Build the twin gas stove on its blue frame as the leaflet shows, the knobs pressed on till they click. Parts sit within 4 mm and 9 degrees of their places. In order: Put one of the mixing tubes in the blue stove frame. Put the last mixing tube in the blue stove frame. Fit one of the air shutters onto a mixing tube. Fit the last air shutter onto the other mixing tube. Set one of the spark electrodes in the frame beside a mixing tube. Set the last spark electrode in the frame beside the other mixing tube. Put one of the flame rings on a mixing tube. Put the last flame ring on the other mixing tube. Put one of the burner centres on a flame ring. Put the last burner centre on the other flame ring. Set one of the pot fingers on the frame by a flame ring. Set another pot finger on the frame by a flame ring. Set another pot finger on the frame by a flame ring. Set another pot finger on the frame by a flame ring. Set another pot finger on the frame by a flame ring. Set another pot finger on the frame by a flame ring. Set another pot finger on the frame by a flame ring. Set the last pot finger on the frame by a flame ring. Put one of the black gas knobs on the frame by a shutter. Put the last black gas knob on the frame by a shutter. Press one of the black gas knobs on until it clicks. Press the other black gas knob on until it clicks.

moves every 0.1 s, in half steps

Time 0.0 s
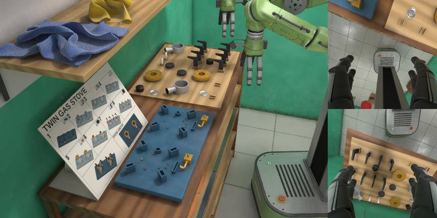C536 R567657627500600500499500400126t518426647i518574647m482574647r482426647e637622609 L577666535500600500501500600126t518574647i518426647m482426647r482574647e646625508

R502498499 L502500499t500499500i500501500m500501500r500499500
R488494493500494500500t500506500i500494500m500494500r500506500 L489498499500494500500t500494500i500506500m500506500r500494500
R469488483500484500500t500512500i500489500m500489500r500511500 L471494499500482500500t500488500i500512500m500512500r500488500
R455484479501478502500t500511500i500489500m500489500r500511500 L444492500500468500500t500489500i500511500m500511500r500489500
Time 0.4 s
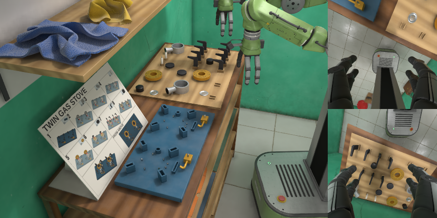C536 R563656625500600500506500400113t518435647i518565647m482565647r482435647e634621609 L573665535500600500492500600113t518564647i518436647m482436647r482564647e643625509

R453484477501478502500t500509499i500490499m500490499r500510499 L419490498500454500500t500491500i500511500m500511500r500489500
R465488484500486500500t500506500i500489500m500489500r500511500 L404486498501446502500t500494500i500511500m500511500r500489500
R486494493500494500500t500505500i500489500m500489500r500511500 L402484499501444502500t500495500i500511500m500511500r500489500
Rt500505500i500488500m500488500r500512500 L405484500501446502500t500495500i500511500m500511500r500489500e412482519
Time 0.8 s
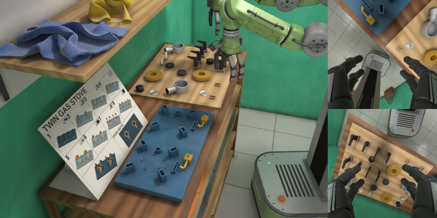C536 R556654622500600500515500401091t518444647i518552647m482552647r482448647e627618609 L553663535501600500456500590091t518556647i518449647m482449647r482551647e626624514

R506498498t500507500i500496500m500496500r500504500 L409484499501446502500t500493500i500504500m500504500r500496500
Rt500508500i500496500m500496500r500504500 L425486499499454502500t500492500i500504500m500504500r500496500
Rt500508500i500496500m500496500r500504500 L444490498499466502500t500492500i500504500m500504500r500496500
R502498499t500501501i500491500m500491500r500509500 L468494498501480504500t500498500i500509500m500509500r500491500
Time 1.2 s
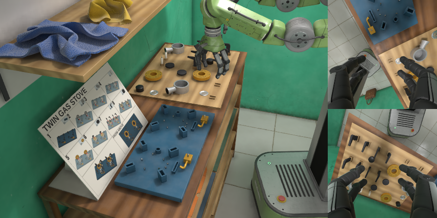C536 R557654622500600500515500401076t518453647i518545647m482545647r482455647e628619609 L538661535501600500431501573076t518546647i518455647m482455647r482545647e610620517

Rt500516499i500470495m500470495r500530495 L487498499t500484499i500531495m500531495r500469495
Rt500502500i500501500m500501500r500499500 Lt500499500i500500499m500500499r500500499
Rt500505499i500499500m500499500r500501500 Lt500501499i500491500m500491500r500509500
Rt500495500i500514501m500514501r500486501 L504498499500500500500t500505500
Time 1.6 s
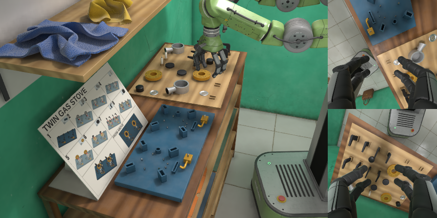C536 R557654622500600500515500401061t518460647i518536646m482536646r482464646e628619609 L537661535500600500430500571067t518543646i518460646m482460646r482540646e609620517

Ri500508500m500508500r500492500
L502500499
R502508499e498510501 L502508499e498508501
R502522499e498524501 L504520499e498522501
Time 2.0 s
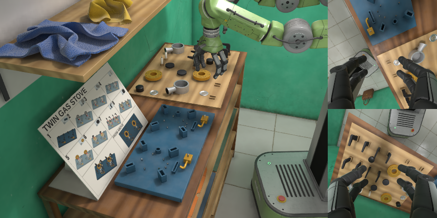C536 R557655622500600500515500401071t518457647i518543646m482543646r482457646e628619609 L537662535500600500430500571071t518544647i518456646m482456646r482544646e609621517

R502536499e498536501 L504536499e498536501
R501546498e498546501 L502548499e498546501
R502550499e498552501 L502552499e498550501
R502552499e498552501 L502550499e498550501
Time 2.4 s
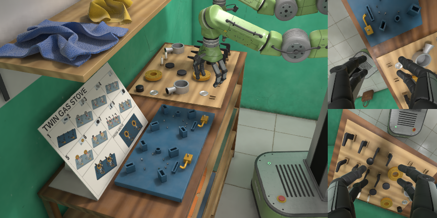C536 R556665622500600500515500401071t518457647i518544646m482544646r482456646e628629609 L537673535500600500430500571071t518544647i518456646m482456646r482544646e609630517

R504546499e498548501 L501544498e498546501
R503542497e498546501 L501542498e498544501
R502542499e498544501 L502542499e498544501
R502544499e498544501 L502544499e498546501
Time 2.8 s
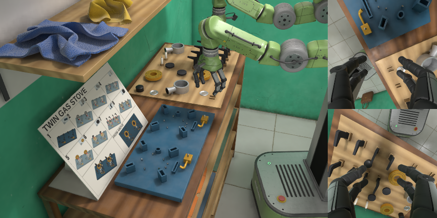C536 R557675622500600500515500401071t518457647i518544646m482544646r482456646e628639609 L537682535500600500430500571071t518544647i518456646m482456646r482544646e609639517

R502544499e498546501 L502544499e498546501
R501540498e498544501 L502542499e498544501
R502530499e498534501 L502532499e496538499
R502518499e496522499 L502518499e496524499
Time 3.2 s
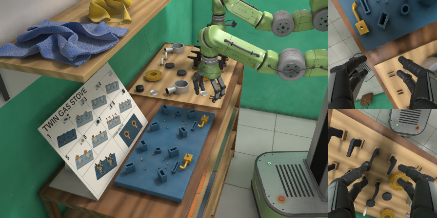C536 R556683622500600500515500401071t518457647i518544646m482544646r482456646e628647609 L537690535500600500430500571071t518544647i518456646m482456646r482544646e609649517

L504504499
hold
hold
hold
hold
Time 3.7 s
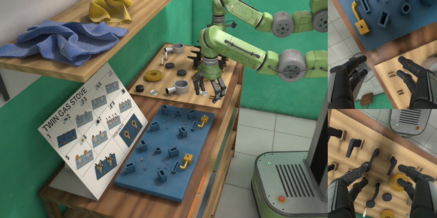C536 R557683622500600500515500401071t518457647i518544646m482544646r482456646e628648609 L537690535500600500430500571071t518544647i518456646m482456646r482544646e609650517

R485500491 L506500484
R466502482 L514498465
R443504473e448496497 L521498445e510504489
R432506470e441490497 L524498434
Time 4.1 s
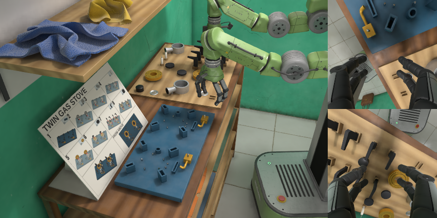C536 R550684619500600500515500401071t518456647i518544646m482544646r482456646e621648609 L539690529500600500430500571071t518544647i518456646m482456646r482544646e612650514

R442504474 L522498443
R460502482 L517498461
R481502490 L510498481
R495500497499498502500
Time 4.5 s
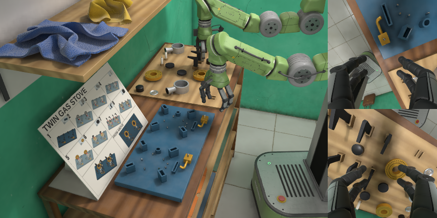C536 R540685615501600500515500401071t518456647i518544646m482544646r482456646e613647608 L542690520500600501430500571071t518544647i518456646m482456646r482544646e616651510

L502498499
hold
hold
hold
R504498499
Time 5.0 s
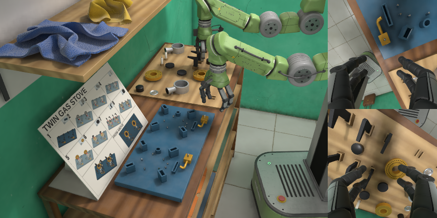C536 R540685615500600500516500401071t518456647i518544646m482544646r482456646e613647608 L542690520500600500430500571071t518544647i518456646m482456646r482544646e616651510

L504498499
hold
hold
hold
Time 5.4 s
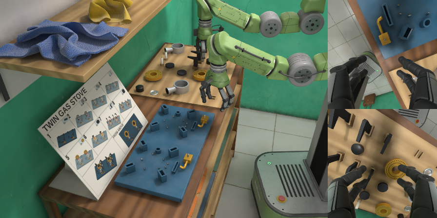C536 R540685615500600500516500401071t518456647i518544646m482544646r482456646e613647608 L543690520500600500430500571071t518544647i518456646m482456646r482544646e616651510

R502498499 B503500496
B510499484
B520497466
B530495449
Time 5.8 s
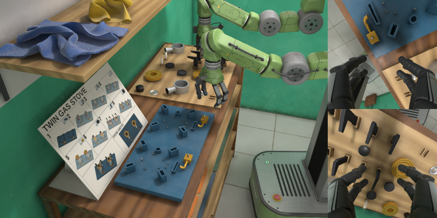C536 R540684624499600500509500400071t518456647i518544646m482544646r482456646e612647612 L536689528500600501435499576071t518544647i518456646m482456646r482544646e610651514

B538493438
B542492433
B542492433
B538494438
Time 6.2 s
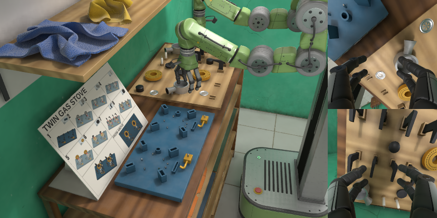C536 R537686653500600500490500401071t518456647i518544646m482544646r482456646e607647626 L515690560501600500451500587071t518544647i518456646m482456646r482544646e586651530

B531495448
B521496463
B510498482
hold
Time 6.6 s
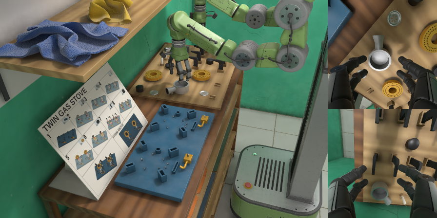C536 R539686667500600499481499402071t518456647i518544646m482544646r482456646e606647634 L509690576500600500459500591071t518544647i518456646m482456646r482544646e575651542

hold
hold
hold
hold
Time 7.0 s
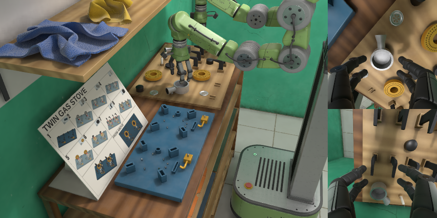C536 R540685665500600500481500402071t518456647i518544646m482544646r482456646e606647634 L509690575500600500459500591071t518544647i518456646m482456646r482544646e575651541

hold
hold
hold
hold
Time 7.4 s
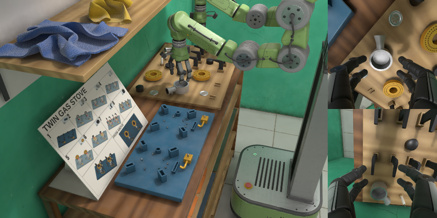C536 R540685666500600500481500402071t518456647i518544646m482544646r482456646e606647634 L509690575500600500459500591071t518544647i518456646m482456646r482544646e575651541

hold
R485500506 L503510498
R463500513e466484514 L507520495
R440498519
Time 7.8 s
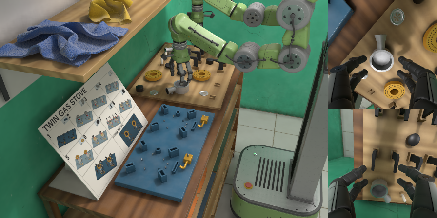C536 R534685668500600500481500402071t518456647i518544646m482544646r482456646e603646636 L510692575500600500459500591071t518544647i518456646m482456646r482544646e575652541

R425498525 L503504498
R416498529 L502500499
R414500530
R425512525
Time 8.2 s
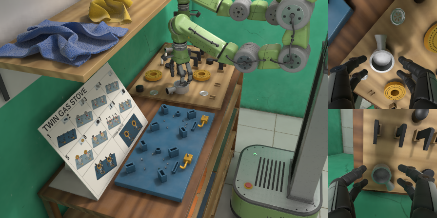C536 R517686674501600499481499402071t518456647i518544646m482544646r482456646e587640642 L510693575500600500459500591071t518544647i518456646m482456646r482544646e576653541

R443524520
R468530510
R488530504
R499520498
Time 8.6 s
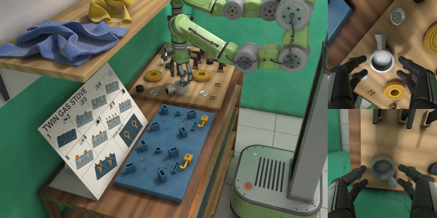C536 R510692676500600499481500402071t518456647i518544646m482544646r482456646e580639645 L510693575500600500459500591071t518544647i518456646m482456646r482544646e576653541

hold
hold
hold
hold
R503512498502500499500 L504510499500492500500
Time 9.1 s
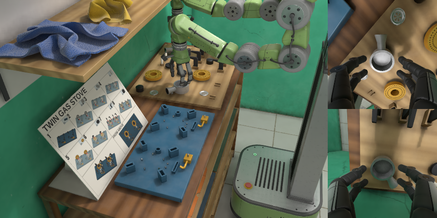C536 R510693676500600500481500402071t518456647i518544646m482544646r482456646e581640645 L510693575500600500458500591071t518544647i518456646m482456646r482544646e576653541

R503524498 L507522500500488500500
R503530498 L507532500500490500500
R503530501t500503500i500497500m500497500r500503500 L504534499t500497500i500503500m500503500r500497500
R502530499t500508500i500491500m500491500r500509500 L502530499t500492500i500509500m500509500r500491500
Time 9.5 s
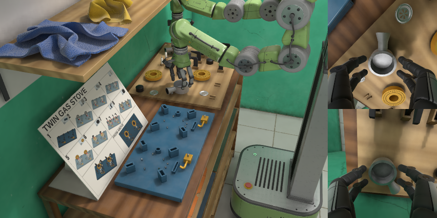C536 R511699676501600500481500402070t518457647i518543646m482543646r482457646e581642644 L511699575500600500453500588070t518543647i518457646m482457646r482543646e577657540

R502524499t500508500i500492500m500492500r500508500 L502524499t500496500i500504500m500504500r500496500
R502512499t500506499i500490499m500490499r500510499 L502514499t500493499i500510499m500510499r500490499
Rt500513497i500480496m500480496r500520496 Lt500485497i500522496m500522496r500478496
Rt500521494i500468491m500469491r500531491 L502500499t500476494i500534491m500533491r500467491
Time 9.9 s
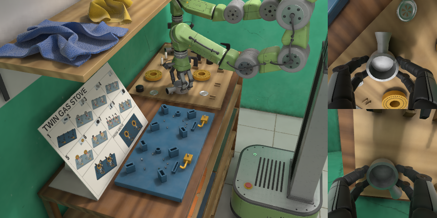C536 R510702676500600500481500402056t519464646i518537646m482536646r482463646e581644644 L511702575500600500453500588057t519537646i518463646m482464646r482537646e577659540

Rt500522495i500467491m500467491r500533491 Lm500533491r500467491
R504496499t500521495m500468491 L502496499m500532491
R504476499 L502478499
R502450499 L501456497m500531491
R499422496e494484502 L499434491e493454500
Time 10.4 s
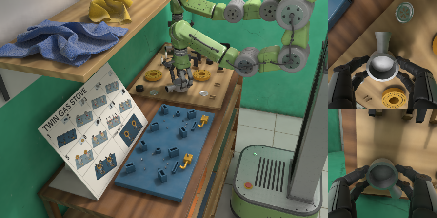C536 R510698676500600500481500402055t519464646i518536646m482536646r482464646e581642644 L510698575500600500453500588056t519536646i518464646m482465646r482536646e577657540

R503412486501494502500 L497426482501496502500
R502422460500474500500 L490440471501468502500
R501446431499450498500 L483466458500438500500
R497472405501432497500 L477484445499420498500
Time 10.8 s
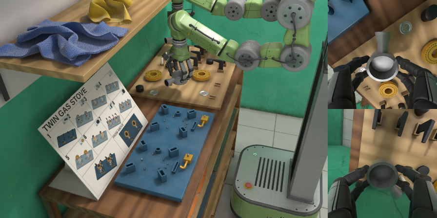C536 R510683669500600500499500400055t519464646i518536646m482536646r482464646e581639641 L508687569499600501434499575056t519536646i518464646m482464646r482536646e575650539

R497490390502422499500 L473494436499416498500
R499498382500418500500 L471498433500414500500
R500496384499418498500 L472496432498414501500
R499498386499418498500 L473496433498416501500
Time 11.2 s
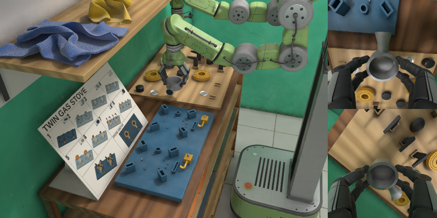C536 R509682645500600501554501416055t519464646i518536646m482536646r482464646e583639629 L502686556500600500403500522056t519536646i518464646m482464646r482536646e571651535

R499498386499418498500 L473498433500416500500
R499500386497420499500 L472498434500414500500
R499498386497420499500 L472498434498414501500
R499498386500418500500 L472498434498416501500
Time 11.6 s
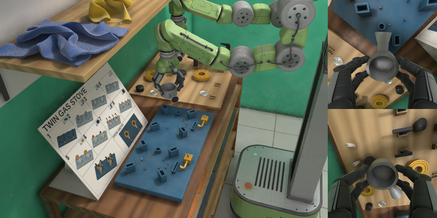C536 R508682621500600501592500461055t519464646i518536646m482536646r482464646e584637619 L495686542500600501408500461056t519536646i518464646m482464646r482536646e567652531

R499498386500418500500 L473496433498416501500
R499498389500420500500 L475496435500416500500
R500498388497420499500 L475496439500420500500
R499496389497420499500 L481496452498436501500
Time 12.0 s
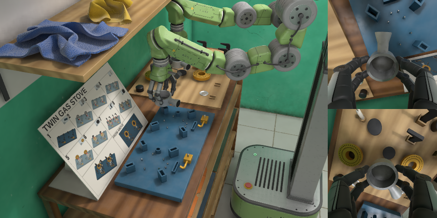C536 R508682597500600501598500520055t519464646i518536646m482536646r482464646e583634608 L489686528500600501447501415056t519536646i518464646m482464646r482536646e561651526

R500498395497424499500 L488496469498456501500
R501498417498438501500 L495496486498478501500
R502498443498458501500
R502496472498478501500 L504496502
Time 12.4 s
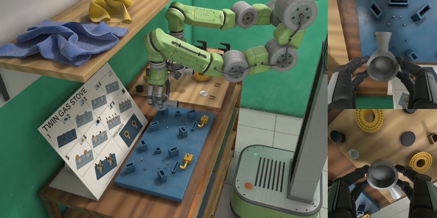C536 R507682578500600501579499561055t519464646i518536646m482536646r482464646e581631599 L487686523500600500466500406056t519536646i518464646m482464646r482536646e559652524

hold
L504496502500500500500
hold
hold
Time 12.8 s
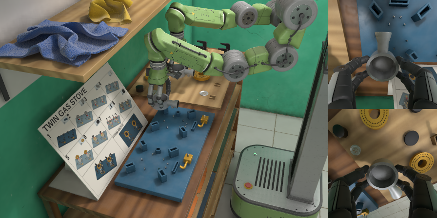C536 R507682577500600500577500564055t519464646i518536646m482536646r482464646e580631599 L487686523500600500465500406056t519536646i518464646m482464646r482536646e559652524

hold
hold
R505496504 L504496502
L505496504
hold
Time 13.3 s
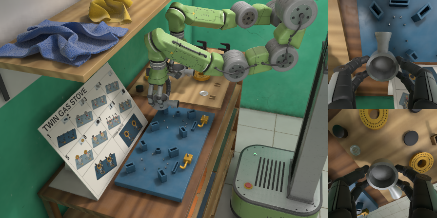C536 R507682578500600500577500564055t519464646i518536646m482536646r482464646e581631599 L487686524500600500465500406056t519536646i518464646m482464646r482536646e560652524

hold
hold
B499502500
Li501532491m501531491r501468491 B497509500
B494519500
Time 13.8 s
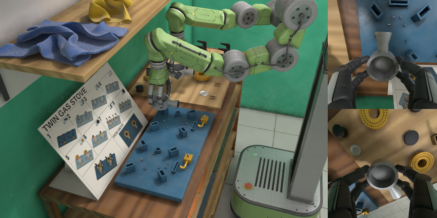C536 R507682577500600500577500563055t519464646i518536646m482536646r482464646e581631598 L487686523500600500465500406056t519536646i518464646m482464646r482536646e560652523

Li501532491m501531491r501468491 B491529500
Li501532491m501531491r501468491 B487538500
Rt499521495i501468491m501469491r501532491 Li501532491m501531491r501468491 B485545500
Ri501468491m501469491r501532491 Li501532491m501531491r501468491 B483551501
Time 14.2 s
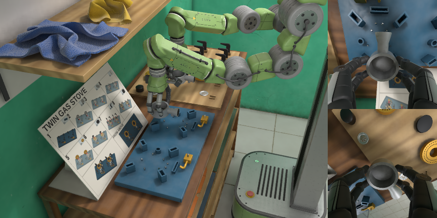C536 R506682561500600500577500563055t519464646i518536646m482536646r482464646e580631582 L487686507500600500465500406056t519536646i518464646m482465646r482536646e559652507

R503498501i501468491m501469491r501532491 Li501532491m501531491r501468491 B481555501
Ri501468491m501469491r501532491 Li501532491m501531491r501468491 B480557500
Ri501468491m501469491r501532491 Li501532491m501531491r501468491 B481557500
Ri501468491m501469491r501532491 Li501532491m501531491r501468491 B482556500
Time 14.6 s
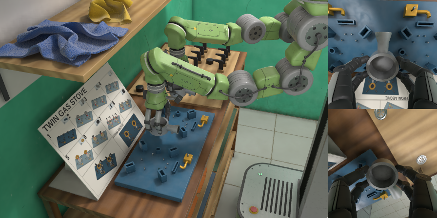C536 R506682535500600500577500564055t519464646i518536646m482536646r482464646e579631557 L486686481500600500465500406056t519536646i518464646m482465646r482536646e558652482

Ri501468491m501469491r501532491 Li501532491m501531491r501468491 B482553500
Ri501468491m501469491r501532491 Li501532491m501531491r501468491 B483548500
R503496505500500500500i501468491m501469491r501532491 Li502532491m502531491r502468491 B486542501
R505496504i501468491m501469491r501532491 Li502532491m502531491r502468491 B489534501
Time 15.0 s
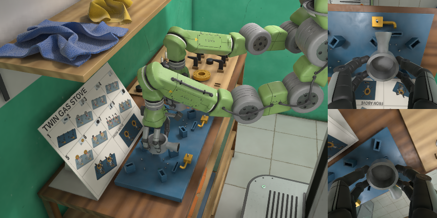C536 R505682513500600501577499564055t519464646i518536646m482536646r482464646e578631535 L485686459500600500466500406056t519536646i518464646m482465646r482536646e558652461

Ri501468491m501469491r501532491 Li502532491m502531491r502468491 B492525500
Ri501468491m501469491r501532491 Li502532491m502531491r502468491 B495514500
Ri501468491m501469491r501532491 Li502532491m502531491r502468491
Ri501468491m501469491r501532491 Li502532491m502531491r502468491
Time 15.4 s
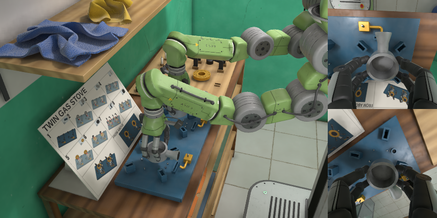C536 R504682505500600501577499564055t519464646i518536646m482536646r482464646e578631528 L485686451500600500466500406056t519536646i518464646m482465646r482536646e557652453

Ri501468491m501469491r501532491 Li502532491m502531491r502468491
Ri501468491m501469491r501532491 Li502532491m502531491r502468491
Ri501468491m501469491r501532491 Li502532491m502531491r502468491
Ri501468491m501469491r501532491 Li502532491m502531491r502468491
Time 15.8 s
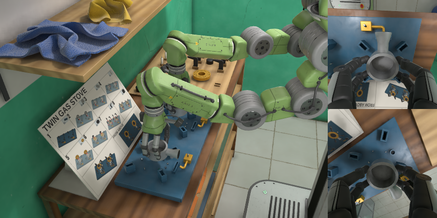C536 R505682507500600501577500564055t519464646i518536646m482536646r482464646e578631528 L485686452500600500466500406056t519536646i518464646m482465646r482536646e557652453

Ri501468491m501469491r501532491 Li502532491m502531491r502468491
Ri501468491m501469491r501532491 Lt499478495i502532491m502531491r502468491
Ri501468491m501469491r501532491 Li502532491m502531491r502468491
Ri501468491m501469491r501532491 Li502532491m502531491r502468491
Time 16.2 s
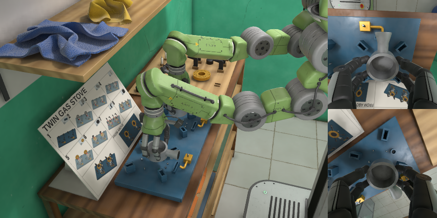C536 R504682506500600501577500564055t519464646i518536646m482536646r482464646e578631528 L485686452500600500466500406056t519536646i518464646m482464646r482536646e557652453

Ri501468491m501469491r501532491 Li502532491m502531491r502468491
R497504502i501468491m501469491r501532491 L492500506i502532491m502531491r502468491
R488512508i501468491m501469491r501532491 L476506514500502500500i502532491m502531491r502468491e473496506
R482524512i502468491m502469491r502532491 L472518516i502532491m502531491r502468491e474500508
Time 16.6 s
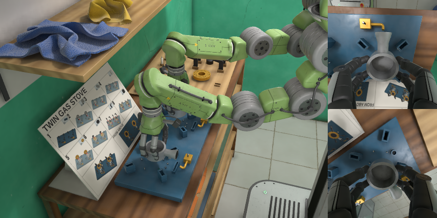C536 R503684507500600501577499564055t519464646i518536646m482536646r482464646e577631528 L482687453500600500465500406056t519536646i518464646m482464646r482536646e555651454

R480534514498500501500i502468491m502469491r502532491 L484530511i502532491m502531491r502468491e489504502
R488536511i502468491m502469491r502532491 L495524506i502532491m502531491r502468491
R496526505i502468491m502469491r502532491 Li502532491m502531491r502468491
R503516501i502468491m502469491r502532491 Li502532491m502531491r502468491
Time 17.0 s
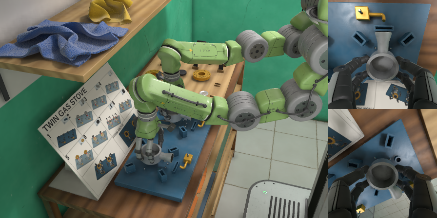C536 R500692509500600500577500564055t519464646i518536646m482536646r482464646e575635529 L480692455500600500465500406056t519536646i518464646m482464646r482536646e554652454

Ri502468491m502469491r502532491 Li502532491m502531491r502468491
R503498501i502468491m502469491r502532491 Li502532491m502531491r502468491
R504498502i502468491m502469491r502532491 Li502532491m502531491r502468491
Ri502468491m502469491r502532491 Li502532491m502531491r502468491
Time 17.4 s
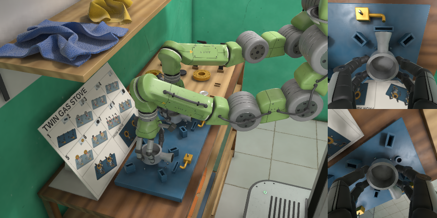C536 R500692508500600500577500564055t519464646i518536646m482536646r482464646e575635529 L480692455500600500465500406056t519536646i518464646m482464646r482536646e554652454

Ri502468491m502469491r502532491 Li502532491m502531491r502468491
Ri502468491m502469491r502532491 Li502532491m502531491r502468491
Ri502468491m502469491r502532491 Li502532491m502531491r502468491
Ri502468491m502469491r502532491 Li502532491m502531491r502468491
R503502498500502500500i502468491m502469491r502532491 L504502499i502532491m502531491r502468491
R503510498499504498500i502468491m502469491r502532491 L506510498i502532491m502531491r502468491
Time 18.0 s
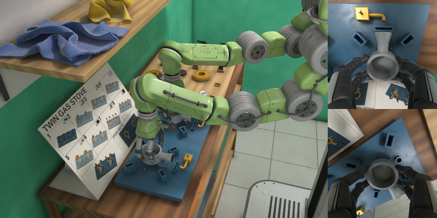C536 R500692508500600500577500563055t519464646i518536646m482536646r482464646e575636529 L480692455500600500465500406056t519536646i518464646m482464646r482536646e554653454

R503514498499504498500i502468491m502469491r502532491 L505516497i502532491m502531491r502468491
R504516499i502468491m502469491r502532491 L504518499i502532491m502531491r502468491
R503514501i502468491m502469491r502532491 L503516501500498500500i502532491m502531491r502468491
R504516502i502468491m502469491r502532491 L503516501i502532491m502531491r502468491
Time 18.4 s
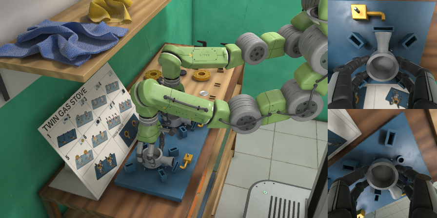C536 R500696508501600500579500562055t519464646i518536646m482536646r482464646e574637528 L480696454500600500465500406056t519536646i518464646m482464646r482536646e555655454

R504510502i502468491m502469491r502532491 L503510501i502532491m502531491r502468491
Ri502468491m502469491r502532491 Li502532491m502531491r502468491
R503498501i502468491m502469491r502532491 Li502532491m502531491r502468491
Ri502468491m502469491r502532491 Li502532491m502531491r502468491
Ri502468491m502469491r502532491 L504498502i503532491m503531491r503468491
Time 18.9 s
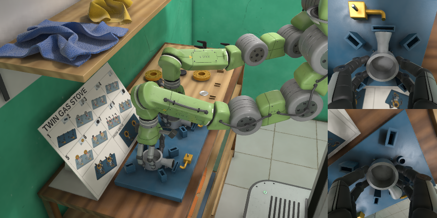C536 R500698508500600500578500562055t519464646i518536646m482536646r482464646e575638528 L480698454500600500466500406056t519536646i518464646m482464646r482536646e555656454

Ri502468491m502469491r502532491 Li503532491m503531491r503468491
Ri502468491m502469491r502532491 Li503532491m503531491r503468491
Ri502468490m502469491r502532490 Li503532491m503531491r503468491
Rt499519496i502471492m502472493r502529492 Lt499480496i502529492m502529492r502471492
Rt500509499i501487498m501487498r501514498 Lt499491499i501514498m501513498r501486498
Rt500499500i500500501m500500501r500500501 Lt500501500i500500501m500500501r500500501
Ri500501500m500501500r500499500 Li500499500m500499500r500501500
R504500502t500499500i500501500m500501500r500499500 Lt500501500i500499500m500499500r500501500
Rt500498500i500501500m500501500r500499500 Lt500501500i500498500m500498500r500501500
Rt500496500i500503500m500503500r500497500 Lt500503500i500497500m500497500r500503500
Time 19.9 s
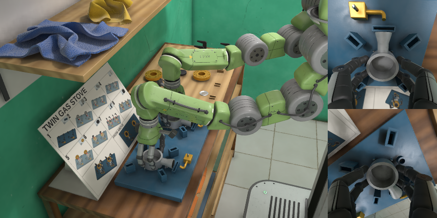C536 R500698508500600500578500562062t519461646i518539647m482539647r482461647e575638528 L480698454500600500466500406063t519539647i518461647m482461647r482539647e555656454

Ri500504500m500504500r500496500 Lt500504500i500496500m500496500r500503500
R503498501i500503500 Lt500502500i500498500m500498500
Rm500501500r500499500 Lm500498500
Lm500499500
R503486501 L503484501
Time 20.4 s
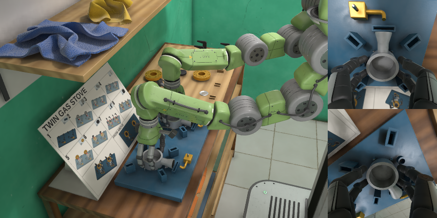C536 R500698508501600500578500562067t519458646i518542647m482542647r482458646e575638528 L480698454500600500466500406068t519542647i518459647m482458647r482542647e555656454

R504466502t500501500i500499500m500499500r500501500 L501466502t500499500i500501500m500501500r500499500
R513454515501506502500t500507500i500493500m500493500r500507500 L509454516498506501500t500493500i500507500m500507500r500493500
R529454536501514502500 L519452535498514501500t500492500
R548468559500524500500t500507500i500489499m500489499r500511499 L533464562500524500500t500493499i500511499m500511499r500489499
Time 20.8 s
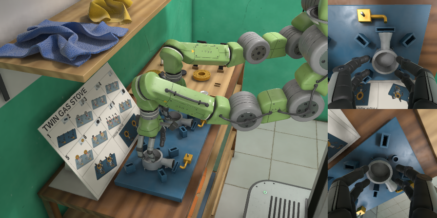C536 R502690511500600500581500558057t519464646i518537647m482537647r482463646e577637530 L481691457499600500461499408057t519536647i518463647m482463647r482537647e556652455

R563484581499532498500t500502500i500498500m500498500r500502500 L544482589500532500500t500498500i500502500m500502500r500498500
R573496593501536497500t500501500i500499500m500499500r500501500 L549496603500538500500t500498500i500502500m500502500r500498500
R574500594501538497500t500510499i500487498m500487498r500513498 L550498604502540499500t500489498i500514497m500514497r500486497
R573500593502538499500t500503500i500498500m500498500r500503500 L550498601501540497500t500497500i500502500m500502500r500498500
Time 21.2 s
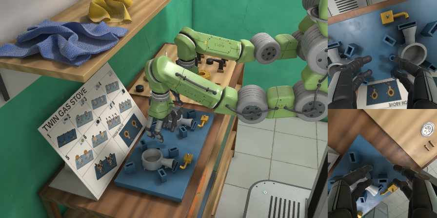C536 R516688528499600500593501537046t519469646i518530646m482530646r482469646e591643539 L491688477499600500439499421044t519530646i518471646m482470646r482529646e563652462

R572500594502538499500r500499501 L550500601499538498500
R573500593501538497500r500495501 L549500603500538500500
R572502591501538497500 L547498601503538501500
R560500577501532497500 L541498584502532499500
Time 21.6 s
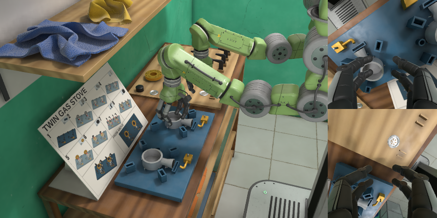C536 R532688549499600499600501507045t519469646i518531646m482531646r482469646e608647548 L502688501499600500417499444045t519530646i518470646m482469646r482530646e569652471

R544500557502524499500 L532500561502524499500
R525500534502514499500 L518500534502514499500
L506500513
R503500501 L500498500
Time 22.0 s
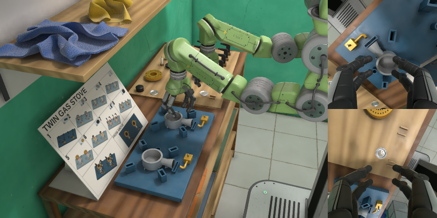C536 R537688556499600500600501498046t519469646i518531646m482531646r482469646e611648549 L505689507500600500413500451045t519530646i518470646m482469646r482531646e569652473

L501498497
hold
hold
hold
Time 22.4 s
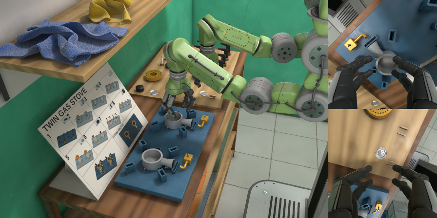C536 R537688555500600500600500499046t519469646i518531646m482531646r482469646e611647549 L505688507500600500413500451045t519530646i518470646m482469646r482531646e569652473

R502500499 L501498497
hold
hold
R502498499
hold
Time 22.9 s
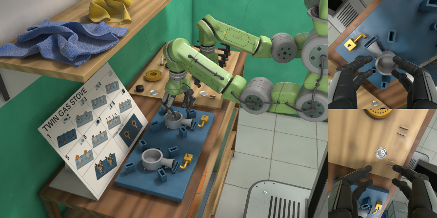C536 R537688555500600500600500499046t519469646i518531646m482531646r482469646e611648549 L505688507500600500413500451045t519530646i518470646m482469646r482531646e569652473

B502499500
B510494501
B522486501
B534478502
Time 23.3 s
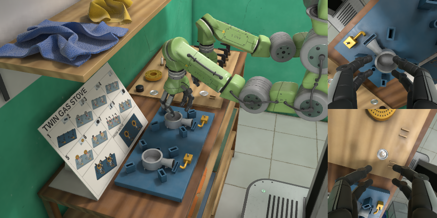C536 R533688559500600501600500499046t519469646i518531646m482531646r482469646e605648556 L502688511500600501413500451045t519530646i518470646m482469646r482531646e563652480

B541474502
B541474502
B534479501
B521487501
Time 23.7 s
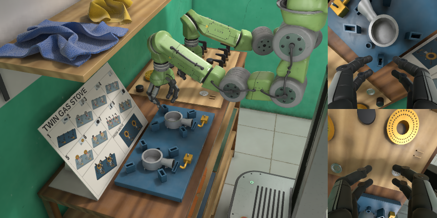C536 R521689575501600499600499499046t519469646i518531646m482531646r482469646e595648568 L489689527501600499413500450045t519530646i518470646m482469646r482531646e555652491

hold
hold
hold
hold
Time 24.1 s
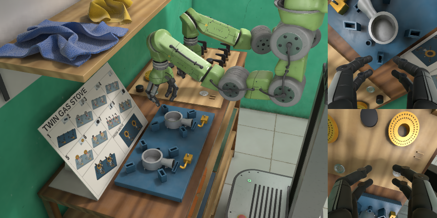C536 R521687574499600500600501499046t519469646i518531646m482531646r482469646e595647569 L490688526500600500413500450045t519530646i518470646m482469646r482531646e554652492

hold
hold
hold
hold
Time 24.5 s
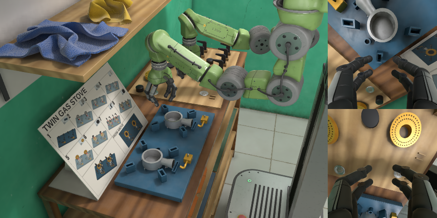C536 R520689576500600500600500499046t519469646i518531646m482531646r482469646e594648569 L488689527500600500413500450045t519530646i518470646m482469646r482531646e553652493

L507496496
hold
hold
R517510496 L498502504
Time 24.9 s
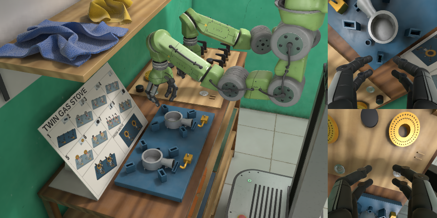C536 R521688575500600500600500499046t519469646i518531646m482531646r482469646e594648569 L489688527500600500413500450045t519530646i518470646m482469646r482531646e553652493

R538520489e533528495 L498502508e497500502
R561534480e524522496 L500500507500502500500e496496505
R577544475
R563546479
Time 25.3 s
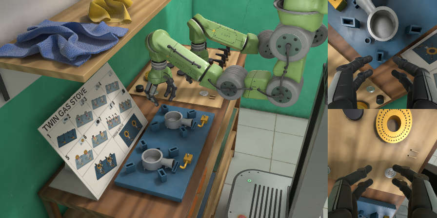C536 R531695572500600500600500499046t519469646i518531646m482531646r482469646e605654568 L488689528500600500413500451045t519530646i518470646m482469646r482531646e553651493

R537546490
R511530498
R502514499
hold
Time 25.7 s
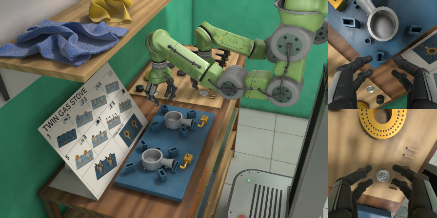C536 R536701570500600500600500499046t519469646i518531646m482531646r482469646e610658568 L488689528500600500413500451045t519530646i518470646m482469646r482531646e553651494

hold
hold
R502506499
R502514499
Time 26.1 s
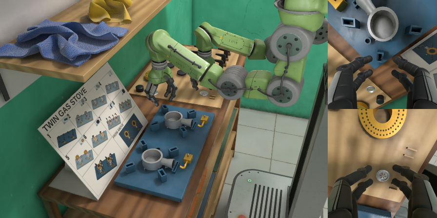C536 R536702570500600500600500499046t519469646i518531646m482531646r482469646e611658567 L489689528500600500413500451045t519530646i518470646m482469646r482531646e553651493

R502518499
R502516499t500502500i500498500m500498500r500503500
R502510499t500508500i500492500m500492500r500508500
R502504499t500511500i500489500m500489500r500512500
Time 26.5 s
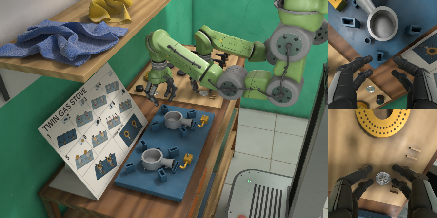C536 R536705570500600500600500499040t519472646i518529646m482529646r482472646e611660567 L488689528500600500413500451045t519530646i518470646m482469646r482531646e553651493

R502502499t500511500i500489500m500489500r500512500
Rt500510500i500489500m500489500r500511500
Rt500502499i500497499m500497499r500504499
Rt500502499i500495498m500492497r500508497
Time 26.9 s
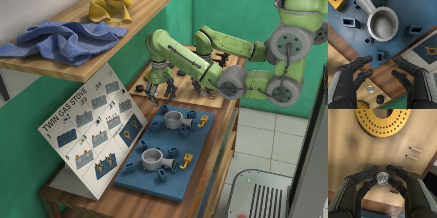C536 R536705570500600500600500499016t519484646i518516646m482521647r482480647e611660567 L489689528500600500413500451045t519530646i518470646m482469646r482531646e553651493

Rt500503498i500493497m500489496r500511496
Rt500506499i500493498m500491498
Rt500505499i500494499m500493499r500506499
R503498501t500497502i500504503m500504503r500496503
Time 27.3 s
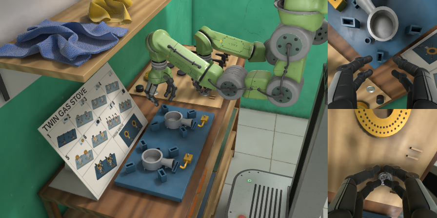C536 R536706570500600500600500499004t519489644i518510644m482510644r482491644e611660567 L488689528500600500413500451045t519530646i518470646m482469646r482531646e553651493

Rt500497501i500504502m500504502r500496502
Rt500502500i500498500m500498500r500502500
Rt500496501i500505501m500505501r500495501
Rt500490501i500511501m500511501r500489501
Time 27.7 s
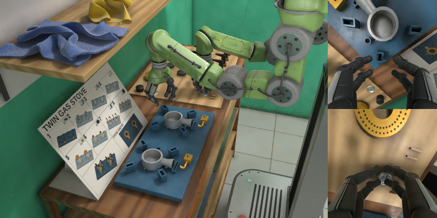C536 R536706570500600500600500499008t519487646i518512645m482512645r482489646e611660567 L488689528500600500413500451045t519530646i518470646m482469646r482531646e553651493

Rt500484501i500517501m500517501r500483501
Rt500486500i500515500m500517500r500483500
Rm500515500r500490500
Rm500511500
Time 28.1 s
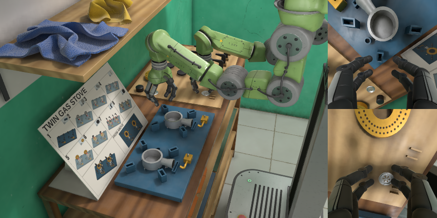C536 R536706570500600500600500499044t519470646i518529646m482530646r482470646e611660567 L488689528500600500413500451045t519530646i518470646m482469646r482531646e553651493

R502496499m500507500 L502498503
R500476500m500500501 L497498521
R500452500m500496500e496486501 L493500543e484486523
R502428503m500495500e493490500 L487500569e475476538
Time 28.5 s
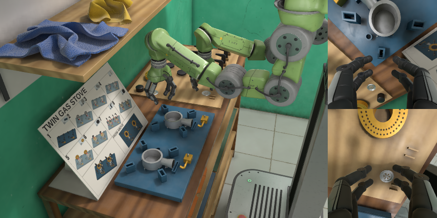C536 R536701570500600500600500499046t519469646i518531646m482534647r482469647e610659568 L488689532500600500413500451045t519530646i518470646m482469646r482531646e551650496

R499416510e488492501 L482498592e465476552
R494428538 L480498603e459480561
R488448571 L479498606e462478565
R487472598 L481504600
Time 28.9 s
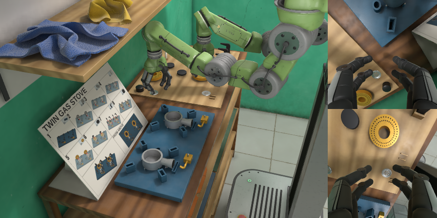C536 R534686581500600500600500499046t519469646i518531646m482531646r482469647e604651570 L483689555501600499413500451045t519530646i518469646m482469646r482531646e541643512

R486490608 L484516591
R484496612 L489532566
R485498607 L496546537
R488498585 L499550513
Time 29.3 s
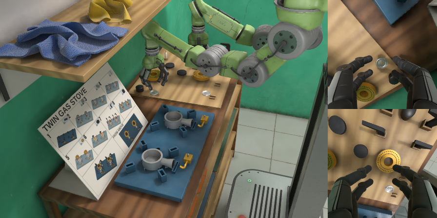C536 R531685601500600499600500499046t519469646i518531646m482531646r482469647e599649576 L481695567501600499413500451045t519530646i518469646m482469646r482531646e538643517

R493498558 L501542502
R497496528 L501524497
L502508496
R502498499
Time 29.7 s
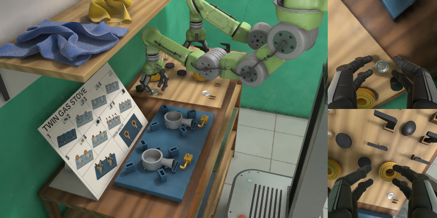C536 R530685610500600499600500499046t519469646i518531646m482531646r482469647e596648579 L480702568500600500413500451045t519530646i518469646m482469646r482531646e539645517

hold
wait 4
R501498497
hold
hold
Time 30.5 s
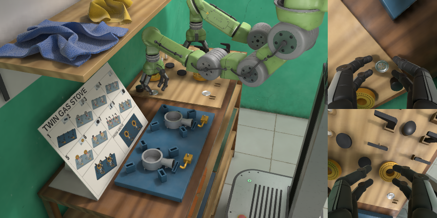C536 R530685609500600500600500499046t519469646i518531646m482531646r482469647e596648579 L480702568500600500413500451045t519530646i518469646m482469646r482531646e539645517

hold
L503506498
L503514498501498502500
L503518498
L503516498t500498500i500502500m500502500r500498500
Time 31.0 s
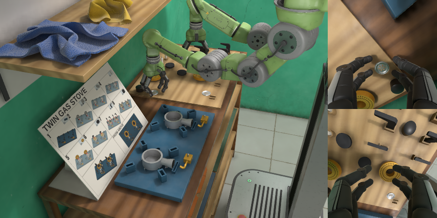C536 R530685609500600500600500499046t519469646i518531646m482531646r482469647e596648579 L481704568500600500413500450045t519530646i518469646m482469646r482531646e539647517

L503512498t500492500i500508500m500508500r500492500
L501506497t500489500i500512500m500511500r500488500
L501502497t500489500i500512500m500511500r500489500
Lt500490500i500511500m500511500r500489500
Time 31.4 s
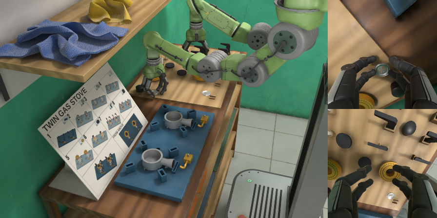C536 R530685609500600500600500499046t519469646i518531646m482531646r482469647e596648579 L481706568499600500413500450021t519518646i518481647m482478647r482521647e540648517

L503500498t500498500i500504499m500505499r500495499
Lt500497498i500506497m500510496r500490496
Lt500495497i500509495m500514494r500486494
Li500507497
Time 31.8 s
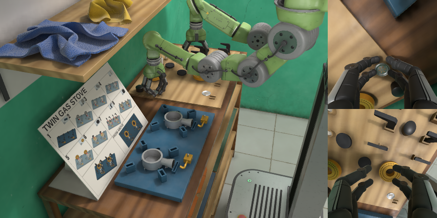C536 R530685609500600500600500499046t519469646i518531646m482531646r482469647e596648579 L481706568499600501413500450009t519513645i518489644m482479647r482521647e540648517

hold
hold
hold
R505498472 L503478498
R509498446 L502452496
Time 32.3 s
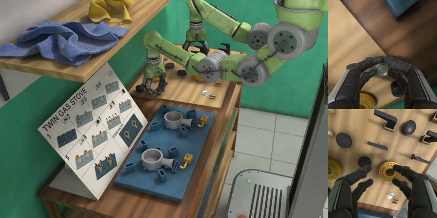C536 R530685608500600500600500499046t519469646i518531646m482531646r482469647e597649578 L481705568500600500413500450002t519511643i518493642m482479647r482521647e540647517

R513498416 L502428489
R519498396 L506422477
R519498386 L512440446
R519502386 L518466413
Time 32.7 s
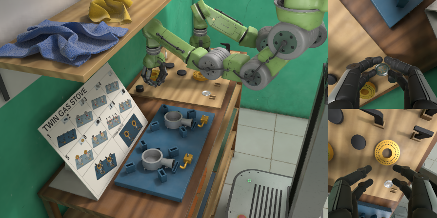C536 R533685588500600501600500499046t519469646i518531646m482531646r482469647e603650571 L482690563499600501413500450002t519511643i518493642m482479647r482521647e541644514

R517514400 L522488393
R515530418 L523496391
R509548448e509536492 L523500391
R505560475e509536496 L522502396e537502441
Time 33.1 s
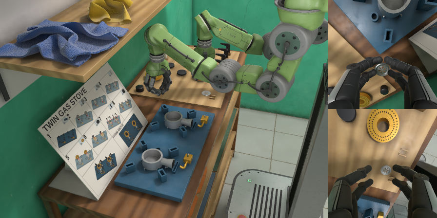C536 R536693570500600501600500499046t519469646i518531646m482531646r482469647e608657567 L487689538499600501413500450002t519511643i518493642m482479647r482521647e551649497

R503560493e509530499 L519502417
R502548499e507522500 L514500442
R501528502e503514501 L508500468
Re500504500
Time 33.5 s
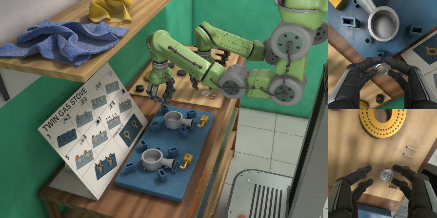C536 R536701570500600500600500499046t519469646i518531646m482531646r482469647e609660567 L489689527499600501413500450002t519511643i518493642m482479647r482521647e554650492

hold
hold
hold
hold
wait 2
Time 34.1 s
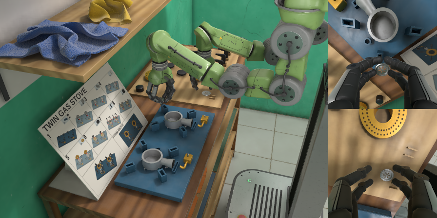C536 R536701570500600500600500499046t519469646i518531646m482531646r482469647e610660567 L489689527500600500413500450002t519511643i518493642m482479647r482521647e554649493

R503500501
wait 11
R512506499
R519514499
R516520499
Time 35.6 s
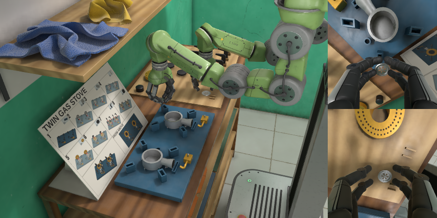C536 R537703570500600500600500499046t519469646i518531646m482531646r482469647e612661567 L489689527500600500413500450002t519511643i518493642m482479647r482521647e554649493

R510520501t500502500i500498500m500497500r500503500
R504514499t500508500i500492500m500492500r500508500
R502508499t500512500i500489500m500488500r500512500
Rt500512500i500489500m500488500r500512500
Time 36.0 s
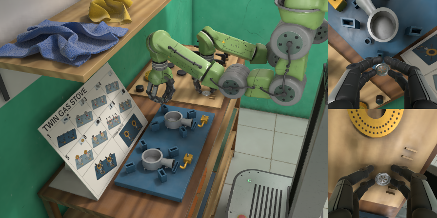C536 R538706570500600500600500499032t519476646i518525646m482524647r482476647e613663567 L489689527500600500413500450002t519511643i518493642m482479647r482521647e554649493

Rt500511500i500489500m500489500r500511500
Rt500502499i500496499m500495498r500505498
Rt500502498i500494497m500490496r500509496
Rt500504497i500492496m500486494r500514494
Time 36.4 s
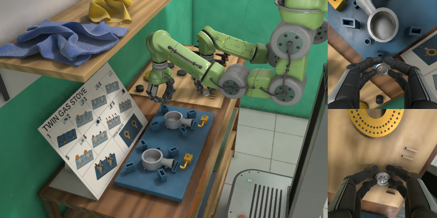C536 R538706570500600500600500499015t519484645i518516645m482521647r482479647e613663567 L489689527500600500413500450002t519511643i518493642m482479647r482521647e554649493

Rr500515495
hold
Rm500485495
hold
hold
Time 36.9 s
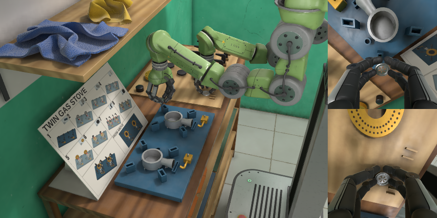C536 R538706570500600500600500499004t519489643i518509642m482521647r482479647e613663567 L489689527500600500413500450002t519511643i518493642m482479647r482521647e554649493

R503482501
R503460501
R498438501
R492428503502496499500
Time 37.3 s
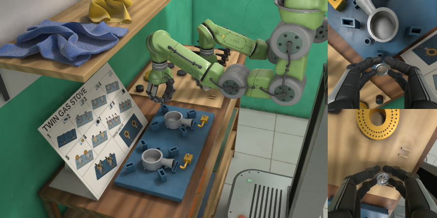C536 R538697570500600500600500500004t519489643i518509642m482521647r482479647e612659567 L489689527500600500413500450002t519511643i518493642m482479647r482521647e554649493

R481438511502476499500
R465458519500452500500
R450478529500434500500e445482508
R441490535500424500500e436492512
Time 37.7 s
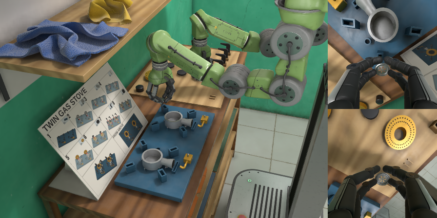C536 R530689575501600500593499536004t519489643i518509642m482521647r482479647e604651568 L489689527500600500413500450002t519511643i518493642m482479647r482521647e554649493

R438496537500418500500e435488515
R438498540500416500500e441476516 Le498500501
R438498537499420503500
R441498535499424503500
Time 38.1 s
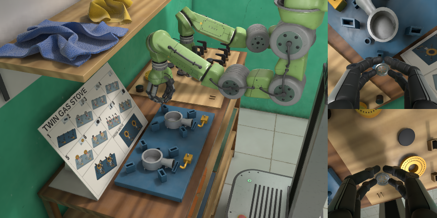C536 R515689584501600500552499585004t519489643i518509642m482521647r482479647e588645572 L489689527500600500413500450002t519511643i518493642m482479647r482521647e554650493

R456498527499440503500
R469498518501458502500
R485500510501478502500
hold
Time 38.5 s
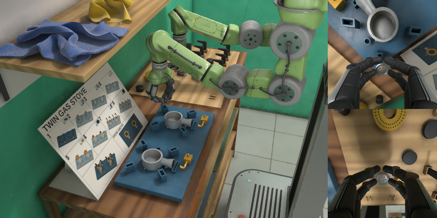C536 R510689587501600500535499594004t519489643i518509642m482521647r482479647e584643574 L488689527500600500413500450002t519511643i518493642m482479647r482521647e554650493

hold
hold
B500501500
B496505500
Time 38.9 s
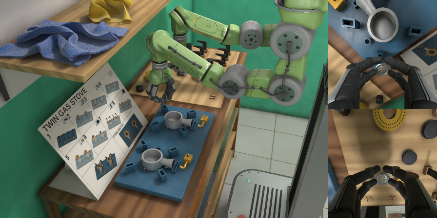C536 R510689587500600500535500594004t519489643i518509642m482521647r482479647e584644574 L489689527500600500413500450002t519511643i518493642m482479647r482521647e554650492

B490513500
B484522500
R505494489 B478530500
B473537501
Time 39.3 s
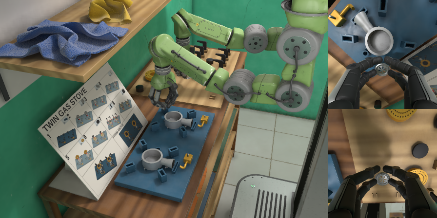C536 R514689575500600500535500594004t519489643i518509642m482521647r482479647e587644564 L492689516500600500413500450002t519511643i518493642m482479647r482521647e557650483

B468543501
B464548501
B461552500
B460555500
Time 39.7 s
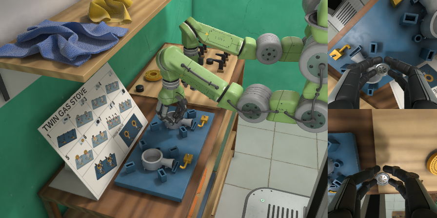C536 R521689550500600500535500594004t519489643i518509642m482521647r482479647e594644540 L500689490500600500413500450002t519511643i518493642m482479647r482521647e564650459

B459556501
B458557501
B459555501
B461553501
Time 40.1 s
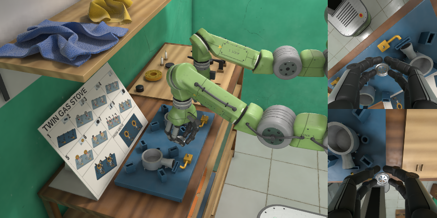C536 R529689521500600501534499594004t519489643i518509642m482521647r482479647e602644512 L508689461500600501414500450002t519511643i518493642m482479647r482521647e573650431

B464549501
B467544500
B472538500
B477532501
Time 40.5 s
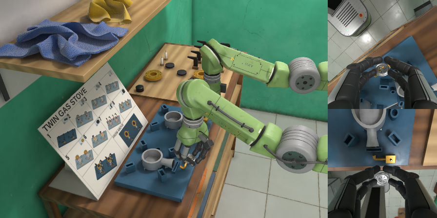C536 R536689499500600501534499594004t519489643i518509642m482521647r482479647e609644489 L514689440500600501414500450002t519511643i518493642m482479647r482521647e579650408

B482524501
B488515500
B495507500
hold
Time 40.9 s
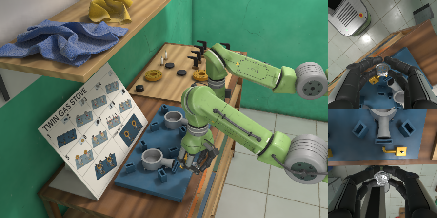C536 R537689493500600501534499594004t519489643i518509642m482521647r482479647e611644480 L516689433500600501414500449002t519511643i518493642m482479647r482521647e582650399

hold
hold
hold
hold
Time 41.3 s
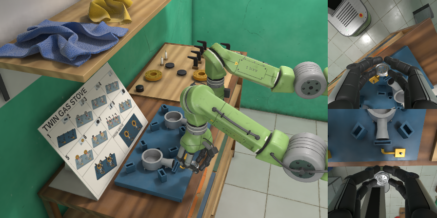C536 R537689493500600500534500594004t519489643i518509642m482521647r482479647e611644481 L516689434500600500414500449002t519511643i518493642m482479647r482521647e582650399

hold
hold
hold
hold
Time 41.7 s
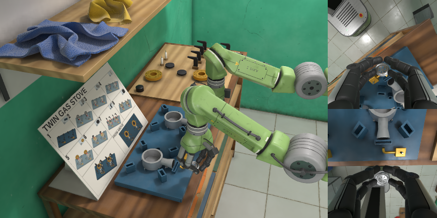C536 R537689493500600500534500594004t519489643i518509642m482521647r482479647e611644480 L516689433500600500414500449002t519511643i518493642m482479647r482521647e582650399

R498496501506498513500 L499496503493510507500
R494492502514496529500 L499494506485522517500
R491490501522494543500 L498492508476534525500
R488488503527492554500 L495492511471542532500
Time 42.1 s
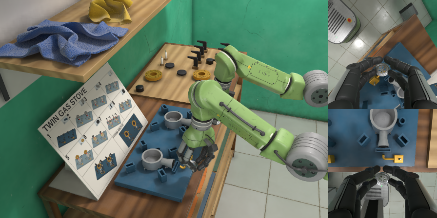C536 R535688494478597511532496595004t519489643i518509642m482521647r482479647e619650478 L515688434485598489407483467002t519511643i518493642m482479647r482521647e585650401

R484488506530492559500 L493492514466546535500
R483490507529492562500 L493494514466548535500
R480490506529492562500 L492494510467548537500t500501500
R480490506530492564500 L492494510467546537500
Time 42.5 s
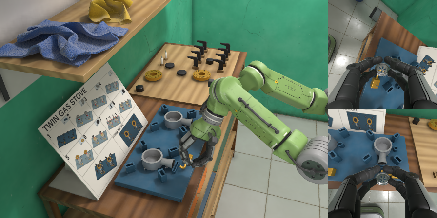C536 R529685496438574528529489595004t519489643i518509642m482521647r482479647e638664475 L512687437455586477411455507002t519511643i518493642m482479647r482521647e593655402

R480490506532492563500 L492494510467546537500
R483492507532492563500 L492494510467548537500
R483498507532492563500 L491496508466548535500
R484504506529492562500 L491494508467548537500
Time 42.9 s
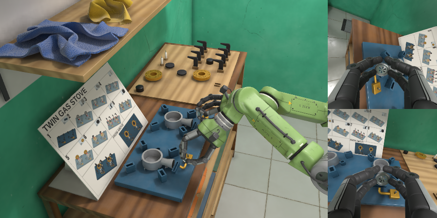C536 R524683498411527536532480593004t519489643i518509642m482521647r482479647e657675474 L509684439424562480438441552003t519512643i518493642m482479647r482521647e605664395

R483512504524492551500 L490494507468548535500
R484520501519492536500 L490496507467548537500
R488530501511496519500 L490496507467546537500
R494534499 L489496505467548537500
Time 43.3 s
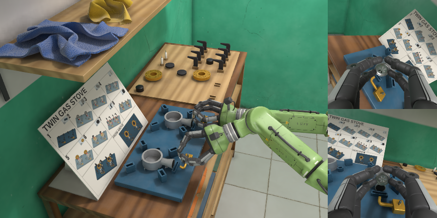C536 R522687498407509535532478592004t519489643i518509642m482521647r482479647e658680474 L506683441409540494471445578003t519512643i518493642m482479647r482521647e611668388

R500522500501500502500 L491496504467548537500
R502508499 L492498503467548537500
L492502503467548537500
L491504501468546535500
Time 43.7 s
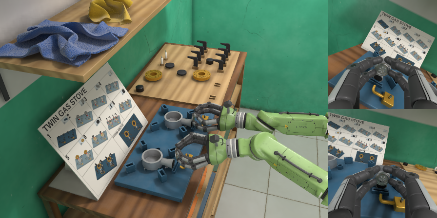C536 R522689498407509535532478592004t519489643i518509642m482521647r482479647e657681474 L504683443404517520513465593003t519512643i518493642m482479647r482521647e620671378

L489512502476538528500
L491518504483528521500
L493526504491514511500
L497532502
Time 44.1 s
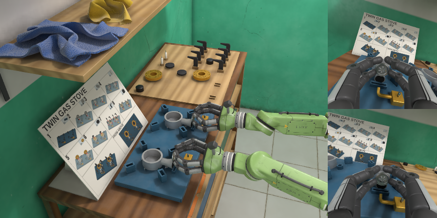C536 R522689498407509535532478592004t519489643i518509642m482521647r482479647e657681474 L502687444407509535532478592003t519512643i518493642m482479647r482521647e622674377

L500522500
hold
hold
hold
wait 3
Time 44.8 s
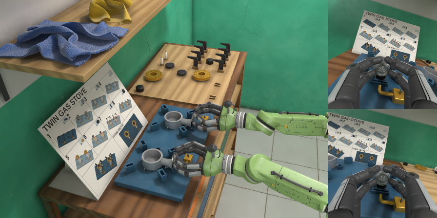C536 R522689498407509535532478592004t519489643i518509642m482521647r482479647e657681474 L502689444407508534532478592003t519512643i518493642m482479647r482521647e622675377

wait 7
R506504498 L502506499
R508510497 L504514499
R505514497 L504518499
R503516498 L503518501
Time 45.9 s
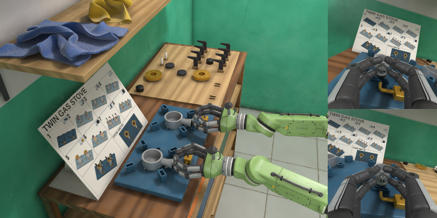C536 R522691498407509535532478592004t519489643i518509642m482521647r482479647e658681474 L502692444406508534532478592003t519512643i518493642m482479647r482521647e622676377

R502516499 L502516499
R502516499 L502516499
L502510499
hold
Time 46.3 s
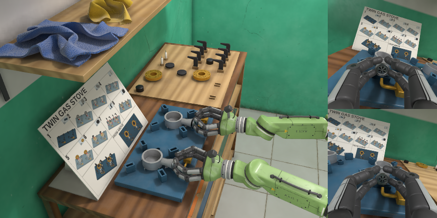C536 R522694498407509535532478592004t519489643i518509642m482521647r482479647e658682474 L502695444406508534532478592003t519512643i518493642m482479647r482521647e622678377

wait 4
Rt500499500i500501500m500487495r500513495 Li500499500m500513495r500487495
Rt500494501i500507502m500493497r500507497 Lt500505501i500493502m500507497r500493497
Rt500489503i500513504m500500499r500499499 Lt500511503i500486504m500499499r500501499
Rt500488503i500514504m500504500r500496500 Lt500512503i500484504m500496500r500504500
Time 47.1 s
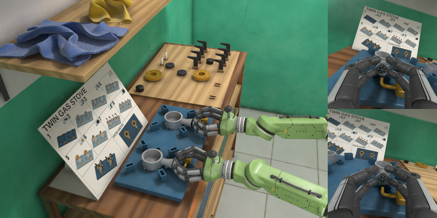C536 R522694498407509535532478592016t519483645i518515644m482521646r482479646e658682474 L502695444407508534532478592014t519517645i518486644m482478646r482521646e622678377

Ri500510502r500496500
hold
hold
hold
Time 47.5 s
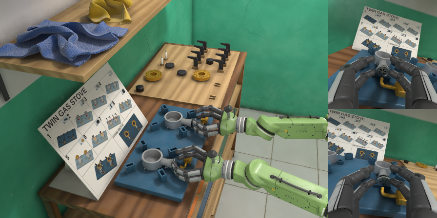C536 R523694498407509535532478592034t519475647i518525646m482525646r482475646e658682474 L502695444407508534532478592033t519524647i518475647m482475646r482525646e622678377

hold
hold
R511488498t500497500i500503500m500503500r500497500 L509488496t500504500i500497500m500497500r500503500
R520476494 L517478493
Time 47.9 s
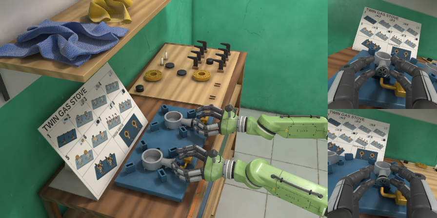C536 R524693498407509535532478592037t519473647i518526646m482526647r482474646e659682474 L503694444407509534532478592037t519527647i518474647m482474646r482526647e623678377

R527466490 L525470491
R531456489 L528462491
R537446490489504498500 L534448487502500499500
R541440492473510496500 L537438480504496492500
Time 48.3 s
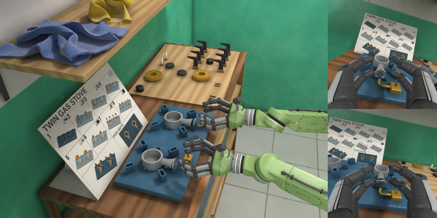C536 R530683495407512536534483593039t519472647i518528646m482528647r482472646e665679474 L509685441407509534531476592040t519528647i518472647m482472646r482528647e627673373

R532456498450520490500 L529448478514488467500
R520478501431530486500e492490503 L518472483523480441500e494450502
R512492504418534482500e477498501 L511488488529476428500e477474520
R510496508413536481500 L509496489530476422500
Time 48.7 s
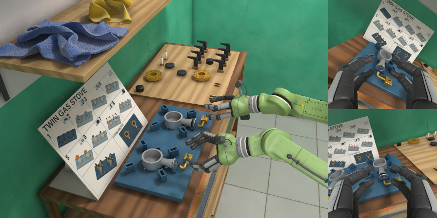C536 R535680496418540540552524582039t519472647i518528646m482528647r482472646e662675475 L513680437413543526503453588040t519528647i518472647m482472646r482528647e628664372

R511498509412536479500 L511498488530476422500
R517500508415538480500 L514498488530472425500
R522500504422546480500 L519498485525456433500
R525500505432558478500 L522500483517440443500e433492547
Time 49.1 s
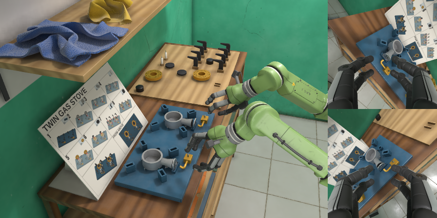C536 R539680497436571529576553537040t519472647i518528646m482528647r482472646e649672474 L517681434438576518456447572040t519528647i518472647m482472646r482528647e618658380

R527502504443568473500 L522504483513430448500
R530504502450576468500e450482504 L522506483512428449500e433486547
R533504502453578466500 L524504482512426449500
R533506502454580463500e451470506 L524504482510428450500e434474539
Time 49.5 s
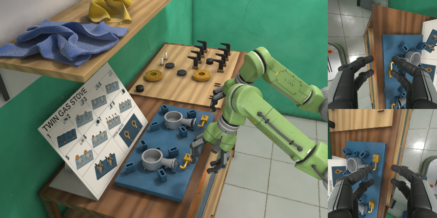C536 R546682497469592524589537474040t519472647i518528646m482528647r482472646e634665476 L522682431465594501412467533040t519528647i518472647m482472646r482528647e605655389

R533506502455578465500 L523506480510428450500
R531506503456576467500 L521506481511432452500
R527504504464562471500 L518504483508444461500
R521504503474548479500t500502500i500498500m500498500r500502500 L514502488506460472500t500498500i500502500m500502500r500498500
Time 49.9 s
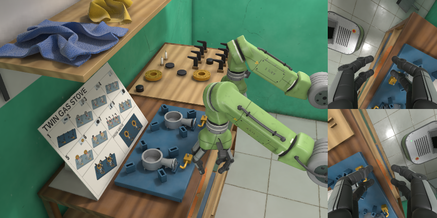C536 R552683497497600504569505428039t519472647i518528646m482528647r482472646e624653479 L527684427495600500401495490040t519528647i518472647m482472646r482528647e594648393

R512502507485544488500t500508500i500493500m500492500r500508500 L509504503504464485500t500492500i500508500m500508500r500492500
R500502514493550497500t500503500i500498500m500498500r500502500 L503502519501462494500t500496500i500502500m500502500r500498500
R487502523500566500500t500505499i500493499m500493499r500507499 L499504539499448498500t500495498i500507498m500507498r500493498
R481504529500582500500t500504500i500497500m500497500r500503500 L498506554500432500500t500497500i500504500m500503500r500496500e478506529
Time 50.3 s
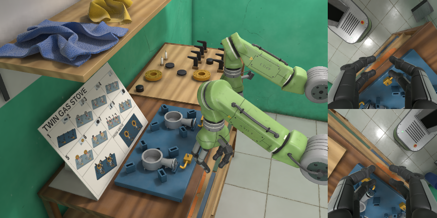C536 R552684501500600500533500406027t519478646i518522646m482522646r482478646e621649482 L527685433500600500410500457027t519522646i518479646m482478646r482521646e591648396

R479504533500592500500i500496500m500496500r500504500 L497508560500424500500t500496500i500504500m500504500e481498529
R481502532501596502500t500504501i500496501m500496501r500504501 L497506560500420500500i500503501m500503501r500497501e483490528
R481500532501594502500t500502499i500497499m500497499r500503499 L499504560501420502500t499500500i500501500m500501500r500499500e484484530
R482500531501592502500t500506498i500491497m500491497r500509497 L499504560501420502500t500496499i500506498m500506498r500494498e482488531
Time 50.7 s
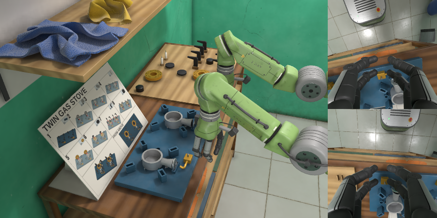C536 R547685508500600500466500406018t519483646i518517646m482517646r482483646e616650485 L527686446500600500447500415021t518519646i518482646m482481646r482518646e587646402

R485500524500576500500t500501500i500499500m500499500r500501500 L498506559501420502500t500501500i500501500m500501500r500499500
R489500517500554500500t500499501e487494509 L498506554500424500500t500497499i500505499m500504499r500495499e487508520
R494500509501530502500e493492504 L498504544503440501500t500500501i500499501m500499501r500501501
Re498498501 L500502529503458501500t500499500i500501500m500501500r500498500e492504513
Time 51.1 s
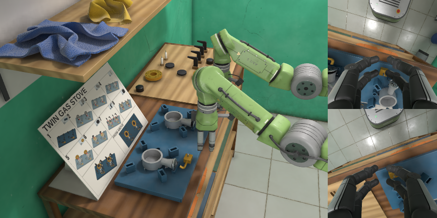C536 R544685512500600500436500423017t519483647i518517646m482517646r482483646e613649487 L526688457500600500493500400016t519517646i518485646m482484646r482515646e583646409

L502500513500476500500t500496499i500506498m500506498r500494498
Lt500500501i500498501m500499501r500502501
L502498499t500501501i500497501
hold
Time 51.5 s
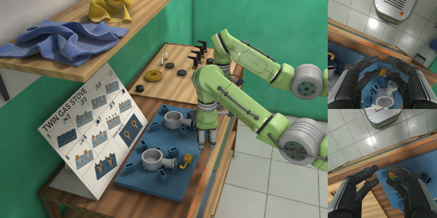C536 R545685511500600500436500423017t519483647i518517646m482517646r482483646e613649487 L526688458500600500501500400016t519517647i518484646m482484646r482516647e583646410

Lr500502500
B502497500
B505490500
B509482500
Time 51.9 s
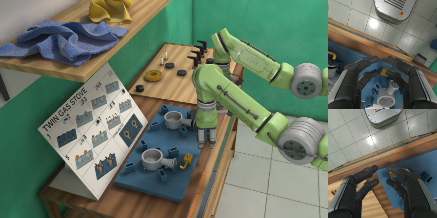C536 R544685513500600501436500423017t519483647i518517646m482517646r482483646e613649489 L526687460500600500500500400017t519517647i518484646m482483647r482517646e582646412

B512475500
B516468499
B519461499
B522454500
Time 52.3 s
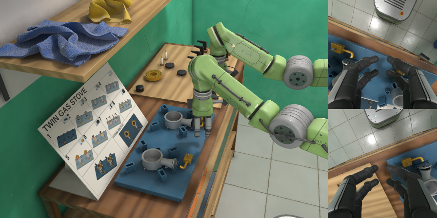C536 R542685533500600500436500423017t519483647i518517646m482517646r482483646e611649509 L523688480500600500500500400017t519517647i518484646m482483647r482517646e580646432

B525449500
B527445499
B529441499
B530438499
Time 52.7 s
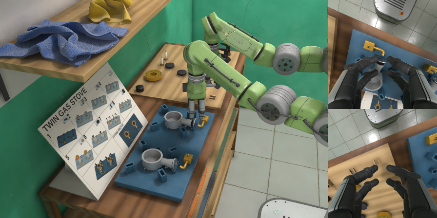C536 R540685557500600500436500423017t519483647i518517646m482517646r482483646e609649529 L521688503500600500500500400017t519517647i518484646m482483647r482517646e578646452

B532436499
B532435499
B532434499
L502500499 B532435499
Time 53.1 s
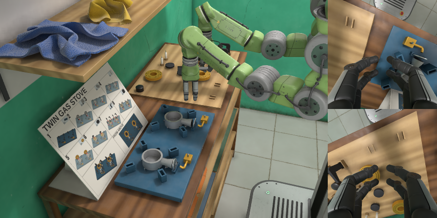C536 R536685592500600500436500424017t519483647i518517646m482517646r482483646e605649567 L517688538500600500500500400017t519517647i518484646m482483647r482517646e574646490

B531437499
B530439500
B528442500
B526447499
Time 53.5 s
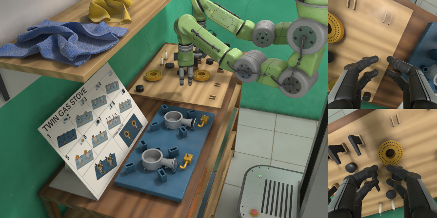C536 R534685616500600500436500424017t519483647i518517646m482517646r482483646e602649588 L515688563500600500500500400017t519517647i518484646m482483647r482517646e571646511

B523453499
B521458499
B518464500
B515470500
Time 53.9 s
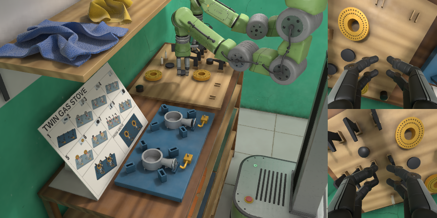C536 R532685635500600500435500424017t519483647i518517646m482517646r482483646e601649608 L513688582500600500499500400017t519517647i518484646m482483647r482517646e569646531

B511478500
B507486499
B503493500
hold
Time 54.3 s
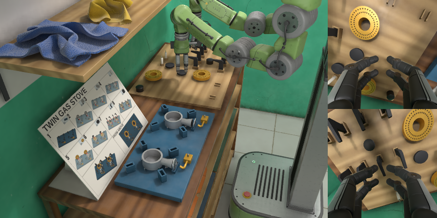C536 R531685641500600500435500424018t519483647i518517646m482517646r482483646e600649616 L512688588500600500499500400017t519517647i518484646m482483647r482517646e568646539

hold
hold
hold
hold
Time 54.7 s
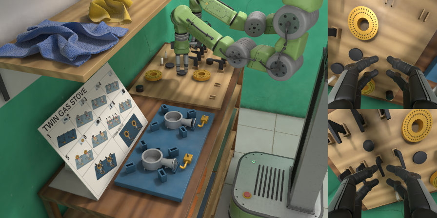C536 R531685641500600500435500424018t519483647i518517646m482517646r482483646e600649616 L512688587500600500499500400017t519517647i518484646m482483647r482517646e568646539

R480500509 L498518501
R455498516e457482515 L497536502
R426498523e434468523 L494542502e497514502
R408498531 L492536503
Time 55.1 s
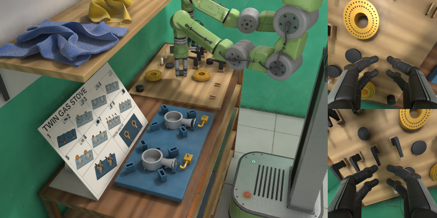C536 R520685645501600500435500424018t519483647i518517646m482517646r482483646e592646619 L511695588500600500499500400017t519517647i518483646m482483647r482517646e568649539

R398498535 L496522501
R397498536
R403498535 Le500512500
R409496533
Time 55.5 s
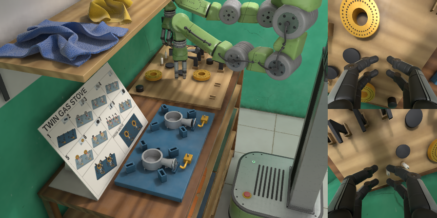C536 R499686653501600500435501424018t519483647i518517646m482517646r482483646e572637626 L510697589500600500499500400017t519517647i518483646m482483647r482517646e568650539

R431504523
R456514513
R480516506
R494506502
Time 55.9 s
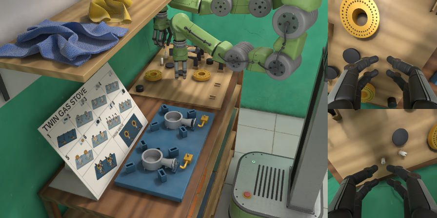C536 R490688656501600500435500424018t519483647i518517646m482517646r482483646e563628629 L510697589500600500499500400017t519517647i518483646m482483647r482517646e568650539

hold
hold
hold
hold
hold
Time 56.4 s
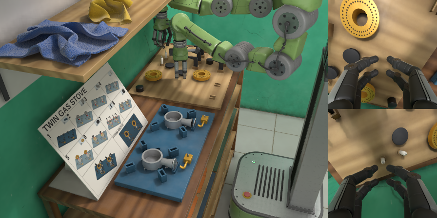C536 R490689656500600500435500424018t519483647i518517646m482517646r482483646e563629629 L510697589500600500499500400017t519517647i518483646m482483647r482517646e568650539

R505496497 L501500497
hold
hold
R502498496
hold
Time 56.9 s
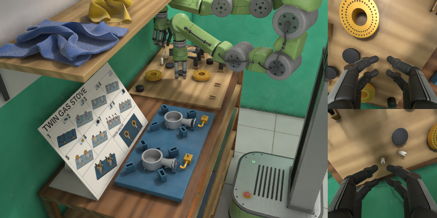C536 R490688656500600500435500424018t519483647i518517646m482517646r482483646e563629629 L510697588500600500499500400017t519517647i518483646m482483647r482517646e568650539

hold
R505508497500498500500
R506522494
R506534494
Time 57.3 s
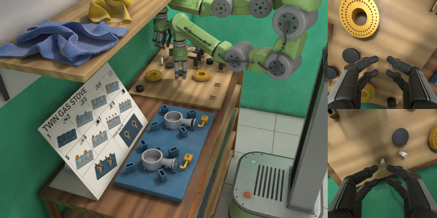C536 R490691655500600500436500423018t519483647i518517646m482517646r482483646e563630629 L510697588500600500499500400017t519517647i518483646m482483647r482517646e568650539

R504538495t500502500i500499500m500499500r500501500
R503536498500500500500t500505500i500496500m500495500r500505500
R503530498
R503518498t500505500i500495500m500495500r500505500
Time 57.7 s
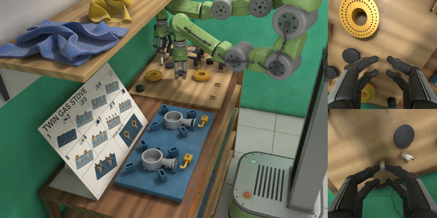C536 R490699655500600500436500423010t519488647i518514646m482513647r482487646e563632629 L510697588500600500499500400017t519517647i518483646m482483647r482517646e568650539

Rt500505500i500495500m500495500r500505500
Rt499500500i500501500m500495500r500505500
Rt500499500i500501500m500495500r500505500
Rm500495500r500505500 L502498499
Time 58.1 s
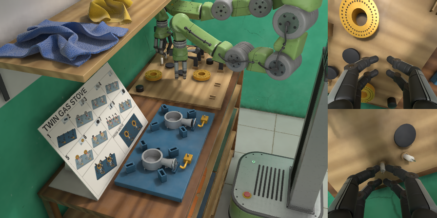C536 R490699655500600500436500423010t518488647i518514647m482508647r482492647e563633629 L510697588500600500499500400017t519517647i518483646m482483647r482517646e568650539

R503486498t500505498i500494498m500497498r500503498 L501484497
R503468498t500509497i500489496m500492496r500508496 L501464494
R503446498i500489496 L495448479
R503430498 L488446457
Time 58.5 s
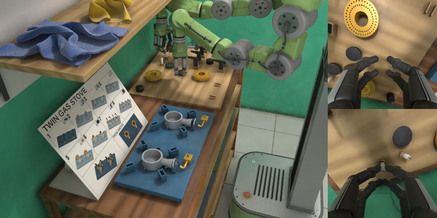C536 R490694655500600500436500423006t518490647i518513647m482506646r482494646e563631628 L510691587500600500499500400017t519517647i518483646m482483647r482517646e568647539

R511424488t500507497i500488496m500491496r500508496 L478460432
R521426474t500508496i500487495m500490495r500510495 L473482414
R536446449t500510496i500485494m500488495r500511495 L472496408
R552472426t500511495i500484493m500487493r500513494 L471498411
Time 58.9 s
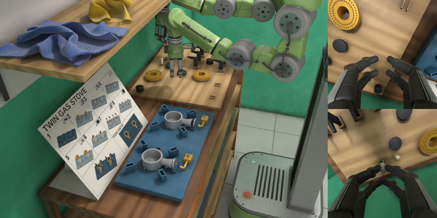C536 R494680650499600500436500423005t518491646i518512647m482506646r482494646e567631626 L504686571500600500499500400017t519517647i518483646m482483647r482517646e567645531

R563492414t500512494i500482491m500485492r500515492 L476500429
R564498413t500513493i500480490m500483491r500517491 L485500450
R563500411 L494498473
R563502411t500513494i500480491 L498498489
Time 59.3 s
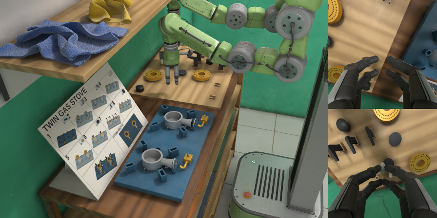C536 R506678632499600501436500423005t518491646i518512646m482505645r482494645e579640615 L500686559500600500499500400017t519517647i518483646m482483647r482517646e567644527

R563502414
R559500416
R548500431
R536500449 L503498501
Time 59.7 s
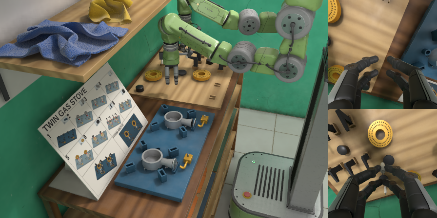C536 R518678615499600501436500423005t518491646i518512646m482505645r482494645e590643607 L500686559500600500499500400017t519517647i518483646m482483647r482517646e567644527

R520502472
hold
R503500501
R503500501499500498500
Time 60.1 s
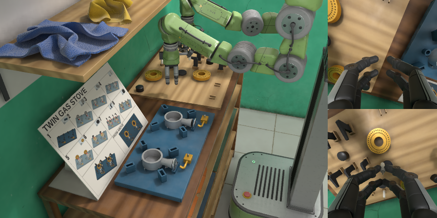C536 R520679612500600500436500423005t518491646i518512646m482505645r482494645e592643606 L500686559500600500499500400017t519517647i518483646m482483647r482517646e567644527

hold
hold
Re514460500
hold
L503498501
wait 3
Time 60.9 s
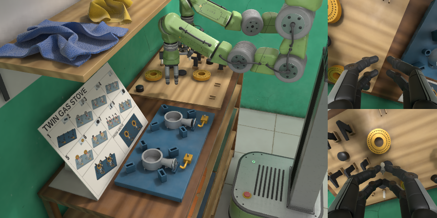C536 R520679612500600500436500423005t518491646i518512646m482505645r482494645e592643606 L500686559500600500499500400017t519517647i518483646m482483647r482517646e567644527

B500496500
B500486500
B500473500
B500461500
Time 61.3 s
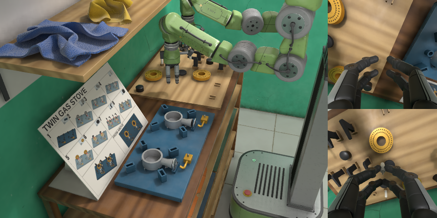C536 R521679615501600501436501423005t518491646i518512646m482505645r482494645e594643611 L501686563501600501499501400017t519517647i518483646m482483647r482517646e569644532

R506500513 B500452500
B500444500
B500439500
B500437500
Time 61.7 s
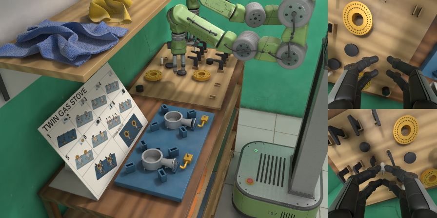C536 R529679638500600500436500423005t518491646i518512646m482505645r482494645e601643632 L510685586500600500499500400017t519517647i518483646m482483647r482517646e576644553

B500438500
B501441500
B501446500
B500453500
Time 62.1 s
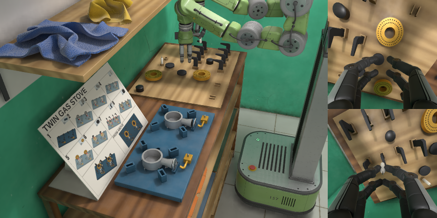C536 R538679662500600500436500423005t518491646i518512646m482505645r482494645e610643656 L518685610500600500499500400017t519517647i518483646m482483647r482517646e585644577

B500462500
B500473500
B500486500
hold
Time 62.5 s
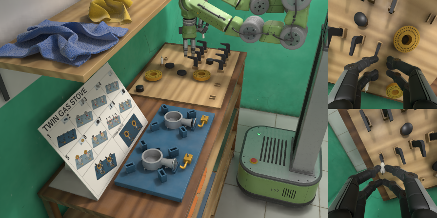C536 R542679674500600499436500423005t518491646i518512646m482505645r482494645e614643667 L523685622500600499499499400017t519517647i518483646m482483647r482517646e589644588

hold
hold
hold
hold
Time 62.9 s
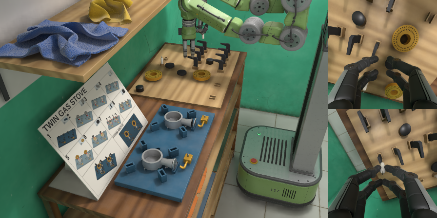C536 R542679672501600500436500423005t518491646i518512646m482505645r482494645e614643667 L522686620500600500499500400017t519517647i518483646m482483647r482517646e589644588

hold
hold
hold
hold
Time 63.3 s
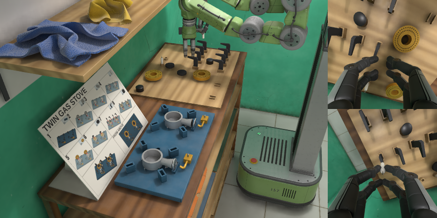C536 R542679673500600500436500423005t518491646i518512646m482505645r482494645e614643667 L522685621500600500499500400017t519517647i518483646m482483647r482517646e589644588

R503498505 L480498506
R503498512 L459498518
R502500511 L433498529
L414500537
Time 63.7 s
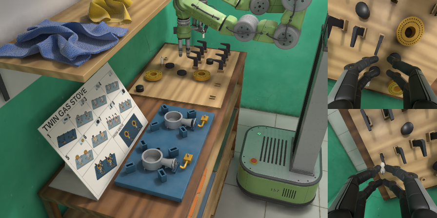C536 R542679675500600500436500423005t518491646i518512646m482505645r482494645e614643668 L514686624501600500499500400017t519517647i518483646m482483647r482517646e581643592

L403498539
L403496539
L405496538
R504498499 L411498536
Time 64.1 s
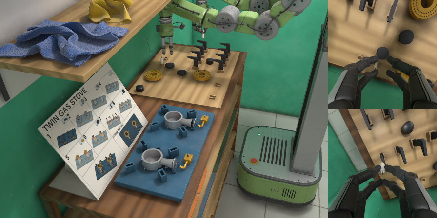C536 R542679675500600500436500423005t518491646i518512646m482505645r482494645e614643668 L494686632502600499499499400017t519517647i518483646m482483647r482517646e562634600

L436506527
L462516516
L486514507
L497504502
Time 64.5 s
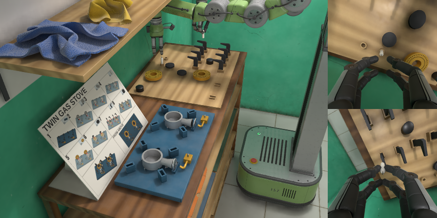C536 R542679675500600500436500423005t518491646i518512646m482505645r482494645e614643668 L484688636501600499499499400017t519517647i518483646m482483647r482517646e553626604

hold
hold
hold
hold
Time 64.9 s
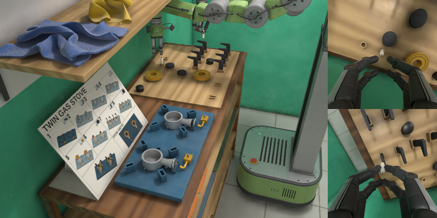C536 R542679675500600500436500423005t518491646i518512646m482505645r482494645e614643668 L483688637500600500499500400017t519517647i518483646m482483647r482517646e554626604

hold
R503498501
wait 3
L504512499501498502500
L506528501
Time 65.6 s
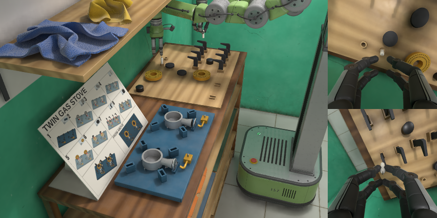C536 R542679675500600500436500423005t518491646i518512646m482505645r482494645e614643668 L483690637500600500500500400017t519517647i518483646m482483647r482517646e554627604

L506538501
L503538501t500497500i500502500m500503500r500498500
L504536499t500495500i500505500m500505500r500495500
L504528499t500495500m500505500
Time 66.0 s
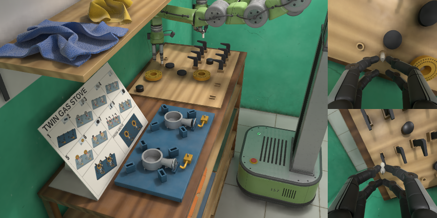C536 R542679675500600500436500423005t518491646i518512646m482505645r482494645e614643668 L484698637500600500500500400011t519513647i518486647m482486647r482514647e554630604

R503498501 L504516499t500495500i500505500m500505500r500495500
Lt500499500i500501500m500505500r500495500
L503500498i500499500m500506500r500495500
Lt500501500m500506500r500495500
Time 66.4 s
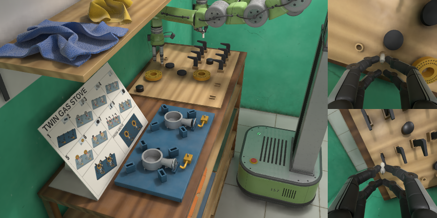C536 R542679675500600500436500423005t518491646i518512646m482505645r482494645e614643668 L483700637500600500500500400010t519512647i518486647m482492647r482509647e554631604

Lr500495500
L503496498t500495498i500507498m500505497r500496498
L503480498t500489496i500515494m500512493r500488494
R502498496501502502500 L506460498t500485493i500521490m500519489r500482489
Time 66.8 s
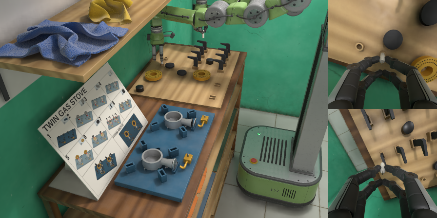C536 R542679675500600500436500423005t518491646i518512646m482505645r482494645e614643668 L483697637500600500500500400007t519511647i518488646m482495646r482506646e554631604

R495498479501512502500e493496493 L506438498t500485493i500521490r500482490e502492499
R487498456500524500500 L508428490500504500500
R476498429500536500500 L514436464500522500500
R469498408500548500500 L521454435499544498500
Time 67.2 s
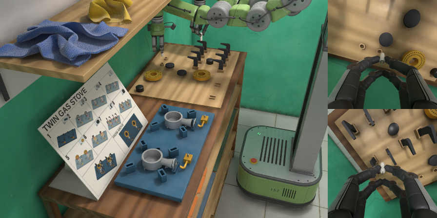C536 R538679664501600500422501438005t518491646i518512646m482505645r482494645e611643665 L485685633499600501490501401006t519510646i518488646m482495646r482506645e556631602

R467498397500552500500 L529476410499562498500
R465498395499554503500 L533492395499570498500
R465498395499554503500 L537500390499574498500
R467496397499554503500 L536500393499574498500
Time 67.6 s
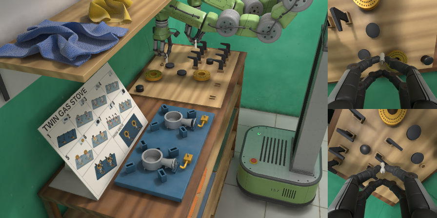C536 R530679642501600501404501473005t518491646i518512646m482505645r482494645e602644655 L491682612499600501443501418006t519510646i518488646m482495646r482506645e563636591

R467496401498552501500 L536500393497576499500
R469498408498550501500 L535502394497576499500
R476498425499540503500 L535502394499574498500
R486498447498528504500 L535502394499574498500
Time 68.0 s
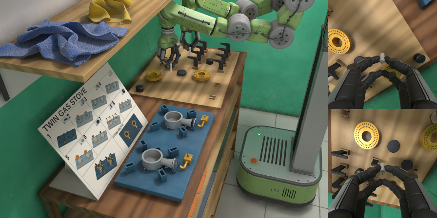C536 R524679624501600501400501505005t518491646i518512646m482505645r482494645e593643645 L498683589499600501409500459006t519510646i518488646m482495646r482506645e572637579

R495496475497514502500e492508491 L536500396497574499500e537472455
R501496494 L535498402497570499500e532482461
L529498422497556499500e519502470
L519500446497540499500
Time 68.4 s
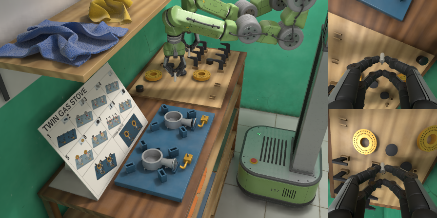C536 R523679622500600500400500509005t518491646i518512646m482505645r482494645e592644643 L504683571499600501400499503006t519510646i518488646m482495646r482506645e580636571

L508498473499520498500
L504500492
hold
L504498502498500501500
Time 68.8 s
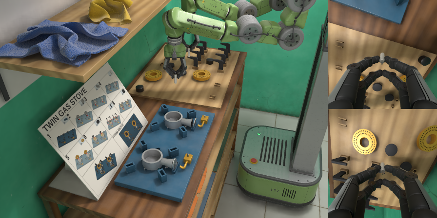C536 R523679622500600500400500509005t518491646i518512646m482505645r482494645e592644643 L504683568500600501400500508006t519510646i518488646m482495646r482506645e580635570

hold
hold
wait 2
R502498503
L502498503
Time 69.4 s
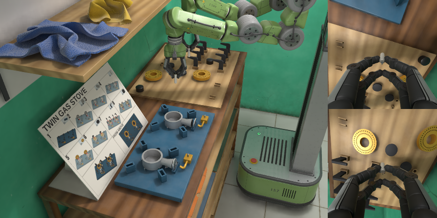C536 R523679622500600500400500508005t518491646i518512646m482505645r482494645e592644643 L504683568500600500400500508006t519510646i518488646m482495646r482506645e581635570

Re512468504
hold
Ri499480491
Ri499480491
Ri499480491 B500502500
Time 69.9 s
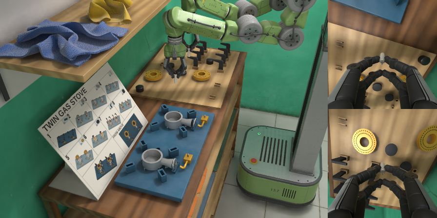C536 R523679622500600500400500509005t518491646i518512646m482505645r482494645e592644643 L504683569500600500400500508006t519510646i518488646m482495646r482506645e581635570

Ri499480491 B498507500
Ri499480491 B497514500
Ri499480491 B495523500
Ri499480491 B493531500
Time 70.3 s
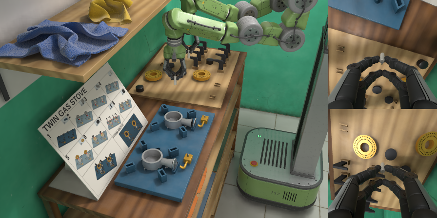C536 R522679616500600499400500509005t518491646i518512646m482505645r482494645e591644638 L503683562500600500400500508006t519510646i518488646m482495646r482506645e580635565

Ri499480491 B491538500
R504498495i499480490 B490543499
Ri499480490 B489548499
Ri499480491 B488552500
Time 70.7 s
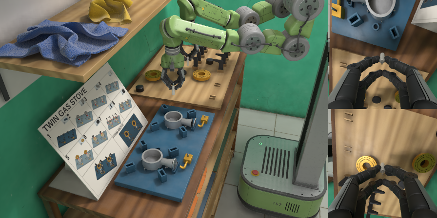C536 R520679597500600500400500509005t518491646i518511646m482505645r482494645e589644620 L501683543500600500400500508006t519510646i518488646m482495646r482506645e577635547

Ri499480491 B488556500
Ri499480491 B487559500
Ri499480491 B487561499
Ri499480491 B486561500
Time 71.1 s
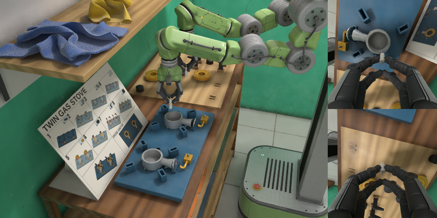C536 R516679571500600500400500509005t518491646i518512646m482505645r482494645e586644595 L497683517500600500400500508006t519510646i518488646m482495646r482506645e574635522

Ri499480490 B487560500
Ri499480490 B487558500
Ri499480491 B488556499
Ri499480491 B488552499
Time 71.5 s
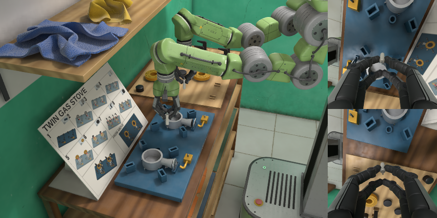C536 R513679547500600500400500509005t518491646i518511646m482505645r482494645e582644570 L494683493500600500400500509006t519510646i518488646m482495646r482506645e571635497

Ri499480491 B489547500
Ri499480491 B490541500
Ri499480490 B492535500
Ri498480490 B494529500
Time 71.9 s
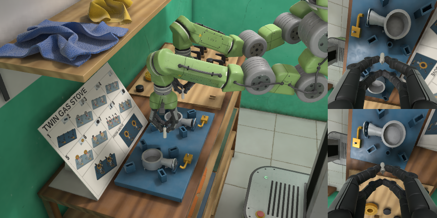C536 R511679529500600500400500509005t518491646i518512646m482505645r482494645e580644552 L492683476500600500400500509006t519510646i518488646m482495646r482506645e568635479

Ri498480490 B495521500
Ri498480491 B497513500
Ri498480491
Ri498480491
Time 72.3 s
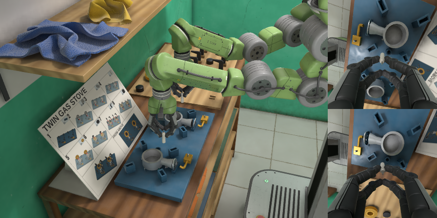C536 R510679525500600500400500509005t518491646i518511646m482505645r482494645e579644546 L491683471500600500400500508006t519510646i518488646m482495646r482506645e567635472

Ri498480491
Ri498480490
Ri498480490
Ri498480490
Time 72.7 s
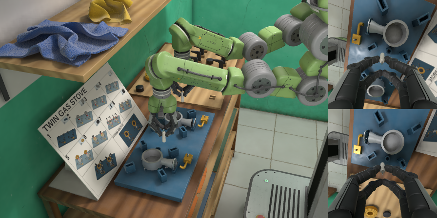C536 R510679525500600500400500509005t518491646i518511646m482505645r482494645e579644546 L491683471500600500400500508006t519510646i518488646m482495646r482506645e567635473

Ri498480491
Ri498480491
Ri498480491
Ri498480491
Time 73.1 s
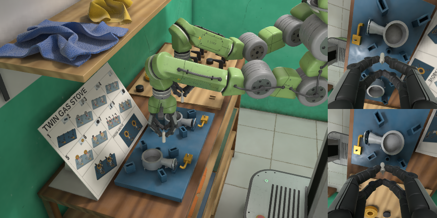C536 R510679525500600500400500509005t518491646i518512646m482505645r482494645e579644546 L491683471500600500400500508006t519510646i518488646m482495646r482506645e567635472

Ri498480490
R496506501i498480490 L493498500
R482520502i498480490 L477498501
R475532505i498480491 L470508501
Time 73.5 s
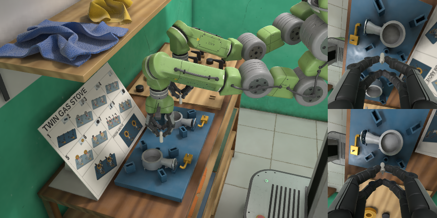C536 R507682525501600500400501509005t518491646i518511646m482505645r482494645e578645546 L488683471500600500400500508006t519510646i518488646m482495646r482506645e565635472

R481538504i498480491 L478524503
R492532503499500503500i498480491 L492526503
Ri498480490 L503512501
Ri498480490
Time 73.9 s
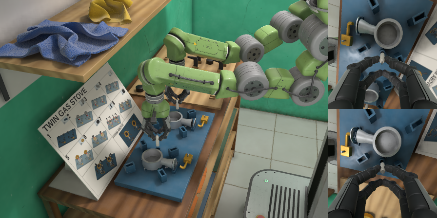C536 R505688526500600500400500509005t518491646i518511646m482505645r482494645e577646546 L485688472500600500400500508006t519510646i518488646m482495646r482506645e562637472

R506496501i498480490
Ri498480491
Ri498480491
Ri498480491
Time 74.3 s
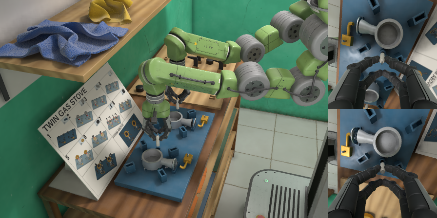C536 R505688526500600500400500509005t518491646i518511646m482505645r482494645e577646546 L485688471500600500400500508006t519510646i518488646m482495646r482506645e562637472

Ri498480490
Ri498480490
Ri498480490
Ri498480491
Ri498480491
R504496502i498480491
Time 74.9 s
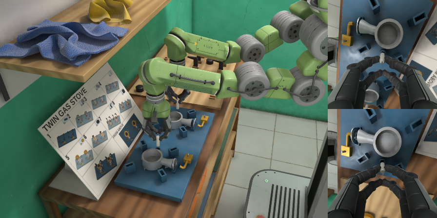C536 R505688526500600500400500509005t518491646i518511646m482505645r482494645e577646546 L485688471500600500400500508006t519510646i518488646m482495646r482506645e562637472

Ri498480490
Ri498480490
Ri498480490
R504500499i498480491
R503508498501500497500i498480491 L502506503499500498500
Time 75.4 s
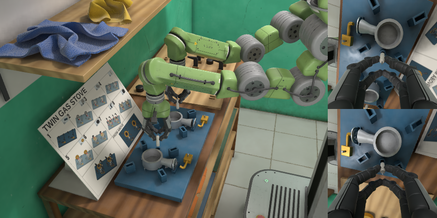C536 R505688526500600500400500509005t518491646i518511646m482505645r482494645e577647546 L485688471500600500400500508006t519510646i518488646m482495646r482506645e562637472

R503516498i498480491 L502516503501500497500
R503520501499500498500i498480490 L502522503
R503524501i498480490 L501524502
R504524502500500500500i498480490 L504524502
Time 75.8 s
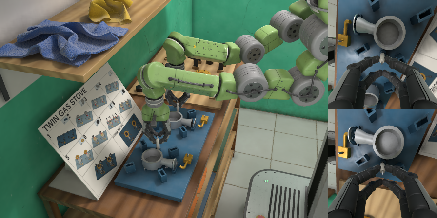C536 R505693525501600500400502509005t518491646i518511646m482505645r482494645e577647546 L485693472501600500400501508006t519510646i518488646m482495646r482506645e562640473

R504524502i498480491 L503524501
R504514502i498480491 L503516501
R503504501i498480491
Ri498480490
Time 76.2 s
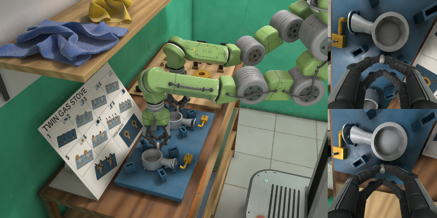C536 R505696525502600500400502509005t518491646i518511646m482505645r482494645e578648546 L485696472501600500400501509006t519510646i518488646m482495646r482506645e562641473

Ri498480490
Ri498480490
Ri498480491
Ri498480491
Ri498480491
Rt500510496i498485494m500487494r500513494 Lt500490495i500516493m500514493r500487493
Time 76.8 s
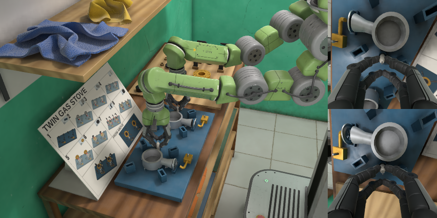C536 R505696525501600500400501509005t518491646i518511646m482505645r482494645e578648546 L485696472501600500400501508006t519510646i518488646m482495646r482506645e562641473

Rt500503499i499495498m500496498r500505498 Lt500497499i500506498m500505498r500495498
Rt500499500i500501500m500501500r500499500 Lt500501500i500499500m500499500r500501500
Ri500501500m500501500r500499500 Lt500501500r500501500
Rt500498500i500501500m500501500r500498500 Lt500501500i500498500m500498500r500501500
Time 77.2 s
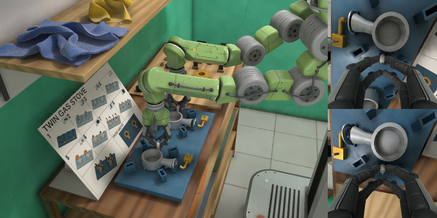C536 R505696525501600500400501509008t518489647i518513647m482507646r482493646e578648546 L485696472501600500400501508010t519512647i518486647m482493646r482508646e562641473

Ri500502500m500502500r500498500 Lt500502500i500498500m500498500r500502500
Rt500496500i500504500m500506500r500494500 Lt500504500i500496500m500496500r500503500
Rm500507500r500493500 Lt500503500i500497500m500495500r500505500
Ri500501500 Lt500501500i500499500m500493500r500506500
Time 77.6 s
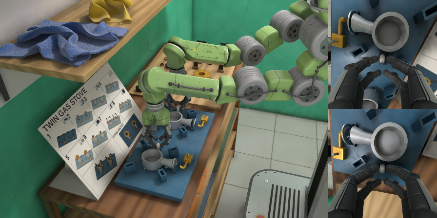C536 R505696525501600500400502509015t518485647i518517647m482512646r482488646e578648546 L485696472501600500400501508017t519516647i518483647m482490646r482511646e562641473

Rm500504501r500497501 Li500501500
R504494502r500498501 L503494501
R504480502 L503480501r500502501
R504464502 L504462502
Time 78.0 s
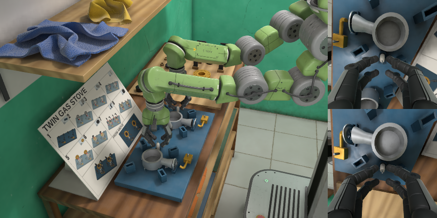C536 R505693525501600500400501509016t518484647i518516647m482515647r482484647e577647546 L485693472501600500400501508016t519516647i518484647m482485646r482516646e562639473

R503448505 L503448505
R509446513500496500500t500497500i500502500m500503500r500497500 L507444514500498500500t500503500i500498500m500497501r500503500
R522460546500478500500t500492500i500507500m500508500r500492500 L518458548500480500500t500508500i500492500m500491501r500508500
R535480580500460500500t500487500i500513500m500513500r500487500 L530480583499460498500t500513500i500487500m500486500r500513500
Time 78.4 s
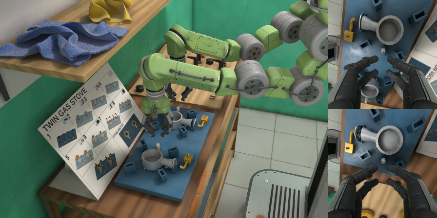C536 R507685529501600500400501503021t518481647i518519647m482518647r482481647e577646548 L487684476501600501400501503021t519519647i518482647m482481647r482519647e563636474

R544492600500452500500t500484500i500516500m500516500r500484500 L539494604499450498500t500516500i500483500m500483500r500516500
R545496605500450500500t500483500i500518500m500518500r500482500 L540496608498450501500t500517500i500482500m500482500r500518500
R547500604502450499500t500483500i500518500m500518500r500482500 L541498606500450500500t500517500i500482500m500482500r500518500
R545500602502450499500t500484500i500517500m500517500r500483500 L538498602500450500500t500516500i500483500m500483500r500517500
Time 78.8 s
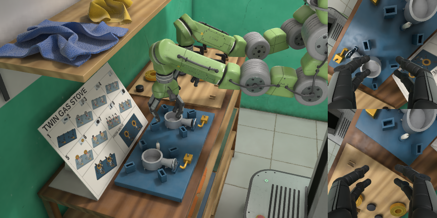C536 R517684552500600500407500464068t518457647i518542647m482542647r482458647e590649561 L495684501500600500407500463069t519543647i518458647m482458647r482542647e569641484

R544500600501448497500 L537500603500450500500
R543500602501448497500 L538500605500450500500
R544500603502450499500 L538498605502450499500
R545500605502450499500e521498524 L538498605502450499500e505500543
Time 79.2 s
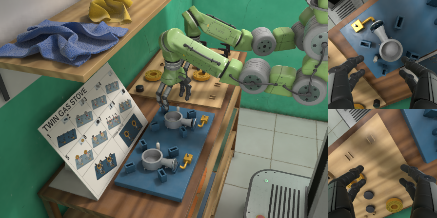C536 R524684571500600500423500436084t518450647i518550647m482550647r482450647e597648568 L502684520501600499424500435084t519550647i518450647m482450647r482550647e570643491

R544498603502450499500e513502523 L538498605501450502500e505496543
R544500600500450500500 L539500604501450502500
R544508596500450500500 L535508597501448502500
R538516588500452500500 L531516588502452499500
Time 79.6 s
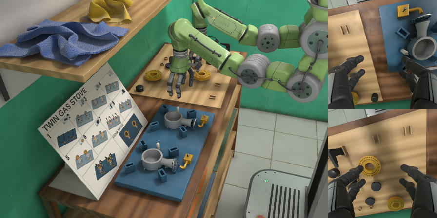C536 R533684592500600500451500413084t518450647i518550647m482550647r482450647e604649576 L510685542500600499452499412085t519550647i518450647m482449647r482550647e571644500

R526532562502468499500 L522534560502470499500
R515548536502486499500 L514550531502488499500
R506552513503496501500 L506554508
R504542502 L503544501
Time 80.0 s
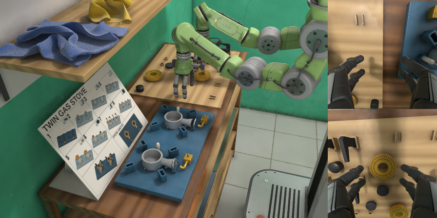C536 R537693602500600500465500406084t518450647i518550647m482550647r482450647e607654579 L513694551501600499465500406085t519550647i518450647m482449647r482550647e571650505

R503524498 L502526496501500502500
R502508496500500500500
hold
R502498499 L502498499
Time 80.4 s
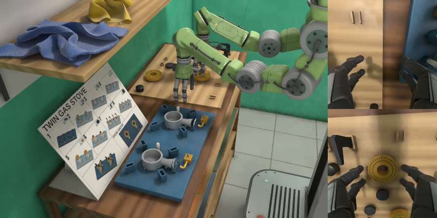C536 R537697601500600500465500406084t518450647i518550647m482550647r482450647e607657578 L513697551500600500465500406085t519550647i518450647m482449647r482550647e572653504

hold
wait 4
R501498497 L501500497
R499498496
L501498497
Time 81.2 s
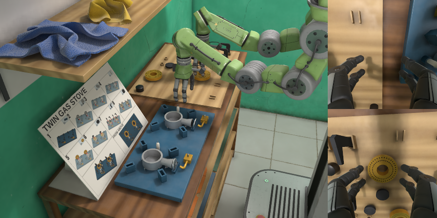C536 R537696601500600500465500406084t518450647i518550647m482550647r482450647e607657578 L513698550500600500465500406085t519550647i518450647m482449647r482550647e572653504

hold
hold
R503516498
R504532499t500504500i500498500m500498500r500502500
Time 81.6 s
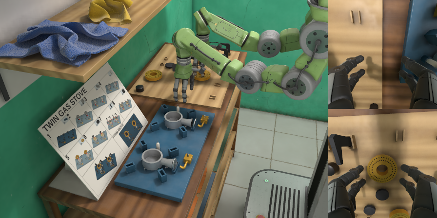C536 R537698601500600500465500406084t518450647i518550647m482550647r482450647e607657578 L513697550500600500465500406085t519550647i518450647m482449647r482550647e572653504

R503538498t500510500i500492500m500492500r500508500
R502532499t500512500i500489500m500489500r500511500
R502520499t500499500i500499500m500499500r500501500
Rt500502499i500493499m500493499r500507499
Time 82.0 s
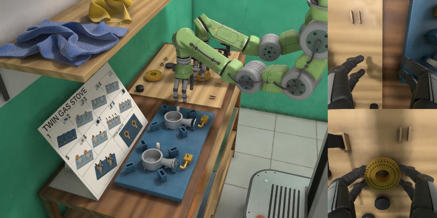C536 R537704601500600500465500406070t518457647i518543647m482544647r482457647e608661578 L513697550500600500465500406085t519550647i518450647m482449647r482550647e572653504

Rt500510499i500484498m500483498r500516498
Rt500515498i500477497m500477497r500523497
R502494499i500479497r500522497 L501496497
R502476499m500479497 L503486493
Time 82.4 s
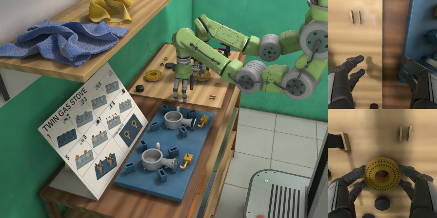C536 R537705601500600500465500406066t519458647i518541646m482541647r482458646e608661578 L513697550500600500465500406085t519550647i518450647m482449647r482550647e572653504

R502450499 L507476486
R502424496 L515478468
R508412490 L521488452
R522422468 L520496455
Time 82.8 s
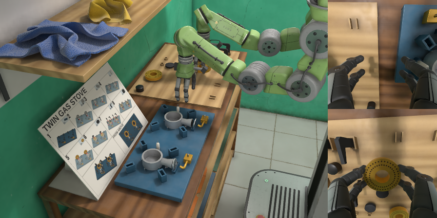C536 R537692601500600500465500406066t519458647i518541646m482541647r482458646e607654578 L515694545500600500465500406085t519550647i518450647m482449647r482550647e575652500

R537442448 L514498467
R540468446 L508498483
R533486456
R519498475 L502500499
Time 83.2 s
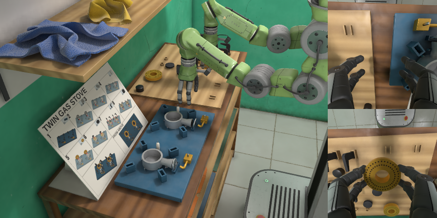C536 R545684591500600501465500406066t519458647i518541646m482541647r482458646e615650573 L517693540500600500465500406085t519550647i518450647m482449647r482550647e577653498

R508500490
hold
L502498499
hold
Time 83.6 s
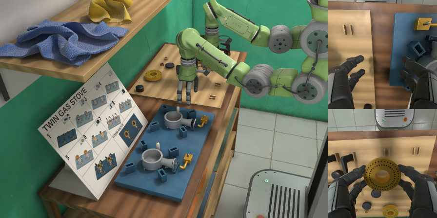C536 R545684590500600500465500406066t519458647i518541646m482541647r482458646e615649573 L516694540500600500465500406085t519550647i518450647m482449647r482550647e577653498

B503493500
B508481500
B515468501
B520457501
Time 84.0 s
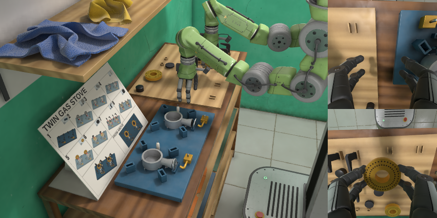C536 R545684595500600501465501406066t519458647i518541646m482541647r482458646e615649580 L516693546500600501465501406085t519550647i518450647m482449647r482550647e576653505

B523448500
B525444500
B525444500
B524447501
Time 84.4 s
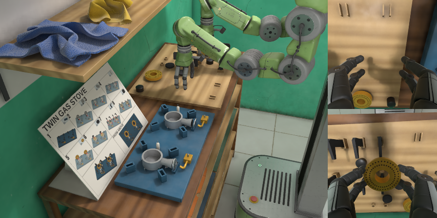C536 R543685623500600500465500406066t519458647i518541646m482541647r482458646e613649605 L514694573500600499465500406085t519550647i518450647m482449647r482550647e575653530

B521453501
B517463501
B511475500
B505488500
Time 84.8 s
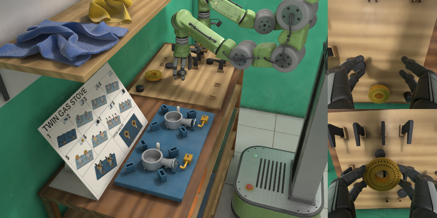C536 R541685641500600500466500406066t519458647i518541646m482541647r482458646e612649623 L513694591500600499465499406085t519550647i518450647m482449647r482550647e574653547

hold
hold
hold
hold
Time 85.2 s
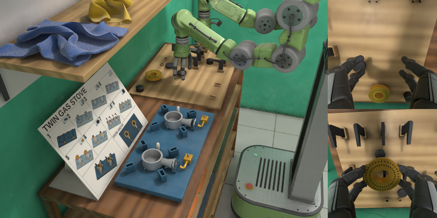C536 R542684639500600501466501406066t519458647i518541646m482541647r482458646e612649624 L513693590500600500465500406085t519550647i518450647m482449647r482550647e574653548

hold
hold
hold
hold
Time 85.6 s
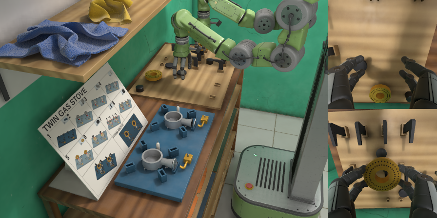C536 R541684641500600500466500406066t519458647i518541646m482541647r482458646e612649624 L513694591500600500465500406085t519550647i518450647m482449647r482550647e573653548

hold
hold
R504496502 L485500506
R509496506 L462502516
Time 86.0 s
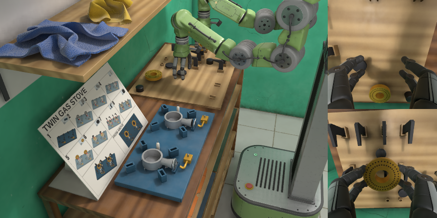C536 R542684640500600500466500406066t519458647i518541646m482541647r482458646e612649624 L512694591500600500465500406085t519550647i518450647m482449647r482550647e572653549

L439504524
L424506530
R502498499500502500500 L414506534
L413506535
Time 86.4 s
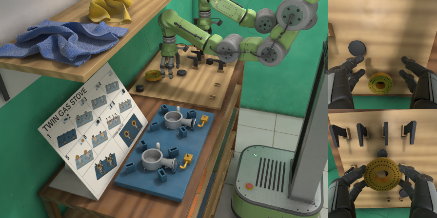C536 R542684641500600500465500406066t519458647i518541646m482541647r482458646e613649624 L497695598501600499465500406085t519550647i518450647m482449647r482550647e559648556

R502496499 L413504535
L418504532502500503500
L436502524
L458500516
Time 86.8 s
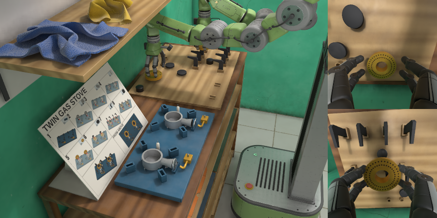C536 R542684641500600500465500406066t519458647i518541646m482541647r482458646e613649624 L479697605501600499465500406085t519550647i518450647m482449647r482550647e543633564

L481498508
hold
hold
hold
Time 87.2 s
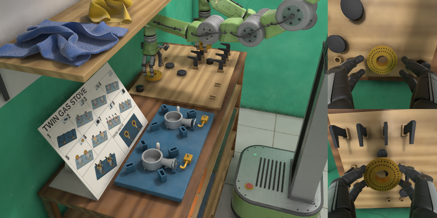C536 R542684641500600500465500406066t519458647i518541646m482541647r482458646e613649624 L477697605500600500465500406085t519550647i518450647m482449647r482550647e543632565

hold
L503514498501500502500
L505530497t500496500i500502500m500502500r500498500
L506538498t500490500i500508500m500508500r500493500
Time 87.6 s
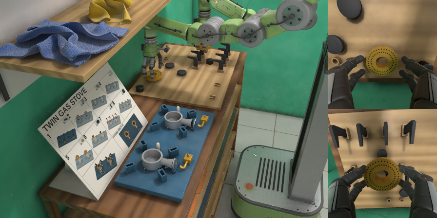C536 R542684641500600500465500406066t519458647i518541646m482541647r482458646e613649624 L477700605500600500465500406084t519550647i518450647m482450647r482550647e543634564

L503532498t500488500i500512500m500511500r500489500
L503518498t500496500i500505500m500506500r500495500
L503506498t500501500i500504500m500503500r500496500
Lt500494499i500513499m500512499r500489499
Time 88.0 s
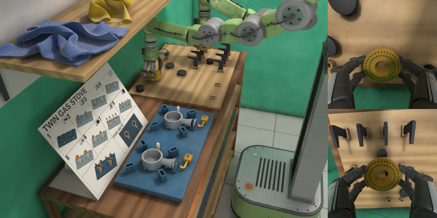C536 R542684641500600500465500406066t519458647i518541646m482541647r482458646e613649624 L477705606500600500465500406070t519543647i518457647m482457647r482543647e543635565

Lt500486498i500522497m500521497r500479497
L503496498m500520497
L503474498r500479497
R502496496 L503450498
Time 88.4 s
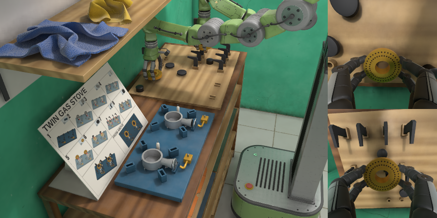C536 R542684641500600500465500406066t519458647i518541646m482541647r482458646e612649624 L477702606500600500465500406067t519542647i518459647m482459647r482541647e543635564

R496492483500504500500 L502422496
R485486464500512500500 L506410491500502500500
R471488440501520502500 L508414468500508500500
R458494420501526502500 L509432438500516500500
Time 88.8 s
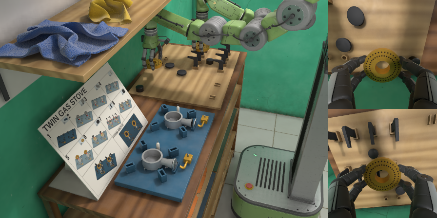C536 R538683633500600500455500411066t519458647i518541646m482541647r482458646e610648622 L478686602499600500462500408066t519541647i518459647m482459647r482541647e544633563

R453496409500530500500 L512460410500524500500
R451496405498532501500 L513482395500528500500e523516441
R453496406498532501500 L516496385499530498500
R454496408499532503500 L516496385499530498500
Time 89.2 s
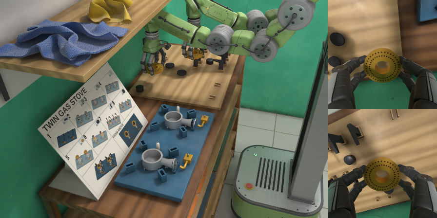C536 R527683613501600500436501423066t519458647i518541646m482541647r482458646e600648616 L480683580499600501444501417066t519542647i518459647m482459647r482541647e550637551

R453496409499532503500 L516500385497530499500
R453494409499532503500 L515498386497530499500
R453494409498532501500 L515498386499532498500
R454496410498532501500 L515496386499532498500
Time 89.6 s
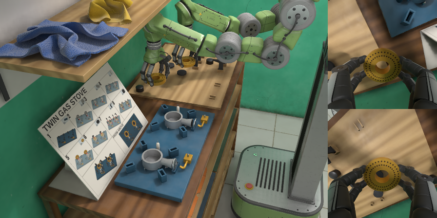C536 R516683594501600501420501440066t519458647i518541646m482541647r482458646e589647608 L483683557499600501427500432066t519541647i518459647m482459647r482541647e556640539

R453496413499530503500 L518498387497530499500
R458496417499528503500 L518498387497530499500
R468494435498522504500 L516498388497530499500
R478494457498516504500 L515496393498530501500e515486458
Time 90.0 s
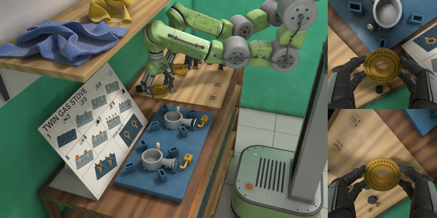C536 R507683577500600501410501457066t519458647i518541646m482541647r482458646e577645597 L486683530499600501413500451066t519541647i518459647m482459647r482541647e562639526

R489494481 L513496416500524500500
R499494496498504501500 L512496443499516498500
L508496473497508499500
L504496492
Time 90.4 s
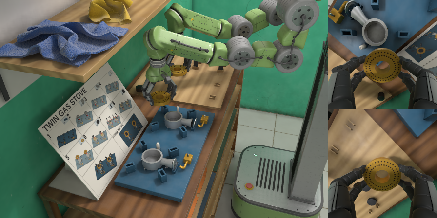C536 R506683576500600500409500458066t519458647i518541646m482541647r482458646e577645597 L487683523500600501409500458066t519541647i518459647m482459647r482541647e563638523

hold
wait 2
R504496502
R505496504 L504494502
R504496507 L505494504
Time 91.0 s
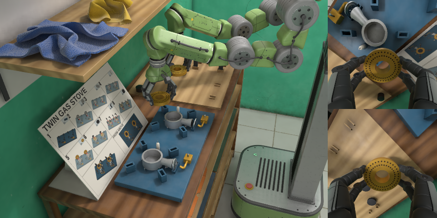C536 R506683576500600500409500458066t519458647i518541646m482541647r482458646e577645597 L487683522500600500409500458066t519541647i518459647m482459647r482541647e563638523

hold
hold
hold
hold
B499504500
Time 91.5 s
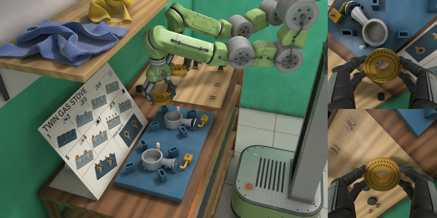C536 R506683577500600500409500458066t519458647i518541646m482541647r482458646e577645597 L487683523500600500409500458066t519541647i518459647m482459647r482541647e563638523

B496512500
B493523500
B490533500
Ri501480497m501479497r501522497 B487541500
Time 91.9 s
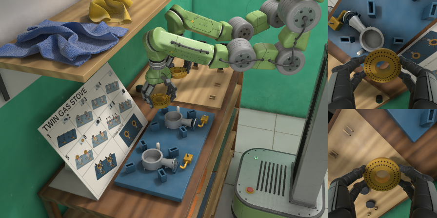C536 R506683569500600499409500458066t519458647i518541646m482541647r482458646e576645589 L487683515500600500409499458066t519541647i518459647m482459647r482541647e563638515

Ri501480497m501479497r501522497 B485547499
Ri501480497m501479497r501522497 B483552499
Ri501480497m501479497r501522497 B482556500
Ri501480497m501479497r501522497 L502496503 B482558500
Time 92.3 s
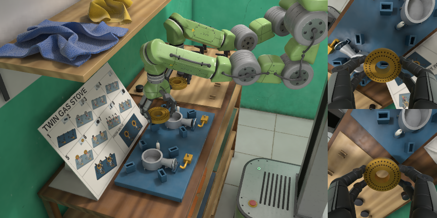C536 R505683546500600500409500458066t519458647i518541646m482541647r482458646e576645566 L486683492500600500409500458066t519541647i518459647m482459647r482541647e562638492

Ri501480497m501479497r501522497 B482557500
Ri501480497m501479497r501522497 B483555499
Ri501480497m501479497r501522497 B483552500
Ri501480497m501479497r501522497 B485547500
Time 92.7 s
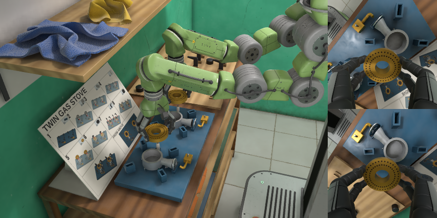C536 R504683521500600500409500459066t519458647i518541646m482541647r482459647e574645542 L484683467500600500409500458066t519541647i518459647m482459647r482541647e560638468

Rt499513498i501480497m501480497r501521497 B487540500
Ri501480497m501480497r501521497 B490531499
Ri501480497m501480497r501521497 B493522500
Ri501480497m501480497r501521497 B496513500
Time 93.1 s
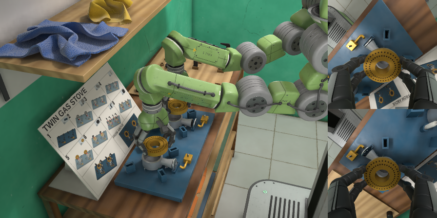C536 R503683506500600500409500459066t519459647i518541646m482541647r482459647e574646527 L484683452500600501409500458066t519541647i518459647m482459647r482541647e560638453

Ri501480497m501480497r501521497
Ri501480497m501480497r501521497
Ri501480497m501480497r501521497
Ri501480497m501480497r501521497
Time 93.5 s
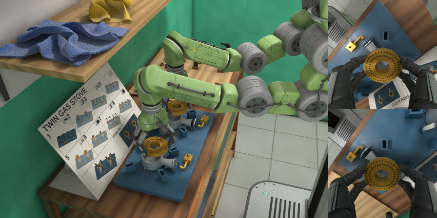C536 R503683506500600500409500459066t519458647i518541646m482541647r482459647e574646526 L483683452500600500409500458066t519541647i518459647m482459647r482541647e560638452

Ri501480497m501480497r501521497
Ri501480497m501480497r501521497
Ri501480497m501480497r501521497
Ri502480497m502480497r502521497
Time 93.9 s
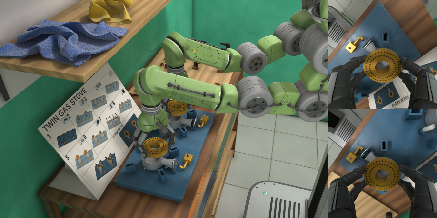C536 R503683505500600500409500459066t519458647i518541646m482541647r482459647e574645526 L484683451500600500409500458066t519541647i518459647m482459647r482541647e560638452

Ri502480497m502480497r502521497
Ri502480497m502480497r502521497
R504496502i502480497m502480497r502521497
R495502506i502480497m502480497r502521497 L493500507
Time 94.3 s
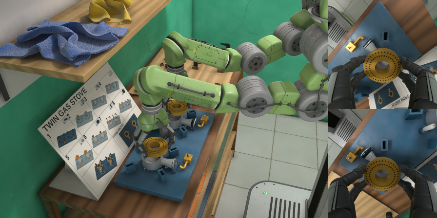C536 R503683506500600500409500459066t519458647i518541646m482541647r482459647e574646526 L484683452500600500409500458066t519541647i518459647m482459647r482541647e560638452

R483508514i502480497m502480497r502521497 L484506516
R484516516i502480497m502480497r502521497 L484516516
R492524510i502480497m502480497r502521497 L492522510
R502516503i502480497m502480497r502521497 L501516504
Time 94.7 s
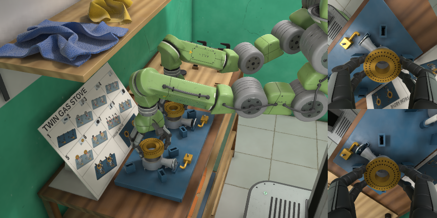C536 R500687508501600500409501459066t519459646i518541646m482541647r482459647e572646527 L480687454500600500409500458066t519542647i518459647m482459647r482541647e557639453

Ri502480497m502480497r502521497
R506494501i502480497m502480497r502521497
Ri502480497m502480497r502521497
Ri502480497m502480497r502521497
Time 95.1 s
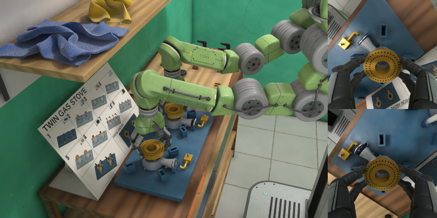C536 R500688508500600500409500459066t519458646i518541646m482541647r482459647e572647527 L480688454500600500409500458066t519541647i518459647m482459647r482541647e557640453

Ri502480497m502480497r502521497
Ri502480497m502480497r502521497
Ri502480497m502480497r502521497
Ri502480497m502480497r502521497
Ri502480497m502480497r502521497
R504496499i502480497m502480497r502521497
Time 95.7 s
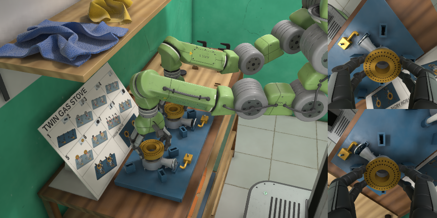C536 R500688508500600500409500459066t519458646i518541646m482541647r482459647e572646527 L480688454500600500409500458066t519541647i518459647m482459647r482541647e557640453

R504496499i502480497m502480497r502521497
Ri502480497m502480497r502521497 Li501520496m501519497r501480496
Ri502480497m502480497r502521497 Li501520496m501519497r501480496
Ri502480497m502480497r502521497 Li501520497m501519497r501480497
Ri502480497m502480497r502521497
R504500502i502480497m502480497r502521497 L504498502
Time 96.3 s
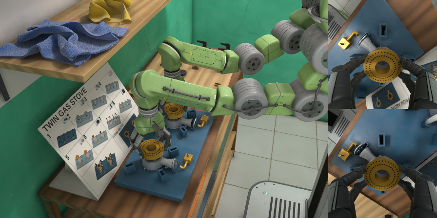C536 R500688508500600500409500459066t519458646i518541646m482541647r482459647e572647527 L480688454500600500409500458066t519542647i518459647m482459647r482541647e557640453

R504510502i502480497m502480497r502521497 L504506502
R504518502501498502500i502480497m502480497r502521497 L504512502i501520497m501519497r501480497
R504522502i502480497m502480497r502521497 L504514502i501520497m501519497r501480497
R503516501i502480497m502480497r502521497 L504514502t499487498i501520497m501519497r501480497
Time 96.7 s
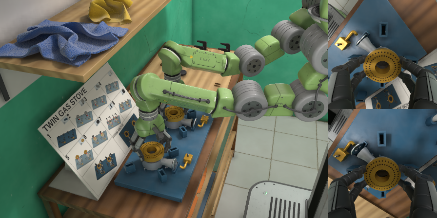C536 R500693508500600501409500458066t519458646i518541646m482541647r482459647e573648527 L480691454500600500409500458066t519542647i518459647m482459647r482541647e557642453

R503506501i502480497m502480497r502521497 L504514502i501520497m501519497r501480497
Ri502480497m502480497r502521497 L504512502i501520497m501519497r501480497
Ri502480497m502480497r502521497 Li501520497m501519497r501480497
Ri502480497m502480497r502521497 Li501520497m501519497r501480497
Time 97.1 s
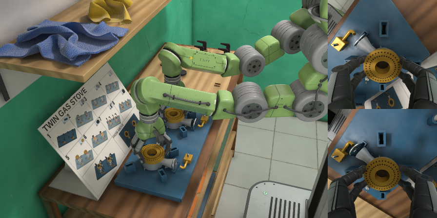C536 R500693508500600500409500458066t519458646i518541646m482541647r482459647e573649527 L480694454500600500409500458066t518541647i518459646m482459647r482541647e557643453

Ri502480497m502480497r502521497 L503496501i501520497m501519497r501480497
Ri502480497m502480497r502521497 Li501520497m501519497r501480497
Ri502480497m502480497r502521497
Ri502480497m502480497r502521497
Ri502480497m502480497r502521497
Ri502480497m502480497r502521497
R504498502t500507499i501489499m501489499r501512499 L503498501t500493499i501511499m501511499r501489499
Rt500501500i500499500m500499500r500501500 Lt500499500i500501500m500501500r500499500
Rt500499500i500501500m500501500r500499500 Lt500501500i500499500m500499500r500501500
Rt500498500i500501500m500501500r500499500 Lt500501500i500499500m500499500r500501500
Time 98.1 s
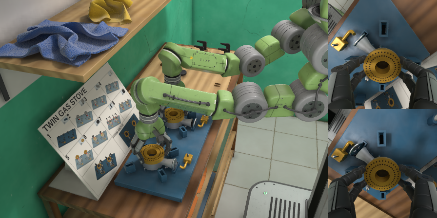C536 R500693508500600500409500458069t519457646i518542647m482542647r482457647e573649527 L480694454500600500409500458069t518543647i518458647m482458647r482543647e557643453

Rt500498500i500501500m500501500r500498500 Lt500502500i500498500m500498500r500502500
Rt500498500i500502500m500502500r500498500 Lt500502500i500498500m500498500r500502500
Rt500495500i500507500m500507500r500494500 Lt500506500i500494500m500493500r500506500
Ri500506500m500506500r500495500 Lt500505500m500494500r500505500
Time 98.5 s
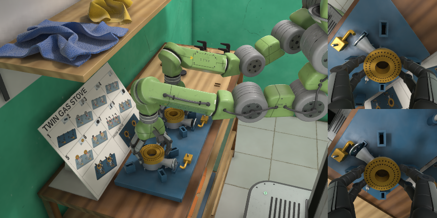C536 R500693508499600500409500458075t519454647i518545647m482545647r482454647e573649527 L480694454500600500409500458076t518546647i518455647m482455647r482546647e557643453

Ri500504500 Lt500503500m500496500
Rm500501500r500499500
R503490501 L504488502
R503472501 L504470502
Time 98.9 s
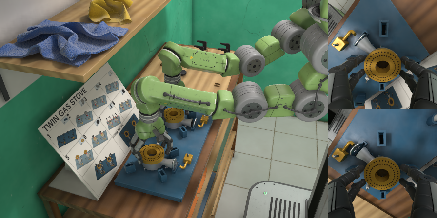C536 R500692508500600501409500458082t519451646i518549647m482549647r482451647e573649527 L480693454500600500409500458082t518549647i518451647m482451647r482549647e557643453

R509456513500498500500t500506500i500495500m500495500r500505500 L506456513498496501500t500494500i500505500m500505500r500495500
R517454539500490500500t500512500i500490500m500490500r500510500 L515452536498488501500t500488500i500511500m500510500r500490500
R526464567500482500500i500488500m500489500r500512500 L525460565500482500500t500488500i500512500m500512500r500488500
R534480588499474498500t500510500i500488500m500488500r500512500 L535478590500476500500t500491500i500512500m500512500r500488500
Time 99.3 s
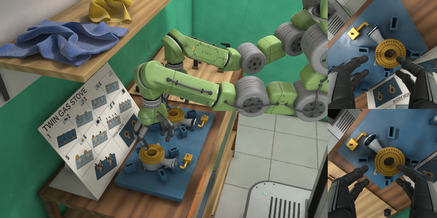C536 R503684517499600500414499450060t519462647i518539647m482539647r482461647e574648531 L484684464499600500413499450060t518537647i518462647m482461647r482539647e559640456

R538494602499470498500i500493500m500493500r500507500 L537492603500472500500t500494500i500507500m500507500r500493500
R540500608502470499500t500505499i500494499m500493499r500506499 L539498607502470499500t500495499i500507499m500507499r500493499
R540500608502470499500t500501500i500498500m500498500r500502500 L538498605502468499500t500499500i500501500m500502500r500498500
R539500607502468499500t500501500i500498500m500498500r500502500 L539500604502468499500t500499500i500501500m500502500r500498500
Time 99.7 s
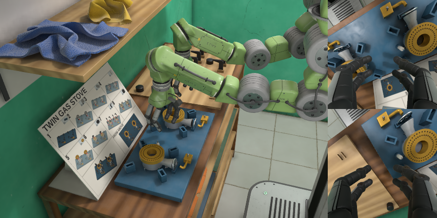C536 R511684539499600500427499432049t519467646i518533646m482532647r482468646e583650541 L491684486499600500427499432049t518533646i518468646m482468646r482532646e563643464

R539500604502468499500t500507499i500490498m500490498r500510498 L539500604502470499500t500493499i500510498m500510498r500490498
R539500604502470499500t500501500i500499500m500498500r500501500 L539500604500470500500t500499500i500501500m500502500r500499500
R539500607502470499500t500502500i500496500m500496500r500504500 L538498605500470500500t500497500i500504500m500504500r500496500
R539500607501470497500t500499501i500502501m500502501r500498501 L538498605502470499500t500501501i500498501m500497501r500503501
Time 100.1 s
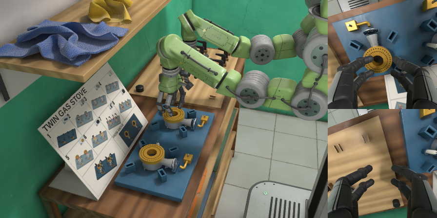C536 R519684561499600500444499417041t519471646i518528646m482528646r482472646e590649550 L499684508499600499444499417041t518529646i518472646m482473646r482528646e565645472

R538500605501470497500e511494524 L538498605502470499500e502488545
R537500601502470499500 L538498602502470499500
R534498588501472502500m500501500 L535496590503474501500m500499500r500501500
R526498567500480500500r500499500 L527498569503480501500i500499500
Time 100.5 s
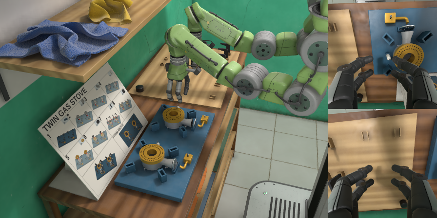C536 R526684581499600499462499407042t519470647i518529646m482529647r482471646e595649558 L507684528500600499461499408042t518530647i518471646m482471647r482530646e565644482

R517498542502488499500 L517498542502486499500
R507498517 L507500517
hold
hold
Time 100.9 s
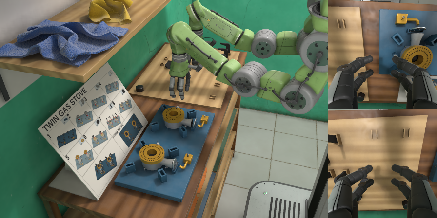C536 R527684585500600500465500406042t519470647i518529646m482529647r482471646e596648561 L508684532501600500466500406043t518530647i518471646m482470647r482530646e565644485

L502498496501500502500
hold
hold
hold
L501498497
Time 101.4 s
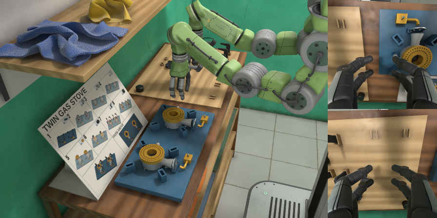C536 R527684585500600500465500406042t519470647i518529646m482529647r482471646e596648560 L508684532500600500466500406043t518530647i518471646m482470647r482530646e565644485

R499500496 L499498496
hold
hold
hold
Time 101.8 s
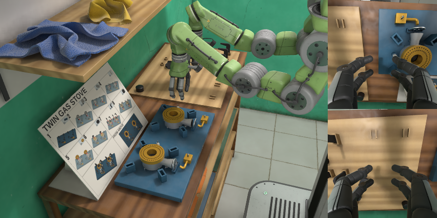C536 R527684585500600500465500406042t519470647i518529646m482529647r482471646e596648560 L508684532500600500466500406043t518530647i518471646m482470647r482530646e565644485

R502498499 B501498500
B506489500
L502500499 B512475500
B519461500
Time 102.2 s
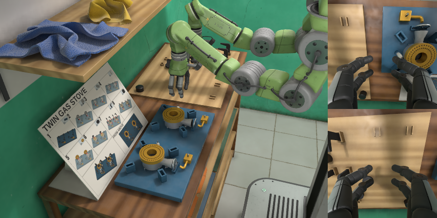C536 R526683590500600501465501406042t519470647i518529646m482529647r482471646e595648566 L507684537500600501466501406043t518530647i518471646m482470647r482530646e564644490

B523452499
B526449499
B525451499
B521458500
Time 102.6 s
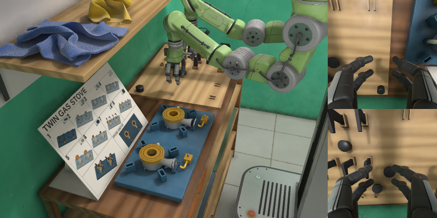C536 R524685617500600499465499406042t519470647i518529646m482529647r482471646e592648588 L504685564500600499465499406043t518530647i518471646m482470647r482530646e562644513

B514470500
B507486500
hold
hold
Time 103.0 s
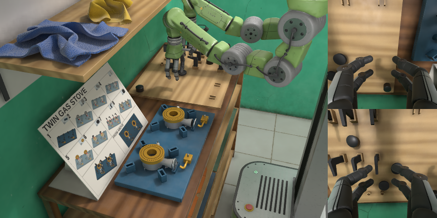C536 R523684622500600500465500406042t519470647i518529646m482529647r482471646e592648597 L504684569500600500465500406043t518530647i518471646m482470647r482530646e561644522

hold
hold
hold
hold
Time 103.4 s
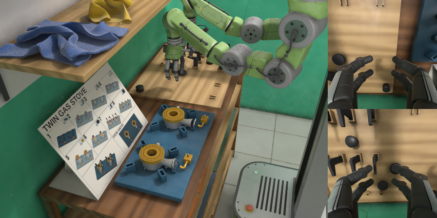C536 R523684622500600500465500406042t519470647i518529646m482529647r482471646e592648597 L504684569500600500465500406043t518530647i518471646m482470647r482530646e561644522

hold
hold
hold
hold
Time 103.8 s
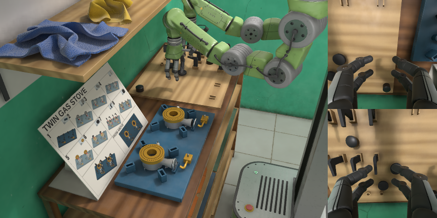C536 R523684622500600500465500406042t519470647i518529646m482529647r482471646e592648597 L504684569500600500465500406043t518530647i518471646m482470647r482530646e561644522

R482500505 L502514499
R460500515 L502530499
R434502524e438474523 L501546497
R417504528e428464525 L499554496e499524498
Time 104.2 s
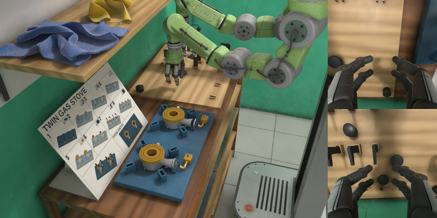C536 R513685625501600500465500406042t519470647i518529646m482529647r482471646e584646600 L504691569500600500465500406043t518530647i518471646m482470647r482530646e561648521

R414510527 L501548494
R422518524501500502500 L502532496
R448536516e465486512 L503514498e498524501
R472548509
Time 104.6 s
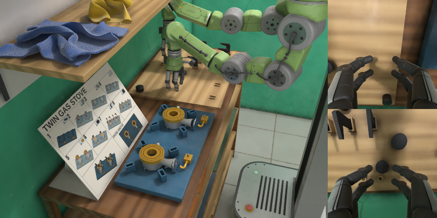C536 R499691630501600500465500406042t519470647i518529646m482529647r482471646e571639604 L504698568500600500466500406043t518530647i518471646m482470647r482530646e562653520

R492550503
R498538501
R503524498
hold
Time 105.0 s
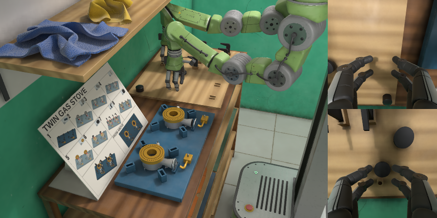C536 R498698631500600500465500406042t519470647i518529646m482529647r482471646e571642605 L504697568500600500465500406043t518530647i518471646m482470647r482530646e562653521

hold
R502498499
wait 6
R504498499
hold
hold
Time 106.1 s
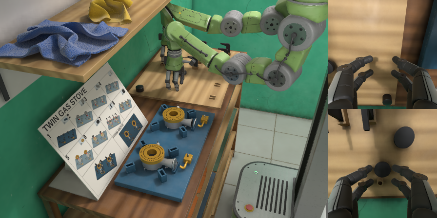C536 R498698631500600500465500406042t519470647i518529646m482529647r482471646e571643605 L504697568500600500465500406043t518530647i518471646m482470647r482530646e562653521

hold
R503512498
R504526499t500503500i500498500m500497500r500502500
R506534501t500509500i500492500m500492500r500508500
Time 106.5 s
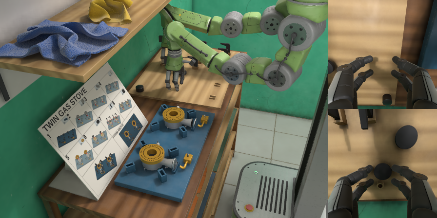C536 R498702631500600500465500406039t519472647i518528646m482528647r482472646e571644605 L504697568500600500465500406043t518530647i518471646m482470647r482530646e562653521

R504528499t500506500i500495500m500495500r500505500
R503516498t500505499i500493499m500493499r500507499
R503506498t500505498i500492498m500491498r500508498
Ri500491497m500490497r500509497
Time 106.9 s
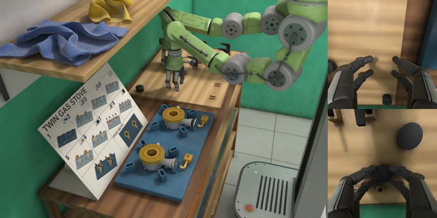C536 R499705631500600500465500406029t519478646i518523646m482523646r482477646e571646605 L504697568500600500465500406043t518530647i518471646m482470647r482530646e562653521

Rt500506498i500490497m500490497r500509497
R503498498t499507498i500490497m500489497r500510497 L500496500
R503478498t499508498i500489497m500488497r500512497 L502476499
R503452498t500509497i500488496m500486495r500513496 L502454503
R506428501t500504498i500492497m500492497r500509497 L508442526501504502500
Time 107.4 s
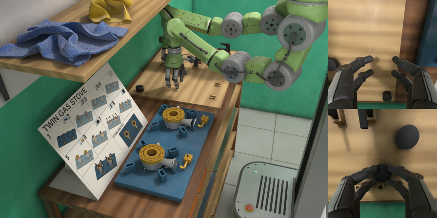C536 R499699631500600500465500406022t519481645i518520645m482519645r482479646e571643605 L504692569500600500465500406043t518530647i518471646m482470647r482530646e561649522

R511414505i500491497m500491497r500511496 L515444553500508500500
R532422522t500505498i500489496m500490496r500512496 L518462580500510500500
R555444542t500506498i500488496m500488496r500514495 L522484596500512500500
R577470559t500507498i500487496m500487496r500515495 L524496605500512500500
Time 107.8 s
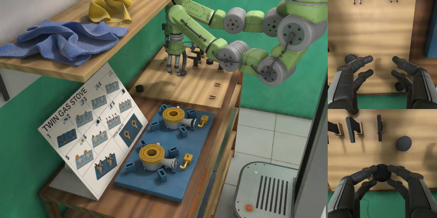C536 R505686635499600500465500406022t519481645i518519645m482519645r482479646e575640606 L507685584500600500459500409043t518530647i518471646m482470647r482530646e560644531

R588488568t499508497i500486495m500486495r500516494 L526498608501512502500
R594496569i500485494m500485494r500517494 L525504604503514501500
R594498566 L522514592503512501500
R591498566 L517532564503508501500
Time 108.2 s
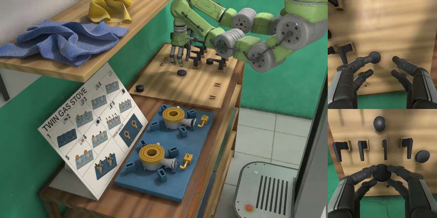C536 R523684650499600500465500406022t519481645i518519645m482519645r482478646e587643611 L512687606501600499451499413043t518530647i518471646m482470647r482530646e558638545

R587498564 L510548536
R571498551 L505554514
R550498534 L501546502
R526498516 L501528497
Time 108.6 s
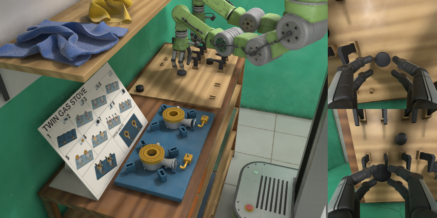C536 R538684661499600500465500406022t519481645i518519645m482519645r482478646e596644614 L513697611500600499450500414043t518530647i518471646m482470647r482530646e558639548

hold
hold
hold
L502498496
hold
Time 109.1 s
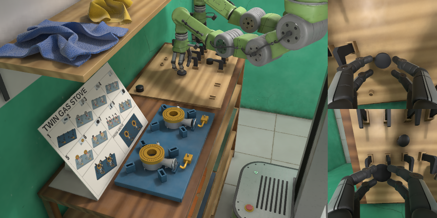C536 R539685662500600500465500406022t519481645i518519645m482519645r482478646e596644614 L513698611500600500450500414043t518530647i518471646m482470647r482530646e558640548

hold
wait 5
R483496504
R465496509
R451496514
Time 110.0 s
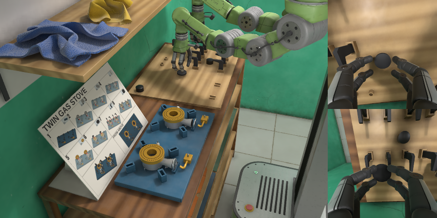C536 R535684663500600500465500406022t519481645i518519645m482519645r482478646e593643616 L513698611500600500450500414043t518530647i518471646m482470647r482530646e558640548

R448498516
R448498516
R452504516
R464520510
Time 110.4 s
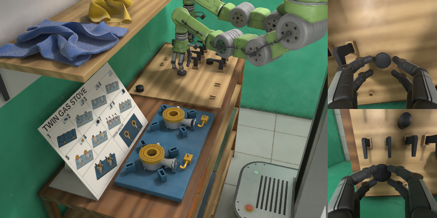C536 R524685667501600500465500406022t519481645i518519645m482519645r482478646e584639621 L513698611500600500450500414043t518530647i518471646m482470647r482530646e558640548

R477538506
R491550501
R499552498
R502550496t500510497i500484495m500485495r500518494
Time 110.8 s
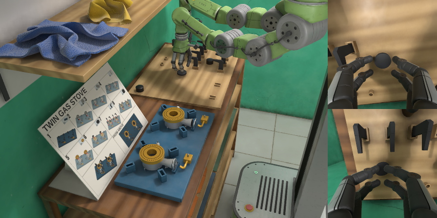C536 R521695668500600500465500406004t518488642i518508641m482508641r482491642e582642622 L513698611500600500450500414043t518530647i518471646m482470647r482530646e558640548

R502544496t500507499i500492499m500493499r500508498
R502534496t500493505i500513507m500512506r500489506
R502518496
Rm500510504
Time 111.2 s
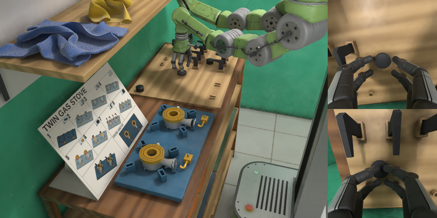C536 R521702668500600500465500406010t518486645i518513645m482514645r482486646e582646621 L513698611500600500450500414043t518530647i518471646m482470647r482530646e558640548

Rt500495501r500496501
R502498499t500496501
R502498499t500496501
Rt500496501
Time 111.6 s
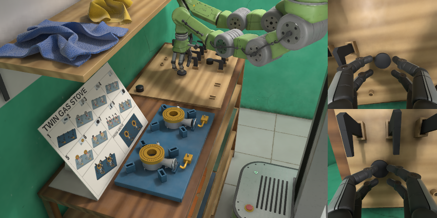C536 R521702668500600500465500406019t518483646i518518647m482517647r482482647e582646622 L513698611500600500450500414043t518530647i518471646m482470647r482530646e558640548

hold
hold
hold
R506496498t501496501i500502500m500503500r500497500
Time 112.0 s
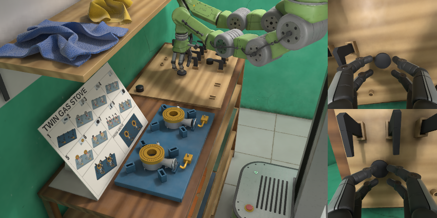C536 R521702668500600500465500406020t518481646i518518647m482517647r482482647e582646621 L513698611500600500450500414043t518530647i518471646m482470647r482530646e558640548

R509494499t501489501i500508500m500509500r500492500
R510494500t500485500i500511500m500512500r500489500
R513496501t500492500m500509500r500491500
R514498500t500499499
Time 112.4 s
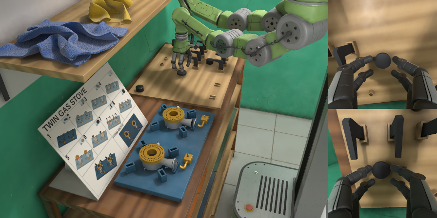C536 R523702669500600500465500406043t519468647i518527647m482528647r482473647e584647621 L513698611500600500450500414043t518530647i518471646m482470647r482530646e558640548

R512498499
R507496500t500502500
R503498498 L502500496
R502506496 L502514496
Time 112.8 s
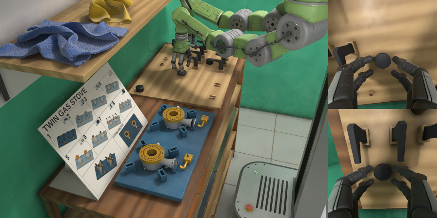C536 R524702669500600500465500406043t519470647i518529647m482529647r482471647e585647621 L513698611500600500450500414043t518530647i518471646m482470647r482530646e558640548

R502514496t500503500i500497500m500497500r500503500 L499528496t500497500i500502500m500503500r500497500
R502516499t500508500i500491500m500491500r500509500 L501534497t500491500i500508500m500508500r500492500
R502514499t500504499i500498499m500498499r500502499 L502530496t500494500i500505500m500505500r500495500
Rt500506498i500492498m500492498r500507498 L502518496t500495499i500507499m500507499r500493499
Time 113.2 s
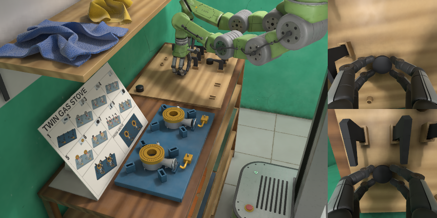C536 R524705669500600500465500406033t519476647i518525647m482525647r482475647e585648621 L513705611500600500450500414032t519523647i518475646m482475647r482525646e558642548

R502502496t500508497i500486496m500487496r500513496 Lt500491497i500513496m500514496r500487496
Rt500513496i500480493m500480493r500520493 Lt500486495i500520493m500521493r500480493
Ri500482494m500482494
Li500518494m500519493
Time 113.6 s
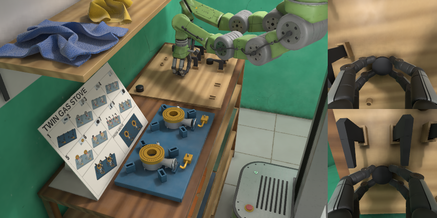C536 R524706669500600500465500406027t519478646i518522646m482522646r482476646e585649621 L513706611500600500450500414028t519522646i518478646m482478646r482523646e558642548

Rr500519494
hold
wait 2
R503474498 L504476495
R503448498 L502450496
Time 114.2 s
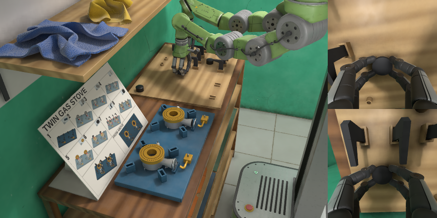C536 R524703669500600500465500406027t519478646i518522646m482522646r482476646e585648621 L513703611500600500450500413028t519522646i518478646m482478646r482523646e558642548

R501424497 L502424496
R502414492 L502414492
R497416471 L495418472
R489432445 L487432449
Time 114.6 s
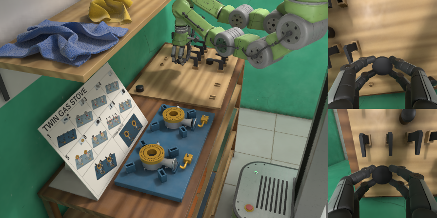C536 R523687666499600500465500406027t519478646i518522646m482522646r482476646e584642621 L512687608500600501450500414028t519522646i518478646m482478646r482523646e558638547

R481460416 L476458419500498500500
R478482397 L470482399500496500500
R478496387 L468498389499494498500
R478498389 L469498391
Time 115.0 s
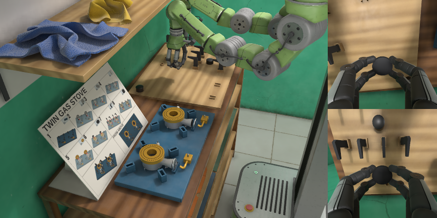C536 R518683645500600501465501406027t519478646i518522646m482522646r482476646e584643611 L506683588500600501452501412028t519522646i518478646m482478646r482523646e558642535

R479500391 L469498391497496499500
R478498389 L470500392497496499500
R478498389 L470500392497494499500
R478498389 L469500391
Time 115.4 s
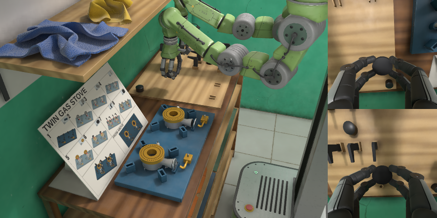C536 R513683622500600500465500406027t519478646i518522646m482522646r482476646e583645600 L499683566500600501455500411028t519522646i518478646m482478646r482523646e558645523

R477498389 L467500389500496500500
R476498390 L469500391500496500500
R477498392 L470498392498496501500
R479498391 L470498392497494499500
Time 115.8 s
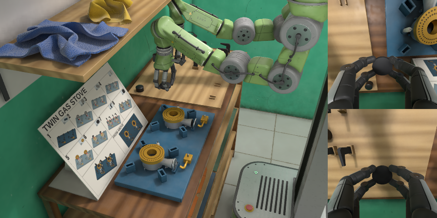C536 R508683599500600501465501406027t519479646i518522646m482522646r482476646e580646590 L492683543499600501458501409028t519522646i518478646m482478646r482523646e558646511

R479498391 L471500394
R477498392 L469498395500496500500
R477498392 L469498395498496501500
R477498392 L469498395498494501500
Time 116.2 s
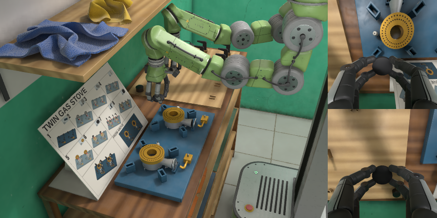C536 R502684576501600501465501406027t519479646i518522646m482522646r482476646e576646580 L485683521500600501461501408028t519522646i518478646m482478646r482523646e556645502

R480498393 L472500396
R478496394 L470498397500496500500e486472461
R479496395 L472496398498496501500
R480496400 L472496403498496501500
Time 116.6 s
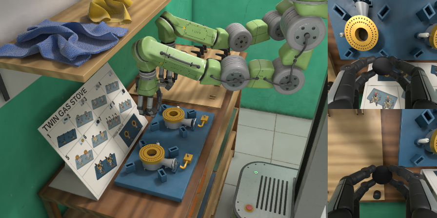C536 R497683553501600501465501406027t519479646i518522646m482522646r482476646e570643569 L478683499500600501464501407028t519522646i518478646m482478646r482523646e553641494

R486500420 L480498424498496501500
R490498446 L487496449
R497496475 L495498475
hold
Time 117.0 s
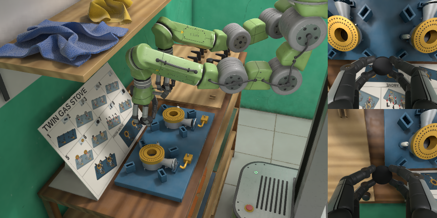C536 R494684543501600501465501406027t519479646i518522646m482522646r482476646e567641563 L475684489500600501465501406028t519522646i518478646m482478646r482523646e550640489

hold
hold
hold
R503498501
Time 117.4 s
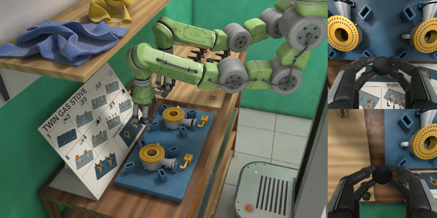C536 R495683543500600500465500406027t519479646i518522646m482522646r482476646e567641563 L475684489500600500465500406028t519522646i518478646m482478646r482523646e550641489

R502498503 L504496502
L505496504
R505498504
hold
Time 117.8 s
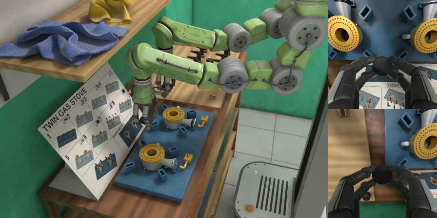C536 R495684543500600500465500406027t519479646i518522646m482522646r482476646e567641563 L475684489500600500465500406028t519522646i518478646m482478646r482523646e550641489

hold
hold
B498503500
B493513500
B485526499
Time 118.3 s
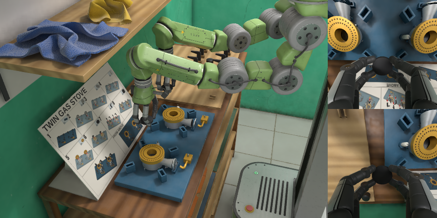C536 R495684542500600500465500406027t519479646i518522646m482522646r482476646e567641561 L475684488500600500465500406028t519522646i518478646m482478646r482523646e551641487

B478538499
B473546500
B471549500
Lt499488496i501517495m501518494r501482494 B473546499
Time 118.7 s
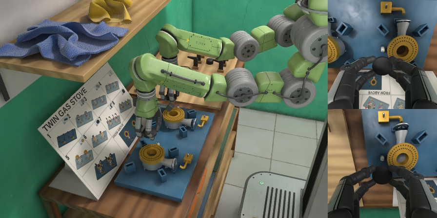C536 R499683520500600500465500406027t519479646i518522646m482522646r482476646e571641540 L479683466499600501465500406028t519522646i518478646m482478646r482523646e555641467

L500498507i501517495m501518494r501482494 B478538499
Li501517494m501518493r501482493 B485527500
Li501517494m501518494r501482494 B492513500
Ri501483494m501483495r501519494 Li501517494m501518494r501482494
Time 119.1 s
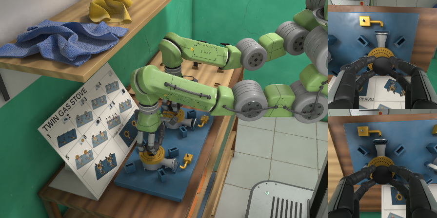C536 R501684506500600501465501406027t519479646i518522646m482522646r482476646e573641527 L481684453500600501465501406028t519522646i518478646m482478646r482523646e556641453

Ri501483494m501483495r501519494 Li501517494m501518494r501482494
Ri501483494m501483495r501519494 Li501517494m501518494r501482494
Rt499510496i501483494m501483494r501519494 Li501517494m501518494r501482494
Ri501483494m501483494r501519493 Li501517494m501518493r501482494
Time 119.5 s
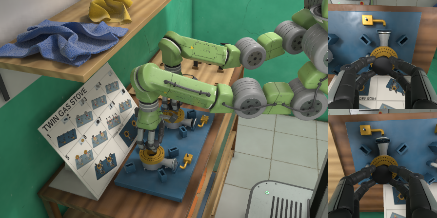C536 R501684508500600500465500406027t519478646i518522646m482522646r482476646e573641527 L481683455500600500465500406028t519522646i518478646m482478646r482523646e556641453

Ri501483494m501483494r501519493 Li501517494m501518493r501482494
Ri501483494m501483494r501519494 Li501517494m501518494r501482494
Ri501483494m501483494r501519494 Li501517494m501518494r501482494
Ri501483494m501483494r501519494 Li501517494m501518494r501482494
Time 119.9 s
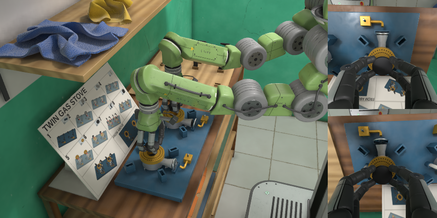C536 R501684507500600500465500406027t519478645i518522646m482522646r482476646e573641527 L481684453500600500465500406028t519522646i518478646m482478646r482523646e557641453

Ri501483494m501483494r501519494 Li501517494m501518494r501482494
R503498501i501483494m501483494r501519494 L503498501i501517494m501518494r501482494
R500502500i501483494m501483494r501519494 L498504501i501517494m501518493r501482494
R498506504i501483494m501483494r501519494 L497506502i501517494m501518493r501482494
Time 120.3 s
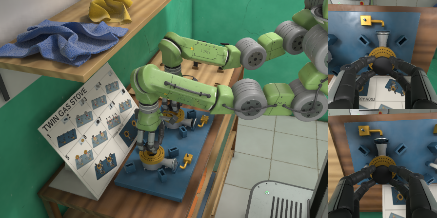C536 R501684507500600500465500406027t519478645i518522646m482522646r482476646e573641527 L481684454500600500465500406028t519522646i518478646m482478646r482523646e556641453

Ri501483494m501483494r501519494 L498504504i501517494m501518494r501482494
Ri501483494m501483494r501519494 Li501517494m501518494r501482494
Ri501483494m501483494r501519494 L504496502500498500500i501518494m501518494r501482494
Ri501483494m501483494r501519494 Li501518494m501518494r501482494
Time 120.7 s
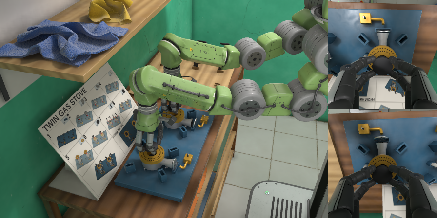C536 R500685508500600500465500406027t519478645i518522646m482522646r482476646e573641527 L480685454500600500465500406028t519522646i518478646m482478646r482523646e556641453

Ri501483494m501483494r501519493 Li501518494m501518494r501482494
Ri501483494m501483494r501519493 L503498501i501517494m501518493r501482494
Ri501483494m501483494r501519493 Li501518494m501518493r501482494
Ri501483494m501483494r501519494 Li501518494m501518493r501482494
R503500501i501483494m501483494r501519494 L504500502i501518494m501518494r501482494
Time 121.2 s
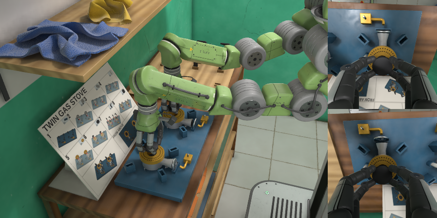C536 R500685508500600500465500406027t519478645i518522646m482522646r482477646e573641527 L480685454500600500466500406028t519522646i518478646m482478646r482523646e556641453

R504508499498500501500i501483494m501483494r501519494 L504510502499500498500i501518494m501518494r501482494
R504518499i501483494m501483494r501519493 L504518502i501518494m501518494r501482494
R503522501t499510497i501483494m501483494r501519493 L503522501i501518494m501518494r501482494
R503520501i501483494m501483494r501519493 L503518501i501518494m501518494r501482494
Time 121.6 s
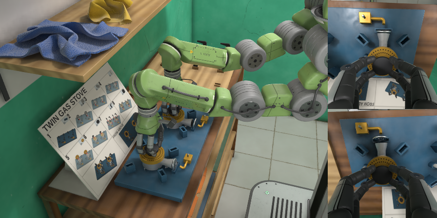C536 R500688508500600500465500406027t519478645i518522646m482522646r482477646e573643527 L480688454501600500465500406028t519522646i518478646m482478646r482523646e555643453

Ri501483494m501483494r501519494 Li501518494m501518494r501482494
Ri501483494m501483494r501519494 Li501518494m501518494r501482494
Ri501483494m501483494r501519493 Li501518494m501518494r501482494
R504498502i501483494m501483494r501519493 Li501518494m501518494r501482494
Ri501483494m501483494r501519493 Li501518494m501518494r501482494
Ri501483494m501483494r501519493 Li501518494m501518494r501482494
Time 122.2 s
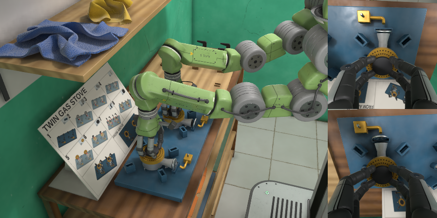C536 R500690508500600499465499406029t519478646i518522646m482523646r482476646e574644527 L480690454501600500466500406029t519523646i518477646m482477646r482523646e556644453

Ri501483494m501483494r501519493 Li501518494m501518494r501482494
Ri501483494m501483494r501519493 Li501518494m501518494r501482494
Rt500507498i501489496m501489496r501513496 Lt500492497i501512496m501512496r501488496
Rt500502499i500497499m500497499r500503499 Lt500498499i500503499m500503499r500497499
Rt500499500i500501500m500501500r500499500 Lt500501500i500499500m500499500r500501500
Rt500498500i500501500m500501500r500499500 Lt500501500i500499500m500499500r500501500
Rt500498500i500501500m500501500r500499500 L503500501t500502500i500498500m500498500r500501500
Ri500501500m500501500r500499500 Lt500502500i500498500m500498500r500502500
Ri500501500r500499500 Li500498500m500498500
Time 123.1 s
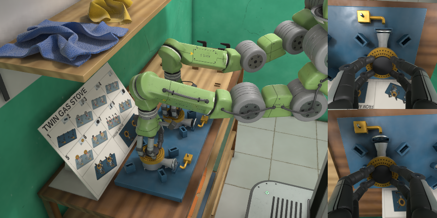C536 R500690508500600499465499406033t519475646i518524646m482525646r482474646e574644527 L480690454501600500466500406034t519525646i518475646m482475646r482525646e556644453

Lm500498500r500502500
R503494501 L504494502m500498500r500502500
R504476502t500499500i500502500m500501500 L502474503i500499500
R508460512t500502501i500497501m500497501r500503501 L505460514t500497501i500503501m500502501r500498501
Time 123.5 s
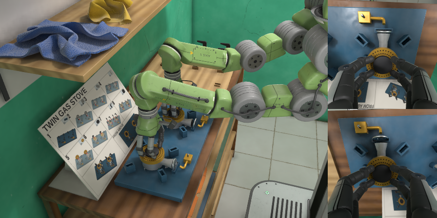C536 R500688508500600500465499406034t519475646i518525646m482525646r482473646e573643527 L480688454501600500466500406036t519526646i518474646m482473646r482527646e556643453

R522464543t500508501i500491501m500491501r500508501 L514464549t500491501i500509501m500509501r500491501
R538478573t499500500i500498500m500498500r500502500 L524478583t500495500i500510500m500511500r500489500
R548490594t500505498i500491497m500491497r500509497 L530488603t500493500i500506500m500505500r500495500
R549498600t500504500i500496500m500496500r500504500 L529494609t500498500m500502500r500498500
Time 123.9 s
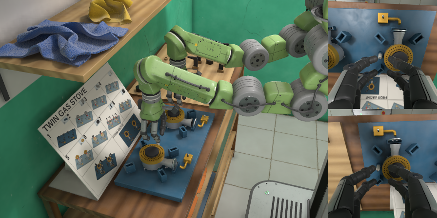C536 R506683520499600499465499406025t518479646i518520646m482520646r482479646e579646534 L484683469501600500466500406020t519518647i518483647m482482647r482518646e558641459

R549500600t500503501r500504501 L529500609t500492497i500508497m500508497r500492497
R548500598502498499500t500502501i500499501m500499501r500502501 L528500604500500500500t500499500i500502500m500502500r500497500
R550500597t500503499i500495498m500495498r500505498 L528498604t500495498i500506498m500505498r500495498
R551500598t500501500i500499500m500499500r500501500 L529498606t500502501i500498501m500498501r500502501
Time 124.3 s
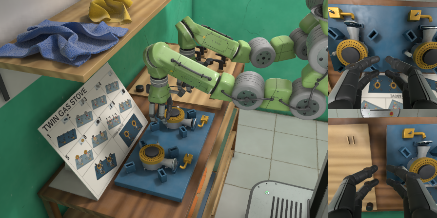C536 R516683540499600499466499406016t519483646i518515646m482515646r482484646e589649543 L490683491501600499466499406011t519514646i518487646m482486646r482514645e560643469

R549500600t500502499i500496499m500496499r500504499 L529498606
R549502600t500507498i500490497m500490497r500510497 L529498606
R548502598t500500501i500502501m500502501r500499501 L528498607r500501501
R550500597t500498501 L528498607e498494550
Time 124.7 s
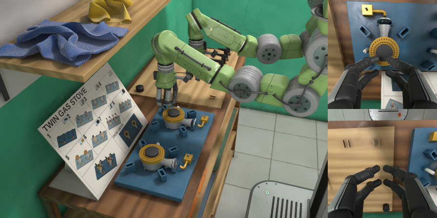C536 R526683561499600499466499406005t519488645i518509645m482509645r482490645e598649551 L496683514501600499466499406014t519515647i518485646m482485646r482516646e560643479

R550498597i500506502m500506502 L528498604e498490553
R549500595502498499500 L528498604
R548500594 L528500604
R542500585 L524498595
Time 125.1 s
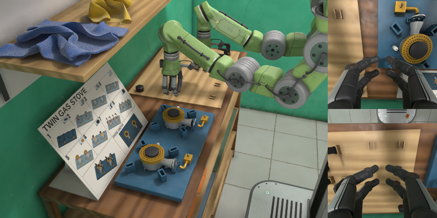C536 R536683581499600499467499406014t519484646i518515647m482515647r482485647e605648558 L501683537501600499466499406014t519515647i518485646m482485646r482516647e559641491

R533498565 L520498571
R523500540 L515498546
R512498518 L508498522504500502500
hold
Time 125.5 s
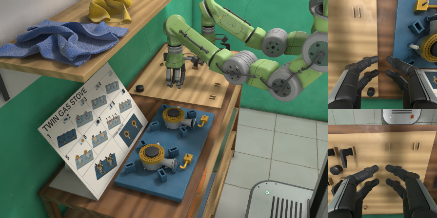C536 R541683592499600499467499406015t519484646i518515647m482515647r482484647e607648561 L504683549500600500466500406014t519515647i518485646m482485646r482516647e559640497

L501498494
L501498494500500500500
hold
hold
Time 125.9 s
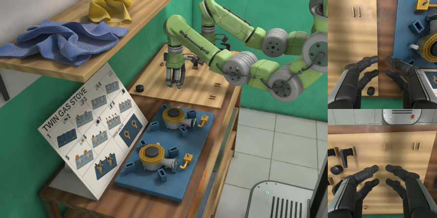C536 R541683592500600500467500406015t519484646i518515647m482515647r482484647e607648561 L504683548500600500466500406014t519515647i518485646m482485646r482516647e559640497

hold
hold
R501496494 L501498494
hold
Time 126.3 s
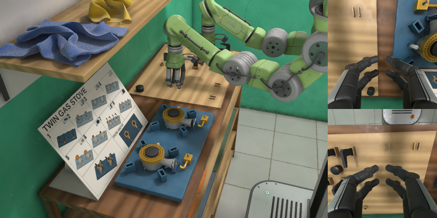C536 R541683591500600500467500406015t519484646i518515647m482515647r482484647e607648561 L504683548500600500466500406014t519515647i518485646m482485646r482516647e559640497

R499498496
L501498497
hold
hold
B500497500
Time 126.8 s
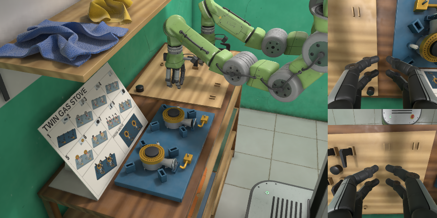C536 R541683591500600500467500406015t519484646i518515647m482515647r482484647e607648561 L504683548500600500466500406014t519515647i518485646m482485646r482516647e559640497

B499489500
B497478500
B496468500
R508500509 B496459500
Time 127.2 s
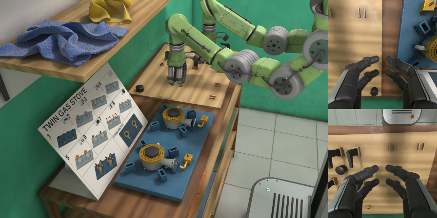C536 R544683597500600500467500406015t519484646i518515647m482515647r482484647e611648568 L507683554500600500466500406014t519515647i518485646m482485646r482516647e563640504

B495451500
B494445501
B494442501
B494440501
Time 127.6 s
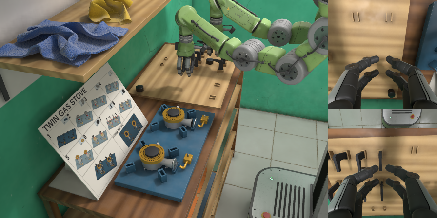C536 R554683618500600500467500406015t519484646i518515647m482515647r482484647e621648588 L518683575500600500466500406014t519515647i518485646m482485646r482516647e573640524

B494439500
B494441500
B494445500
B494450500
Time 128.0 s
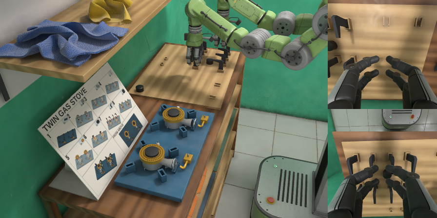C536 R566683641499600499467499406015t519484646i518515647m482515647r482484647e632648611 L529683597500600500466500406014t519515647i518485646m482485646r482516647e584640546

B495457500
B496466500
B498476500
B499486500
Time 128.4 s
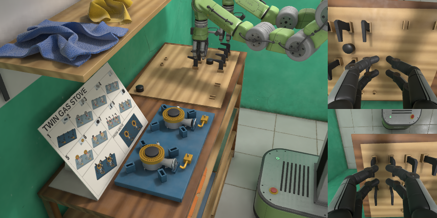C536 R573683655499600499467499406015t519484646i518515647m482515647r482484647e638648624 L536683611500600499466499406014t519515647i518485646m482485646r482516647e591640560

hold
hold
hold
hold
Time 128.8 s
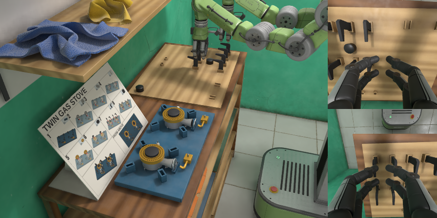C536 R572683655500600500467500406015t519484646i518515647m482515647r482484647e639648625 L536683611500600500466500406014t519515647i518485646m482485646r482516647e591640561

hold
hold
hold
hold
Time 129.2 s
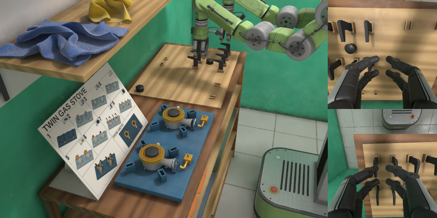C536 R573683656499600500467499406015t519484646i518515647m482515647r482484647e639648625 L536683612500600500466500406014t519515647i518485646m482485646r482516647e591640561

hold
R495504475 L494500512
R488508457e497502485 L483504529
R485512450 L474508547
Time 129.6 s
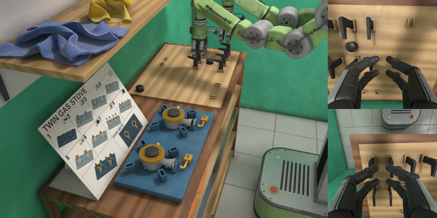C536 R571684650500600500467500406015t519484646i518515647m482515647r482484647e639648623 L533684616500600499466500406014t519515647i518485646m482485646r482516647e588636566

R487510456e496498483 L468508556
R494506473 L472506551503498501500
R499500488500500500500 L482502534
L493498515
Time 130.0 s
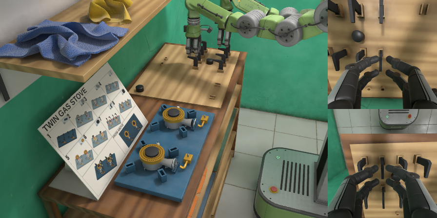C536 R569686645500600500467500406015t519484646i518515647m482515647r482484647e639648621 L528686625501600500467500406014t519515647i518485646m482485646r482516647e583630571

L499498503
hold
L501498497501500502500
hold
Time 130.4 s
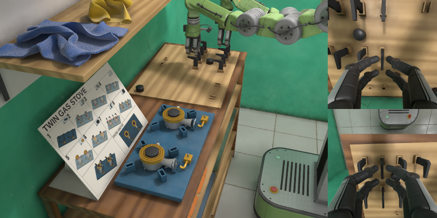C536 R569686645500600500467500406015t519484646i518515647m482515647r482484647e639648621 L528686626500600500467500406014t519515647i518485646m482485646r482516647e583629571

hold
hold
hold
R503514501500502500500 L503514498
R501528502t500502500i500497500m500497500r500503500e502510499 L503530498t500497500i500502500m500502500r500497500
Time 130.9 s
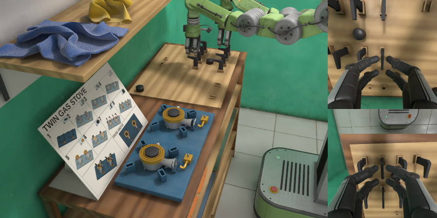C536 R569687645500600500466500406015t519484646i518515647m482515647r482484647e639649622 L528687626500600500467500406014t519515647i518485646m482485646r482516647e583629571

R501536502t500504500i500495500m500495500r500506500 L503536498t500495500i500504500m500504500r500495500
R502532499t500504500i500495500m500495500 L501530497i500505500r500495500
R503518498t500504501i500495500m500495500r500506500 L502518496t500495500i500505500m500504500r500495500
Rt500504501i500495500m500494500r500506500 Lt500495500i500505500m500504500r500495500
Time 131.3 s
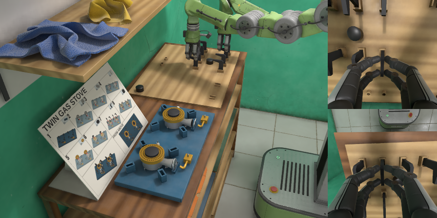C536 R569693646500600500466500406006t519488647i518511647m482511647r482489647e640652621 L528693626500600500467500406006t519510647i518489647m482488646r482511647e583631571

Rt500503498i500494497m500494497r500506497 Lt499500500i500499500m500504501r500494500
Rt500511494i500482491m500482491r500518491 Lt500495497i500508496m500507497r500492496
Rt500519489i500472483m500471483r500529482 Lt500486493i500521489m500519490r500481490
Rt500521488i500470481m500469481r500532480 Lt500479488i500531482m500529482r500472482
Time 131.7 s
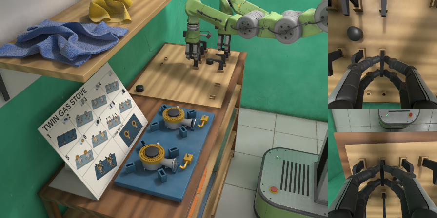C536 R570693646500600500466500406002t519490646i518508646m482509646r482491647e640652621 L528693626500600500467500406003t519509646i518490646m482490646r482509647e583631571

R502498499 L503500498t500478488i500531482m500530482r500470481
R502498499i500471482r500531481
Lr500471482
hold
R502498499502500499500
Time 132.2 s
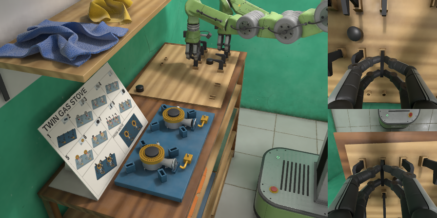C536 R569693646500600500466500406002t519491646i518508646m482509646r482491646e640652621 L528693626500600500467500406002t519508646i518490646m482490646r482508646e583631571

hold
R502488499 L505488497
R502470499 L505472497
R501448497 L503448498
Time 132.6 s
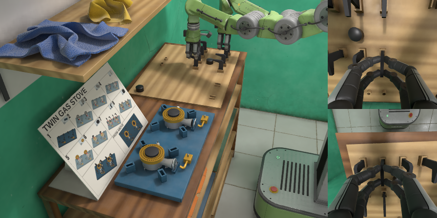C536 R569691646500600500466500406002t519491646i518508646m482509646r482491646e640650621 L528691626500600500467500406002t519508646i518490646m482490646r482508646e584631571

R501428497 L502426496
R500418493500498500500 L501418484500506500500
R496418483500492500500 L498422462500520500500
R490434471500470500500 L497442432500540500500
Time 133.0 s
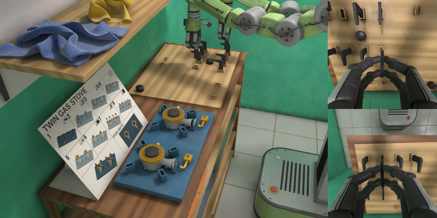C536 R569673644500600500471500404002t519491646i518508646m482509646r482491646e637636621 L528674621499600501458501409002t519508646i518490646m482490646r482508646e584627567

R484458460500438500500 L495468404499558498500
R482480449500414500500 L492490386497570499500
R479492444500408500500e484492484 L493496384497574499500
R476498441500408500500 L493498384497574499500
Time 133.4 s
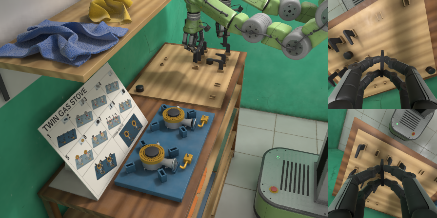C536 R565670635500600500522500402002t519491646i518508646m482509646r482491646e636633618 L526672602499600501424500435002t519508646i518490646m482490646r482508646e586630557

R476498441500408500500e479500483 L493496384499574498500e507498464
R478500440500408500500 L493500384499576498500
R476498441500408500500 L491498385500576500500
R478498440500408500500 L494498385498574501500
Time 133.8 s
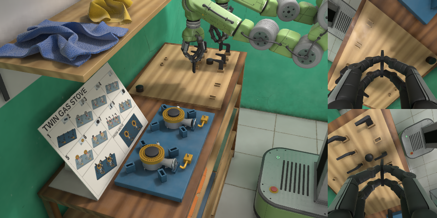C536 R559670623501600500578500437002t519491646i518508646m482509646r482491646e632631614 L524671578500600501401500483002t519508646i518490646m482490646r482508646e590631543

R479496441498406501500 L493496384497574499500
R478496443498406501500e476500483 L493498384497574499500
R478498443498408501500e476500480 L492498386497574499500e508496451
R476500441500408500500e475496478 L492498386498574501500e504506453
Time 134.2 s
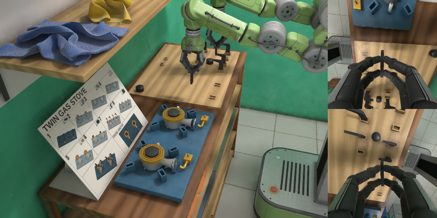C536 R554670611501600500600499500002t519491646i518508646m482509646r482491646e628629610 L522671554500600501407500536002t519508646i518490646m482490646r482508646e593629531

R478498443500408500500e477490477 L494494388498574501500e501508456
R478498443498408501500e477488477 L494496388499574498500e498508458
R478496443498408501500e477488477 L495496390499572498500e494502460
R478498443498408501500e476492475 L496496406498564501500e495500465
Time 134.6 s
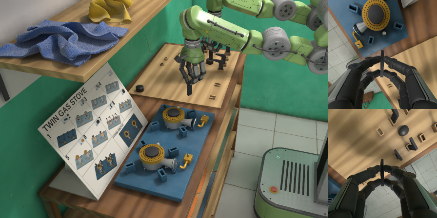C536 R548670598501600500578499563002t519491646i518508646m482509646r482491646e623627605 L520671531500600501438499578002t519508646i518490646m482490646r482508646e594630522

R478498443498408501500e473498475 L497496429498548501500
R479498444498408501500e473498475 L499496457498530501500
R479498444498408501500e472494473
R479498444498408501500e474490472
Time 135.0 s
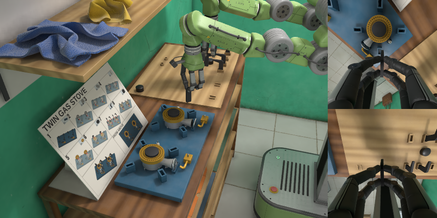C536 R542670584501600500513499599002t519491646i518508646m482509646r482491646e615625598 L519670520500600501458499591002t519508646i518490646m482490646r482508646e594629518

R479496444498408501500e472488470 L504498502
R482496452499420503500e476486475
R488498465498440501500e482488481
R495498479498464501500e488496489
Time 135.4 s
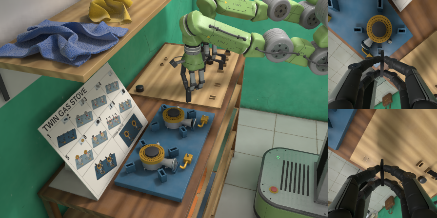C536 R538670575501600500462500592002t519491646i518508646m482509646r482491646e612622594 L519671520500600500458499591002t519508646i518490646m482490646r482508646e594629518

R500498493498484501500e494502495
hold
hold
hold
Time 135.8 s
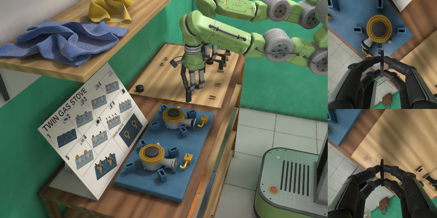C536 R538670574500600500458500591002t519491646i518508646m482509646r482491646e612623593 L519670520500600500458500591002t519508646i518490646m482490646r482508646e594629518

Lt500480489m499530481
hold
R505498504 L502496503
hold
hold
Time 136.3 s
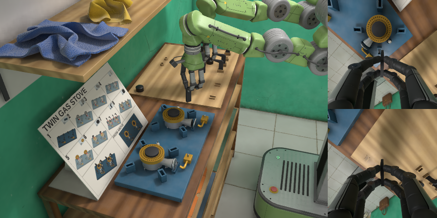C536 R538670575500600500459500591002t519491646i518508646m482509646r482491646e612623594 L519670520500600500458500591002t519508646i518490646m482491646r482508646e594629518

hold
hold
B500502500
B501507500
B501516500
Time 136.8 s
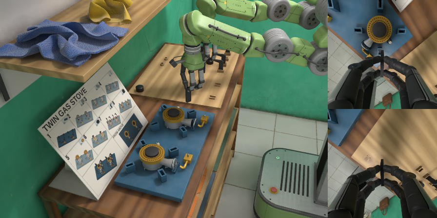C536 R538670574500600500459500591002t519491646i518508646m482509646r482491646e611623593 L518670519499600500458500591002t519508646i518490646m482491646r482508646e593629517

B501525500
B502533500
B503540500
B503546500
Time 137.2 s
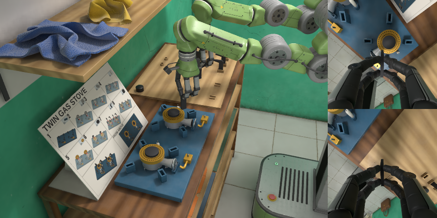C536 R532670560500600500459500591002t519491646i518508646m482509646r482491646e606623581 L512670505500600500458500591002t519508646i518490646m482491646r482508646e588629505

B503551500
B504555500
B504558500
L503498501 B504560500
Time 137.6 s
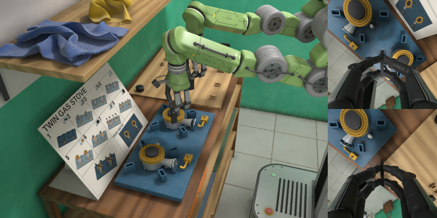C536 R522670538500600500459500591002t519491646i518508646m482509646r482491646e597623560 L502670484500600500458500591002t519508646i518490646m482491646r482508646e578629485

B504561500
B504560500
B503557500
B503554500
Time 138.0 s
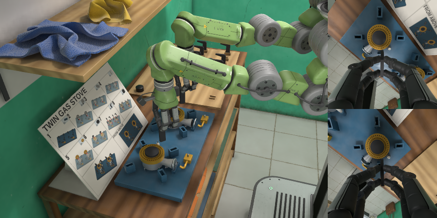C536 R510670513501600500459500591002t519491646i518508646m482509646r482491646e584623532 L491671458500600501458499591002t519508646i518490646m482491646r482508646e566629456

Ri500471483r500531480 B503549500
B503544500
B503538500
B502531500
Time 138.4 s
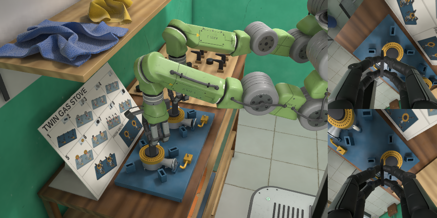C536 R504670499500600500459500591002t519491646i518508646m482509646r482491646e579623520 L485670445500600500458499591002t519508646i518490646m482491646r482508646e560629444

B501523500
B501514500
hold
hold
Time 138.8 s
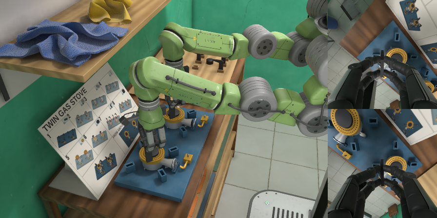C536 R502670494500600500459500591002t519491646i518508646m482509646r482491646e576623514 L483670440500600501458499591002t519508646i518490646m482491646r482508646e558629438

hold
hold
hold
hold
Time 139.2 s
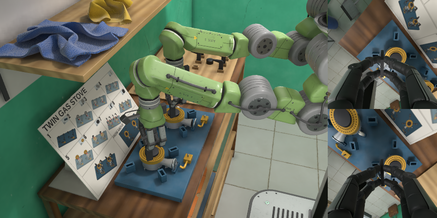C536 R502670495500600500459500591002t519491646i518508646m482509646r482491646e576623514 L483670441500600500458500591002t519508646i518490646m482491646r482508646e558629438

R480500506 L478500508
R456504518e456492503 L455502519e475496505
R432508528 L429508527
R420516528 L417514531
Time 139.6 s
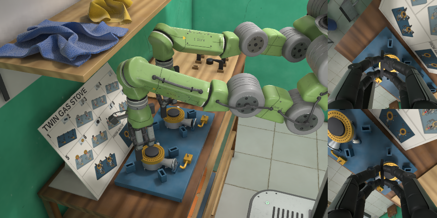C536 R492672498501600500459500591002t519491645i518508646m482509646r482491646e568621514 L472672444500600500458500591002t519508646i518490646m482491646r482508646e549628439

R437522521499498503500 L435522523
R468530510 L469532512
R495520503 L493522505
R506504501
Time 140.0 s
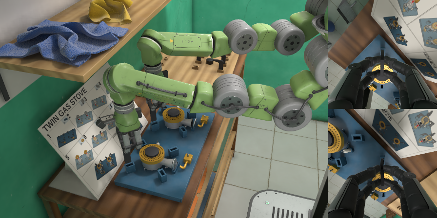C536 R484677500501600500458500591002t519491645i518508646m482509646r482491646e561618515 L464678446500600500458500591002t519508646i518491646m482491646r482508646e541628441

hold
hold
hold
hold
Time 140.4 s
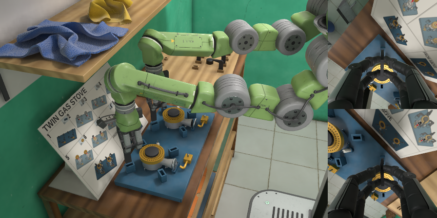C536 R484678500500600500458500591002t519491645i518508646m482509646r482491646e561619515 L464678446500600500458500591002t519508646i518491646m482491646r482508646e541629441

hold
hold
hold
hold
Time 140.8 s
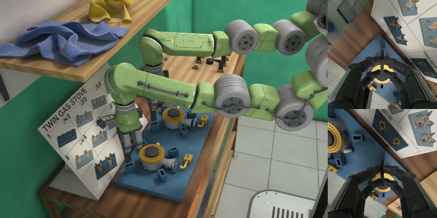C536 R484677500500600500458500591002t519491645i518508646m482509646r482491646e561619515 L465678446500600500458499591002t519508646i518491646m482491646r482508646e541629441

hold
R507498503 L504496502
hold
hold
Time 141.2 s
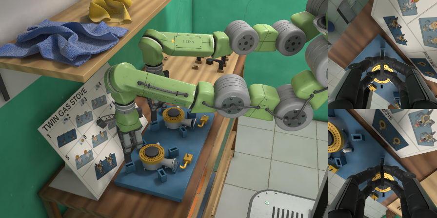C536 R485678500500600500458500591002t519491645i518508646m482509646r482491646e561619515 L465677446500600500458500591002t519508646i518491646m482491646r482508646e541629441

hold
hold
R505506504 L505504504
R506518505500502500500 L506512505
R506526505 L508516504
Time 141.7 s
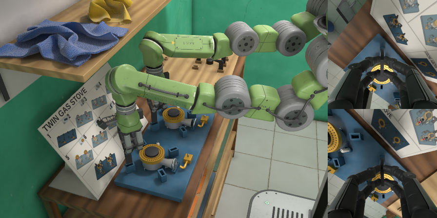C536 R485680501500600500459500591002t519491645i518508646m482509646r482491646e561620515 L465679447500600500458500591002t519508646i518491646m482491646r482508646e542630441

R504526502 L504516502
R504528502 L504520502
R504526502 L504522502
R506516501 L506522501i499530482m499530481r499471482
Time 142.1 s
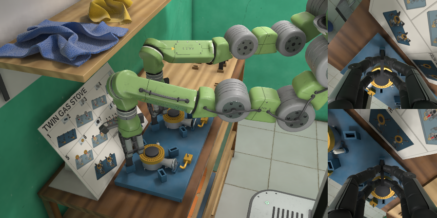C536 R485686501500600500459500591002t519491645i518508646m482509646r482491646e561623515 L465684447500600500458500591002t519508646i518490646m482491646r482508646e542633441

R506504501 L504520499i499530482m499530481r499471482
Li499530482m499530481r499471482
L504502502i499530482m499530481r499471482
Li499530482m499530481r499471482
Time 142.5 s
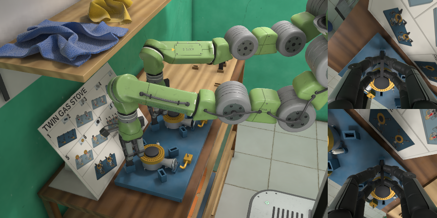C536 R485687501500600500459500591002t519491645i518508646m482509646r482491646e561624515 L465687447500600500458500591002t519508646i518490646m482491646r482508646e542635441

Lt501480489i499530482m499530481r499471482
Li499530482m499530481r499471482
Li499530482m499530481r499471482
Lt500480489i499530482m499530481r499471482
Li499530483m499530481r499471482
Rt500515493i500478489m500476487r500524487 Lt500485492i499523488m499524487r499477488
Rt500505498i500492497m500491497r500509497 Lt500495498i500508497m500509497r500492497
Rt500499500i500501500m500501500r500499500 Lt500501500i500499500m500499500r500501500
Rt500499500 Lt500501500i500499500
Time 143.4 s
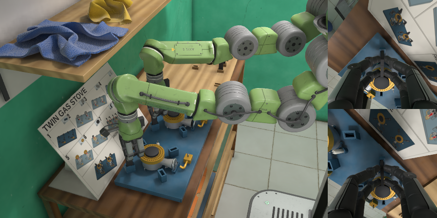C536 R485687501500600500459500591005t519489646i518510647m482511647r482489647e561624515 L465687447500600500458500591005t519510646i518489646m482489646r482510647e542635441

Rt500499499i500501499m500501499r500499499 Lt500501499i500499499m500499499r500501499
Rt500498499i500501499m500501499r500499499 Lt500502499i500498499m500498499r500501499
Li500498500r500502500
Ri500501500m500501500r500499500
R506496501t500501500 Lr500502500
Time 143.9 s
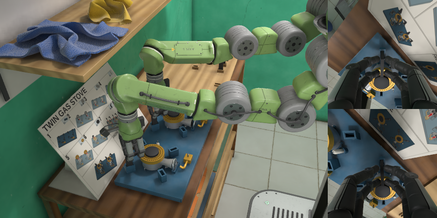C536 R485686501500600500459500591009t519487645i518511646m482512646r482488646e561624515 L465687447500600500458500591010t519512646i518487646m482487645r482512646e542635441

R506478501i500502500m500502500r500498500 Lt500501501m500500501r500502500
R506460505500504500500t500499501i500503500m500503500r500497500 L503494501t500502501m500499501
R515458529500530500500t500498501 L503476501
R526472555500560500500t500498501i500502501 L506460505500496500500t499502500i500498500m500498500r500502500
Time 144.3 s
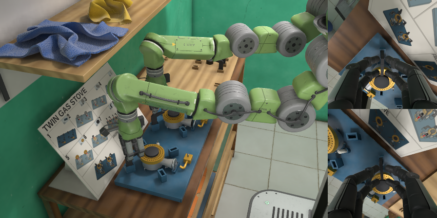C536 R486680503500600500467500594011t519486646i518514646m482514646r482486646e562622516 L465685447500600500458499591011t519514646i518486646m482486646r482514646e542634441

R532486575500580500500t500498501 L523460537500476500500
R536494584500590500500 L541470571500454500500
R537498586500596500500 L552484590500438500500
R537500586500596500500 L557494597499432498500
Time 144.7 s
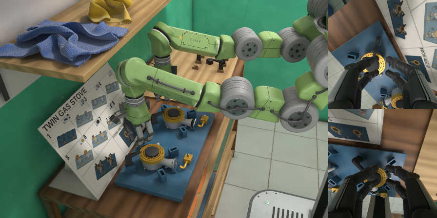C536 R492679519499600500529501596014t519485647i518515647m482515646r482485646e569631525 L472679459499600500434499575015t518515646i518485646m482485646r482515646e547634446

R536500584501594497500 L558500599499430498500
R535500583501594497500 L556500600500430500500
R535498583502596499500 L556498600502430499500e527508540
R536498584502596499500 L557498601502430499500e524496539
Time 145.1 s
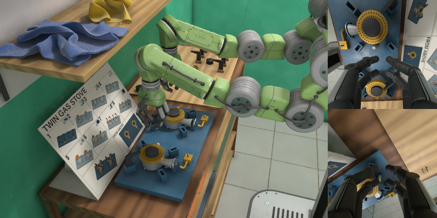C536 R499679537500600500584500555014t519485647i518515647m482515646r482485646e574637533 L484679480499600500406499533015t518515646i518485646m482485646r482515646e554639455

R536498584500594500500e519512538 L557498601502430499500e521500541
R536500584500594500500e522502536 L559500600502430499500e518502541
R536498584502596499500e519500535 L556498600500430500500e517498542
R535498583502596499500e519498535 L556498600500430500500e515496543
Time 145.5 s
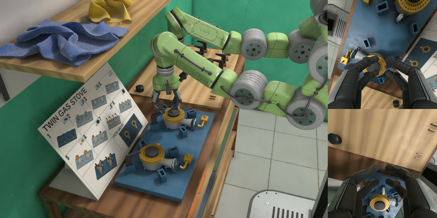C536 R507678555500600500599500488014t519485647i518515647m482515646r482485646e580638541 L495679501499600500401499483015t518515646i518485646m482485646r482515646e559638463

R535500583500594500500e519496535 L557500597502430499500e513496544
R535498583500594500500e516496538 L555498598502430499500e508500548
R537500582500596500500e515498536 L557498597502430499500e510498549
R537500582502596499500e510502536 L557498597502430499500e507502553
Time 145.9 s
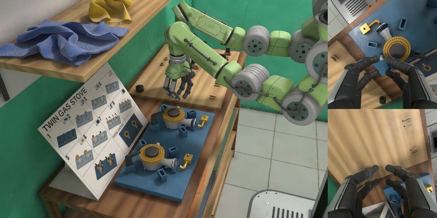C536 R514679572500600500568500427014t519485647i518515647m482515646r482485646e584638548 L507679522500600499422500437015t518515646i518485646m482485646r482515646e563638473

R532494582502594499500e509496538 L554496596503430501500e509502555
R534498581500594500500e507498539 L553500592501432502500e503502532
R534496581500594500500 L543496573502446499500
R535498576500590500500e506500537 L531498549502462499500
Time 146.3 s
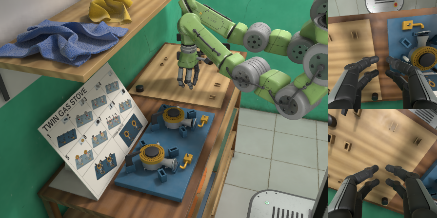C536 R521679590500600500506500400014t519485647i518515647m482515646r482485646e587638556 L518679541500600499458500409015t518515646i518485646m482484646r482515646e565637484

R527496561502574499500 L517498525502480499500
R519498542502552499500
R511498519502528499500
hold
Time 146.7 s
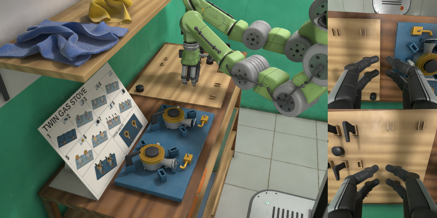C536 R525679601500600500466500406014t519485647i518515647m482515646r482485646e587638561 L520679545501600500467500406015t518515646i518485646m482484646r482515646e565638486

hold
hold
hold
hold
R499498496 L499498496
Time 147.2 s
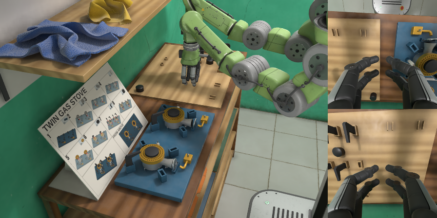C536 R525679601501600500466500406014t519485647i518515647m482515646r482485646e587638561 L520679545501600500466500406015t518515646i518485646m482484646r482515646e565638486

R498498494 L498498494
R498498494
hold
hold
hold
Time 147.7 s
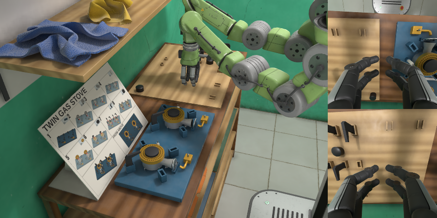C536 R524679600501600500466500406014t519485647i518515647m482515646r482485646e587638561 L519679545501600500466500406015t518515646i518485646m482484646r482515646e565638486

B500497500
B498490500
B496479500
B494469500
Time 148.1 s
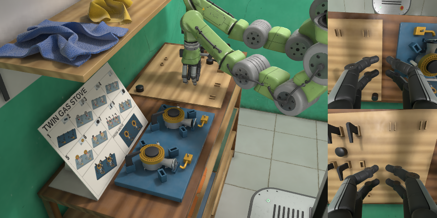C536 R527678604501600501466501406014t519485647i518515647m482515646r482485646e589639564 L522679548501600501466501406015t518515646i518485646m482484646r482515646e567638489

B493460500
B491453499
B490447499
L502500499 B490443500
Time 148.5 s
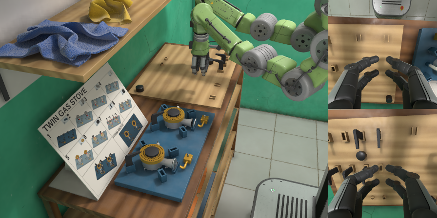C536 R538679623501600500466501406014t519485647i518515647m482515646r482485646e599639581 L533679567501600500466500406015t518515646i518485646m482484646r482515646e577638506

B490441500
B489442500
B489444499
B490447499
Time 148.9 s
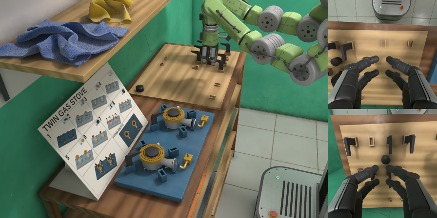C536 R551679645500600500466500406014t519485647i518515647m482515646r482485646e612638602 L546679589501600500466500406015t518515646i518485646m482484646r482515646e590638527

R501496494501500502500 B491452500
B493459500
B494468500
B496478500
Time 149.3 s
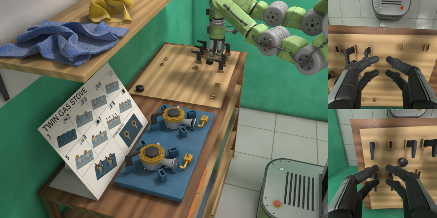C536 R560679659500600500466500406014t519485647i518515647m482515646r482485646e622639618 L555679603501600500466500406015t518515646i518485646m482484646r482515646e599638543

B498488500
hold
hold
hold
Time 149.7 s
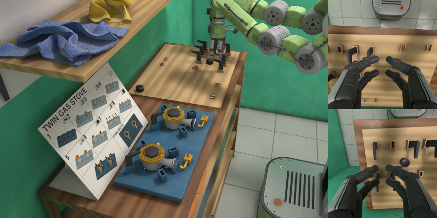C536 R560679660500600501466501406014t519485647i518515647m482515646r482485646e623639620 L555679604501600500466500406015t518515646i518485646m482484646r482515646e600638545

hold
hold
R481506496 L508506512
R453514491 L510514522
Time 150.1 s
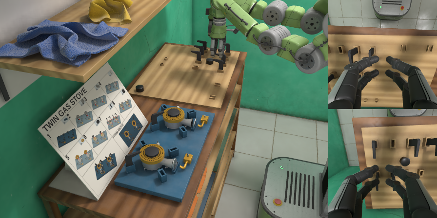C536 R558680660500600500466500406014t519485647i518515647m482515646r482485646e622639621 L556680606501600500466500406015t518515646i518485646m482484646r482515646e600638546

R424522485 L512522535
R409528485 L514526541501498502500
R419524485499498503500 L513522537
R446516489 L513514525501500502500
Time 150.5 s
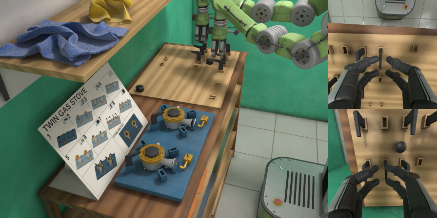C536 R541685658501600500467500406014t519485647i518515647m482515646r482485646e610635622 L558685614500600500467500406015t518515646i518485646m482484646r482515646e601639551

R474506491499500503500 L510506510
R494498495
L502496496
hold
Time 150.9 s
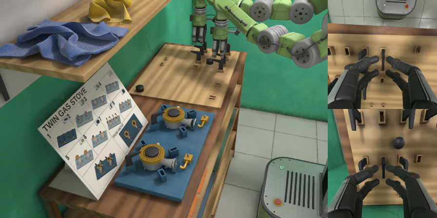C536 R539686657500600499466499406014t519485647i518515647m482515646r482485646e607634623 L559686615500600500467500406015t518515646i518485646m482484646r482515646e601640552

hold
hold
hold
hold
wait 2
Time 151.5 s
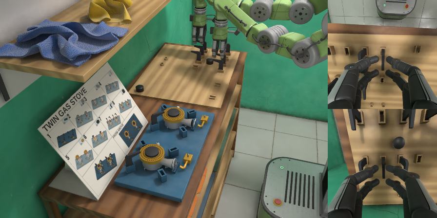C536 R539686657500600499466499406014t519485647i518515647m482515646r482485646e607634623 L559686615500600500467500406015t518515646i518485646m482484646r482515646e601640552

hold
R502498496 L501498494
hold
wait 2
R503512493502500499500 L499514496
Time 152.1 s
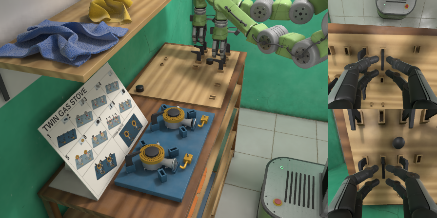C536 R538686657500600499466499406014t519485647i518515647m482515646r482485646e607634622 L559686615500600500467500406015t518515646i518485646m482484646r482515646e601640552

R504526492t500503500i500497500m500498501r500502501 L498530494t500498500i500502500m500502500r500498500
R504534492t500506500i500495500m500496501r500504501 L498536494t500496500i500504500m500504500r500496500
R502528496i500495500m500495500r500505500 L501532497t500496500r500496500
R502518496t500506500i500495500m500494500r500506500 L502518496t500496500i500504500m500504500r500496500
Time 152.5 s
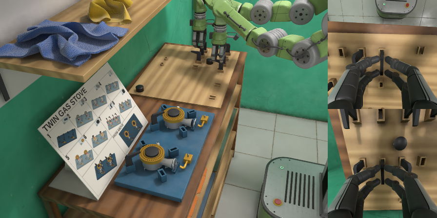C536 R539692656500600500466500406006t519489647i518512647m482512647r482488647e608637622 L558693615500600500467500406008t518512646i518487646m482487646r482512646e601643551

Rt500501500i500499500m500494500r500506500 L503504498t500496500i500504500m500504500r500496500
Rt500505498i500493497m500494497r500506497 Lt500496500i500501500m500504500r500495500
Rt500513493i500480490m500482490r500518490 Lt500497499i500505498m500504498r500495498
R503500498t500521489i500470483m500472483r500528483 L502496496t500489495i500518492m500516492r500483492
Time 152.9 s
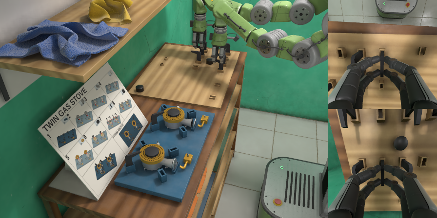C536 R539693656500600500466500406002t519491646i518510646m482509646r482491646e608638622 L559693615500600500467500406004t518509647i518489647m482489646r482510647e602644551

Rt500522487i500468481m500469481r500531481 L501482497t500482489i500529484m500527484r500473484
R503494498m500470482r500530482 L501462497t500479488i500531482m500530482r500471482
R503480498 L502438496
R502460496t500521488 L501424494
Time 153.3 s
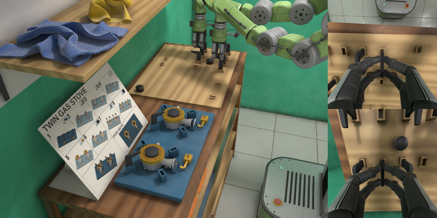C536 R539692656500600500466500406001t519492646i518510646m482509646r482491646e608637622 L558687615500600500467500406002t518508646i518490646m482491645r482508646e601641552

R502436496 L498418487500498500500m500529483
R503424493500498500500 L493420473500490500500
R503420476502488499500 L485442443500468500500
R503428454502474499500 L474470413500448500500
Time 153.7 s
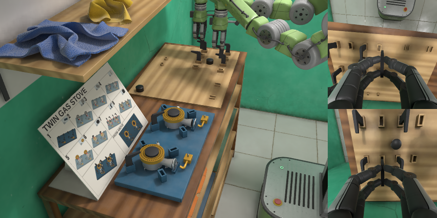C536 R539678655500600500470500405001t519492646i518510646m482509646r482491646e607631621 L557671609499600501476500403002t518508646i518490646m482491645r482508646e600633549

R503452423500452500500 L467488396499438498500
R503476398500436500500 L464496391499438498500
R503494388501428497500 L467500392497438499500
R503496388499426498500 L467500392498438501500
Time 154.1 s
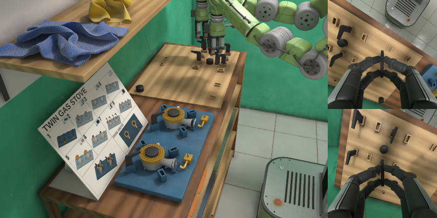C536 R539672636500600501511501401001t519492646i518510646m482509646r482491646e609630611 L549670588500600501520501402002t518508646i518490646m482491645r482508646e600636536

R503498388499426498500 L465500393500438500500
R503496388500428500500 L466500395499440498500
R502496387500428500500 L466500395499440498500
R503496388499428498500 L466498395497440499500
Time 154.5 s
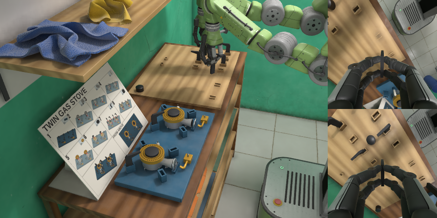C536 R539671613499600501560501420001t519492646i518510646m482509646r482491646e612630599 L541670566500600501560501420002t518508646i518490646m482491645r482508646e600636524

R501496390499428498500 L467498396498440501500
R501496390499428498500 L467498396498440501500
R503498391499428498500 L467500396500440500500
R503496391500430500500 L467498396499440498500
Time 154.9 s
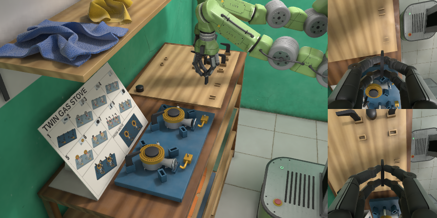C536 R539671590500600501592500462001t519492646i518510646m482509646r482491646e613628589 L534670544500600501589501454002t518508646i518490646m482491645r482508646e600636514

R503496391500430500500e498496472 L468498398499440498500e488490462
R503494391498428501500 L468498398498440501500e485494464
R504496393499430498500 L468498398498440501500
R504496397500434500500 L468498398498440501500
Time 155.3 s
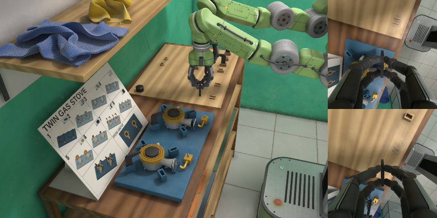C536 R538671566500600501599499513001t519492646i518510646m482509646r482491646e613626578 L526670522500600501600500496002t518508646i518490646m482491645r482508646e597635506

R503496420498446501500 L468496401498442501500
R504498446498462501500e492502474 L470496407498444501500e473494468
R503496473498482501500 L477496428498456501500e479488473
Re498504497 L486498451498470501500e487488482
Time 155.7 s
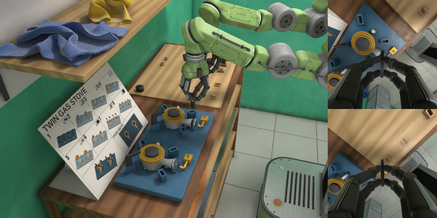C536 R538671553500600501591500541001t519492646i518510646m482509646r482491646e612625572 L519670503500600500594500535002t518508646i518490646m482491645r482508645e592634499

L496496476498484501500
hold
R504498502500500500500
L503498501
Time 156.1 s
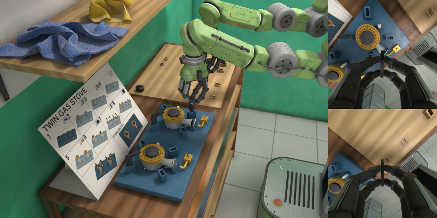C536 R538670553500600501591500541001t519492646i518510646m482509646r482491646e612625573 L519670500500600500591500542002t518508646i518490646m482491645r482508646e592633498

R503498501 B500501500
B502507500
B505518500
B508530500
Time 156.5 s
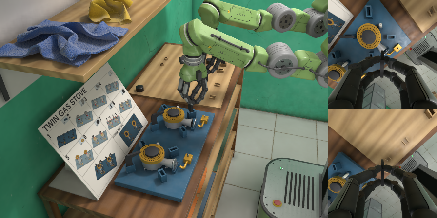C536 R537670552500600500591500541001t519492646i518510646m482509646r482491646e610625570 L517670498500600499591501541002t518508646i518490646m482491645r482508646e590633495

B511540501
B514548501
B515553501
B514553501
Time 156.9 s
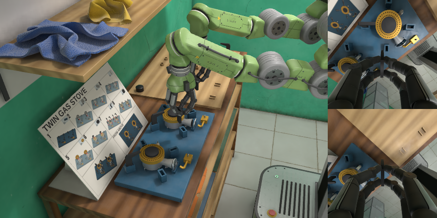C536 R524671534500600501591500541001t519492646i518510646m482509646r482491646e598625554 L505670480500600500591500541002t518508646i518490646m482491645r482508645e578633479

B513550501
Li500530481r500473484 B512544501
B510535500
B507523500
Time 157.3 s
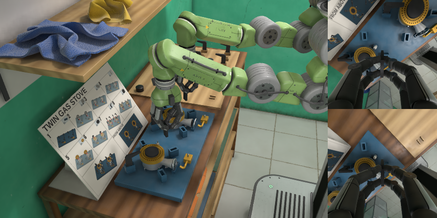C536 R513671518500600501591500541001t519492646i518510646m482509646r482491646e587625538 L493671464500600500591500542002t518508646i518491646m482491645r482508646e567633463

B503511500
hold
hold
hold
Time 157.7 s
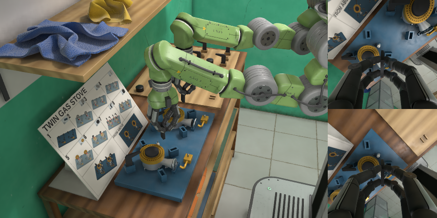C536 R512670516500600501591500541001t519492646i518510646m482509646r482491646e585625536 L492670462500600500591500542002t518508646i518491646m482491645r482508646e565633461

hold
hold
hold
hold
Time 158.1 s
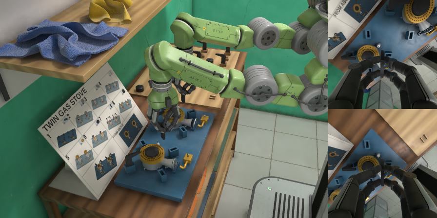C536 R511671516500600501591500541001t519492646i518510646m482509646r482491646e585625535 L492671462500600500591500542002t518508646i518491646m482491645r482508646e565633461

hold
hold
hold
R487498506 L487498506
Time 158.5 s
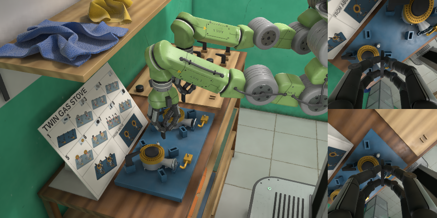C536 R512670516500600501591500541001t519492646i518510646m482509646r482491646e585625535 L492670462500600500591500542002t518508646i518491646m482491645r482508646e565633461

R469500511 L469502511e467490505
R449502521 L449504521
R437506529498500501500 L436506527
R435510530 L434510528
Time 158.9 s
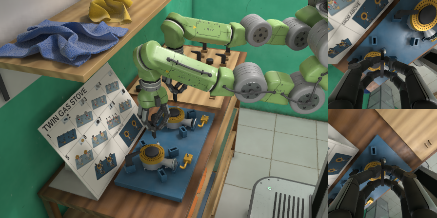C536 R502672520501600501591499541001t519492646i518510646m482509646r482491646e576621536 L482672465501600500591499542002t518508646i518491646m482491645r482508646e556631462

R446516524 L445516526
R469522514 L468522517
R488522508 L488522508
R502512503 L501514502
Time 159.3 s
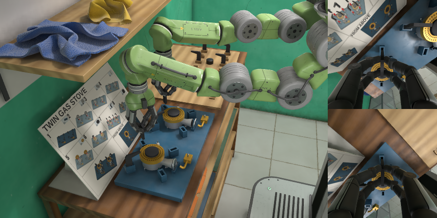C536 R493677523501600500591500541001t519492646i518510646m482509646r482491646e570619537 L473677469501600500591500542002t518508646i518491646m482491645r482508646e548633464

R506502501
hold
hold
hold
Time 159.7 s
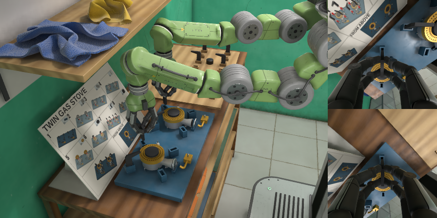C536 R493677523500600500591500541001t519492646i518510646m482509646r482491646e570620537 L473677469500600500591500542002t518508646i518491646m482491645r482508646e548634464

R504498502 Lm500528484
L504496502
R506498505 L506496505
R507498507
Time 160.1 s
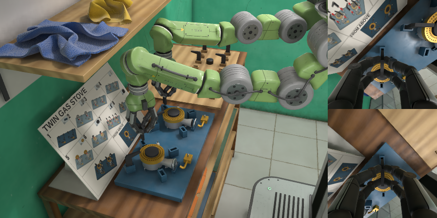C536 R493677523500600500591500541001t519492646i518510646m482509646r482491646e570620538 L473677469500600500591500542002t518508646i518491646m482491645r482508646e549634464

L505496504
hold
hold
R503498501500498500500
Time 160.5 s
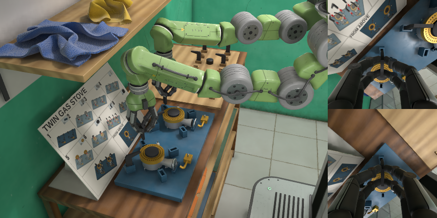C536 R493678524500600500591500541001t519492646i518510646m482509646r482491646e570620538 L473677470500600500591500542002t518508646i518491646m482491645r482508646e549634464

R500506500502496499500 L502504499502500499500
R500514500502496496500 L502512499
R500522500 L500516500
R503526501500498500500 L501518502
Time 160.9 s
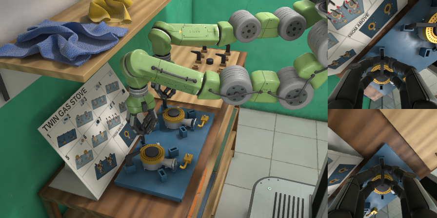C536 R492681523502600501590498543001t519492646i518510646m482509646r482491646e568618537 L473680469501600500591499542002t518508646i518491646m482491645r482508646e548635464

R506528501 L504518502
R507526503 L506522501
R507516503 L504522502e498510501
L503520501e499508498
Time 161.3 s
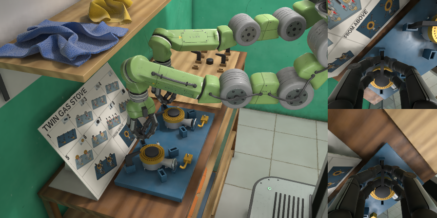C536 R493686523502600501590498544001t519492646i518510646m482509646r482491646e568622537 L473685470501600500591499542002t518508646i518491646m482491645r482508646e549638464

L503512501e497504499
Le497502499
L504496502
hold
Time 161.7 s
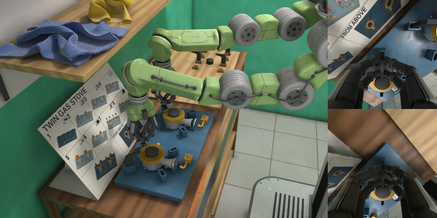C536 R493686523502600501590498544001t519492646i518510646m482509646r482491646e568622537 L473687470501600500591499542002t518508646i518491646m482491645r482508646e549639464

hold
hold
Rt500511495i500483491m500484492r500516492 Lt500489494i500516492m500515493r500486493
R504498502t500499500i500499500m500499500r500501500 Lt501500500i500501500m500501500r500499500
Ri500501500m500501500r500499500 Lt500501500i500499500m500499500r500501500
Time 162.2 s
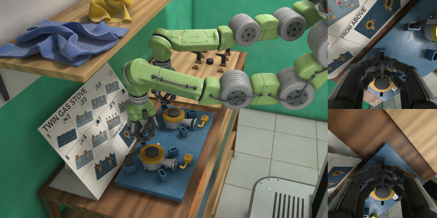C536 R492686523502600501590498544003t519491646i518510647m482510646r482491646e568622537 L473687470501600500591499542004t518509646i518490646m482490646r482509646e549639464

Rt500499500i500501500m500501500r500499500 Lt500501500i500499500m500499500r500501500
Rt500499499i500502499m500501499r500499499 Lt500501499i500499499m500499499r500501499
Rt500498499i500502499m500502499r500498499 Lt500502499i500499499m500498499r500501499
Ri500502500m500503500r500498500 Li500498500
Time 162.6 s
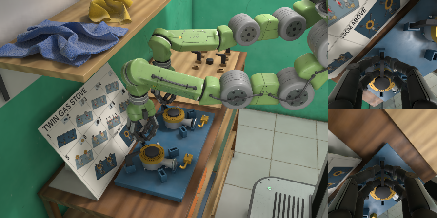C536 R492686523501600501590498544008t519489646i518513646m482512646r482488646e568622537 L473687470501600500591499542008t518512646i518488646m482488645r482511646e549639464

Rm500502500 Li500499500m500499500r500501500
R506488501t500498500 L504488499t500501501m500500501r500502501
R506470501t500498501r500499500 L504470499t500501501i500499501m500499501r500502501
R516460516500512500500t500498501i500501500m500502501r500498500 L510460518500512500500t500502501i500498501m500498501r500503501
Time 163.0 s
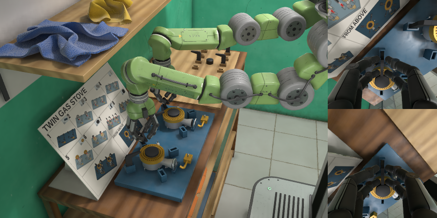C536 R492684523501600501590498544012t519486646i518514647m482514646r482487646e568621537 L473684469500600500591499542011t518513646i518487646m482487646r482513646e549637464

R537466543500534500500r500498500 L521462549500532500500t500502500
R555478569500552500500t500499500i500501500 L535476576500552500500
R565488584500564500500i500501500 L540486594500564500500i500499500
R568496589500570500500r500499500 L544496600500568500500r500501500
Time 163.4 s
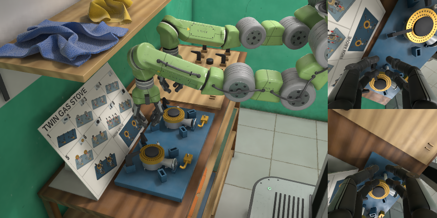C536 R501679535501600500599499512014t519485647i518515647m482515647r482485646e577629544 L479679483500600500600500509014t518515646i518485647m482485646r482515646e553635470

R568500589500572500500 L543498602500570500500
R565500589501572497500 L542498597502570499500
R565500589501572497500 L541498598502570499500
R565500589502572499500 L542498600500570500500
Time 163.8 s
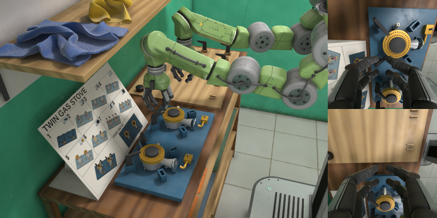C536 R515679554500600500592500462015t519485647i518515647m482515647r482484646e589637553 L487679504501600500591500459015t518515646i518485647m482485646r482515647e558635479

R567502590502572499500 L542498600501570502500
R567500590501572497500 L543498599503570501500
R567500590501572497500 L543498599502570499500
R565500589502572499500 L542498600500568500500
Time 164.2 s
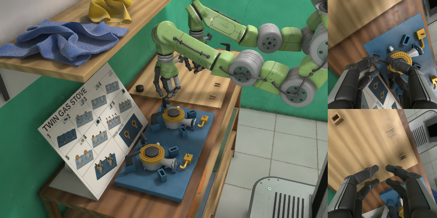C536 R528679572500600500561500421015t519485647i518515647m482515647r482484646e600642560 L496679525501600500559500419015t518515646i518485647m482485646r482515647e561633488

R565500589502572499500 L542498600501568502500
R567500587502570499500 L542498597501570502500
R567500587499572498500 L542498597502570499500
R564500587499570498500 L541498595502568499500
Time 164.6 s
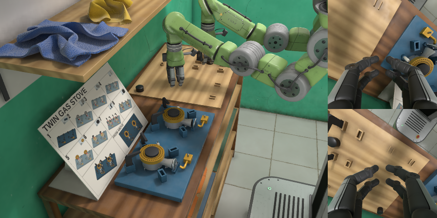C536 R542679591500600500514500401015t519485647i518515647m482515647r482484646e610644566 L504679546500600500512500401015t518515646i518485647m482485646r482515647e564630499

R563500585502570499500 L541496595501568502500
R554500572502560499500 L536498582501558502500
R542500554502544499500 L526498560503544501500
R526498531502526499500 L515498533503526501500
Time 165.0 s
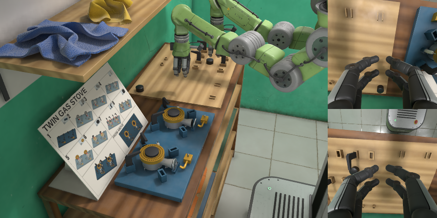C536 R553679606499600499471499404015t519485647i518515647m482515647r482484646e616644570 L512679564500600500470500405015t518515646i518485647m482485646r482515647e565626509

R511498509502512499500
L502498499
L499498496500500500500
R501498497
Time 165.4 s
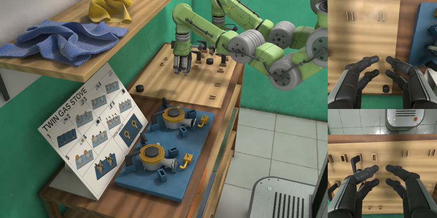C536 R554679608500600500466500406015t519485647i518515647m482515647r482484646e616644570 L512679566500600500466500406015t518515646i518485647m482485646r482515647e565625510

L503498498
hold
hold
R500498493
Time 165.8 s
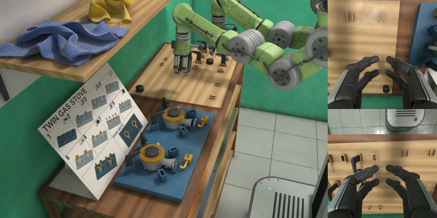C536 R554679608500600500466500406015t519485647i518515647m482515647r482484646e616644570 L513679566500600500466500406015t518515646i518485647m482485646r482515647e565625510

hold
R499498496
hold
hold
hold
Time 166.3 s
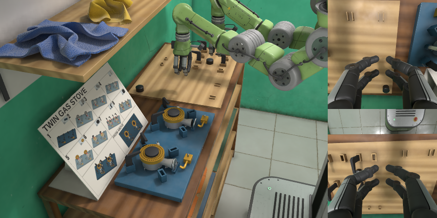C536 R554679607500600500466500406015t519485647i518515647m482515647r482484646e616644570 L512679566500600500466500406015t518515646i518485647m482485646r482515647e565625510

B500497500
B500489500
B500478500
B500468500
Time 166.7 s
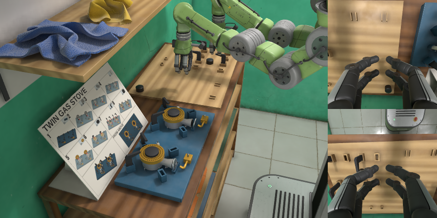C536 R556678612500600501466501406015t519485647i518515647m482515647r482484646e617644574 L514679570500600501466501406015t518515646i518485647m482485646r482515647e567625514

B500459500
B500452500
B499446501
B499442501
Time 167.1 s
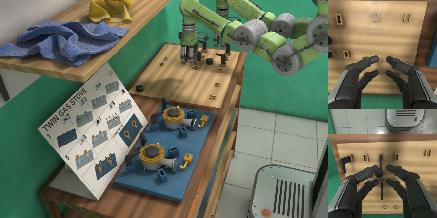C536 R564679635500600500467500406015t519485647i518515647m482515647r482484646e626644598 L523679594500600500466500406015t518515646i518485647m482485646r482515647e576625537

B500441501
B500441500
B500443500
B499446500
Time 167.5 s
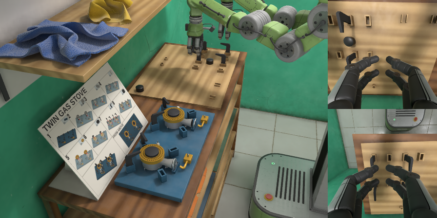C536 R572679656500600500467500406015t519485647i518515647m482515647r482484646e633644616 L530679614500600500466500406015t518515646i518485647m482485646r482515647e582625555

B500452500
B500459500
L500498493 B500468500
B499477500
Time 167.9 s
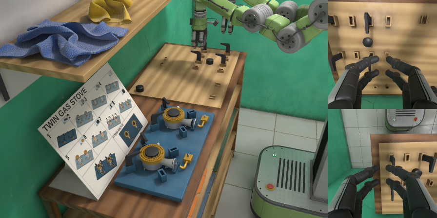C536 R578679671500600500467500406015t519485647i518515647m482515647r482484646e639644632 L536679629500600500466500406015t518515646i518485647m482485646r482515647e588625571

B500488500
hold
hold
hold
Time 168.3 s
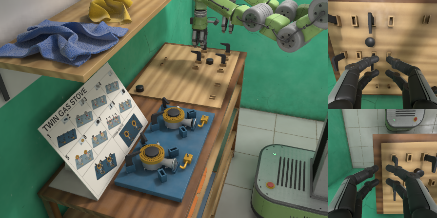C536 R578679672500600500467500406015t519485647i518515647m482515647r482484646e640644635 L536679630500600500466500406015t518515646i518485647m482485646r482515647e589625574

hold
hold
hold
hold
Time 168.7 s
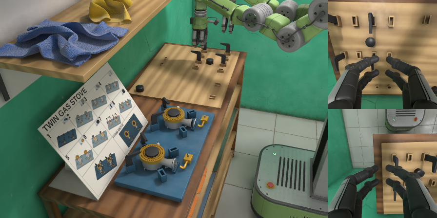C536 R578679672500600500467500406015t519485647i518515647m482515647r482484646e640644635 L537679631500600500466500406015t518515646i518485647m482485646r482515647e589625574

hold
hold
hold
R498506487 L498506508
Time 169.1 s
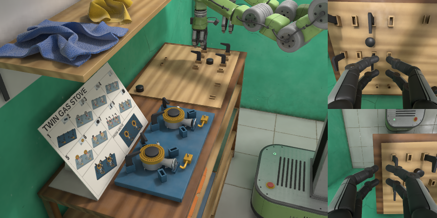C536 R578679671500600500467500406015t519485647i518515647m482515647r482484646e640645635 L536679631500600500466500406015t518515646i518485647m482485646r482515647e589625575

R494514473e498506497 L495514521e486508522
R489522459 L489524534
R488526450 L487528541
R490524456e505508482 L488522535
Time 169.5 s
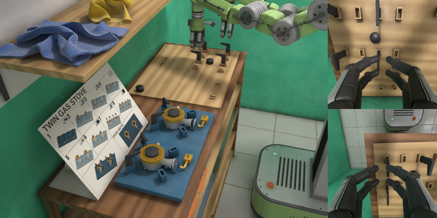C536 R575684664500600500467500406015t519485647i518515647m482515647r482484646e641647632 L534684638501600499466499406015t518515646i518485647m482485646r482515647e586625580

R493516468 L493516522
R498506482 L498506511
hold
hold
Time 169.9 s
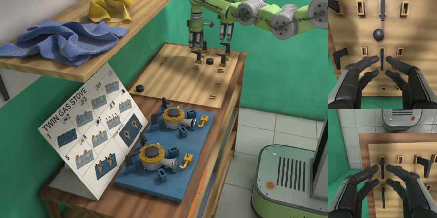C536 R575686661500600500467500406015t519485647i518515647m482515647r482484646e642648630 L533686641500600500466500406015t518515646i518485647m482485646r482515647e585623583

hold
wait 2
L501498494
L502500492
hold
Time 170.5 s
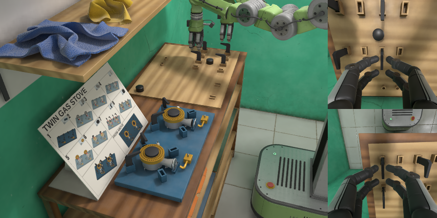C536 R575686661500600500467500406015t519485647i518515647m482515647r482484646e641648630 L533686641500600500466500406015t518515646i518485647m482485646r482515647e585623583

hold
hold
R501514497 L503512498
R502530496t500503500i500497500m500496500r500502500 L505528497500498500500t500498500i500503500m500502500r500497500
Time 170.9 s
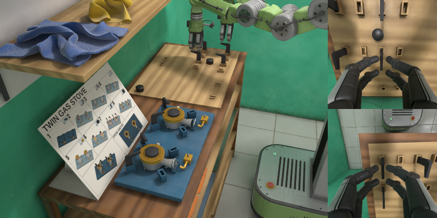C536 R575687661500600500467500406015t519485647i518515647m482515647r482484646e641648630 L533687641500600500466500406015t518515646i518485647m482485646r482515647e585624583

R502536496t500505500i500495500m500494500r500505500e503518498 L505534497t500496500i500505500m500504500r500495500
R501530497t500505500i500495500m500494500 L503530498t500496500i500505500m500505500
R501518497t500505500i500495500m500494500r500505500 L503516498t500496500i500505500m500505500r500495500
Rt500502500i500499500m500494500r500505500 L502504496t500496500i500506500m500505500r500495500
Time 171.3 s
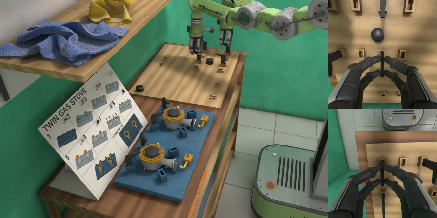C536 R575693661500600500467500406005t519490647i518511647m482510647r482488647e642652630 L533693641500600500467500406006t518511646i518489647m482489647r482511647e585626583

Rt500504498i500493497m500492496r500507497 Lt500497499i500506498m500505498r500495498
R503500498t500512493i500480490m500481489r500518490 Lt500489494i500518490m500517491r500483491
Rt500520489i500470483m500471482r500529483 Lt500481490i500528483m500528484r500473484
Rt500521489i500469482m500469481r500530482 Lt500479488i500530481m500530482r500470481
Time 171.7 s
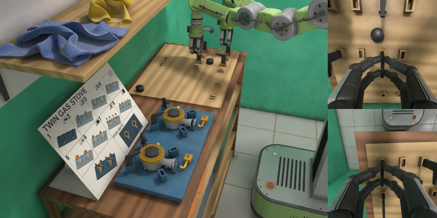C536 R575693661500600500467500406002t519491646i518509646m482508646r482490646e643652630 L533693641500600500467500406002t518510646i518491646m482491646r482509646e585627583

Ri500470482m500470481 L502488496
Rt500520489 L502470496i500529482r500471482
R501488497 L502448496
R501470497 L502428496
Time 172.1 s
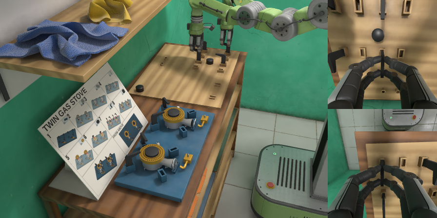C536 R575693661500600500467500406002t519491646i518509646m482508646r482490646e642652630 L533688641500600500467500406002t518509646i518491646m482491646r482509646e585625582

R501446497 L500418483500502500500
R503428498 L496420462500506500500
R494416492500502500500e492466503 L493442432500512500500e500502461
R479416480500506500500 L488470404500518500500
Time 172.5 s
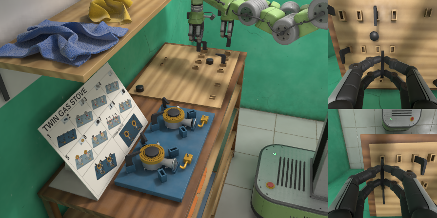C536 R575680661500600500466500406002t519491646i518509646m482508646r482490646e641644631 L532673634499600501463500407002t518509645i518491646m482491646r482509646e586622578

R462434455500512500500 L485490389499522498500
R458462424502522499500 L483496383499524498500
R460484399500528500500 L483498383499524498500
R465492391500528500500 L483500383497522499500
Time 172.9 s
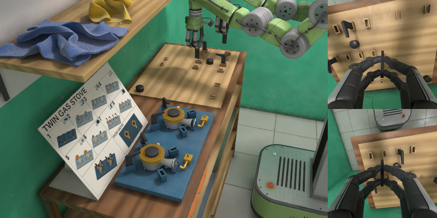C536 R566671647500600500453501412002t519491646i518509646m482508646r482490646e636636627 L528672611500600501448501415002t518509645i518491646m482491646r482509646e588626563

R464496394500528500500 L484498385497522499500
R459498397498528501500 L484498385497522499500
R453498399498528501500 L484498385497522499500
R452498397498528501500 L483500386499522498500
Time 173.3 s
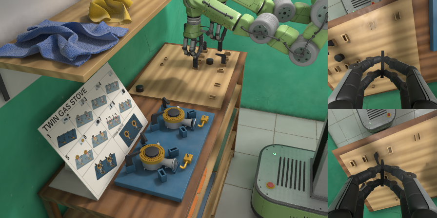C536 R557670625501600501436501423002t519491646i518509646m482508646r482490646e629635620 L525671587499600501435500424002t518509645i518491646m482491646r482509646e591627550

R452500397499528503500e454492461 L483500386499522498500e502508450
R453498399499528503500e456484460 L484498385497522499500e499510452
R453498399498528501500e452480458 L486496386498524501500e498508455
R451496400498528501500e449478457 L486496386498524501500e497504456
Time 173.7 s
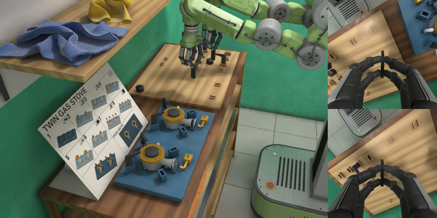C536 R546670603501600501422501438002t519491646i518509646m482508646r482490646e619632611 L521671564500600501424500435002t518509645i518491646m482491646r482509646e592629539

R451498400499528503500e449482453 L484498388499522498500
R452498402498528504500 L485496389499522498500
R460498416498524504500 L486498391497522499500
R470498438499518503500 L486496394498522501500
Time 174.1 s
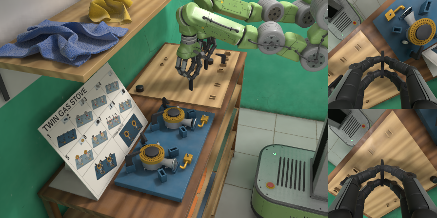C536 R536671583501600501411501454002t519491646i518509646m482508646r482490646e608628601 L517671540500600501414501449002t518509645i518491646m482491646r482509646e591628530

R482496464499512503500 L487494407498518501500
R494496487 L493494430498514501500
L496496459498508501500
L502498484
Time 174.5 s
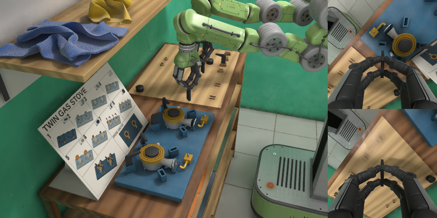C536 R533670578500600501409501459002t519491646i518509646m482508646r482490646e605628598 L514670524500600501409500458002t518509645i518491646m482491646r482509646e590626524

hold
hold
R503498501
hold
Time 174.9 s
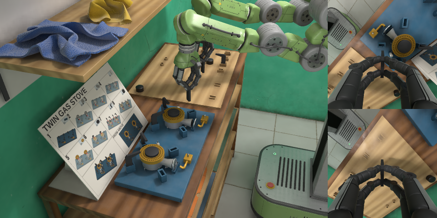C536 R533670578500600501409500459002t519491646i518509646m482508646r482490646e606628598 L514671524500600501409500458002t518509645i518491646m482491646r482509646e590626524

L504496502
R505498504 L503496505
L505496507
hold
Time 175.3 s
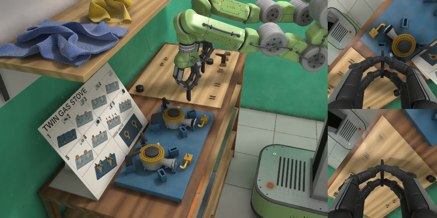C536 R534671578500600501409500459002t519491646i518509646m482508646r482490646e606628598 L514670524500600500409500458002t518509645i518491646m482491646r482509646e590626524

hold
L503498501
hold
B500503500
B499509500
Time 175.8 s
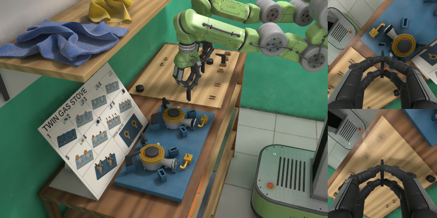C536 R533670578500600501409500459002t519491646i518509646m482508646r482490646e606628598 L514670524500600500409500458002t518509645i518491646m482491646r482509646e590626524

B498518500
B497526500
R503498493500500500500 B496534500
B495540500
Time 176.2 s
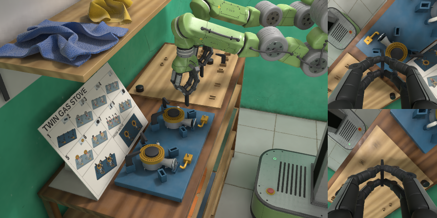C536 R531670566500600500409500459002t519491646i518509646m482508646r482490646e603628588 L511670512500600500409500458002t518509645i518491646m482491646r482509646e587626514

B494546500
B494551500
B494555500
B493557500
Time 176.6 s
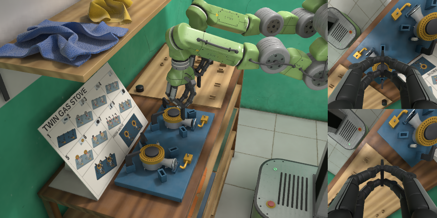C536 R526670545500600500409500459002t519491646i518509646m482508646r482490646e598628568 L506670491500600500409500458002t518509645i518491646m482491646r482509646e582626494

B493559500
B493560500
B493561500
B493559500
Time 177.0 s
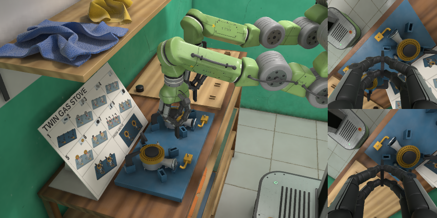C536 R520671520500600500409500459002t519491646i518509646m482508646r482490646e592628543 L500671466500600500409500458002t518509645i518491646m482491646r482509646e576626469

B493556500
Lr500472483 B494551501
B494547501
Rm500471483 B495541500
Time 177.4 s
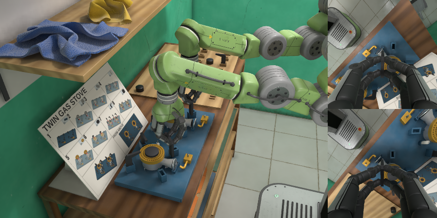C536 R515671499500600500409500459002t519491646i518509646m482508646r482490646e587628522 L495671444500600501409500458002t518509645i518491646m482491646r482509646e571626447

B496535499
B497528500
B498520500
B499512500
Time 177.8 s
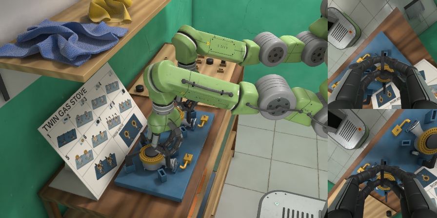C536 R512671488500600501409500459002t519491646i518509646m482508646r482490646e584628510 L492671434500600501409500458002t518509645i518491646m482491646r482509646e568626435

hold
hold
hold
hold
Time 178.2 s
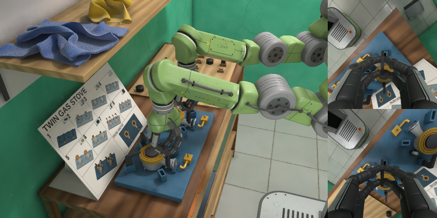C536 R512670489500600500409500459002t519491646i518509646m482508646r482490646e584628509 L493670435500600500409500458002t518509645i518491646m482491646r482509646e568626434

hold
R492498506 L492500506
R482502517 L480502516
R479516522 L474514522
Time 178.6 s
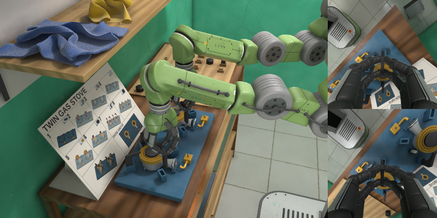C536 R509671490500600500409500459002t519491646i518509646m482508646r482490646e582628509 L489671436500600501409500458002t518509645i518491646m482491646r482509646e566626435

R480528521 L479526522
R488528515 L487528513
R499522506e495506503 L496522505e489530502
R506512501 L503512501
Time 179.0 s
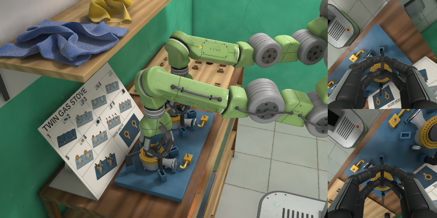C536 R506677492500600500409500459002t519491646i518509646m482508646r482490646e580630510 L486677438500600500409500458002t518509645i518491646m482491646r482509646e562630436

hold
hold
L504498502
hold
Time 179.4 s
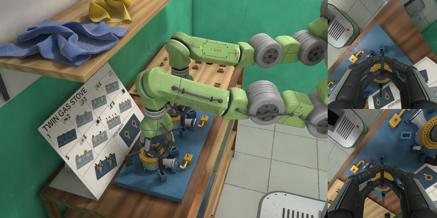C536 R507677492500600500409500459002t519491646i518509646m482508646r482490646e581630510 L487678438500600500409500458002t518509645i518491646m482491646r482509646e563632436

R503498501
hold
R504496499500498500500
hold
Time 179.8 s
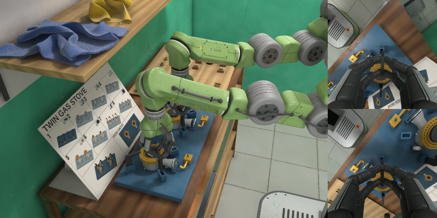C536 R507677492500600500409500458002t519491646i518509646m482508646r482490646e581630510 L487678438500600500409500458002t518509645i518491646m482491646r482509646e563632436

R504498502
hold
hold
hold
R505498504
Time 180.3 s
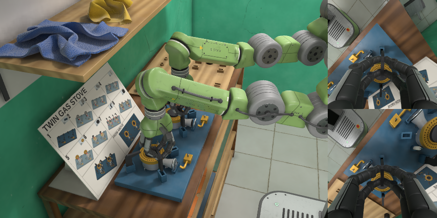C536 R507677492500600500409500458002t519491646i518509646m482508646r482490646e581630510 L487678438500600500409500458002t518509645i518491646m482491646r482509646e563632436

hold
hold
hold
R506504501498496501500 L507504503498500501500
R506510501499492503500 L509510503497498502500
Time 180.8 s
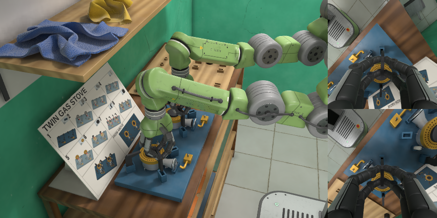C536 R507678492500600500410500457002t519491646i518509646m482508646r482490646e581631510 L487678438500600500409500458002t518509645i518491646m482491646r482509646e563632436

R506516501499494503500 L509514503
R506516501 L507516503
R504520502 L503520501
R503522501 L503522501
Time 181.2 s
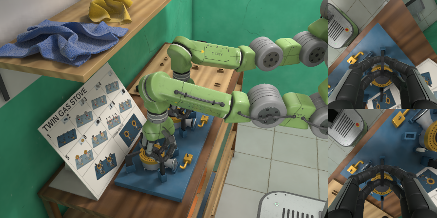C536 R507682492499600500411499455002t519491646i518509646m482508646r482490646e582634511 L488682439499600499410499457002t518509645i518491646m482491646r482509646e564635436

R503524501 L503522501
R504522502 L503522501
R504512502 L503512501
hold
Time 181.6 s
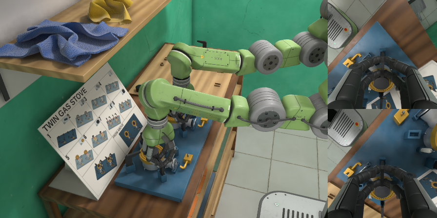C536 R507687493499600500411499455002t519491646i518509646m482508646r482490646e582637511 L487687438499600499410499457002t518509645i518491646m482491646r482509646e564638436

hold
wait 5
R503496501
hold
hold
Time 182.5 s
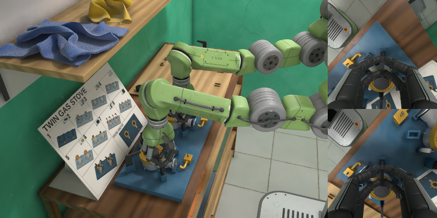C536 R507687492499600500411499455002t519491646i518509646m482508646r482490646e582636511 L487687439499600499410499457002t518509645i518491646m482491646r482509646e565638436

hold
Rt500511495i500484493m500484493r500516493 Lt500490495i500516492m500516492r500485493
Rt500501500i500499500m500499500r500501500 Lt500501500i500501500m500501500r500499500
Rt500499500i500501500m500501500r500499500 Li500499500m500499500r500501500
Rt500499499i500501499m500501499r500499499 Lt500501500i500499500m500499500r500501500
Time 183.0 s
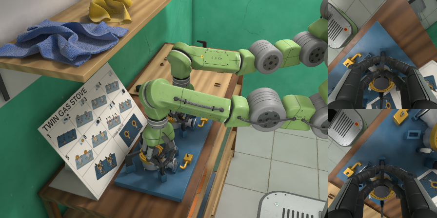C536 R507687492499600500411499455006t519489646i518512647m482510647r482488646e582636511 L488687439499600499410499457006t518512646i518489647m482489646r482511646e565638436

Rt500498499i500501499m500501499r500499499 Lt500501499i500498499m500499499r500501499
Ri500501500m500501500r500498500 Lm500499499
Rt500498500i500501500m500501500
Rt500499500r500499500
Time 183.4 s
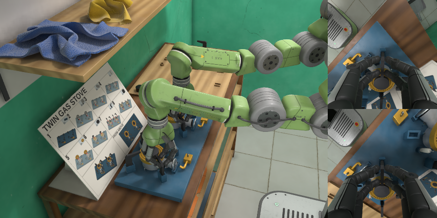C536 R507686492499600500411499455009t519487646i518512646m482511647r482487646e582636511 L488687438499600499410499457008t518512645i518488646m482488646r482512646e565638436

R504488502i500502500m500503500 L503488501t500499500
R504468502t500499501 L503466501
R509458520500496500500t500498501i500502500m500504500r500498501 L510456522500496500500t500501501i500497501m500497501r500502501
R518464555500488500500i500502500 L525464558500488500500t500503501r500503501
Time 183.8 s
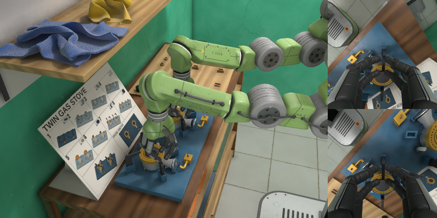C536 R508681495499600500412499453012t519486646i518514646m482514647r482486646e582634511 L489681441499600499411499455010t518512646i518487646m482487646r482513646e565635437

R528478587500482500500 L536480589500482500500r500503501
R532490604500480500500t500499500 L540490606500478500500
R534498610501478497500 L542498612500478500500t500501500i500499500m500499500
R534500610501478497500 L543500609500478500500r500501500
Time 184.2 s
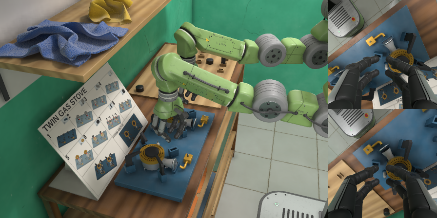C536 R514679517499600499420499440015t519485647i518515646m482516647r482485647e589636521 L497679463499600499418498442014t518515646i518485647m482485646r482515647e569637445

R533500608502478499500 L540500606502476499500
R533500608502478499500 L540498606502476499500
R533498608502478499500 L541498607502478499500t500501501
R533498608502478499500 L543498609502478499500e506498544
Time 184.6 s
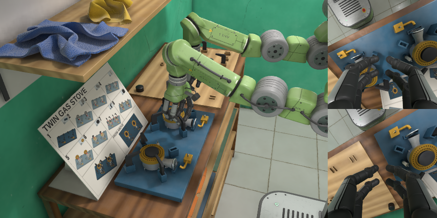C536 R521679539499600499431499428015t519485647i518515646m482516647r482485647e595636531 L505679486499600499430499429015t518516647i518485647m482485646r482515647e572639453

R533500608502478499500e510494525 L543498609502478499500e507490546
R534500607500478500500e518492544 L541498607503478501500e504496548
R534500607500478500500e518490544 L541502607503476501500e499504552
R533498608502476499500e512486543 L541498607503476501500
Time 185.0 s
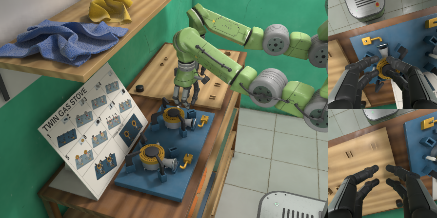C536 R527679562499600499443499418015t519485647i518516646m482516647r482485647e600635540 L514679509500600499443499418015t518516647i518485647m482485646r482515647e574638464

R531498607502476499500e508486543 L541498607500478500500
R531498607502478499500 L540498606500478500500
R533498606502480499500 L540498606503476501500
R532498604503478501500 L541498603503476501500
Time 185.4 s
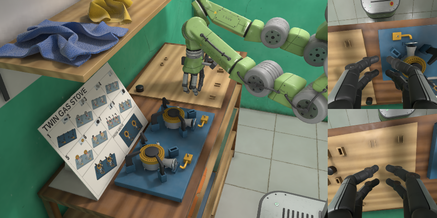C536 R534679585500600499458499409015t519485647i518516646m482516647r482485647e602632550 L522679532500600499457499410015t518516647i518485647m482485646r482515647e573638477

R529498589503480501500 L536498589503480501500
R521498566503486501500 L528498566503486501500
R513498537500492500500e494502523 L516498538503492501500e498498518
R506498513 L506498513e498492511
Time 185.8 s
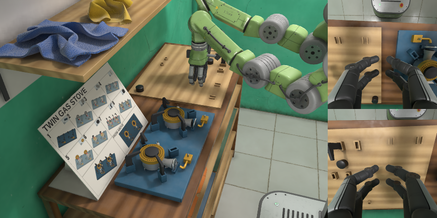C536 R538679598500600499466499406015t519485647i518516646m482516647r482485647e602631557 L527679545500600499466499406015t518516647i518485647m482485646r482515647e574637486

L502498499
hold
hold
hold
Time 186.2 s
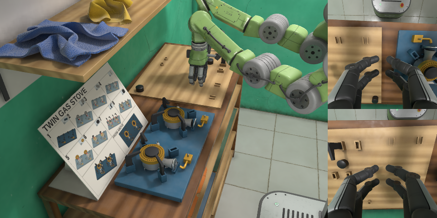C536 R538679598500600499466499406015t519485647i518516646m482516647r482485647e602631557 L527679545500600500466500406015t518516647i518485647m482485646r482515647e574636486

L501498497
R499498496 L499498496
hold
R501496494 L501498494
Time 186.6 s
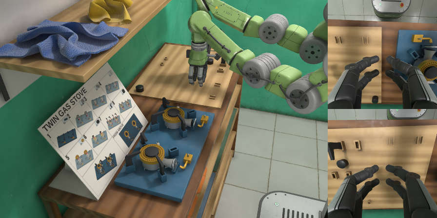C536 R537679598500600499466499406015t519485647i518516646m482516647r482485647e602631557 L527679545500600500466500406015t518516647i518485647m482485646r482515647e574636486

hold
hold
B500499500
B500495500
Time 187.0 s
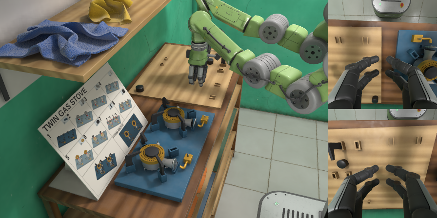C536 R538679598500600500466499406015t519485647i518516646m482516647r482485647e602631557 L527679545500600500466500406015t518516647i518485647m482485646r482515647e574636486

B499488500
B499479500
B498469501
B498461501
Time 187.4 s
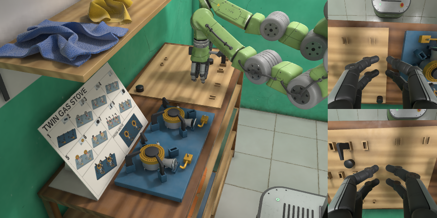C536 R541679606500600500466500406015t519485647i518516646m482516647r482485647e605631564 L530679553500600500466500406015t518516647i518485647m482485646r482515647e577636493

B497454501
B497449500
B496445501
B496442501
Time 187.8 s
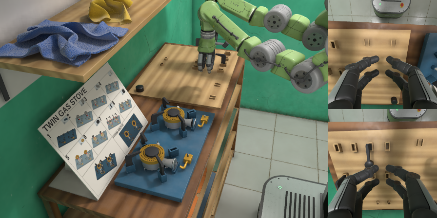C536 R550679627500600500467499406015t519485647i518516646m482516647r482485647e613631583 L540679573500600500466500406015t518516647i518485647m482485646r482515647e585636512

B496440501
B497440501
B497441501
B496443501
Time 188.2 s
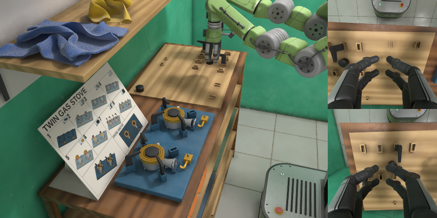C536 R560679650500600499467499406015t519485647i518516646m482516647r482485647e623631606 L549679597500600500466499406015t518516647i518485647m482485646r482515647e595636535

R499498496 B496446501
B497452501
B498458500
B498465500
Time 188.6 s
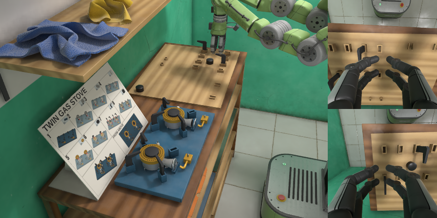C536 R568679668500600499467499406015t519485647i518516646m482516647r482485647e631631625 L557679615500600500466499406015t518516647i518485647m482485646r482515647e604636554

B498473501
B499483501
B500492500
hold
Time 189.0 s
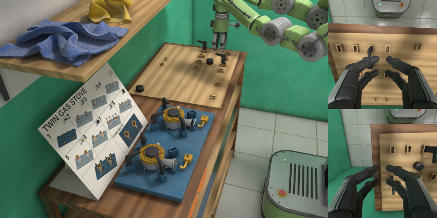C536 R570679674500600499467499406015t519485647i518516646m482516647r482485647e634631633 L560679620500600500467499406015t518516647i518485647m482485646r482515647e607636561

hold
hold
hold
hold
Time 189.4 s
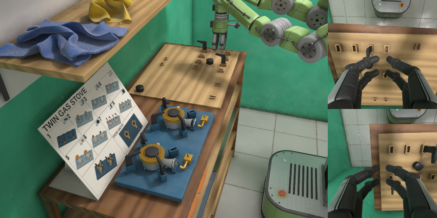C536 R569679673500600500467500406015t519485647i518516646m482516647r482485647e634631633 L559679620500600500467500406015t518516647i518485647m482485646r482515647e607636562

hold
hold
hold
R484502494 L506506506
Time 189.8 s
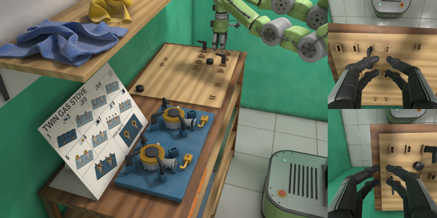C536 R569679673500600499467499406015t519485647i518516646m482516647r482485647e634631633 L559679620500600500467500406015t518516647i518485647m482485646r482515647e607636562

R465508494 L512514521
R442514496 L516520535
R426518494 L518524541
R417520491 L516522535
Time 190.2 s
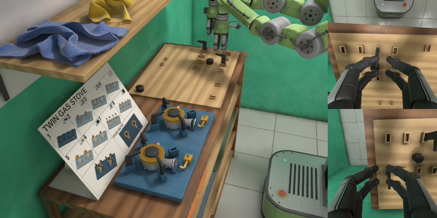C536 R556683672501600499467499406015t519485647i518516646m482516647r482485647e625629635 L563684628500600499467499406015t518516647i518485647m482485646r482515647e607637566

R421518490 L513516523
R438512491e447488507 L508506509e500498507
R460506491 L504500499
R481502493
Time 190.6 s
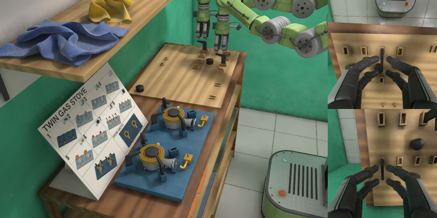C536 R544686671501600499467500406015t519485647i518516646m482516647r482485647e614626637 L564686630500600500467500406015t518516647i518485647m482485646r482515647e608637568

hold
hold
hold
hold
R503498498502500499500
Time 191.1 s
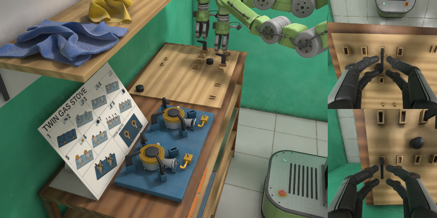C536 R544686671500600499467499406015t519485647i518516646m482516647r482485647e614626637 L564686630500600500467500406015t518516647i518485647m482485646r482515647e608637568

hold
hold
hold
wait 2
R504498495 L502498496
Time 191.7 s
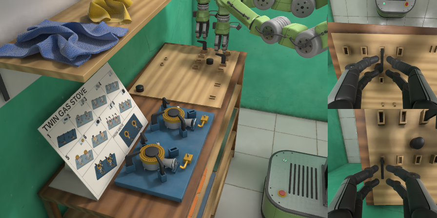C536 R544686671500600500467500406015t519485647i518516646m482516647r482485647e613626637 L564686630500600500467500406015t518516647i518485647m482485646r482515647e608637568

hold
hold
hold
R503512498501502502500 L502514496502500499500
R504526499t500503500i500498500m500497500r500503500 L503530498t500496500i500503500m500502500r500497500
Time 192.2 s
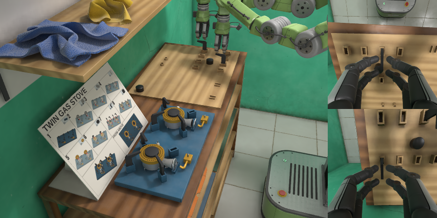C536 R544687671500600500467500406015t519485647i518516646m482516647r482485647e614627637 L564687630500600500467500406015t518516647i518485647m482485646r482515647e608638568

R504534499t500505500i500496500m500495500r500505500 L503536498t500494500i500505500m500505500r500495500
R503528498t500505500i500496500m500495500r500506500 L503530498t500494500i500505500r500495500
R503518498t500505500i500496500m500495500r500506500 L502518496t500494500i500505500m500505500r500495500
Rt500505500i500496500m500495500r500506500 Lt500499500i500501500m500505500r500495500
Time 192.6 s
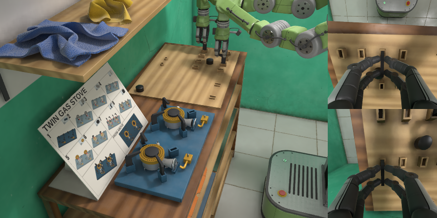C536 R544693672500600500466500406006t519490647i518512647m482511647r482490647e614630637 L564693630500600500467500406005t518510647i518489647m482489647r482511647e608641567

Rt500503498i500495498m500494497r500506497 Lt500495497i500507497m500506497r500494497
Rt500511494i500482491m500482491r500518490 Lt500487493i500520490m500518491r500482491
R502498496t500519489i500472483m500471483r500528482 L501498497t500479488i500530483m500528483r500472483
Rt500521488i500470482m500469481r500531481 L501480497t500478488i500532481m500530482r500470482
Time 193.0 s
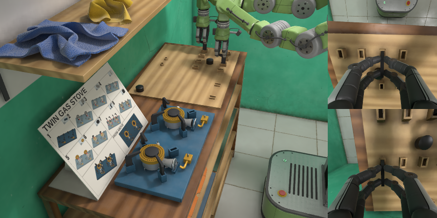C536 R544693672500600500466500406002t519492646i518510645m482510646r482492646e614630637 L564693630500600500467500406002t518508646i518490646m482491646r482509646e608641567

R502492496t500520489i500471483 L502458496
R505478497m500470482r500530482 L502432496
R505458497 L502416496
R504436495 L500406493
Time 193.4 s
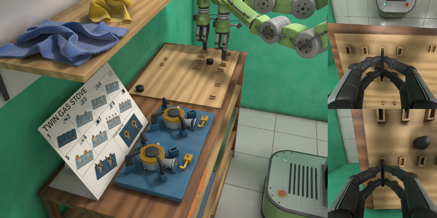C536 R544689672500600500466500406002t519492646i518510645m482509646r482492646e614629637 L564681630500600501467501406002t518508646i518491646m482491646r482509646e608635568

R502420492 L497410481500498500500
R501418473500496500500 L484430451500492500500
R501428447500490500500 L472456418500484500500
R500456413499482498500 L466480395499480498500
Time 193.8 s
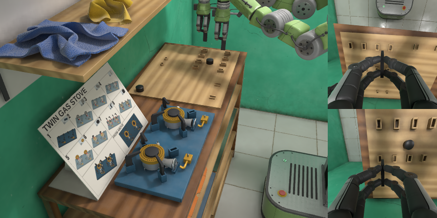C536 R544674667499600500469500405002t519492646i518510645m482509646r482492646e615622634 L561667622500600501472501404002t518508646i518491646m482491646r482509646e607628563

R497480391500478500500 L462494386499478498500
R497496384500476500500 L462500386499480498500
R498496386499476498500 L463502387497480499500
R498496386499476498500e502498446 L462502388497478499500
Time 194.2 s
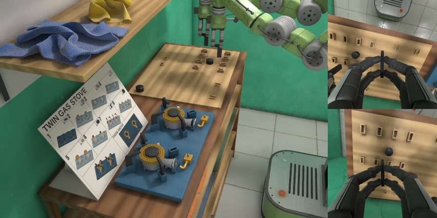C536 R543671641499600500488500401002t519492646i518510645m482509646r482492646e617625619 L551666596500600501488501401002t518508646i518491646m482491646r482509646e606631546

R498496386500476500500 L462502388497478499500
R497496384500476500500 L462500386498480501500
R498498386499476498500 L462502386500480500500
R497496387499476498500 L462500388500480500500
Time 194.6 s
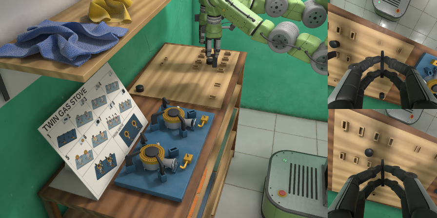C536 R542671620500600501503501400002t519492646i518510645m482509646r482492646e618625611 L544666575500600501502501400002t518508646i518491646m482491646r482509646e606632537

R497496387500476500500 L463500390497480499500
R497494387500476500500 L463498390497480499500
R498494389498476501500 L463498390497478499500
R498494389498476501500 L464500392498478501500
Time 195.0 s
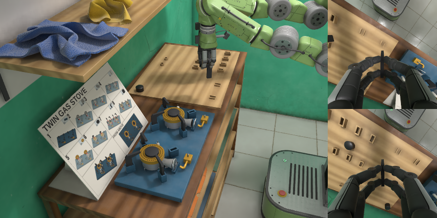C536 R541671596500600501521501402002t519492646i518510645m482509646r482492646e617625600 L535667552500600501517501401002t518508646i518491646m482491646r482509646e603631527

R499498387500476500500 L464500392498480501500
R498496389500476500500e486482447 L464498392500480500500
R499496395498478501500e486480450 L464498392500480500500
R499494416498482501500 L463498395498480501500
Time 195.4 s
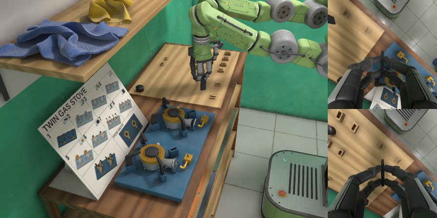C536 R539670572500600501537501407002t519492646i518510645m482509646r482492646e614622588 L527667529500600501531501405002t518508646i518491646m482491646r482509646e599631518

R501496444498488501500 L467498400498480501500
R501496473498494501500 L474496421498484501500
L482496445498490501500
L494496473
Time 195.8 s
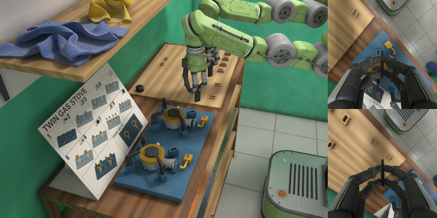C536 R539670564499600501543501409002t519492646i518510645m482509646r482492646e613621584 L520667511500600501542501409002t518508646i518491646m482491646r482509646e593631511

L502496492498498501500
hold
Le503470501
hold
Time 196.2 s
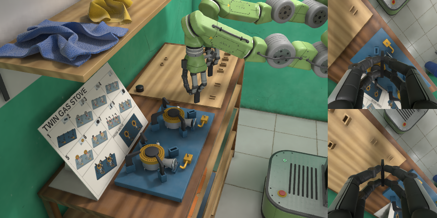C536 R539670564499600500542501409002t519492646i518510645m482509646r482492646e613621585 L520667510500600500543500410002t518508646i518491646m482491646r482509646e593631510

hold
L503496505
R503498505 L504496507
hold
hold
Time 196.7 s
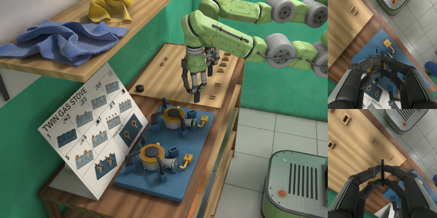C536 R539670565499600500542501409002t519492646i518510645m482509646r482492646e613621585 L520667511500600500543500410002t518508646i518491646m482491646r482509646e593631510

R504496502
hold
B500502500
B501508500
B502518499
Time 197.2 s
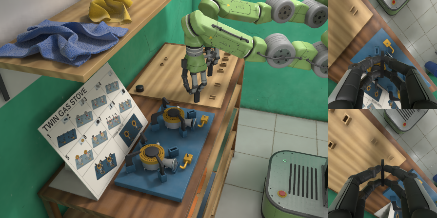C536 R539670564499600500542500409002t519492646i518510645m482509646r482492646e613621584 L520667510500600500543500410002t518508646i518491646m482491646r482509646e593631509

B502529499
R500500493 B503538499
B504546500
L501500494 B505552500
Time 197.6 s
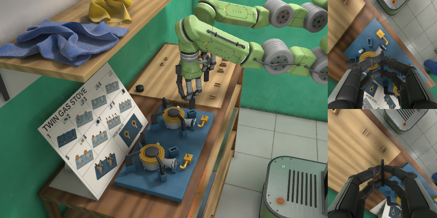C536 R532670551499600500542500409002t519492646i518510645m482509646r482492646e607621570 L513667497500600500543500409002t518508646i518491646m482491646r482509646e586631496

B504555499
B505556499
B505554499
B505551499
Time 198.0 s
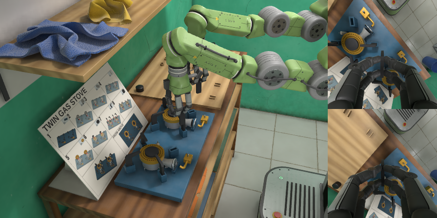C536 R522670529499600500542501409002t519492646i518510645m482509646r482492646e597621549 L503667475500600501542501409002t518508646i518491646m482491646r482509646e576631475

B503545499
B503537499
B502528500
B502518500
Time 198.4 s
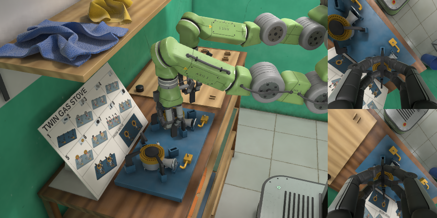C536 R515670514499600501542501409002t519492646i518510645m482509646r482492646e590621535 L496667460500600501542501409002t518508646i518491646m482491646r482509646e569631460

B501508500
hold
hold
hold
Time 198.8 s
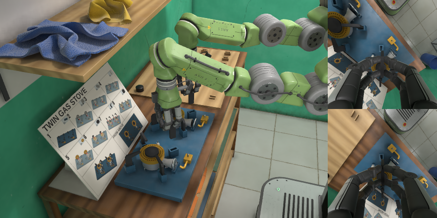C536 R515670514499600500542500409002t519492646i518510645m482509646r482492646e589621533 L495667460500600500542500409002t518508646i518491646m482491646r482509646e569631459

hold
hold
hold
hold
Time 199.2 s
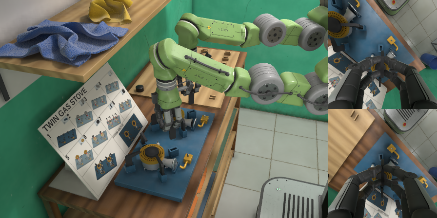C536 R515670513499600500542501409002t519492646i518510645m482509646r482492646e589621533 L495667459500600501542500409002t518508646i518491646m482491646r482509646e568631458

hold
hold
hold
R505512504 L503518505
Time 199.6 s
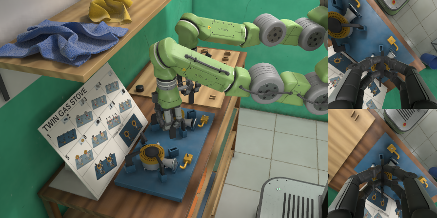C536 R515670513499600500542501409002t519492646i518510645m482509646r482492646e589621533 L495667459500600500542500409002t518508646i518491646m482491646r482509646e568631459

R506528508 L503540508e502524503
R507534510499500498500 L504550509e508524504
R507528510e498508504 L504540509498502501500e505522504
R504514507 L504522507e502516503
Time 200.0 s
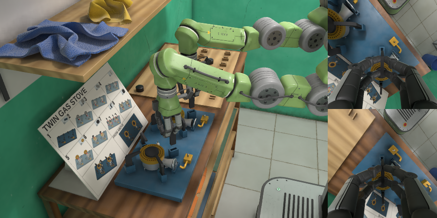C536 R515677515500600500542500409002t519492646i518510645m482509646r482492646e590625534 L495676461500600500542500409002t518508646i518491646m482491646r482509646e570636459

R505504504 L503506505e498506501
Re497508499 Le496498501
hold
hold
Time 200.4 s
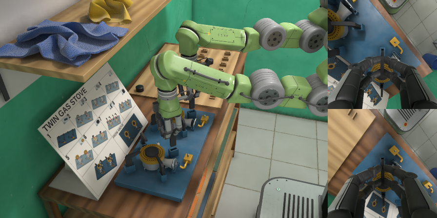C536 R515678515500600500542500409002t519492646i518510645m482509646r482492646e590626534 L495678461500600500541500409002t518508646i518491646m482491646r482509646e570636459

hold
hold
R504504499 L506504501
R504512499500498500500 L506512501502500499500
R504518502 L504518499
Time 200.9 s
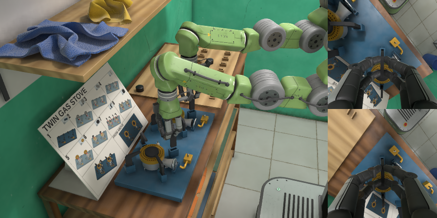C536 R516679515500600500542500409002t519492646i518510645m482509646r482492646e590627534 L496679461500600500541500409002t518508646i518491646m482491646r482509646e570637459

R502518503 L503518501
R504520502 L503520501
R504522502 L504520502
R503522501 L504522502
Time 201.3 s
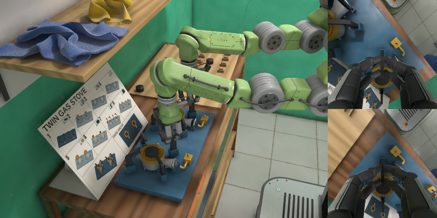C536 R515684515500600500543500410002t519492646i518510645m482509646r482492646e590629534 L496684461501600501541500409002t518508646i518491646m482491646r482509646e570640459

R503520501 L503520501
R504512499m500469481r500529482 L503510501
hold
Lt500480489i500531480
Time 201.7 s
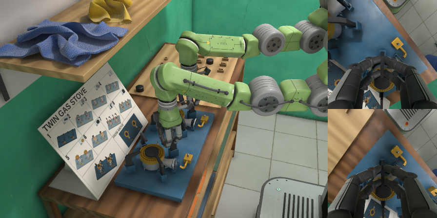C536 R515687515500600500543500410002t519492646i518510645m482509646r482492646e590631534 L496687461501600501541500409002t518508646i518491646m482491646r482509646e571642459

hold
L504498502
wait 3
R504498502t500510495i500485493m500483492r500516493 Lt500489495i500517492m500516492r500484492
Rt500499500i500499500m500499500r500501500 Lt500501500i500501500m500501500r500499500
Ri500501500m500501500r500499500 Li500499500m500499500r500501500
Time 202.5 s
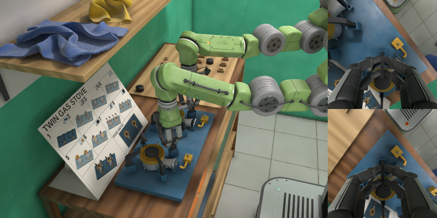C536 R515687515500600500543500410003t519491646i518510646m482510646r482491647e591631534 L496687461501600500541500409004t518510647i518490646m482490646r482510646e571642459

Rt500499500i500501500m500501500r500499500 L503498501t500501500i500499500m500499500r500501500
Rt500499499i500502499m500501499r500499499 Lt500501499i500499499m500499499r500501499
Rt500498499m500501499r500499499 Lt500502499i500498499m500498499r500502499
Rm500502500
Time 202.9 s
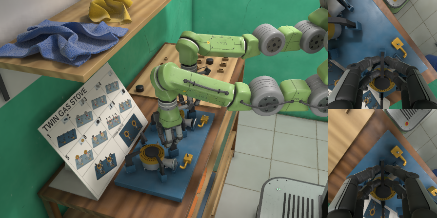C536 R515687515500600500543500410008t519489645i518513645m482512646r482489646e590631534 L496687461501600501541500409008t518512646i518488646m482488646r482512646e571642459

Rt500499500m500501500r500499500 Lt500501500
R504486502t500499501i500500501r500498501 L503486501t500501501m500499501r500501501
R504466502t500499501m500501500 L503466501t500502501i500499501m500499501r500501501
R510456522500502500500t500492501i500507501m500507500r500492500 L511456519498504501500t500507501i500493501m500493501r500507501
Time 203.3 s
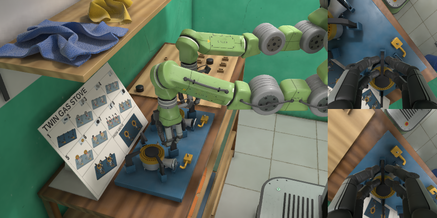C536 R515684515500600500543500410010t519487646i518513646m482513646r482487647e590630534 L496684461501600501541500409011t518513647i518486646m482486646r482513646e570641459

R520464559500510500500t500490501i500510501m500510501r500489500 L525464555498512501500t500510500i500490500m500490500r500510500
R529480594500516500500 L537478586500520500500i500492500
R533490610500520500500t500496500 L541488603500524500500m500495500r500505500
R536498613500522500500 L541496607500526500500
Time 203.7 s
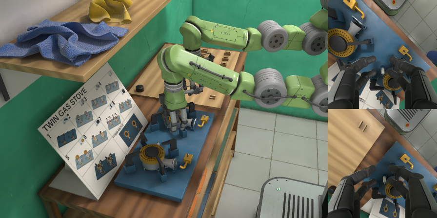C536 R520679531499600500533500406029t519477647i518523647m482522647r482477647e596631542 L502679476500600500530500405030t518523647i518477646m482477646r482523646e575639466

R535500612502522499500 L541500607502526499500
R535500612502520499500e512508528 L542498605502526499500e521486539
R535498612501520497500 L542498605500526500500
R536500613500522500500 L542498605500526500500
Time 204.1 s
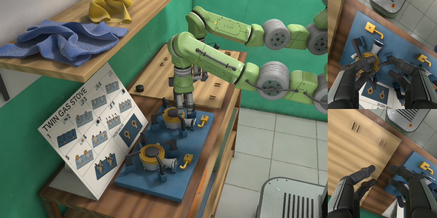C536 R527678555500600500519500402030t519477647i518523647m482523647r482477647e603634553 L510679499500600500511500401030t518523647i518477646m482477646r482523646e580637474

R536502613500522500500 L543500606502526499500
R533498613502520499500 L541496607503526501500
R533500610502520499500 L540498606501526502500
R535500609502522499500 L541498603500526500500
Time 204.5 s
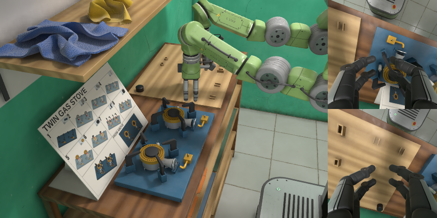C536 R534679579499600500503500400030t519477647i518523647m482523647r482477647e607636562 L518679521500600500492500400030t518523647i518477646m482477646r482523646e582638483

R535498609500522500500 L542498605502526499500
R533498610500520500500 L542500605503526501500
R533498610502520499500 L541502603503526501500
R533498610502520499500 L535512587502522499500e503494547
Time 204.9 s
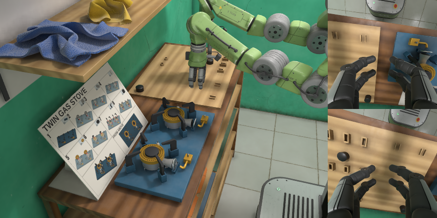C536 R541679602500600499488499401030t519477647i518523647m482523647r482477647e610636572 L527679544500600500473500404030t518523647i518477646m482477646r482523646e583637494

R532498609502522499500 L525532563500516500500e502506532
R534498607502522499500e503478551 L516552535501508502500e502528518
R534498607503520501500e503474554 L506562513e504536502
R529504596503518501500e501482531 L502560499503500501500e502534496
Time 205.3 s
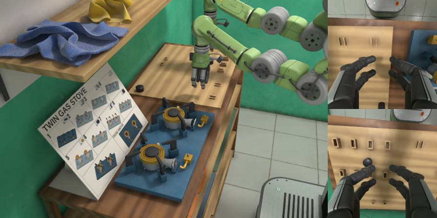C536 R548679626500600500473500404030t519477647i518523647m482523647r482477647e611632583 L531689554500600500466499406030t518523647i518477646m482477646r482523646e584640499

R524526575501516502500 L501554494
R516546549500510500500 L501536497
R510560525 L501516497
R503562505503502501500
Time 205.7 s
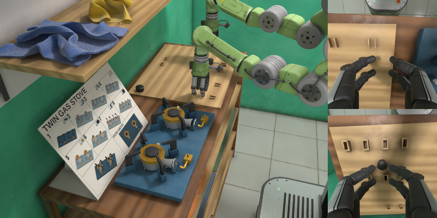C536 R552688638500600499465499406030t519477647i518523647m482523647r482477647e611634590 L531697554500600500466500406030t518523647i518477646m482477646r482523646e584645498

R501554497
R502538496 L502498496
hold
hold
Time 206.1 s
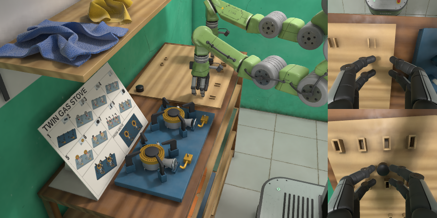C536 R552696638500600500465500406030t519477647i518523647m482523647r482477647e611640589 L531697553500600500466500406030t518523647i518477646m482477646r482523646e585645498

R501498497
hold
hold
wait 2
R502498496
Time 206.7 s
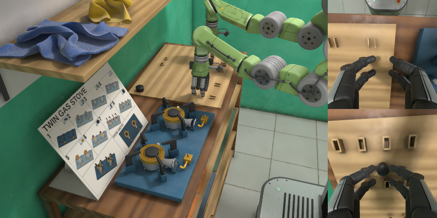C536 R551696638500600500465500406030t519477647i518523647m482523647r482477647e611640589 L531697553500600500466500406030t518523647i518477646m482477646r482523646e585645498

R501498494 L500500493
R500496493
hold
hold
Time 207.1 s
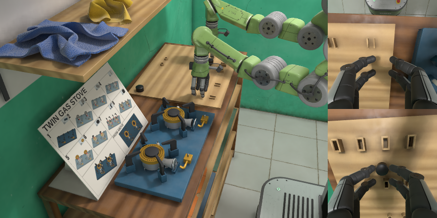C536 R551696638500600500465500406030t519477647i518523647m482523647r482477647e611640589 L530697553500600500466500406030t518523647i518477646m482477646r482523646e585646498

hold
R502516499
R500534500t500503500i500497500m500497500r500503500
R502542499t500508500i500491500m500491500r500508500
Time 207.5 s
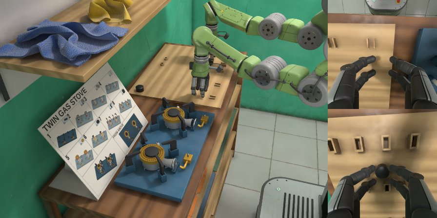C536 R551701638500600500465500406027t519479647i518522647m482521647r482478647e611642589 L530697553500600500466500406030t518523647i518477646m482477646r482523646e585646498

R502536499500498500500t500512500i500488500m500488500r500512500
R502522496t500503499i500495498m500495498r500505499
R502508496500500500500t500505497i500490495m500490495r500509496
Rt499510495i500484492m500483492r500516492
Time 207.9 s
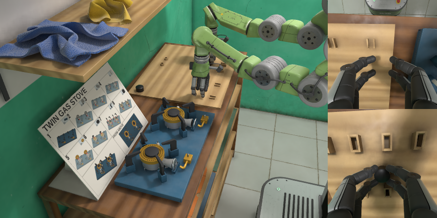C536 R551705638500600500465500406015t519484646i518515645m482515645r482484646e611644589 L530697553500600500466500406030t518523647i518477646m482477646r482523646e585645498

Rt499512495i500483493m500482492r500519492
R503498498m500483493r500517493 L501494497
R502478496 L501474497
R505458489 L502450496
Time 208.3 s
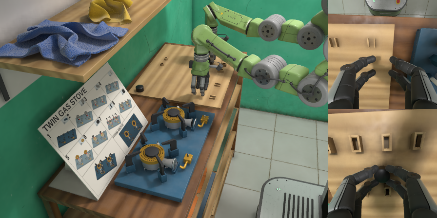C536 R551702638500600500465500406014t519485645i518515645m482515645r482484645e611643589 L530694553500600500466500406030t518523647i518477646m482477646r482523646e584645498

R519454460 L503426491
R536468428 L504418478
R545482407 L504434445
R547492398 L504460413
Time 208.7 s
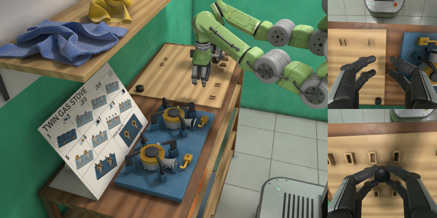C536 R558697623499600500465500406014t519485645i518515645m482515645r482484645e619646580 L531680545499600501466500406030t518523647i518477646m482477646r482523646e585638495

R549498397 L505482393
R545498402 L504494391
R537500422 L503500411
R526500446499498498500 L502502438
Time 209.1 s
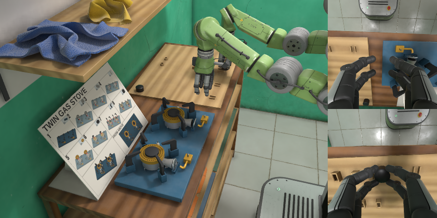C536 R567696605500600501465501406014t519485645i518515645m482515645r482484645e631650567 L531678526499600501466501406030t518523647i518477646m482477646r482523646e591639483

R514500471 L500502468
hold
L501502497
hold
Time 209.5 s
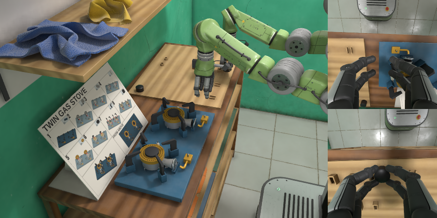C536 R567697603500600500466500406014t519485645i518515645m482515645r482484645e633650565 L531679523500600500466500406030t518523647i518477646m482477646r482523646e592639480

hold
L503498498
hold
R502500499
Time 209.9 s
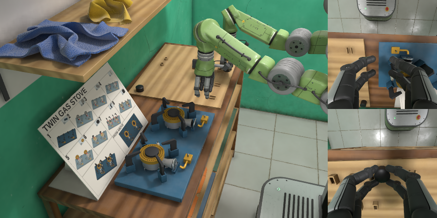C536 R567697603500600500466500406014t519485645i518515645m482515645r482484645e633650565 L531679523500600500466500406030t518523647i518477646m482477646r482523646e592639480

hold
hold
hold
L503498498
B506496500
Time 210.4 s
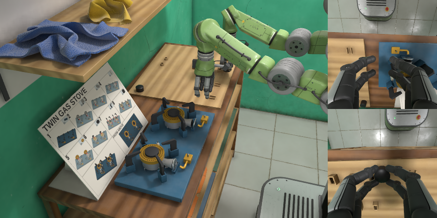C536 R567697603500600500466500406014t519485645i518515645m482515645r482484645e633651565 L531679523500600500466500406030t518523647i518477646m482477646r482523646e592639480

B517489500
B529482500
B539476500
B546471499
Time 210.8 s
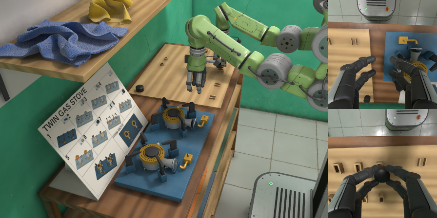C536 R558696615500600501466500406014t519485645i518515645m482515645r482484645e625651575 L522678535499600501466500406030t518523647i518477646m482477646r482523646e584639490

B550468499
B550468499
B547470500
B541474500
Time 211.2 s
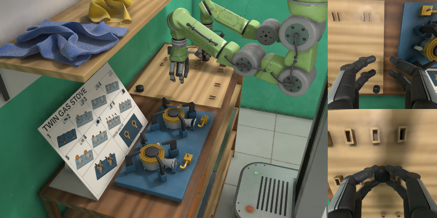C536 R542697637500600500466500406014t519485645i518515645m482515645r482484645e607651599 L505679557500600500465500406030t518523647i518477646m482477646r482523646e566639514

B532479500
B521486500
B509494500
hold
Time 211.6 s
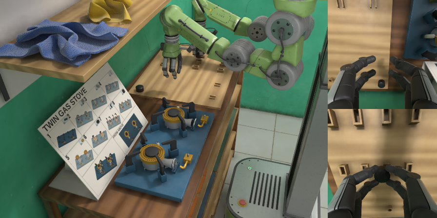C536 R538697643500600500466500406014t519485645i518515645m482515645r482484645e604650604 L501679563500600500465500406030t518523647i518477646m482477646r482523646e563639519

hold
hold
hold
hold
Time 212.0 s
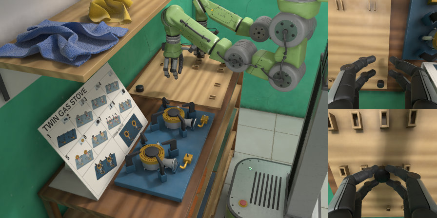C536 R538697642500600500466500406014t519485645i518515645m482515645r482484645e604651604 L502679562500600500465500406030t518523647i518477646m482477646r482523646e563639519

hold
hold
hold
R509496496 L483506504
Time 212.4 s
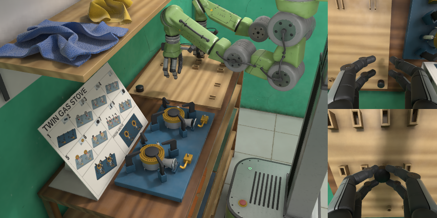C536 R538697642500600500466500406014t519485645i518515645m482515645r482484645e603651604 L502679562500600500465500406030t518523647i518477646m482477646r482523646e562639519

R514496495 L457518515
R509498499 L430530526
R503500501500502500500 L413538532
L404540536
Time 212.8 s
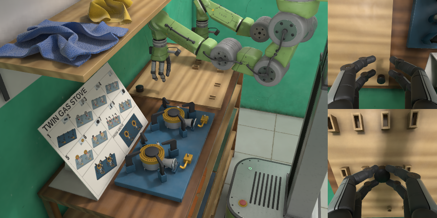C536 R540696642500600500465500406014t519485645i518515645m482515645r482484645e605651603 L486686568501600500465500406030t518523647i518477646m482477646r482523646e551640525

L403540535
L404538534
L410536532
Rt499512495i501485494m501484494r501517493 L427528528
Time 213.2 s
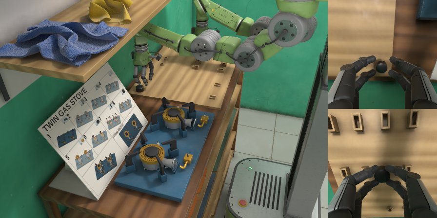C536 R540696642500600500465500406014t519485645i518515645m482515645r482484645e605651603 L467694575501600499465500406030t518523647i518477646m482477646r482523646e534635534

L450520519
L474508508
hold
hold
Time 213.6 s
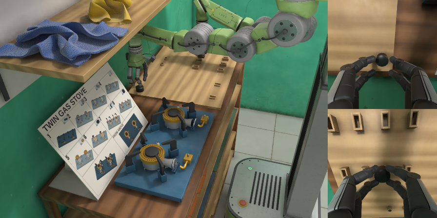C536 R540696642500600500465500406014t519485645i518515645m482515646r482484645e605651603 L462696577500600500465500406030t518523647i518477646m482477646r482523646e528629537

hold
L502498499
hold
hold
hold
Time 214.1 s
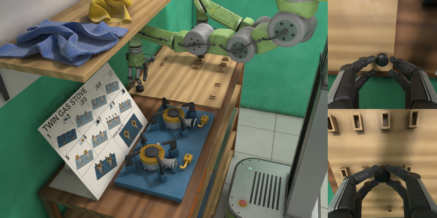C536 R540697642500600500465500406014t519485645i518515645m482515646r482484645e605651603 L462696578500600500465500406030t518523647i518477646m482477646r482523646e528629537

hold
hold
L503516498
L502534499t500497500i500502500m500502500r500498500
L502542499t500492500i500508500m500508500r500492500
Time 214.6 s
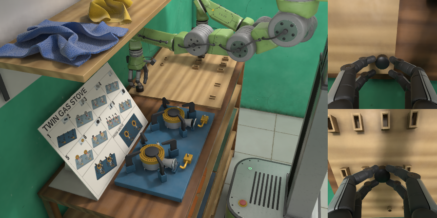C536 R540696642500600500465500406014t519485645i518515645m482515646r482484645e605651603 L462701578500600500465500406028t518522647i518478646m482478646r482522646e528630537

L503538498500500500500t500488500i500511500m500511500r500488500
L503522498t500497500i500502500m500502500r500498500
L505508497t500498498i500505498m500505498r500495498
Lt500493495i500513494m500512494r500488494
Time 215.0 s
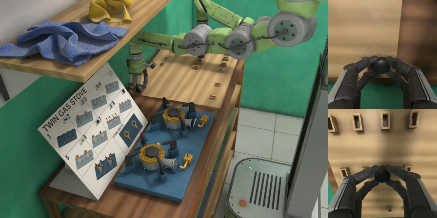C536 R540696642500600500465500406014t519485645i518515645m482515646r482484645e605651603 L462705578500600500465500406017t518516646i518483646m482483646r482517646e527631538

Lt500488494i500518492m500518492r500483492
R502494499 L502498496t500489496i500516493m500516493
R503476498 L503478498
R502456496e489490505 L503456498t500491497r500485494
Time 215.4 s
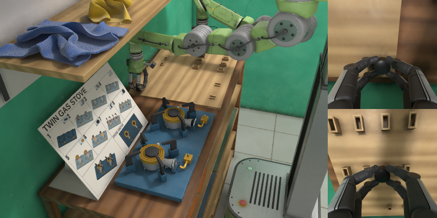C536 R540694642500600500465500406014t519485645i518515645m482515646r482484645e605650603 L462703578500600500465500406014t519515645i518484645m482484645r482515645e527631537

R499436491e486482507 L503432498m500515495e500492500
R494426485500498500500 L504420495
R480440460500492500500 L505414494
R464460433500486500500 L512418489
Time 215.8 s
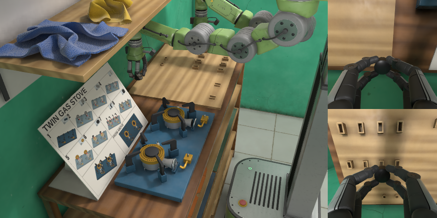C536 R537681636500600500469500405014t519485645i518515645m482515646r482484645e603644603 L462686577499600500465500406014t519515645i518484645m482485645r482516645e528629537

R454480415500484500500 L531434471499494498500
R450492408500484500500e468504481 L552454452499488498500
R450498408500484500500 L568476437499484498500
R450498408498484501500 L576490431499484498500
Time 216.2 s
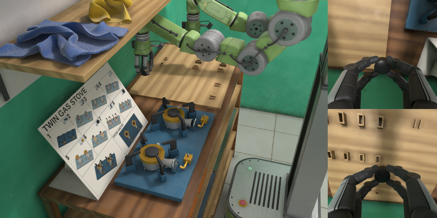C536 R526679618500600501480501402014t519485645i518515645m482515646r482484645e597643599 L473678567499600501474500404014t519515645i518484645m482485645r482516645e537633531

R454500411498484501500 L581500428499484498500
R455498417498486501500 L580502429499484498500
R465498434498488501500 L578502430498484497500
R474498455498492501500 L573500433498484497500
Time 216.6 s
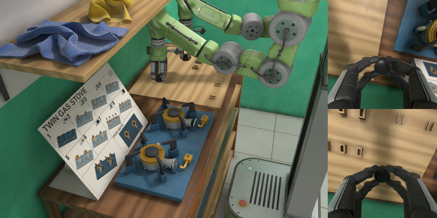C536 R517679602501600500490500401014t519485645i518515645m482515646r482484645e590643594 L489678553499600501485501401014t519515645i518484645m482485645r482516645e552641519

R488500479 L559500448498486497500
R498498494501498502500 L541502465498492497500
L522502483498496497500
hold
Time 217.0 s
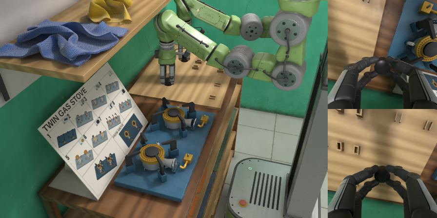C536 R516679600500600501491501400014t519485645i518515645m482515646r482484645e588643593 L496678546500600500490500400014t519515645i518484645m482485645r482516645e561642514

R503500501498500501500i501485494m501483494r501517493
Ri501485494m501483494r501517493
Ri501485494m501483493r501517493
Ri501485494m501483493r501517493
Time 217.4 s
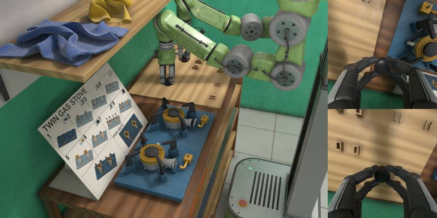C536 R516679600500600500491500400014t519485645i518515645m482515646r482484645e588643593 L496678546500600500490500400014t519515645i518484645m482485645r482516645e561642514

Ri501485494m501483493r501517493
R501498502i501485494m501483493r501517493 Lt499491496i501515494m501514494r501484494
Ri501485494m501483493r501517493 L503500501i501515494m501514494r501484493
Ri501485494m501483493r501517493 Li501515494m501514494r501484493
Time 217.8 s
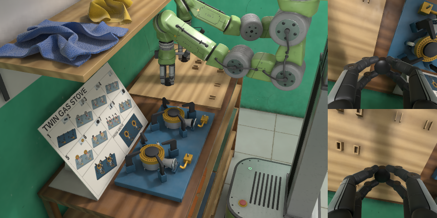C536 R516679600500600500491500400014t519485645i518515645m482515646r482484645e588643593 L496678547500600500490500400014t519515645i518484645m482485645r482516645e561642514

R503500501i501485494m501483493r501517493 Li501515494m501514494r501484493
Ri501485494m501483493r501517493 Li501515493m501514494r501484493
Ri501485494m501483493r501517493 Li501515493m501514494r501484493
Ri501485494m501483493r501517493 Li501515494m501514495r501484494 B499502500
Ri501485494m501483493r501517493 Li501515494m501514494r501484493 B495508500
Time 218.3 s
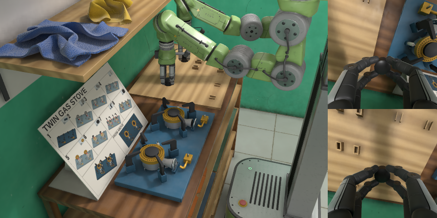C536 R516680600500600500491500400014t519485645i518515645m482515646r482484645e589644592 L496678546500600500490500400014t519515645i518485645m482485645r482516645e561642512

Ri501485494m501483493r501517493 Li501515494m501514494r501484493 B489516500
Ri501485494m501483493r501517493 Li502515494m502514494r502484493 B483525500
Ri501485494m501483493r501517493 Li502515494m502514494r502484493 B478533500
Ri501485494m501483493r501517493 Li502515494m502514494r502484493 B473540500
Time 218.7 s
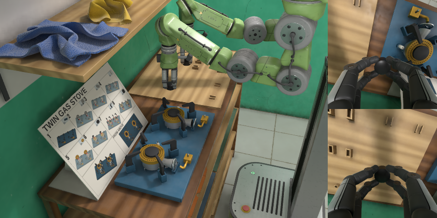C536 R519680590500600500491500400014t519485645i518515645m482515646r482484645e591643582 L499678536500600500490500400014t519515645i518485645m482485645r482516645e564642502

Ri501485494m501483493r501517493 Li502515494m502514494r502484493 B469547500
R502498499i501485494m501483493r501517493 Li502515494m502514494r502484493 B465551500
Ri501485494m501483493r501517493 Li502515494m502514495r502484493 B463555500
Ri501485494m501483493r501517493 Li502515494m502514495r502484493 B462557500
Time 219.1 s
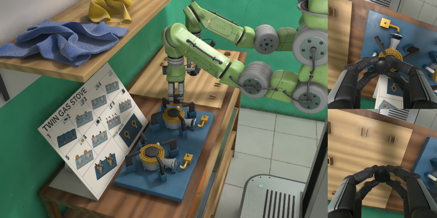C536 R525680565500600500491500400014t519485645i518515645m482515646r482484645e597643557 L505678511501600500490500400014t519515645i518485645m482485645r482516645e570642478

Ri501485494m501483493r501517493 L502498499i502515494m502514495r502484493 B461558500
Ri501485494m501483493r501517493 Li502515494m502514494r502484493 B461557501
Ri501485494m501483493r501517493 Li502515494m502514494r502484493 B462556501
Ri502485494m501483493r501517493 Li502515494m502514494r502484493 B465553500
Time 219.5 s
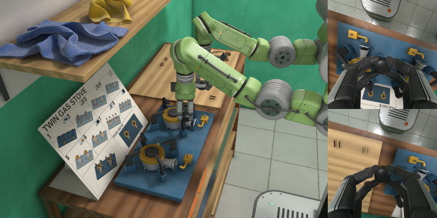C536 R532679536500600500491500400014t519485645i518515645m482515646r482484645e604643529 L512678482500600500491500400014t519515645i518485645m482485645r482515645e576642449

Ri502485494m502483493r501517493 Li502515494m502514495r502484493 B468549500
Ri502485494m502483493r502517493 Li502515494m502514495r502484493 B471544500
Ri502485495m502483493r502517493 Li502515494m502514495r502484493 B475537500
Ri502485495m502483493r502517493 Li502515494m502514494r502484493 B480529500
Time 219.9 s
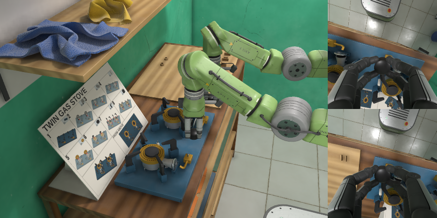C536 R537679513500600500491500400014t519485645i518515646m482515646r482484645e609643507 L517678459500600500490500400014t519515645i518485645m482484645r482515645e581642427

Ri502484494m502483493r502517493 Li502515494m502514494r502484493 B486521500
Ri502484494m502483493r502517493 Li502515494m502514494r502484493 B492513500
Ri502484494m502483493r502517493 Li502515494m502514495r502484493
Ri502484494m502483493r502517493 Li502515494m502514495r502484493
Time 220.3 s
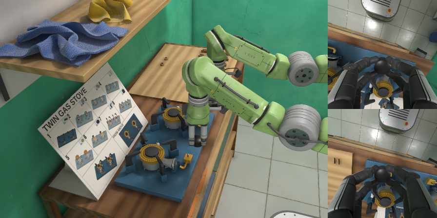C536 R539679506500600500491500400014t519485645i518515646m482515646r482484645e611644500 L519678452500600500490500400014t519515645i518485645m482485645r482515645e583642420

Ri502484494m502483493r502517493 Li502515494m502514495r502484493
Ri502484494m502483493r502517493 Li502515494m502514494r502484493
Ri502484494m502483493r502517493 Li502515494m502514494r502484493
Ri502484493m502483492r502517493 Li502515494m502514494r502484493
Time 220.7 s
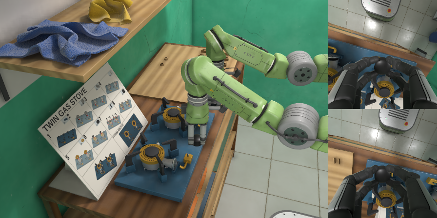C536 R538680507500600500491500400014t519485645i518515646m482515646r482484645e611643500 L518678453501600500490500400014t519515645i518485645m482485645r482515645e583642420

Ri502484493m502483492r502517493 Lt499491496i502515494m502514495r502484493
Ri502484494m502483493r502517493 Li502515494m502514495r502484493
Ri502485494m502483493r502517493 Li502515494m502514495r502484493
Ri502485494m502483493r502517493 Li502515494m502514494r502484493
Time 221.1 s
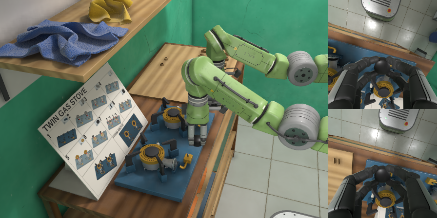C536 R538680507500600500491500400014t519485645i518515646m482515646r482484645e611643500 L518678453500600500491500400014t518515645i518485645m482484645r482515645e583642420

Ri502484493m502483493r502517493 Li502515494m502514494r502484493
R491494504i502484493m502483493r502517493 L491500504i502515494m502514494r502484493
R473490511i502484493m502483493r502517493e468484507 L472504512i502515494m502514495r502484493e471498515
R464508515i502485494m502483493r502517493e467486508 L464522515i502515494m502514495r502484493e470500513
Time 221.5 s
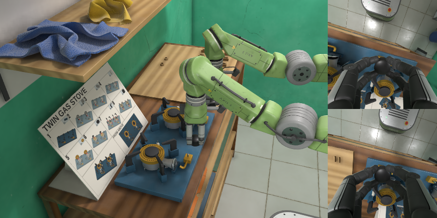C536 R536679508500600500491500400014t519485645i518515646m482515646r482484645e608642500 L516679454501600500491500400014t518515645i518485645m482484645r482515645e580642422

R467538512i502485494m502483493r502517493e476504507 L467540512501500502500i502515494m502514495r502484493e481508508
R481554508500502500500i502485494m502483493r502517493e489510502 L483548507i502515494m502514494r502484493e491524504
R495548503i502485494m502483493r502517493 L497542502i502515494m502514494r502484493
R504528499i502484493m502483493r502517493 L503524498i502515494m502514495r502484493
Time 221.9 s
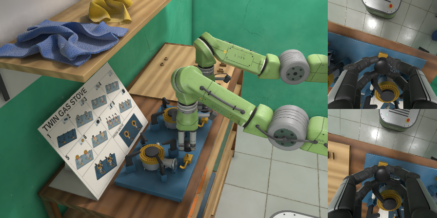C536 R531688510501600500490500400014t519485645i518515646m482515646r482484645e605643501 L511688456501600500491500400014t518515645i518485645m482484645r482515645e578645423

Ri502484493m502483493r502517493 L503510498i502515494m502514495r502484493
Ri502485494m502483493r502517493 Li502515494m502514495r502484493
R500500500i502485494m502483493r502517493 Li502515494m502514495r502484493
Ri502484493m502483493r502517493 Li502515494m502514495r502484493
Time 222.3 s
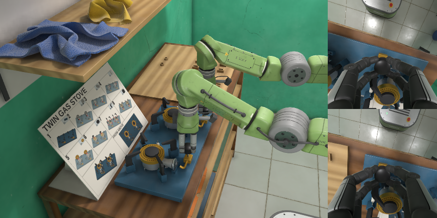C536 R531689510500600500490500400014t519485645i518515646m482515646r482484645e606644501 L511689456500600500491500400014t518515645i518485645m482484645r482515645e578646422

Ri502484493m502483493r502517493 Lt499491497i502515494m502514495r502484493
Ri502484493m502483493r502517493 Li502515494m502515495r502484493
Ri502485493m502483493r502517493 Li502515494m502515494r502484493
Ri502485493m502483493r502517493 Li502515494m502515494r502484493
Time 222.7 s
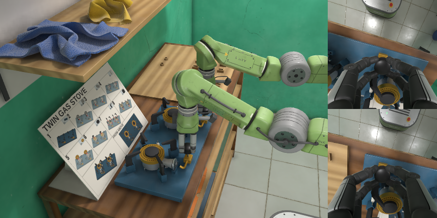C536 R531689510500600500490500400014t519485645i518515646m482515646r482484645e606645501 L511689456500600500491500400015t518515645i518485645m482484645r482515645e578646422

R502504499i502484494m502483493r502517493 L503504501i502515494m502514494r502484493
R500512500i502484494m502483493r502517493 L504514502499500498500i502515494m502514494r502484493
R500518500i502484494m502483493r502517493 L504518502i502515494m502514495r502484493
R502518499i502484493m502483493r502517493 L503520501i502515494m502514495r502484493
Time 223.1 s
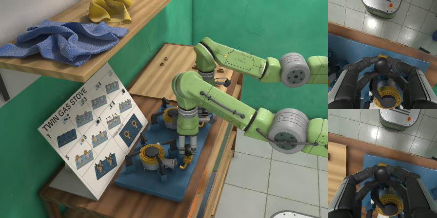C536 R531692510500600500490500400014t519485645i518515646m482515646r482484645e606646501 L511692456501600500491500400015t518515645i518485645m482484645r482515645e578647423

R504520499i502484493m502483493r502517493 L502520499i502515494m502514495r502484493
R504520499i502484493m502483493r502517493 L502522499i502515494m502514495r502484493
R503520501i502485494m502483493r502517493 L503520501i502515494m502514495r502485494
R500508500i502485494m502483493r502517493 Li502515494m502514494r502485493
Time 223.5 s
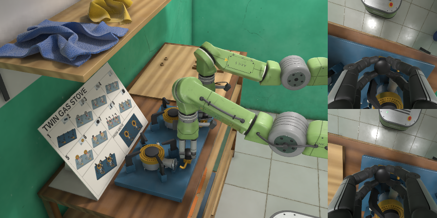C536 R531696510500600500490500400014t519485645i518515646m482515646r482484645e606648501 L511696456501600500491500400015t518515645i518485645m482484645r482515645e578650423

Ri502485494m502483493r502517493 Li502515494m502514494r502485493
Ri502485494m502483493r502517493 Li502515494m502514495r502484493
Ri502485494m502483493r502517493 Li502515494m502514495r502484493
Ri502485494m502483493r502517493 Lt499490496i502514494m502513495r502484493
Ri502485494m502483493r502517493 Li502515494m502514495r502484493
Ri502485494m502483493r502517493 Li502515494m502514495r502484493
Rt499510496i502486495m502485494r502515494 Lt500491497i502513495m502512496r502486495
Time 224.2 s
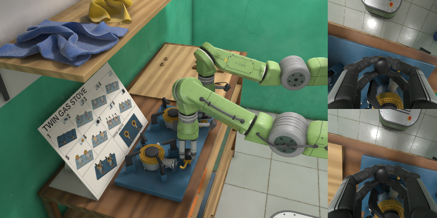C536 R531696510500600500490500400014t519485645i518515646m482515646r482484645e606648501 L511696456501600500491500400015t518515645i518485645m482485645r482515645e578650422

Rt499505498i501494498m501493498r501507498 Lt500496499i501506498m501506498r501493498
Rt500499500i500501500m500500501r500500501 Lt500501500i500499500m500501500r500501500
Rm500501500r500499500 Lm500499500
Rt500499500i500501500m500501500r500499500 Lt500501500i500499500m500498500r500501500
Rt500498500i500502500m500502499r500498499 L502500499t500502500i500498500m500498500r500501500
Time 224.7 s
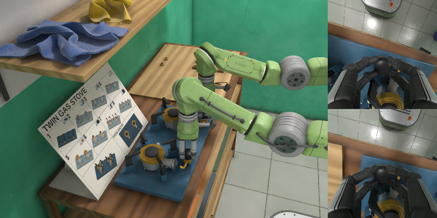C536 R531696510500600500490500400018t519483646i518517646m482517646r482482646e606648501 L511696456501600500491500400019t518518646i518483645m482483645r482518646e578650422

Rt500496500i500504500m500504500r500497500 Lt500503500i500496500m500496500r500503500
Rt499493500i500507500m500507500r500494500 Lt499503500i500496500
Rt499493501m500507501r500494501 Lm500498500
Rt500497501m500503501r500497501 Lt500502500i500498500m500498500r500502500
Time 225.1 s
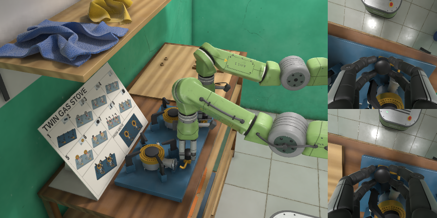C536 R531696510500600500490500400030t518476646i518523646m482523646r482477646e606648501 L511697456501600500491500400026t518521646i518479645m482479645r482521646e578650422

Rm500501500 Lt501502501i500498501m500498501r500502501
R503488501t500501500 L502486499t501502501i500498501m500497501r500502501
R503476501i500500501m500499500r500501500 L502472499t500500501m500499501r500501501
R508472502t500505500i500496501m500495500r500505500 L511468498t500495500i500504501m500503501r500496500
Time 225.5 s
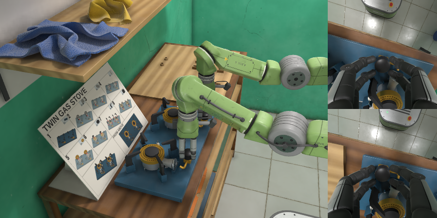C536 R531694510500600500490500400032t518476646i518524646m482524646r482476647e606647501 L511694456501600500491500400030t518523647i518477646m482477646r482523647e578649422

R516474499r500505500 L522474497r500495500
R525482498t500505500i500495500m500495500r500505500 L528490498t500495500i500505500m500505500r500495500
R527490496t500502500m500498500r500502500 L523506499t500499499i500502499m500502499r500499499
R521498498t500504499i500493498m500494498r500507498 L513518498t500495498i500508497m500508497r500493497
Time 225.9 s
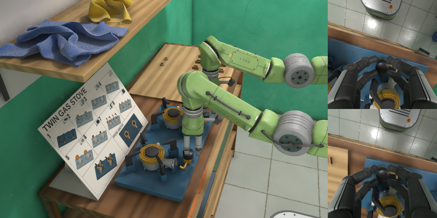C536 R535690510500600500490500400022t519482646i518519647m482519646r482481647e610646501 L516692456501600500491500400019t518517646i518482647m482482646r482518646e582649421

R509500499499500498500t500502500i500497500m500497500r500503500 L504524499t500499500i500502500m500502500r500498500
Rt500504499i500494498m500494498r500506498 L502532499t500496499i500506498m500507498r500493498
Rt500499501i500501501m500502501r500499501 L503540498t500497499i500505498m500508498r500491498
Rt500499501i500501501m500501501 L503542498i500505498
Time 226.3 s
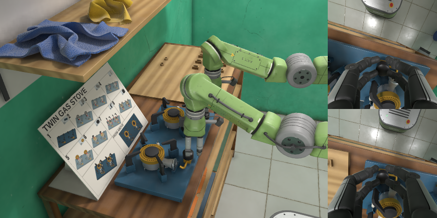C536 R537690509500600500490500400014t519485646i518514646m482514645r482486646e610646501 L516693456498600500491500400009t518513645i518488644m482482645r482519645e582651421

hold
R496510501 L502526499i500501500
R496520501 L501508497
R497526499t500501500 L496494498t500501501i500498501m500505500r500492500
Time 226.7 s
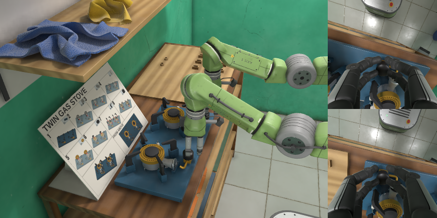C536 R536692509500600500490500400017t519483647i518516647m482516646r482484647e610647501 L516693456498600500491500400006t518512645i518490644m482482645r482519645e582650421

R500524500 L487486499t500506501i500492502m500500501r500498500
R504532499 L479490502t500511502i500487503m500494501r500505501
R506538498m500503503 L478504503t500510501i500488502m500491501r500509501
R506538501m500505504r500505499 L482522502r500507501
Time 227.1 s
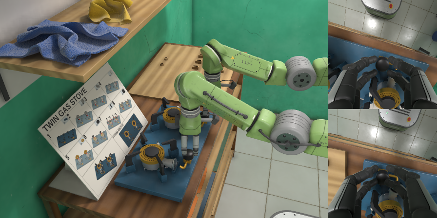C536 R535693509498600500490499400016t519484647i518516647m482512643r482480648e611649501 L513692456501600500490500400026t518522646i518480646m482479646r482521646e578648423

Rm500506505 L489532502
R505522504m500507506r500507498 L495526503
R505502504t500498500i500501500m500509507
R499490503t500493500i500507500m500517507r500501499
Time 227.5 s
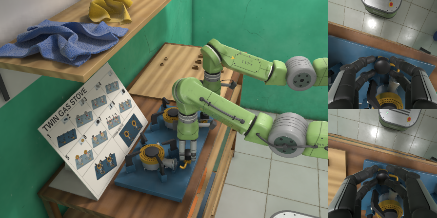C536 R536693510498600499490499400016t519484647i518516647m482513645r482481647e611649501 L511697456501600500490500400032t518524646i518476647m482476646r482524646e578651423

R491484501t500492500i500508500m500519505r500497499 L503498501
R483490500m500520503r500493500
R480504499m500504499
R486520500m500495497
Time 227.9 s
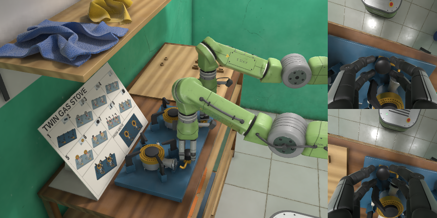C536 R532692510501600499490500400032t519476647i518524647m482531649r482478646e607647501 L511696456501600500491500400032t518524646i518476647m482476646r482524646e578651423

R496530501
R500524500
Rm500498500
R502500499m500499500
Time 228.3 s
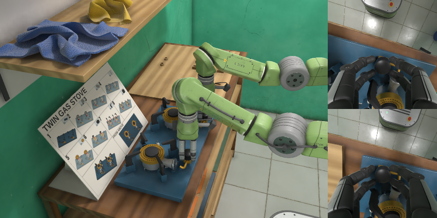C536 R531696510501600500490500400032t519476647i518524647m482525647r482477646e606649501 L511696456501600500491500400032t518524646i518476647m482476646r482524646e578651423

Rt500502500i500498500m500498500 Li500501500m500501500r500499500
Rt500508500i500492500m500493500r500506501 L502500499t500494500i500507500m500506500r500494500
R503500501t500513500i500487500m500488500r500511501 Lt500489500i500512500m500512500r500489500
Rt500506500i500492500m500488500r500512500 Lt500489500i500511500m500512500r500489500
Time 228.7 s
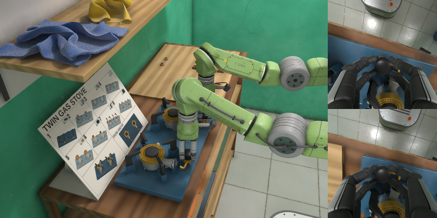C536 R531696510500600499490500400019t519483647i518518647m482519647r482481647e606649501 L511697456501600500491500400020t518518647i518482647m482481647r482519646e578651422

Rt500501499i500499499m500499499r500507499 Lt500498499i500504498m500504499r500496499
Rt500506498i500492497m500493497r500506497 Lt500496497i500508495m500507496r500493496
Rt500511496i500485494m500486494r500513494 Lt500492495i500513493m500511494r500489494
Rt500512495i500482493m500483493r500514493 Li500512495
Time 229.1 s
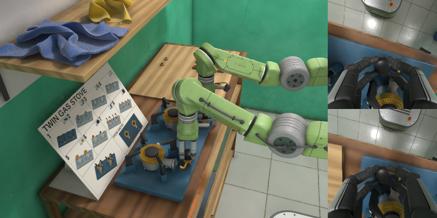C536 R531697510501600499490500400014t519486647i518517647m482517647r482485647e606649501 L511697456501600500490500400016t519517646i518485645m482485646r482515645e578651422

Rt500510496r500514494 Lt500493497i500510496m500509496r500491496
Rm500485494 Lt500492497i500512496m500510496r500490496
Lt500491497i500514495m500512495r500488495
Lt500490496i500516494m500514494r500486494
Lt500489496m500515494
Lm500514494r500486494
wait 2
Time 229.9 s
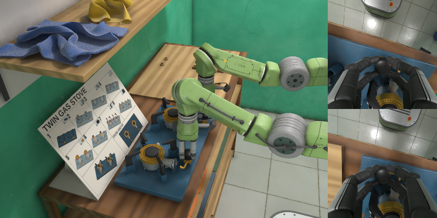C536 R531697510501600499490500400013t519487646i518516647m482516646r482485646e606649501 L511697456501600500490500400014t519516645i518486646m482486645r482515645e578651422

hold
hold
R503494501 L502492499
hold
hold
R503492501t499510496i500481493m500483494r500515494 L503490501
R503490501t499512495i500479491m500481492r500517493 L503488501
Rt499513494i500478490m500479491r500519492
L502488499
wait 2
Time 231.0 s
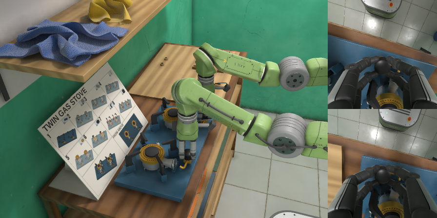C536 R531697510501600499490499400012t519487646i518516647m482516647r482485646e606649501 L511697456501600500490500400015t519516645i518485646m482486645r482514645e578651422

Rt500507497i500489496m500490496r500510496 Lt499495498i500508497m500507498r500493498
Rt500499500i500499500m500499500r500501500 Lt500500499i500501500m500501500r500499500
Ri500501500m500501500r500499500 Lt500501500i500499500m500499500r500501500
Rt500499500i500501500m500501500r500499500 Lt500501499i500499499m500499499r500501499
Rt500499499i500501499m500501499r500498499 L503492501t500501500i500499499m500498499r500501499
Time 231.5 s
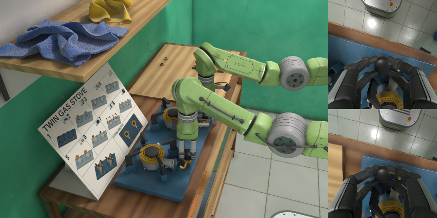C536 R531696510500600500490500400018t519485647i518519648m482519648r482483647e606649501 L511696456501600500491500400021t519518646i518482647m482484646r482517646e578651422

Rt500498499i500501499m500501499r500498499 Lt500502500i500499499m500498500r500502499
Rt499491500i500506499m500505499r500493500 Lt500503500i500498499m500496500r500503499
Rt499491500i500506499m500506499r500494500 Lm500497500
Rt499495500r500496500 Lt500501500i500499500r500501500
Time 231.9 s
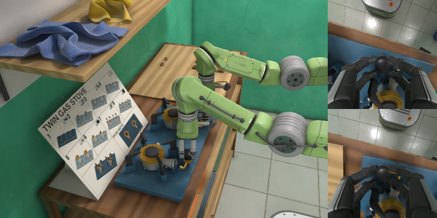C536 R531695510500600500490500400030t519477646i518524647m482523646r482478647e606649501 L511695456501600500491500400025t519521646i518480646m482480645r482520645e578650423

Rt500499500i500501500m500501500 Li500497500m500498500r500502501
R502490499i500499500m500499500 L502492499t499501501i500497501m500498501
R502476499m500498500 L502476499m500498501r500502501
R502458499e493484500 L502456499m500498501r500502501
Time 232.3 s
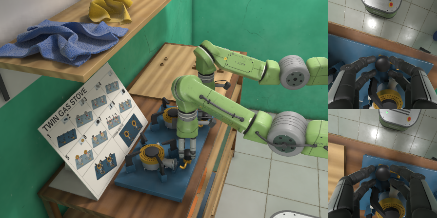C536 R531693510500600499490499400032t519476646i518524646m482524646r482477646e606647501 L511693456501600500490500400029t519523646i518477646m482478646r482522646e578649423

R504442499e491476501 L504440499t500501500e496478505
R509434489500504500500 L511436488500504500500
R520440469500512500500 L522442468500512500500
R532458447500522500500 L535456448500522500500
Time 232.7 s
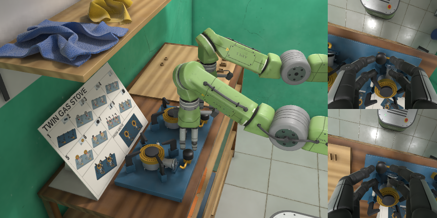C536 R533681508500600499487499401032t519476646i518524646m482524646r482476646e606642500 L513681453500600500487500401030t518523647i518477647m482477646r482523646e579643421

R542478430502530499500e535488474 L543476432500530500500e521486481
R542492433502528499500 L542494433498530501500
R531498450500522500500 L533502449498522501500
R519502470500514500500 L520504469499514498500
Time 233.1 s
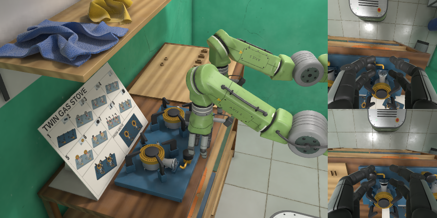C536 R540678494499600501468500405032t519476646i518524646m482524646r482476646e613642495 L520678441499600500468500405030t519523647i518477647m482477646r482523646e588644414

L508500490
L503500498
hold
hold
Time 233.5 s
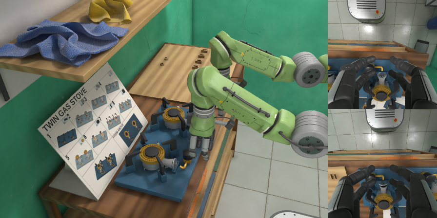C536 R541679493500600501466501406032t519476646i518524646m482524646r482476646e614642495 L521679439500600500465500406030t519523647i518477647m482477646r482523646e589643414

hold
hold
hold
L500502500
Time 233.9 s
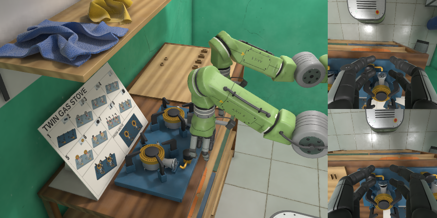C536 R541679493500600501466501406032t519476646i518524646m482524646r482476646e614642495 L521679439500600500465500406030t519523647i518477647m482477646r482523646e589643414

R502502499
hold
L503500501
R503498501
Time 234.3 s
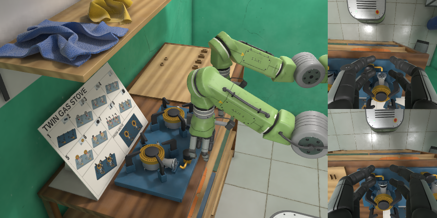C536 R541679493500600501466501406032t519476646i518524646m482524646r482476646e614642495 L521679439500600500466500406030t519523647i518477647m482477646r482523646e589643414

hold
hold
hold
hold
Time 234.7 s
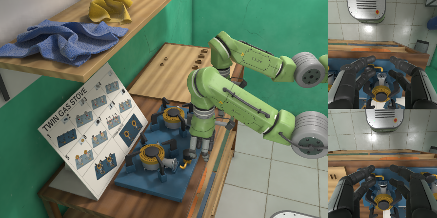C536 R541679493500600501466501406032t519476646i518524646m482524646r482476646e614642495 L521679439500600500465500406030t519523647i518477647m482477646r482523646e589643414

hold
hold
hold
hold
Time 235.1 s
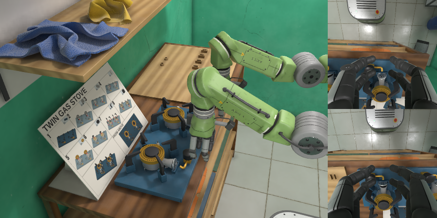C536 R541679493500600501466501406032t519476646i518524646m482524646r482476646e614642495 L521679439500600500465500406030t519523647i518477647m482477646r482523646e589643414

done
